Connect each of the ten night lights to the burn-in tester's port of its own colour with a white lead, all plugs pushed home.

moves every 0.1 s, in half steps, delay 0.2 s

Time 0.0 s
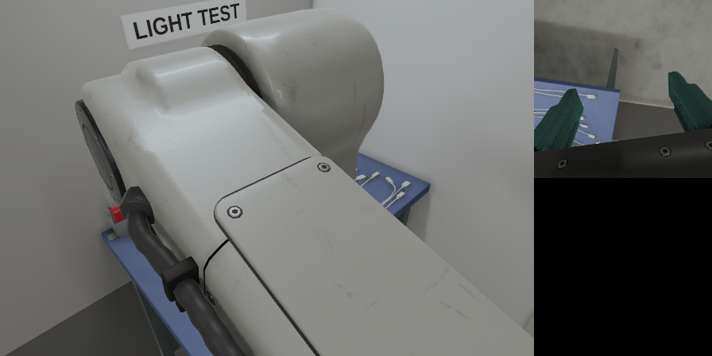C535 R501577295500600500453500412094e543538227

hold
R498500502
R490500514505500503500
R477498532513500506500
R464496553522500509500
R449496571529500514500
R435492588535500516500e478558540
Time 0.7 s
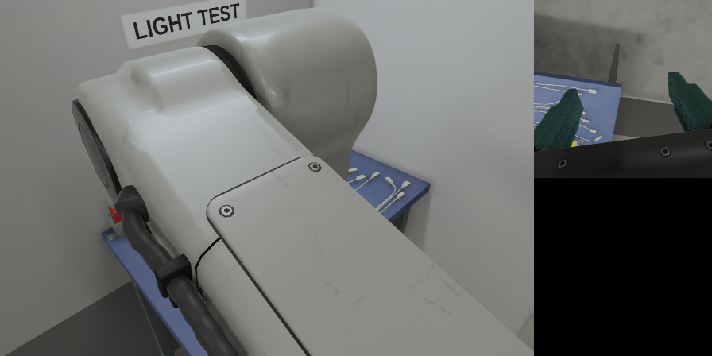C535 R498577298498600504453503412094e542539229

R426486601544498519500
R419482611550494520500
R415480613552492520500e482576564
R411480612554490519500e486586575
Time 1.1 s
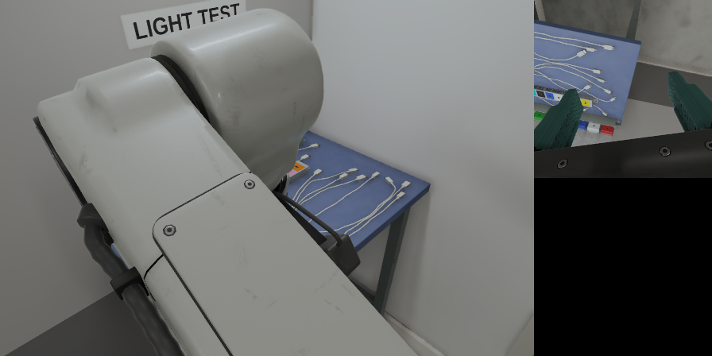C535 R483575320486593534452523416094e536553240

R410486606556484517500e495590580
R412494596555480513500e503588583
R414506583553478512500e512586585
R420524568548474508500e522584586
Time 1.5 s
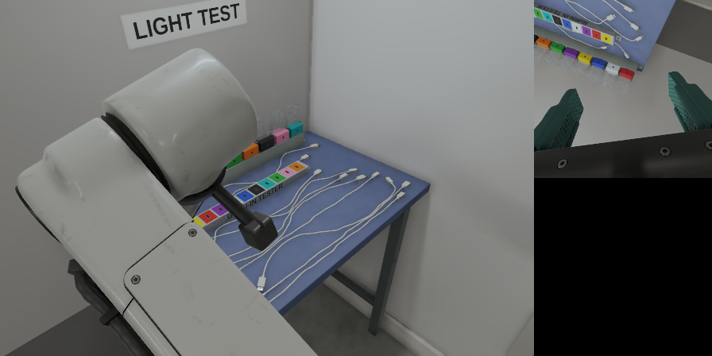C535 R464572343471571564455549426094e534570257

R430544554543472503500e532580582
R440562542536470500500e537574579
R451578532528470499500e542568572
R463590524522472496500e547560563
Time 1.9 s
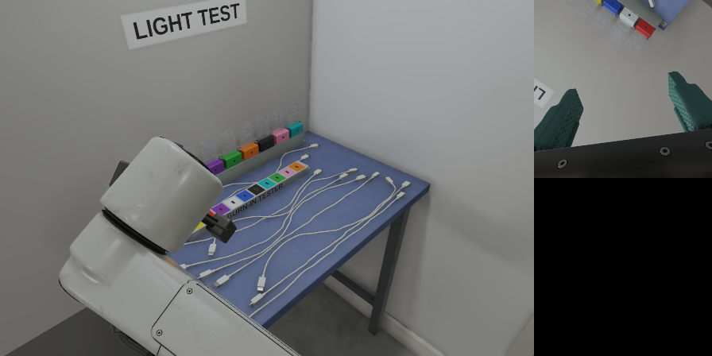C535 R450576356458548577464569437094e538583270

R476594516517474495500e547550553
R487592510513478494500e544542543
R495582505509480494500e538534534
R500568502505484495500e533526525
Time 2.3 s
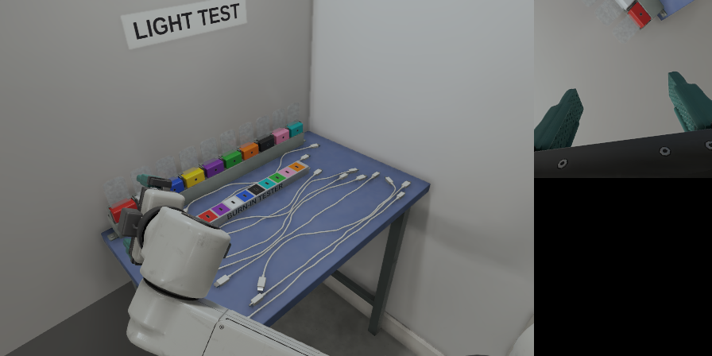C535 R442597362443536574479581445094e549597286

R502548502503490495500e523516518
R502528502
R502510500500498500500
hold
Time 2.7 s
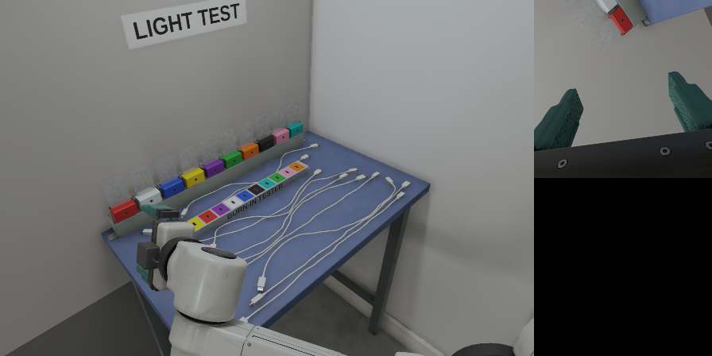C535 R441609362438535570487584446094e553601289

hold
hold
hold
R498496502
R495486505502498502500
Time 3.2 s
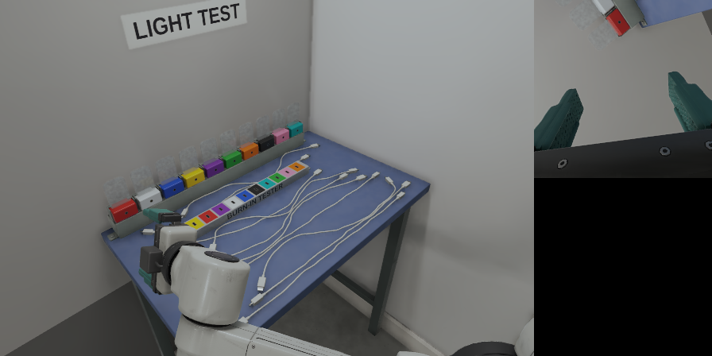C535 R442611362437535569488584446094e554601290

R489474508507496505500
R486462511510494509500
R482452515512492510500e498500523
R478440516516488512500e499500531
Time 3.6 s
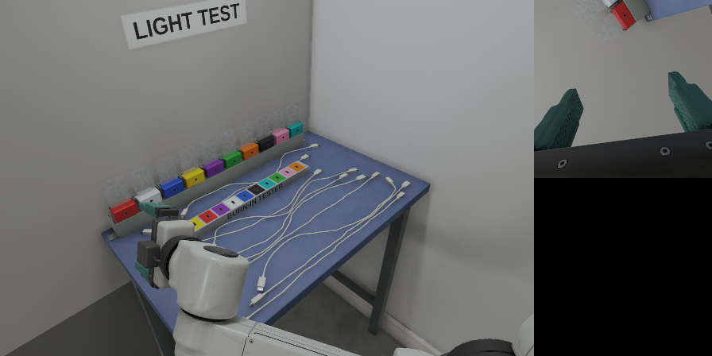C535 R440607363435532569487585449094e553601290

R477432518520486513500e497500531
R476424514523484515500e497500531
R476418512525484516500e498500537
R477412510529482515500e501498540
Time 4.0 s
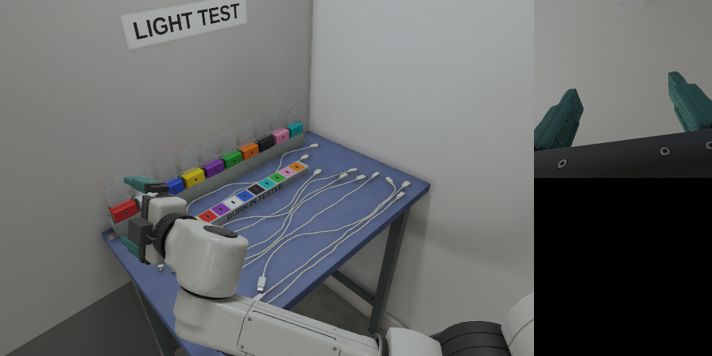C535 R434592367426515565483590460094e553601297

R480412503531478513500e501498544
R483414497533476513500e506498546
R486422490535474513500e508500547
R489430486534474511500e510500549
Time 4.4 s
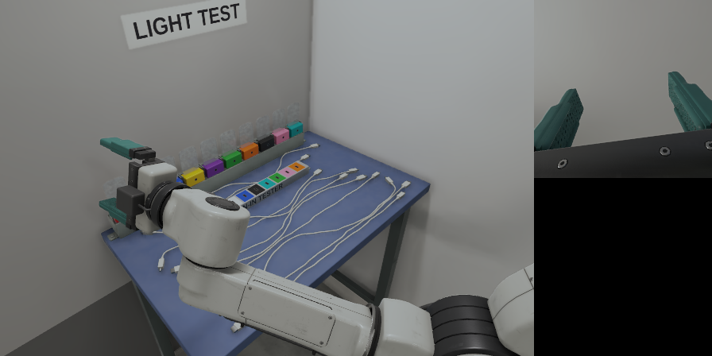C535 R430573368416493554478595478094e553600306

R494440479532472509500e515500552
R500452474532470507500e519500552
R503470469529468503500e523500551
R506488464526466498500e524500549
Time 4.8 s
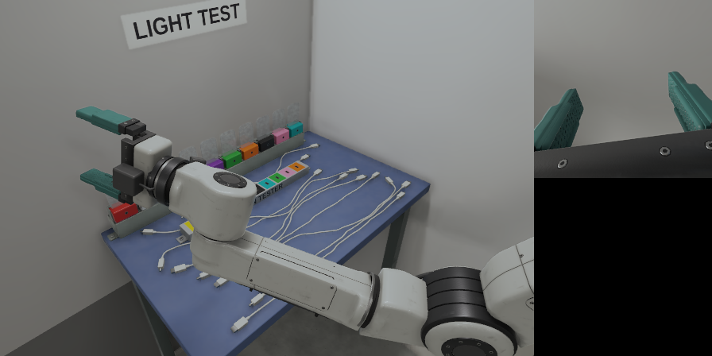C535 R428561364408477533475597497094e556600317

R510506464523468492500e528500546
R513530465522468486500e530500546
R517542467519468483500e532500543
R521554470517470479500e533500539
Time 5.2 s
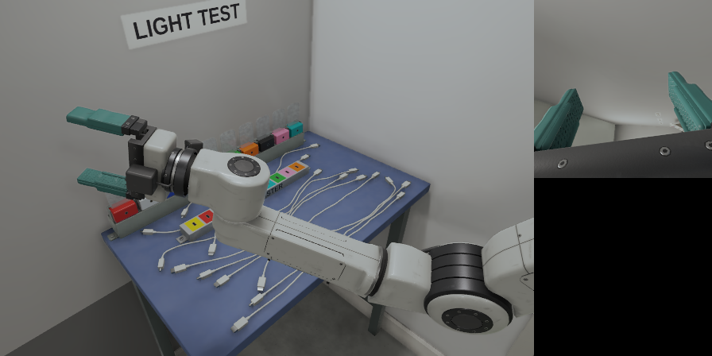C535 R430562356403478506479597509094e562600327

R524566474514472475500e532500535
R529572477512476474500e532500531
R532574483508478474500e531500529
R534574486506480473500e531500525
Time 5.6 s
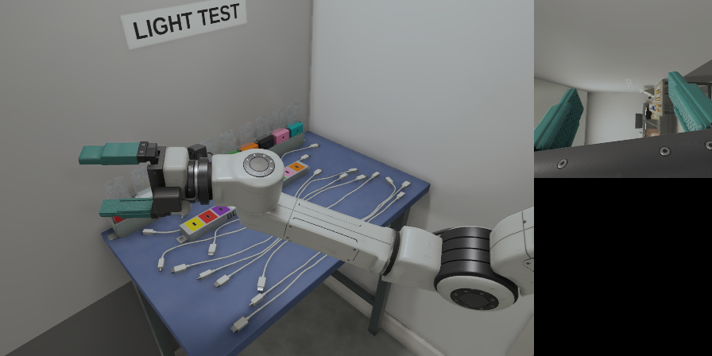C535 R435575350401496485493598516094e569600334

R533572491506484475500e528500522
R533564492506486477500e525500518
R530556495505490479500e521500515
R526544498503492481500e516498514
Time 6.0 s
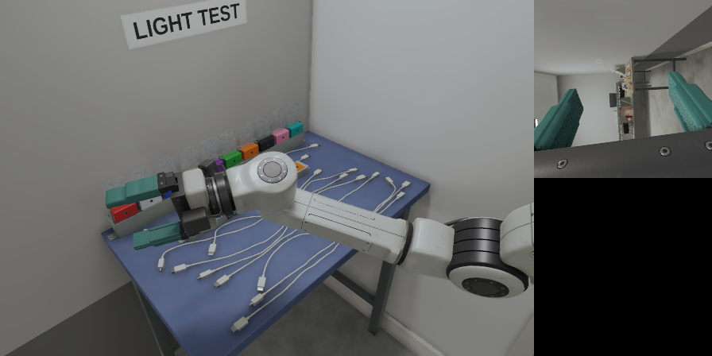C535 R442591348405514473509597521094e575601339

R520534497502494486500e512498510
R514522498501496492500
R508512499499498496500
R504504499500498498500
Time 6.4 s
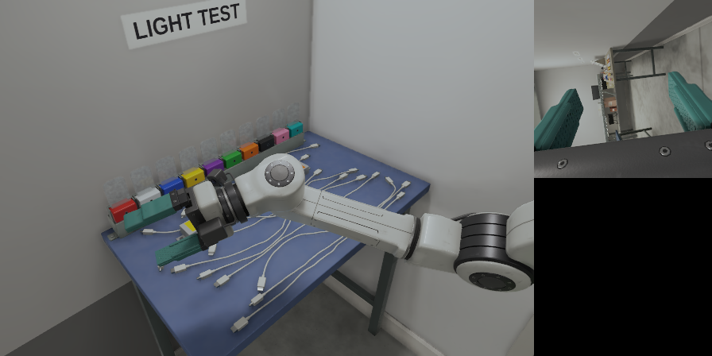C535 R447598347408524470518596523094e578601341

hold
hold
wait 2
R500496498502500500500
R501486494506496499500
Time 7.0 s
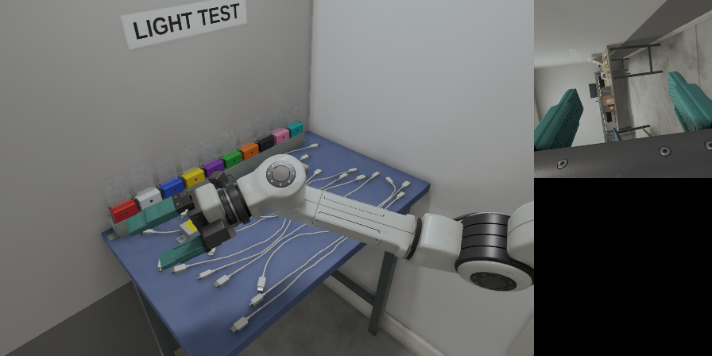C535 R447599347408525469518596523094e578601341

R506470485514492498500
R512458476522488496500e502478536
R521452470531484493500e504470550
R531454468539482490500e508462560
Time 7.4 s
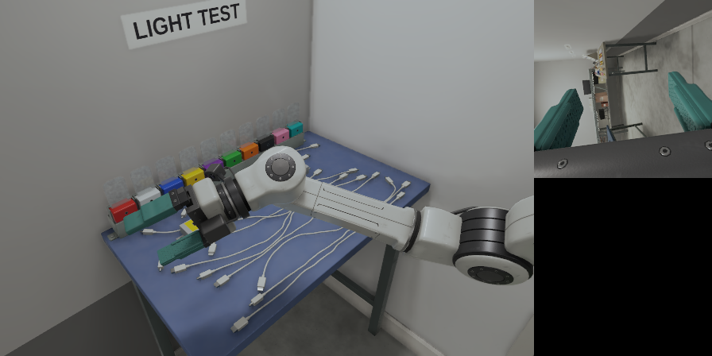C535 R448593344411530467518593533094e578598345

R542462471544484485500e511456565
R555476479550488482500e517448568
R567490489555492479500e524442571
R575502502557496476500e528436570
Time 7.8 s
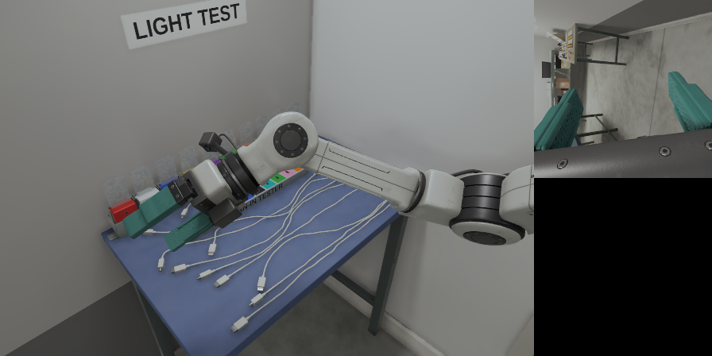C535 R457586338418549470522575562094e581589358

R584512517557502476500e533434567
R590516530555508479500e541432562
R592514540552512481500e542434556
R588510542546514484500e540436548
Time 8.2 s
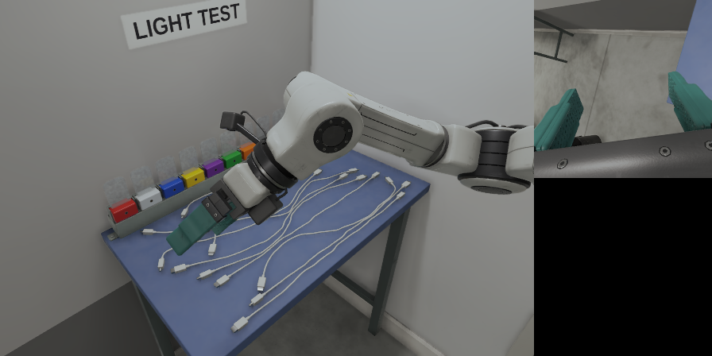C535 R475588341428569497533538586094e589576372

R582508541541514489500e539442538
R571504537533512492500e535450529
R557502529525510494500e528460522
R542500519517508495500e517472515
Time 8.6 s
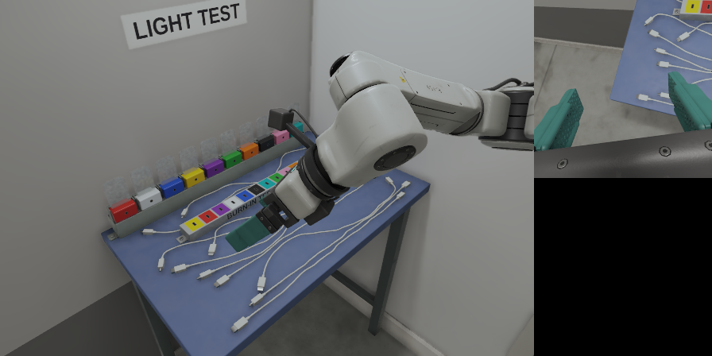C535 R492589350435571525544508589094e598564380

R524498510510504498500e507484507
hold
hold
hold
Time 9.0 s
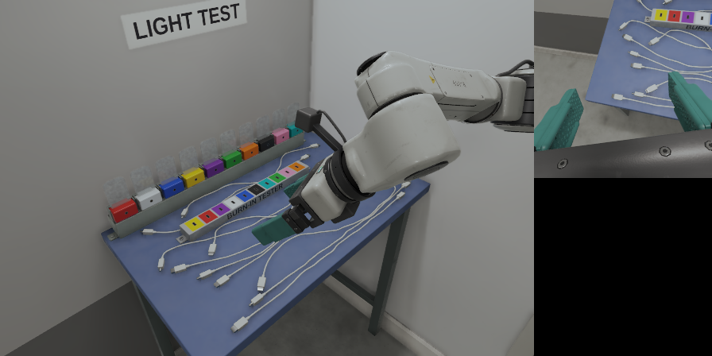C535 R498589352437570534547500588094e601560382

hold
B503501497
B508502493
B514503489
B519504485
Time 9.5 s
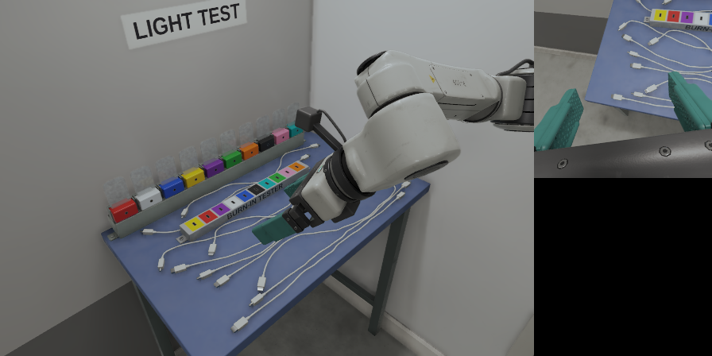C535 R498589354437570534548500588094e600560384

B524505481
B528506477
B531507474
B534508471
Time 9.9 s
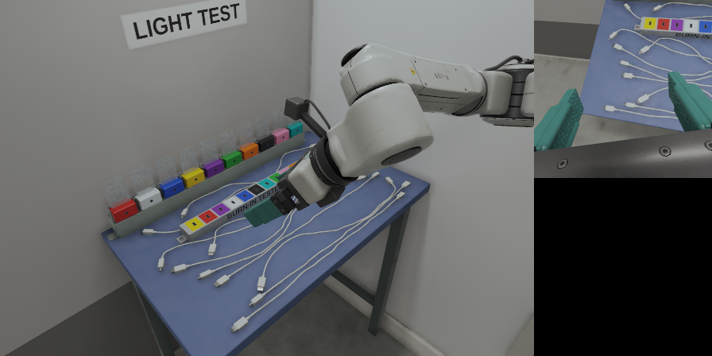C535 R494589363439570537551500586094e598560388

B537508469
B539508468
B540508468
B539508468
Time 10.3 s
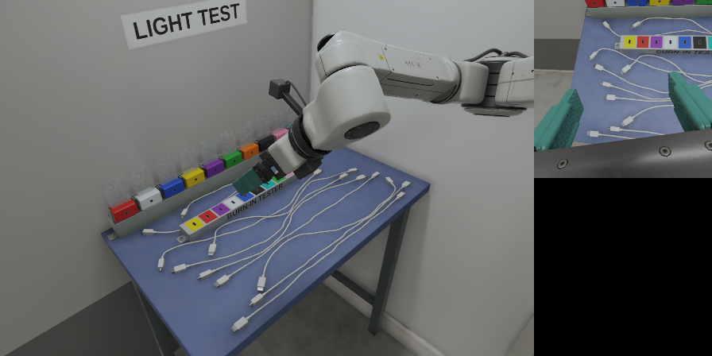C535 R489589386443570543560500580094e595560402

B538508468
B537508469
B535508472
B531507474
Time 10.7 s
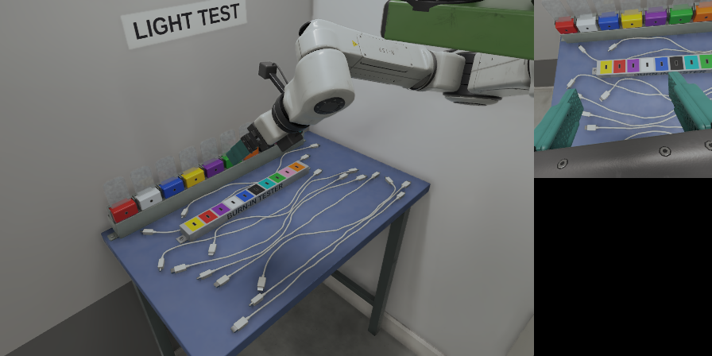C535 R486589409447570548567500574094e593560415

B528506477
B524505481
B519504485
B513503488
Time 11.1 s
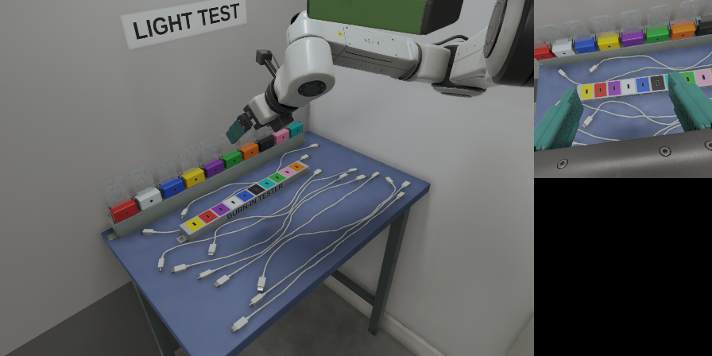C535 R485589428451570552573500569094e592560424

B508502493
hold
hold
hold
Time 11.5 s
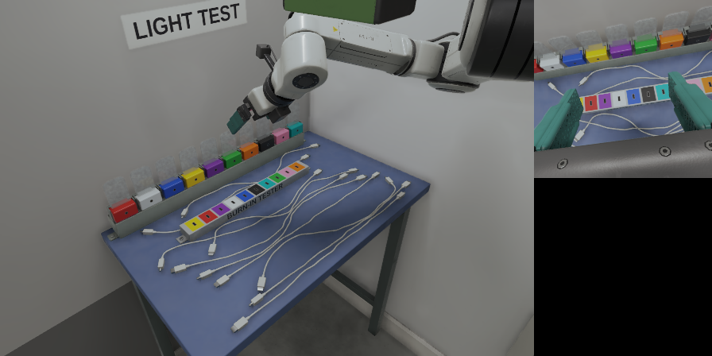C535 R485589435453570553575500566094e591560427

hold
hold
R500504500
R500518500e500518500
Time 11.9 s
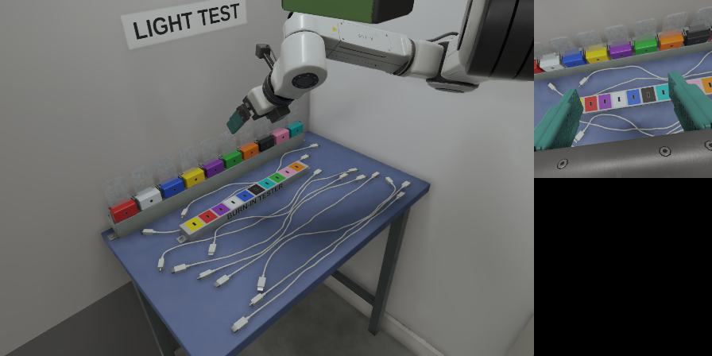C535 R485589434453570553575500566094e592560427

R500534500e500536500
R500538500e498542502
R500530500e498532502
R500516498e500518500
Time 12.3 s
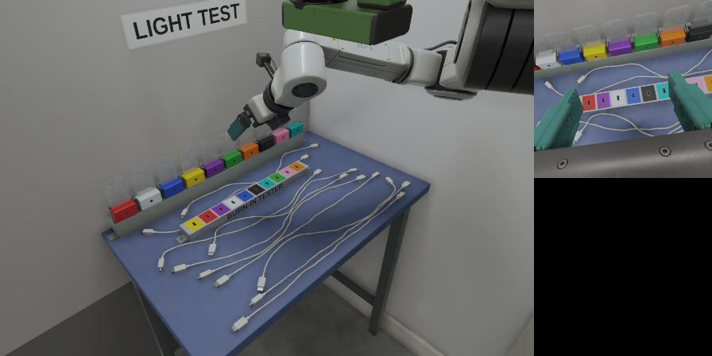C535 R485595435453570553575500566094e592564427

hold
hold
hold
hold
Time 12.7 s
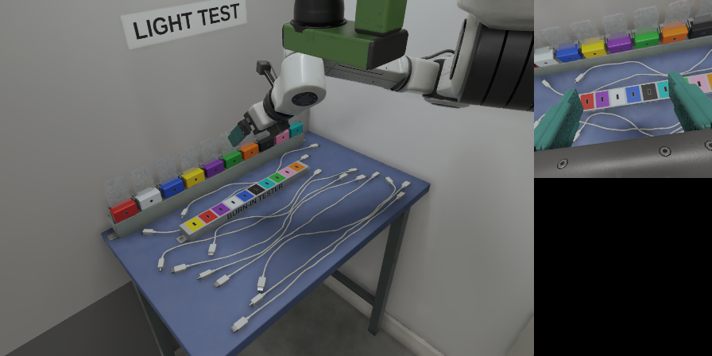C535 R485597434452570553575500566094e591569427

R511510518496510503460
R523522539494522503460
R534536561491534506460
R544546580487544510500
R554554594486552512460
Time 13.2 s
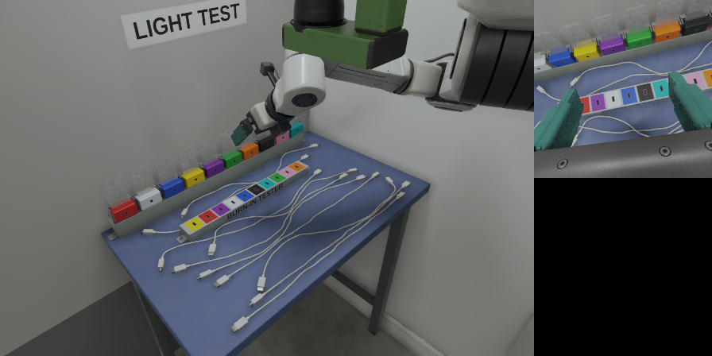C535 R487600438456571555580502560094e593571425

R559558602484556511460
R559560602484558511462
R561560601484558511500e491528485
R561560601483558509500
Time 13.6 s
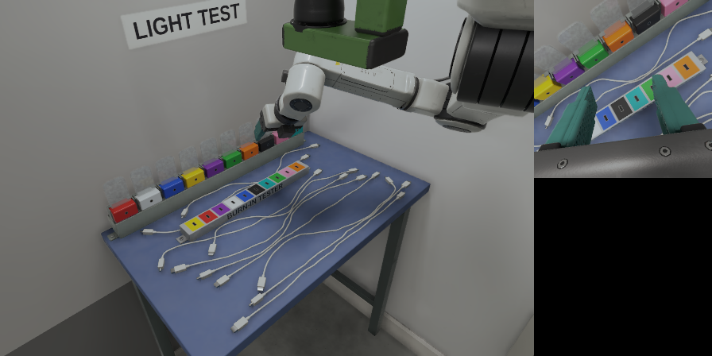C535 R499613460474575561596515522053e597582417

R561560599483558507500e475500510
R561560597483558507500e471482523
R561558599483558509500e469468533
R559556598484558511500e461470533
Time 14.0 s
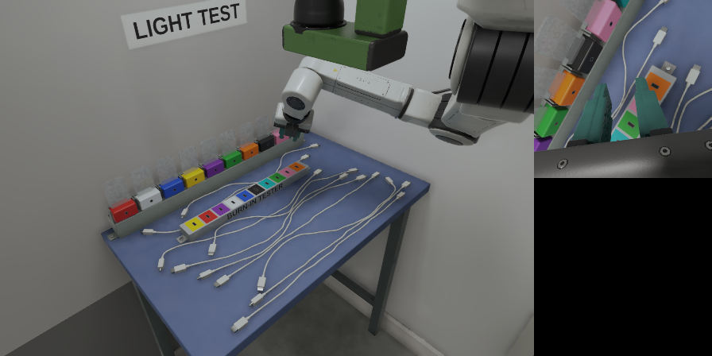C535 R513626482495582557595522477028e592582419

R556554596484556511500e451466536
R551548589484552511500e443468534
R543540578487544508500
R530530556491532508500
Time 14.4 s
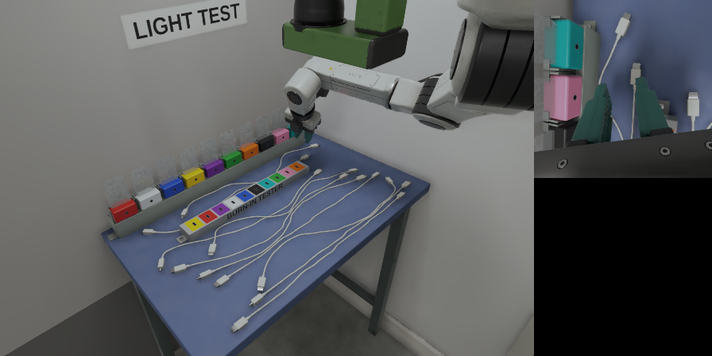C535 R526639503511589545575522437028e582575426

R518518536495522505500
R509506519
hold
hold
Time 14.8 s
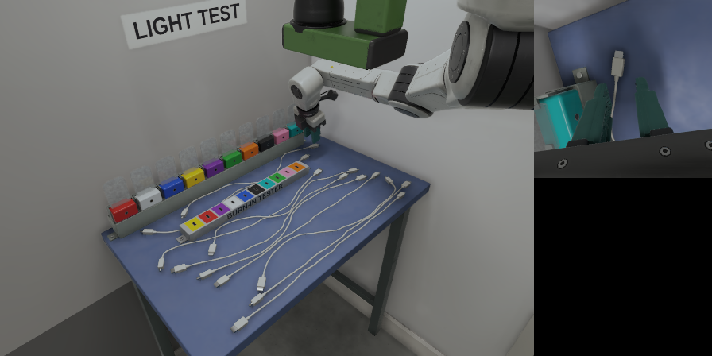C535 R532645513516592535558520421028e573572429

hold
R506510511
R512524524
R515534530
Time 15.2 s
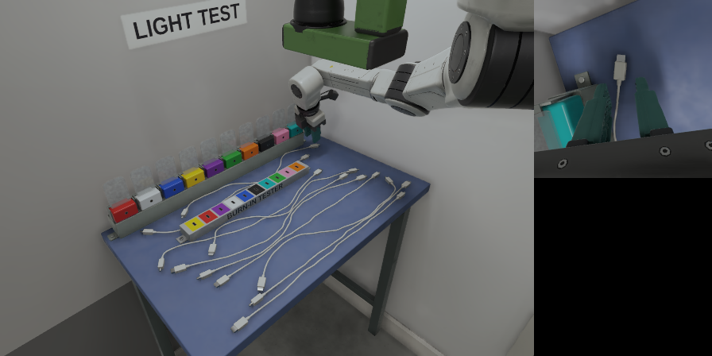C535 R533646514516592536558521421028e573572429

R512538526500498500500
R509534515
R503526506
R500514500
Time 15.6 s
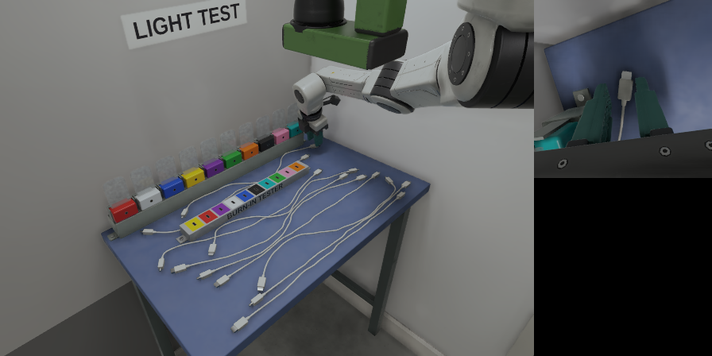C535 R535653520516592535558520421028e564571430

hold
hold
R502498500500500500472
hold
R500500500
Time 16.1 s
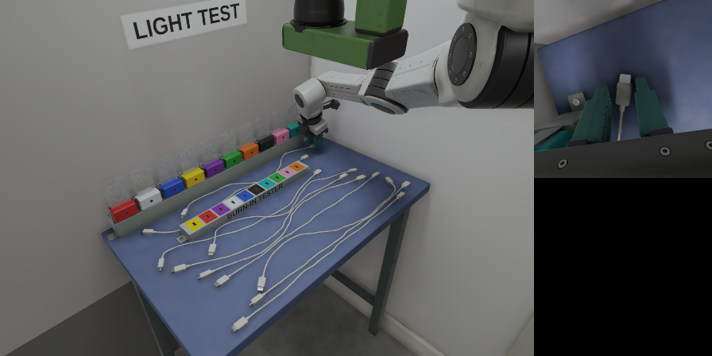C535 R535655520516592536558520421028e563571430

hold
hold
hold
hold
hold
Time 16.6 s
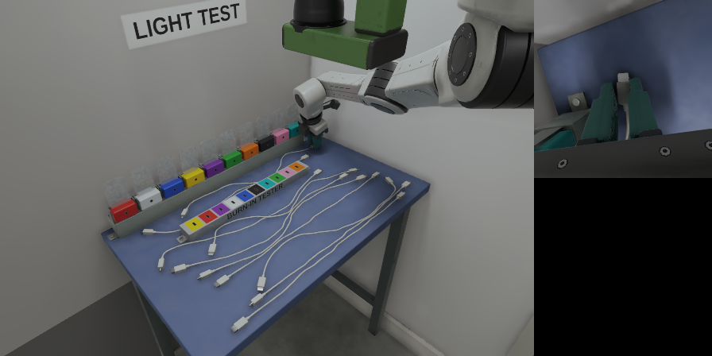C535 R535655520516592536558520421015e563571430

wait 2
R507488491500494498500
R513478482497486496500
R526478463493476493500
R534486448490468487500
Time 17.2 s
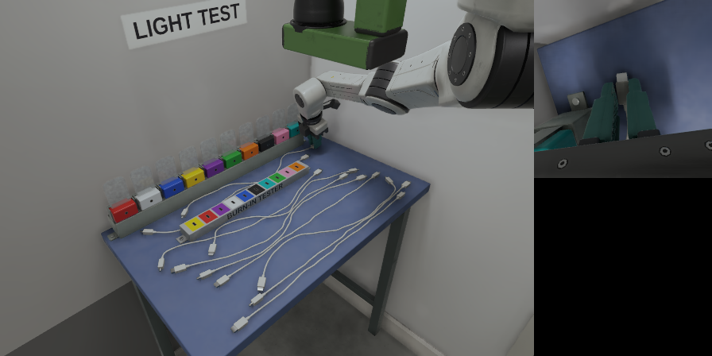C535 R536654519516592536560520422015e565572430

R543494438489462486500
R542500436488458486500
R539506441488460488500
R532512450490466489500
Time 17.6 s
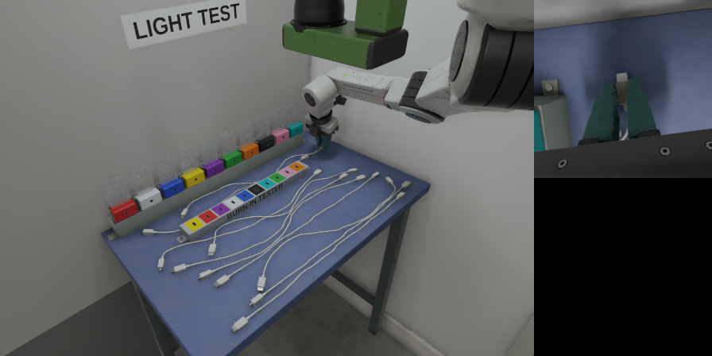C535 R544651507515593534579509440015e587577424

R525518466493478493500
R513518482495488497513
R505512491
hold
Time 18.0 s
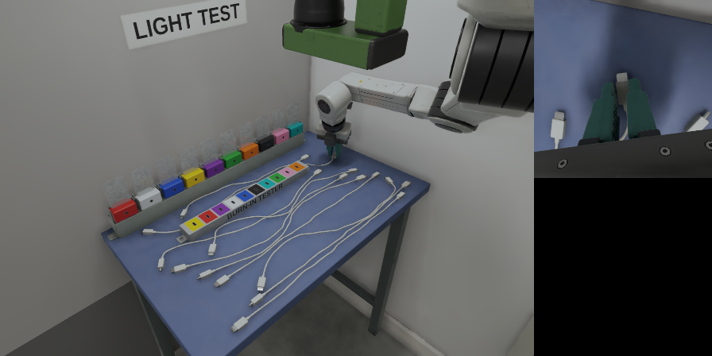C535 R549654499514594531590501457015e595579420

hold
hold
hold
hold
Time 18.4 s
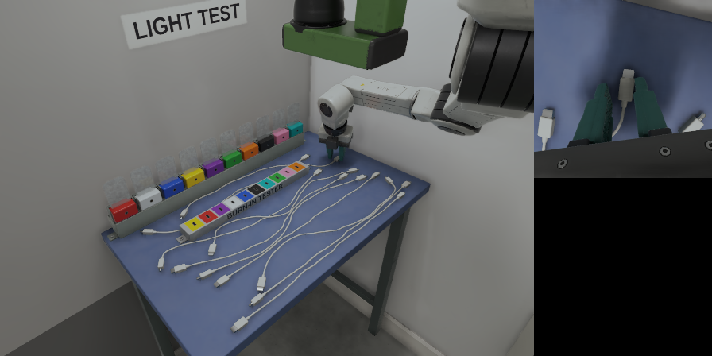C535 R550655497514594531591500459028e595580419

hold
R498484500503504495500
R496472499509512492500
R487478496514522488500
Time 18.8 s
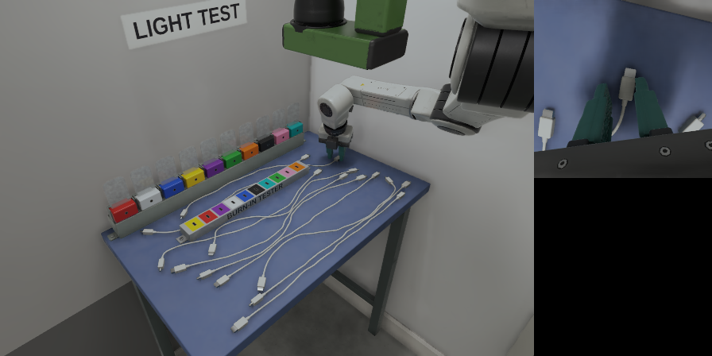C535 R550654498516594531591499458028e595579419

R483492493519532481500e462478529
R474492492522540476500e438458545
R474484490524544476500e419450550
R471478486524546476500e404450544
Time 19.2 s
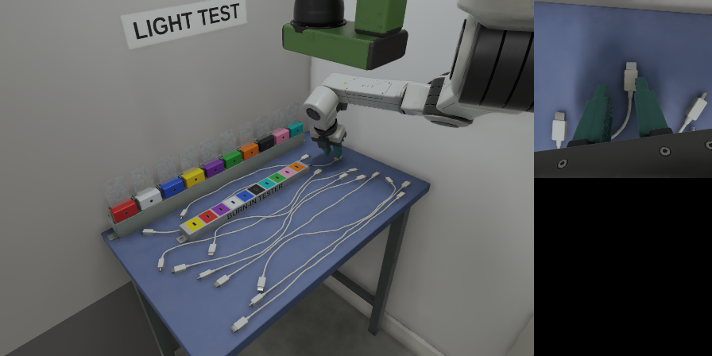C535 R547651496531587537581496442028e592577422

R471474486522548476500e388452537
R475476486521544480500e394464524
R481480485519536483500e409476511
R488486488514526488500e434486503
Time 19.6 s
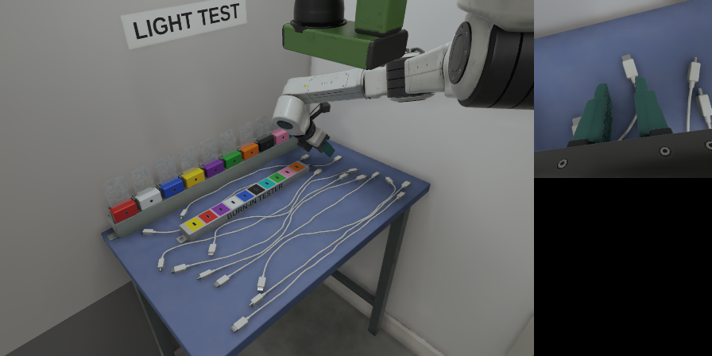C535 R540646494561571535553496415028e567565433

R491490493509516492500e454492502
R497496496504508497500
hold
R500500500500500500500
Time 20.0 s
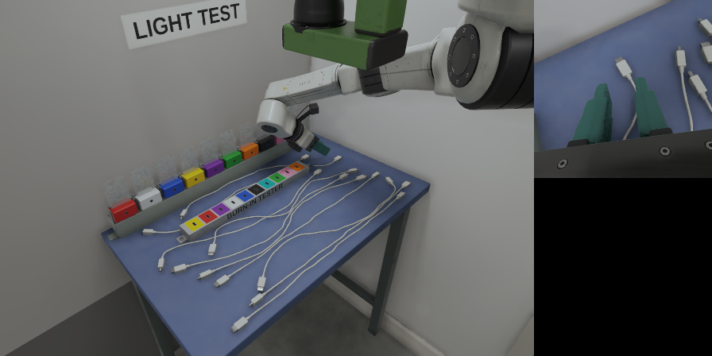C535 R538644492570564531541500409028e556563434

R500500500
R502500500500498500500
R515504508500488500500
R529512515498476502500
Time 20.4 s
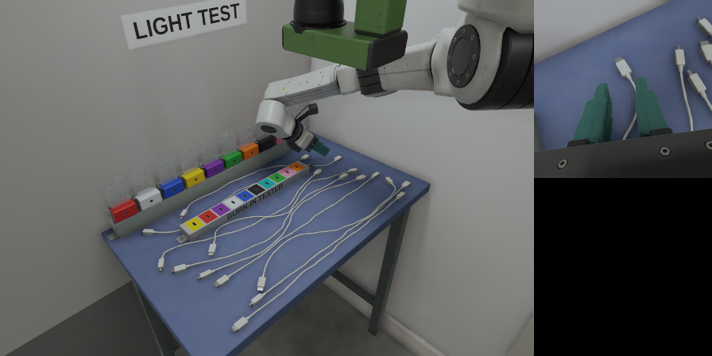C535 R539644492570564532541500409028e556563434

R544518521498466502500
R550524522500460500500
R543530517500464498500
R533530513502472498500
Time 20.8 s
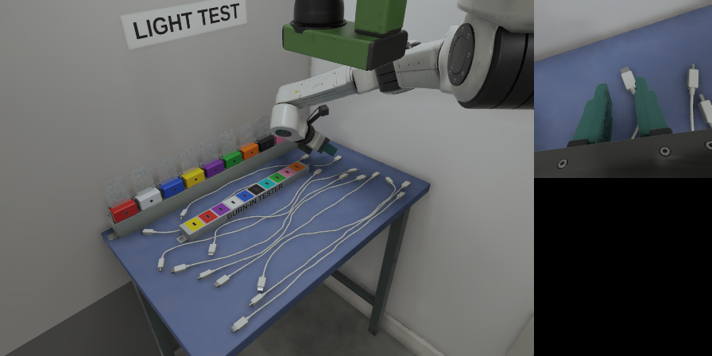C535 R547648496560565546561500421028e570562434

R517528507502484500500
R507524503500494500472
R500514500
hold
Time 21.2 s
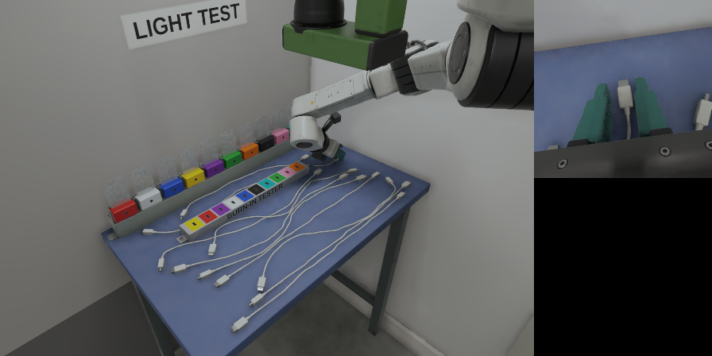C535 R551654498554564555571500430028e575563433

hold
hold
hold
hold
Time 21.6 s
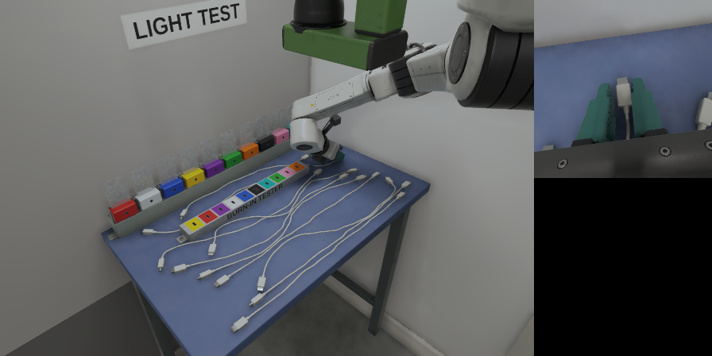C535 R551655498554564554571500430015e575564433

hold
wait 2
R500476500
R498454498498498498500
R491450495488486490500
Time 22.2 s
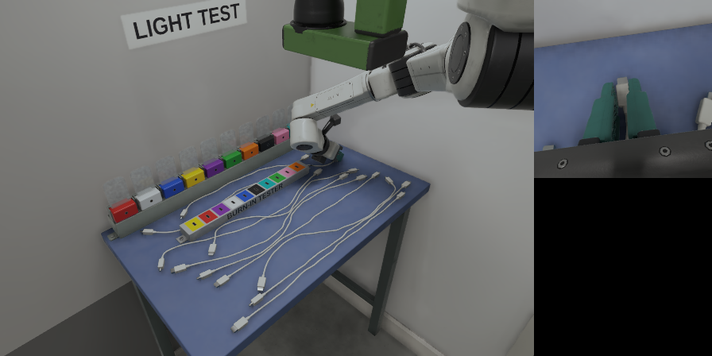C535 R551655498554564554571500430014e575564433

R482462491478472477500
R476472488473462470500
R471478485468458467500
R471480485468456467500
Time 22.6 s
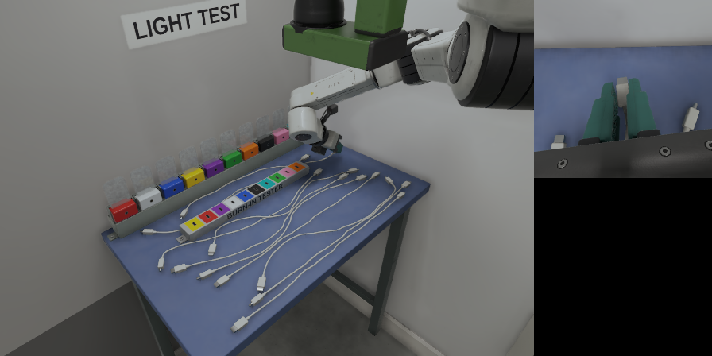C535 R549645496553564555580484442014e576555436

R471480486468456467500
R473482486468456467500
R473482486466458467500
R473478486466458467500
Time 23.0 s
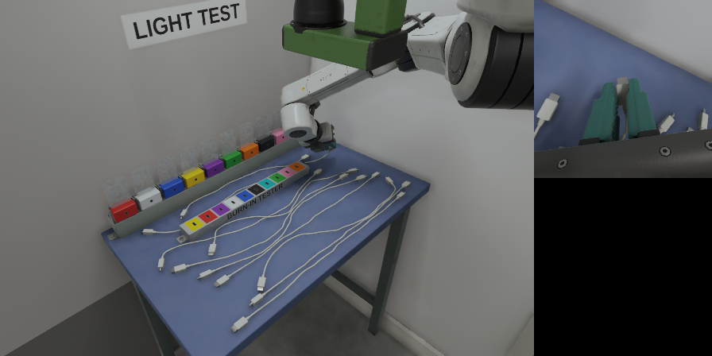C535 R542641493551565557585453477014e571548438

R473478486466456467500
R475476486466456467500
R475476486466456467500
R475476486465458469500
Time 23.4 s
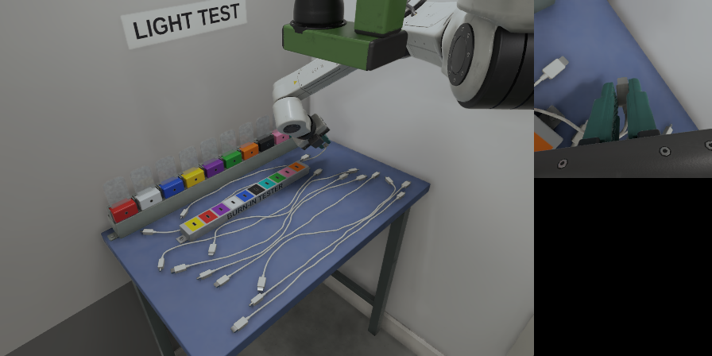C535 R537637491548567557572433517015e567541439

R475476486465458469500
R477480485465456469500
R475486484465456469500
R475492484465456469500
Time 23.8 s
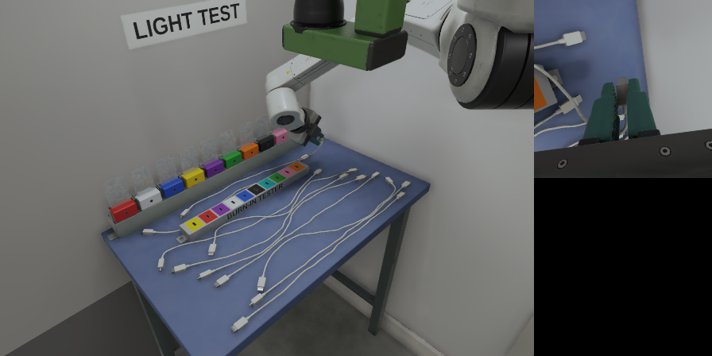C535 R532632488547570554548428550015e564535440

R475498484467456469500
R475504486467456469500
R473508484467456469500
R473512484465456469500
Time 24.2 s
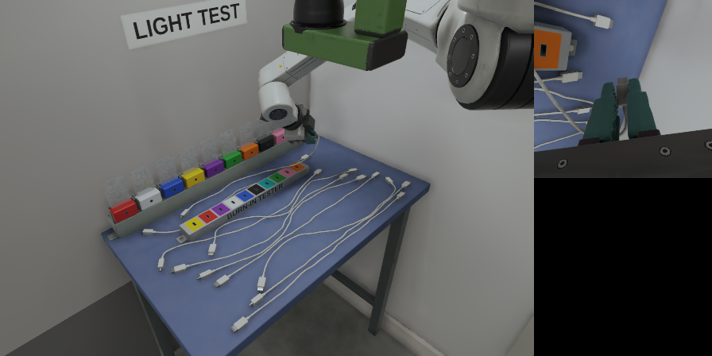C535 R526630484546573551506440580015e557531439

R473516484465456469500e489532498
R475522484465454469500e483532497
R475526484467456469500e473526494
R473528486469458473500e466522493
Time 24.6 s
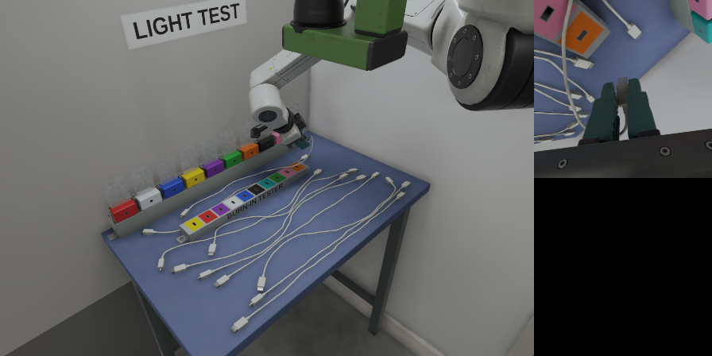C535 R520634481547575546467466588015e553536439

R479532485472462476500e475532494
R484530490479472483500e489536494
R491532493486482490500e495538495
R496520499493492495500
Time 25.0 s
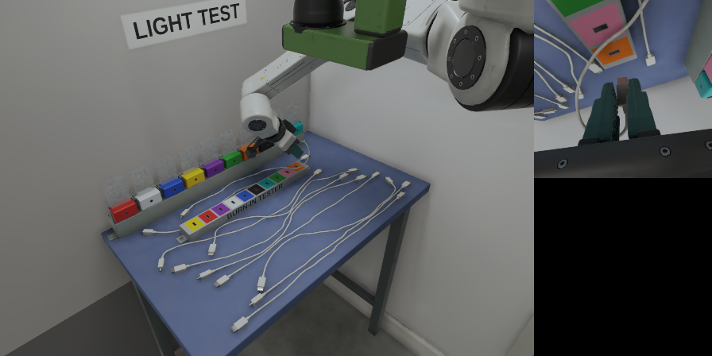C535 R515640478548576544438494578015e548542437

hold
hold
hold
R500506498
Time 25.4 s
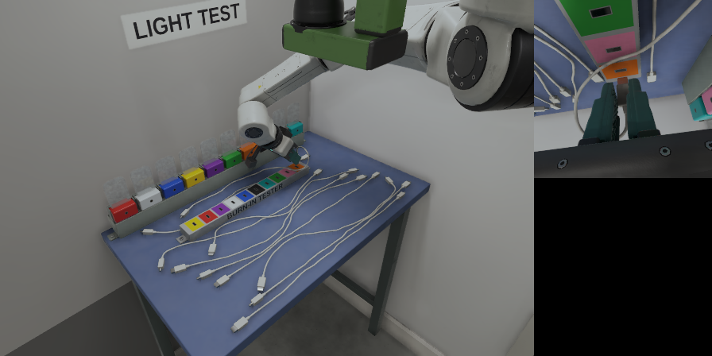C535 R514644478548577543434500575015e547545437

R500512498
R500514498
R502510500
R502512500
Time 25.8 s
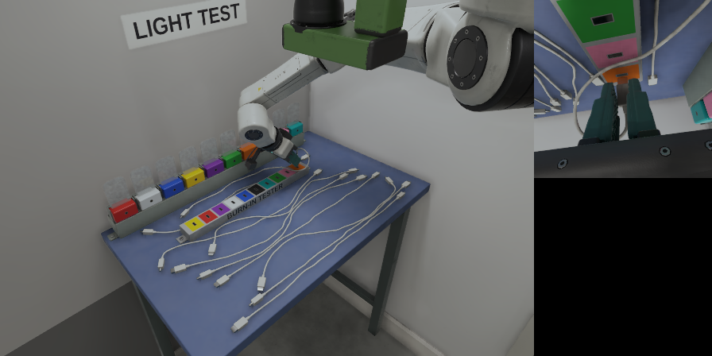C535 R514646477548577543434500575015e546546437

R502518500
R502522500
R502528502
hold
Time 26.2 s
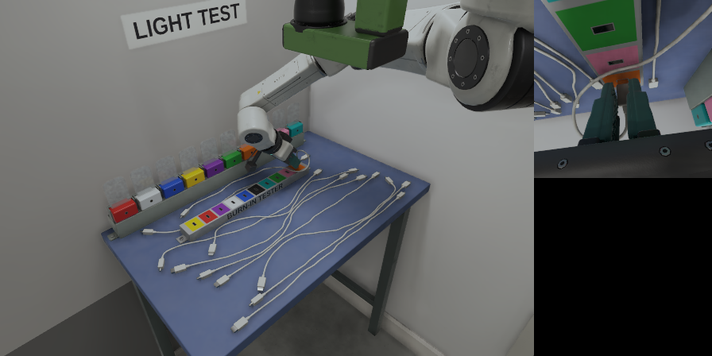C535 R514647477549576543434500575015e546547436

R504526499
hold
hold
R504526499
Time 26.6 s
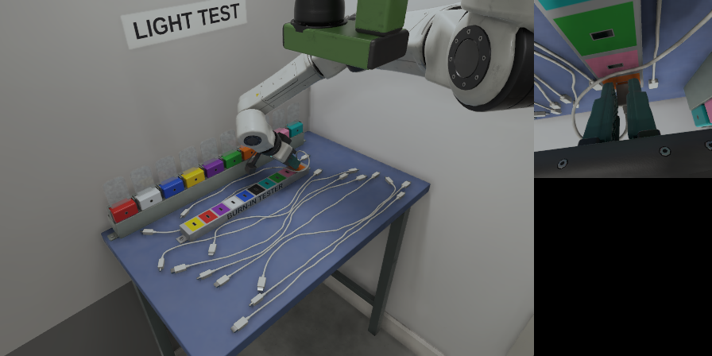C535 R514648477550575544434500575014e544548436

R506528501
R506528501
hold
hold
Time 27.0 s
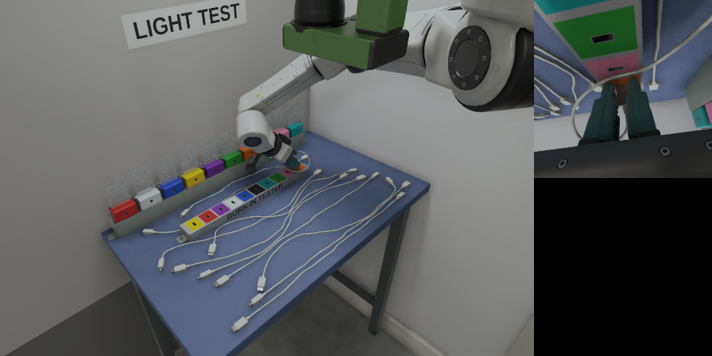C535 R514648477550575544434500575015e544549436

R504514499495498505510
R502502500495498505512
R502498500
hold
hold
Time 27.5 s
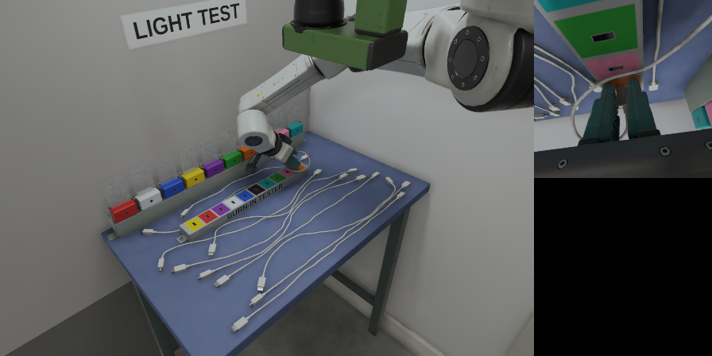C535 R514648477549576543433500575014e546548436

hold
R500500498500500500500
hold
hold
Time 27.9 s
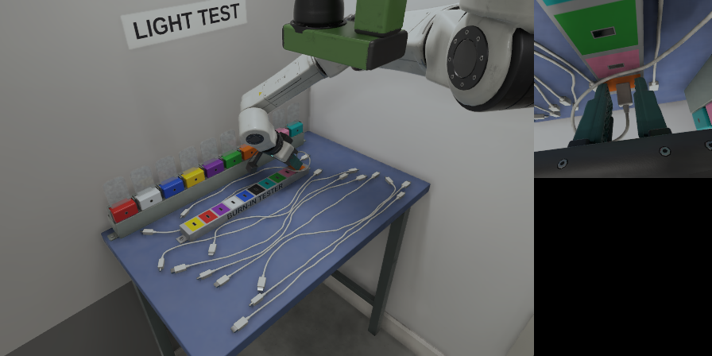C535 R515648477548577543434500575027e546548436

hold
R492478491500500500503
R483454485
R477428482505506503500
R477416482510516509500
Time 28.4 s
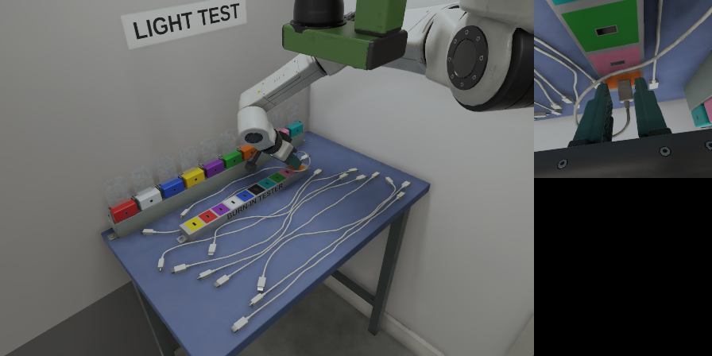C535 R513643476548577543433500575027e546544437

R486426490519530519500
R500446502527540526500
R510460511531546529500
R510468513531548529500
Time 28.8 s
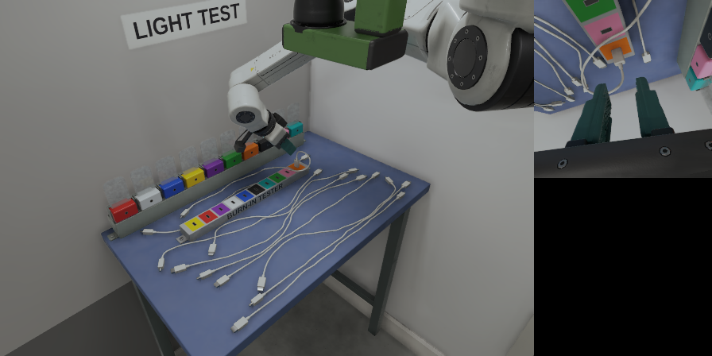C535 R510628474547577544450482585030e549534438

R511472518531548529500
R514476522531548529500
R517478528531548529500
R517480532529548528500
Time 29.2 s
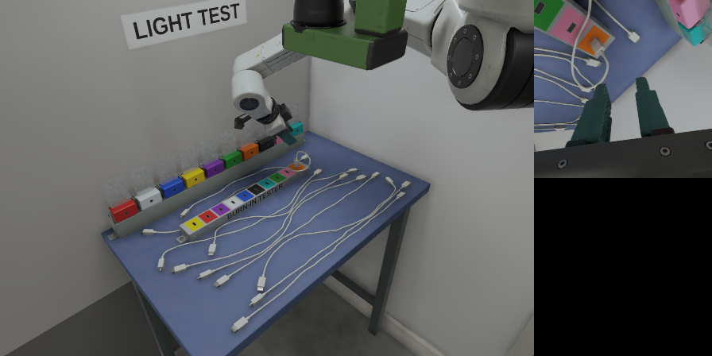C535 R512622477546577545489454588030e554532439

R520480535529550528500e525506502
R521482539531550527500
R521486543531550527500
R522486545531550525500
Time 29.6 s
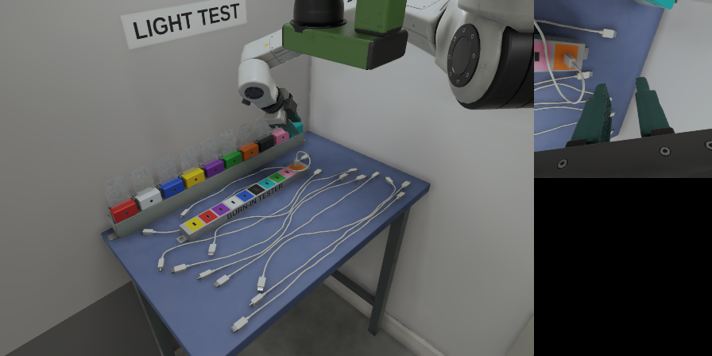C535 R516618485547576545531438572030e559532439

R520490545531550525500
R519496541531548525500
R516506536531548527500
R513514528533548527500
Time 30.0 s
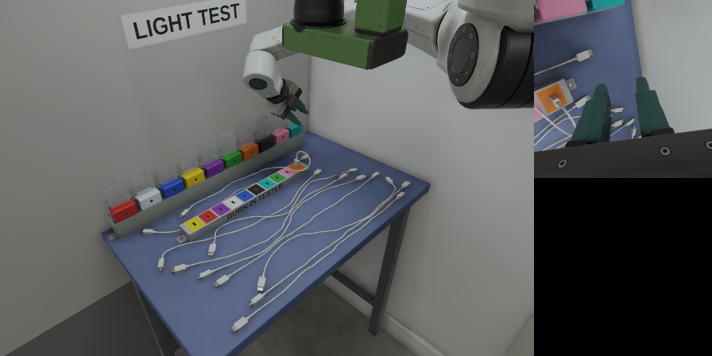C535 R521616494549575544565435540030e560535439

R510524521533548527500
R505532515533546529500
R502538510533546529500
R499544504533546529500
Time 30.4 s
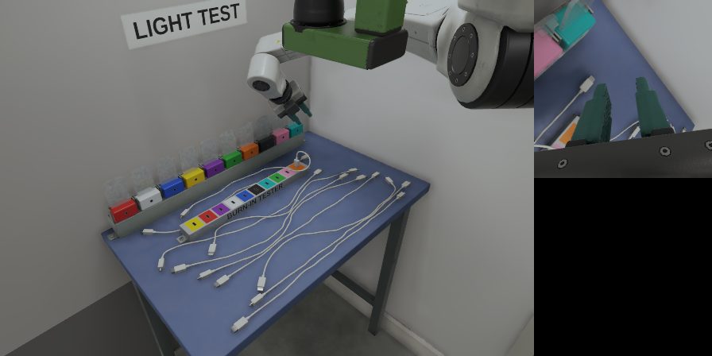C535 R523620499550574545582443503030e560539439

R496548501533546529500
R495552497533546529500
R493558493533544529500
R492560489531542529500
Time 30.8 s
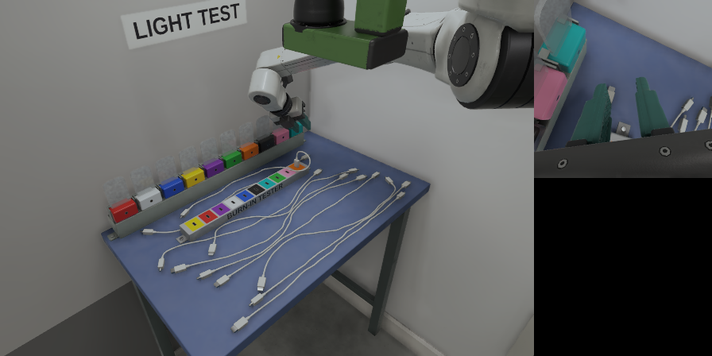C535 R522631500549574546585470457030e558549437

R494552489526534524500
R494540491521526519500
R495526493514518512500
R495514497507510507500
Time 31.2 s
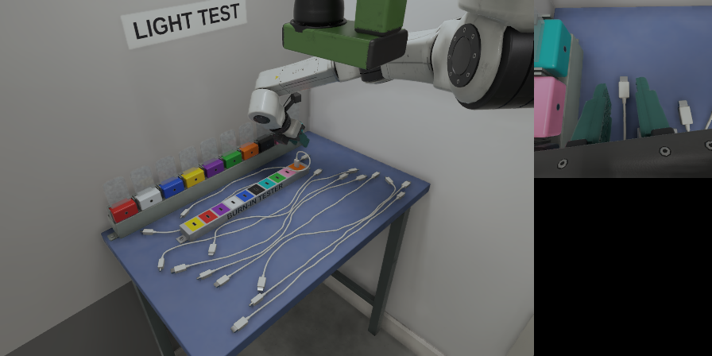C535 R521642498549573548575493434030e556556436

hold
hold
hold
hold
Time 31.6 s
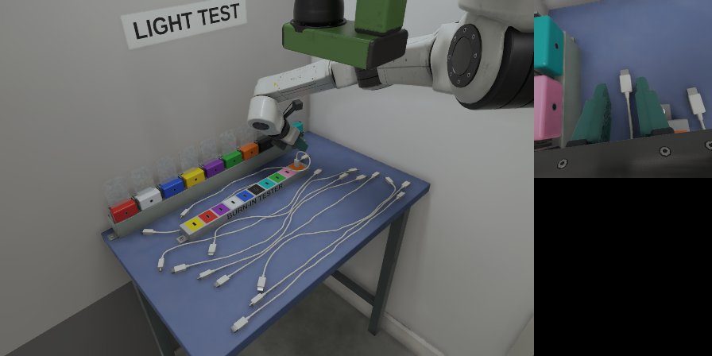C535 R520645497548573548571500429030e554559435

hold
R502498498
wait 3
R511498514499498504500
R519498527
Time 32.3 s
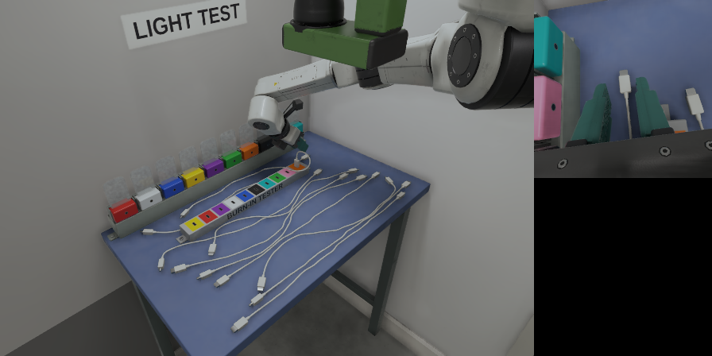C535 R521644497549573548571500429030e555559435

R523510531504498497500
R520526521511496490500
R511538504514498488500
R501538492514498488500
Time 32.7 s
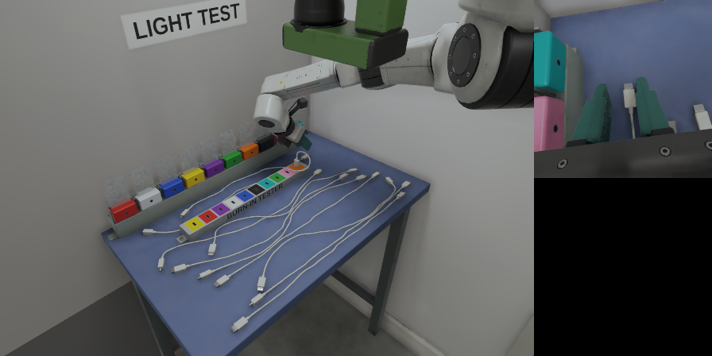C535 R525647503549571551572500431030e555561434

R496534490509498490500
R499524496
R500514498
R500510498
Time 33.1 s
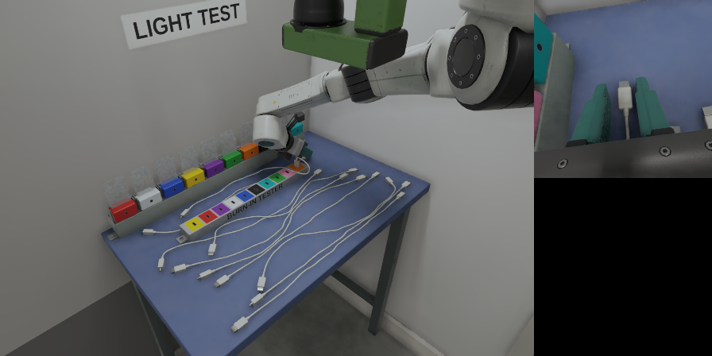C535 R525654502553564556573500431030e549566431

R500508500502500500470
hold
hold
R500504498
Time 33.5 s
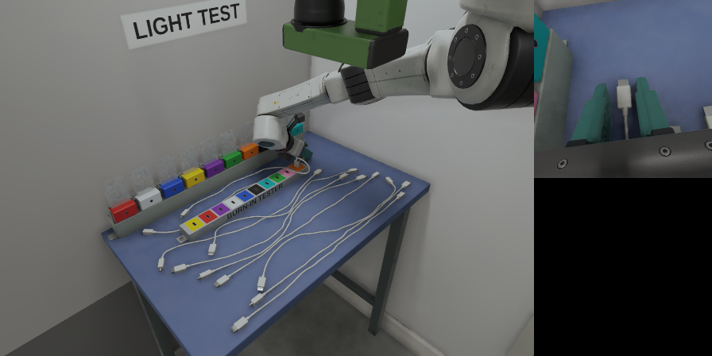C535 R525654502552566555573499432030e549566431

hold
hold
hold
hold
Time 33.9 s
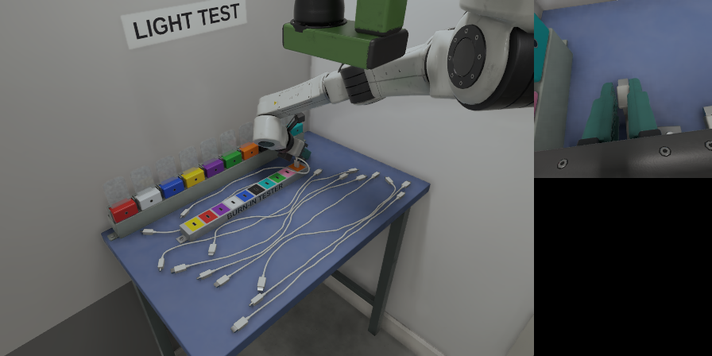C535 R525654502552566555573499432015e549566431

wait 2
R500480498
R500456498504498497500
R495430495494486489500
R492416487480472477500
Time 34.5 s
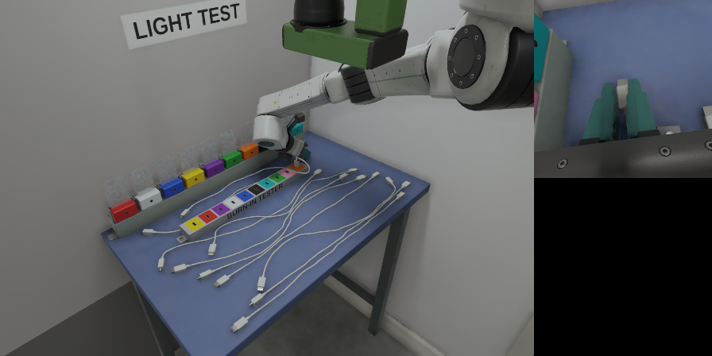C535 R525653502552565555573499432014e550565432

R491412483472462468500
R491416481470458464500
R489420480470458464500
R489426480470458464500
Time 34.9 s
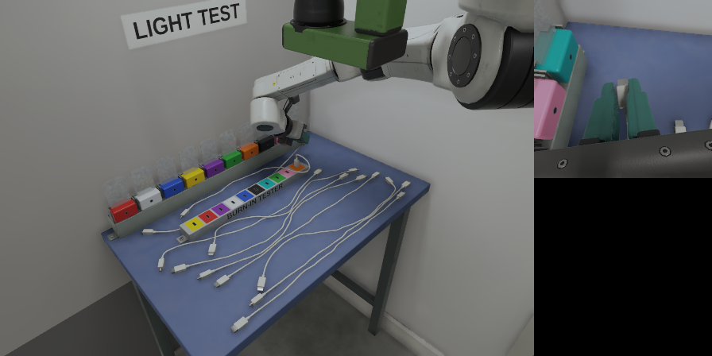C535 R523634499551564558584477451014e557549437

R484438476468458465500e505448507
R482448475468458465500
R477462471468458465500
R473472470468458465500
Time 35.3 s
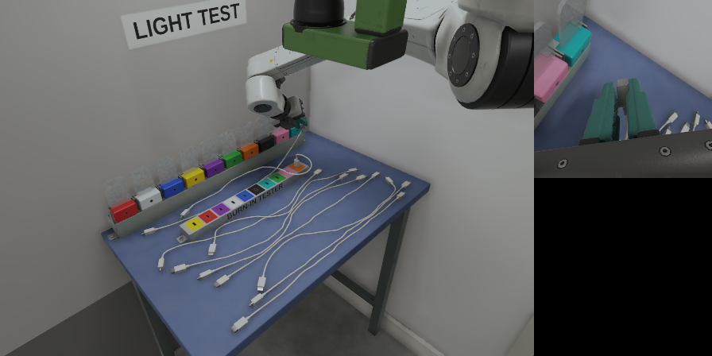C535 R520620494549564559584447488014e559537439

R468486467466458467500
R466496465465456469500
R466508463465456469500
R470512466465458469500
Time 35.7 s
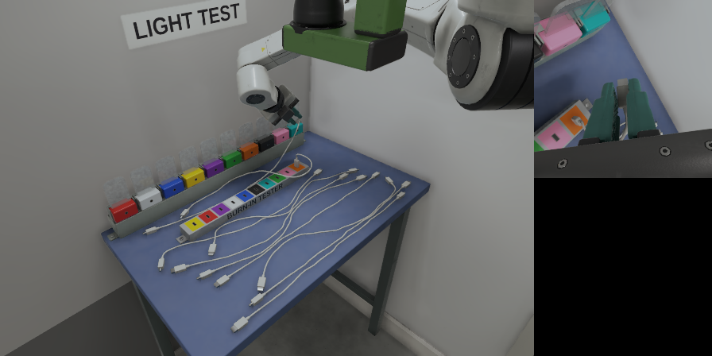C535 R514615487546567558566430528014e555531439

R472518468465458469500
R477520471467456469500
R484526474466456467500
R488528478466456467500
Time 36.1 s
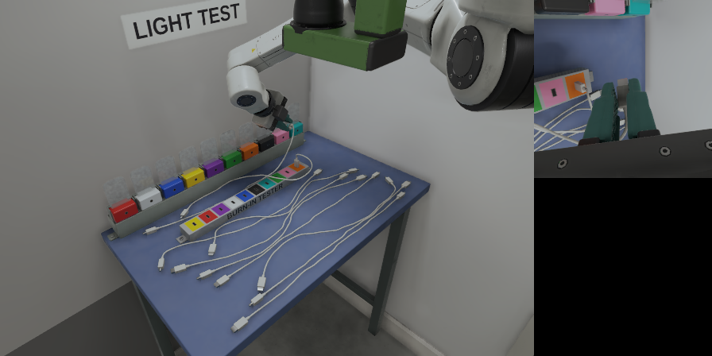C535 R507618480544571555535430563014e549530438

R492530479467456469500
R497530480467456469500
R501534484466456467500
R502536486466456467500
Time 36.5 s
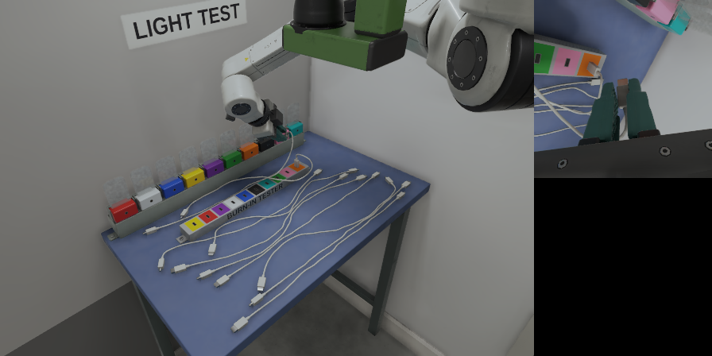C535 R505624475544574551495445584014e545532438

R504540487465458469500
R506542487465458469500
R504544487467458471500
R504544489472462476500
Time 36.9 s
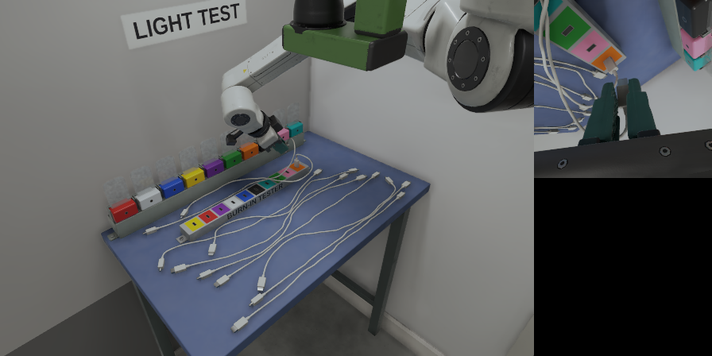C535 R506632473546576546457474587014e542537437

R503542493479474483500
R501538494486484490500
R501522496495492495500
hold
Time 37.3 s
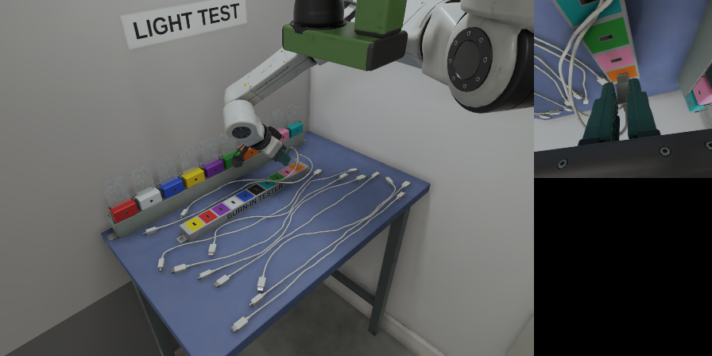C535 R506641471548577543436496577014e540541436

R500500500500500500500
hold
hold
R498502500
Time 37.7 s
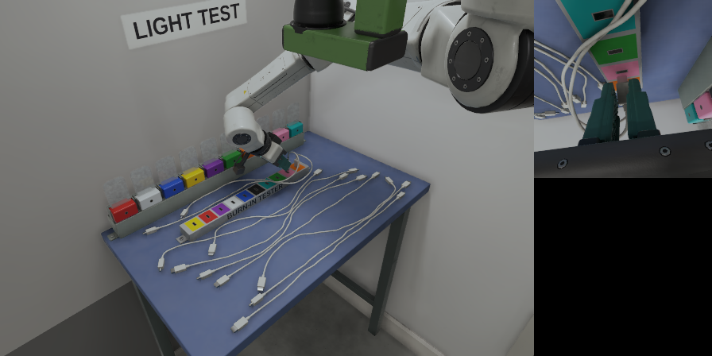C535 R507644470548577543434500575014e539543435

R498504502
R498508500
R500508500
R500510500
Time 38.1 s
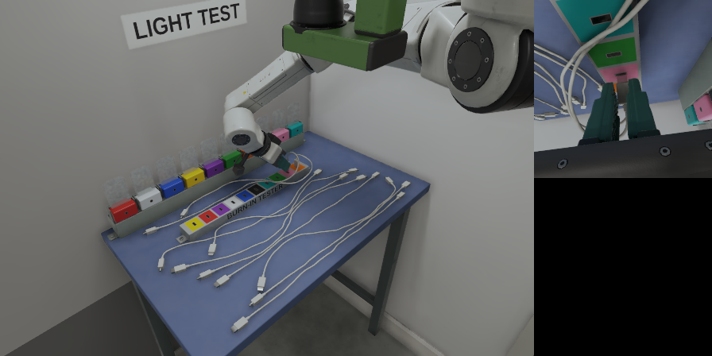C535 R506645470548577543434500575014e538544435

R500514500
R502520500e504522497
R502526500e512528498
R502532502e512530498
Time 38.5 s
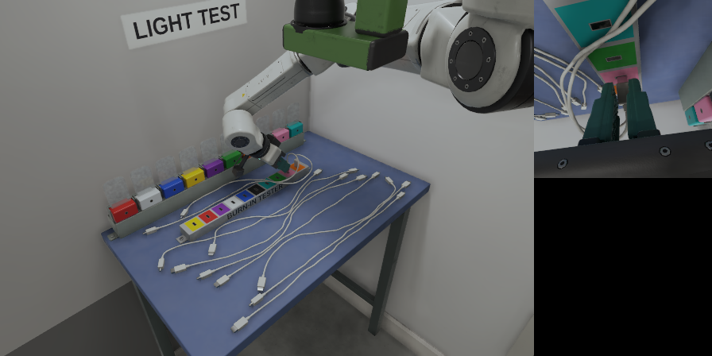C535 R506645470549575543434500575015e537546434

R502530502496498503500e514528498
hold
R504528499
hold
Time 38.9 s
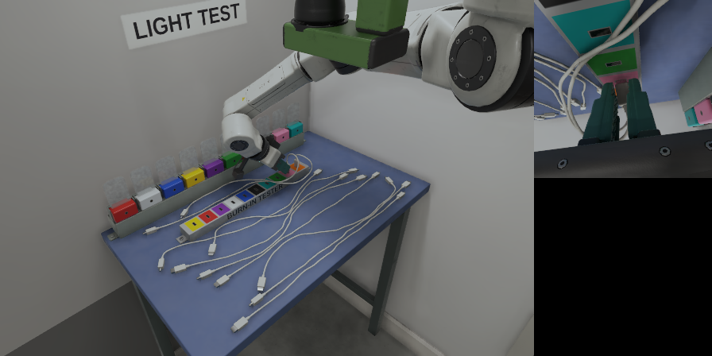C535 R506647471550574544434500575015e538549434

hold
R504528499
R504530499
R504530499
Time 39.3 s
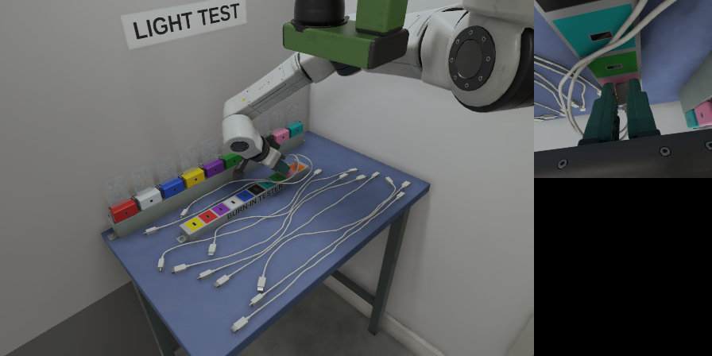C535 R506648471550575544434500575015e538550434

hold
hold
R502514502495498507510
R500500500495498507512
R500498500
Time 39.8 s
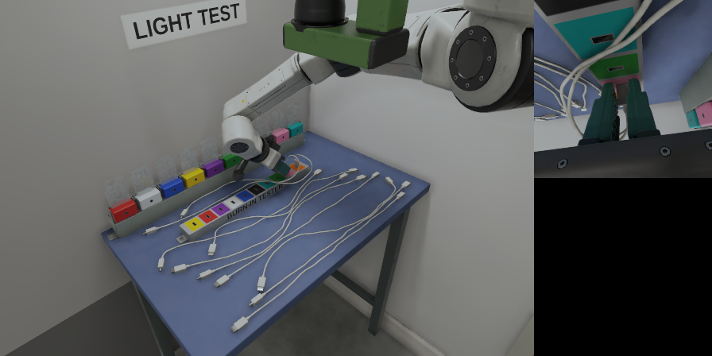C535 R506648470550574544434500575015e538550434

hold
R500498500
hold
hold
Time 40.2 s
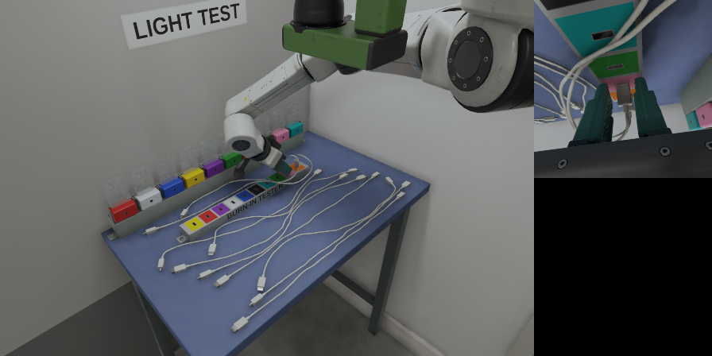C535 R506648470548576543434500575026e540549435

hold
hold
R493480493
R483456485
R478430479501506504500
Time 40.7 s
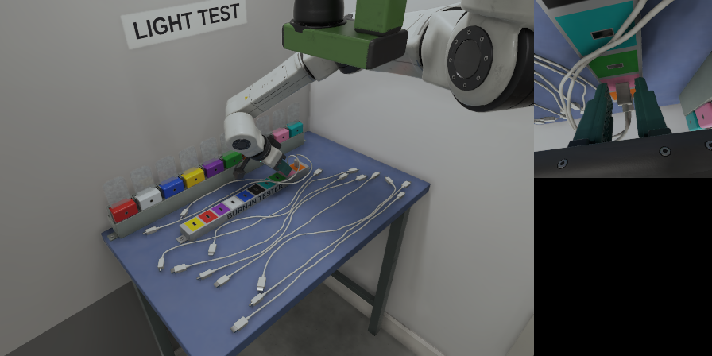C535 R506647470548577543434500575026e540548435

R482418477504516510500
R497424482507532519500
R512442488511544529500
R523458494511552531500
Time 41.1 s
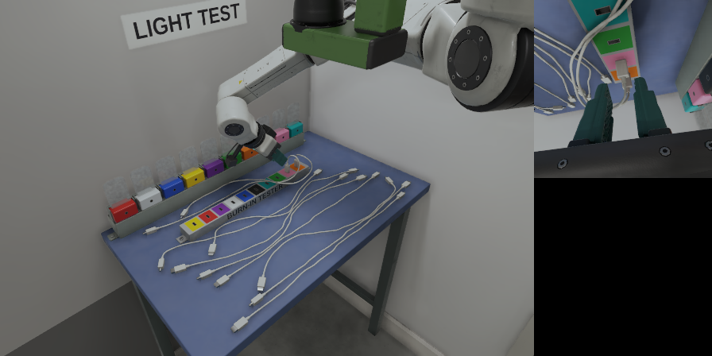C535 R502632466547578541440495580026e543537437

R526464498511554531500
R526470500511556529500
R531472505510556527500e562496506
R536480508510556525500
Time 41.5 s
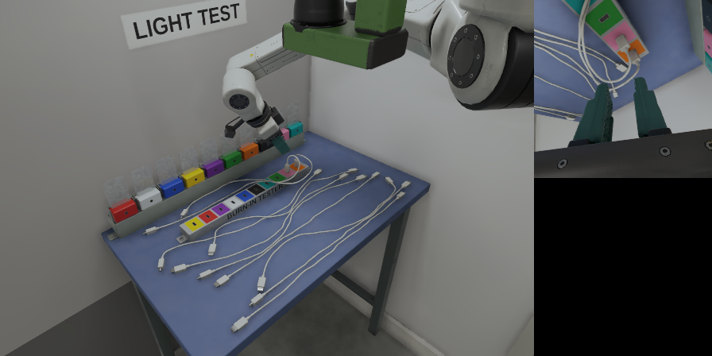C535 R507623465542585531477477595027e555532439

R541484514510556525500
R541488517510558525500
R546494523510558523500
R551500526511558520500
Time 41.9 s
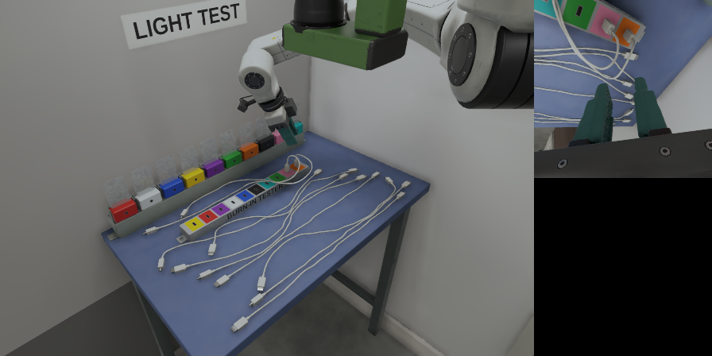C535 R513619466537590522517470594027e566532440

R556502529511558520500
R558506533511558520500
R561510537510558521500
R557514535509558519500
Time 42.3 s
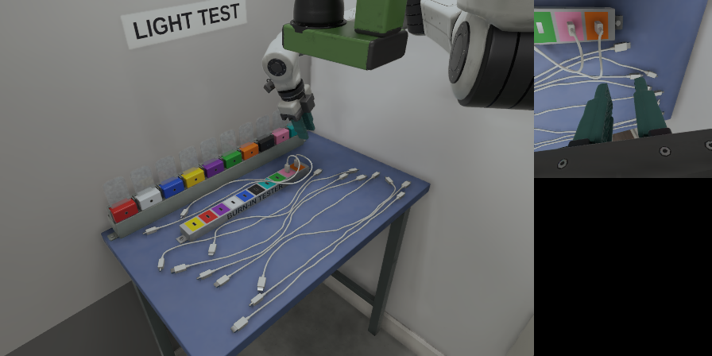C535 R524618472530594515559469575027e580534438

R552516534509558519500
R543524527507558517500
R534528523505560517500
R521534515505560517500
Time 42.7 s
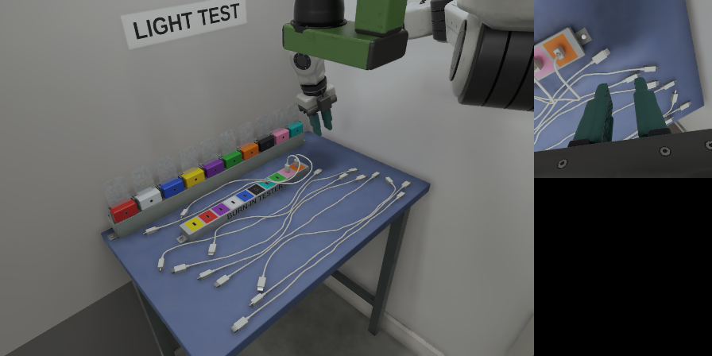C535 R537622480520597510591477534027e594539434

R511538508505560515500e516544487
R498544500502560514500
R489548494500560514500
R478552487500560514500
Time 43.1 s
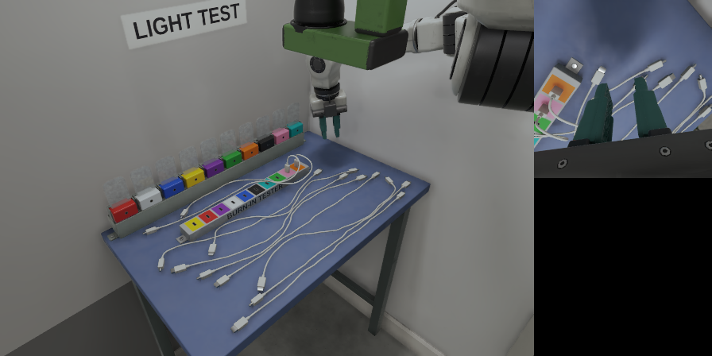C535 R541630483512599506599489490027e597548432

R471556483498558512500
R466552481498550511500
R469542483497542509500
R476528488499528506500
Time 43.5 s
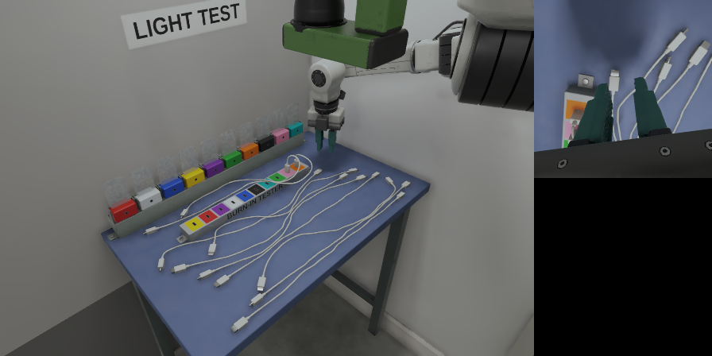C535 R536641480504600501586497449026e595558430

R484516490499516504500
R493506495
R498502498500502500500
hold
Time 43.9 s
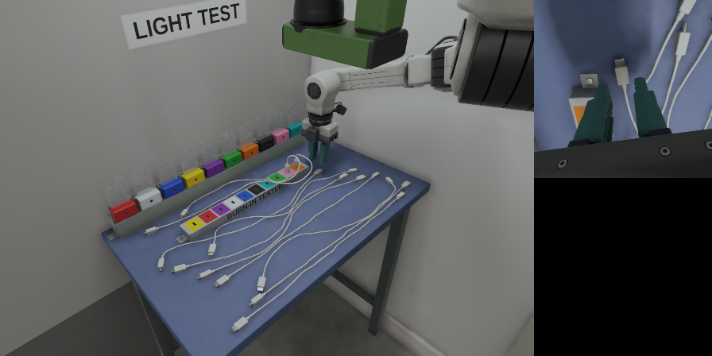C535 R532647478500600500575500434026e593561429

hold
R505512505
R510528511
R510538511
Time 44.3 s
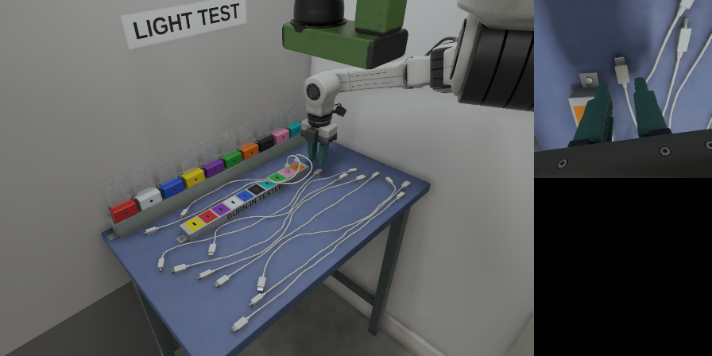C535 R532647478500600500575500434026e593562429

R508538509
R505532503
R502524502
R500512500
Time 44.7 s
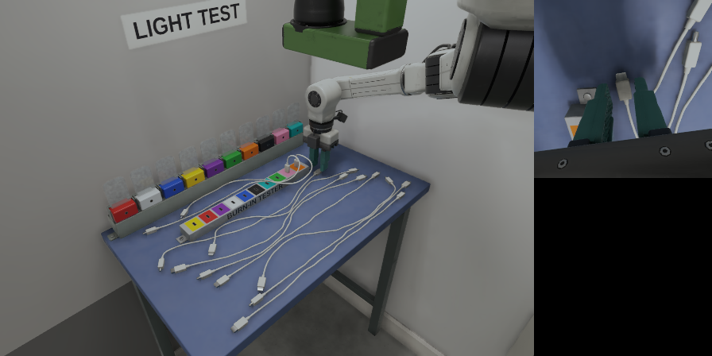C535 R533655480500600499575500434026e590566429

hold
hold
R500500500502500500473
hold
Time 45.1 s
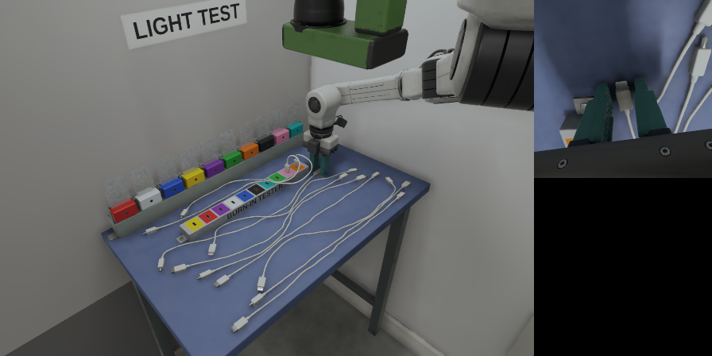C535 R534657480500600500575500434026e590567428

R500498500500500500500
hold
hold
hold
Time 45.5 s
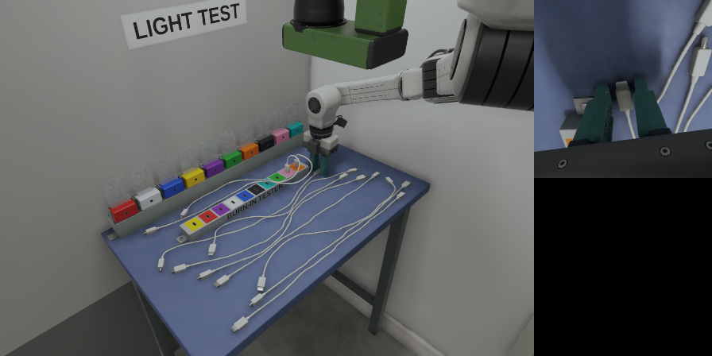C535 R534657480500600500575500434019e590567428

hold
hold
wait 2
R503488495500490500500
R509476490500478500500
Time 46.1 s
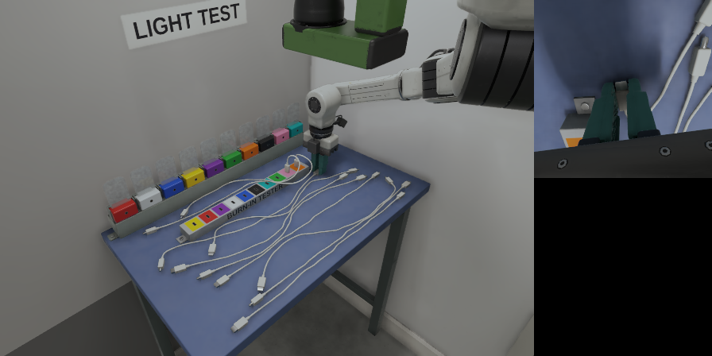C535 R533657480500600500575500434014e590567428

R514478484500464500500
R517488479500454500500
R519498479500450500500
R517506481498452500500
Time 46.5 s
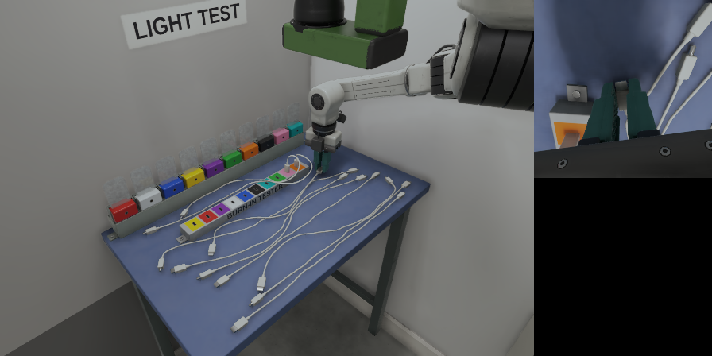C535 R536654477500600501589500454014e595564428

R512516486498466500500
R507520491500480500513
R503514495
R502506500500496500500
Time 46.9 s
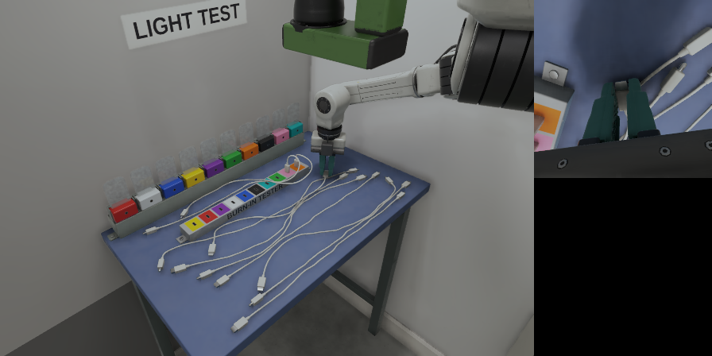C535 R539656474500600500598500479015e598565426

R502502500
hold
R500500500
hold
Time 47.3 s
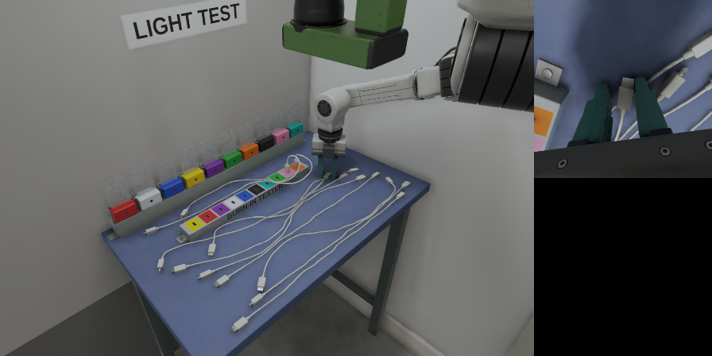C535 R539657474500600500598500481027e598565426

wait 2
R512482502504504499500
R531464501512508496500
R557458499523514490500e561464486
R570464493534520484500e566460481
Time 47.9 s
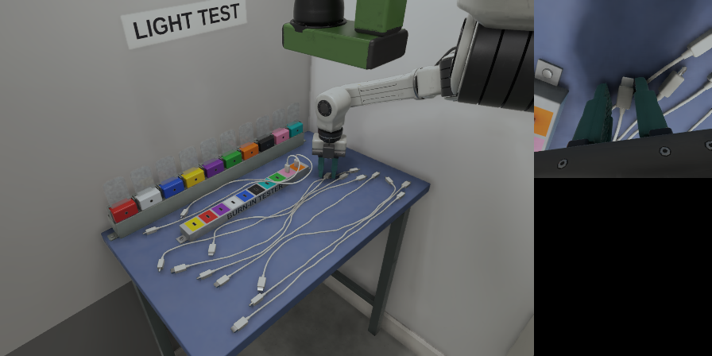C535 R541655474501600502598500478028e602562426

R542472471543522479500e534464494
R496476452548524474500e484478515
R455482447552524471500e433504533
R436484456552524473500
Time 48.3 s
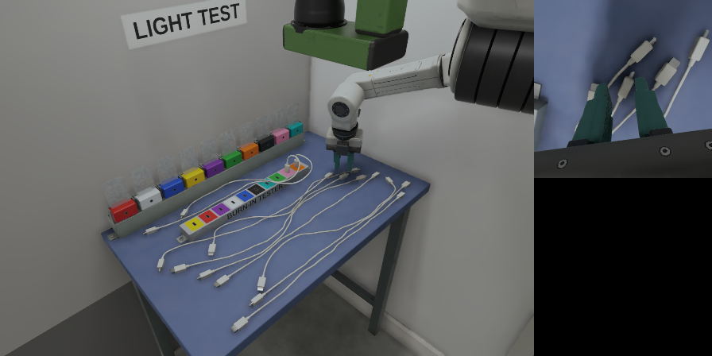C535 R550648470515595527593495464027e608555425

R428488471549522478500e373530539
R433492487545520480500e362518535
R449496496534516486500e379502526
R464496500523510492500e412492517
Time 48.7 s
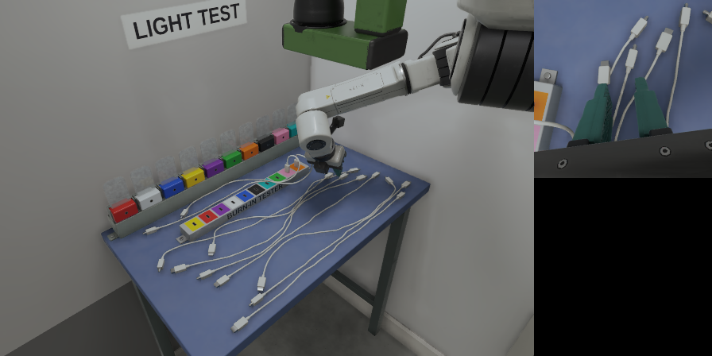C535 R538645462537575555585496447027e584560433

R482498501512506498500e455494507
R494498499504502499500
hold
R500500500
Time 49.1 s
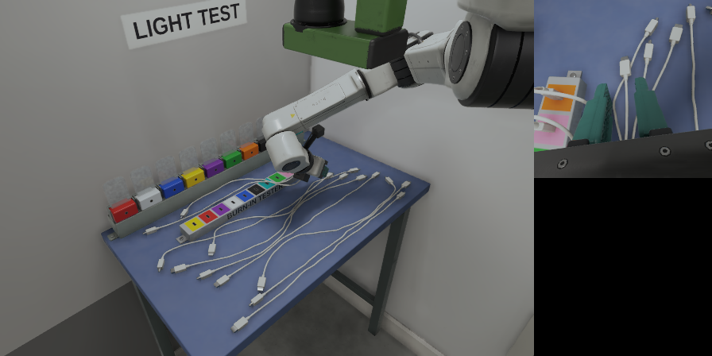C535 R531644462545564562581501441027e572559435

R503502504
R515510518498502500500
R530518536500506500500
R538528548500508500500
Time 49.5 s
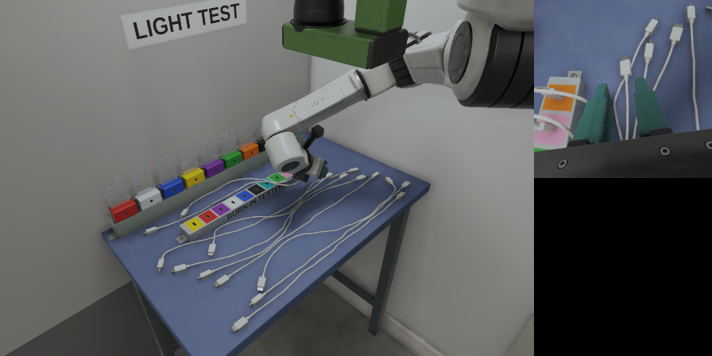C535 R532645463545564562581500441027e573559435

R541534550500508500500
R528536534
R510534513500502500500
R500522500
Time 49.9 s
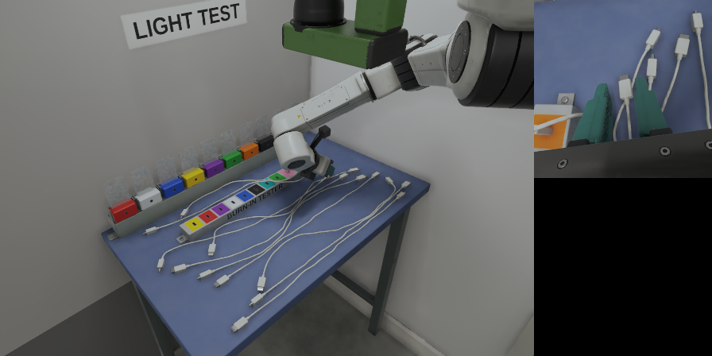C535 R540651473549564559577500437027e576562433

hold
hold
R500500500500500500472
hold
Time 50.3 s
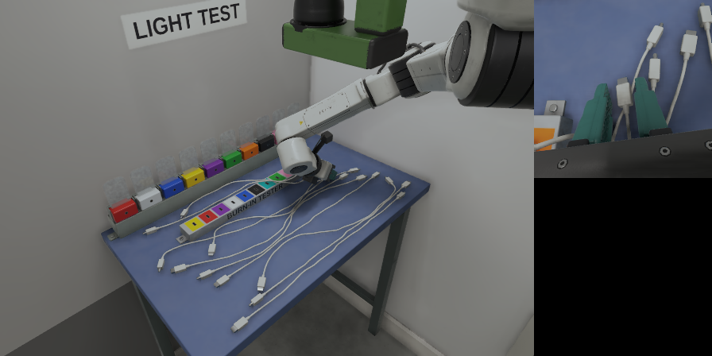C535 R540655473549564559577500436027e575563433

hold
hold
hold
hold
hold
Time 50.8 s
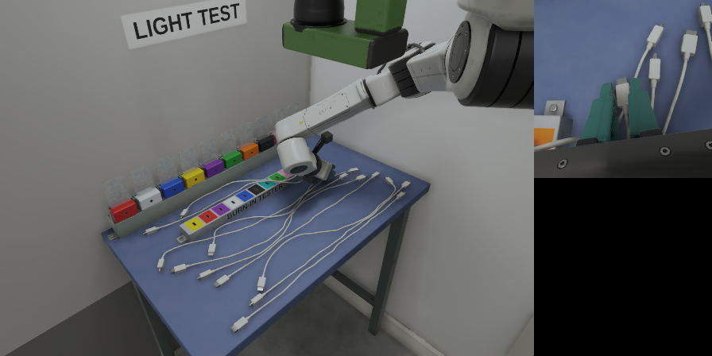C535 R540655473549564559577500436016e575564433

hold
R500476500
R502452500498498498500
R509434505490486489500
R516430510480472477500
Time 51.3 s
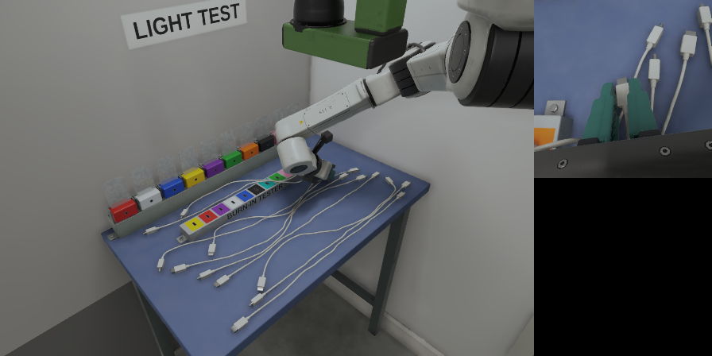C535 R540652473549564559577500437016e577560434

R520428513473464470500
R520434513470460466500
R513442506470458464500
R499452496470458464500
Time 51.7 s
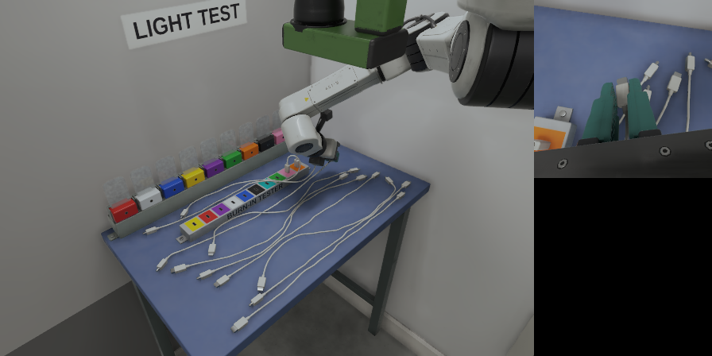C535 R544637475547565559587477456016e581544437

R485460484470458464500
R474468476468458465500
R464476467466458467500
R455482461466458467500
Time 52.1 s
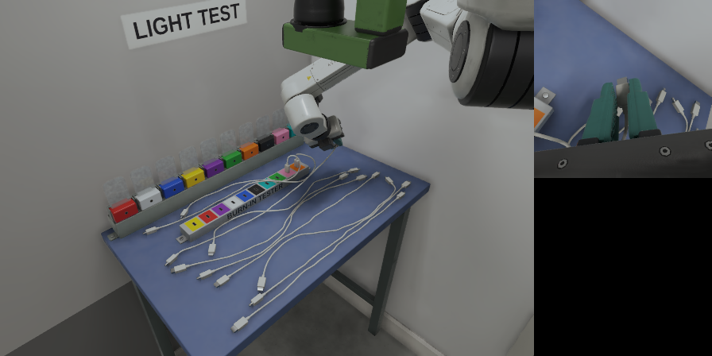C535 R542627473545567559585448493016e577532439

R448488456466458467500
R442492453467458469500
R440496453467458469500
R440500457467458469500
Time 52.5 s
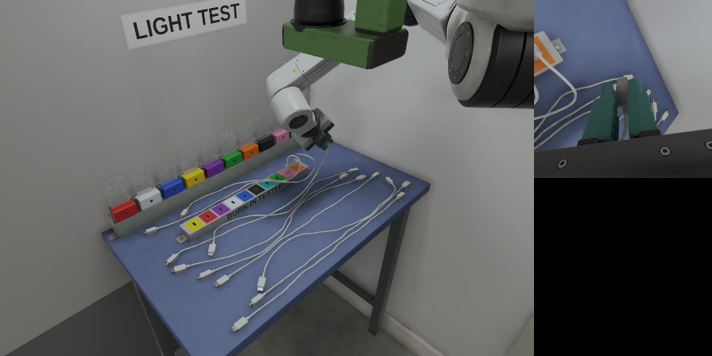C535 R532624465544570556566433533016e566527440

R446504466467456469500
R449506476467456469500
R453510483467456469500
R454514491468456469500
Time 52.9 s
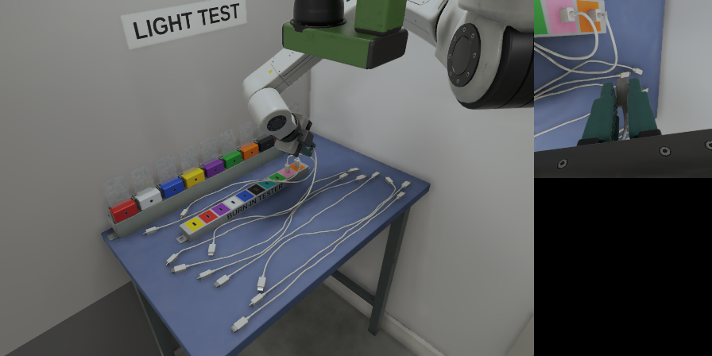C535 R520624457543574552534433566016e554526439

R459518499468456469500
R463520506468456469500
R468524513469454471500
R469528519469454471500
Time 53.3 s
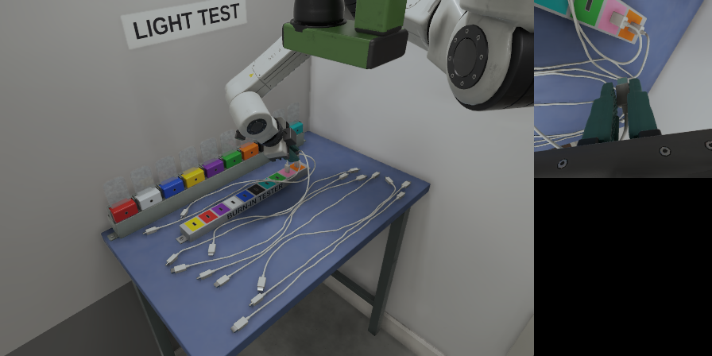C535 R511628456545575548495448586016e543528437

R469530523467454469500
R469532523467456469500e481550493
R473536521471458472500e485552492
R479538520474462476500
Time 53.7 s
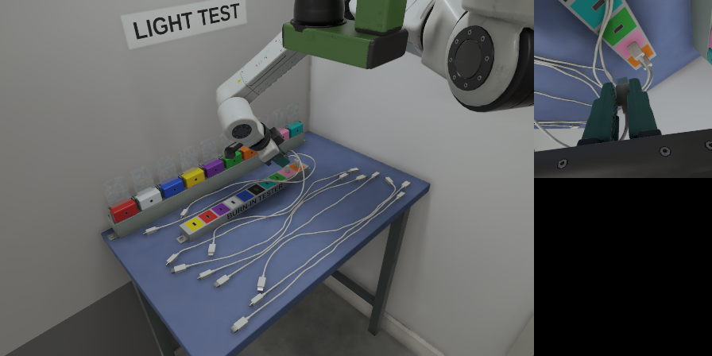C535 R504634460546576545457476587016e537535436

R482536515481472483500
R489534508488484490500e490538491
R494520503495492495500
hold
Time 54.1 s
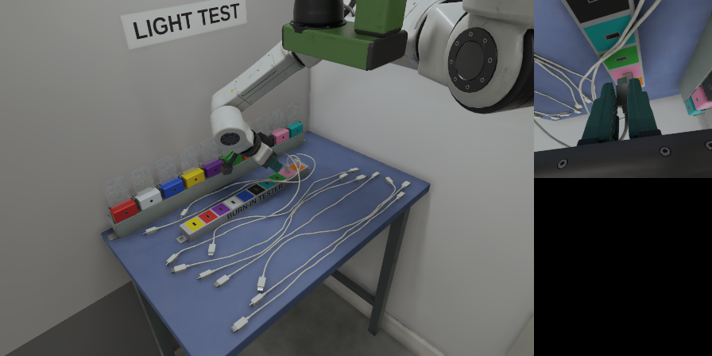C535 R499642464548577543435498576016e533544433

hold
hold
hold
R502500500495508507500
R502502500490514512500
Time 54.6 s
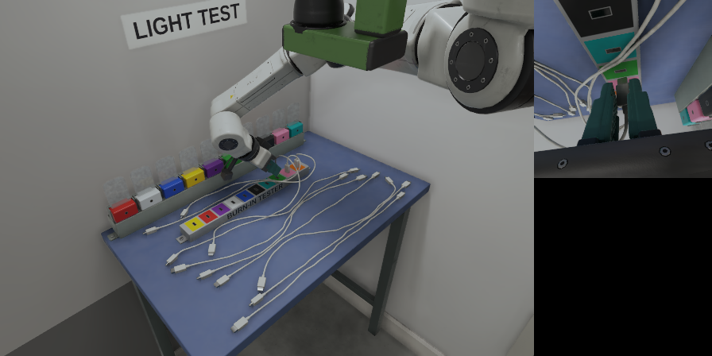C535 R499644464548576543434500575016e533545433

R502504502488518512500
R500504502488518512500
R500502502491516510500
R500500502493512507500
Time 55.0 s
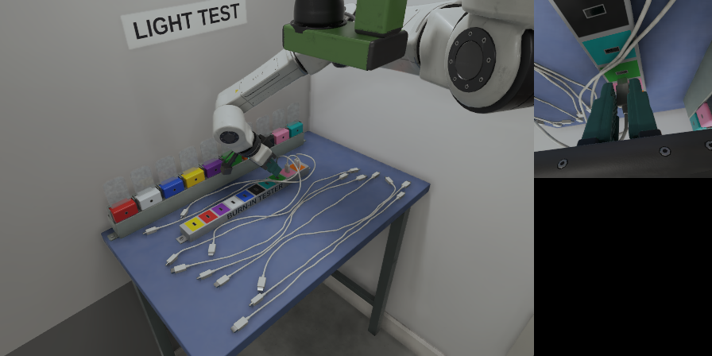C535 R499644464546583532442501581016e538546434

hold
hold
R500500498
hold
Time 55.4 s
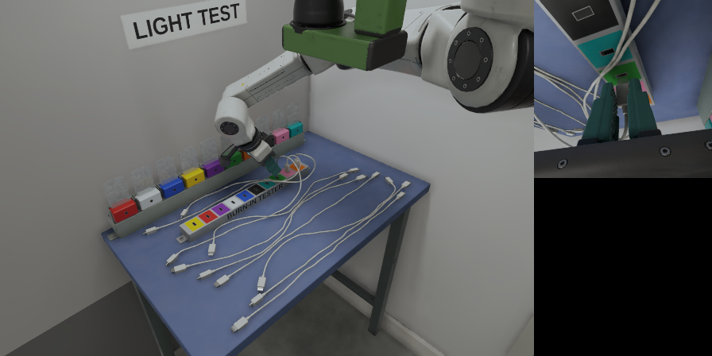C535 R499645464544586526447502585016e539547435

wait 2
R500502500
R500506500
R500508500
R502508500
R502510500
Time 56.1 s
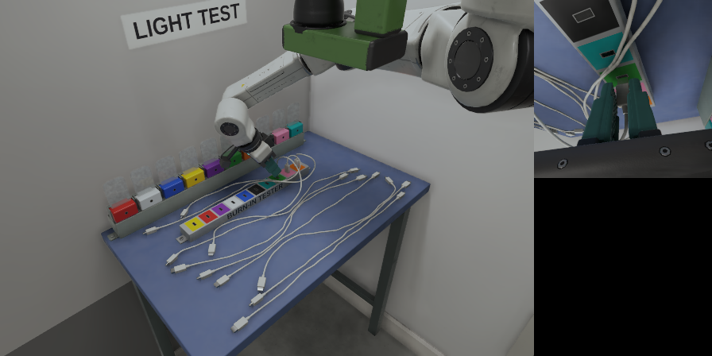C535 R499646464545586526447502585016e539548434

R500514500
R500520500
R502524500
R502532500
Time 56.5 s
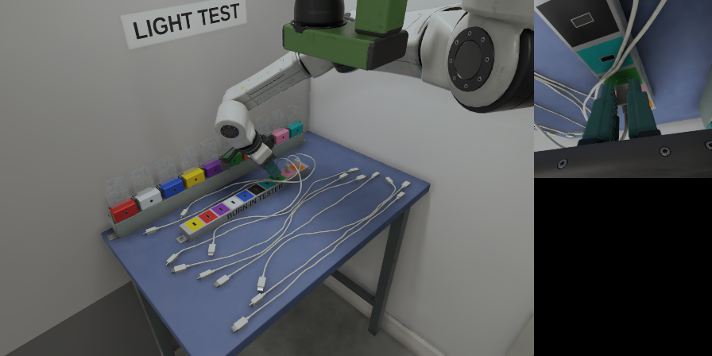C535 R499647464546585526448502585015e538549434

R504538499
hold
hold
hold
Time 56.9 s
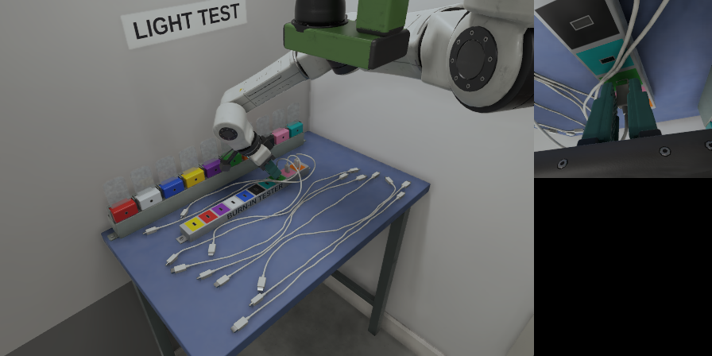C535 R499647464547584527448502585016e536549433

R502522498
R502508498
R502502498497492505500
R500496500500486502500
R500494500
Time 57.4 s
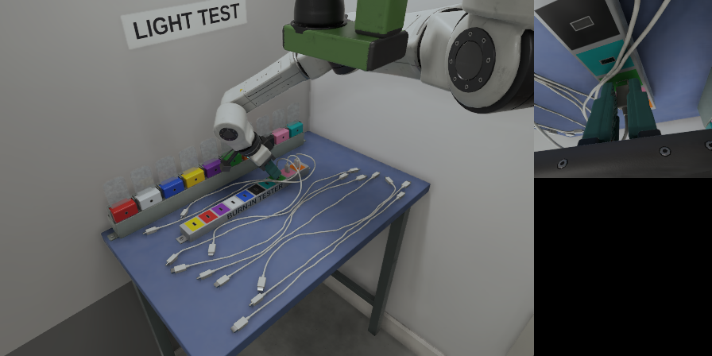C535 R499647464545585527447502585015e538548434

R500494500500496498500
hold
hold
hold
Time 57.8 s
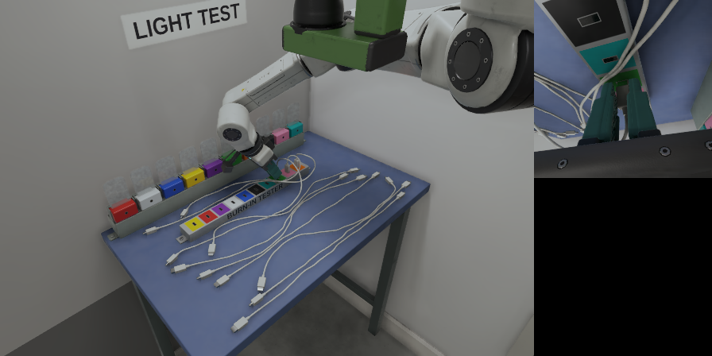C535 R499647464543585529441502581015e539547435

R500496500
R500502500
R500508500
R500516500
R502522500
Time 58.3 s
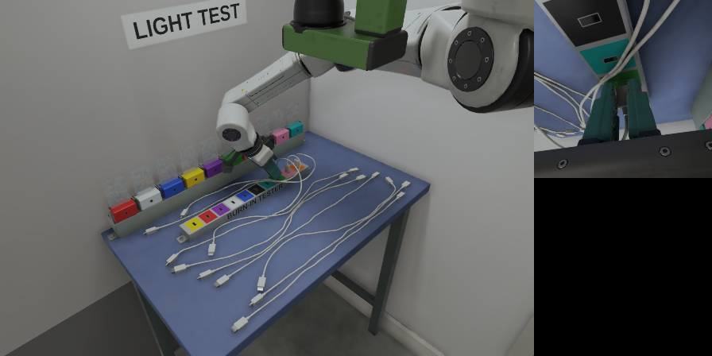C535 R499647464544585530442502581015e538548434

R502528500
R502532500
R502532500
hold
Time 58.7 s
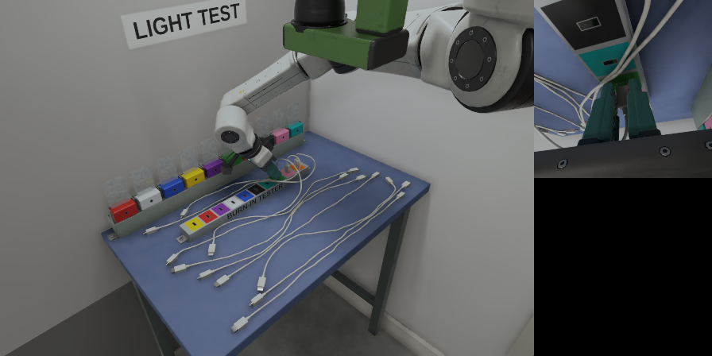C535 R499648464546584530442502582015e537548434

hold
hold
hold
hold
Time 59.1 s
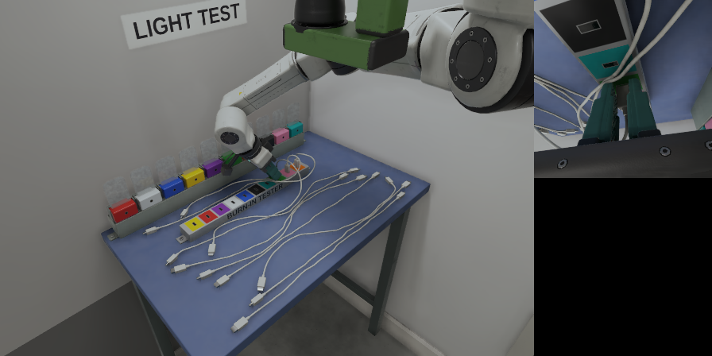C535 R499648464546584530442503581015e536549433

R504532499
R504536499
hold
hold
R504542501
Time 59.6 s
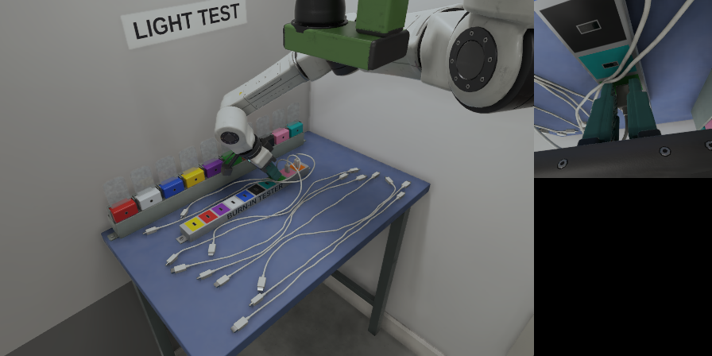C535 R499649464546584530442503581015e536549433

R504546501
hold
hold
R502524500
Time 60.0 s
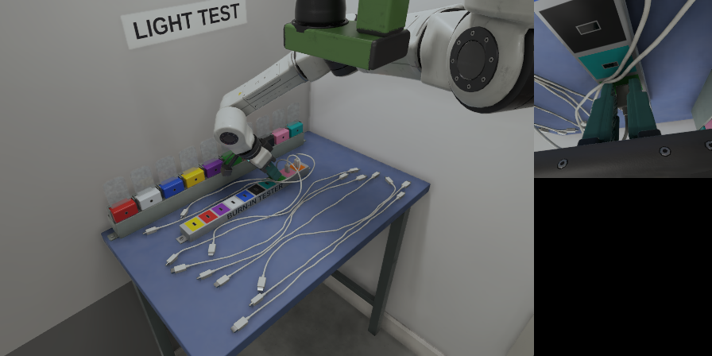C535 R499649464547583530442504581015e535550433

R498506500499498508510
R498500500501500508505
hold
hold
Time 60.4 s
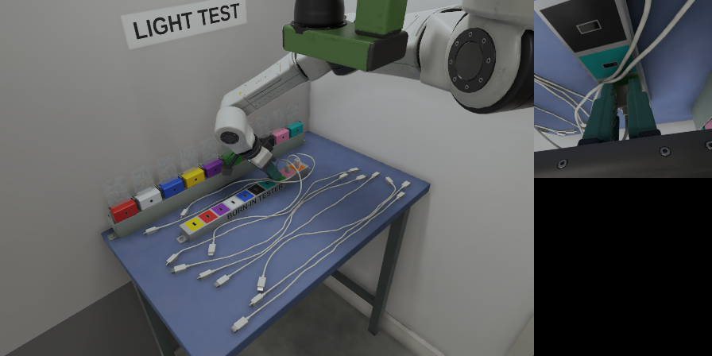C535 R499649464545584529442503581015e537549434

hold
hold
R500502498502498500500
R500498498505494495500
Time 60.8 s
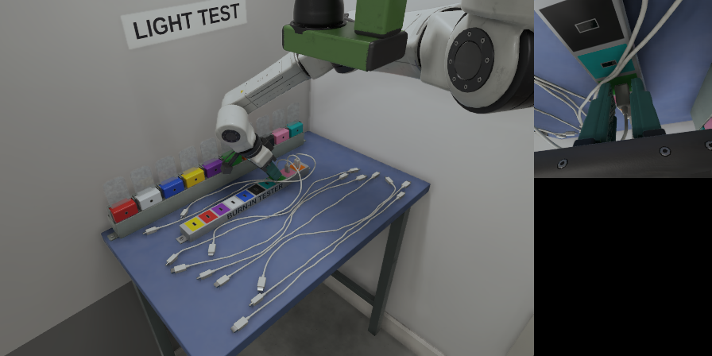C535 R499648464544585530442502581020e538548434

R500494498511488490500
R500492498514486488500
R500494498512486488500
R500496498507492491500
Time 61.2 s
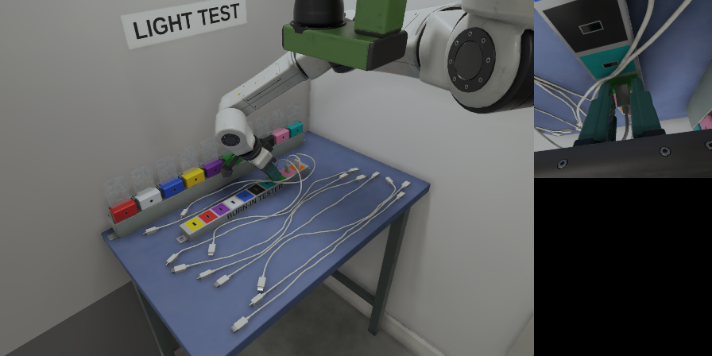C535 R499648464546581537437500578020e534547433

hold
hold
R500500500500500500480
hold
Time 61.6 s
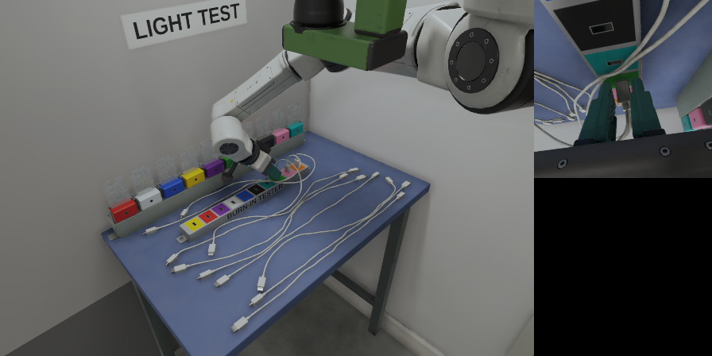C535 R499647464548577542433500575020e532547432

hold
hold
hold
hold
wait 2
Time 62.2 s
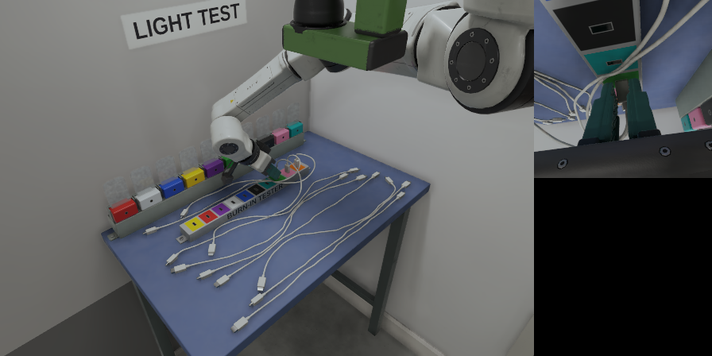C535 R499647464548577543433500575015e532547432

hold
hold
R500502498
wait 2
R502508500
R502514500
R502524500
R502530500
R504532499
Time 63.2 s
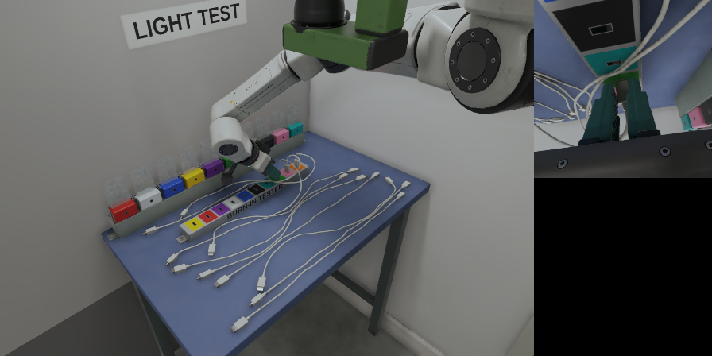C535 R499647464549576543434500575015e531547432

hold
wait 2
R502532502
R502536502
R502536502
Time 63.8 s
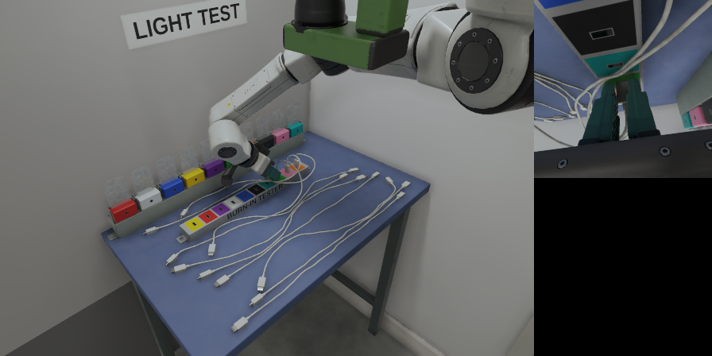C535 R499648464550574544434500575015e530548431

hold
hold
R500522500
R500510500
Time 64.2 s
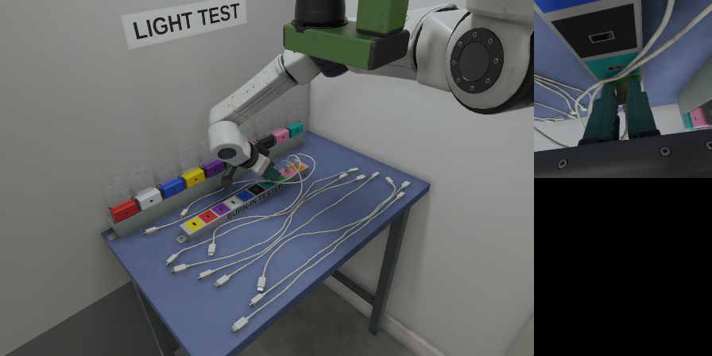C535 R499648464551574544434500575015e530549431

R500502500
R500496500
R500494500
hold
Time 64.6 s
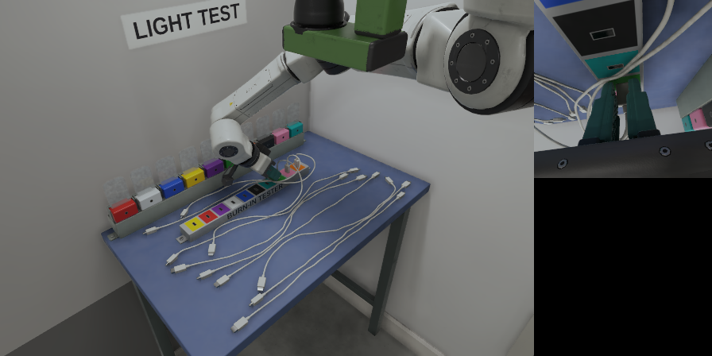C535 R499648464548576543433500575014e532548432

hold
R498492500
hold
R498490498
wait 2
R498492498502500500510
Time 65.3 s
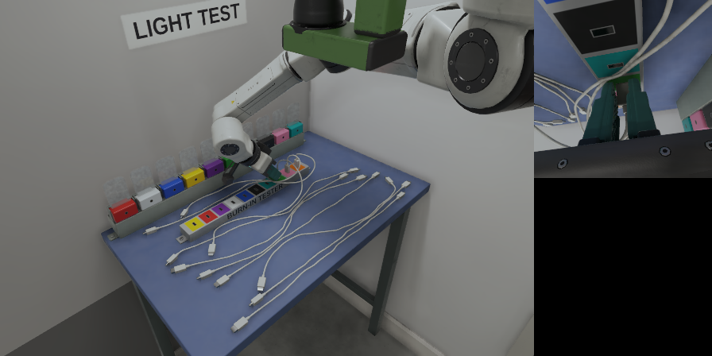C535 R499648464547577542433500575014e533547433

R498494498502500500512
R498496498
hold
hold
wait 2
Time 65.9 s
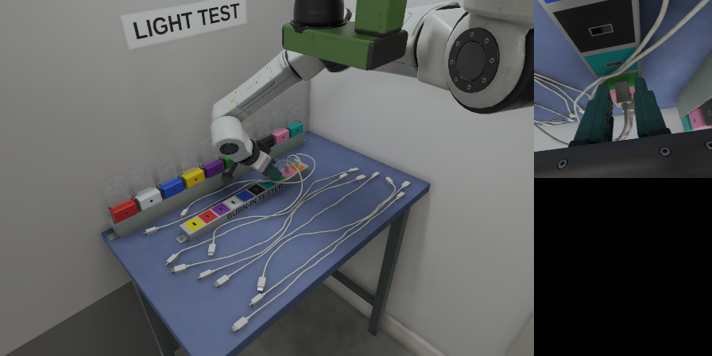C535 R499647464547577543433500575026e532547432

hold
hold
R493480493
R483456485
R469434473494498503500
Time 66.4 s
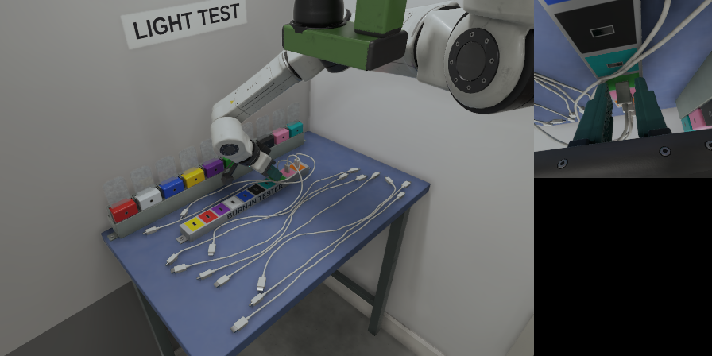C535 R498646463548577543433500575026e532546433

R461434460485494507500
R458464452468486515500
R457504446453480522500
R459526446448478527500e553534514
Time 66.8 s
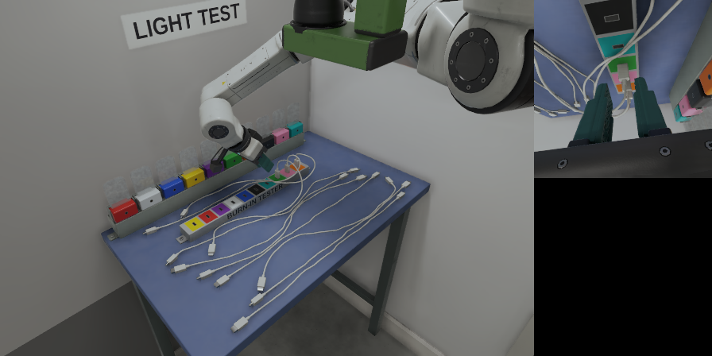C535 R491635457543582538431503572026e532538434

R456532442448476529500e554546509
R456528440446476527500e545554503
R456522440446476527500
R455516438445478525500
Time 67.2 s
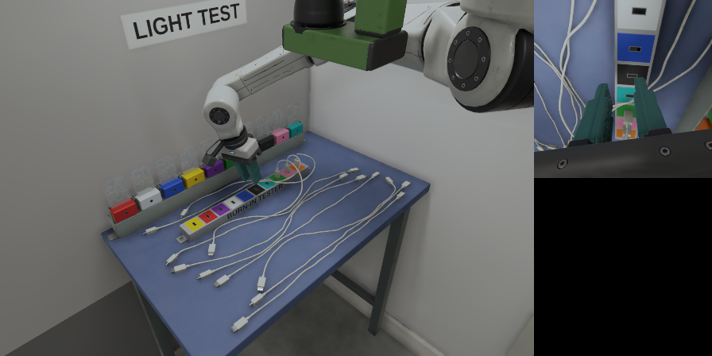C535 R481640443519598505416514553026e544546436

R453512437445478525500
R455510436445478525500
R457508436445476525500
R459506438445476523500
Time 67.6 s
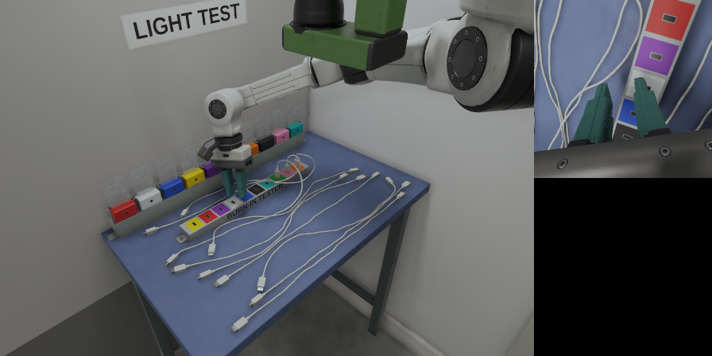C535 R471643430503594467407514533026e545560433

R462506439447478523500
R469506446453480522500
R474504456461484521500
R481502471474490514500
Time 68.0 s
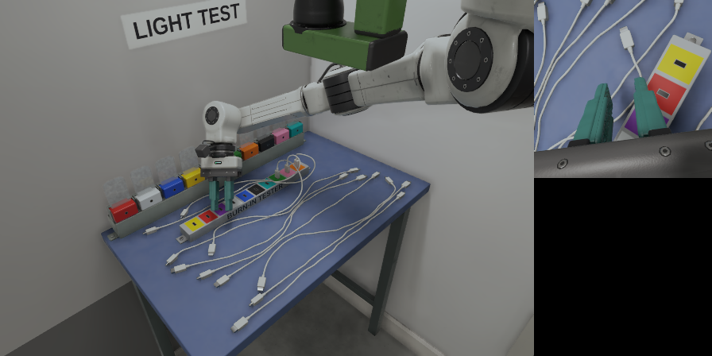C535 R463644417496575434401506512026e536573425

R489502482483494509500
R494500491
hold
R500498500500500500500
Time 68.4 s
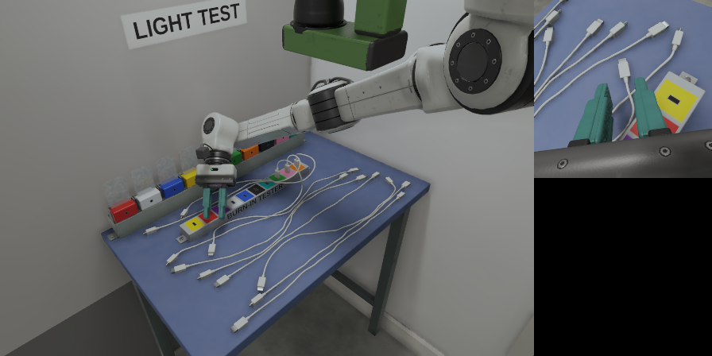C535 R460645413495564423400500507026e530577420

hold
hold
R501508480500498500500
R499520458500496500500
R496530442500494500500
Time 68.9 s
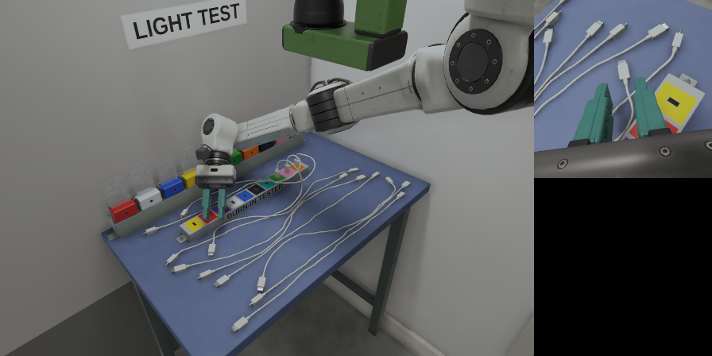C535 R460644413495564423400500507026e530577420

R495536444
R498538462500498500500
R500532488
R500518500
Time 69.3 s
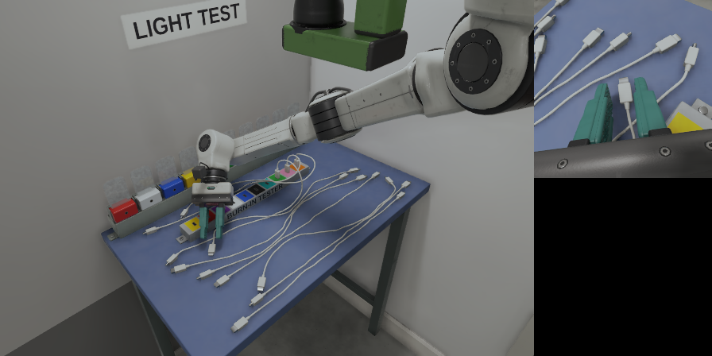C535 R459652401498564423400500503026e531582417

R500506500
R500500500
R500500500502500500473
hold
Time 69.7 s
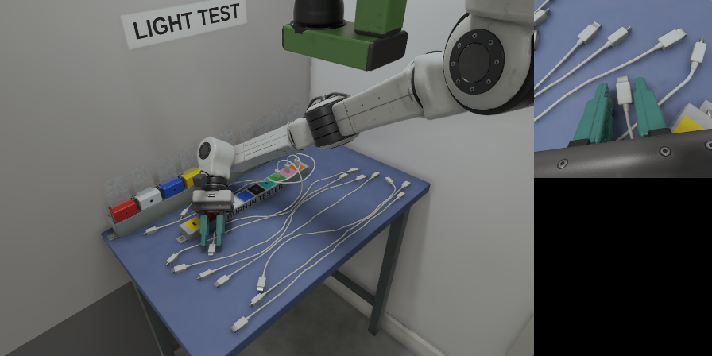C535 R459655401498564423400500503026e529583415

hold
hold
R500498500
hold
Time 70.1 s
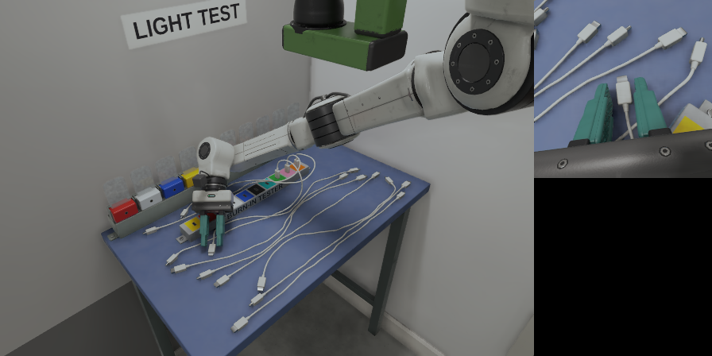C535 R459655401498565424400500503020e530583416

hold
hold
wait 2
R500478500
R503456504502500498500
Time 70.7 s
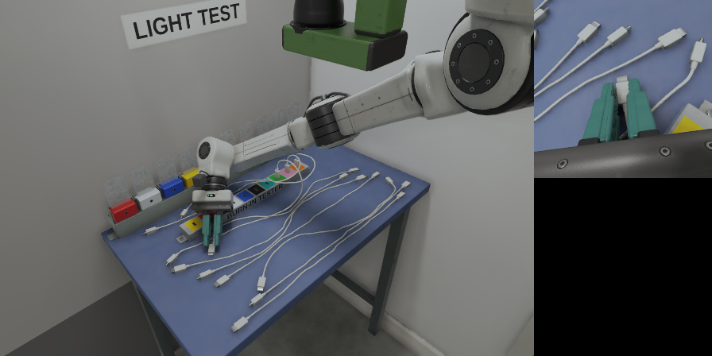C535 R459655401498564424400500503014e529583416

R510442523515504491500
R519438541530510483500
R528438558543514479500
R533444565549516476500
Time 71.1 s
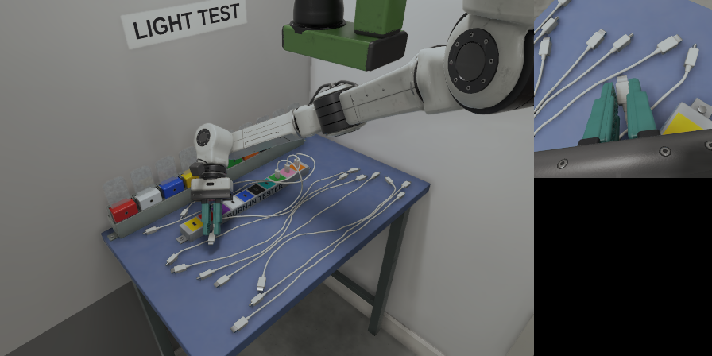C535 R461644405500573431400506507014e537575424

R534446569551518475500
R536446571551520475500
R542448570550520473500
R548452567550522473500
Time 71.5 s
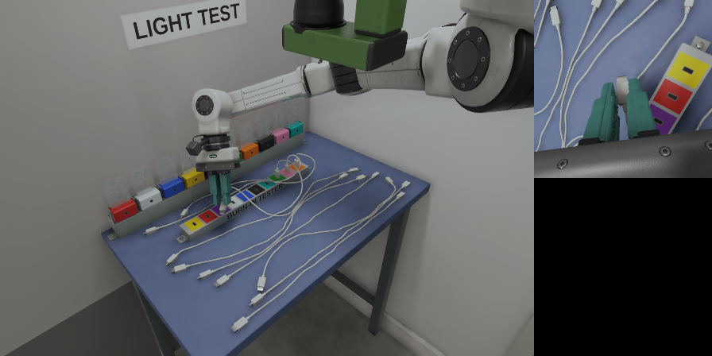C535 R468632420507592462405518524014e543556434

R551462565550522473500
R551478565550522473500
R545502565551522475500
R541522566551522477500
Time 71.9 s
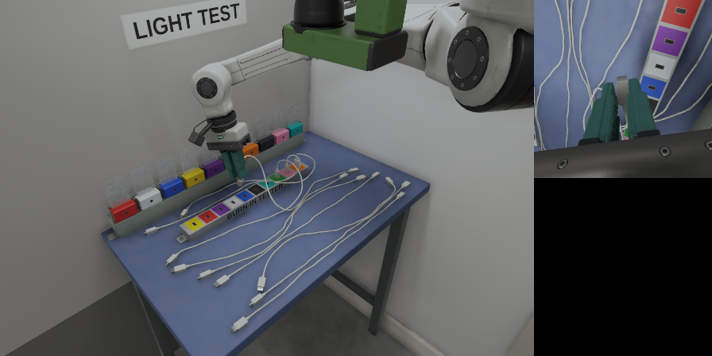C535 R479625434523597496415522547014e543538437

R537538567551522479500
R533546567552522481500
R528554560550518486500
R523556551545514489500
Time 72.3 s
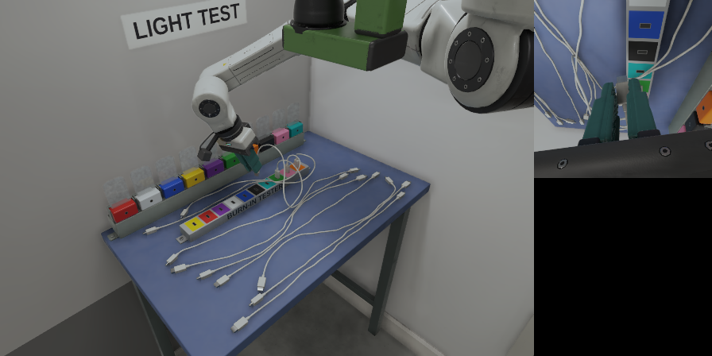C535 R487632449540588526427513567014e534537435

R516550534531510493500
R509540519517506495500
R505524507
hold
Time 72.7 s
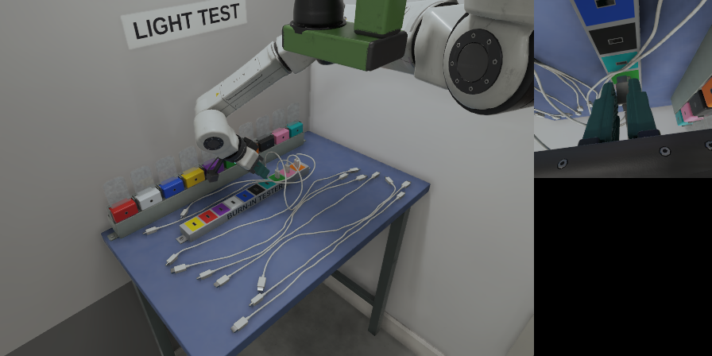C535 R491641456547577542433501574014e528542431

R500500498
hold
hold
hold
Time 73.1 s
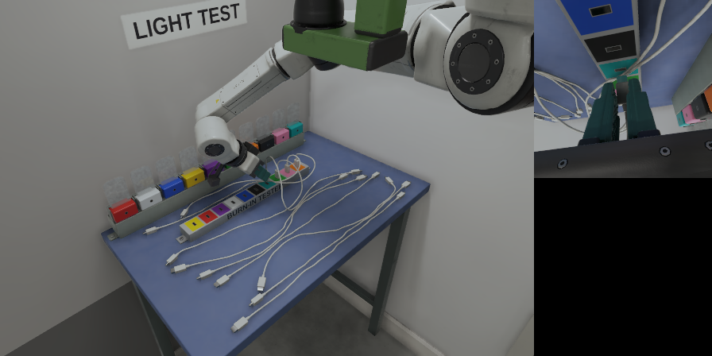C535 R491643457548577543433500575014e526545430

hold
R500504500
R500510500
R500512500
R500512500
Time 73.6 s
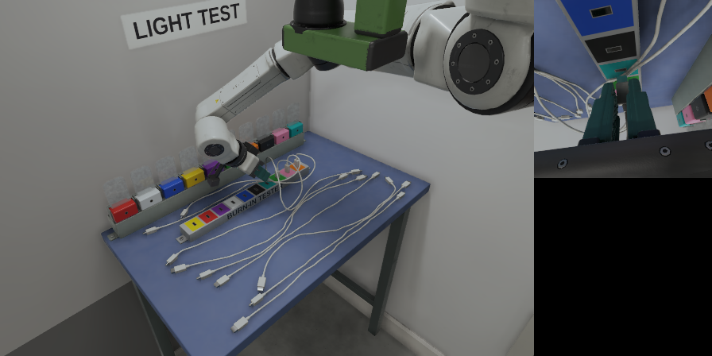C535 R491644457548577543434500575014e526546430

R500512500
R500514498
R502520500
R502526500
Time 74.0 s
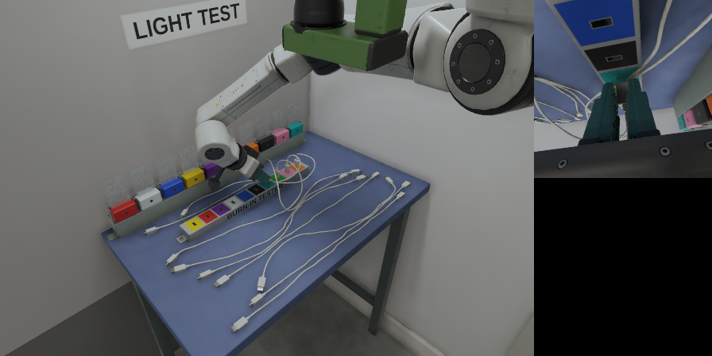C535 R491646457548576543434500575014e525547429

R502532500
R504534499
R504534499
hold
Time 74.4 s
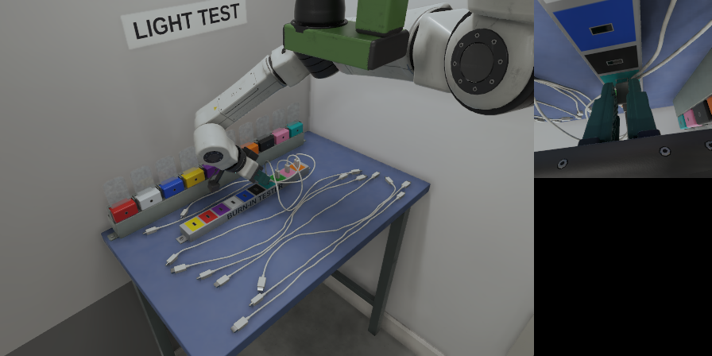C535 R491647457550574544434500575015e523549428

hold
hold
R502512500495498505510
R500502500495498505512
R500498500
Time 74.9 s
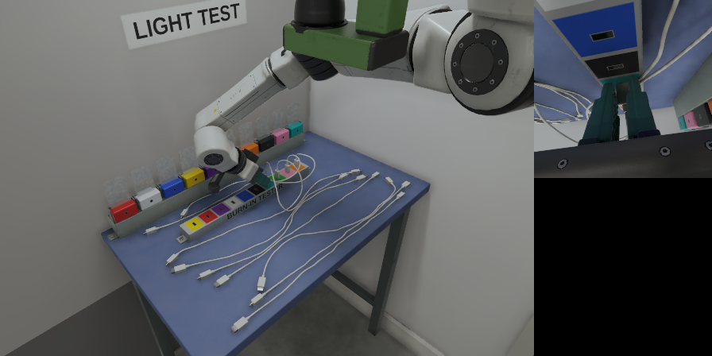C535 R491648457550575544434500575014e524549428

hold
hold
hold
hold
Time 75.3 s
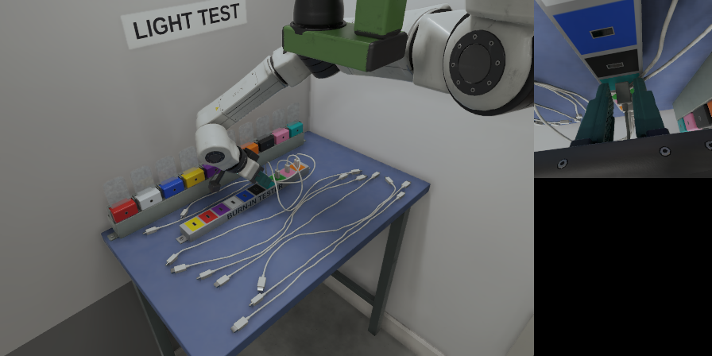C535 R491648457548576543433500574026e525548429

R493480493
R485460484
R473438472497502505500
R465432459494502511500
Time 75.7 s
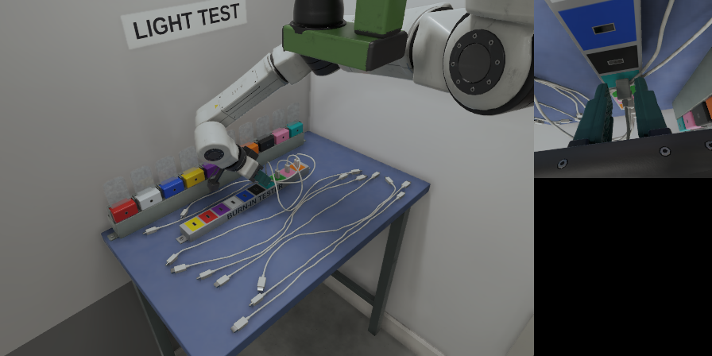C535 R490644455548577543433500574026e525545430

R462462441485506529500
R462500427475510545500
R463524423470512550500e571520525
R461530421470510552500e574540520
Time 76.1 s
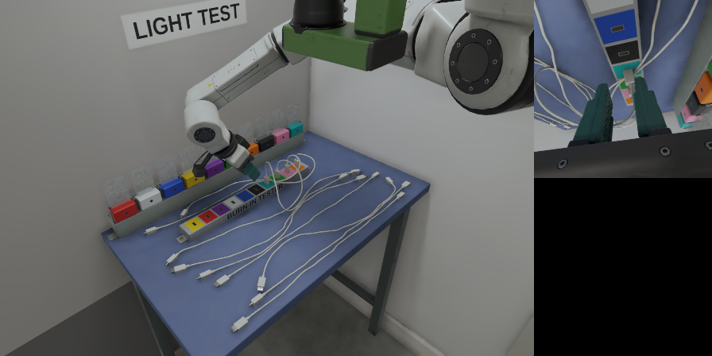C535 R482636444533589532437495577026e531538433

R460530419468512552500e578546516
R458524418468512552500e577552510
R455516414468512552500
R455512412468512552500
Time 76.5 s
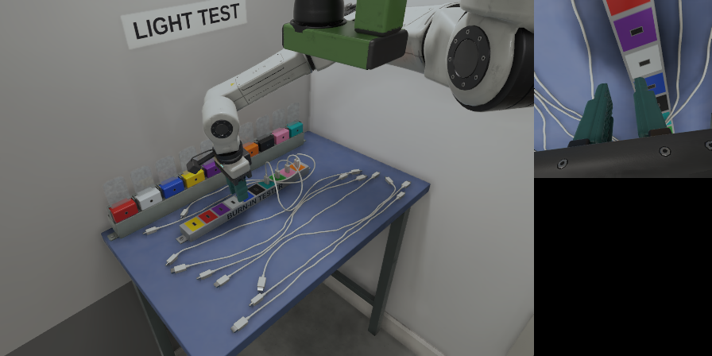C535 R473641427499600510446491584026e546547436

R455508412468512554500
R457508412468512554500
R457506414468510554500
R460506417468510552500
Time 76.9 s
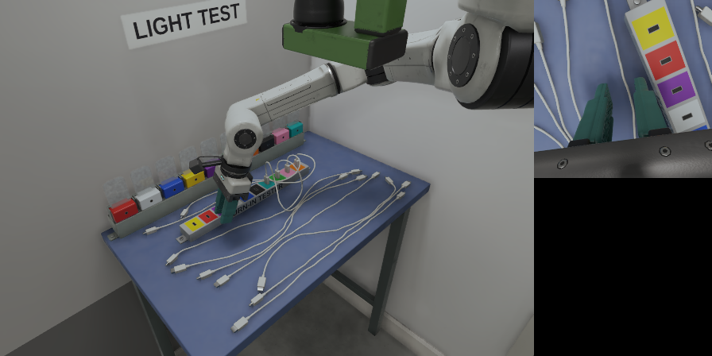C535 R463643408461592489457492590026e562562434

R466506429471510545500
R472504442478508536500
R481504461484506525500
R488502476488504516500
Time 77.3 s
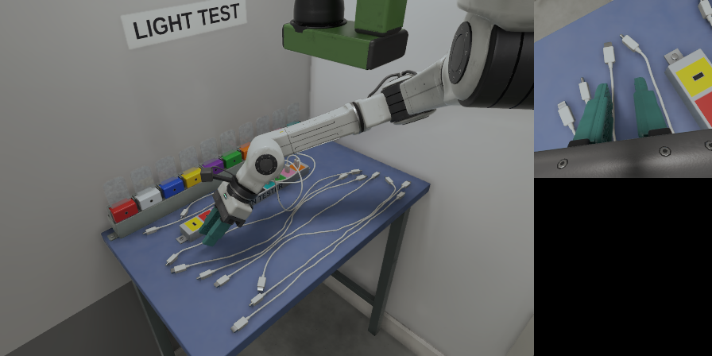C535 R456644393433571477465498594026e573580425

R496502487
hold
R500500500500500502500
hold
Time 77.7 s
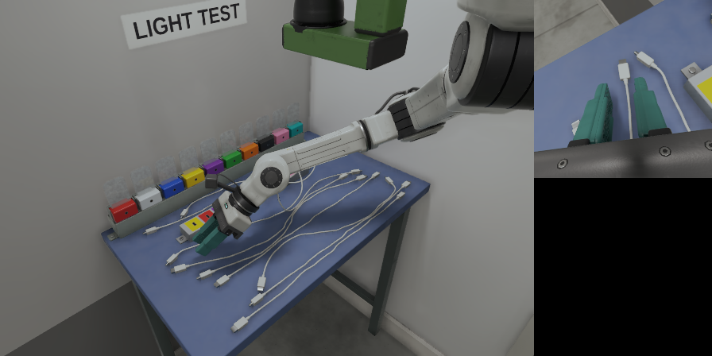C535 R454644390428565474467500594026e574584422

hold
R481510493500498500500
R459520484
R446530481500498500500
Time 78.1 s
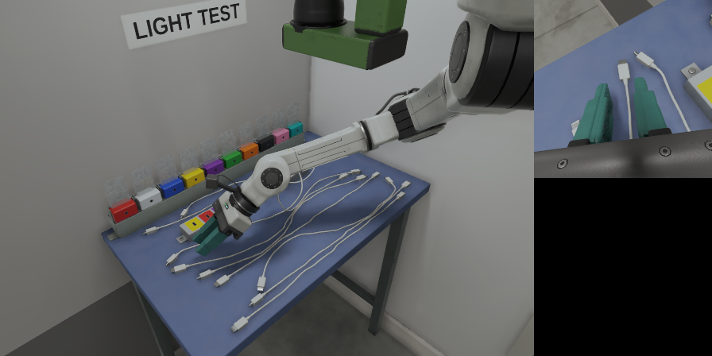C535 R453645390428564474466500594026e573585422

R448534480500498500500
R467536487
R489532496
R500520502
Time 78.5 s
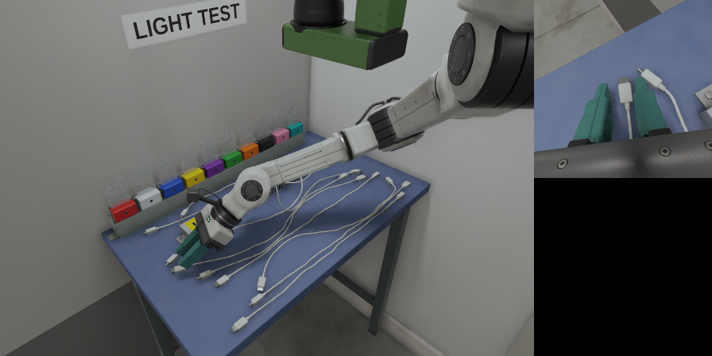C535 R443652386428564473465500594026e562589419

hold
R500500500
R500498500500500500473
hold
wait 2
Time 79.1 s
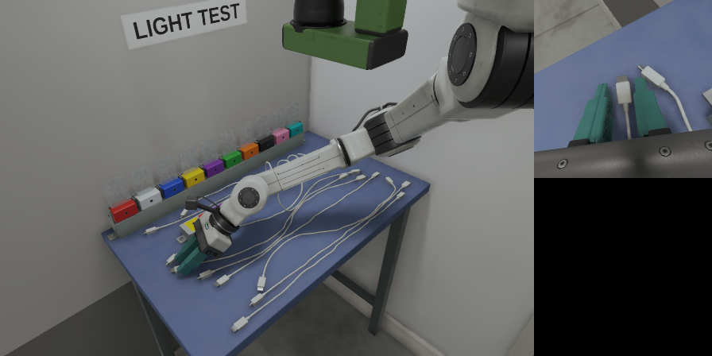C535 R443655386428564473465500594026e561590418

hold
hold
hold
hold
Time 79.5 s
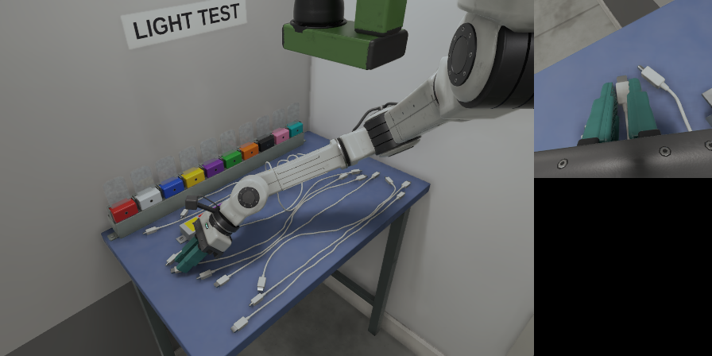C535 R443655386428564473465500594015e561590418

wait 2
R500476500
R503452504501498496500
R516432526511496482500e493440546
R532424549523496466500e482406562
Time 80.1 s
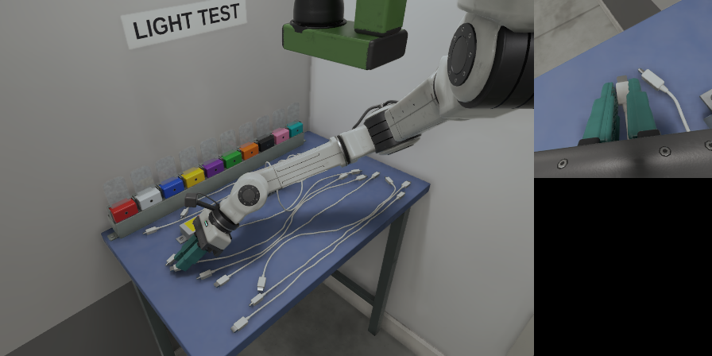C535 R443650386429565473465500594014e562587420

R544420570531494454500
R552424579534492448500
R556432582534490446500
R560440583533488444500
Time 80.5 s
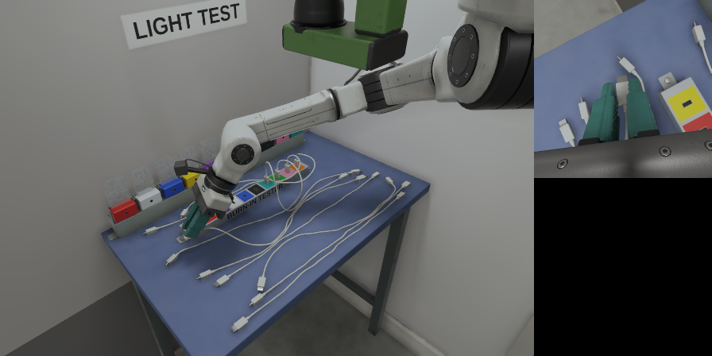C535 R450636398448584484461494592014e558571430

R567456586533486444500
R569470588533484444500
R568490590531484442500
R564510593531486442500
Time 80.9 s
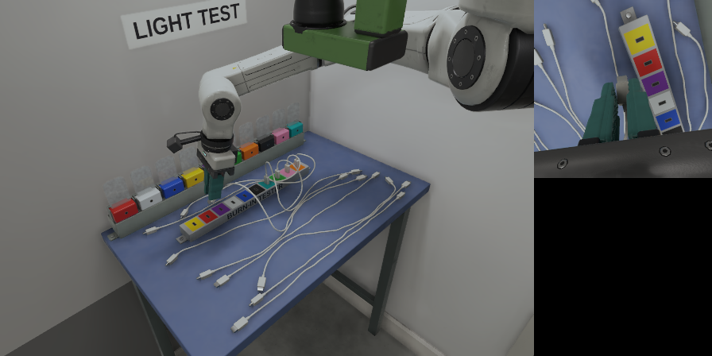C535 R465624418491599506447490584014e546541437

R558532596533488444500
R550548597534490446500
R543560590530490448500
R537566577527492455500
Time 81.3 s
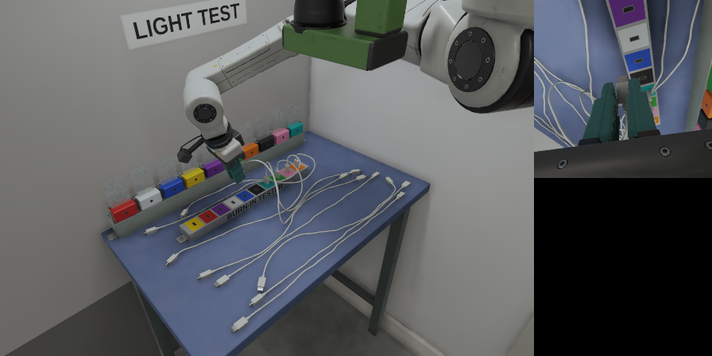C535 R476629435525593526438494578014e536535435

R525558553519494470500
R513544528510496484500
R506526511503498493500
hold
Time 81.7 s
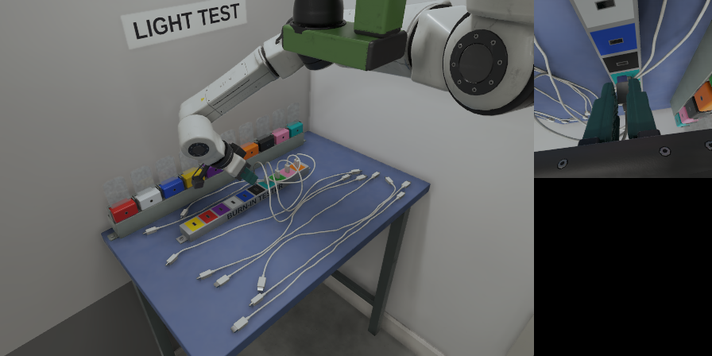C535 R483642450547577542433500575014e521546427

hold
hold
R500504500
R500510500
R500512500
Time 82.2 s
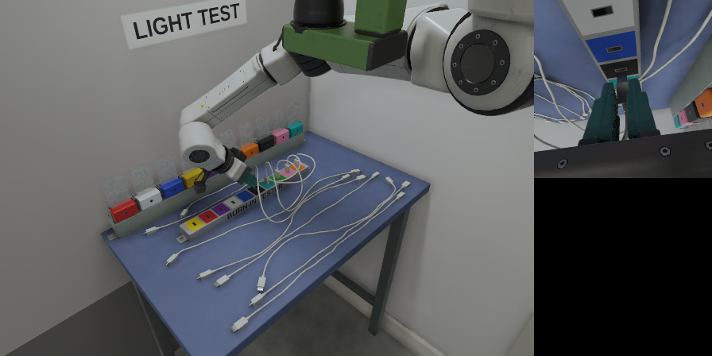C535 R483643450548577543433500574014e520547427

R500512500
R500514500
R500516500
R502522500
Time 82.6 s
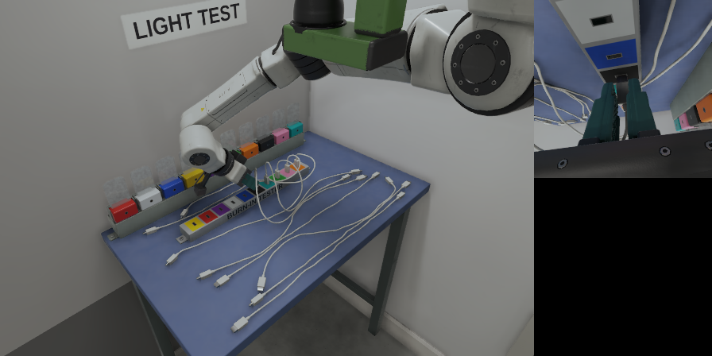C535 R483646450548577543433500575015e519549426

R502524502
R502530502
R504534501
hold
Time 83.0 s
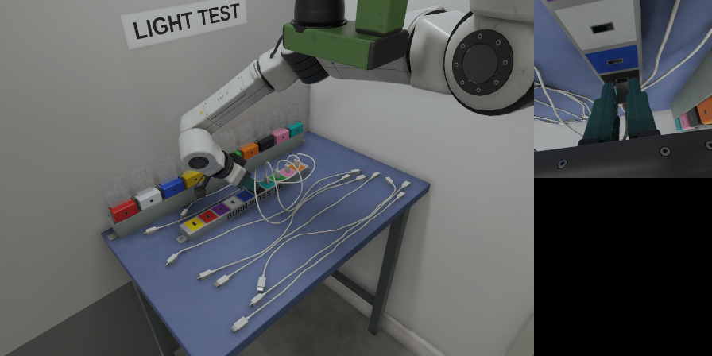C535 R483647450550575543434501575015e518550425

R504526501
R504526501497498505500
hold
hold
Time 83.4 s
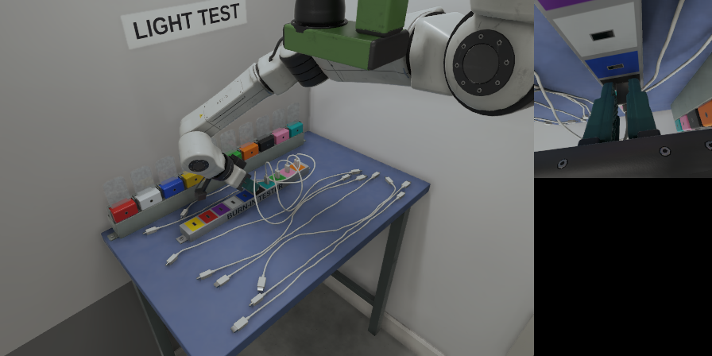C535 R483648450550575544434500575015e517551424

R502512500495500505510
R500500500495500505512
R500498500
hold
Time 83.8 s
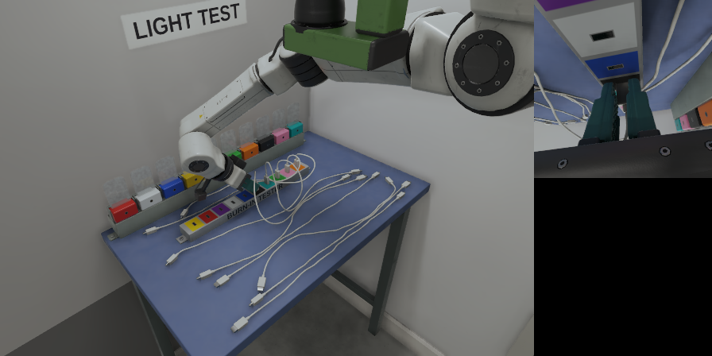C535 R483648450550575544434500575015e518551425

hold
hold
hold
R492480491
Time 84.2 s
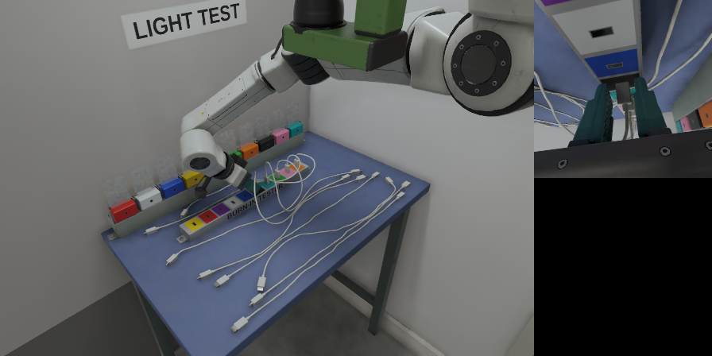C535 R483648450548576543434500575026e519550426

R485456484
R482428477505506503500e499458508
R487414472511514506500e506450511
R510422474520528513500
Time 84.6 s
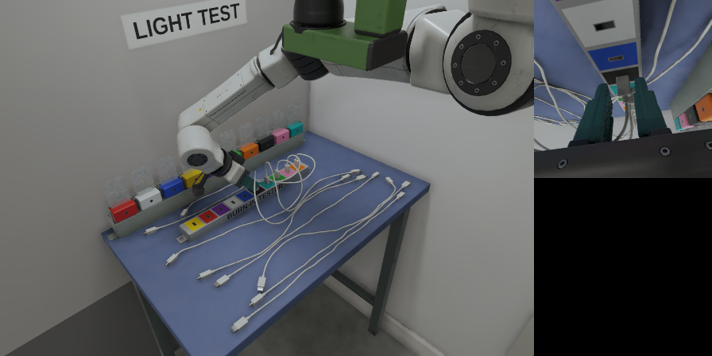C535 R481641448548577543434500575026e519545427

R535442478530542519500
R548458486534548523500
R551468488536548522500
R554478493536548522500
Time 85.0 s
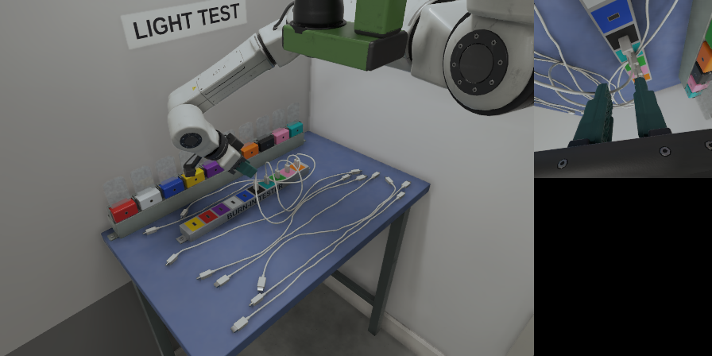C535 R485626443549575544454479586027e524535430

R555484499536548522500
R555488503536548522500
R554492505534548523500
R554498509534548523500
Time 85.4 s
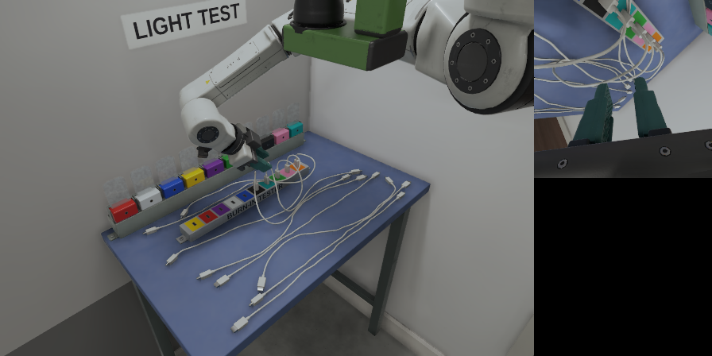C535 R496622442553571546492451587027e532533434

R555500513536546524500
R557502513536546524500
R557504515536546522500
R555506515538546522500
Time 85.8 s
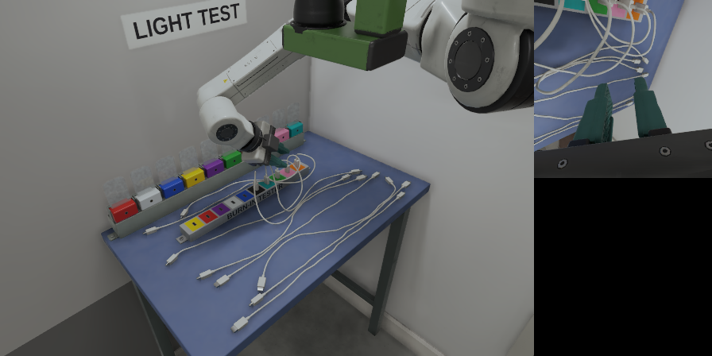C535 R508621444556569546529432567027e541533437

R556508517538546524500
R556510519538546524500e550516508
R554512519538546522500e550522506
R552514518538546522500
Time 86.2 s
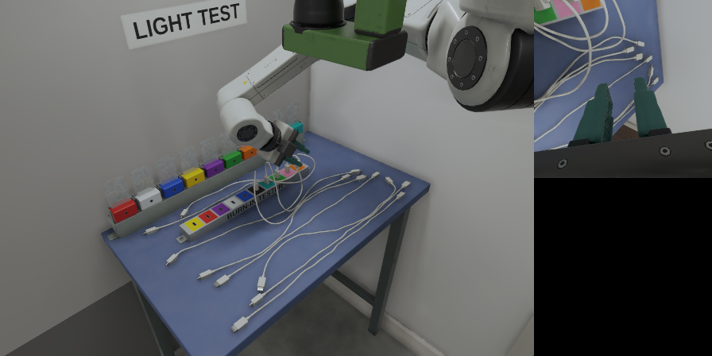C535 R520623447560567544559426531027e551536439

R552516520538544524500
R550522522538544524500
R548524522538544524500
R546526521540544522500
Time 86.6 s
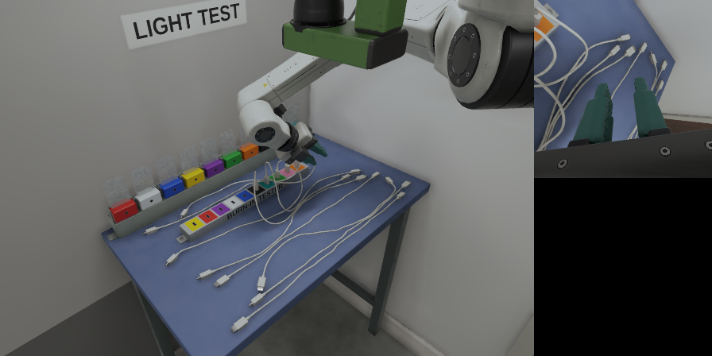C535 R530626451563565542574433493027e559539439

R546528521540544522500
R544532523538544524500
R543534525538544524500
R540538524538544522500
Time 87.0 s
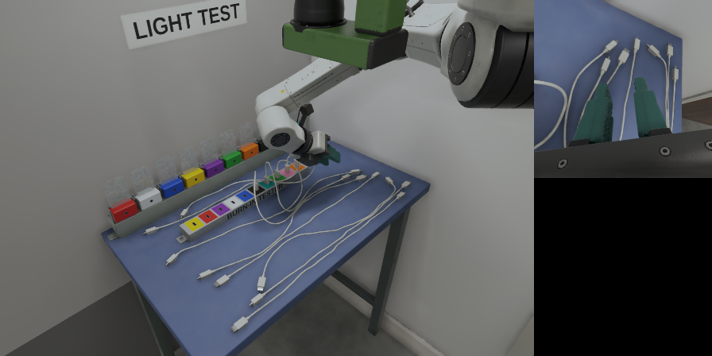C535 R540632456566564540574454451027e568545438

R536540522538542520500
R530534519532536519500
R523528516525528514500
R516518512518518509500
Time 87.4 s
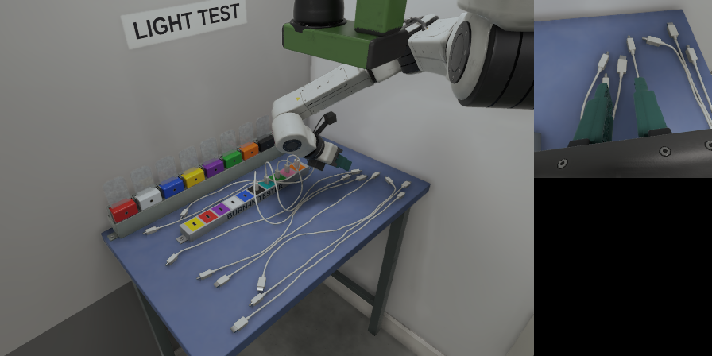C535 R549640461568564536558484420027e575553436

R509512507509510505500
R505504503505504503500
hold
hold
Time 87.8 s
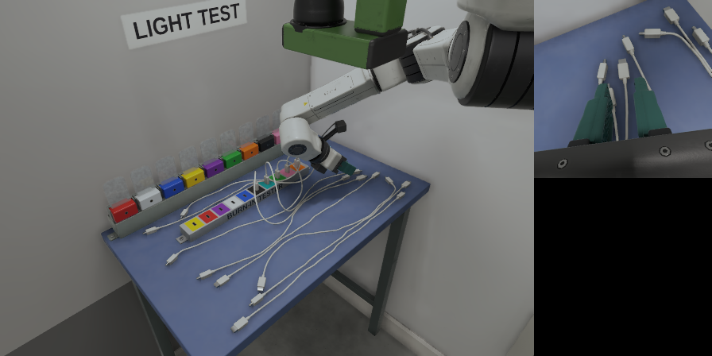C535 R553644463569564534545499411026e578557435

hold
hold
R518508509
R538520520
R553530526500502500500
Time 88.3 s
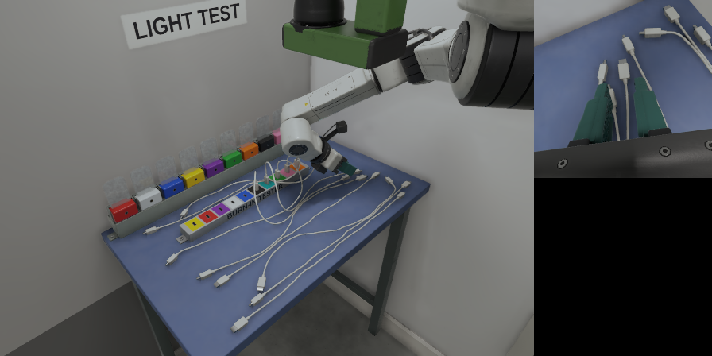C535 R553645464568564535545500411026e579557434

R551534524
R533536515
R511532504
R500520500
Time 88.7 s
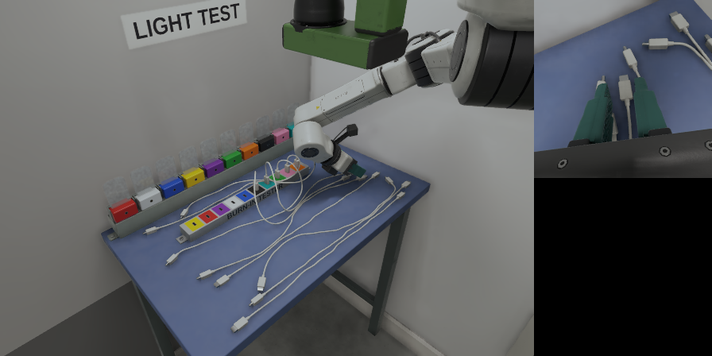C535 R563651469569564534544500410026e584560433

hold
hold
R500500498500500500473
hold
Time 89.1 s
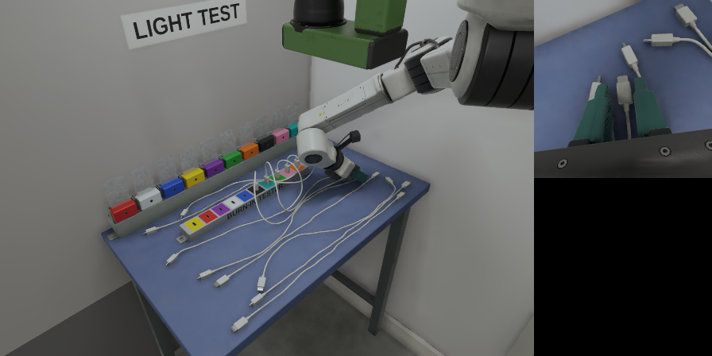C535 R564655469569564534545500410026e583561432

hold
R500498500
hold
hold
hold
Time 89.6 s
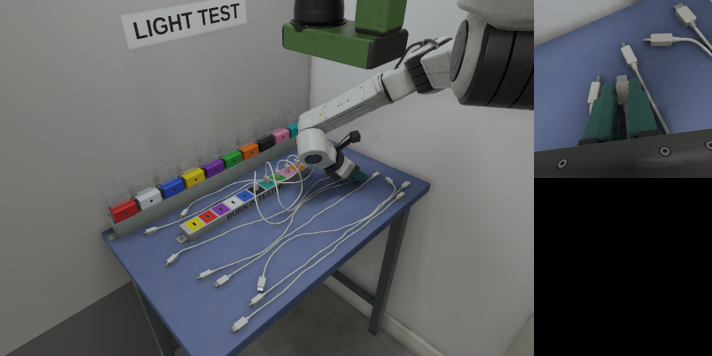C535 R564655469569564534545500410015e583561432

hold
R500476500
R498450500498496498500
R490430502487482494500
R478422502474468490500e509438515
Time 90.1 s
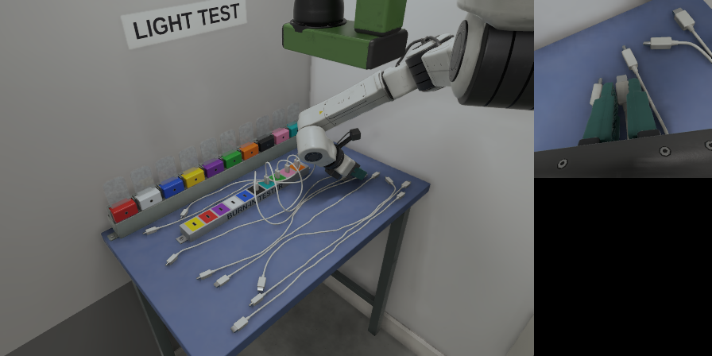C535 R563650469568564535546500411014e584558433

R470418503467458485500
R466422502466452481500
R459434495464450480500
R453448485462452480500
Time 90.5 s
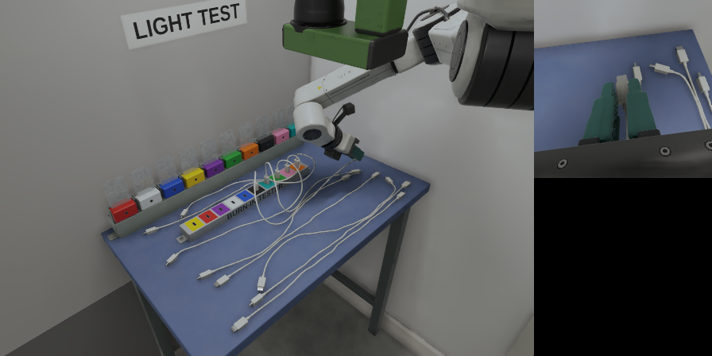C535 R558633469564566540568476431014e585543437

R447462476462454478500
R442470469462454478500
R439478463462454478500
R437482460460454478500
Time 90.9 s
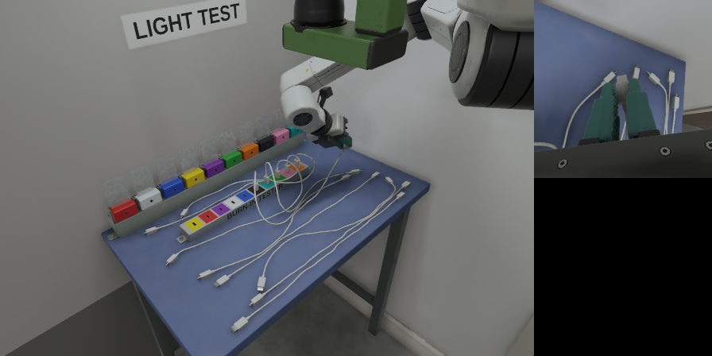C535 R546624465559568543580450468014e577533439

R434486456460454476500
R434488454462456478500
R433494452462456478500
R431496451460454478500
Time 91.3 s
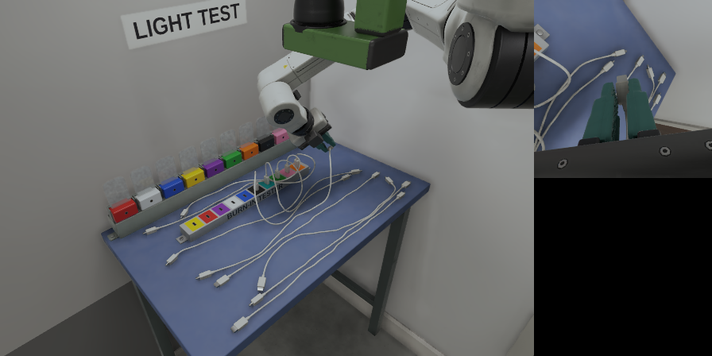C535 R532621456556571543574434512014e565529440

R429498451460454478500
R429500453462454478500
R430504457462452478500
R432506458462452480500
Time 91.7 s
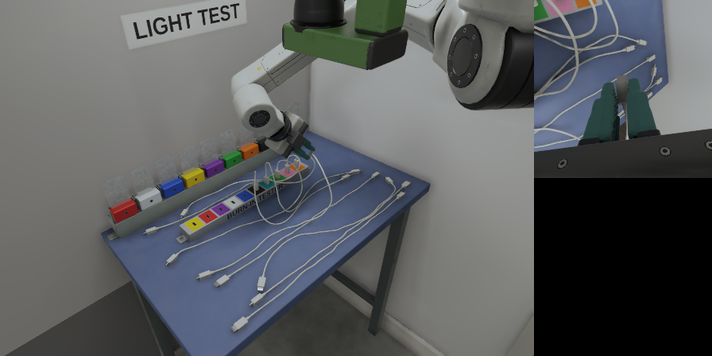C535 R517620446554574540551433554014e551529439

R433508464464452480500
R434510470466450479500
R436514478466450479500
R437518484466450477500
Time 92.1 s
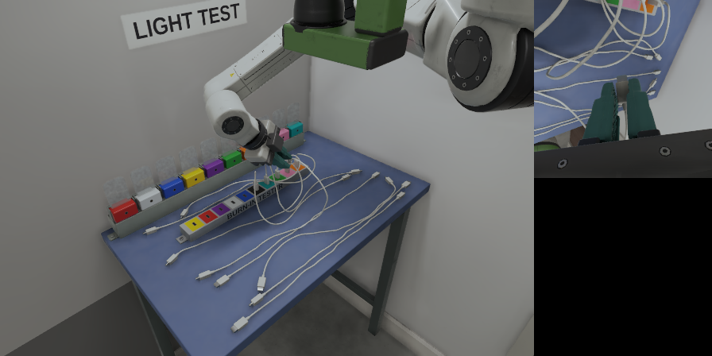C535 R503622438551576539516447583014e538531436

R438524494468448477500
R440530504470448477500
R442536516470448477500
R445542523472448476500
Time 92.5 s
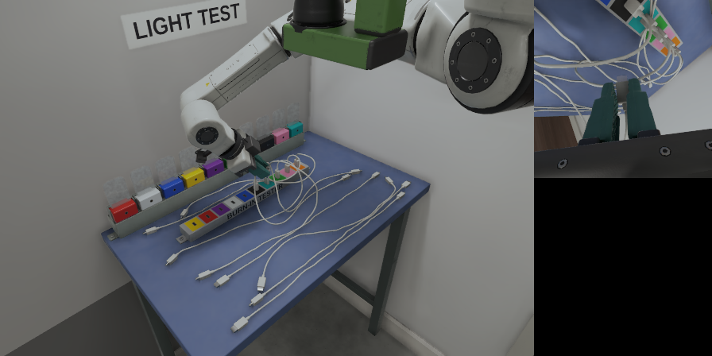C535 R491626436550577539480466592014e528534432

R452548526474450478500
R455550524476456480500
R466548518483468485500
R481540509490480491500
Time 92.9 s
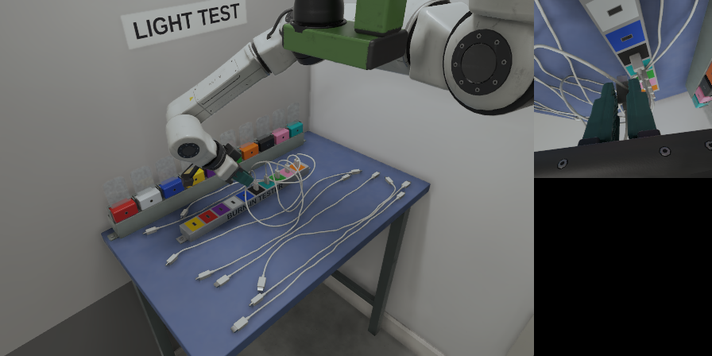C535 R478637442549577542441494580015e516543425

R493524505
hold
R500500500500500500500
hold
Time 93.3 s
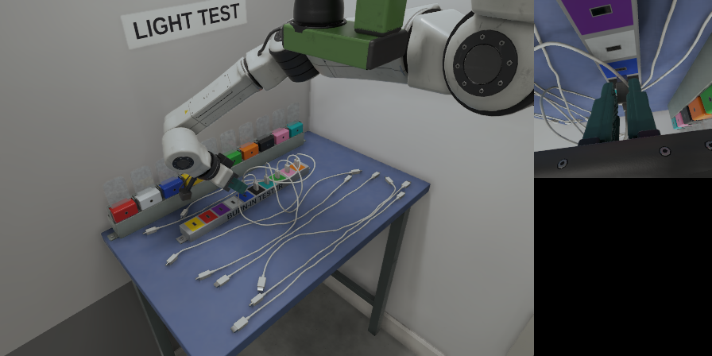C535 R476643443548577543434500575015e513547422

hold
R502504500
R500510500
R500512500
R500510498
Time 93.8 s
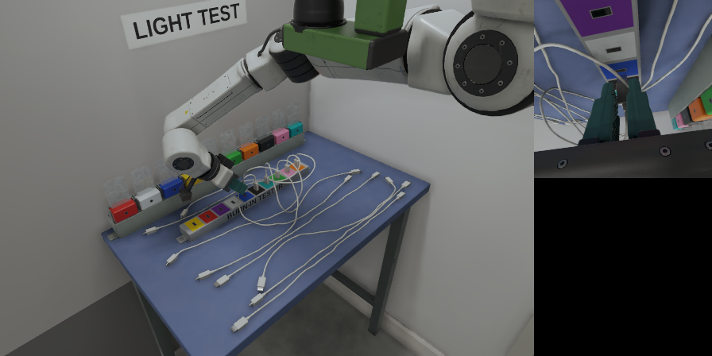C535 R476644443548577543434500575015e513548422

R500512500
R500516500
R500520500
R502526500
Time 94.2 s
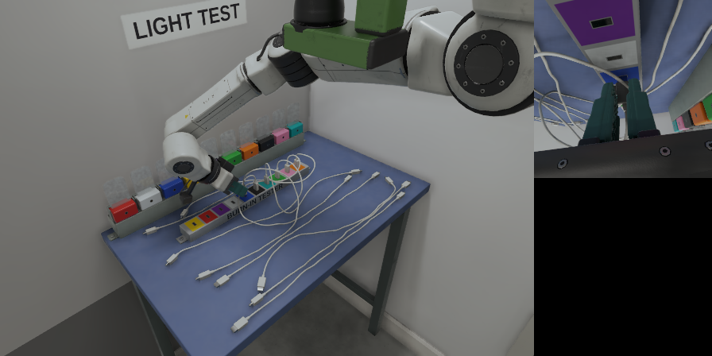C535 R476646443549576543434500575015e512550421

R502530500
R504534499
hold
R504528501
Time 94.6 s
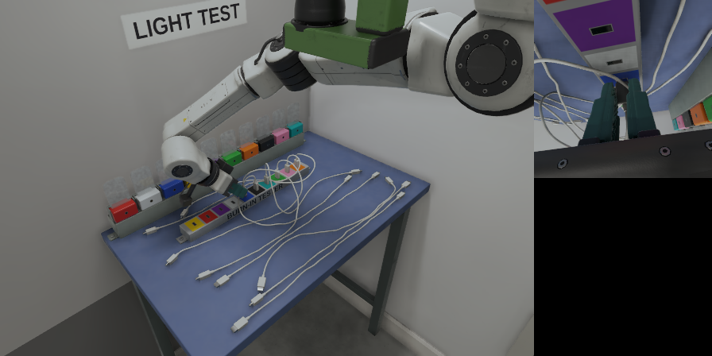C535 R476647443550575544434500575015e511551420

hold
hold
R502512500495498505510
R500500500497498505512
R500498500
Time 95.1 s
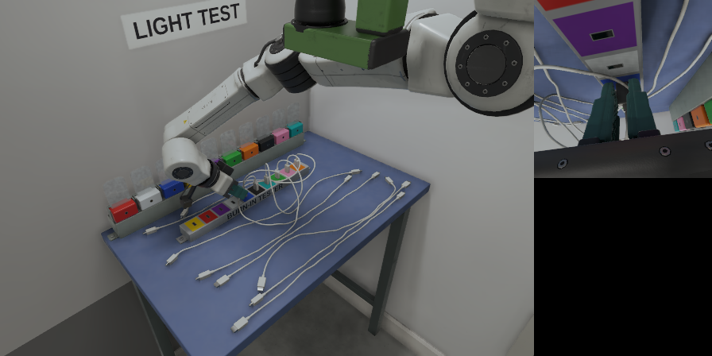C535 R476648443550575544434500575014e511552420

hold
hold
hold
hold
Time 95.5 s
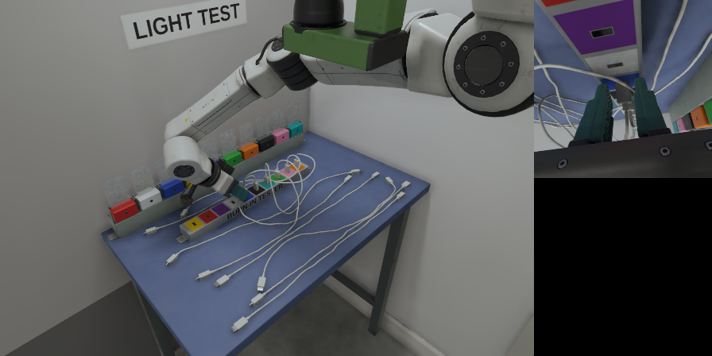C535 R476648443548576543434500575026e512551421

R492478491
R483454483498500500500
R476436465491500508500e511460516
R478436451485500517500
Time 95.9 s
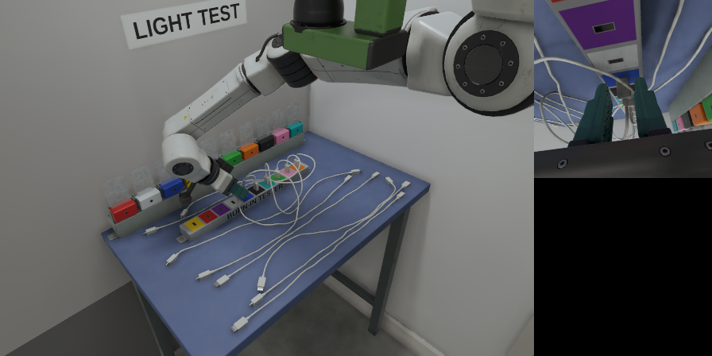C535 R474643441548577543433500575026e511548421

R492470440473500531500
R507510430462500541500
R517530428455502548500
R516532424454502550500
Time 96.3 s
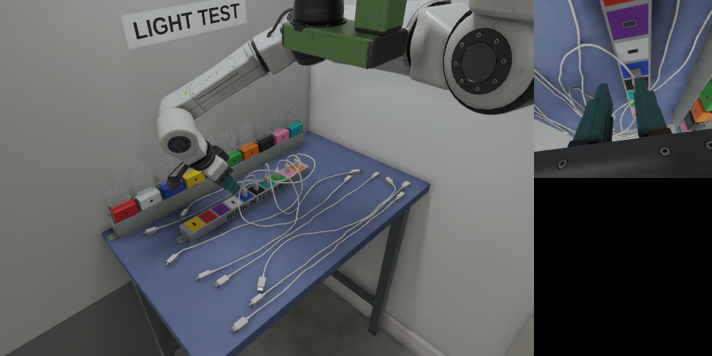C535 R472636429530591527433500574026e524541430

R513528421454500550500
R511522417456500550500
R508516416454500550500
R508512416454500550500
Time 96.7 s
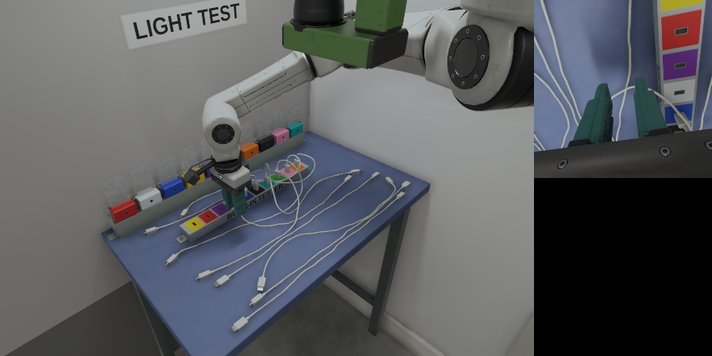C535 R474642412495600495433500574026e550551436

R509510417454500550500
R509508419456500550500
R508506428459500545500e609614425
R506504440466502538500e586604419
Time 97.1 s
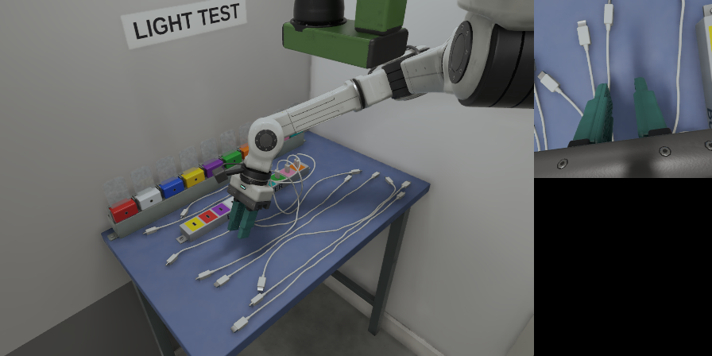C535 R476644397464588467433500574026e571565433

R505502457474502527500
R504500473485500517500
R502502488493498509500
hold
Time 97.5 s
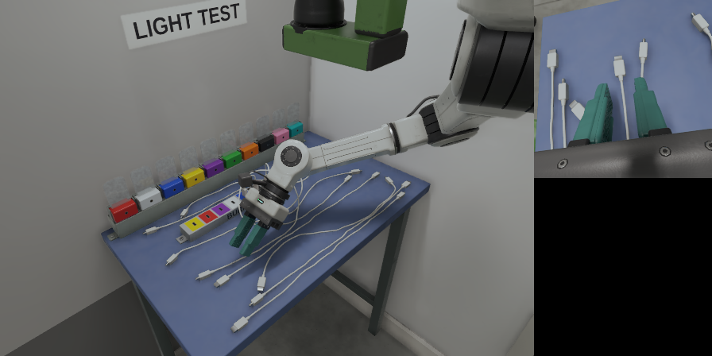C535 R477644385444566450434500575026e591587415

hold
hold
R485508484
R469520471
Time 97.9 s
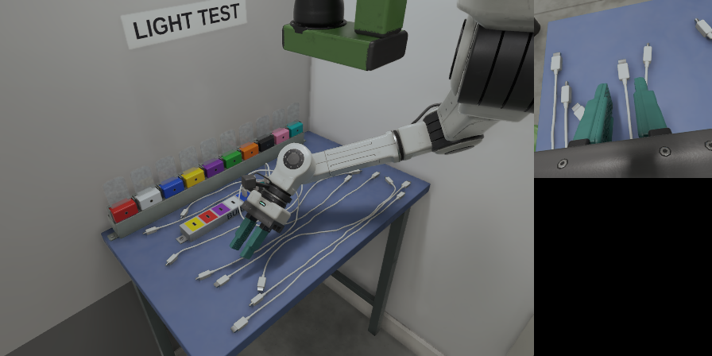C535 R477644385443564449433500574026e591588414

R457530460
R457536462500502500500
R473536474
R492534491
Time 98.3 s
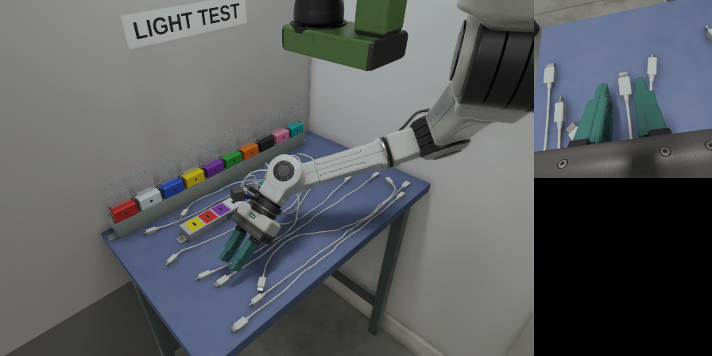C535 R469650378443564449433500575026e583593414

R500520500
hold
hold
R500500500500500500473
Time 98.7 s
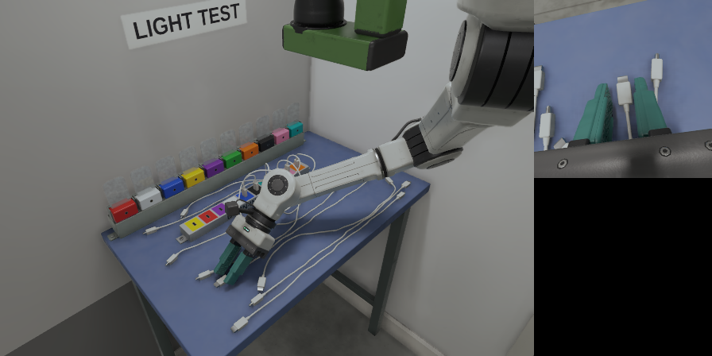C535 R468655377443564449434500575026e581595412

hold
hold
hold
hold
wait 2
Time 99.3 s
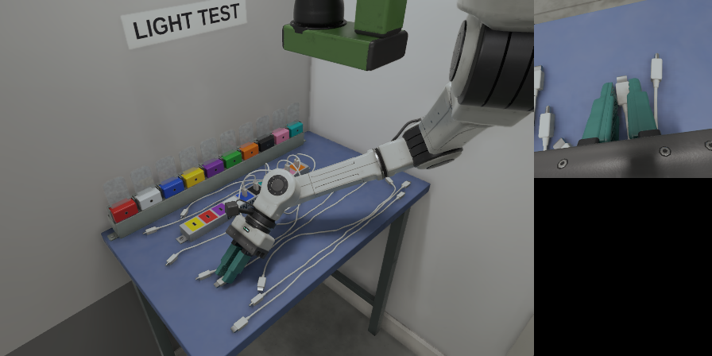C535 R468655377443564449434500575015e581595412

hold
R500476500
R501452506501500496500
R501438530514500484500e480430562
R502434559526500471500
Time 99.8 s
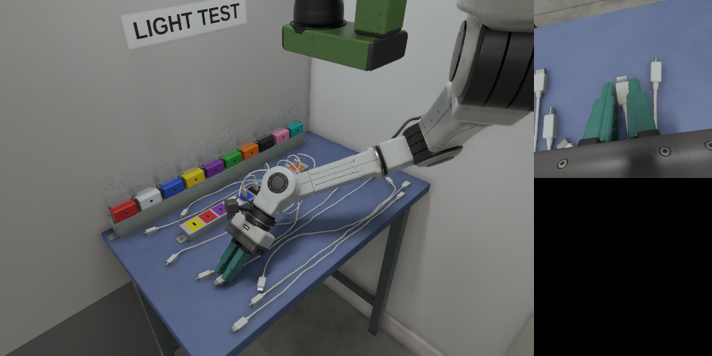C535 R468650377443565450434500575014e581592415

R503432577534498462500
R502436583539498455500
R501438581541500453500
R503442579541500453500
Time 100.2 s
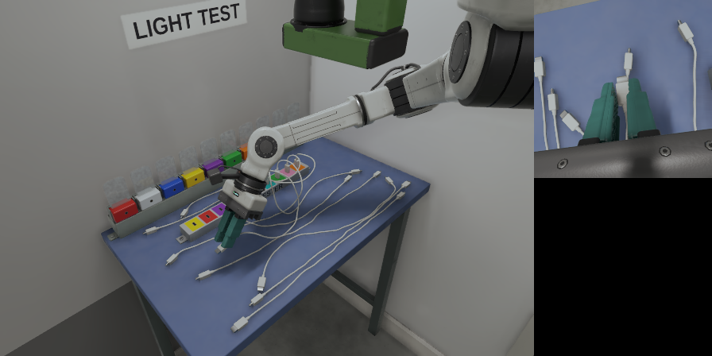C535 R469637392464587467433500574014e567566433

R504450574543500452500
R502462573543500452500
R502484575541500451500
R501506577541500451500
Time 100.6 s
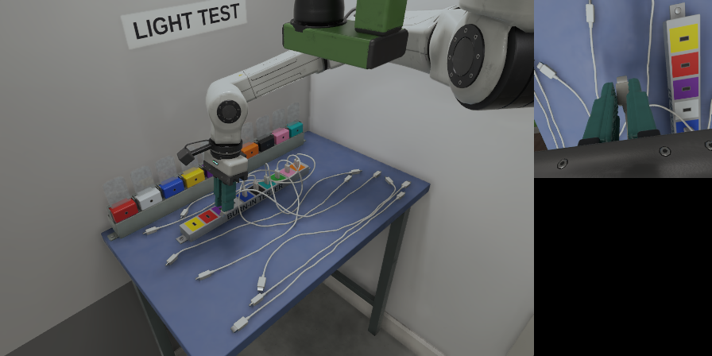C535 R469627406493599493433500575014e551546437

R497530582543500452500
R498548584543498454500
R497562580540498457500
R497566569535498464500
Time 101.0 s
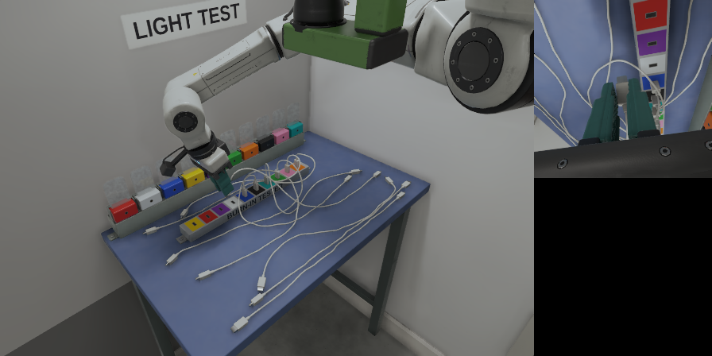C535 R468630425531591526434501575014e520537428

R500560547524498474500
R504546526514500486500
R506528509
hold
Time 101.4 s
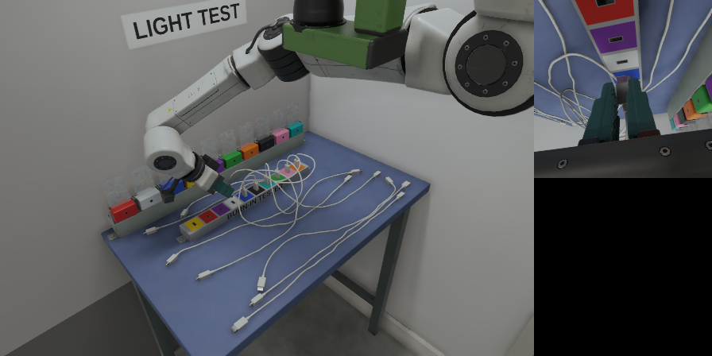C535 R468642436548577542434500575014e506548417

R502504502
hold
hold
R502506500
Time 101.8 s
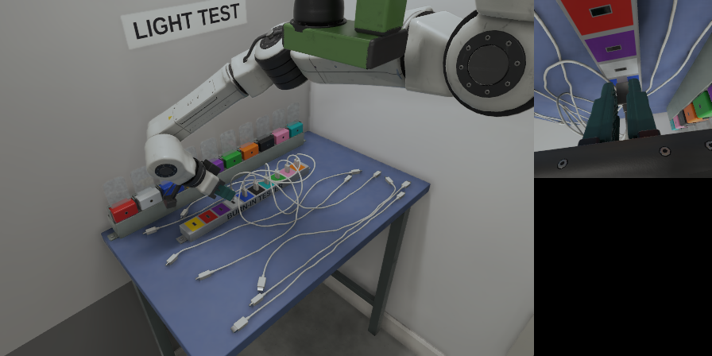C535 R468643436548577542434500575014e506549417

R502512500
R500514500
R500512500
R500514500
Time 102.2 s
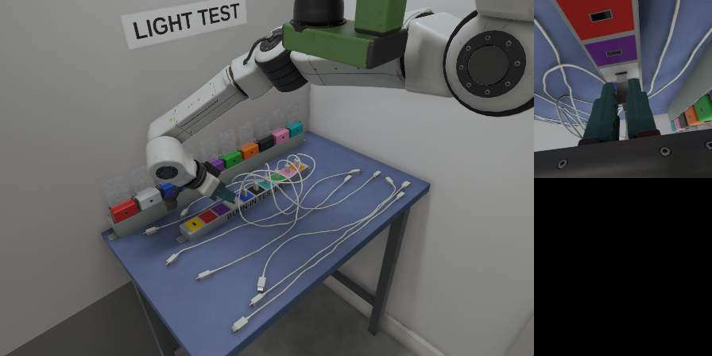C535 R468645436548577542434500575014e506550416

R502516500500498500500
R502520500500498500500
R502526500
R502530502
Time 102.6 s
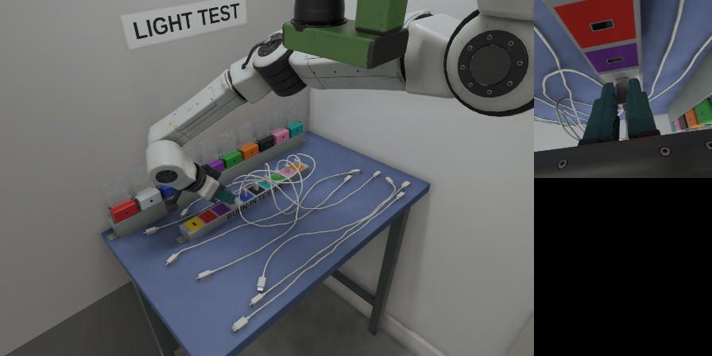C535 R468647436549576543434500575014e505552415

R504534501
R504530501
hold
hold
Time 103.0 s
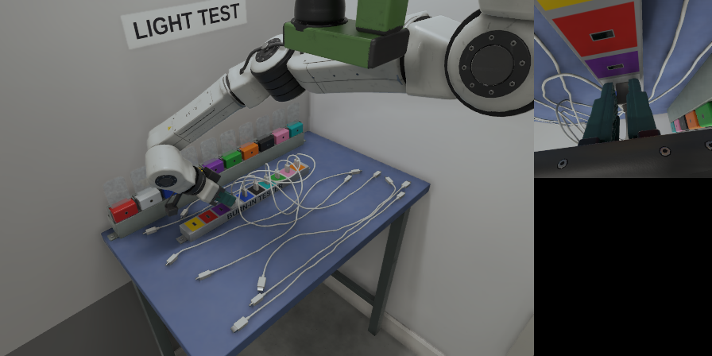C535 R468648436550575544434500575015e504553413

R502514500495498505510
R502504500495498505512
R502500500
hold
hold
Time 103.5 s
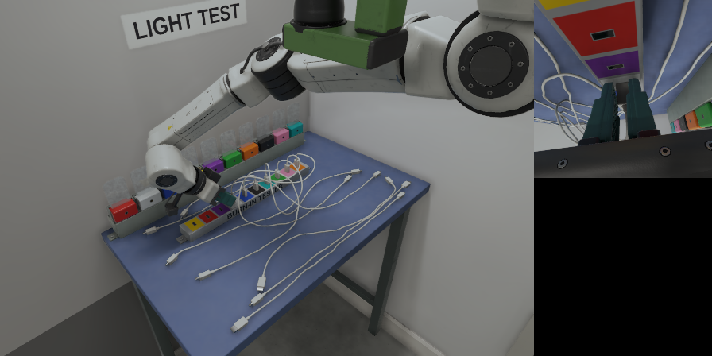C535 R468648436549575544433500575018e504553414

hold
hold
hold
R491480493
R483458485
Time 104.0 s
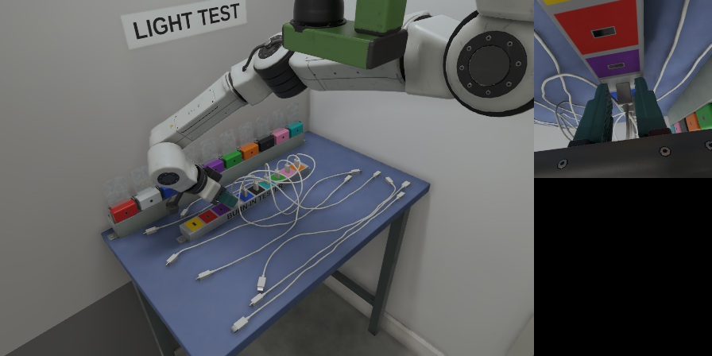C535 R468648436548576543433500574026e505552415

R479438471494498503500
R486434462485496507500
R504462453470492515500
R526502447455486524500e588490565
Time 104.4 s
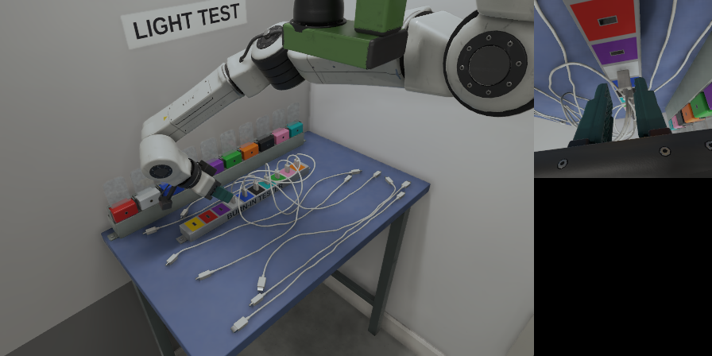C535 R465638432546579541432501574026e506544418

R538526445448484529500e615516568
R540532445448482531500e617526558
R539530443448482531500e619536545
R539524441446482531500
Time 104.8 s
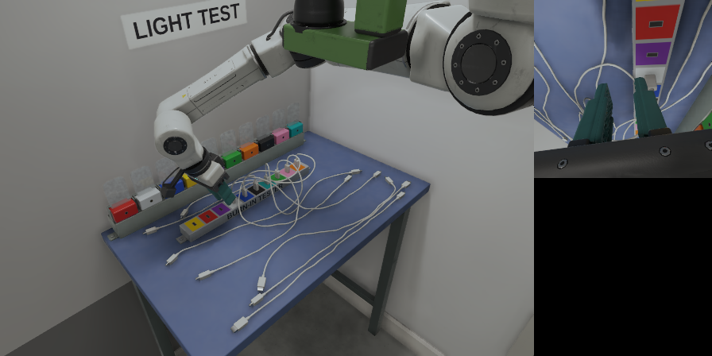C535 R469638422531593521425510566026e521543428

R539518441446480529500
R539512441448480529500
R537508439448480529500
R537504439448480529500
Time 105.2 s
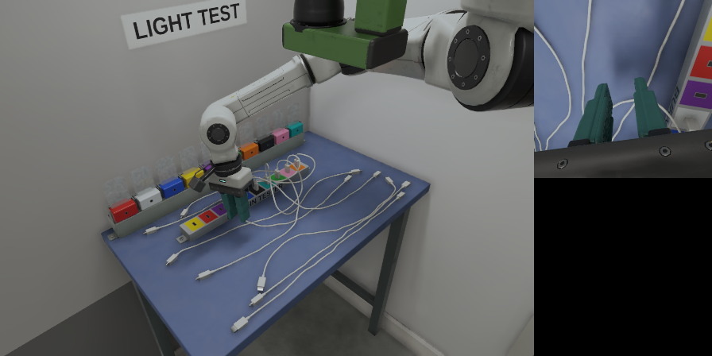C535 R478643408506598482413514547026e552555435

R537504441448480529500
R537504443448480529500
R532502448454484526500
R527502457461486521500
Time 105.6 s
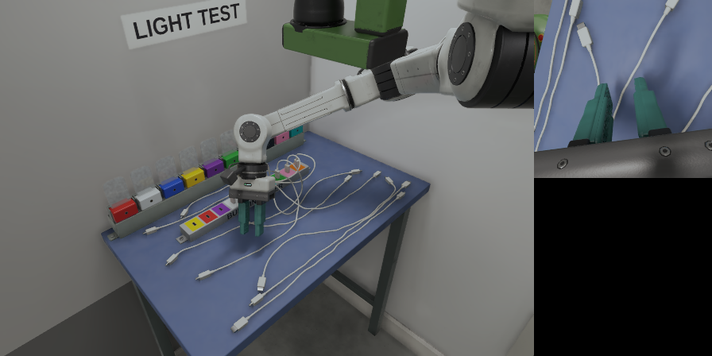C535 R486644396491584447405509529026e572572430

R521502468472490515500
R513502480481494509500
R507500491
hold
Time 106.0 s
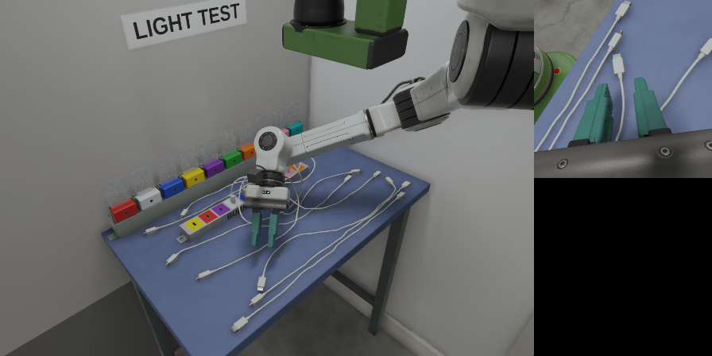C535 R491644387486566426402501519026e578582423

R500500500500500500500
R500500500
R499500496
R499508480
R495520458500498500500
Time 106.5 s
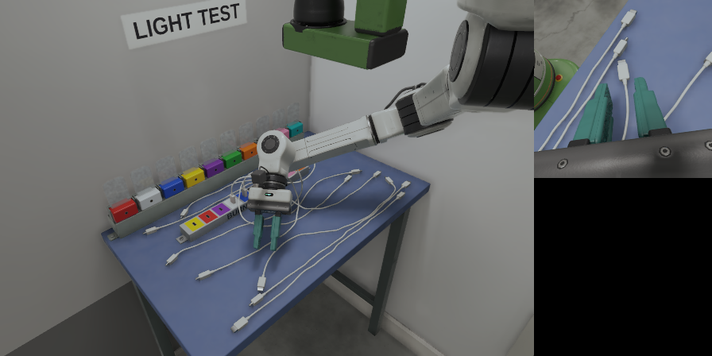C535 R491644387486564424402500519026e578582423

R491530445500496500500
R491536443
R494538464
R498532488
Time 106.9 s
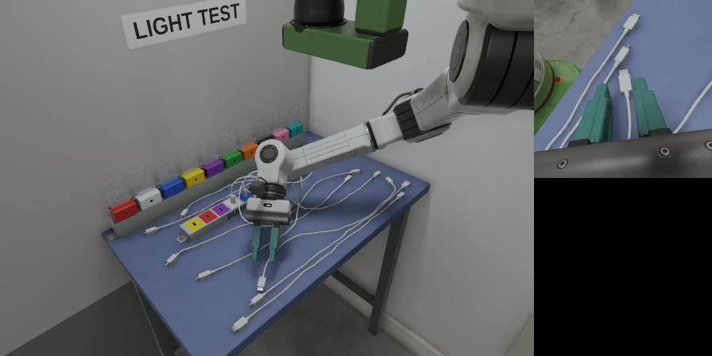C535 R490649377487564424401500517026e576586420

R500520500
hold
hold
R500498500500500500473
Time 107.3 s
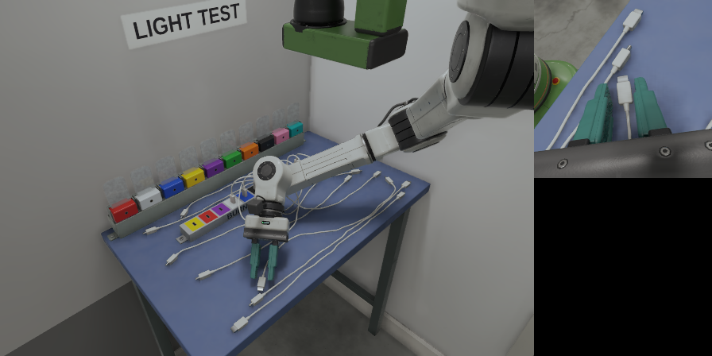C535 R490655375487564424401500517026e575589418

hold
hold
hold
hold
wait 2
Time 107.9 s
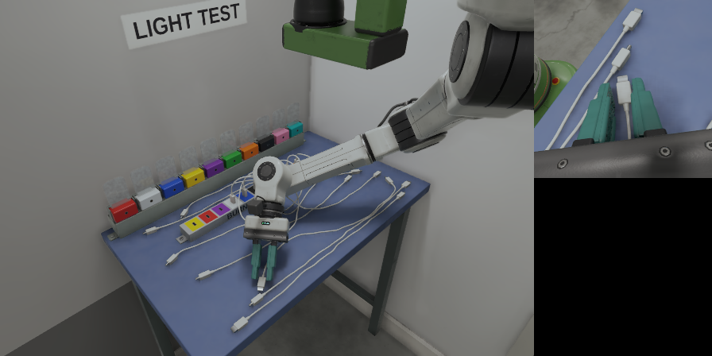C535 R490655375487564424401500517017e575589418

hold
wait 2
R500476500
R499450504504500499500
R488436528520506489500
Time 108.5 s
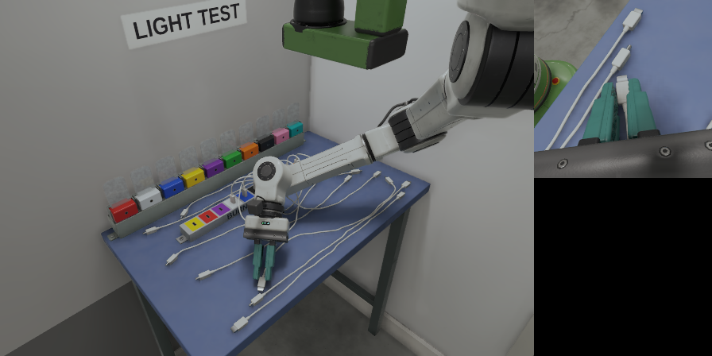C535 R489653375487564424401500517014e575588419

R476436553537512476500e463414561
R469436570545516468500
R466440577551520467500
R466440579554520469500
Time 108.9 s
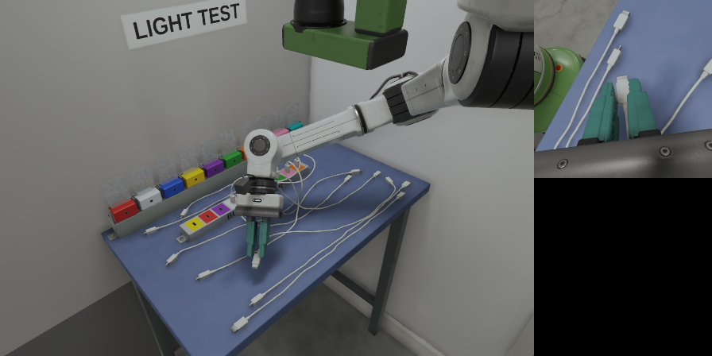C535 R485640384493581442404510525016e568571430

R466442577554520471500
R464446575554520471500
R463456573556520469500
R461478571556520469500
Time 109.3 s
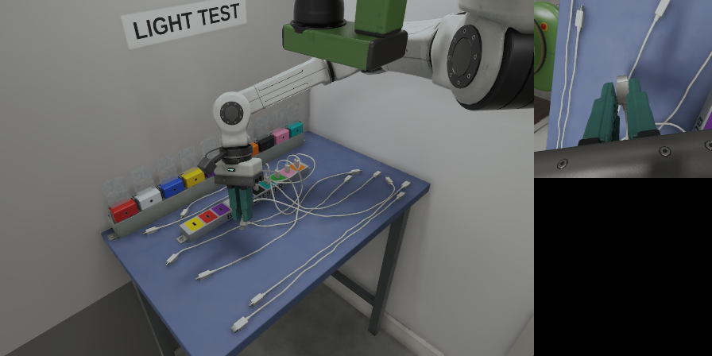C535 R478628401508597478412517545014e549545437

R459502570556520469500
R455530570556520470500
R453548571556518472500
R456562566555516475500
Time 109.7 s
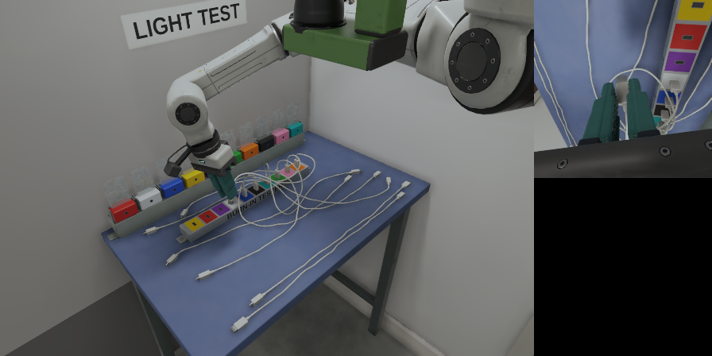C535 R469627416530594514425514564014e522536430

R461566557549512478500
R476560538534508484500
R489548522519504493500
R500530510
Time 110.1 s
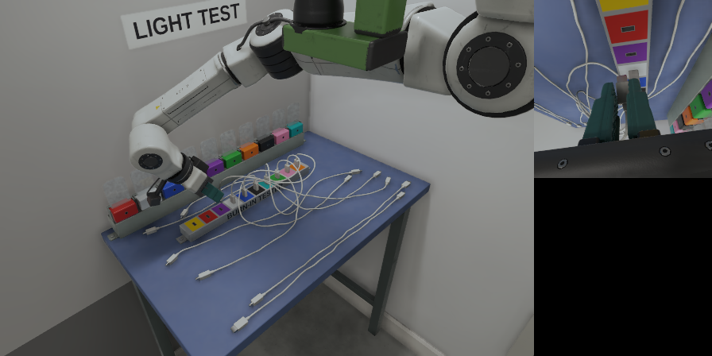C535 R461638427546580539433503574014e504543416

R500514502502500500500
hold
hold
R502506500
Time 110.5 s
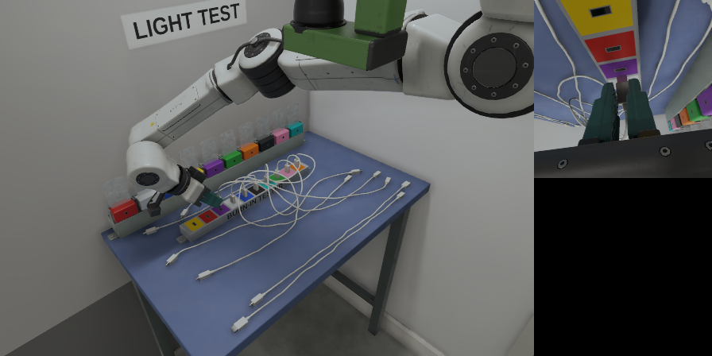C535 R460643429548577543434500575014e499550410

R502510500
R502512500
R500512500
R500512500
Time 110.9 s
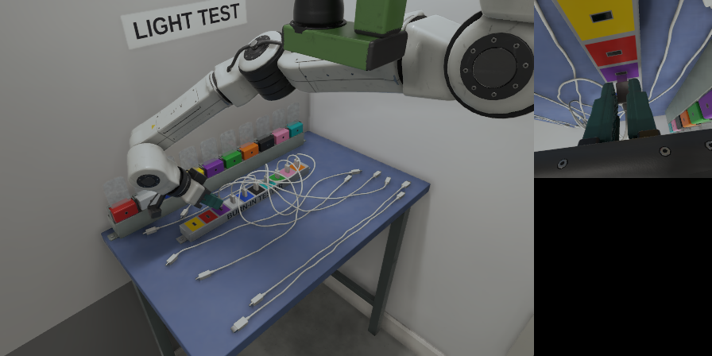C535 R460645429548577543434500575014e499551410

R500514500
R502520500
R502526500
R504530499
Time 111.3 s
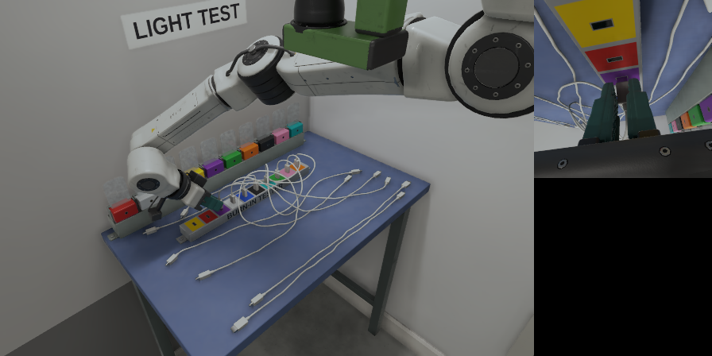C535 R460646429549576543434500575014e498553408

R504534499
R504532499
hold
hold
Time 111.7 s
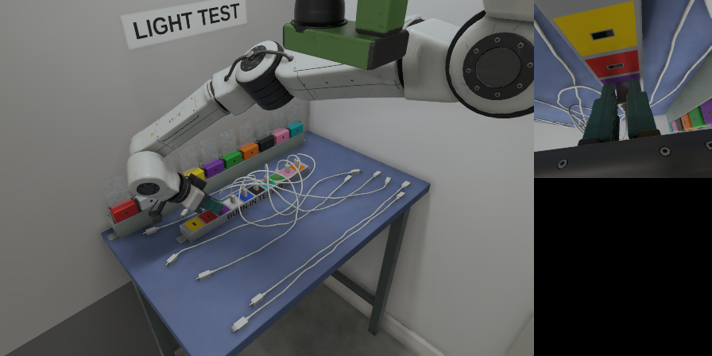C535 R460648429550575544434500575015e497554406

hold
R502514500495498505510
R502502500495498505512
R502500500
hold
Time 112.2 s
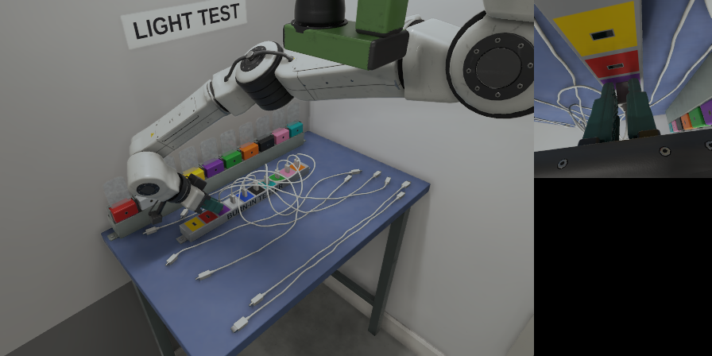C535 R460648429549575544434500575015e498554407

R500498500
hold
hold
hold
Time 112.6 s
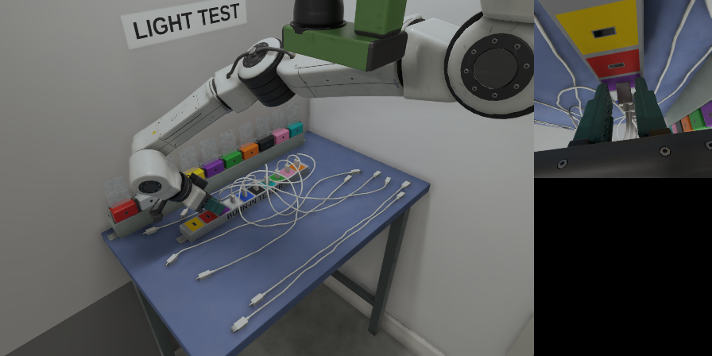C535 R460648429548577543433500574026e498553408

R493478493
R485454484502502500500
R484426474505506503500
R493410469510512509500
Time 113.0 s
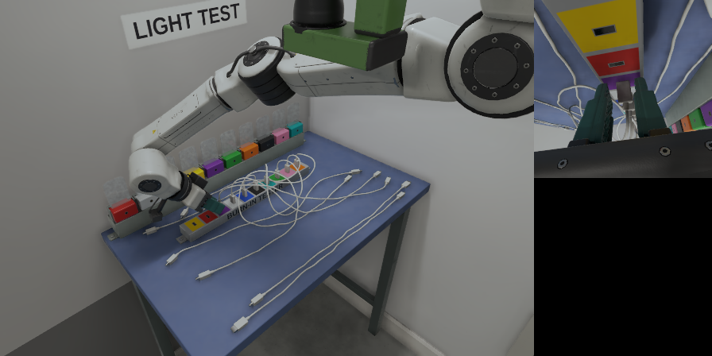C535 R459645428548577543433500575026e498550409

R522416474521526519500
R553436477529538528500
R573456486533544531500e553452550
R580470495533546531500e552468546
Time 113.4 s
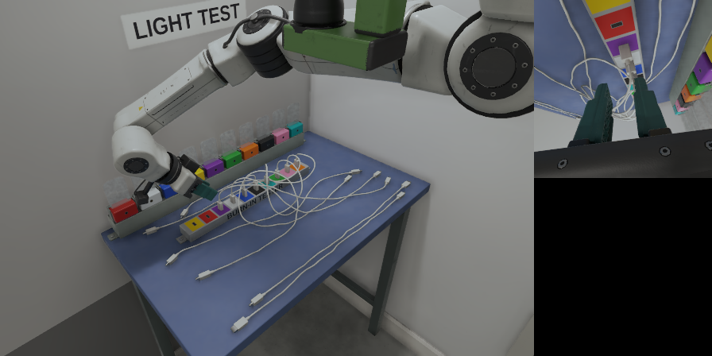C535 R459629423546577545442489580026e499539413

R588486504533546529500e556478543
R595498511533548529500
R598502518533548529500
R603514522533548529500
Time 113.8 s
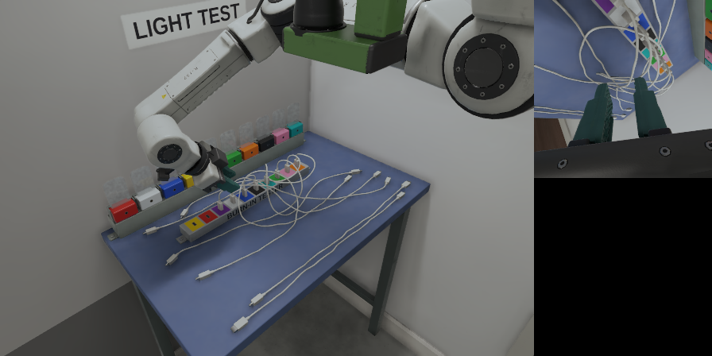C535 R479622422544575549481455587026e514530425

R604516525533548529500
R606518527533548529500
R606522529533548529500
R606524531533548529500
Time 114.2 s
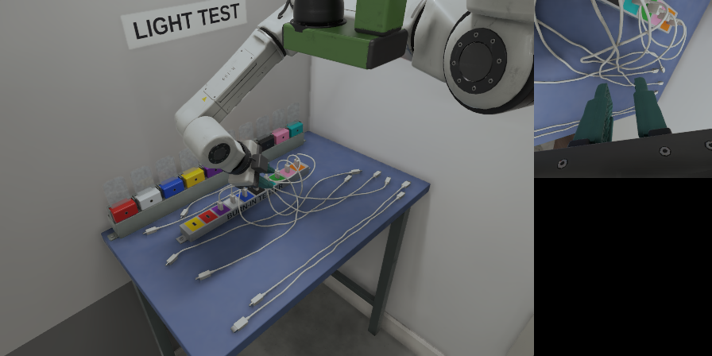C535 R501625427546573552522435573026e529530433

R606524531533546529500
R606524531533546531500
R605524531533546531500
R600524530533546531500e593522511
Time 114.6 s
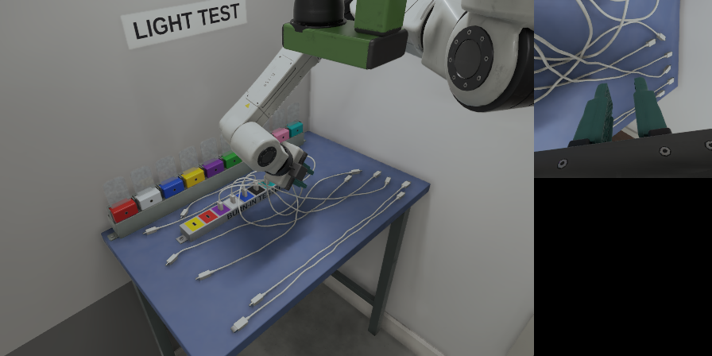C535 R524630433548570553557429541026e547533438

R598522528535546531500e596524506
R598522526535546531500
R596520527533544531500
R594522527533544531500
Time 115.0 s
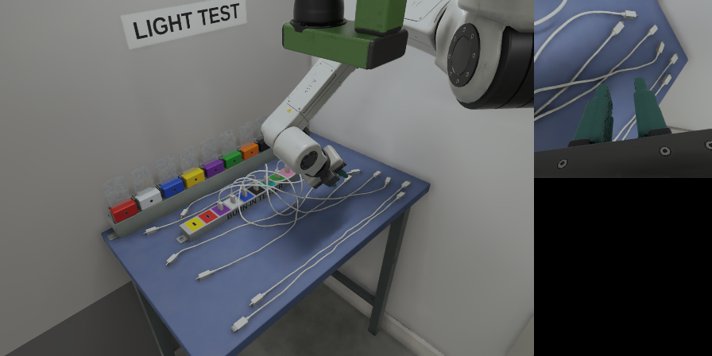C535 R545635439551568554580440500026e567537439

R591520525535544531500
R589520524535544531500
R587518524533544531500
R583518523531542529500
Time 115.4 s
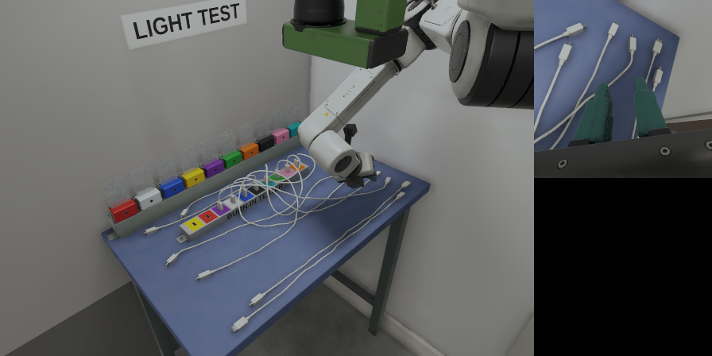C535 R563639444553566554585461465026e583540437

R568514519528534524500
R553510514523526518500e562520470
R534506509514518512500e554522471
R519504503507510507500e537518478
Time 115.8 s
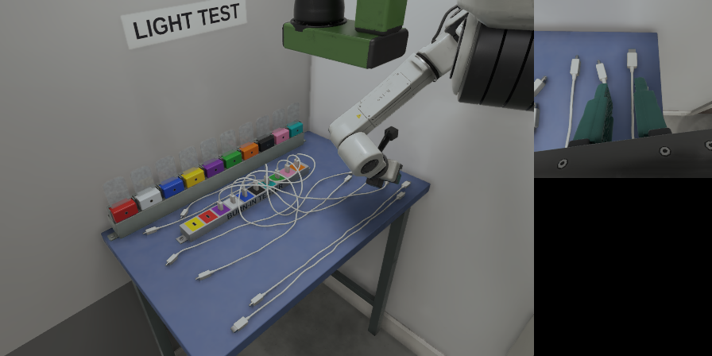C535 R582644449555564553573493432026e605544429

R507500503e516508489
hold
R500500500500500500500
hold
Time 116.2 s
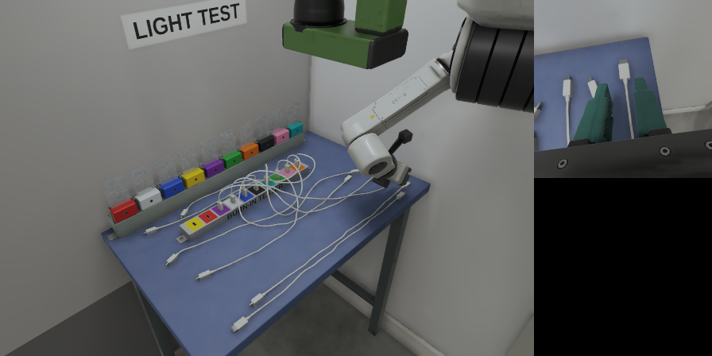C535 R585644450556564553569500427026e610546426

R502500502
R516508514500502500500
R531518527
R540530536500502500500
R541536538500504500500
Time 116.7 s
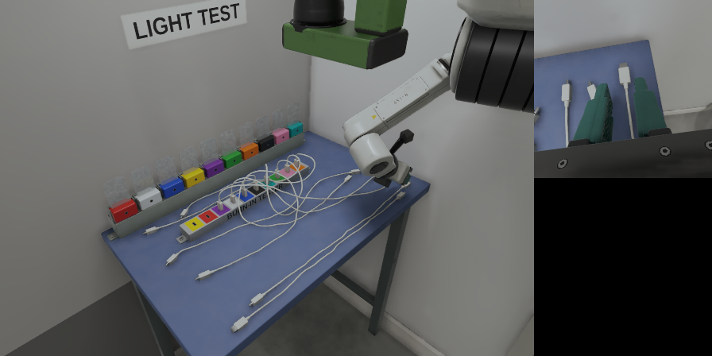C535 R588646452556564552568500427026e610546426

R526536524
R510532509
R500520500
hold
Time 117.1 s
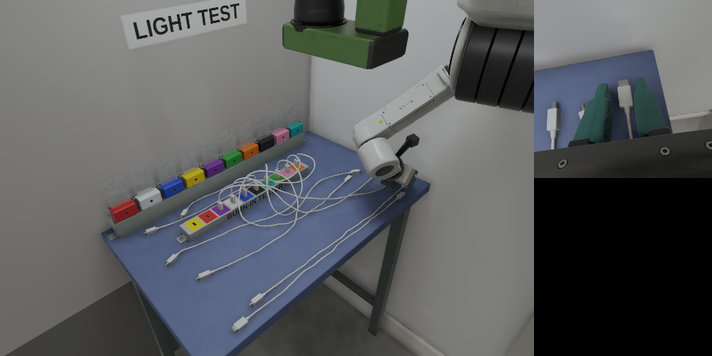C535 R594654459557564551567500425026e612550424

hold
R500498498500500500473
hold
hold
R500500500
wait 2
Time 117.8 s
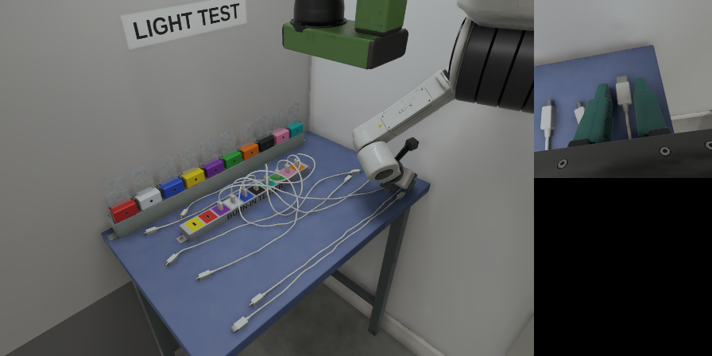C535 R594655458557564551567500425026e612551424

hold
hold
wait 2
R500476500
R496450499498496498500
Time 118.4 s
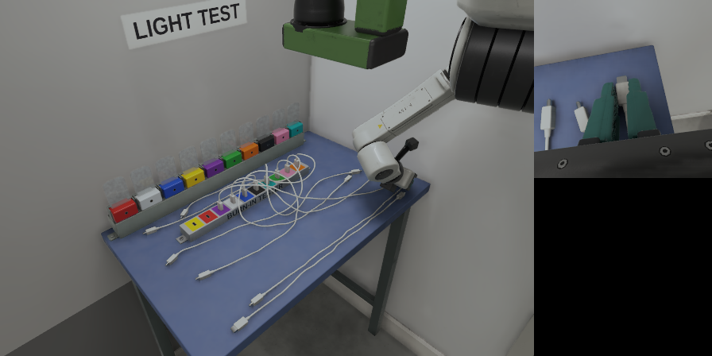C535 R594655458557564551567500425014e612551424

R470434491488482490500
R438430480477468482500e455434536
R417430475467460475500
R412434472465454471500
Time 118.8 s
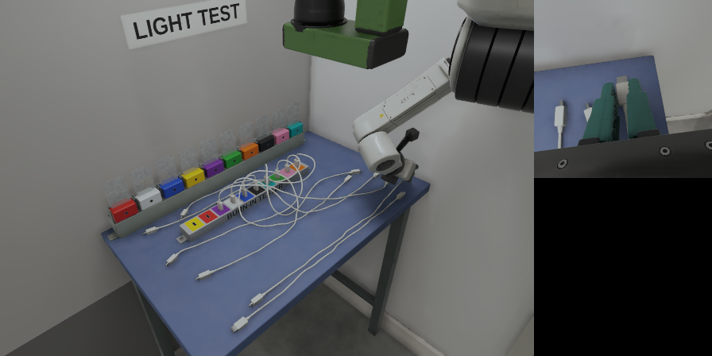C535 R592646458556564552571495430014e612544425

R408442469465452471500
R405450465465454471500
R402458461467454469500
R400464458467454469500
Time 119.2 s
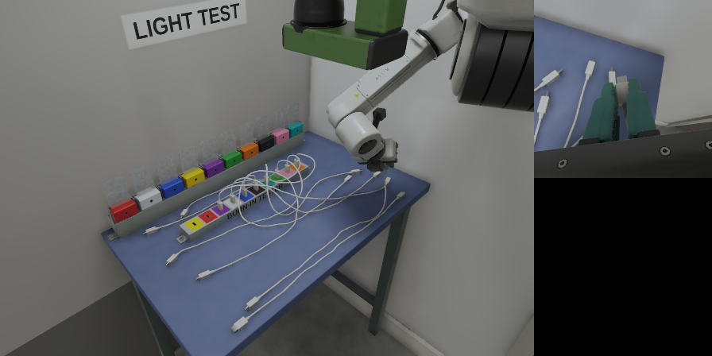C535 R571631451551567553586462466014e592528436

R397468454465454469500
R397474452465454469500
R395480451465454469500
R394482449465454469500
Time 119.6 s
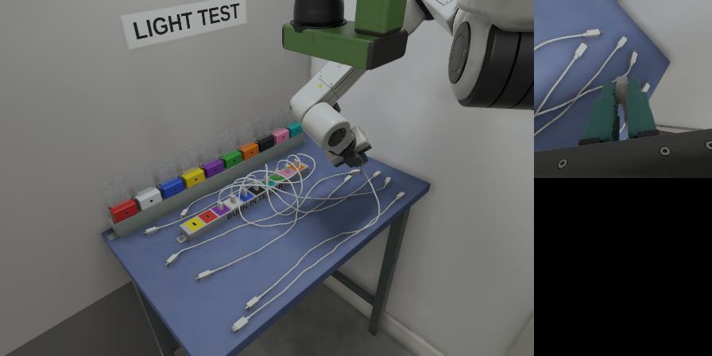C535 R549623441548570553579440508014e569524439

R392484445465454469500
R392488445465454471500
R392490445465454471500
R392492447465452471500
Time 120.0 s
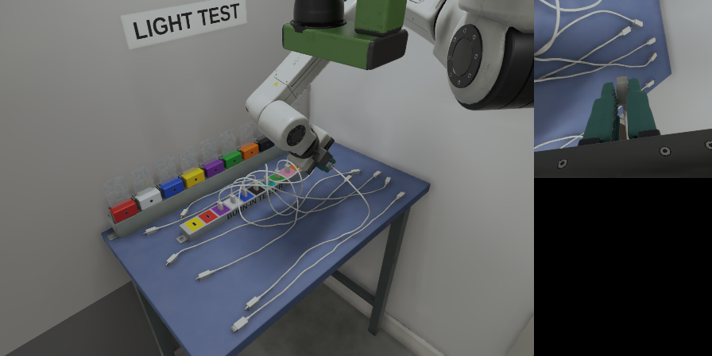C535 R525620430547573550554432549014e546524438

R391498451465452471500
R392502457465452471500
R393506463467452473500
R392510469467450473500
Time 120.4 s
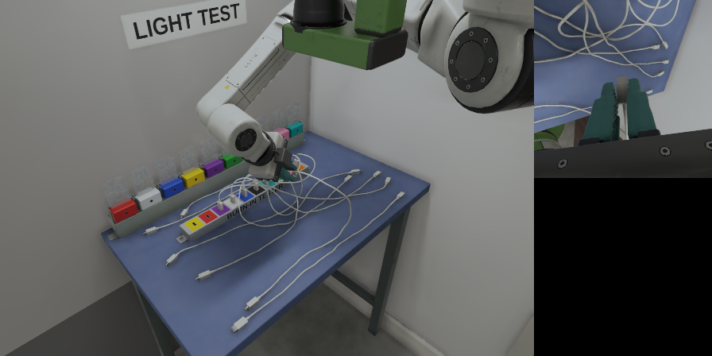C535 R502619419546576547517441579014e526526431

R393520481467450471500
R396532495467450471500
R397546513469450471500
R399560529469452471500
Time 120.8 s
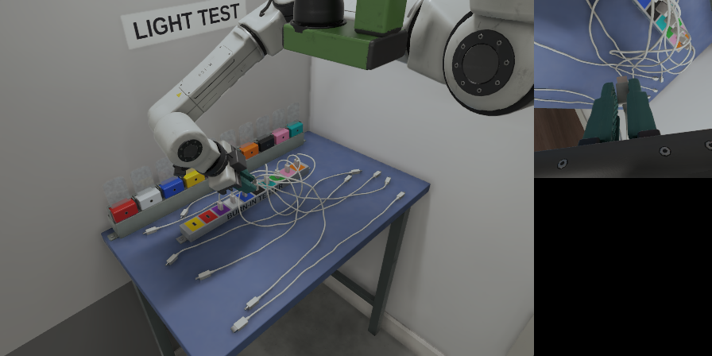C535 R479622414546577544475463590014e509532422

R409570535473456472500
R423572535476462478500
R448560527483472485500
R473546519492484491500
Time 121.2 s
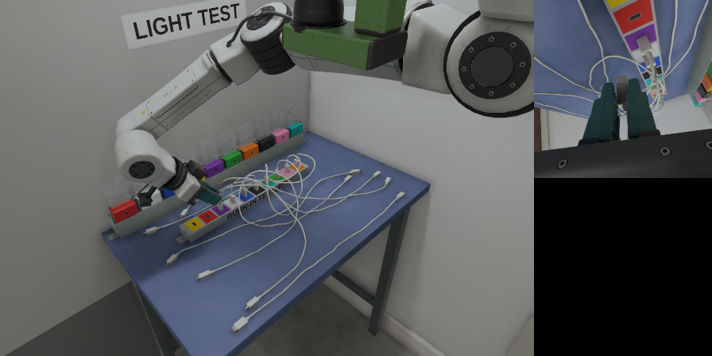C535 R458635419548577542442492581015e496546408

R489526510
R498508502500498500500
hold
hold
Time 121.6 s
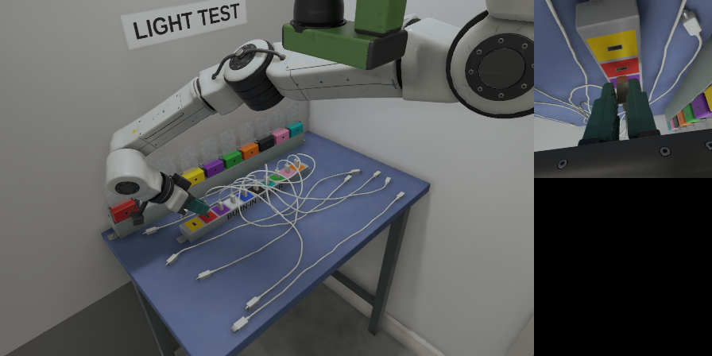C535 R452643422548576543434500575015e493552402

R500506502
R500512502
R500514500
R500512500
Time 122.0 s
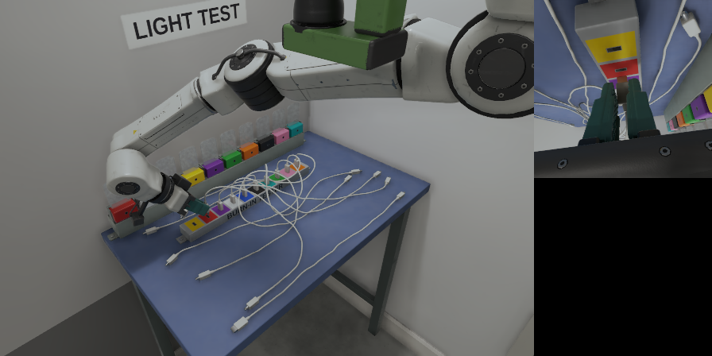C535 R452644423548577543434500575015e493553402

R500512500
R500516500
R502522500
R502526502
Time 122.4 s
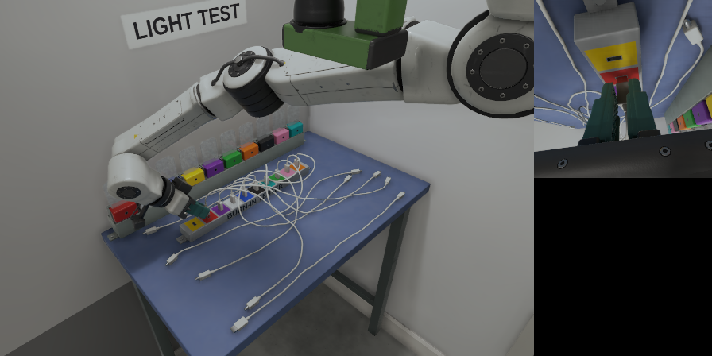C535 R452646422549576543434500575015e492555399

R502530502
R504534501497498505500
R504534501
hold
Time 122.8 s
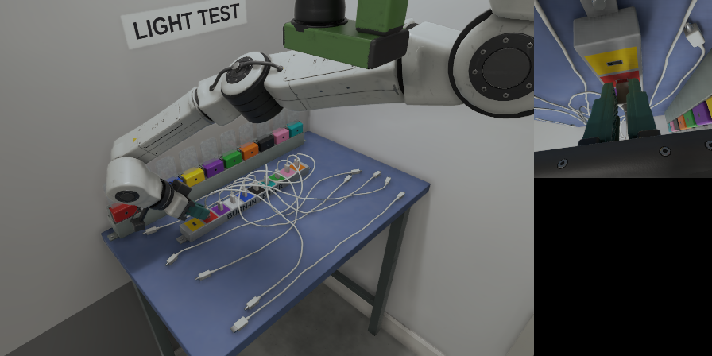C535 R452647422550575544434500575015e491557398

hold
R502512502495498505510
R500502500495498505512
R500500500
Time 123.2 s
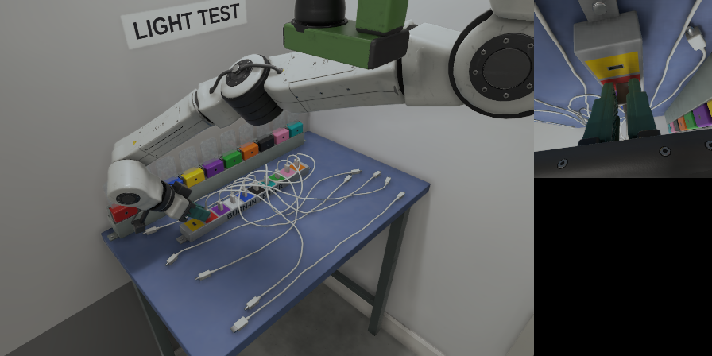C535 R452648422550575544434500575014e491557398

hold
hold
R500498500
R500498500500500500500
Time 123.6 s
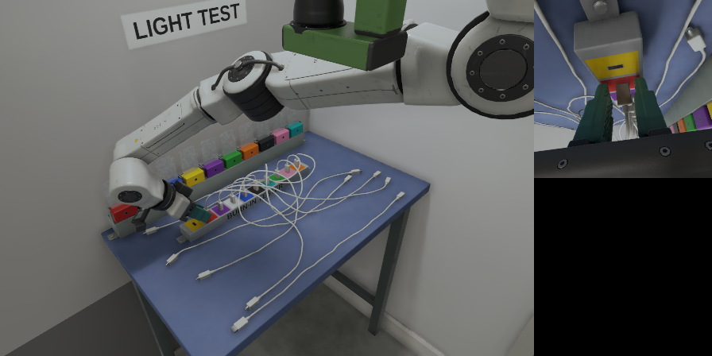C535 R452648423548576543433500575027e492556400

hold
hold
hold
R492478491
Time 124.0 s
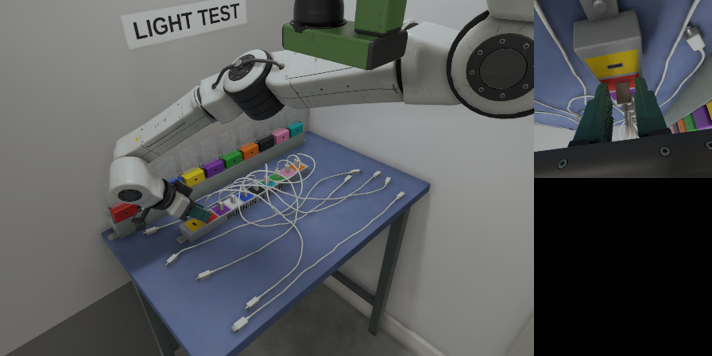C535 R452648423548577543433500575027e492556400

R485454482498500502500
R484436466493500507500
R494436450486500514500
R519468440474500527500
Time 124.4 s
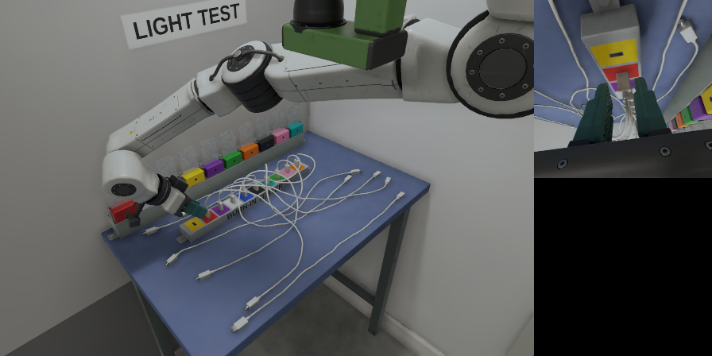C535 R450640419546579541433500574027e492549403

R540504433465502536500
R555524426459502543500
R560530419455500548500e631518592
R563528417453500548500e645540579
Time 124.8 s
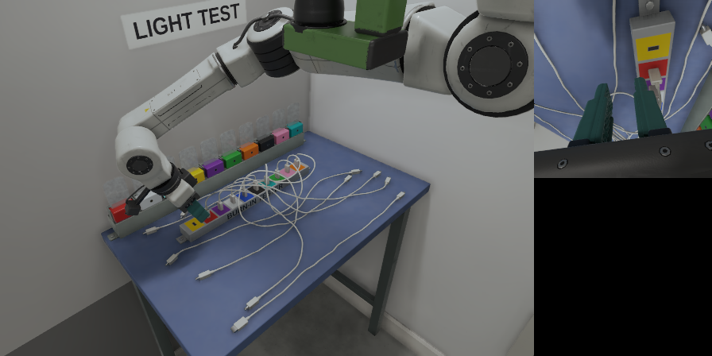C535 R455637407529592525433500575027e503542415

R565524412453502548500e650550562
R564516410454502550500e657558545
R566510408454500550500
R564508406454500550500
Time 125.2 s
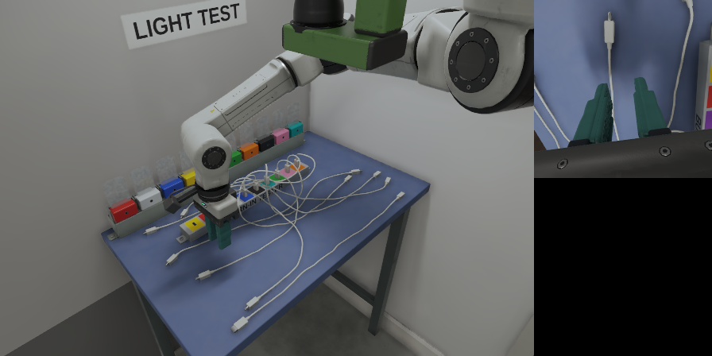C535 R468642389494600494433500575027e531548432

R562506407454500550500
R557504414457500546500
R548504425462500541500
R538504445471500531500
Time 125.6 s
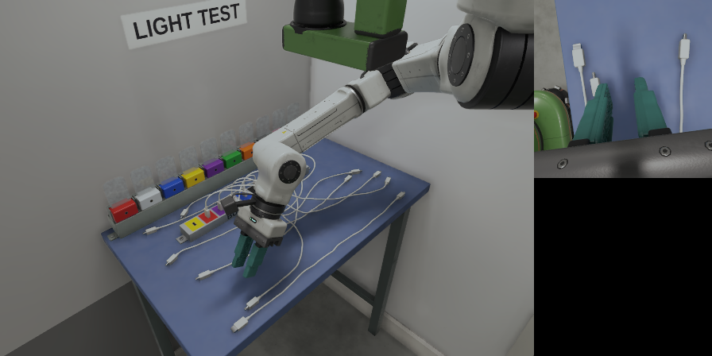C535 R483644367456580460433500574027e575567432

R525502466481500521500
R512502484492500511500
R505502493497500505500
hold
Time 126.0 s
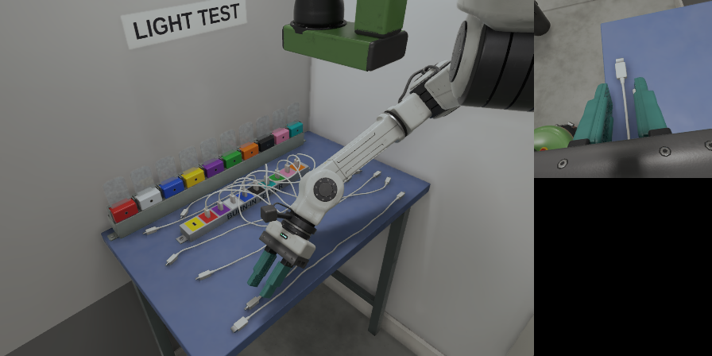C535 R489644359443565449433500574027e588573426

hold
R484508486
R467518471
R457530460
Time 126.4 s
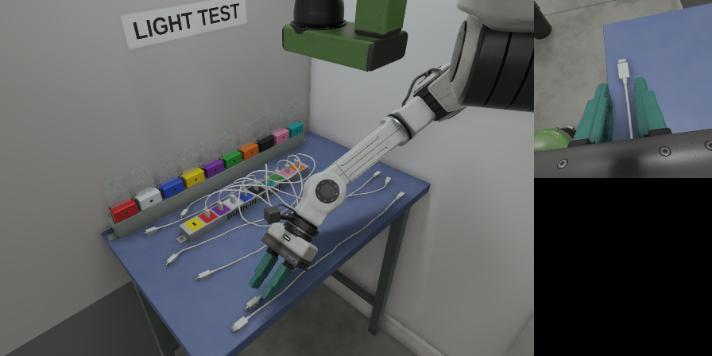C535 R488645358443564449433500574027e587574426

R459536462
R474536476
R490532491
R500520500
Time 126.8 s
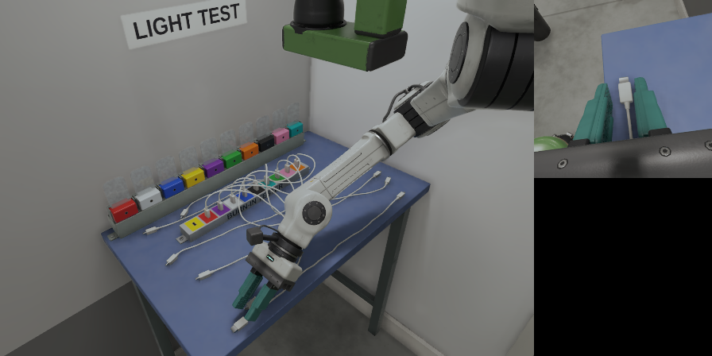C535 R480652350443564449433500574027e577583423

hold
hold
R500500500500502500473
hold
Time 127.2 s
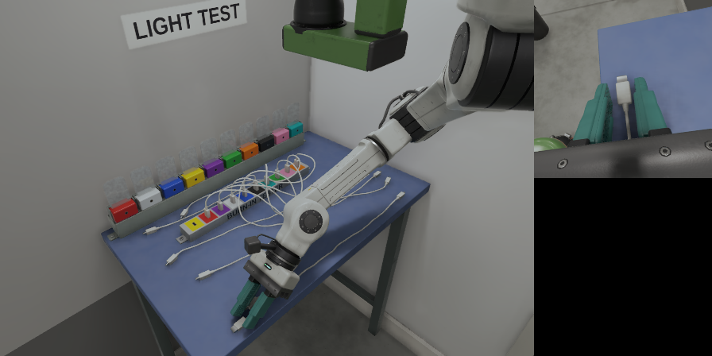C535 R480655350443564449433500574027e576584422

hold
hold
hold
hold
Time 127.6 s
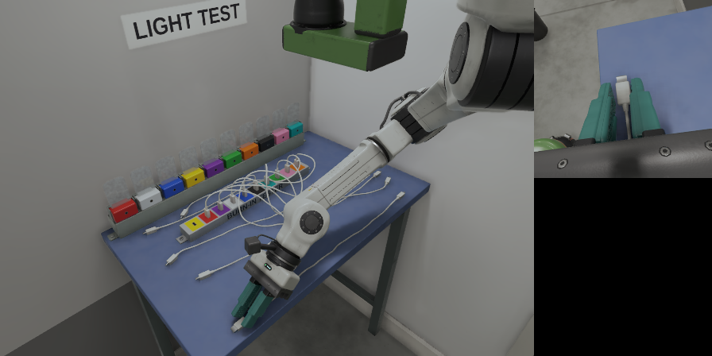C535 R479655350442564449434500575015e577584422

hold
hold
R500476500
R499450504502498498500
R486430525514498488500
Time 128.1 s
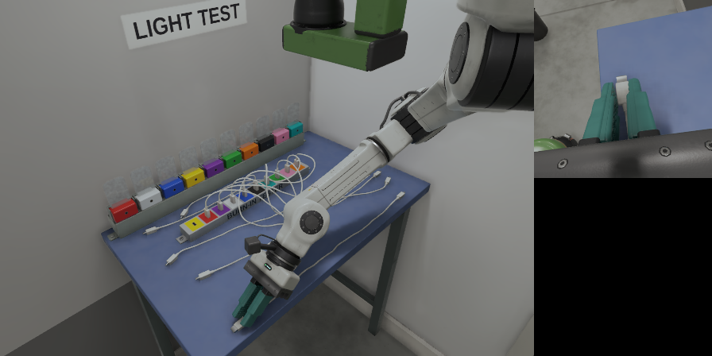C535 R479653350442564449434500575014e577584422

R470422552526502475500
R458420576537504466500
R454424589542502459500
R451432593543500454500
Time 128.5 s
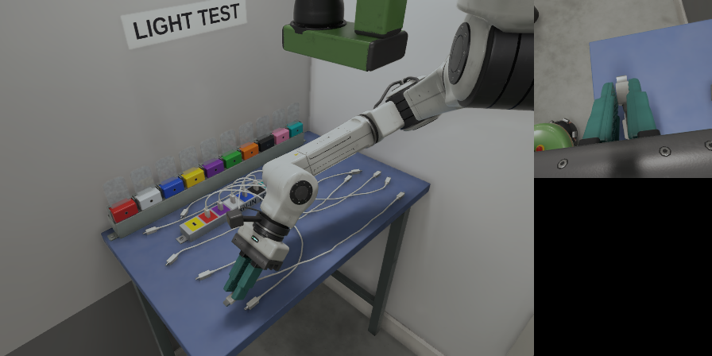C535 R474638360454580461434498575014e569575428

R447442596543500452500
R445458598540500449500
R445474598538500445500
R447494596536500447500
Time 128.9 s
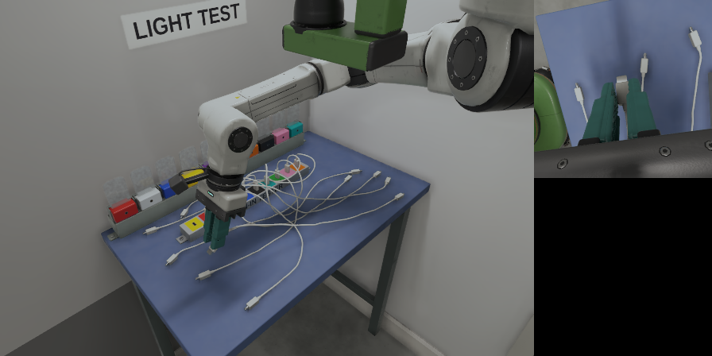C535 R464626381486598489433499575014e539552433

R449512594538500449500
R454532587541498453500
R458544578541498457500
R465550569539498463500
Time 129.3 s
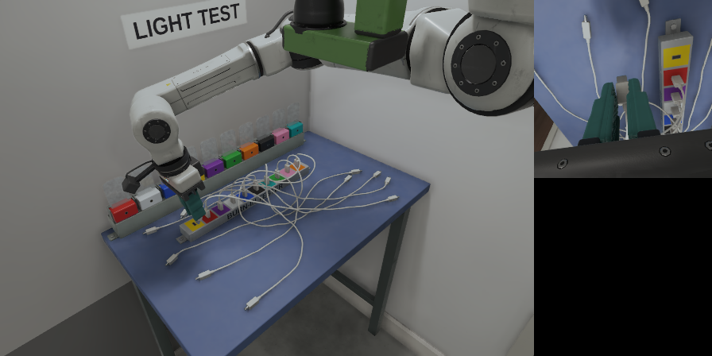C535 R453627401524596516434504575014e511544422

R469554558534498470500
R475554547529496477500
R483550533522496484500
R491540522513498490500
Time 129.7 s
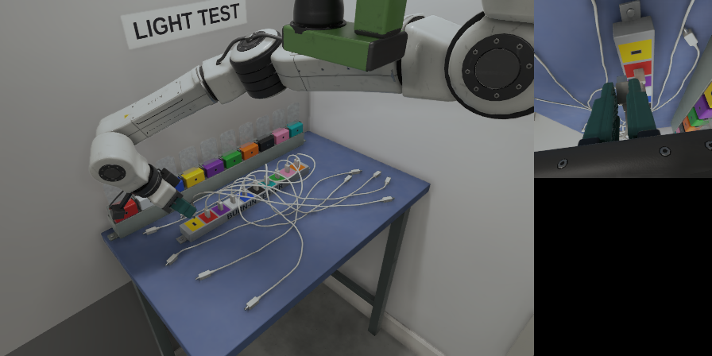C535 R446638413545581538434501575014e492552401

R498524511
hold
hold
R500506502
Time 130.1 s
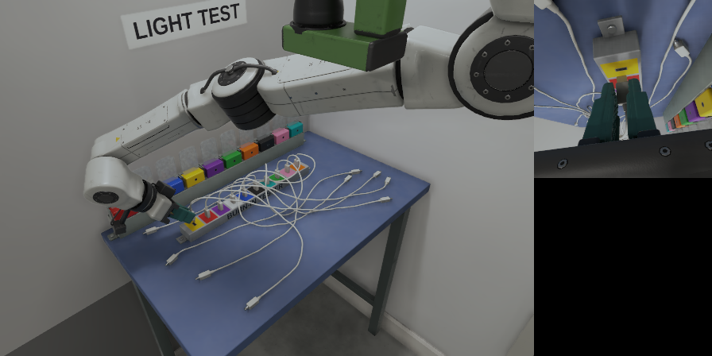C535 R445643415548576543434500575014e488557393

R500512502
R502514502
R502512500
R500512500
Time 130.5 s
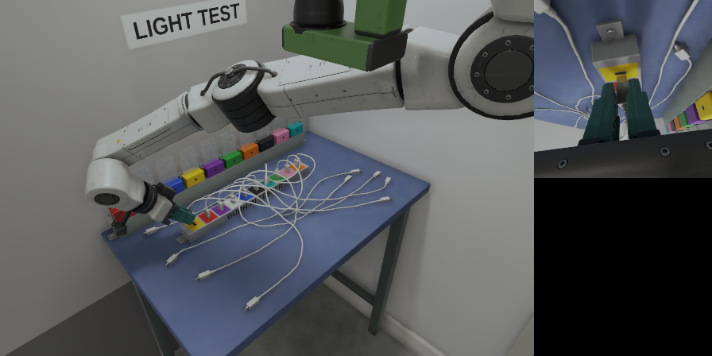C535 R445645416548577543434500575014e488558392

R500516498
R500520500
R502526500
R502530502
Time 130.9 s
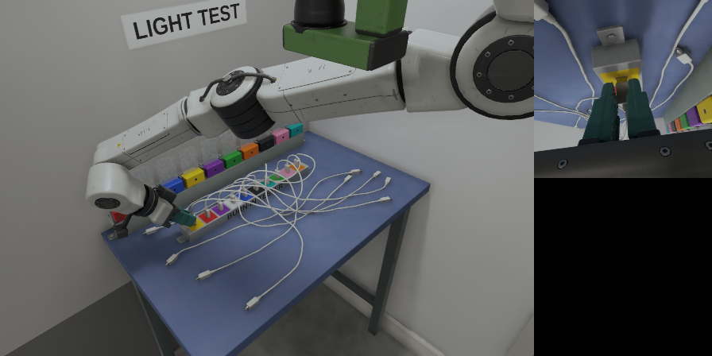C535 R445646416549575543434500575014e487560389

R502534502
R502532502
hold
hold
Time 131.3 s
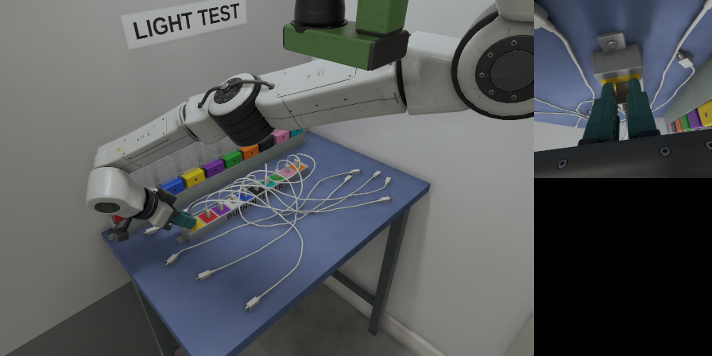C535 R445648416550575544434500575015e486562387

R502514502495498505510
R500502500495498505512
R500500500
hold
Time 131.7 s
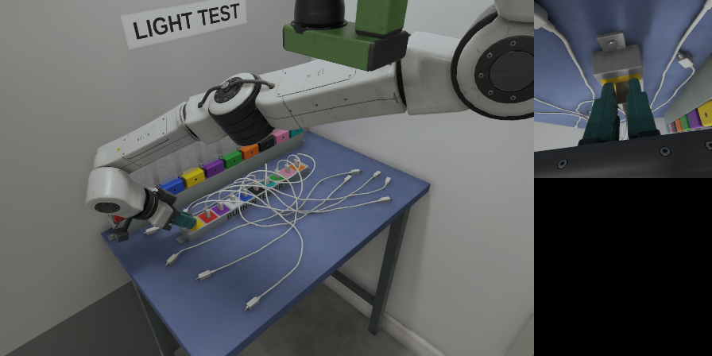C535 R445648416549575543434500575014e487561389

hold
hold
hold
hold
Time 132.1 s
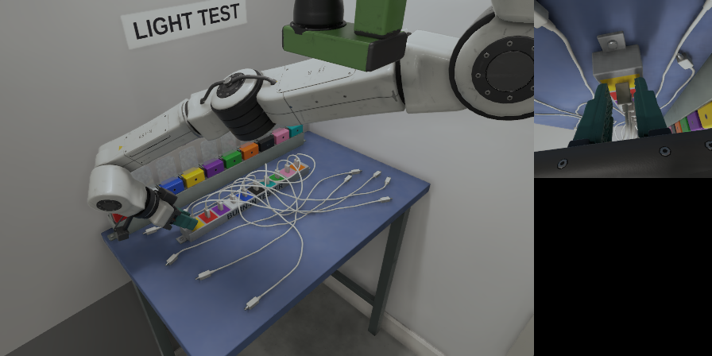C535 R445648416548576543434500575026e487561390

hold
R493480493500500500491
R484458486
R473434482498498502500
R467426485493494507500
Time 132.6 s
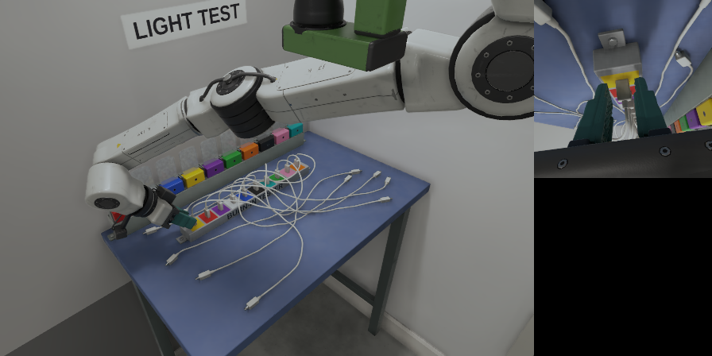C535 R443644414548577542433500575026e487558391

R463454510480482515500
R463494536470470525500
R474514549462466531500
R486514549460464531500
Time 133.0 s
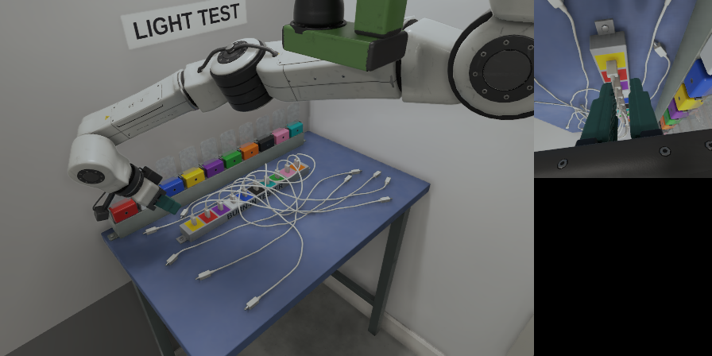C535 R435635416534586537424501566017e490549400

R500512551462464531500
R510512551464464530500
R519516552470464527500
R522520547478468524500
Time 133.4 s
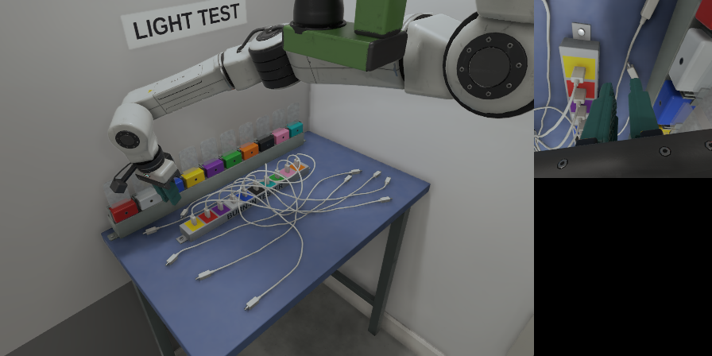C535 R435637427506598517410498543017e508549419

R518516536485476519500
R512512524490486514500
R506506511495494507500
R505504503498498502500
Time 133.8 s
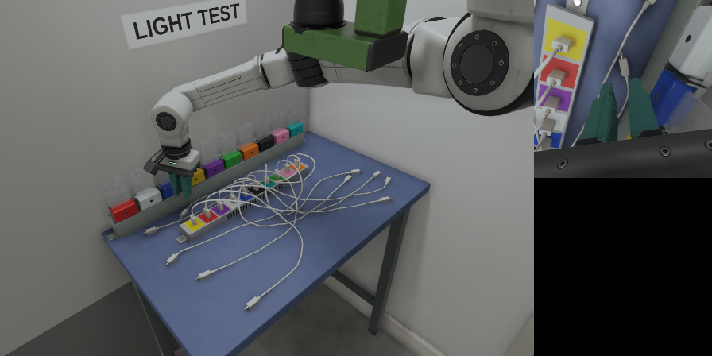C535 R438640434491599505404490528017e520553425

hold
hold
R494520499
R489542496
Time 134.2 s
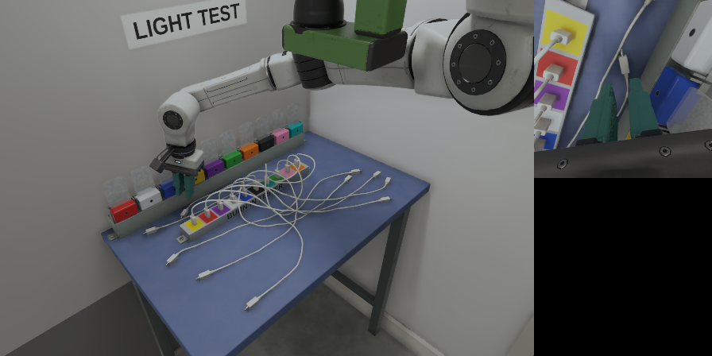C535 R439641435488599503404488526017e523555427

R487558494500502500500
R487560496
R491550497
R498536498
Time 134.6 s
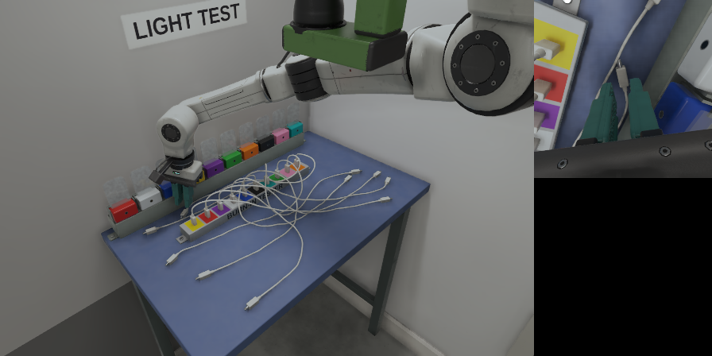C535 R436652435488599503404488527017e518561421

R500518502
hold
hold
R500500500500500500482
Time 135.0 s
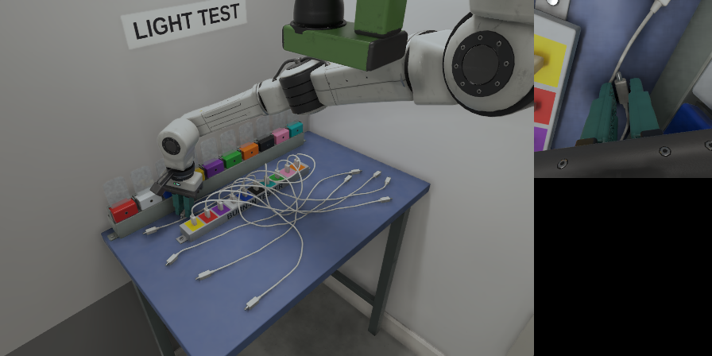C535 R436657435488599503404488527018e517564419

hold
hold
hold
hold
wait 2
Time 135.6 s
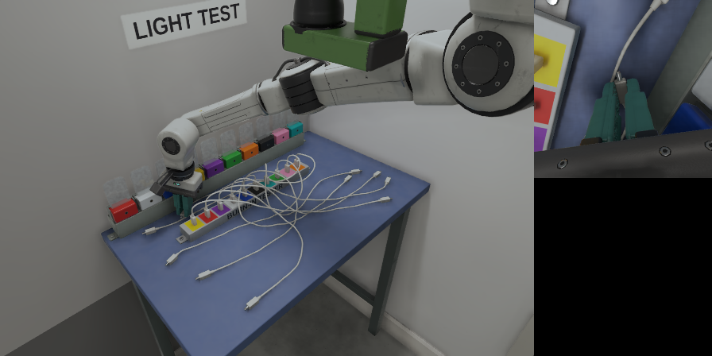C535 R436657435488599503404488527011e517564419

hold
R498490486
R491480471499500496500
R484478452499500494500
R479484435499500492500
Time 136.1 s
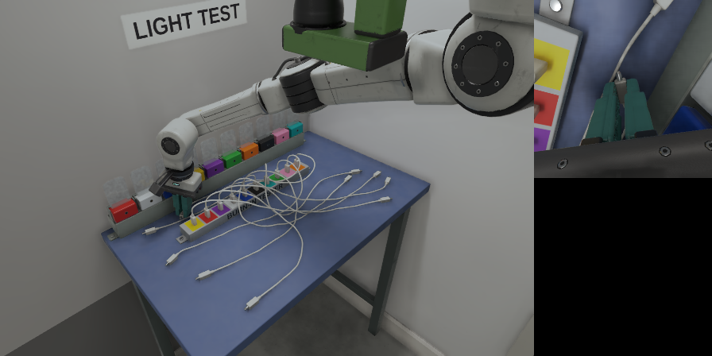C535 R435655432489599503404489527011e516563419

R477492425498500490500
R475500421496500490500
R475506425496500490500
R479510435499500492500
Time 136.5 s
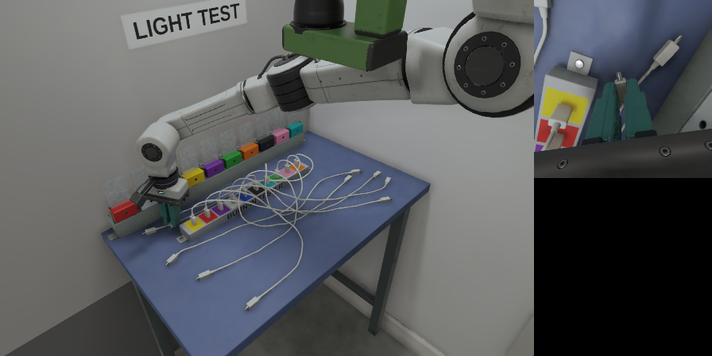C535 R430653417496600501404495527011e508561414

R484516454499500496500
R491518473500500498513
R496512490
hold
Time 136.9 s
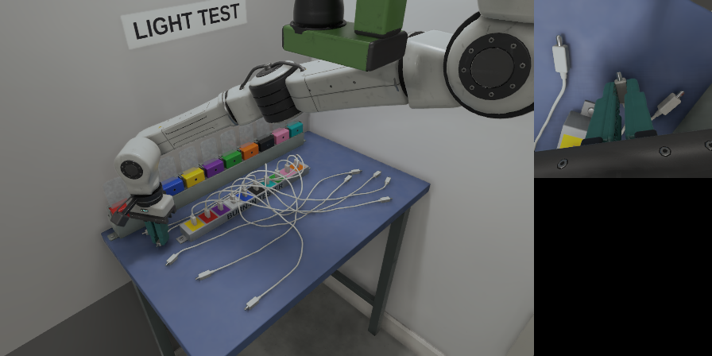C535 R426656406500600501404500527011e502563407

hold
hold
hold
hold
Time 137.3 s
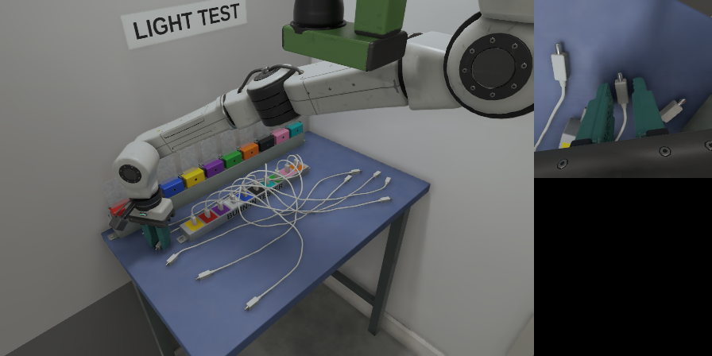C535 R426657406500600500404500527024e501564407

hold
hold
hold
R500498500
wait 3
R500482502492500501500
R503464506482500503500
R505456519471502507500
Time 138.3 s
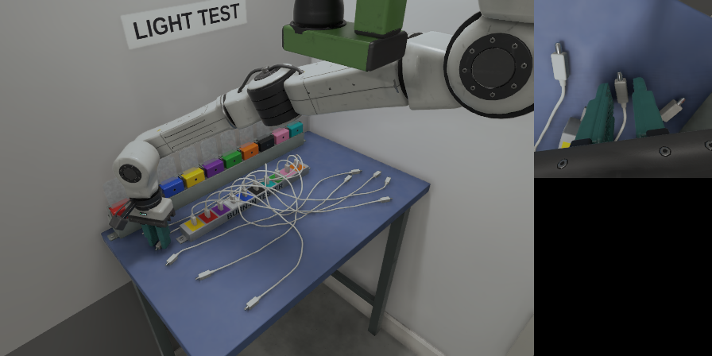C535 R426655406499600498404500527024e502563408

R507460529461502510500
R509470533463502512500
R510480525473502509500
R506488513487500504500
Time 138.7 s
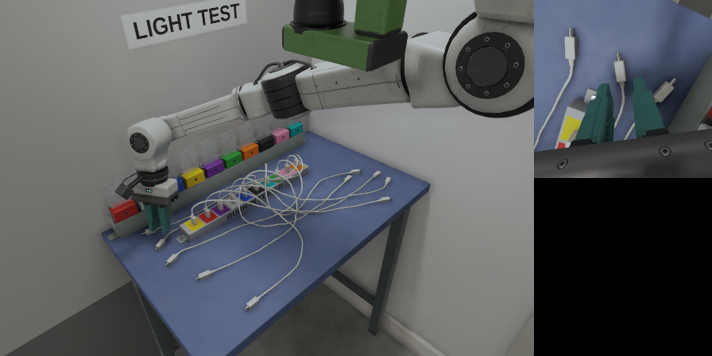C535 R428647412493596475404500528024e509565414

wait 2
R500500500
hold
R499506492500502500500
R494516477500506500500
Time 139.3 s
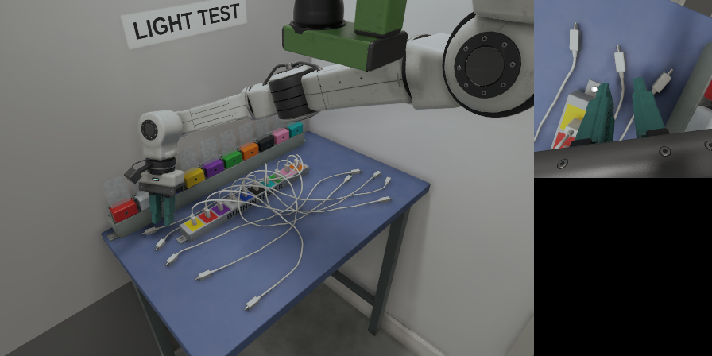C535 R428646413491595469404500528024e511566414

R492528467500506500500
R492536467500506500500
R494538477500506500500
R498534490
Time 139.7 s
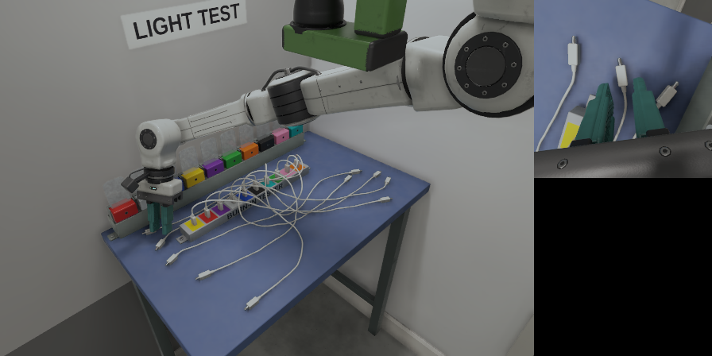C535 R427651408490595469405500532024e510569412

R500520498
R502508500
hold
hold
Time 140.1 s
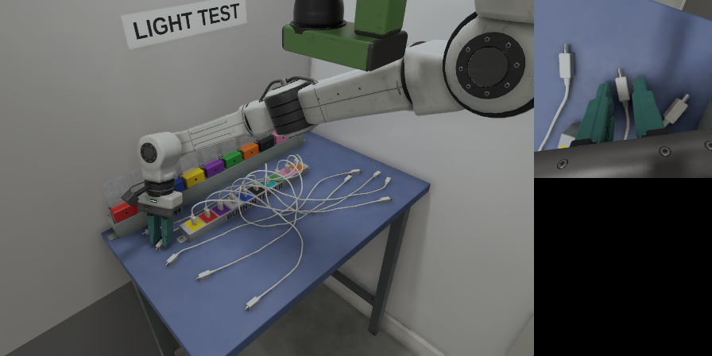C535 R427656406489595469406500533024e509571409

R500500500500500500476
hold
hold
hold
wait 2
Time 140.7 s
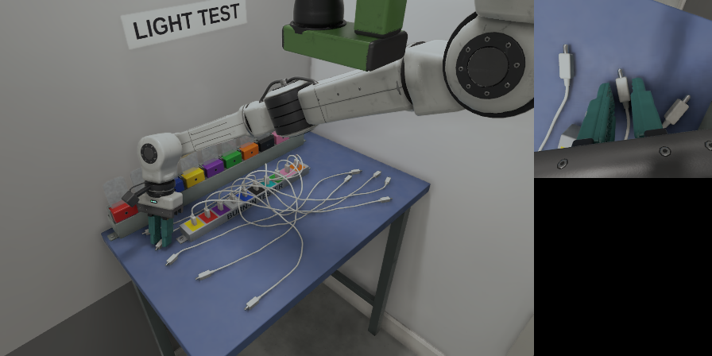C535 R427657406489595469406500533013e509571409

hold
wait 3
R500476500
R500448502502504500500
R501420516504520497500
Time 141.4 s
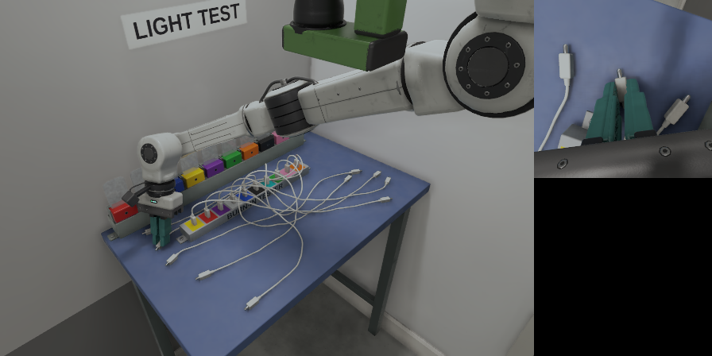C535 R427656406489595469406500533011e509571410

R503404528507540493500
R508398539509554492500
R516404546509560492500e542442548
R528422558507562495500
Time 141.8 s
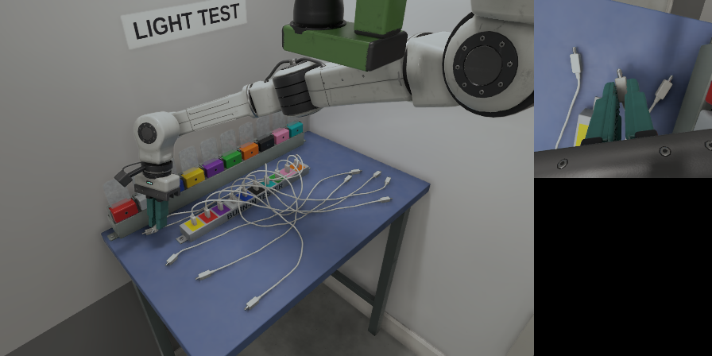C535 R427639410486596476415501552012e516559421

R541440566505564495500
R557458578506564497500
R567470584504564499500
R576482591504564501500
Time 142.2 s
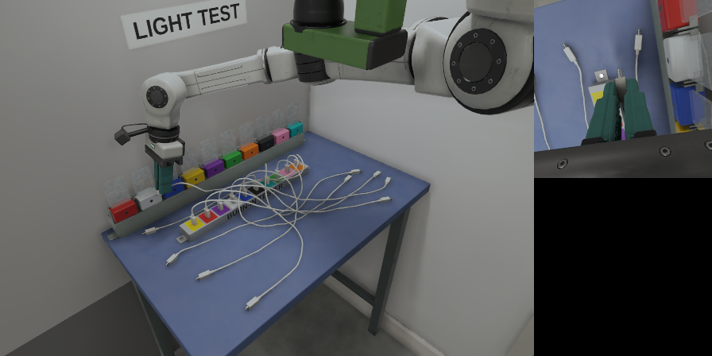C535 R434623423481598489447500585011e528550430

R584492594502564502500
R589498595503564504500
R591506594503564504500
R590516591501564506500
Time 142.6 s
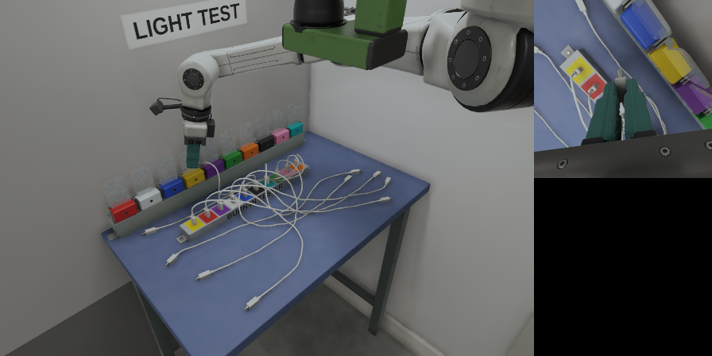C535 R451620443478597501492497600011e547546437

R591526586501564508500
R592540580501562508500
R591554572501562508500
R581564564501556508500
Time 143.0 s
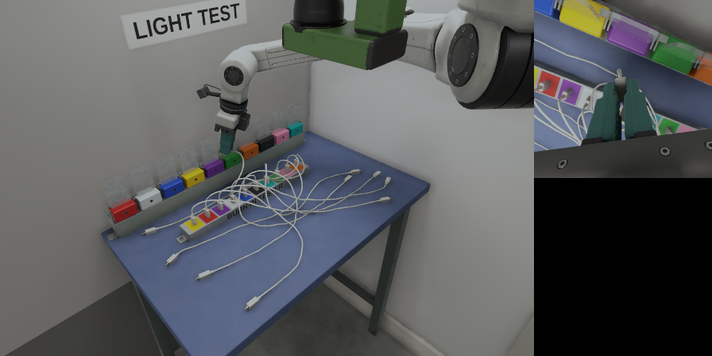C535 R471624462476596513539497592011e565547438

R566564558501548508500
R538552548501534506500
R512534537501520504500
R501516518
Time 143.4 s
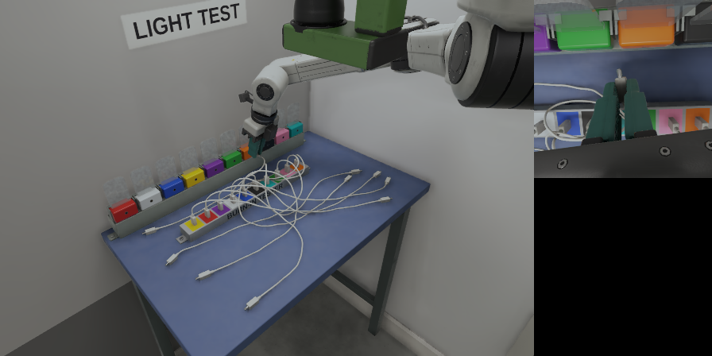C535 R487638475478595523571500571011e573555436

hold
hold
hold
hold
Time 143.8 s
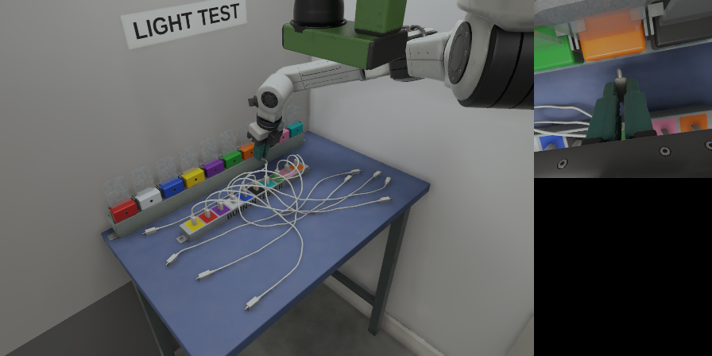C535 R488641479478595524575500566011e572556436

hold
hold
R498498498
hold
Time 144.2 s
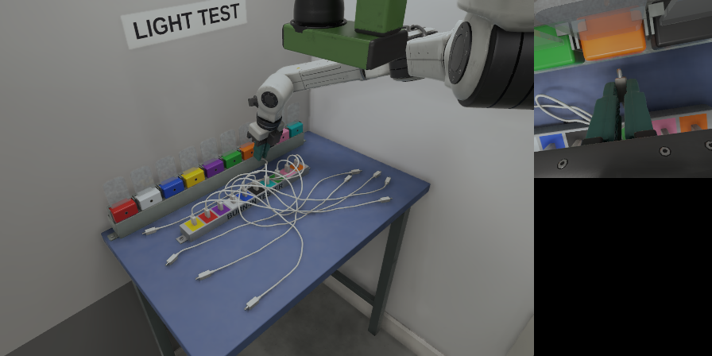C535 R488641479478595524575500567011e572556436

hold
R500500500
hold
R499500504
R493500509
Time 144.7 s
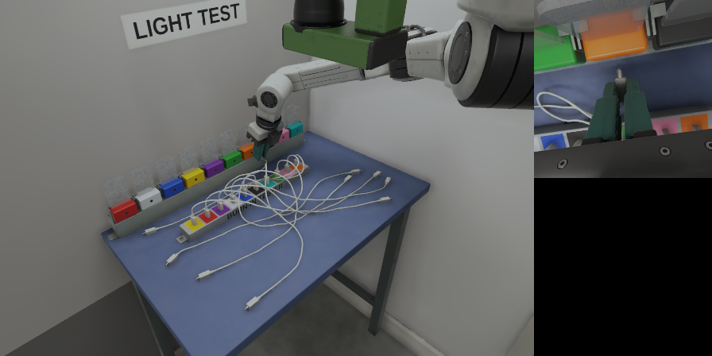C535 R487641479478595524575500567011e572556436

R490500514
R490500514
R490498512
R488498512
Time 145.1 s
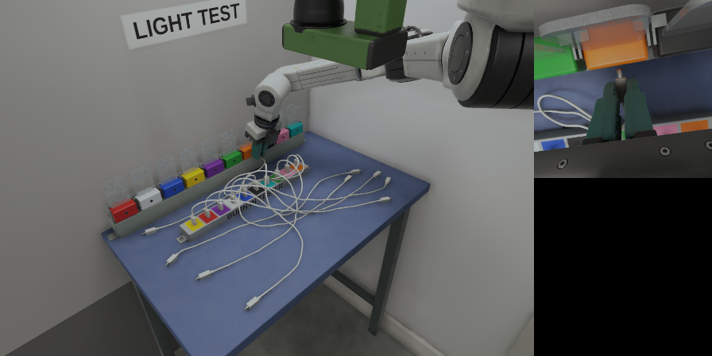C535 R486641481478595524575500567011e569557436

R485496517502500500500
R479496522
R479496522
hold
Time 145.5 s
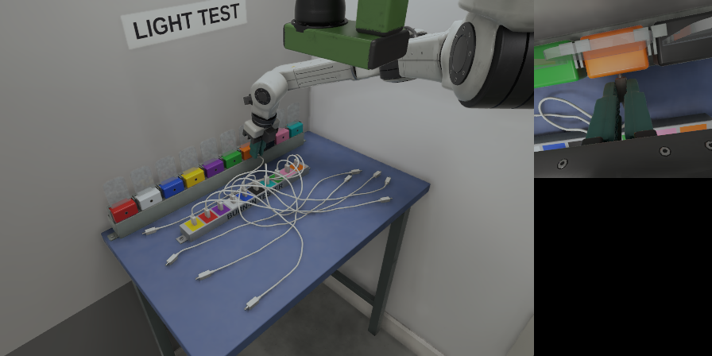C535 R485641482480595522575500567011e567557436

hold
hold
R493498507505500507510
R500500500505500507512
R502500500
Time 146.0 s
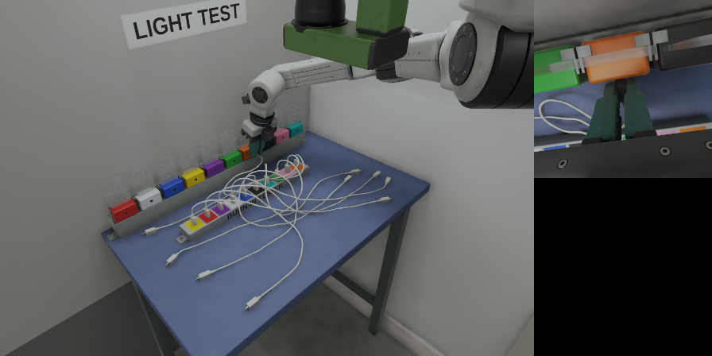C535 R484641483481596522575499566011e565557436

hold
hold
hold
hold
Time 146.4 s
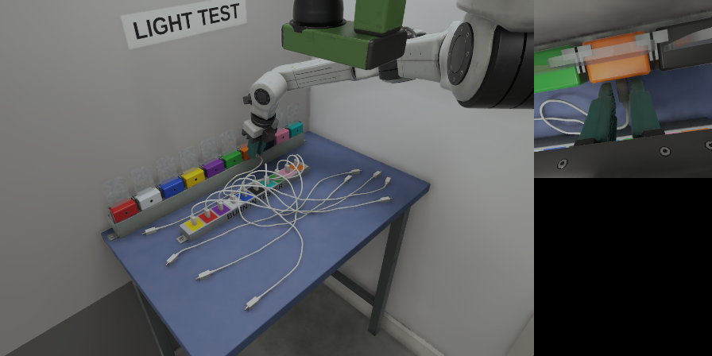C535 R484641483479595524575500566023e567557436

hold
hold
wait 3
R507480495
R512454486
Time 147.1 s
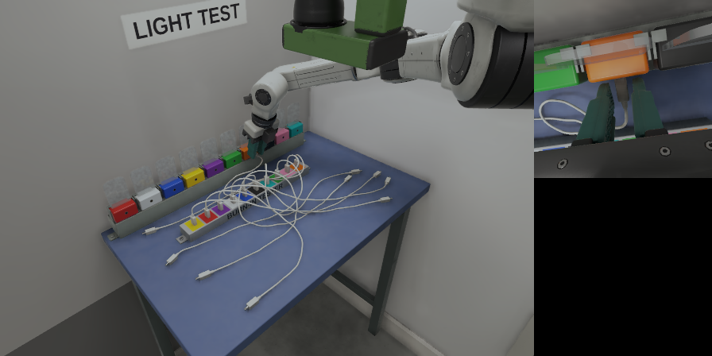C535 R484641483478595524575500566023e567557436

R507428470500492498500
R493420455500480498500e528458508
R469434432498462498500e511474504
R445458412498446498500e488486504
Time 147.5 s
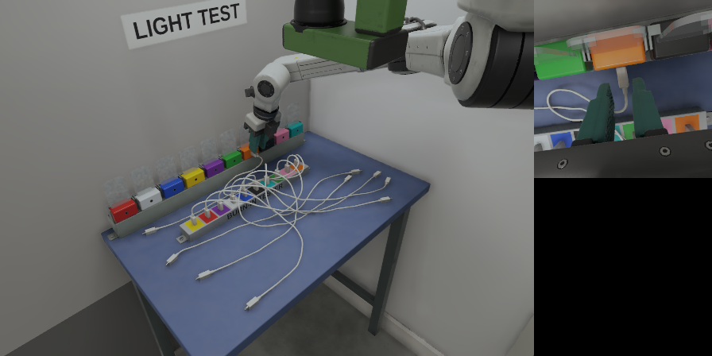C535 R485630478478595523572500570023e573549437

R433476402498438498500
R435484399498436498500
R436486397500438498500
R436488393500438498500
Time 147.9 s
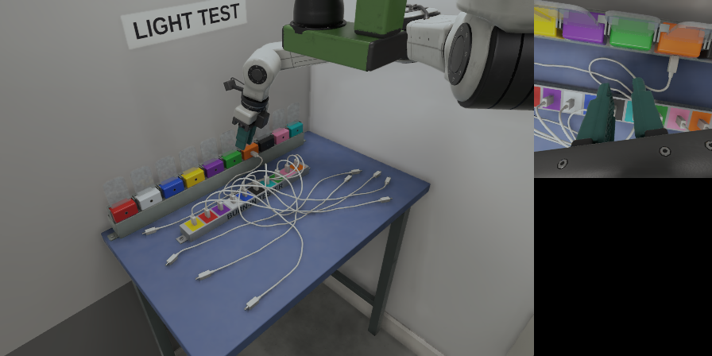C535 R474621460472595512539500592023e569547438

R437488391500438498500
R440488392500438498500
R442494392500436498500
R444504394500436498500
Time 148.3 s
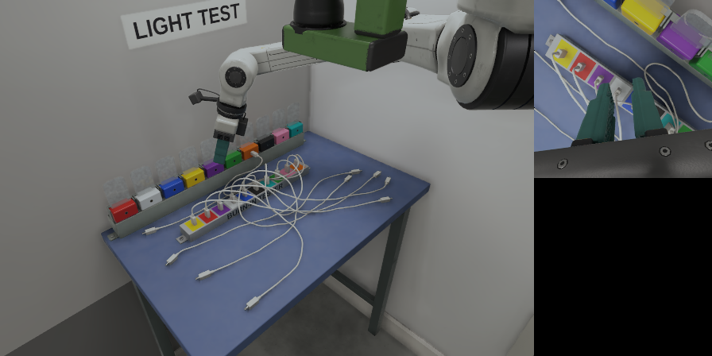C535 R462619440471596500500499600023e560547438

R447522399498438500500
R452542407496438501500
R458566418496440503500
R464584429497442505500
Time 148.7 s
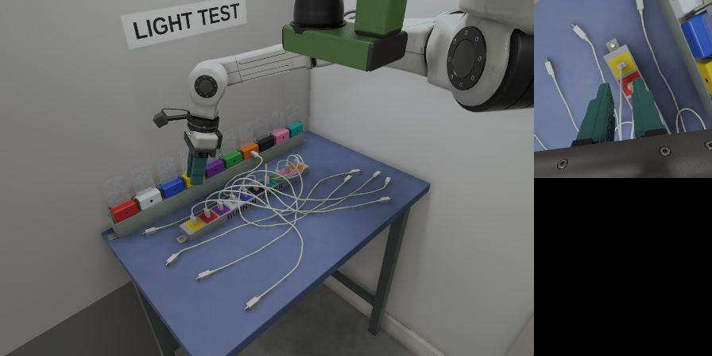C535 R448622415476596485449500586023e541551434

R473590446499452504500
R482582462498464502500
R490558479498476502500
R496536490498486502500
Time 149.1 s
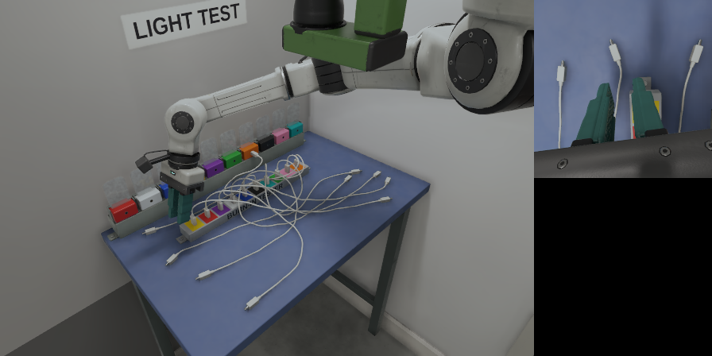C535 R441639401482595475420500560023e530563427

R499516496
hold
hold
R494510489
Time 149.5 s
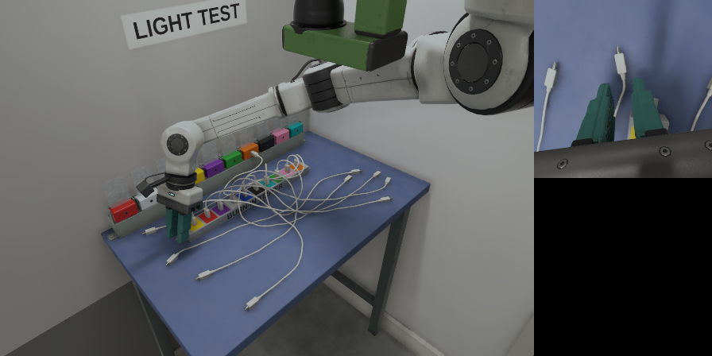C535 R440646399483595472415500553023e528567425

R486522476500498500500
R483534470
R486536476
R494534487
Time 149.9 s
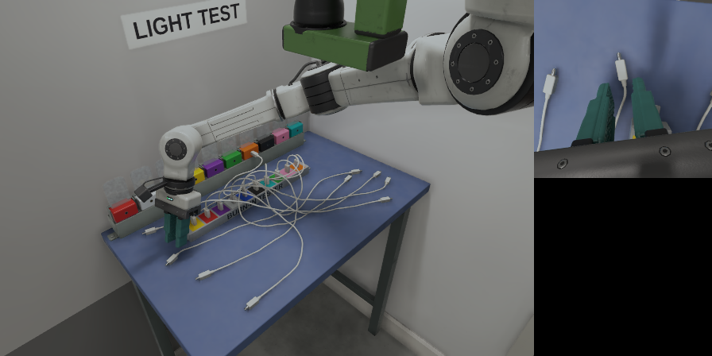C535 R438650396483595472415500552023e525569422

R499526494
R500514500
hold
hold
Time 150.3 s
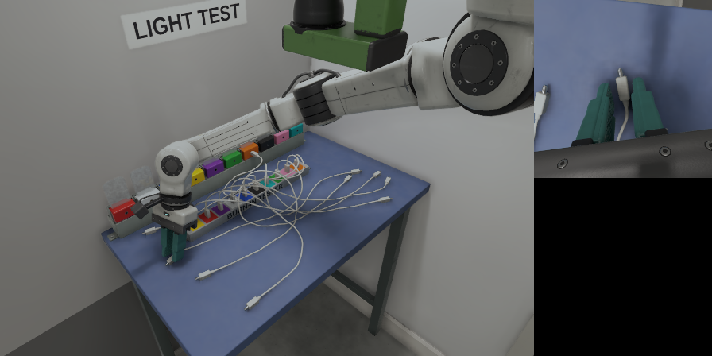C535 R437656394483595472415500552023e523572420

R500498500500500500477
hold
hold
hold
hold
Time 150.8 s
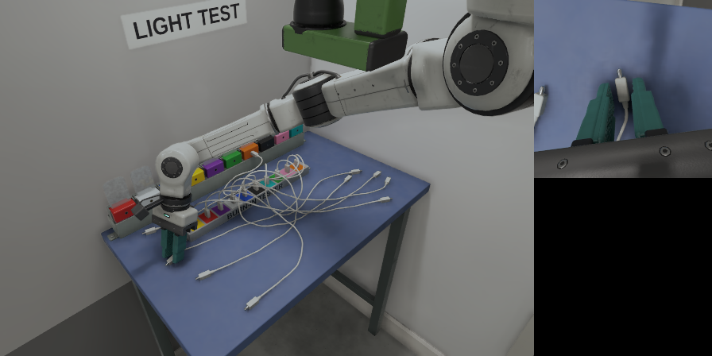C535 R437656393483595472415500552021e523572419

hold
hold
hold
R500476500
R498448502502504500500
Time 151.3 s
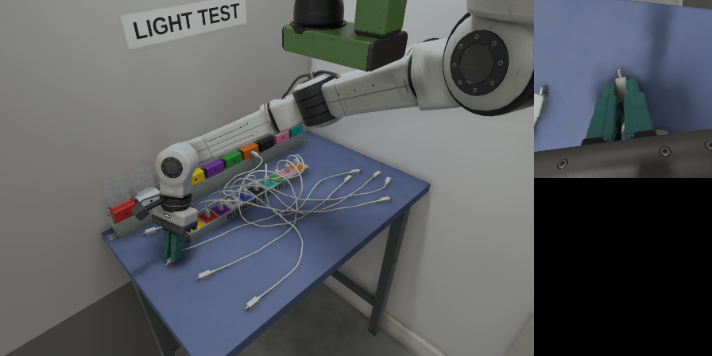C535 R437656393483595472415500552011e523572419

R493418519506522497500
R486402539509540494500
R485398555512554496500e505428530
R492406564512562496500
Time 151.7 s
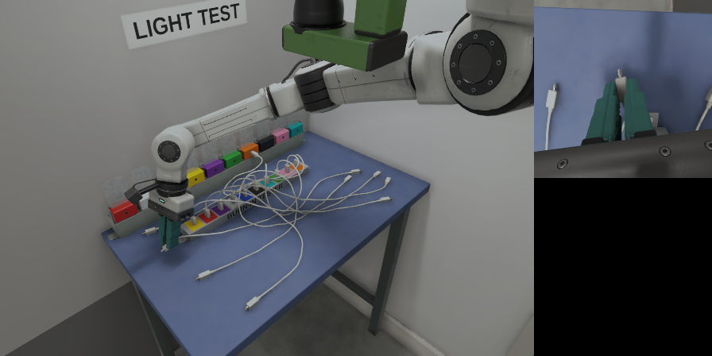C535 R435641398481596479424500565011e524561425

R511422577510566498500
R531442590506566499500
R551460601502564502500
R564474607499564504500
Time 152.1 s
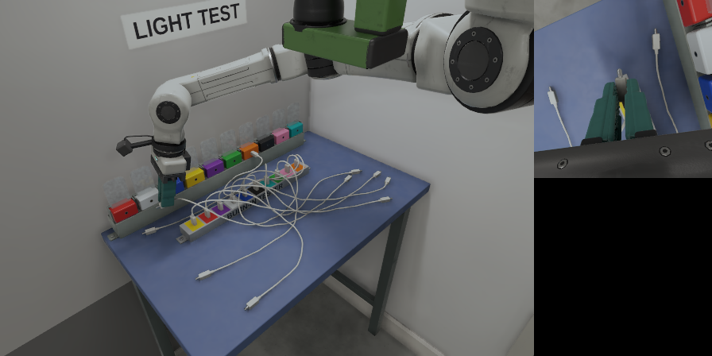C535 R436625411477597494456495590011e527551429

R575486609497564505500
R579494611495562505500
R581502610495562507500
R582510606495562507500
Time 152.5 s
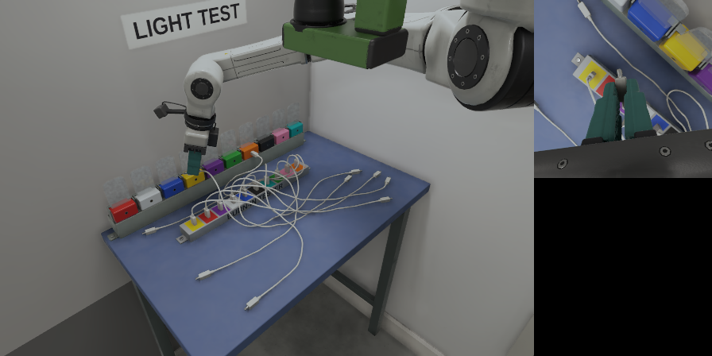C535 R452620437474596505508497600011e548545437

R579528596497564507500
R575544587499564504500
R562568567503560504500
R545580549505552503500e513548490
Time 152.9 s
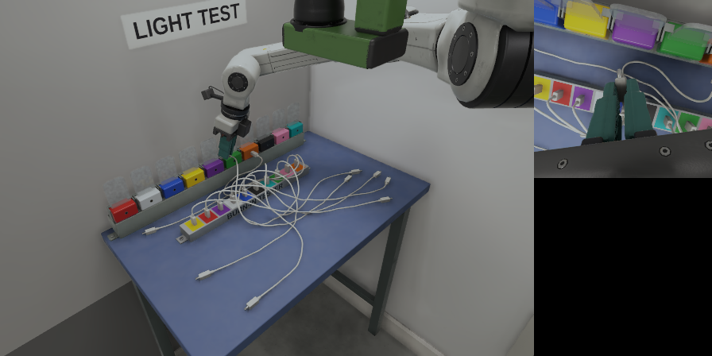C535 R468625456473595514547500588011e561546438

R520568535504536501500e492542491
R501544528502520500500
R495520517
R497506505500502500500
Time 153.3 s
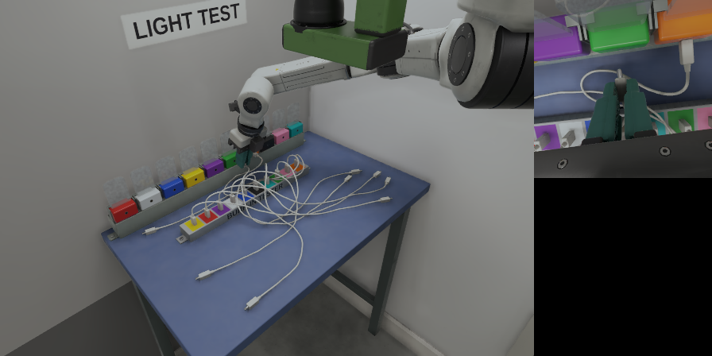C535 R475640467478595524574500567011e564556436

hold
hold
hold
hold
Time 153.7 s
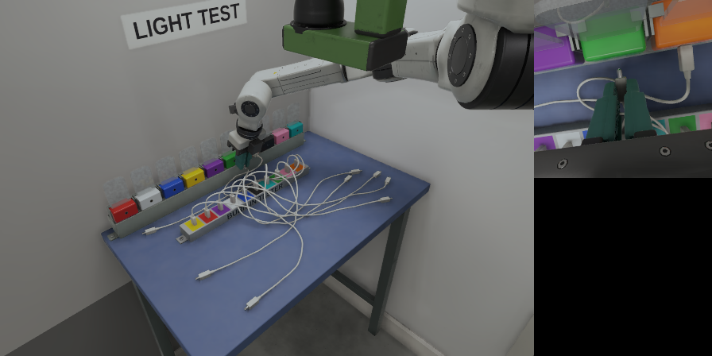C535 R475641468479595524575500566011e563556436

R495498505
R490498512
R488498512
R489498510
R489500510
R490500512
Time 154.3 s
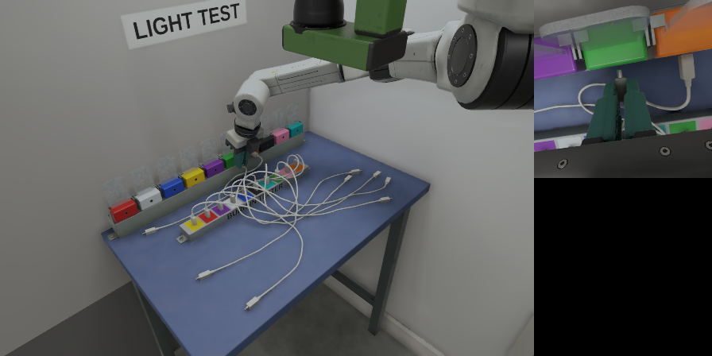C535 R473641470479595524575500566011e560556436

R488498514
R485498517
R483496519
R479496522
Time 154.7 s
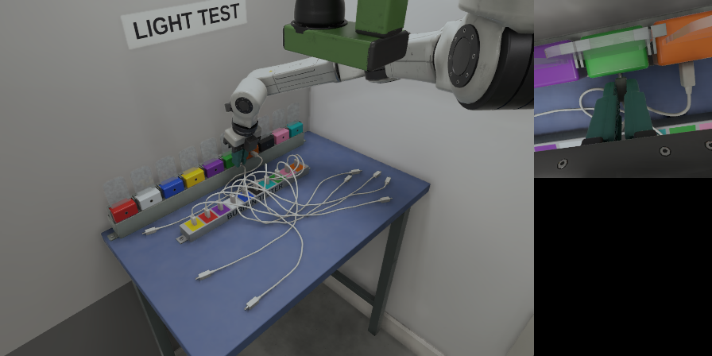C535 R472641471480595523575500566011e558556436

hold
hold
R493498507507500507510
R500500500507500507512
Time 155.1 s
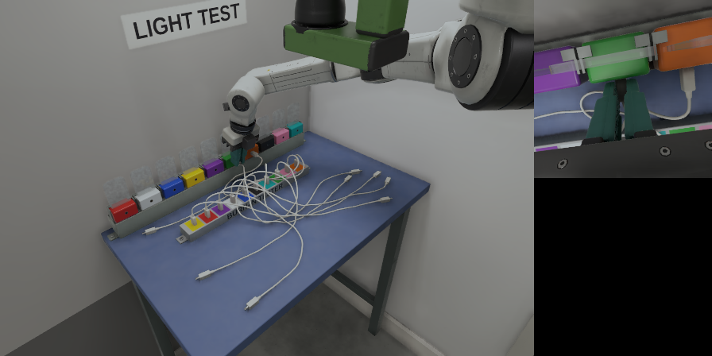C535 R471640472481596522575500566011e556556436

R500500498
R500500498
hold
hold
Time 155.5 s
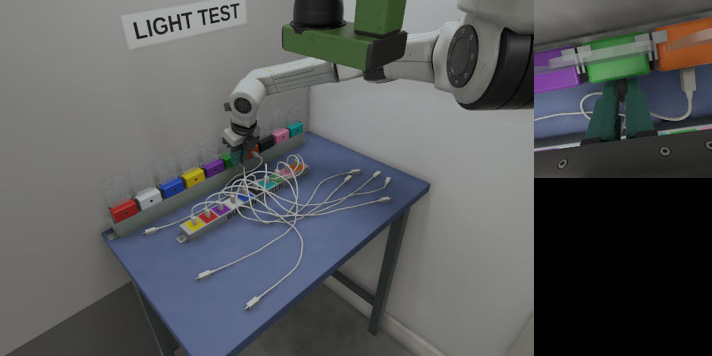C535 R471641471479595524575500566021e558556436

hold
R507478493
R514454486
R525430482500506500500
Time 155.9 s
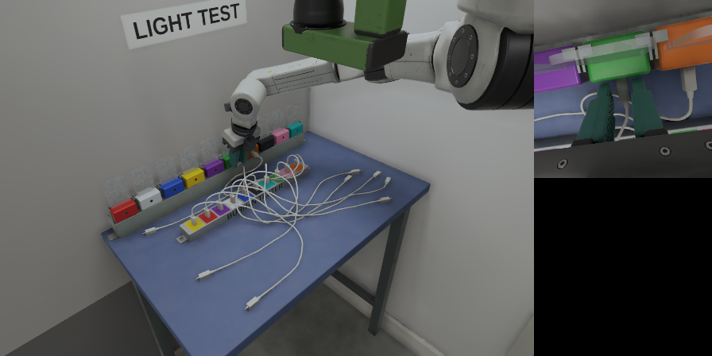C535 R471641471479594525575500566023e558556436

R535418478498516498500
R557428474498536498500
R573450474498552498500
R583470474500560498500
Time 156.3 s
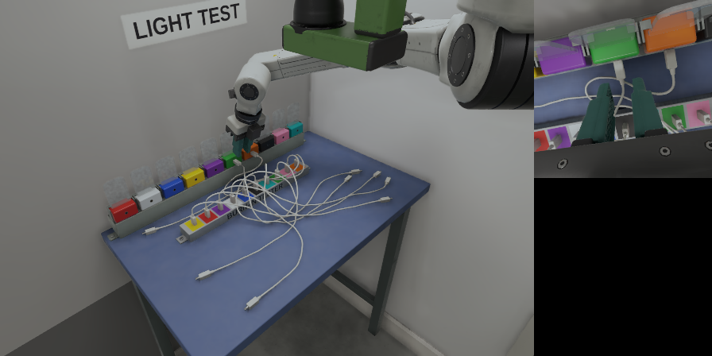C535 R477625467481595526580500560023e569545438

R587484473500562498500
R591498473498564498500
R597510474498564498500
R601518473498562498500
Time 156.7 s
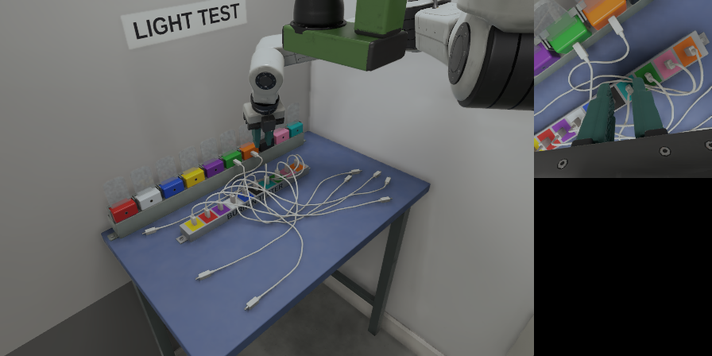C535 R495620461494595531598499520023e580541438

R603524473498562498500
R603530473498562498500
R605532475500562498500
R605536473502562498500
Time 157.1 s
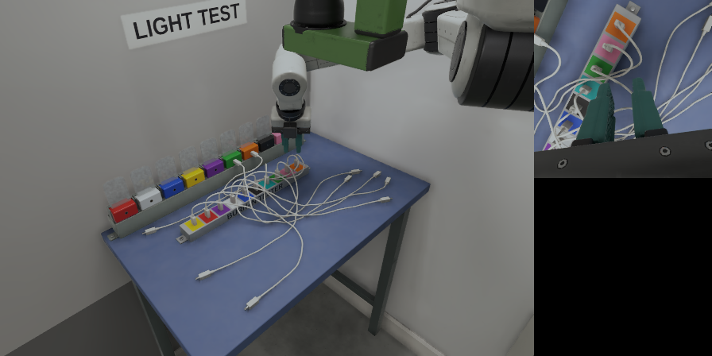C535 R517624455509595529597499474023e593545434

R601538471502562498500
R599540472502560500500
R599542472502560500500
R596544470500560500500
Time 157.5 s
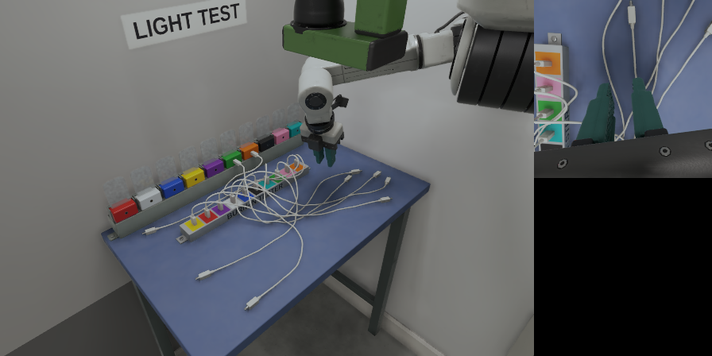C535 R539632449522595523575499434023e606551427

R590544471500560500500
R577538475502552500500
R561532478502542498500
R544522485500530498500
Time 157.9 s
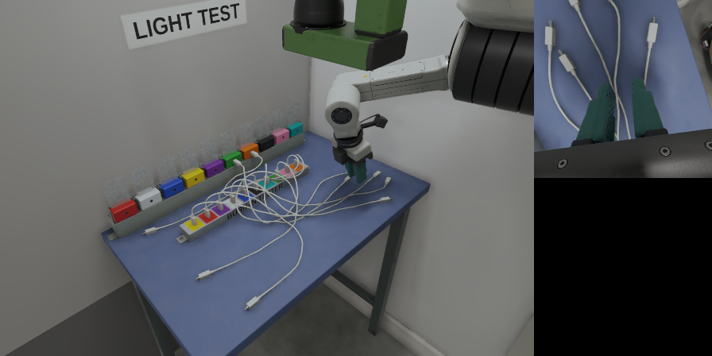C535 R559641443529595512539500408023e619559416

R527514491500518500500
R512506496500508500500
hold
hold
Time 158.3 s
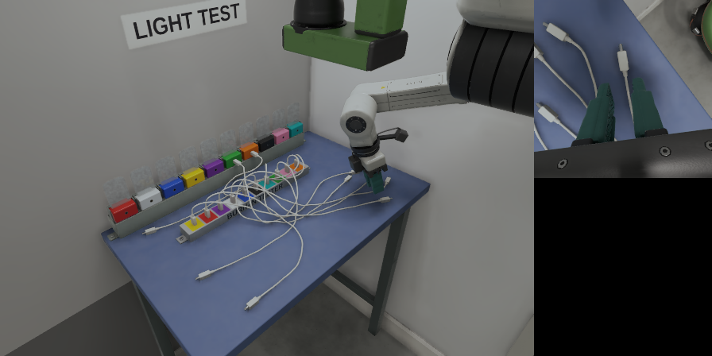C535 R567646440532595507521500402023e623562412

hold
R513512504
R525524506500498500500
R529534505
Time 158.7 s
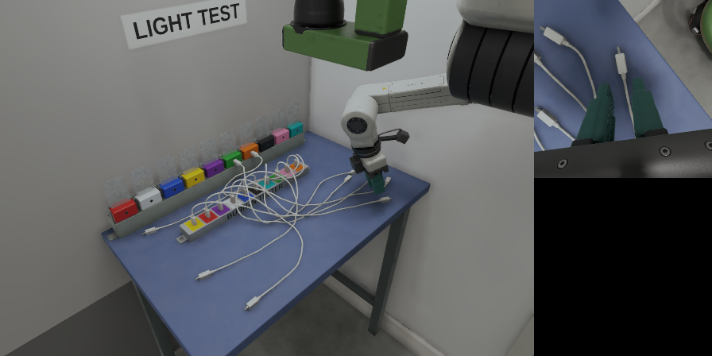C535 R568647440532595507520500402023e623562412

R525538504500498500500
R514536502
R506528501
R500514500
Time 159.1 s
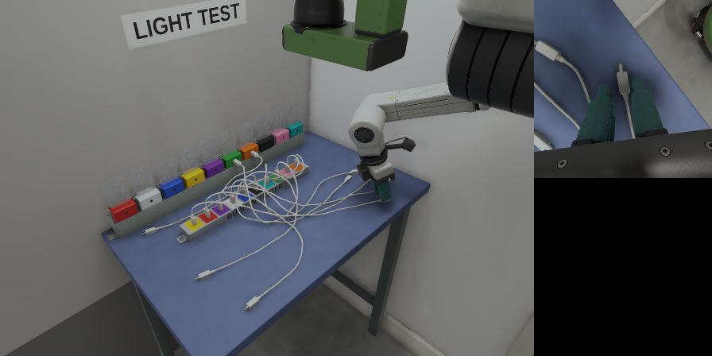C535 R573654441532595507522500402023e624563410

hold
hold
R500498500500500500477
hold
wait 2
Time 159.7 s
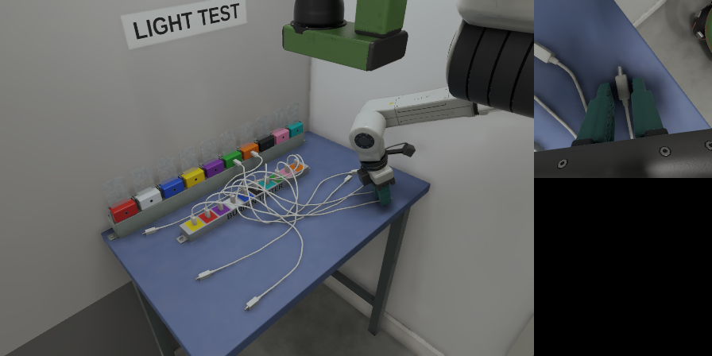C535 R573656441532595507522500402023e624565409

hold
hold
hold
hold
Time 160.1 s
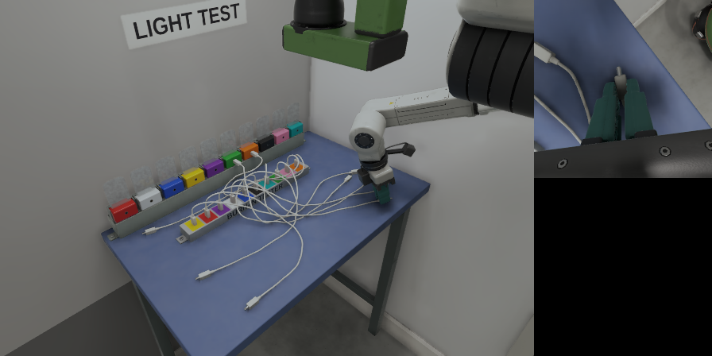C535 R573656441532595507522500402011e624565409

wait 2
R500478500
R496456499500496500500e510484498
R471440495503482504500e507472507
R440436490505464505500
R415434490507450505500
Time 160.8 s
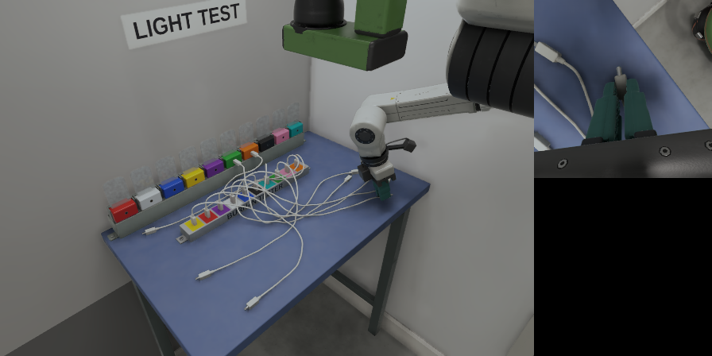C535 R573652441532595508523500403011e625563409

R403438490509444503500
R393442493506442501500
R386446497502444500500
R383450501498448498500
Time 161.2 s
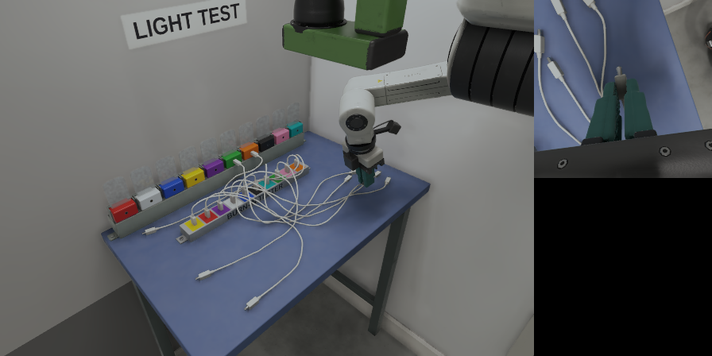C535 R554636439522595524558506419011e617554420

R382450507497450496500
R380452512495454497500
R380456512493456497500
R381458514493456497500
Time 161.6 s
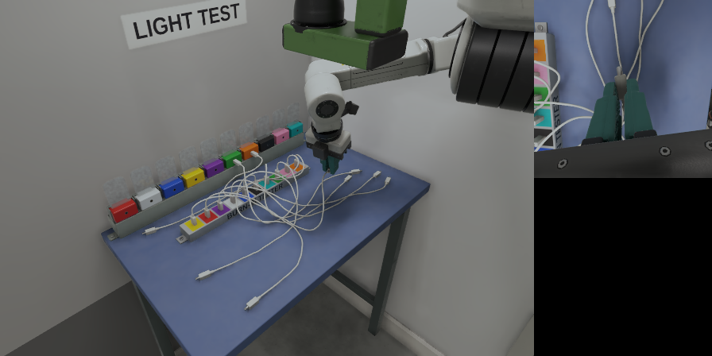C535 R528626440514595529585504447011e597548432

R381458516493456497500
R381462516494456499500
R379466514494454499500
R374476513496450499500
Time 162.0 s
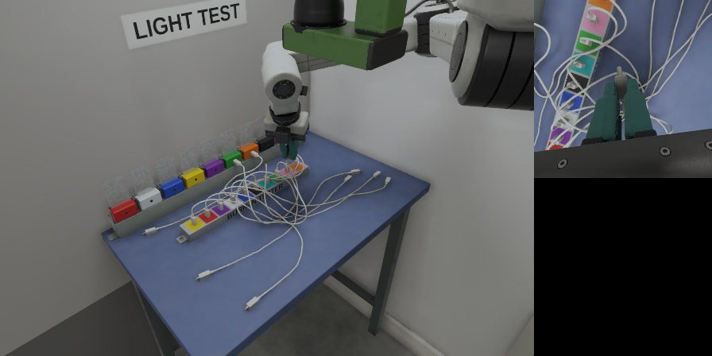C535 R503616444507596528597499477011e576542438

R374488511496448499500
R379510506498444502500
R388534498501440504500
R407568491505442505500
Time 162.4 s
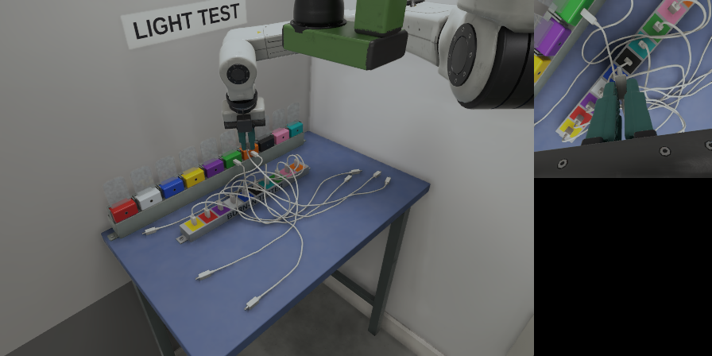C535 R476613446499597525599498514011e555541439

R429594485507446507500
R445600487507452507500
R452592494507462507500
R464568502505474505500
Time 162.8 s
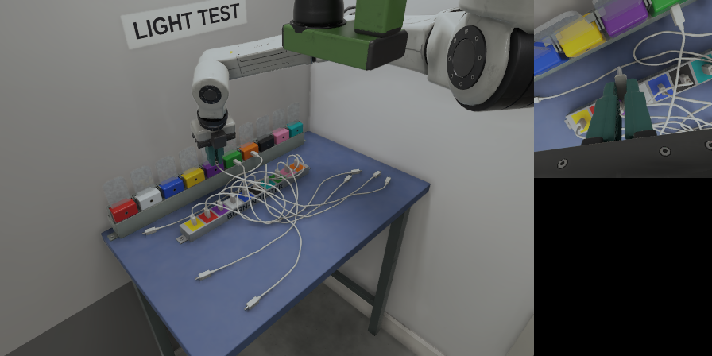C535 R457628444485596524585500553011e544551435

R475544510503486504500
R487520508
hold
hold
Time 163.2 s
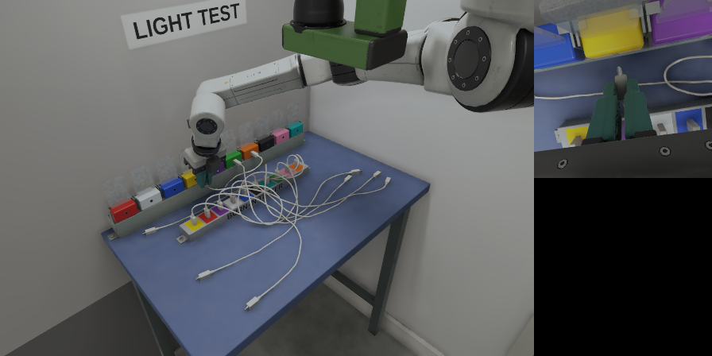C535 R450640445479595524575500566011e540556433

hold
R499500506
R494498511
R491498510
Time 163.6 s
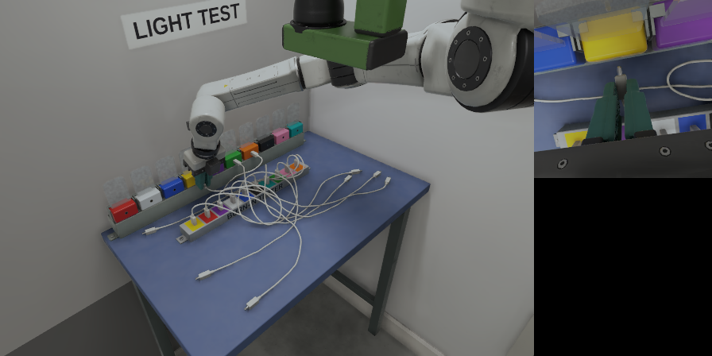C535 R449641445478594524575500566011e540557432

R491500508
R491500510
R490498512
R488498516
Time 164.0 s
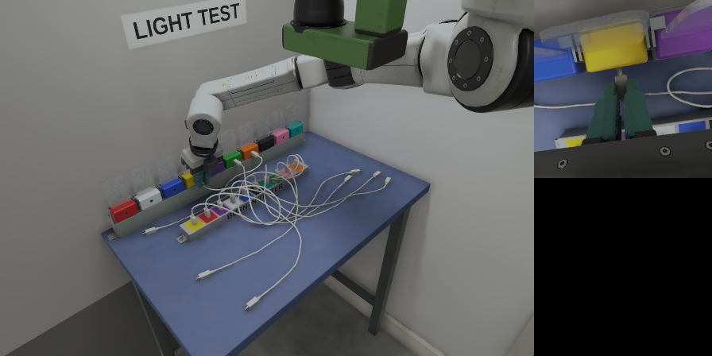C535 R447641447479595524575500566011e538557432

R485498521
R483498521
R482498523505500503500
R482498523
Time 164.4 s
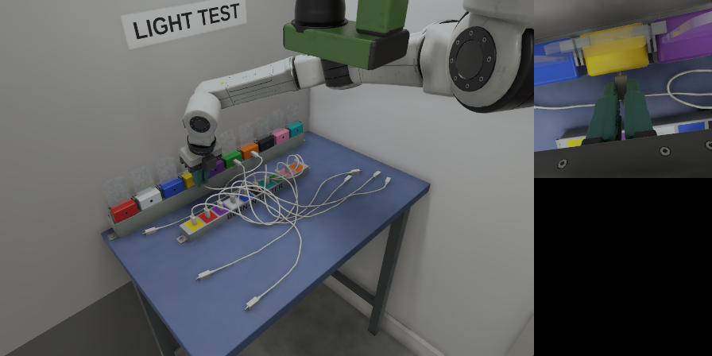C535 R447640448481596522575500566011e536557431

hold
hold
R493500509505500507510
R500502502505500507512
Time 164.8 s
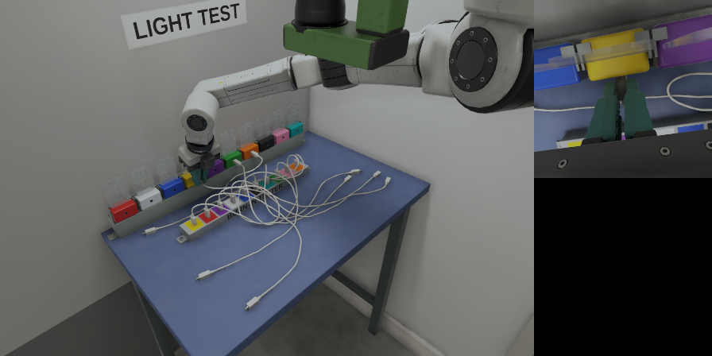C535 R446640449481596522575499566011e535557431

hold
R502500500
hold
hold
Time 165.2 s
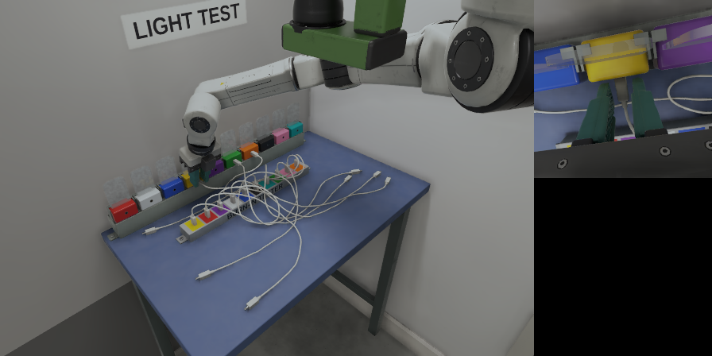C535 R446641449479595524575500566023e537557432

R500500500
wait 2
R507478493
R516452485
R532426485502504500500
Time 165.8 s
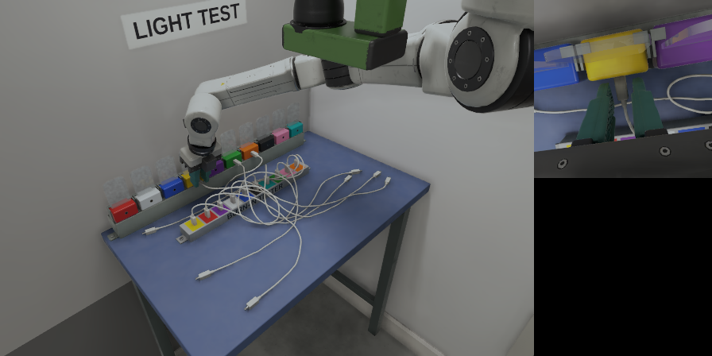C535 R446640449478595524575500566023e538556432

R551416488502510498500
R583426498502522500500
R613448508502530500500
R632474513502536498500
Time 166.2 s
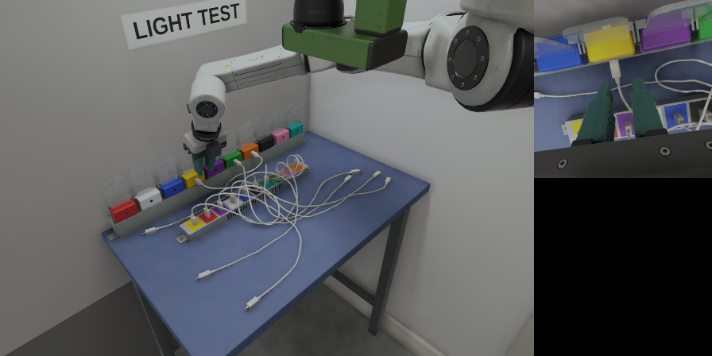C535 R455625446480594527578499562023e549546437

R636490514502538498500
R638506516500538498500
R638514516500538498500
R636522514498538498500
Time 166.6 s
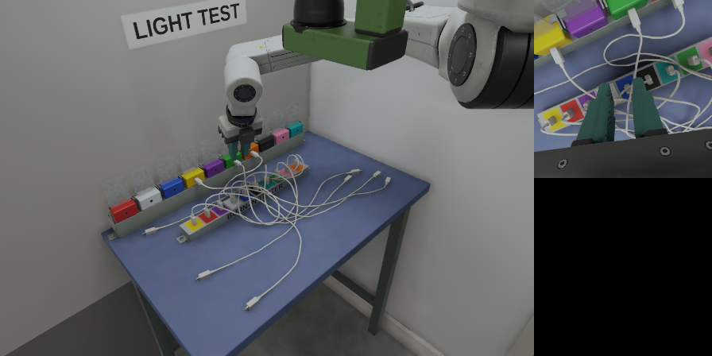C535 R482620448488594532592498540023e572542439

R634526514498536498500
R634530514497536496500
R632532513499536496500
R632534513500536498500
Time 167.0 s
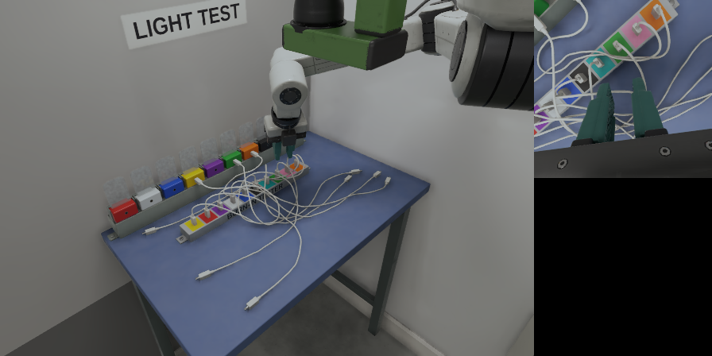C535 R512625451497594533599498514023e594544434

R630534513500538500500
R630536513500538500500
R628540513500536500500
R628542513500536502500
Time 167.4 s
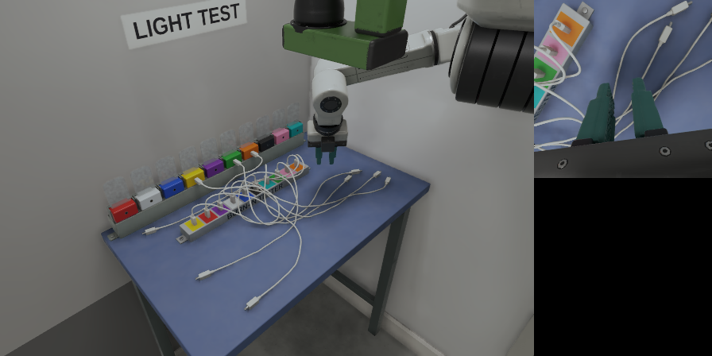C535 R540632454507594532599497486023e614546423

R626542512500536502500
R609536510500534502500
R589532510500528502500
R562524506502518502500
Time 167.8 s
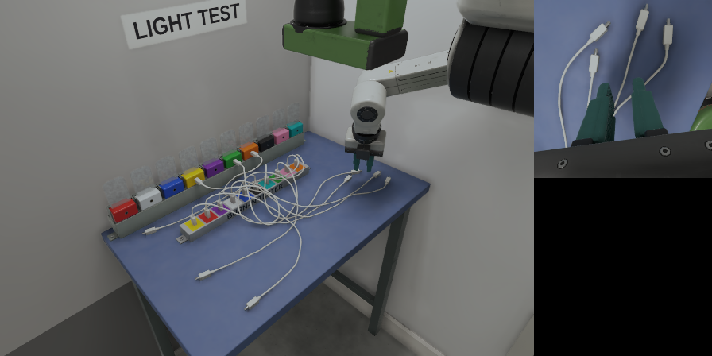C535 R567641456514594529592498460023e629550411

R539514504502510500500
R517504503500506500500
R504500501
hold
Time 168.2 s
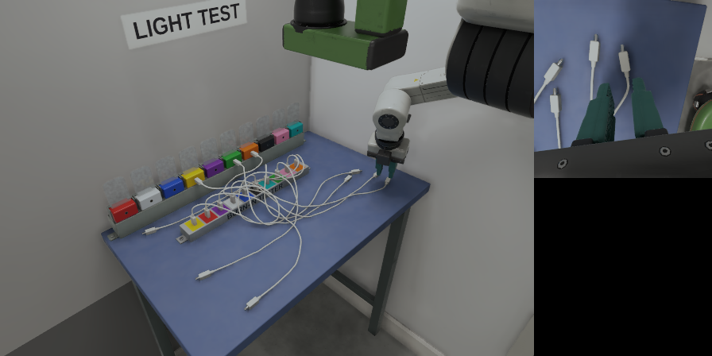C535 R579646458517594528586500449023e633551406

hold
hold
R506512511500498500500
R513526520
R514536522500496500500
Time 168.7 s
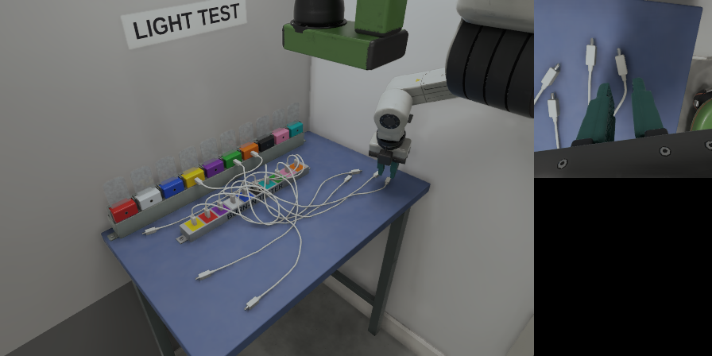C535 R579646458517595528586500449023e633552406

R511540520
R508536513
R503526504
R500512498
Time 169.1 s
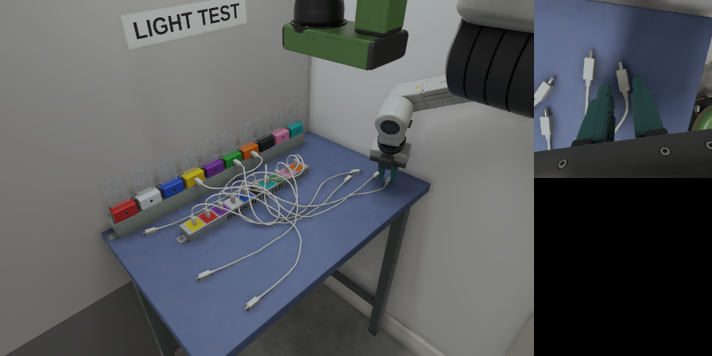C535 R582654463516595528587500451023e631556406

hold
R500500500
R500500500500500500477
hold
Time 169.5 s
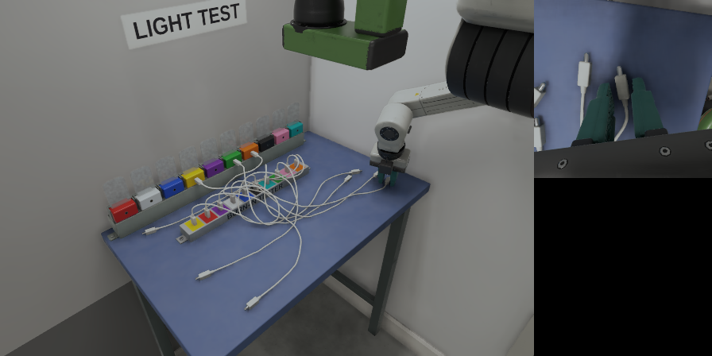C535 R582656463516595528587500451023e631557406

hold
hold
hold
hold
hold
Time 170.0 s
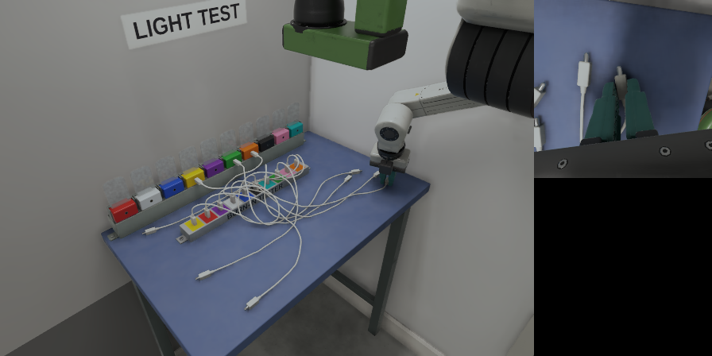C535 R582656462516595528587500451011e631557406

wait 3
R500476500
R494450499500498500500
R464434494502486500500
R429430485506472497500
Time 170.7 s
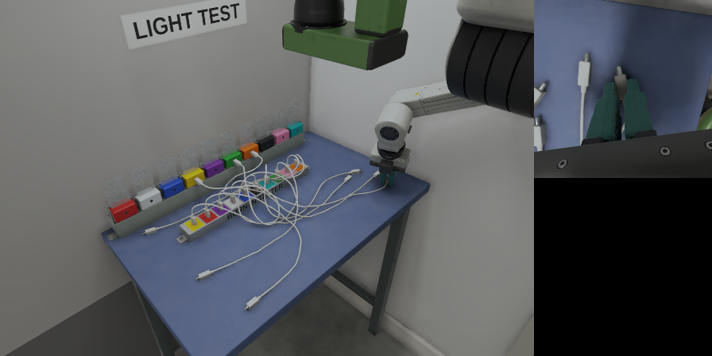C535 R582653463516594528587500451011e632554406

R402428482507462495500
R390432484505460493500
R382438487501462494500
R379440490499464496500
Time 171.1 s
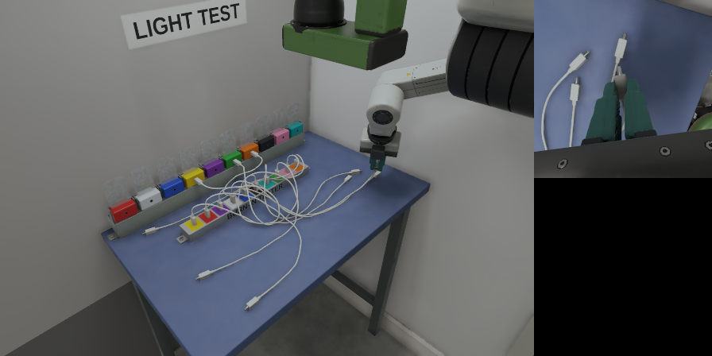C535 R566638460512593535596499471011e627546414

R379442492498466498500
R377444494496470499500
R378444498496472499500e411468553
R376446498494472499500
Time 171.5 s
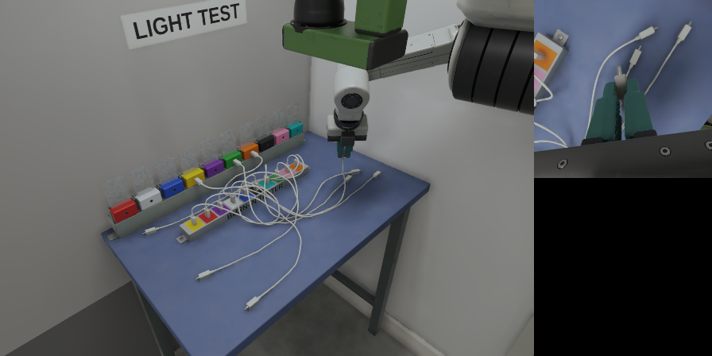C535 R543627458506593537600496494011e615541424

R376448498494472501500
R374454498494472501500
R370466497494468503500
R368482496494466503500
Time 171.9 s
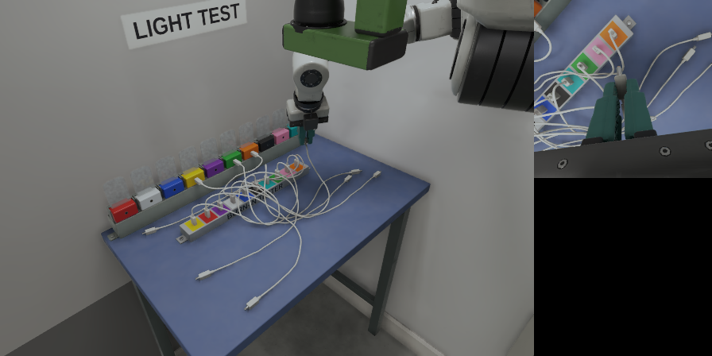C535 R516615458499594533599495515011e596536434

R371508493496464503500
R377538490499462504500
R397572489501464504500
R419598487503468504500
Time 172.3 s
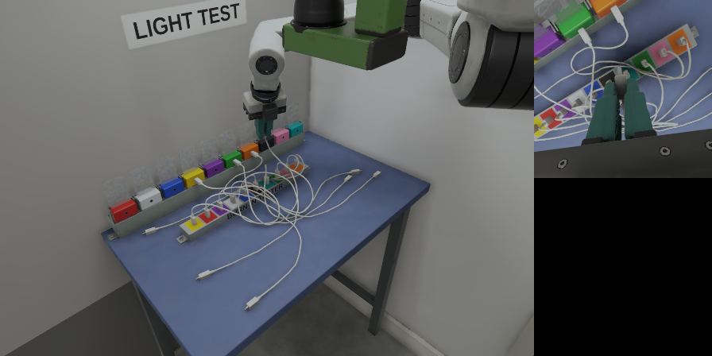C535 R488612457491596528592497539011e574536439

R436604490503472506500
R445596497503476506500
R457572507503484504500
R470546513502490502500
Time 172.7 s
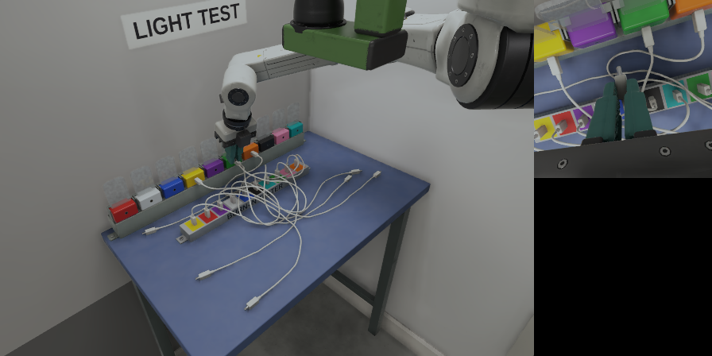C535 R468632454481595525579500562011e556552437

R487520510
hold
hold
R500500500
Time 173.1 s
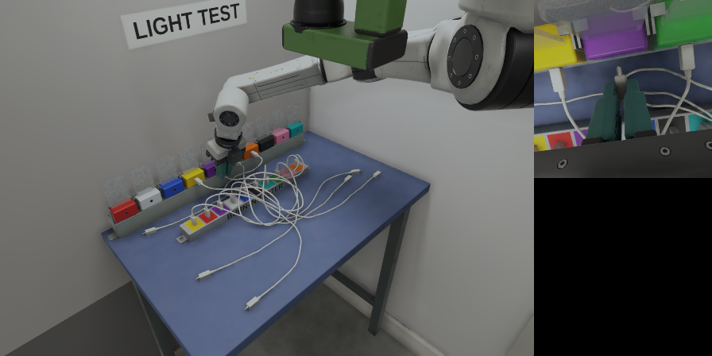C535 R462641456478594525574500567011e552555435

hold
R497500505
R494500511
R492500511
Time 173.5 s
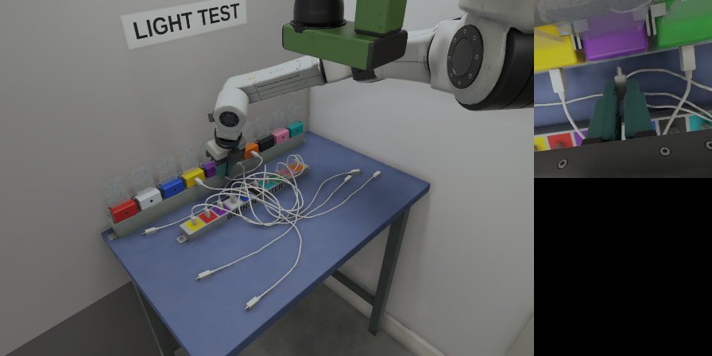C535 R462641457479594525575500567011e551556435

R489500510
R489498510
R489498510
R486498514500500502500
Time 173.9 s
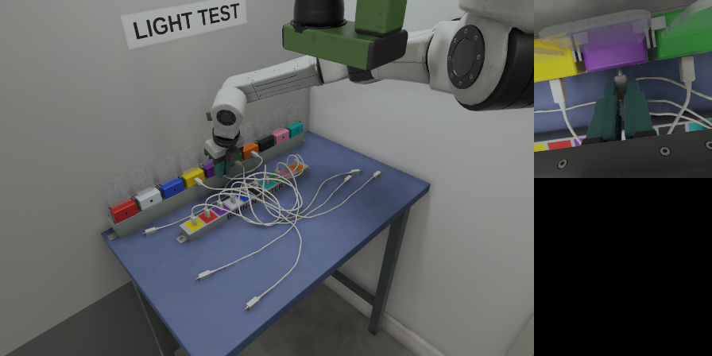C535 R460641458479595524575499566011e549556435

R483496519
R480498524
R480498524
R481498521
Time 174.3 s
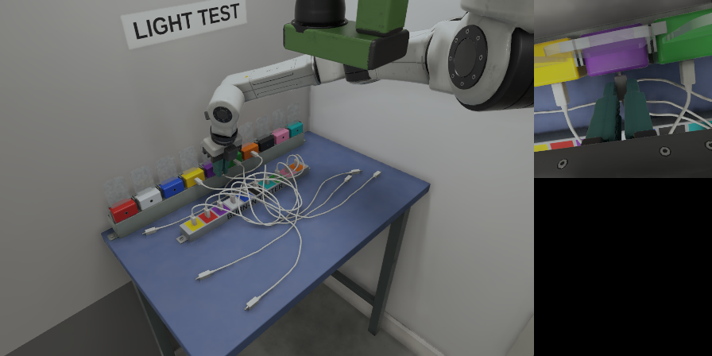C535 R459641459481596522575500566011e547556434

hold
hold
R491500510505500507510
R498500502505500507512
R500500500
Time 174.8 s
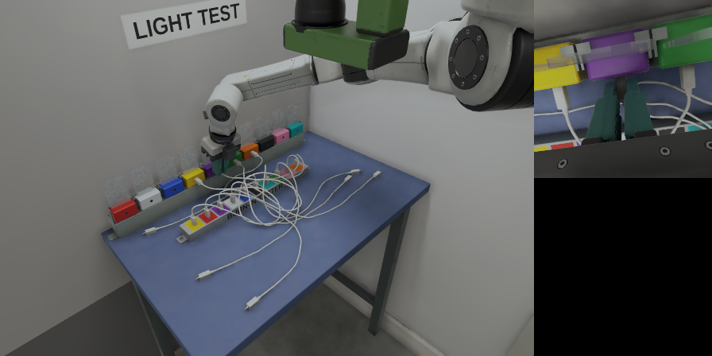C535 R459641460481596522575500566011e547556434

hold
hold
hold
hold
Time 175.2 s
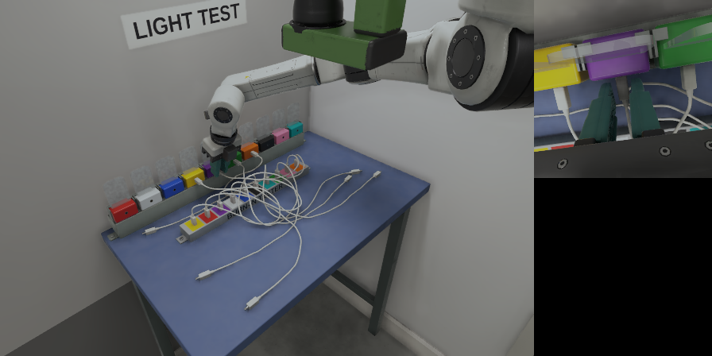C535 R459641460479595524575500566023e548556435

hold
hold
R507480493500500500495
R514456488
R526430488500508498500
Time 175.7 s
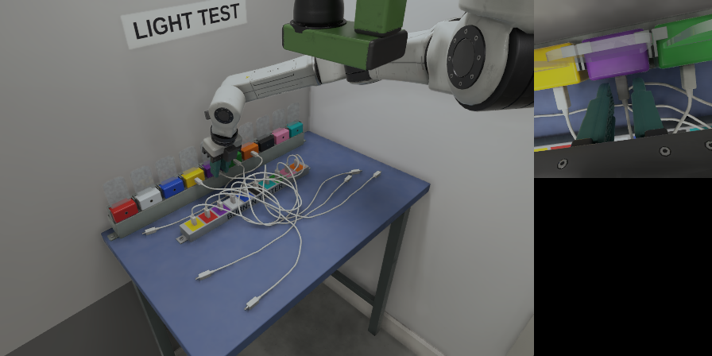C535 R459640460478595524575500566023e549555435

R539420492499518496500
R565428501501534494500
R585448514501552494500
R595466521501560494500
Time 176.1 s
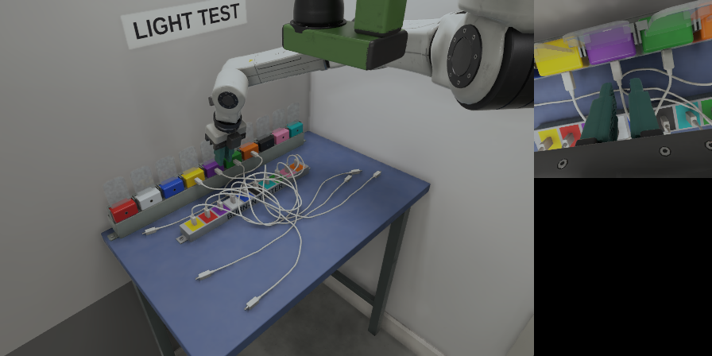C535 R466626458482595526581499559018e557545438

R597476521501562492500
R600482518501562492500
R604488517499562494500
R606496515497562494500
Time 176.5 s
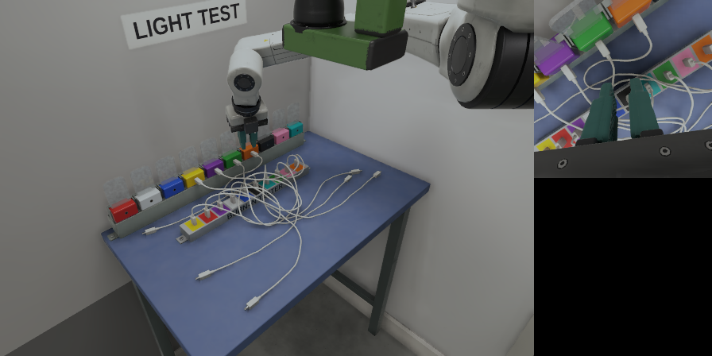C535 R486619461499595531598494520018e567540439

R607502511495562493500
R607506509494560491500
R609510508494560491500
R605518509494560491500
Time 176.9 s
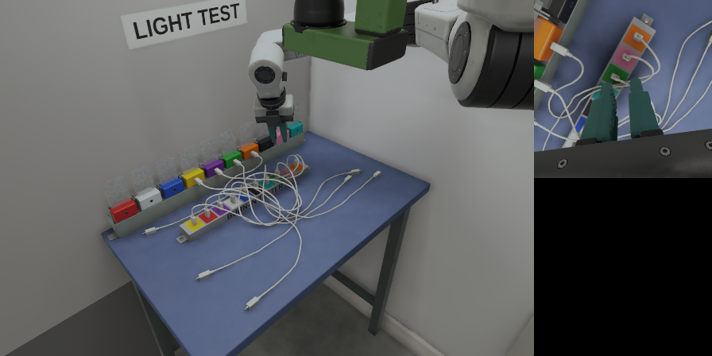C535 R509618464517595525596490475018e579539438

R599528512494560489500
R592538515498560486500
R586548518502558486500
R577558524504558485500
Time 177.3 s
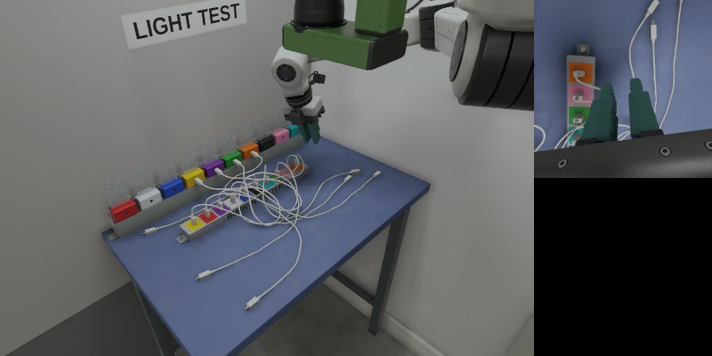C535 R531623467532594511575482436018e588543436

R570566529506556485500
R555566527506548485500
R542558523508540487500
R527542518507528491500
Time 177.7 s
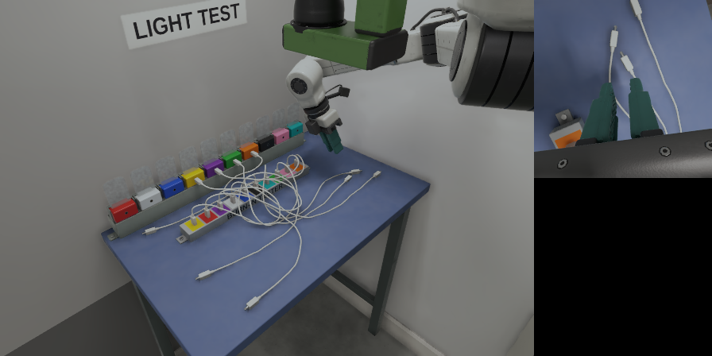C535 R545634471542591498544478413018e587550435

R516528514505516495500
R507514507502508498500
hold
hold
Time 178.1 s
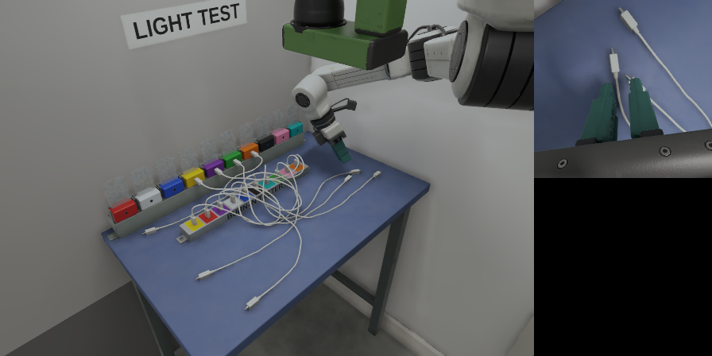C535 R552645475548587492521479404018e582557434

hold
hold
R500498500500500500507
hold
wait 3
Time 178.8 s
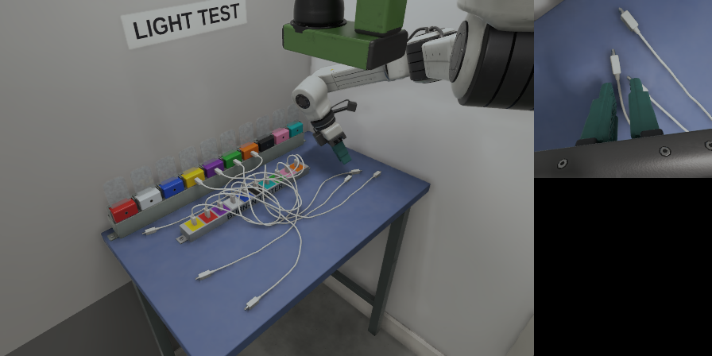C535 R552645475548587491520479404018e582557434

hold
R502502500502498502500
R516512501510496509500
R531524505517496519500
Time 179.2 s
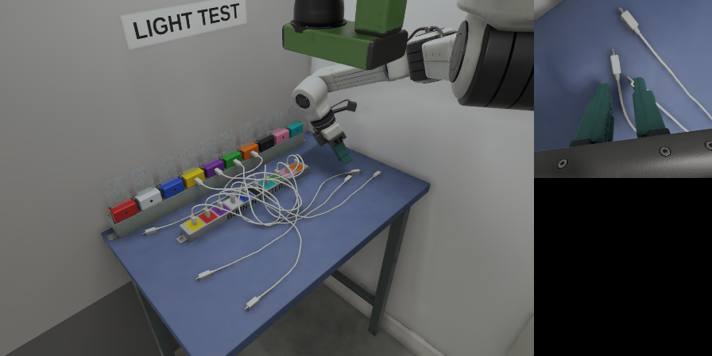C535 R552645475548587491520479404025e582557434

R539536506522496525500e590516467
R536542506522496525500e583524462
R521538505515496516500
R508530501
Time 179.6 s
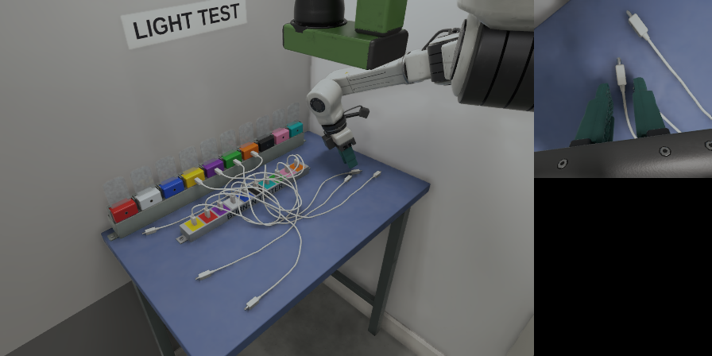C535 R559651476536593504525495403025e599560428

R500516500
R500506500
hold
R500500498500500500475
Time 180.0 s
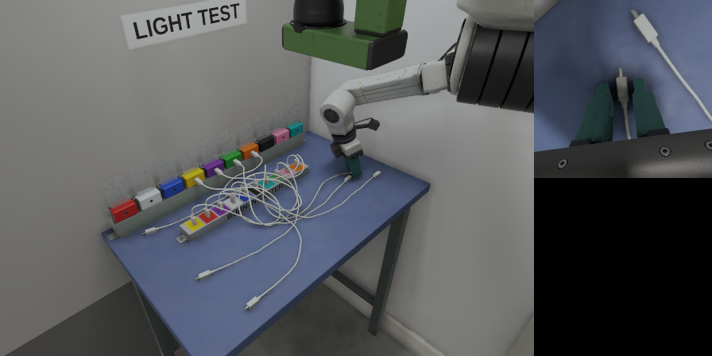C535 R561656477531595509527500404025e600562427

hold
R502498500
hold
hold
hold
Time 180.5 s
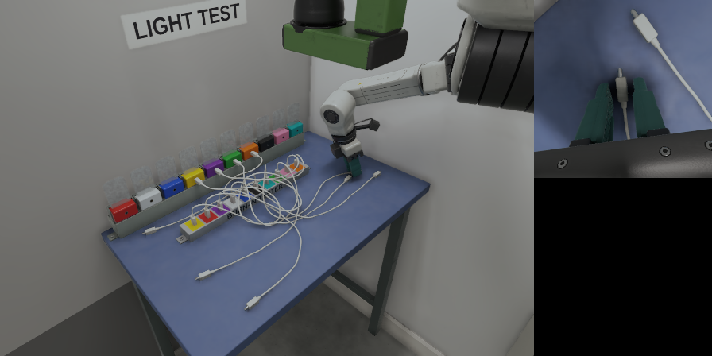C535 R561656477531595509527500404022e600562426

hold
hold
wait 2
R500478500
R498456502500498500500
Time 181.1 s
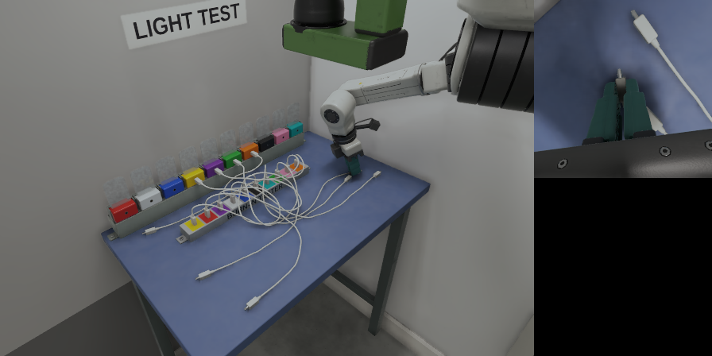C535 R561656477531595509527500404010e600562426

R488452512500480500500
R478460524498460498500
R469470532498448498500
R465476536500442498500
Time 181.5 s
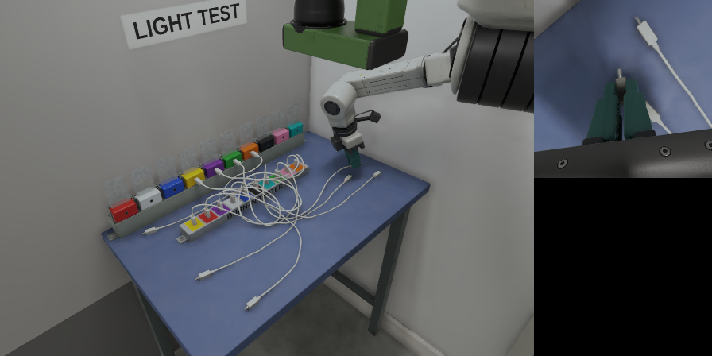C535 R559648478530595512536500407010e601556428

R466478538500438498500
R464474540499438496500
R462466543499440496500
R459460543500438498500
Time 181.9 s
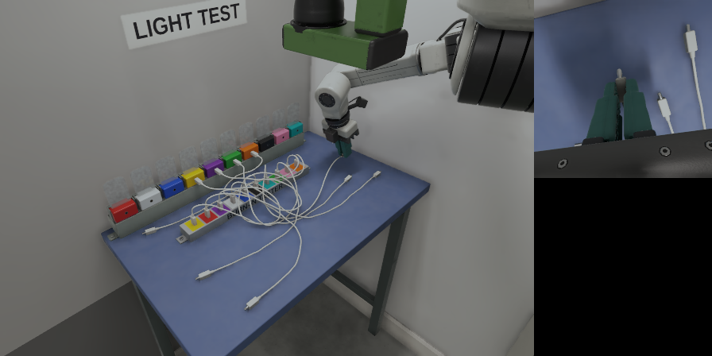C535 R552643486525594523572498431010e598551431

R459456545502438498500
R459454543502438498500
R460460541502438498500
R462472539500438498500
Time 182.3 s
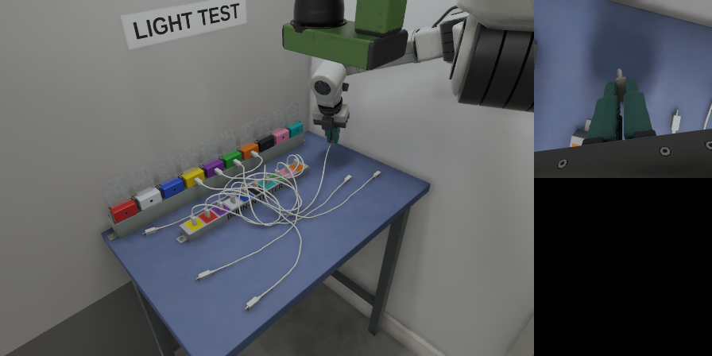C535 R543635496514594532595496470010e596545433

R465488534498438498500
R466502530498438498500
R472520525498438500500
R473532523498438500500
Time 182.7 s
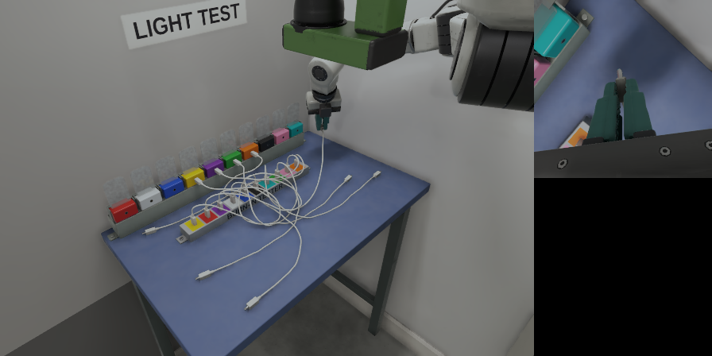C535 R535630504500594534599494515010e593545434

R473536523498442500500
R472534525500450500500
R474530525500464500500
R477522522502478500500
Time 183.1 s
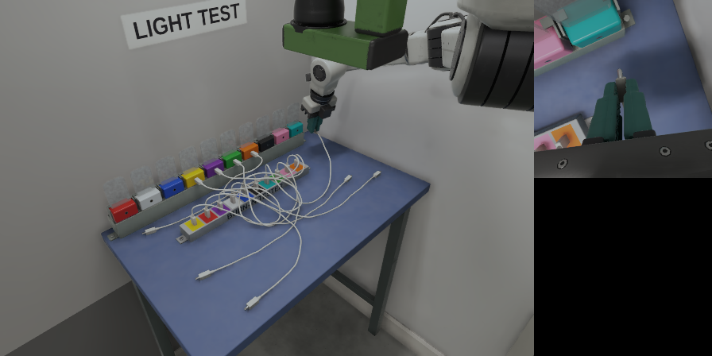C535 R529637509486595529583495555010e588554433

R486512512502490500500
hold
hold
hold
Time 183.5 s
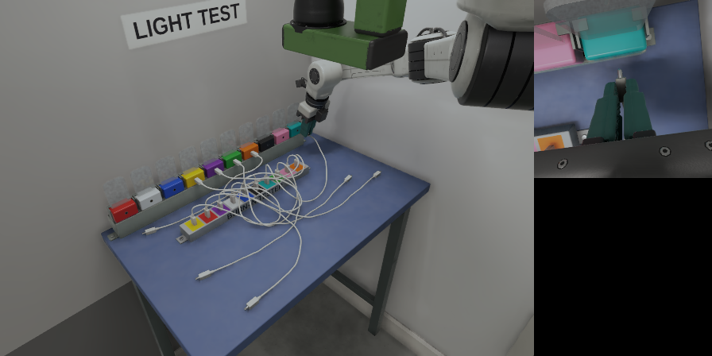C535 R525641513482594528575495566010e582558434

R497500507
R492500511
R488500512
R489500510
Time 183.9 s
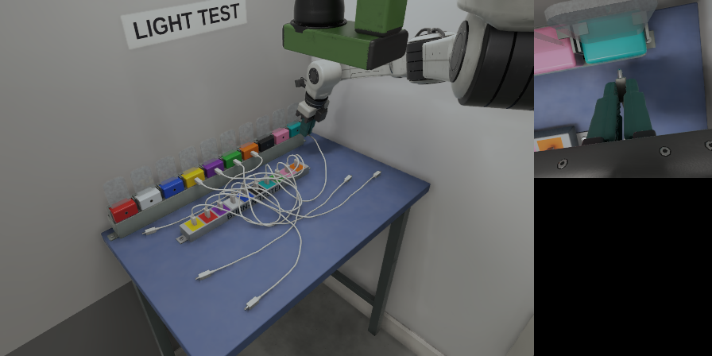C535 R525641514482594528575495566010e580558434

R489500510
R489498510
R486496512
R483496517503500504500
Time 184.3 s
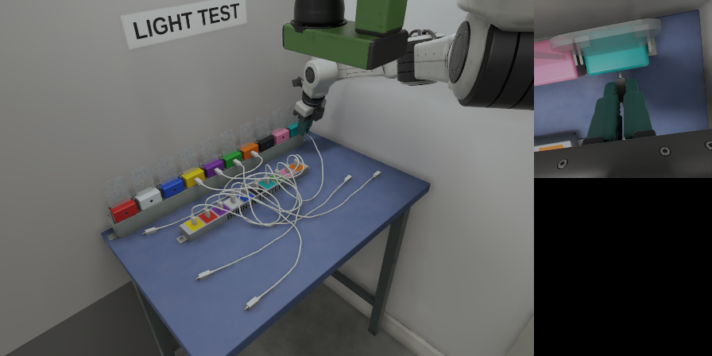C535 R523641515483595527575495566010e576558435

R479496522
R479496520
R479496520
R479496520
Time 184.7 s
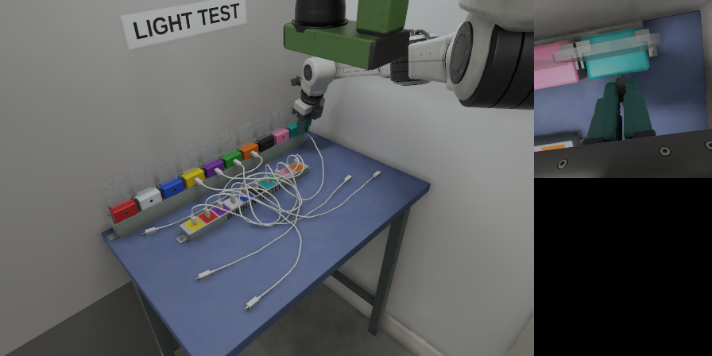C535 R523641516484596524575496566010e572558435

hold
hold
R491498508507500505510
R498500500507500505512
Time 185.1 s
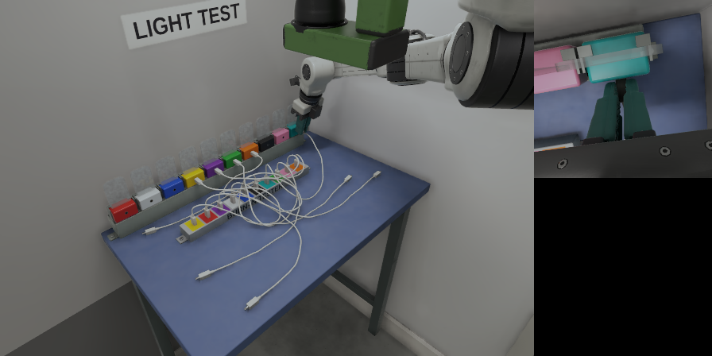C535 R522641517484596525575495566010e571559435

R500500500
hold
hold
hold
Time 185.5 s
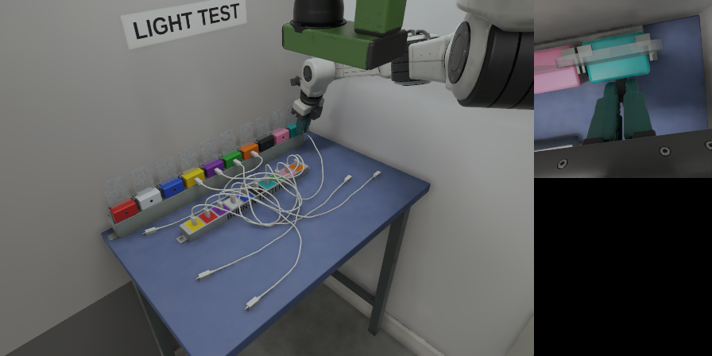C535 R522641517483595527575495566014e574559435

hold
hold
hold
R505480493
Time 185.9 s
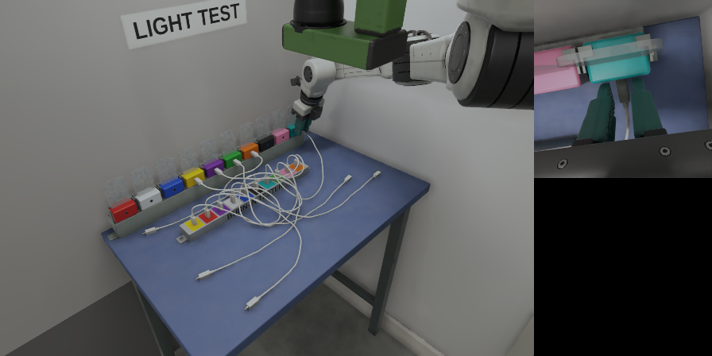C535 R522641517482594528575495566022e574559435

R512456484500500500503
R520434474500506500500
R527432465500516502500
R535464456500536502500
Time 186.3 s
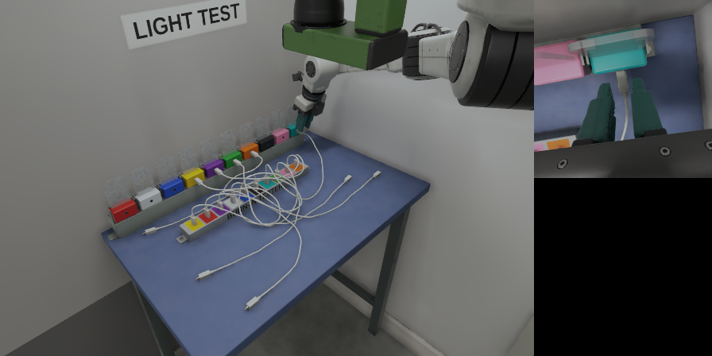C535 R524633514482594528576495565025e583553435

R544504448501552504500
R547528440501558504500
R552532435499560504500
R551530429498562502500e542500483
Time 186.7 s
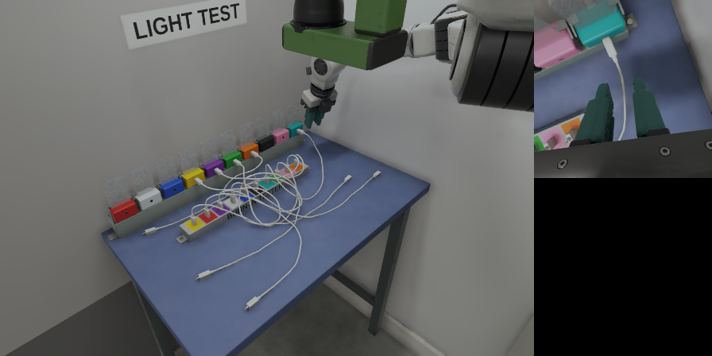C535 R531630505489594533591496542025e594547433

R552530424496562503500
R550530421496562503500
R545528420496562503500
R535528417498560500500
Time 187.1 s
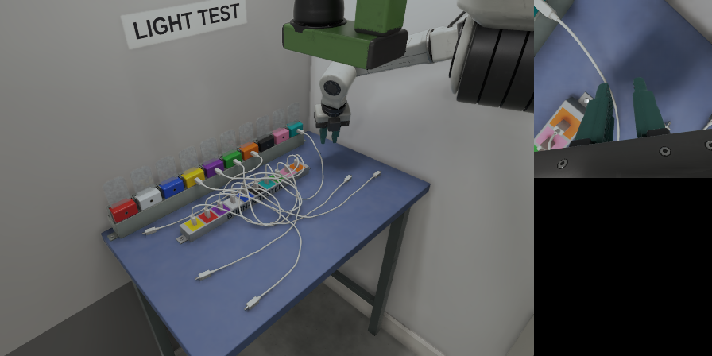C535 R544637487504594534600499492025e606547428

R525528419498560500500
R514526425498554502500
R505522434500546502500
R500516451500534500500
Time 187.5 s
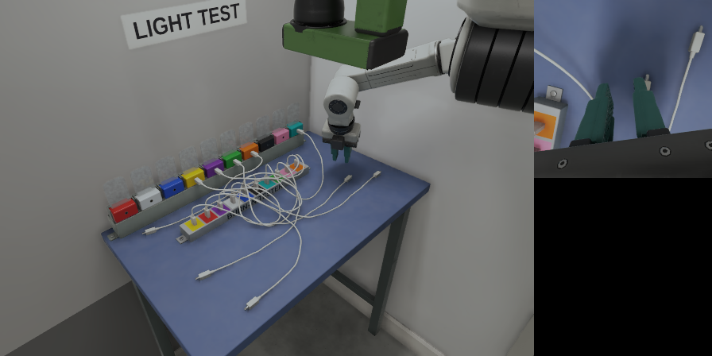C535 R549643470516594529588500452025e609552425

R499510470500522498500
R500504486
R499502494498502500500
hold
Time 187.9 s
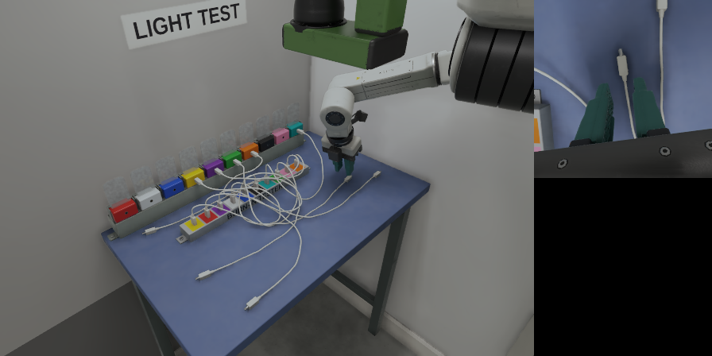C535 R549646463521594526578500437025e609555424

hold
R508510513500502500500
R518524523
R520534525500502500500
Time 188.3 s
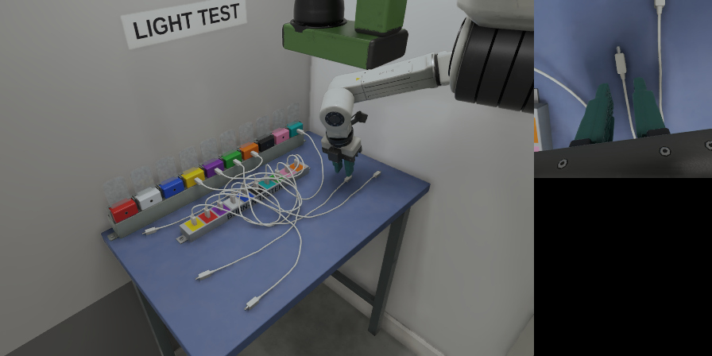C535 R550647463521595525577500437025e609556424

R518538521500502500500
R510536513
R503526506
R500514500
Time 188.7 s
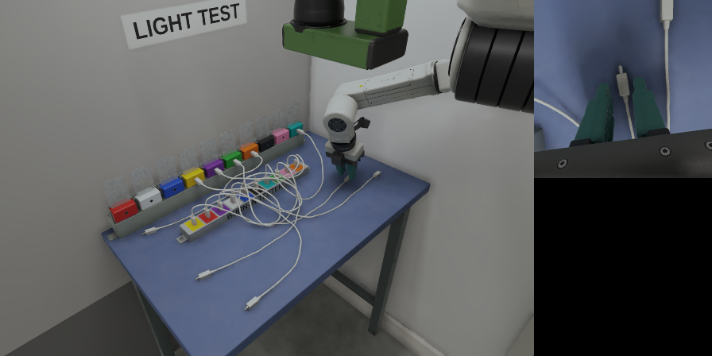C535 R554654468521595524576499435025e608560423

hold
hold
R500498500500500500475
hold
hold
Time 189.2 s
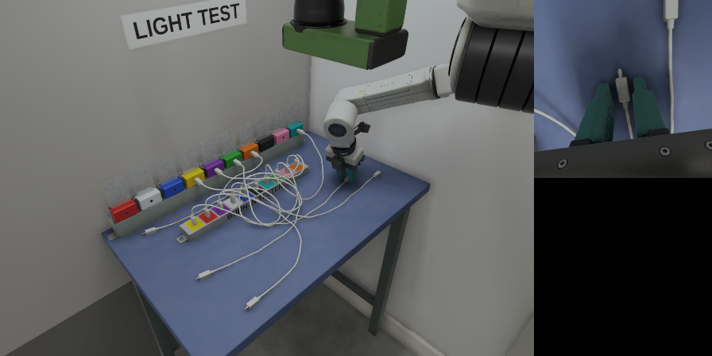C535 R554656468521595525576500436025e607561423

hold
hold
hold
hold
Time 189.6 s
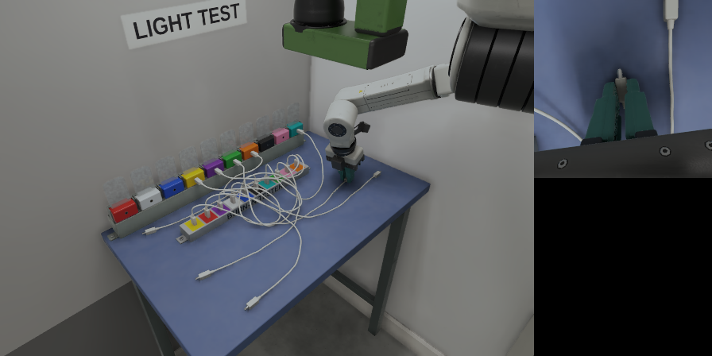C535 R554656468521595525576500436011e607561423

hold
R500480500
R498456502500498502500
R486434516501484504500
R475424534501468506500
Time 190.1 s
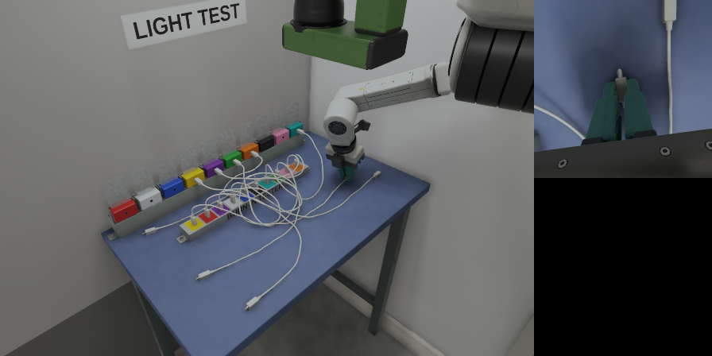C535 R553652468521595525577500436011e609558423

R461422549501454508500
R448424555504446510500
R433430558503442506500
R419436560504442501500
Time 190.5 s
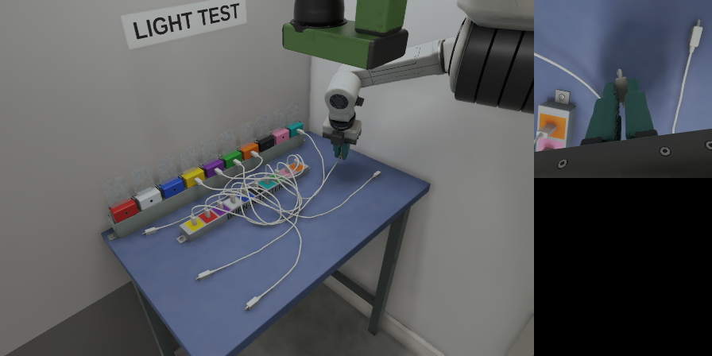C535 R546636477507595530593505463012e610548426

R406444558504442499500
R401456551504444497500
R401474541503444495500
R409494525503442495500
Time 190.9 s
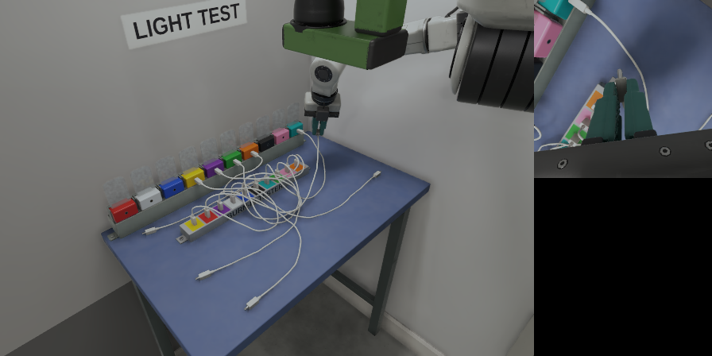C535 R529625488495594532600506499011e602543430

R422524505503440495500
R435552486501442496500
R445570477501446496500
R452570480502454498500
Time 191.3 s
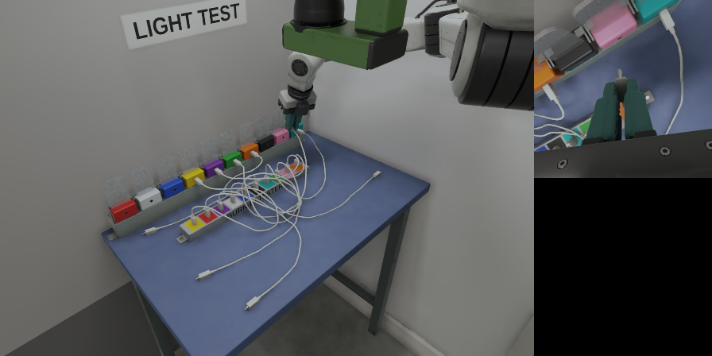C535 R509628492484594529589501546011e586547435

R462554492500470500500
R472534505500484500500
R487516506
R496504503
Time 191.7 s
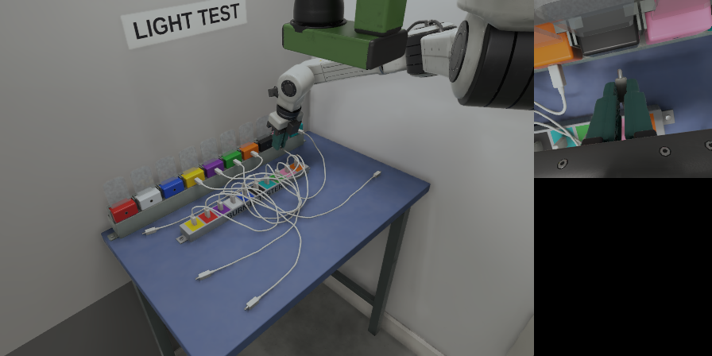C535 R501640490479595524575500566011e579555435

hold
hold
R495500505
R489500510
R487500510
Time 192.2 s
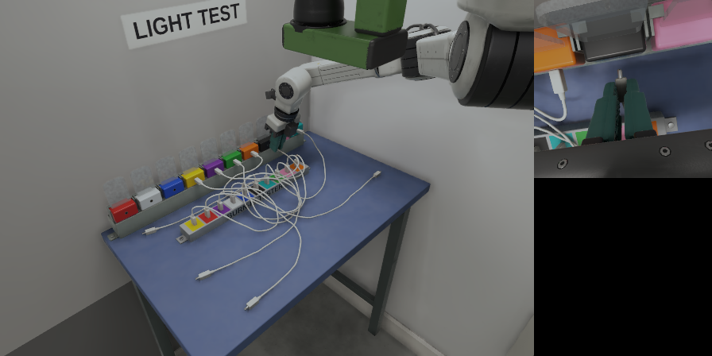C535 R500641490478595524575500566011e578556435

R490498512
R492498511
R489498510
R488496512
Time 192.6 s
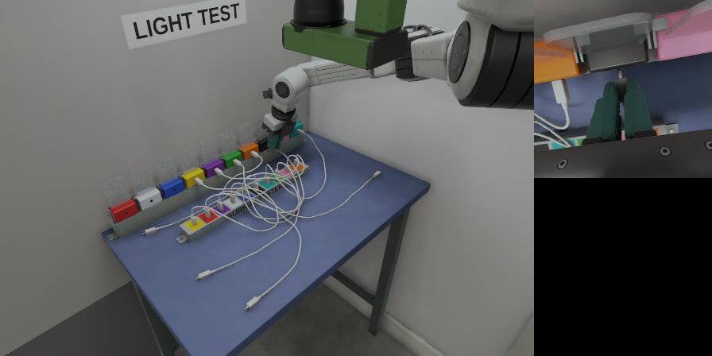C535 R498641493479595524575500566011e574556435

R483496517
R481496519
R479496520
R481496519
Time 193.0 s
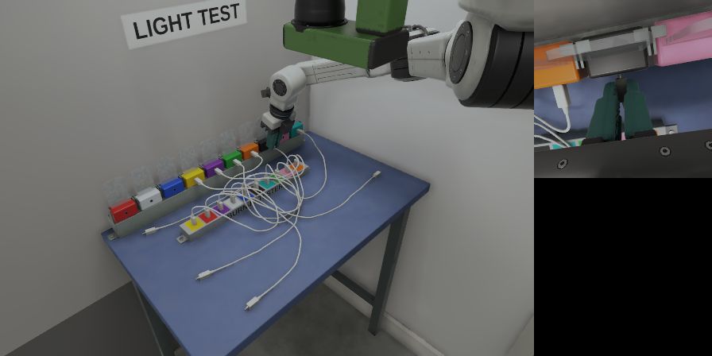C535 R497640494480596522575500566011e571556436

hold
R484496515
hold
R484496513507498507510
R491498508507498507504
R498500500505500505512
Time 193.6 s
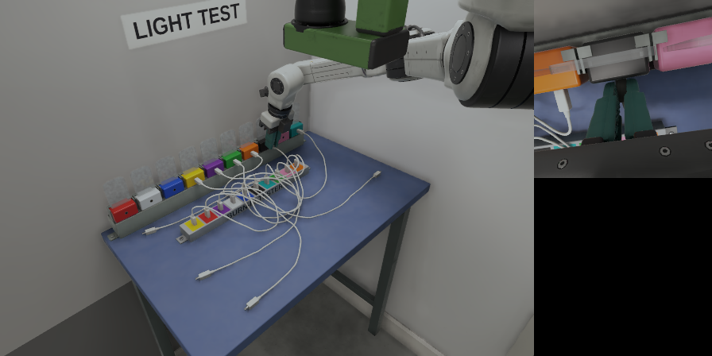C535 R497640494481596522575500566011e570556436

R502500498
hold
hold
hold
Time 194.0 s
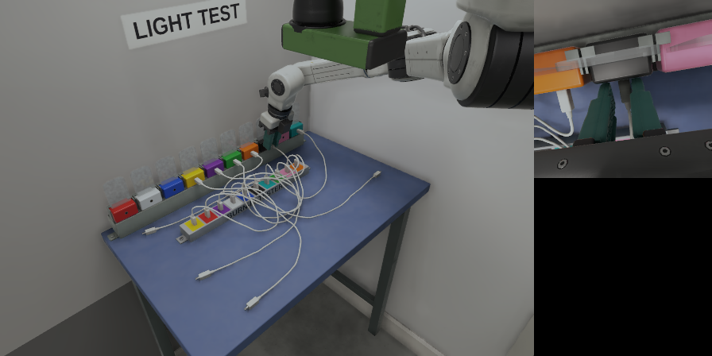C535 R496641494479595524575500566015e572556436

hold
hold
hold
R505478493500500500495
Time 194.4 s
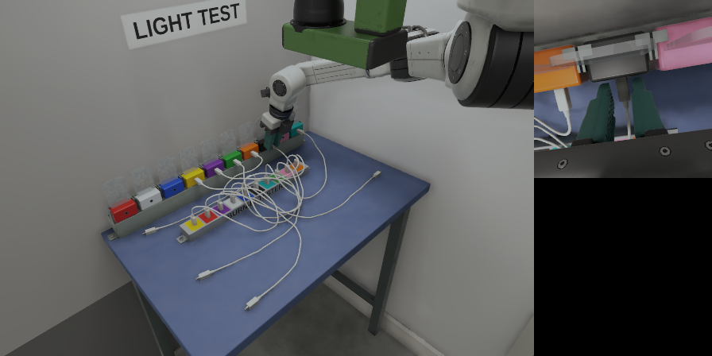C535 R497641494479595524575500566023e573556436

R510456484
R502434473502494500500
R483430460502486500500
R448456444504476499500
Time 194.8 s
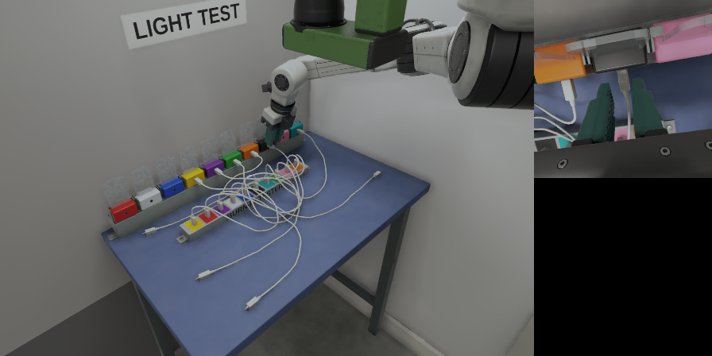C535 R497632491478594524574499568023e578551436

R417492429506466497500
R400508419505460495500
R399506417506460497500
R401500415504462497500
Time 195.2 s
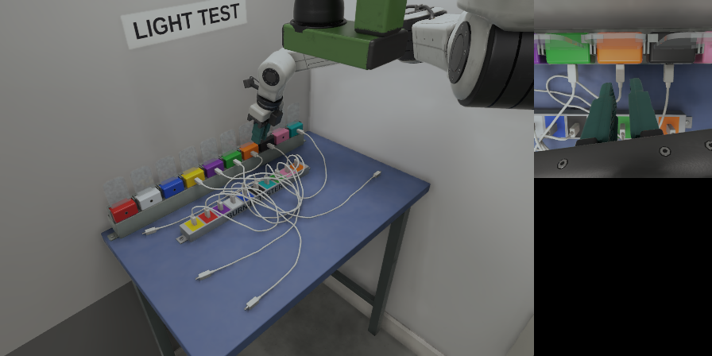C535 R482628477475594523556495583018e571547438

R403496415504464497500
R403488415504464497500
R405484414502462498500
R406482412502462500500
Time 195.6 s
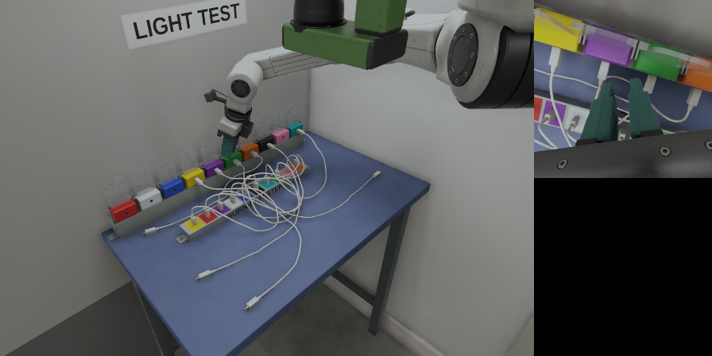C535 R461627459471594518531492595018e556547438

R408484412502462500500
R408496410502460500500
R410512411502456500500
R421538414502452500500
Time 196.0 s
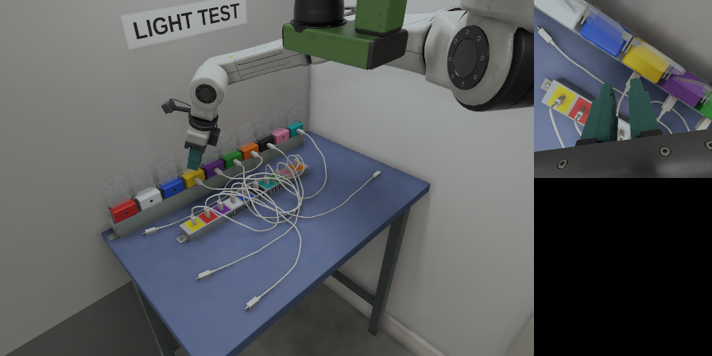C535 R443624443468594511507490599018e543546436

R433562424502450502500
R452576443502454502500
R471574462502462502500
R486556478500474502500
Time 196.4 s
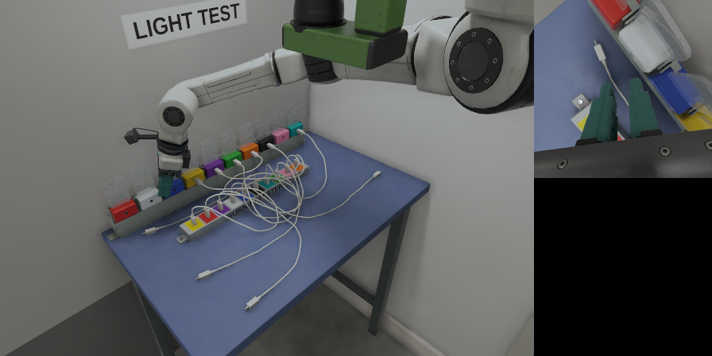C535 R426636424466594500468488594018e524556427

R494536489500486502500
R499518496500494502500
R500506498
hold
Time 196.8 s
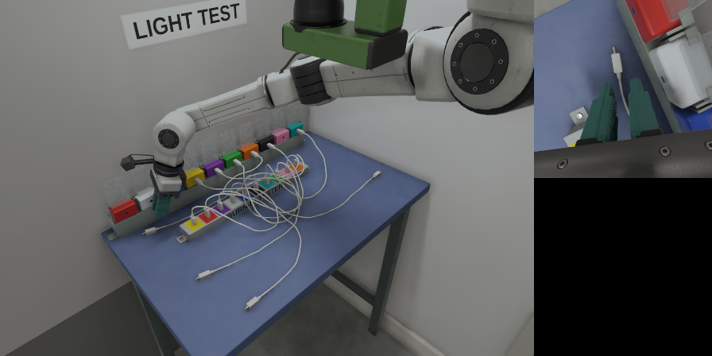C535 R424645421466594496456488589018e522562423

hold
R487510494
R475522486500502500500
R471536483
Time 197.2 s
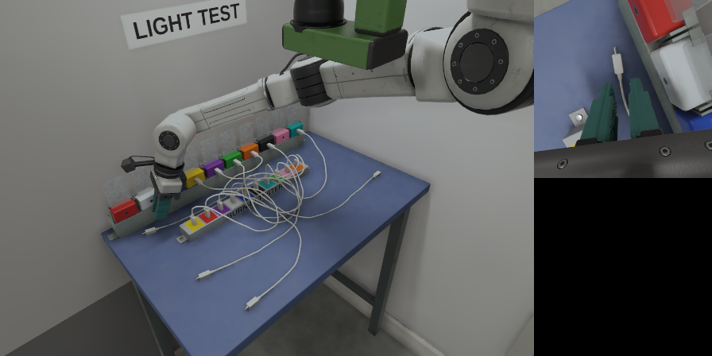C535 R423646421465594496456488589018e521563422

R476540488
R485536492500502500500
R493526497
R500514500
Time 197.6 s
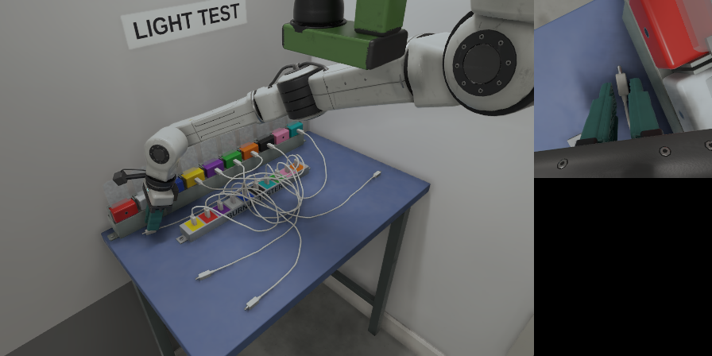C535 R418654418466594496457488589018e514568416

hold
hold
R500498500502500500482
hold
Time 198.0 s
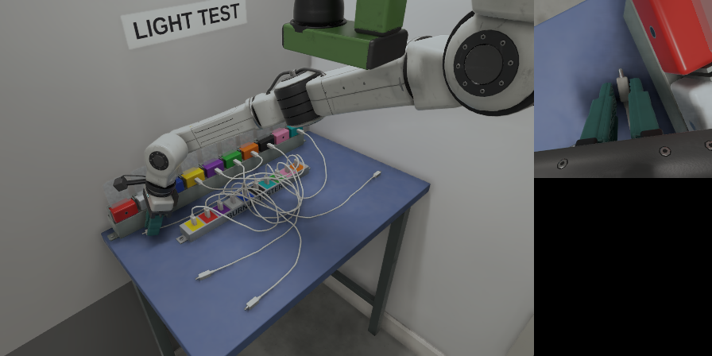C535 R418656418466594496457488590018e514569415

hold
hold
hold
hold
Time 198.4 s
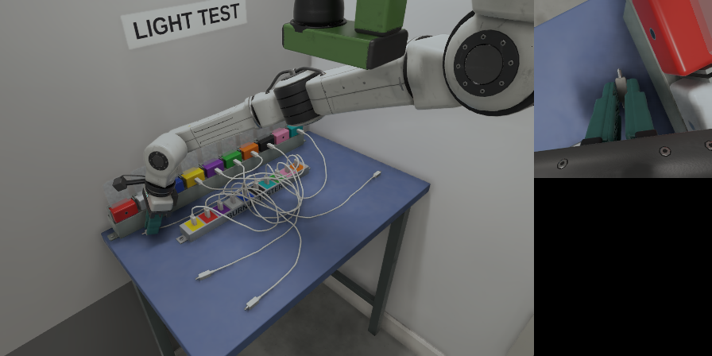C535 R418656418466594497457487589011e514568415

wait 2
R500478500
R502450502500502500500
R518420509498518502500
R540406520497534505500
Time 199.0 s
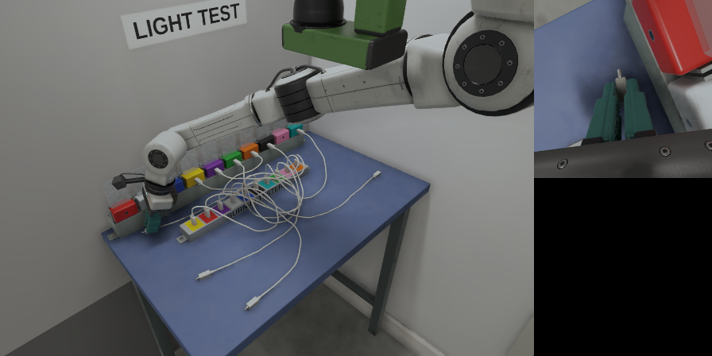C535 R418651418465594497458487590011e515565417

R560402535497548507500e576434567
R575408548497554507500
R584430567495554505500
R587452587494550503500
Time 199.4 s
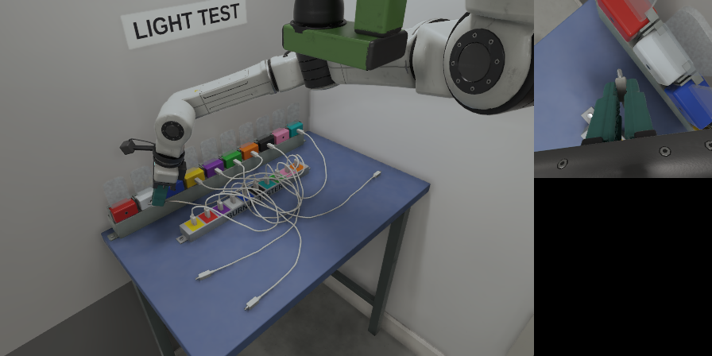C535 R429631425461592507488487599011e530552430

R587474599494546503500
R586486603496542501500
R588494603496538501500
R588498601496538501500
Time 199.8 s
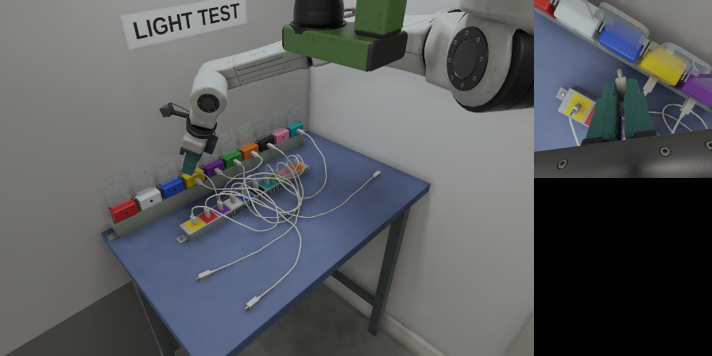C535 R448624444464592517523491597011e548546437

R593500598494542501500
R600500589492544499500
R611502573489548498500
R617506558489550498500
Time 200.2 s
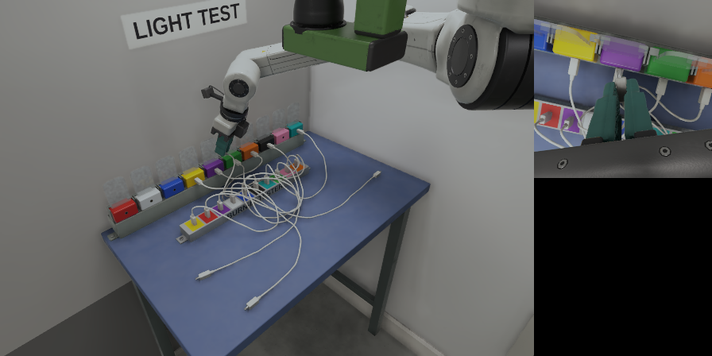C535 R468624465469592523551496586011e564546438

R608510551491538497500
R591512550495524497500
R566510542498512498500
R539506530
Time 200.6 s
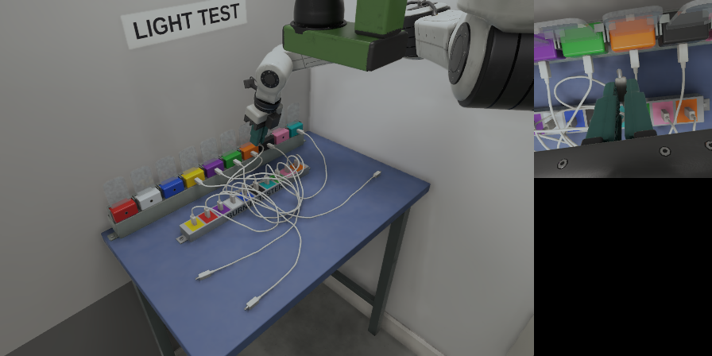C535 R489626475477594524572500569011e576545438

R519502515500502500500
hold
hold
hold
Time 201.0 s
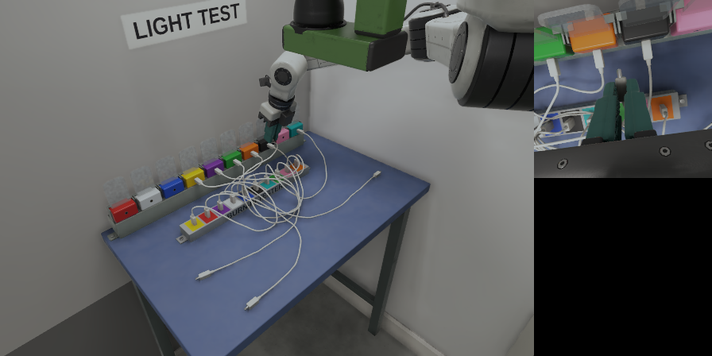C535 R496627481478594525575500566011e582546437

R512500514
R524500535502500500500
R523498563506500501500
R522500582510500500500
R546510584510500498500
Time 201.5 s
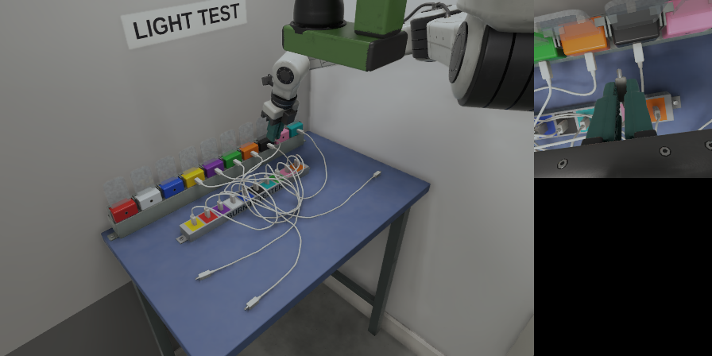C535 R500627486478594526575499566011e583547436

R573524571504502497500
R570542533496500499500
R546556498492498501500
R513550492492498501500
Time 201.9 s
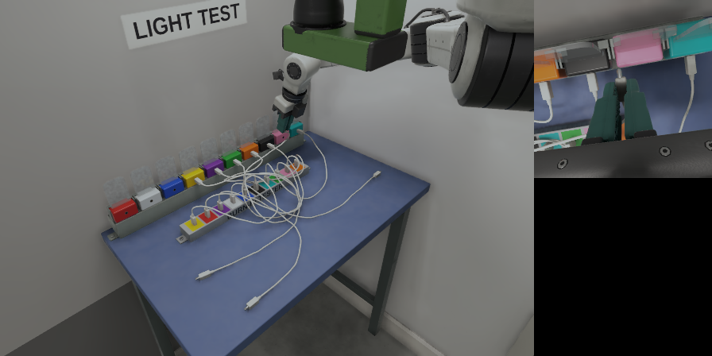C535 R511631502480593529575496566011e585552435

R492534503
R489516506498500500500
hold
hold
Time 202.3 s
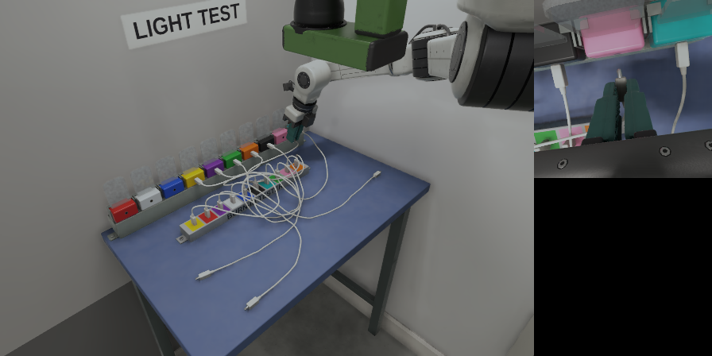C535 R513640501478595524574500567011e582557434

hold
R495500505
R490500512
R486500512
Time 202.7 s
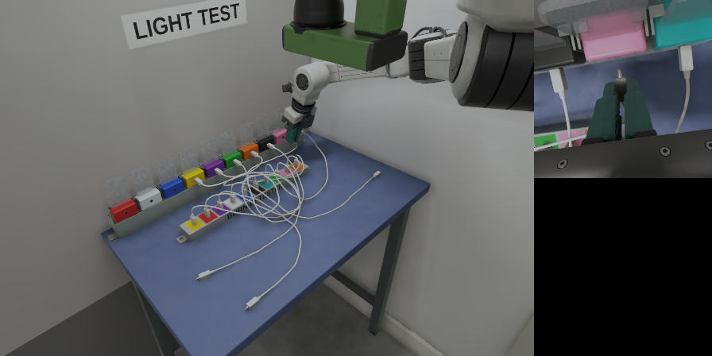C535 R513640502478595524575500567011e582557434

R488500512
R490500512
R490498512
R486498514
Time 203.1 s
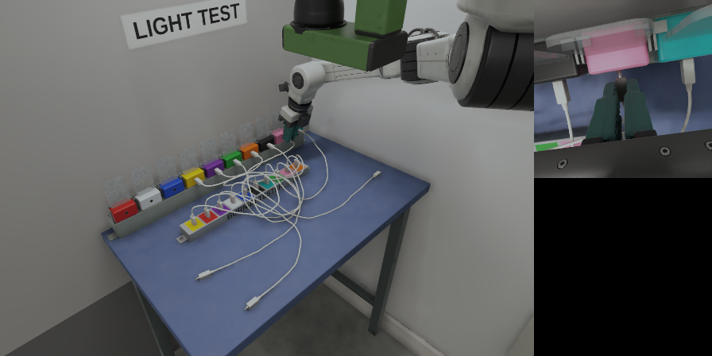C535 R511640504479595523574500567011e578558435

R482498515
R481498517
R477498520
R477498520
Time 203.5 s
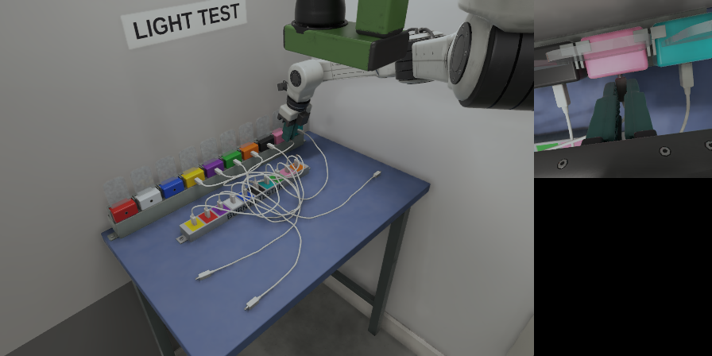C535 R510640505480596522575500567011e575558435

hold
hold
R491500508507500505510
R498502500507500505512
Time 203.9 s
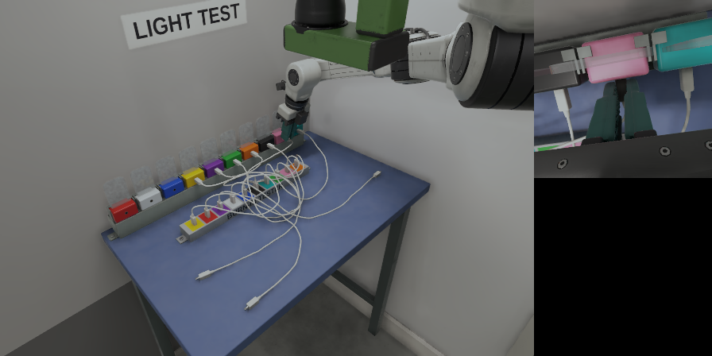C535 R509640506481596522575500566011e573558435

R500502498
hold
hold
hold
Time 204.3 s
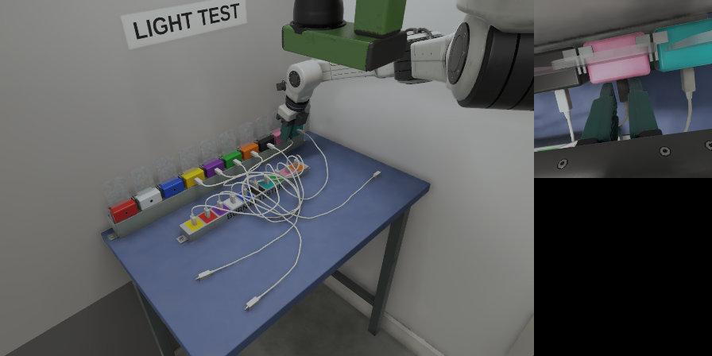C535 R509641505479595524575500566023e575558435

hold
hold
R507476493
R516452485
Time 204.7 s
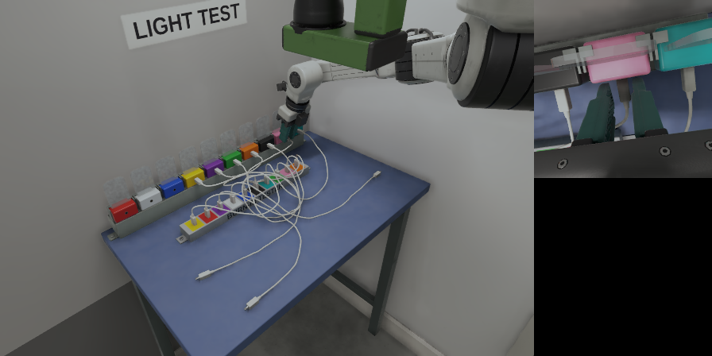C535 R509641505479595524575500566023e576558435

R534434482500512500500
R549438480498526500500
R568472485500542502500
R585512484500556502500
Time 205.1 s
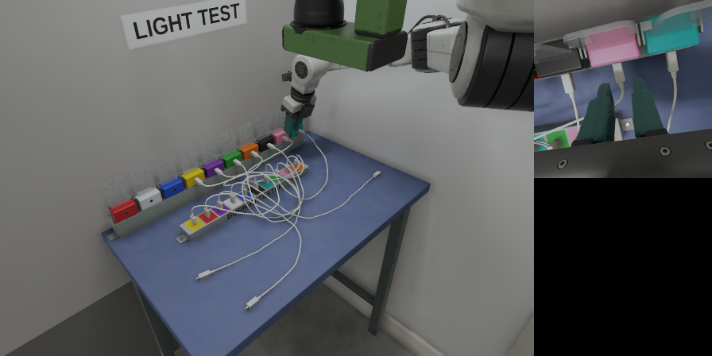C535 R516629502481595526581500559023e587549435

R591532475500564500500
R589530461500566500500e555498479
R587526447500566500500
R587522437498566500500
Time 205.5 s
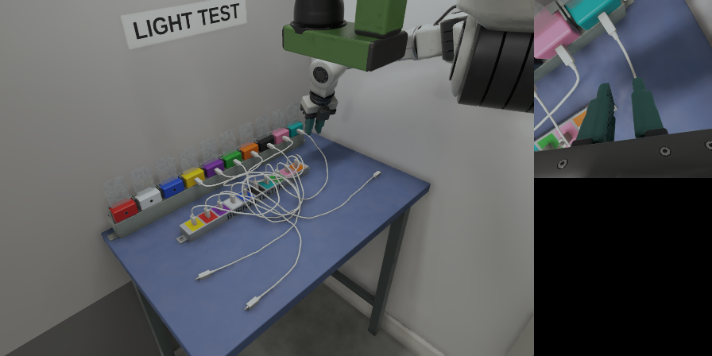C535 R534633496494594533598500519023e600547431

R586522431498566498500
R586524429498566498500
R582526434500566500500
R581528438498566500500
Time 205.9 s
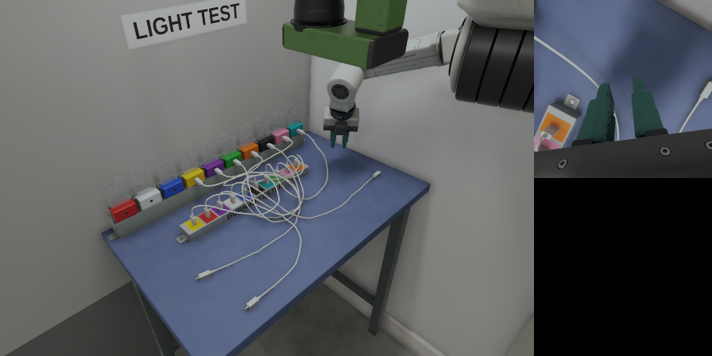C535 R550637484508594532597500477023e609547427

R572528446498560500500
R560526456500550498500
R541518469500536498500
R527512481500522500500
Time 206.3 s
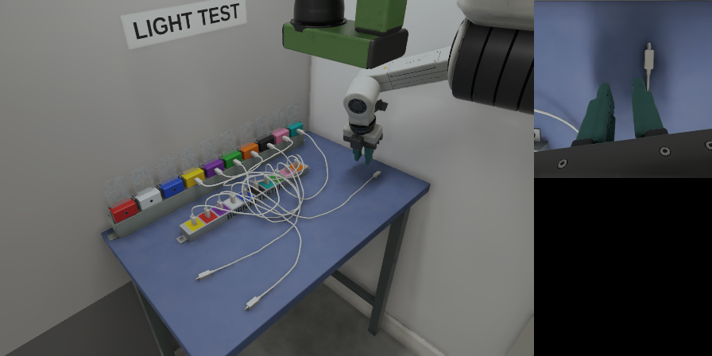C535 R567643471521595525577500436023e618550420

R513504492500510500500
hold
hold
R500500500
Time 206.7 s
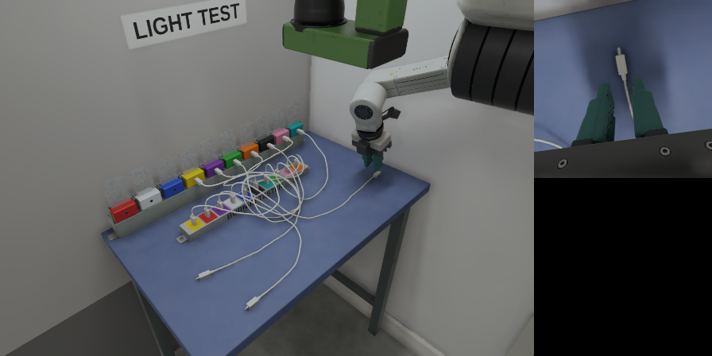C535 R571646468524594522567500426023e621553417

R502502502
R510512509
R519524515500498500500
R521536517498496500500
R519540515
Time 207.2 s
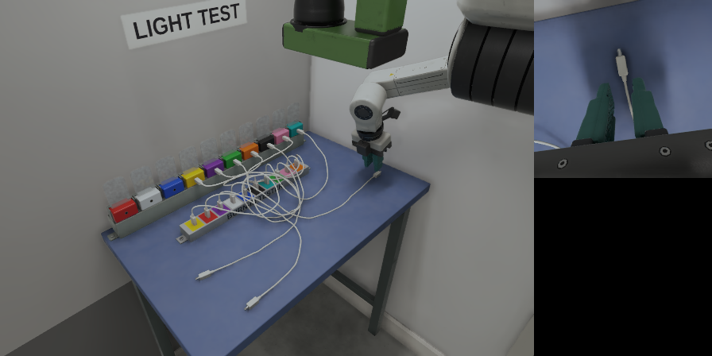C535 R573647469524594522567500426023e621554417

R510536511500498500500
R505526503
R500514500
hold
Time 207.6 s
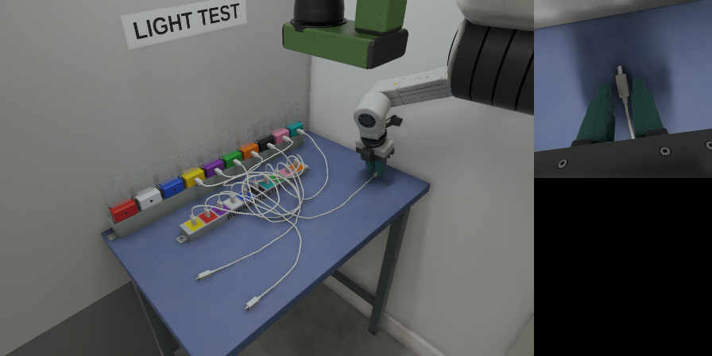C535 R576655472524595522569499427023e620558416

hold
R500498498500500500477
hold
hold
hold
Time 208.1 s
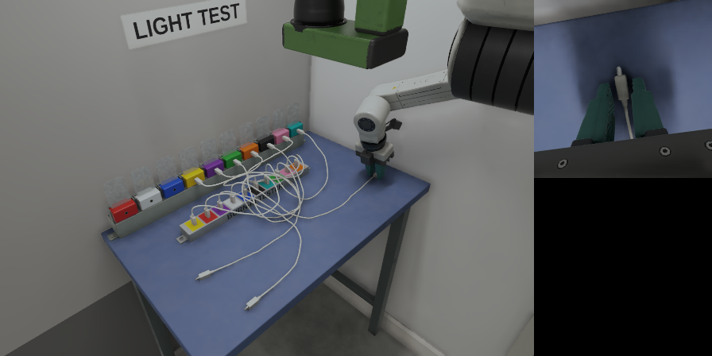C535 R576656472524595522569500427021e619559416

hold
hold
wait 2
R500478500
R494454499500498500500
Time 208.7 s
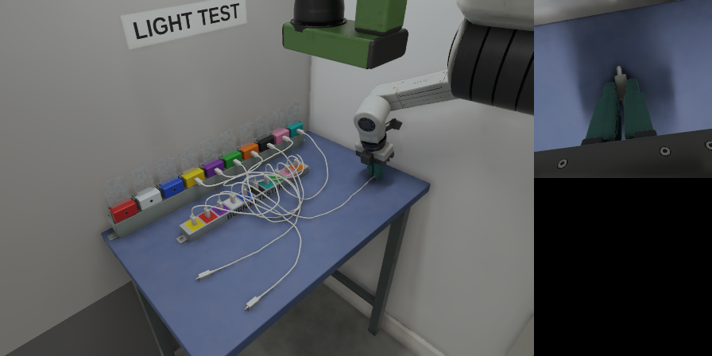C535 R576656472524595522569499427011e619559416

R468436489498486502500
R437430474496472503500
R413428466496462503500
R398432462494458503500
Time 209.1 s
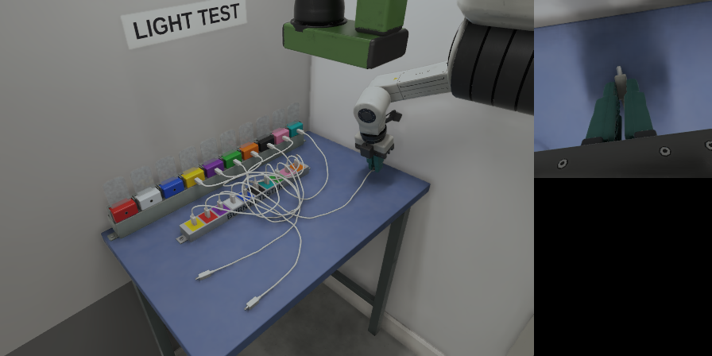C535 R571646470521595523574500433011e621551417

R392440459496458503500
R388446460496462503500
R384454460496466503500
R382460461498468500500
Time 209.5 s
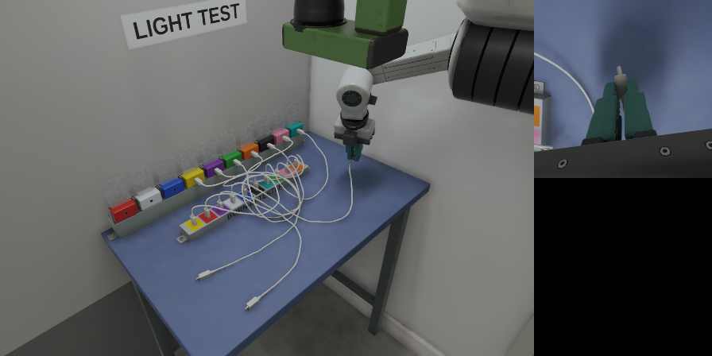C535 R550632462512596526591500458011e614544424

R380464461498470498500
R378468461498472498500
R378472463498474500500
R378474463500474500500
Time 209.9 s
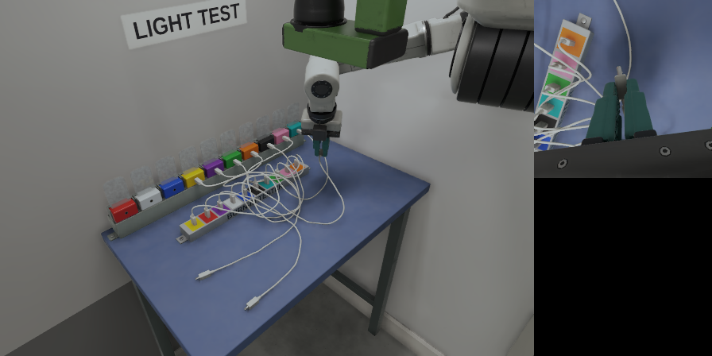C535 R524624454506596526598499480011e596541433

R378476463500476498500
R378476463500478498500
R378478463498478498500
R376480464498478500500
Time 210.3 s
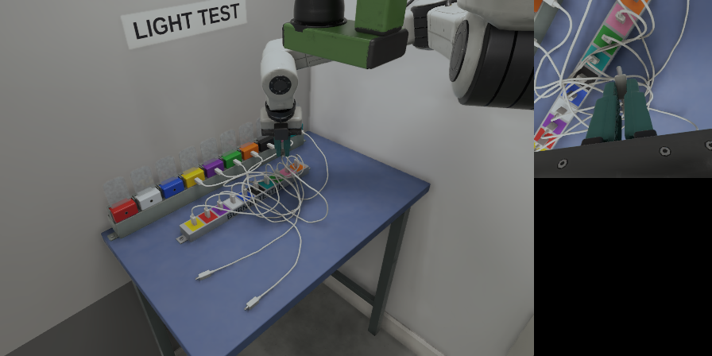C535 R498618446503596526600498498011e573540439

R376484462500478500500
R378488461500476500500
R378492461500474500500
R378498459500472500500
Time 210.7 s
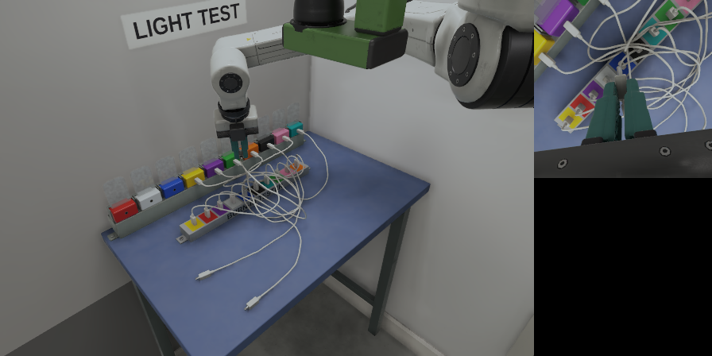C535 R471615438500597525599497515011e548540438

R377510457500470502500
R381526457503466504500
R399554456503462506500
R420578458504460510500
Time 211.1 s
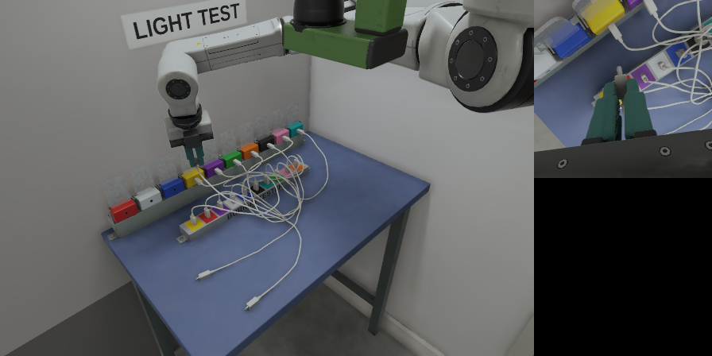C535 R445616429494597524593496536011e525542430

R440594469506462509500
R454592481506468509500
R467570495503478508500
R477544508503488506500
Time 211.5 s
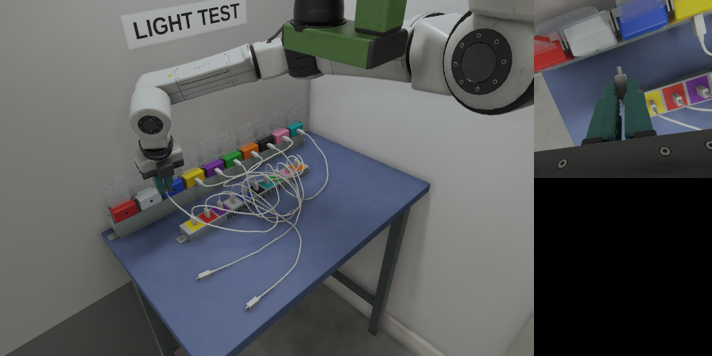C535 R428632422483596524580499560011e515553422

R487520510502494502500
hold
hold
hold
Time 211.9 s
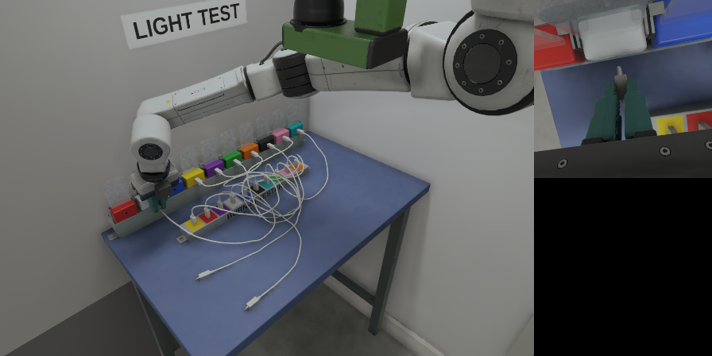C535 R424641422479595524574500567011e513556420

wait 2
R497500505
R493500509
R491500510
R491498510
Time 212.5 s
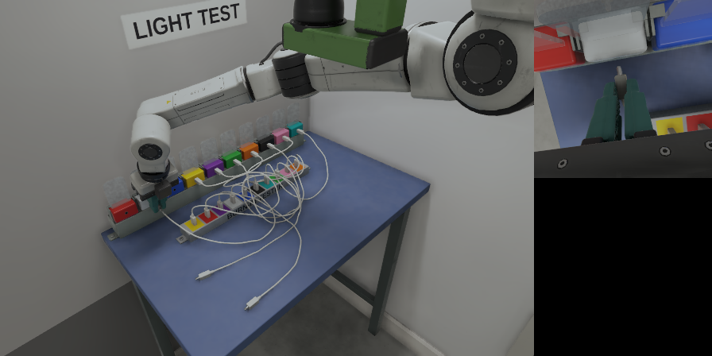C535 R423641423479595524575500567011e513556419

R491498510
R490498512500500502500
R488498514
R485498519
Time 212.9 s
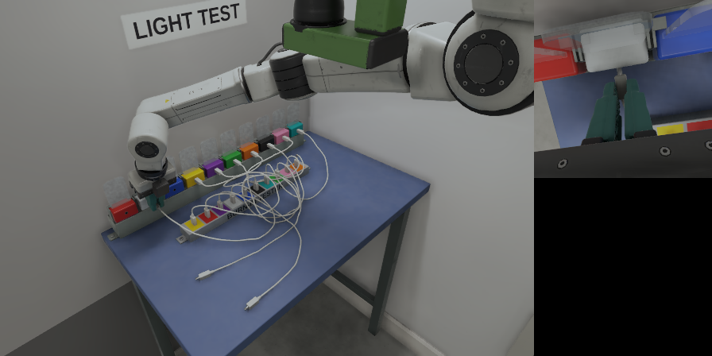C535 R422641425479595524575500567011e511557418

R483498521
R482496525
R482496523
hold
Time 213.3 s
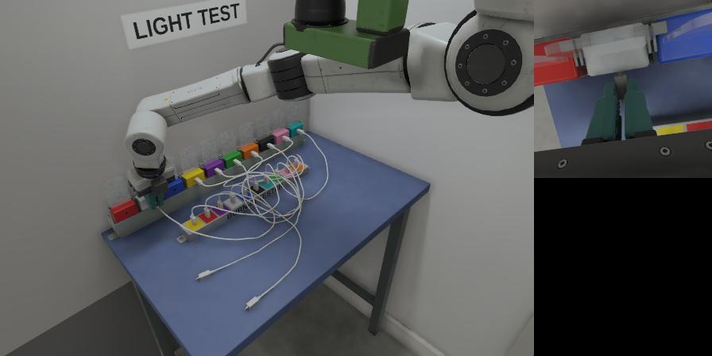C535 R421641425481596522575500566011e510557418

hold
hold
R493498509505500507510
R500500502505500507512
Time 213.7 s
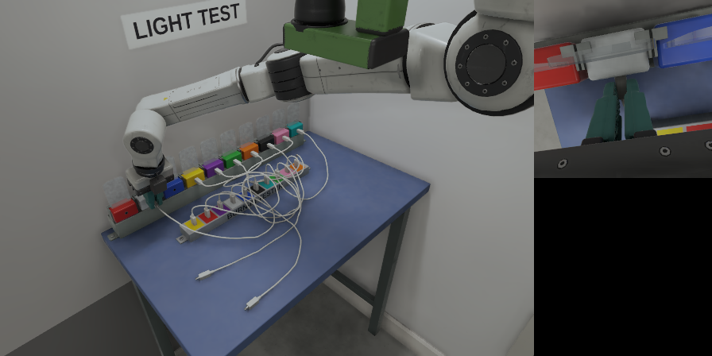C535 R421641426481596522575500566011e510557417

R500500500
R500500500
hold
hold
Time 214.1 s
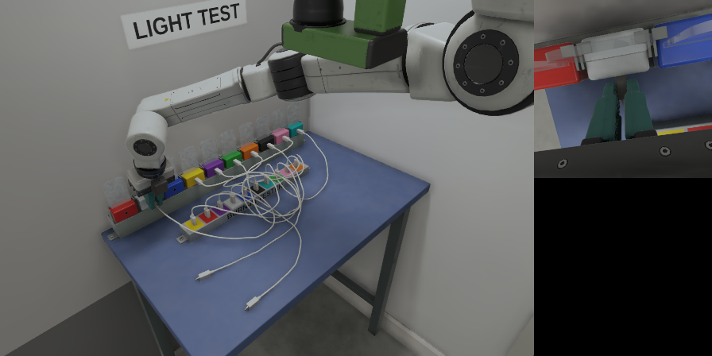C535 R421641426478595524575500566020e511557418

hold
hold
hold
R505480493
R512458486
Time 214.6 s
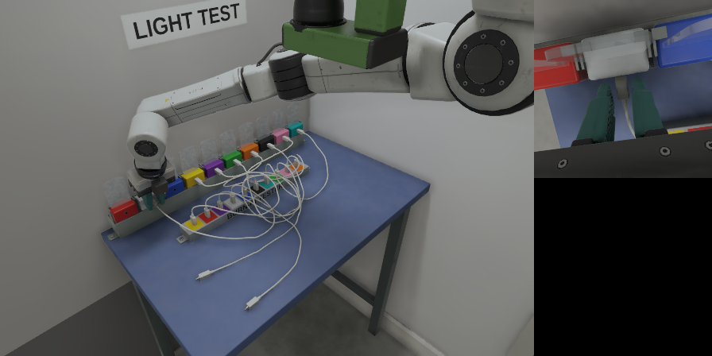C535 R421641426478595524575500566023e511557418

R522438476500494498500
R535436464500484498500
R549466443500466498500
R563506429499450496500
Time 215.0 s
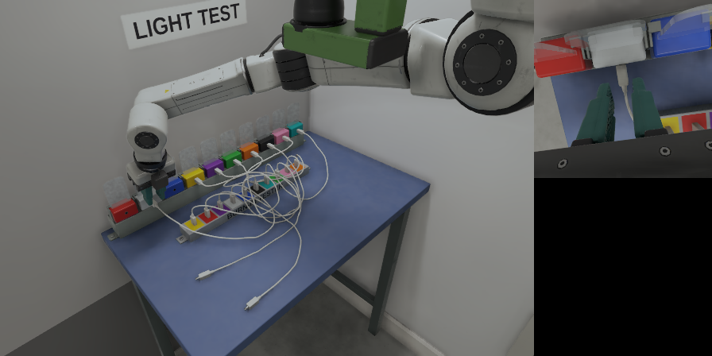C535 R424631422478595524572500569023e516550424

R570530422497440496500
R572532423498438498500
R577528424500440500500
R581520426500440500500
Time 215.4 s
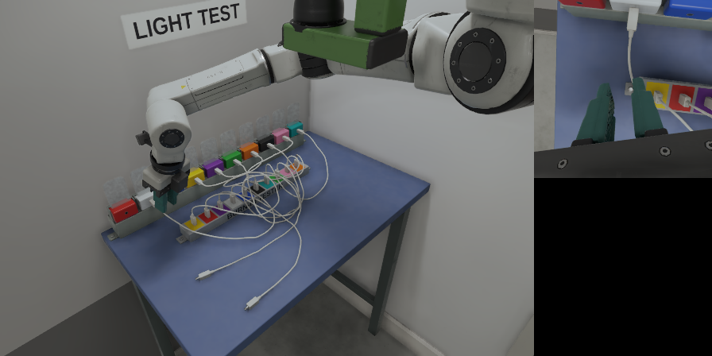C535 R438632407472595514542499591023e528551430

R586516429500440502500
R588514431500440502500
R592516430500440500500
R596520429500440500500
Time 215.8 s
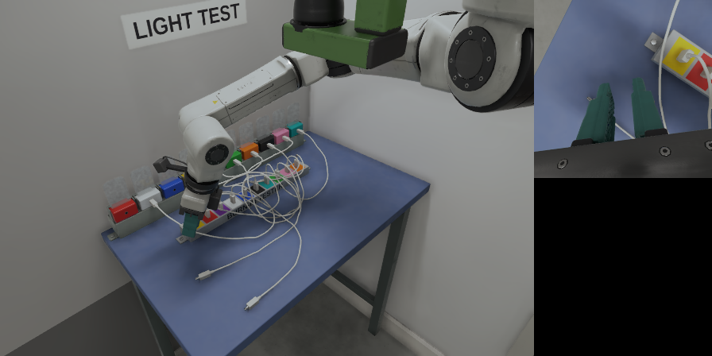C535 R453636393468595503505499600023e537551433

R598524431498440500500
R598526433498442498500
R588524443498450498500
R571522454498460498500
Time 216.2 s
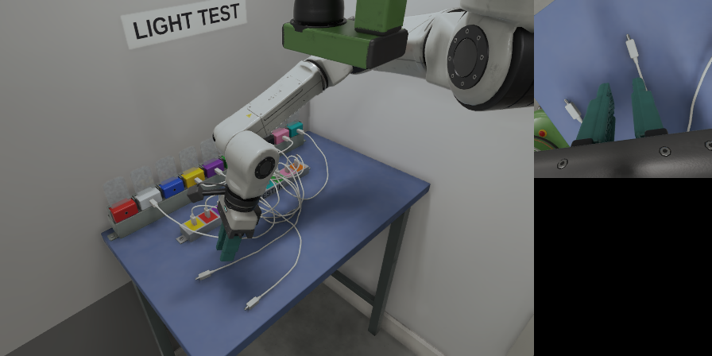C535 R476641376470594487456498590023e547549436

R549516468500472498500
R531510479500482498500
R515504491
R506502497
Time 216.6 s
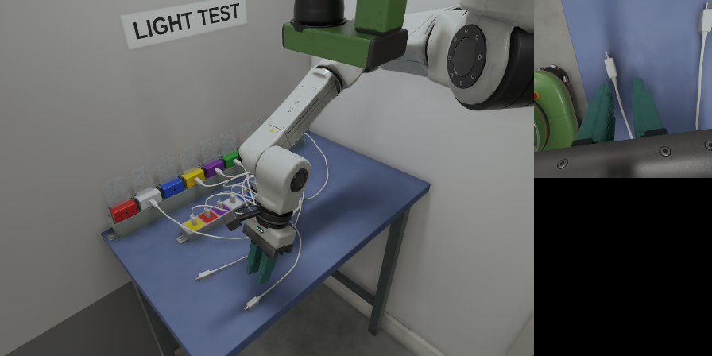C535 R489645367475595479434499575023e549549436

hold
hold
R488510490500498500500
R479524481
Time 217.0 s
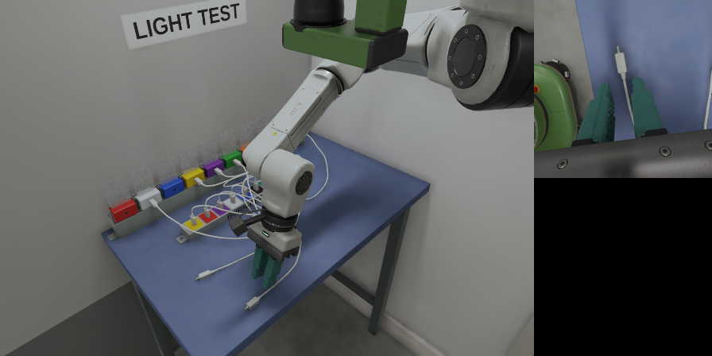C535 R490646367476595478432500574023e549549436

R476534476
R478538479
R486536488500498500500
R495528497
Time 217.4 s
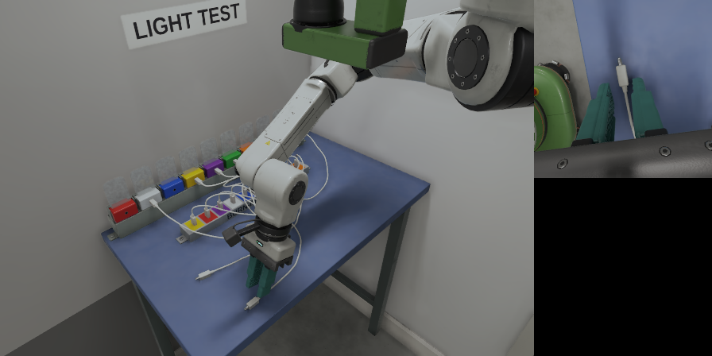C535 R486651363476595478432500573023e543556433

R502514500500500500500
R502504500
hold
R500500500500500500477
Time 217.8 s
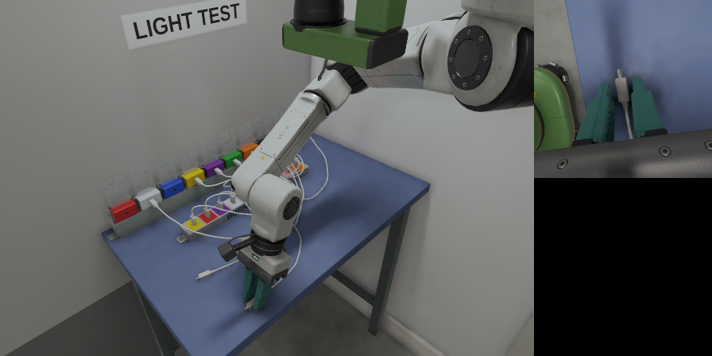C535 R485656362477595477431500573023e542559432

hold
R500498500
hold
hold
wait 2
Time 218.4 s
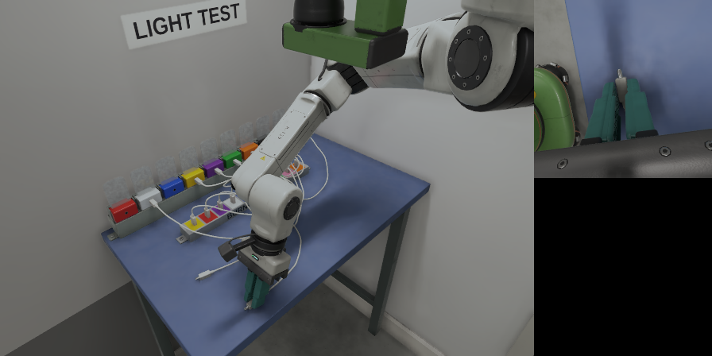C535 R485656362477595477431500573011e542559432

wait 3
R500476500
R494450503500504500500
R469432519500522502500
R439424536501542506500e508474509
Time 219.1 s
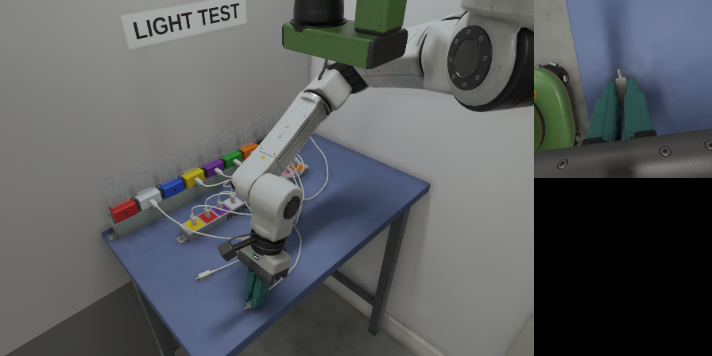C535 R485653362476595478431500573011e542556433

R417424550499554506500
R404428558499562506500
R397440566499564506500
R394452570497564505500
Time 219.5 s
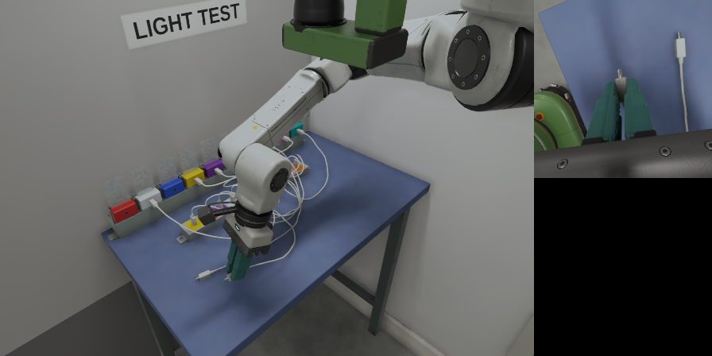C535 R471637371468594486458499591011e543552435

R390466573496562501500
R391474577498562498500
R391484575500562498500
R393496574500562498500
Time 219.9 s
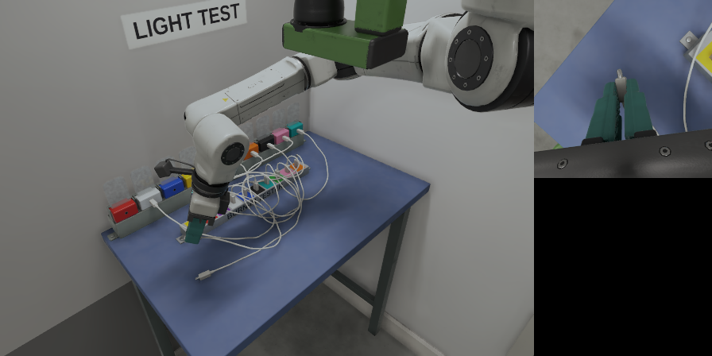C535 R451628384463593499498500600011e537553433

R398516568500564498500
R405534560500564498500
R415552549500558498500
R428560540500550498500
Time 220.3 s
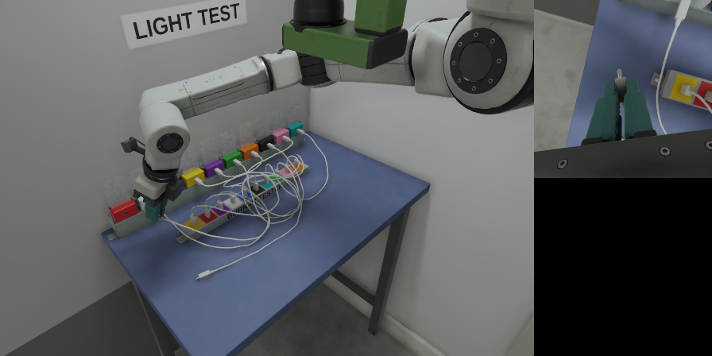C535 R426629401470594515549501587011e516555422

R449550533502534498500
R466534528502516500500
R483516517502506500500
hold
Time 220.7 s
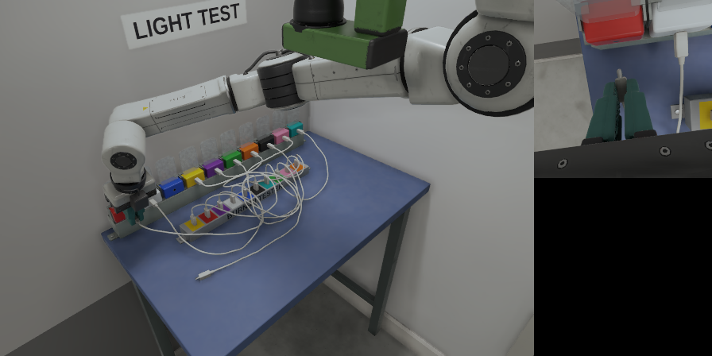C535 R413639410478595523574500567011e503560410

hold
R500500500
hold
hold
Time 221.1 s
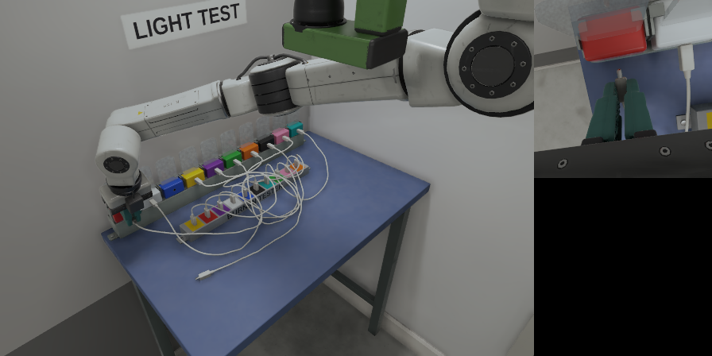C535 R411641411479595524575500566011e502560409

R495498505
R490498512
R490498512500500502500
R489500510
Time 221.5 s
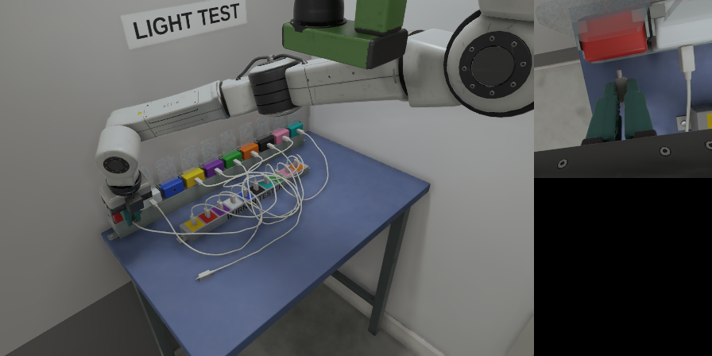C535 R410641412479595524575500566011e501560408

R490500512
R490498512
R488498516
R485498519
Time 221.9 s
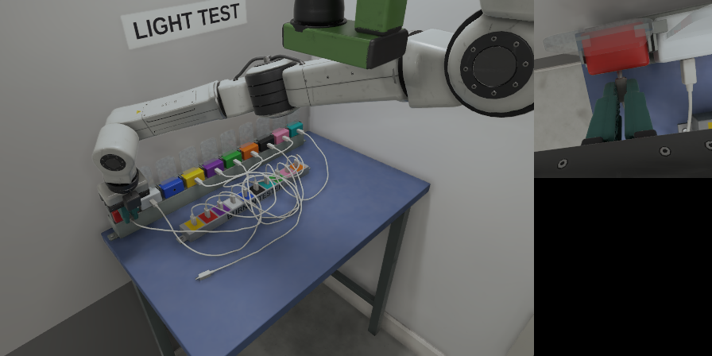C535 R409641414479595524575500566011e500560406

R482496523
R478496528
R478496528
R483498521
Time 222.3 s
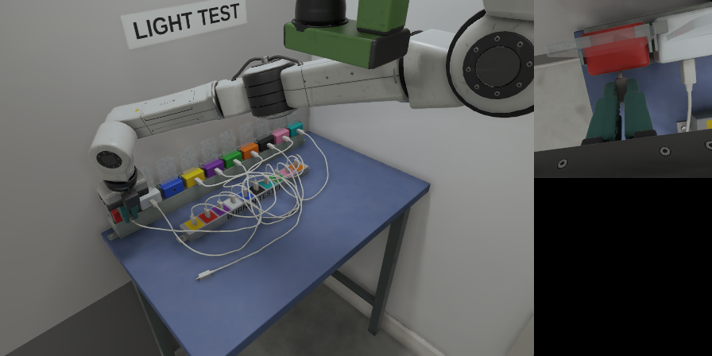C535 R409640414481596522575499566011e498560405

hold
hold
hold
R491498508505500507510
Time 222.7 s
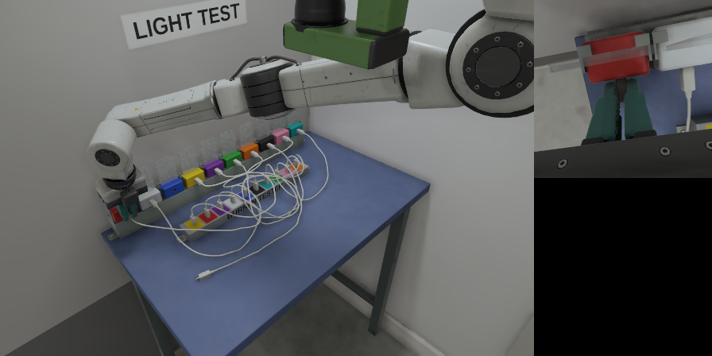C535 R408641415481596522575500566011e498560405

R498500500505500505512
R500500498
hold
hold
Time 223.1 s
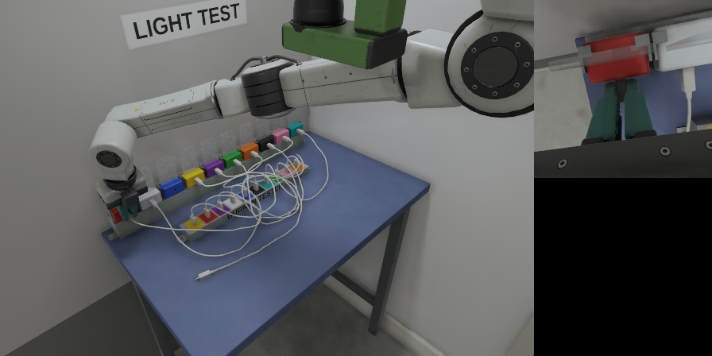C535 R408641415480595523575500566011e498560406

hold
hold
hold
R507478493
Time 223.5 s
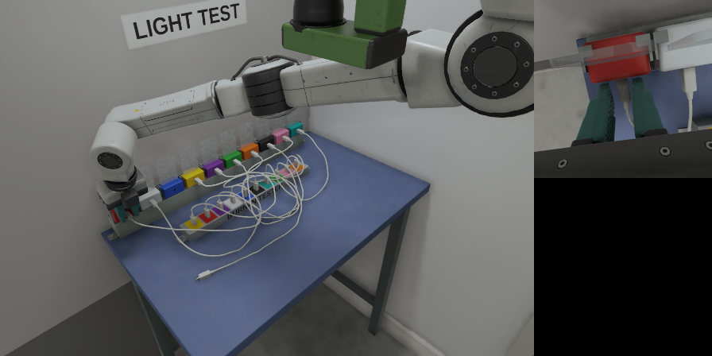C535 R408641415479595524575500566023e499560406

R516452485500498500500
R531434477500488500500
R548438470498474498500
R567474463498456498500
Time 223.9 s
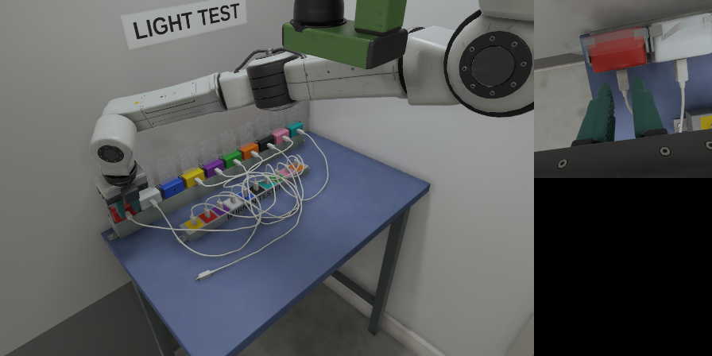C535 R411632412478595524572500569023e503556412

R579514461498442498500
R588534455498434498500
R591532450498432500500
R596530446498432502500
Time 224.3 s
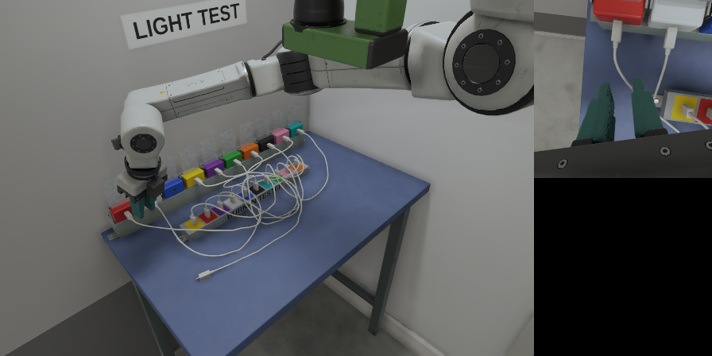C535 R427632404471595513541500591023e519557424

R598530445498434502500
R597532448498434500500
R591534450500434500500
R582536458500440500500
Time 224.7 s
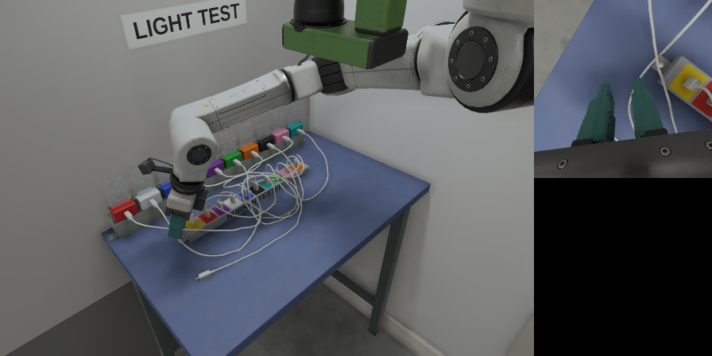C535 R447638392467594497493501600023e537560431

R571534466500448500500
R551524475500462500500
R530514485500476500500
R513506494
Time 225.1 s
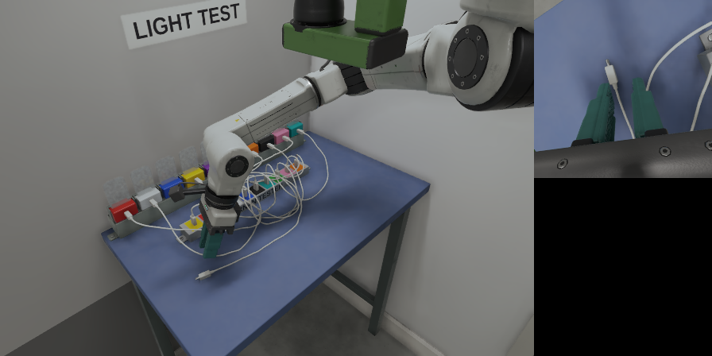C535 R462645385470594486456500590023e546561433

R506502497
hold
R500500500
hold
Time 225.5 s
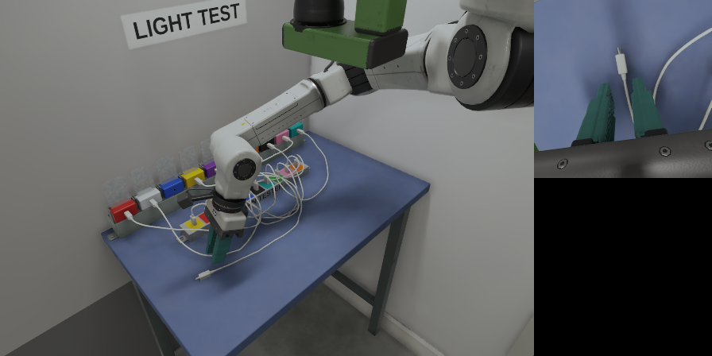C535 R464646384471594484452500588023e547561433

hold
R489512494502498500500
R478524487
R473536486500498500500
R478538489
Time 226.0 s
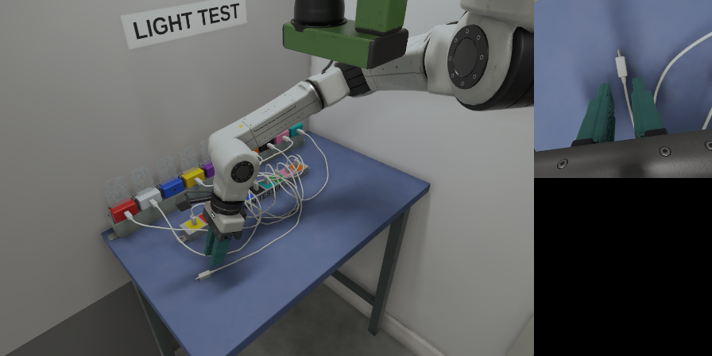C535 R462648383471595485451500587023e544562432

R487534492
R495526497
R500514500
hold
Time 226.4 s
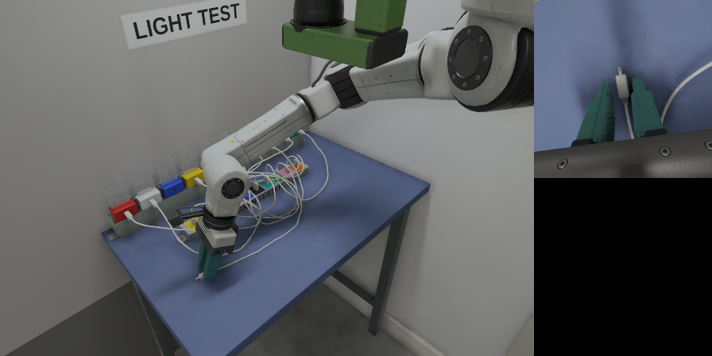C535 R458656381472595484451500587023e541567429

hold
R502500500500500500477
hold
hold
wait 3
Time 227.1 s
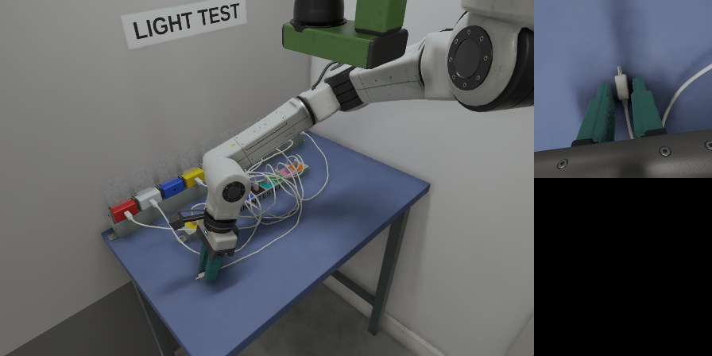C535 R459656381471595484451500587016e541568429

hold
hold
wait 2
R500476500
R496452503500502500500
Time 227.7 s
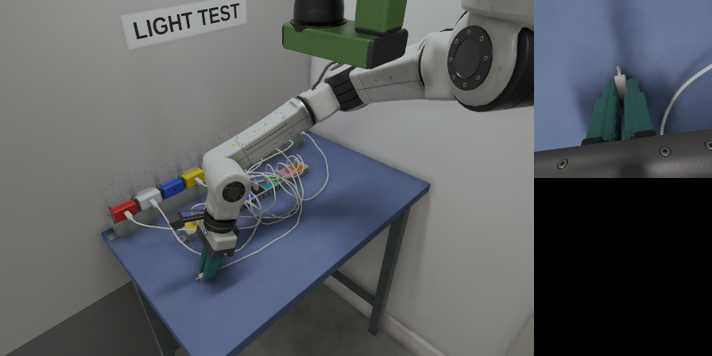C535 R459656381471595484451500587011e541568429

R484438523502520500500
R469438544502542498500
R457440560502554498500
R451444569502560500500
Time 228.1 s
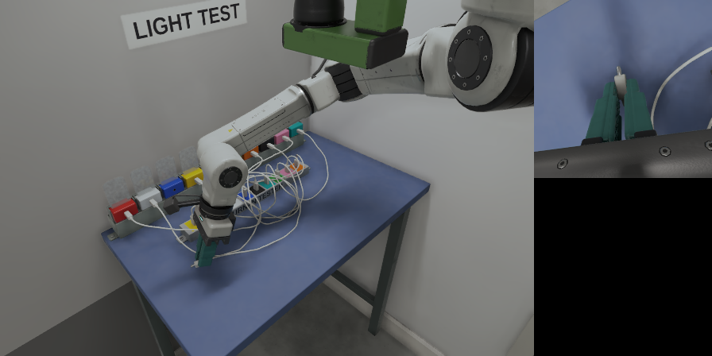C535 R455645386470595489465499594011e540561431

R443446574500564500500
R439446575500564500500
R444452576500564502500
R452464579500564502500
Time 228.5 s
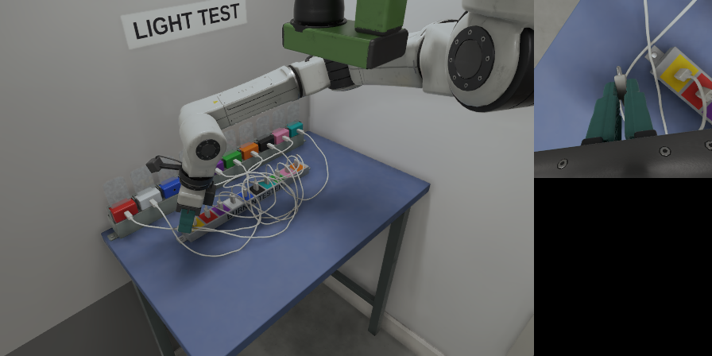C535 R444633401469595503510500599011e535557431

R469490582500564502500
R484514586500562502500
R500540585500556502500
R509556580502548500500
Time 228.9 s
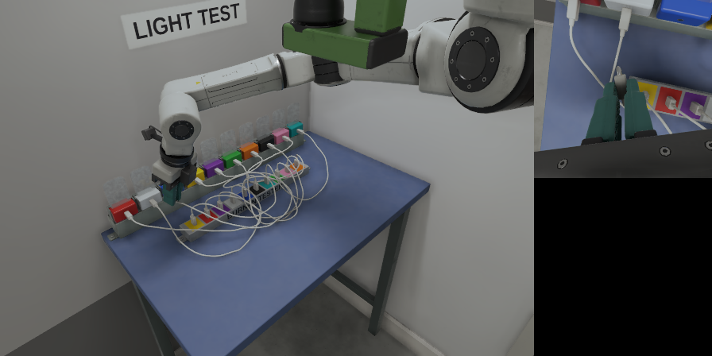C535 R436630419473595517555500584011e530555429

R504550562502532500500
R495532543502516502500
R493514521500506502500
R497504507500502500500
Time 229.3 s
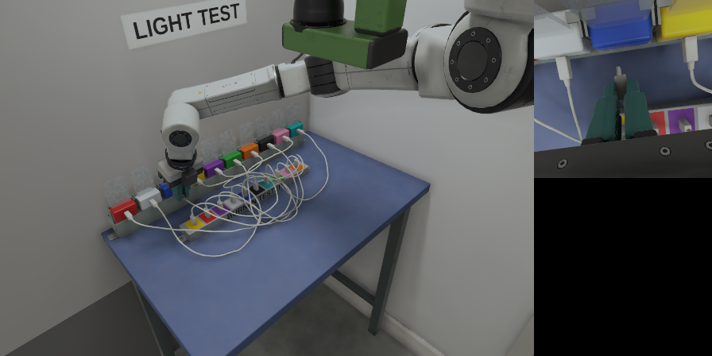C535 R437640433478595524574500567011e528560427

hold
hold
hold
hold
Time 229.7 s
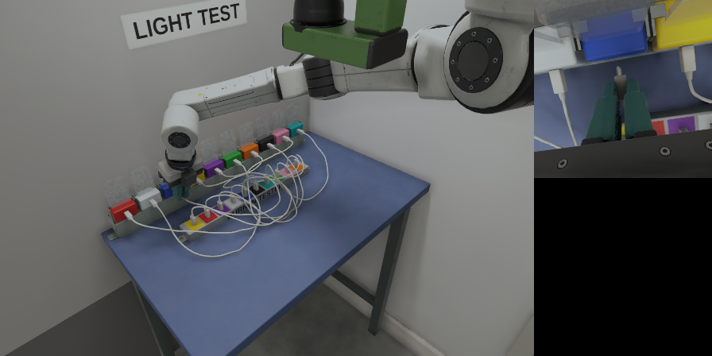C535 R436641434478595524575500567011e528561427

R496500503
R493498507
R491498510
R491498510
R491500510
R492500511
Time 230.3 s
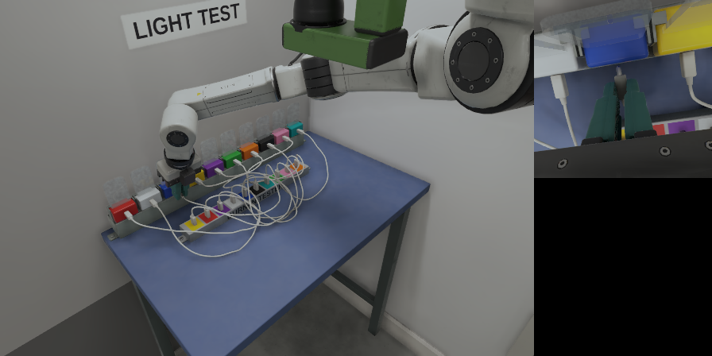C535 R435641435478595524575500567011e526560426

R488498516
R485498519
R483496519
R479496522
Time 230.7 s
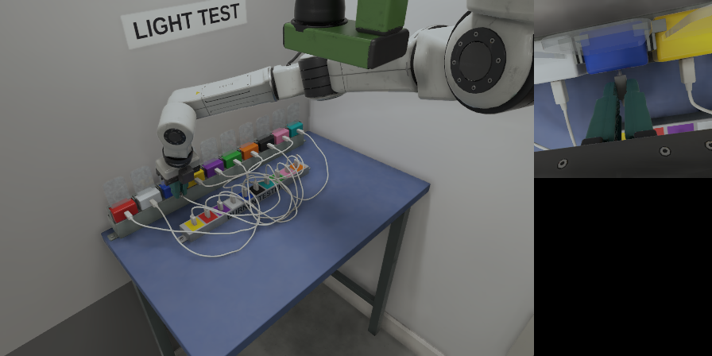C535 R434641436480595523575500567011e525560425

R481496521
hold
R485496517
hold
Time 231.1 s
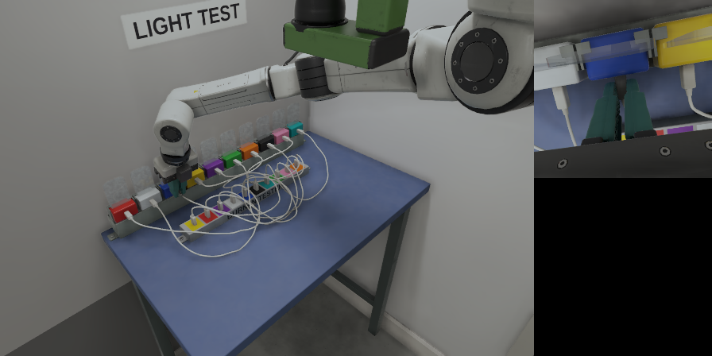C535 R434641437481596522575499566011e524560425

R486496514505500507510
R491498508505500507504
R498500500505498507512
R500500498505498505500
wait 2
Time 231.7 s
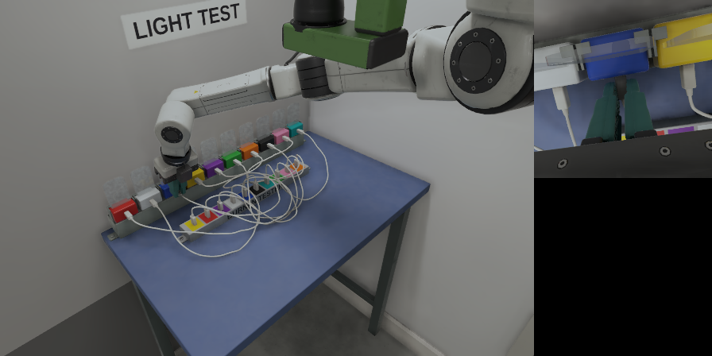C535 R433641437479595523575500567019e525560426

hold
hold
hold
hold
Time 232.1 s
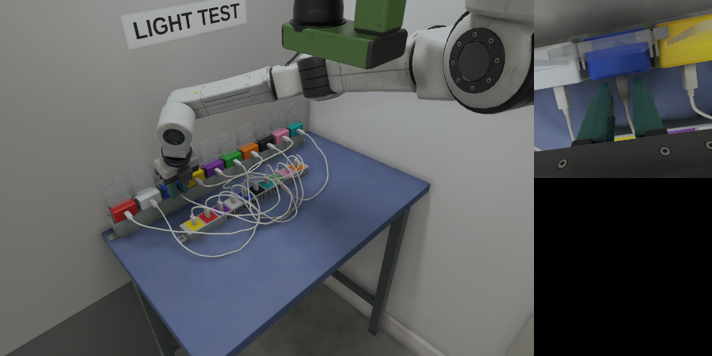C535 R433641437478595524574500567023e525560426

R507478495
R514452486
R519424479502500502500
R525408469505500505500
R539406455514500510500
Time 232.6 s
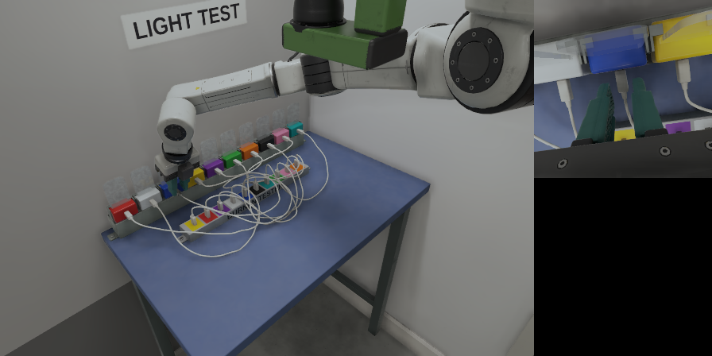C535 R435634435478594525574500567023e529556429

R551414443521500517540
R555422440521500519540
R550428447519500517540
R536442460514500512540
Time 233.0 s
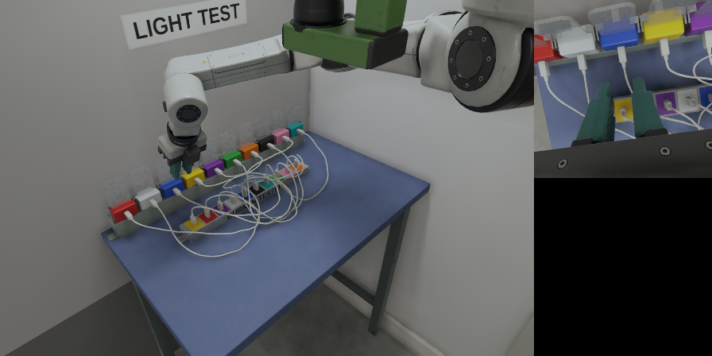C535 R444615425469588535574499567023e539545435

R524460472508500509535
R512480486
hold
hold
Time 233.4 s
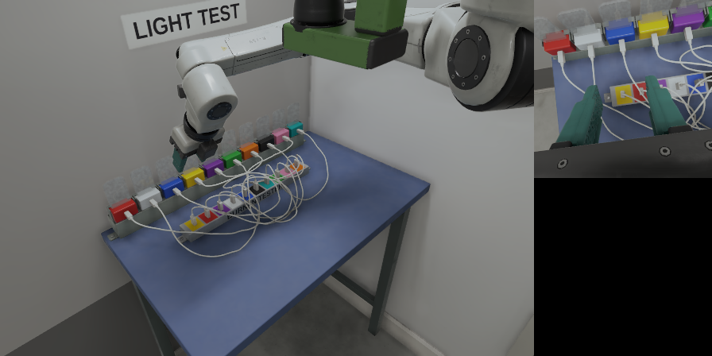C535 R451604417462582542574500567057e543541437

hold
hold
hold
hold
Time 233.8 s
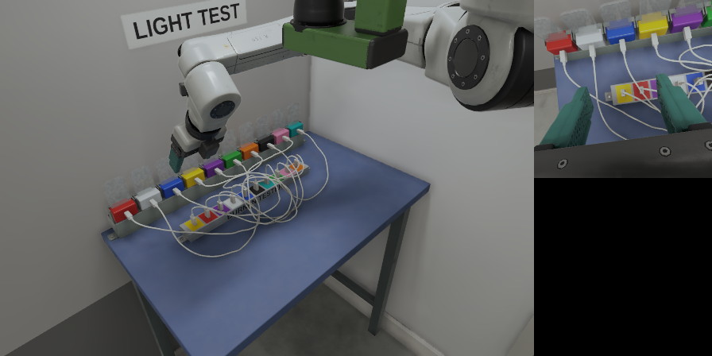C535 R451604417462582542574500567070e543541437

hold
hold
hold
hold
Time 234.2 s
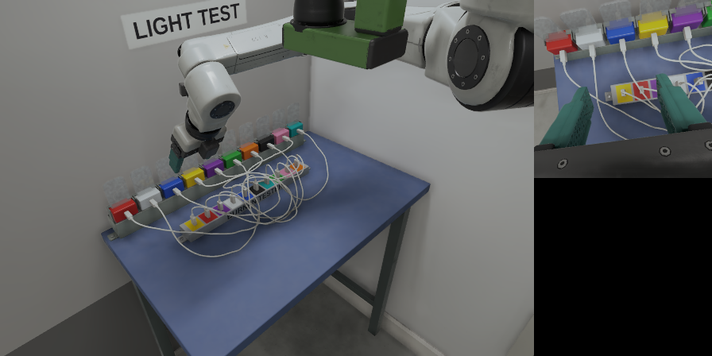C535 R451604417462582542574500567070e542541436

hold
hold
hold
hold
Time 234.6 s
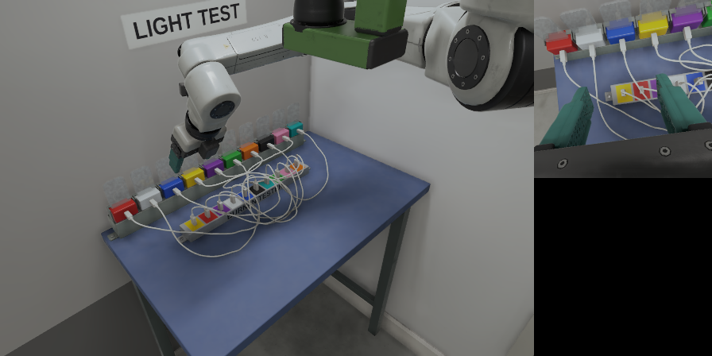C535 R451604417462582542574500567070e542541436

done
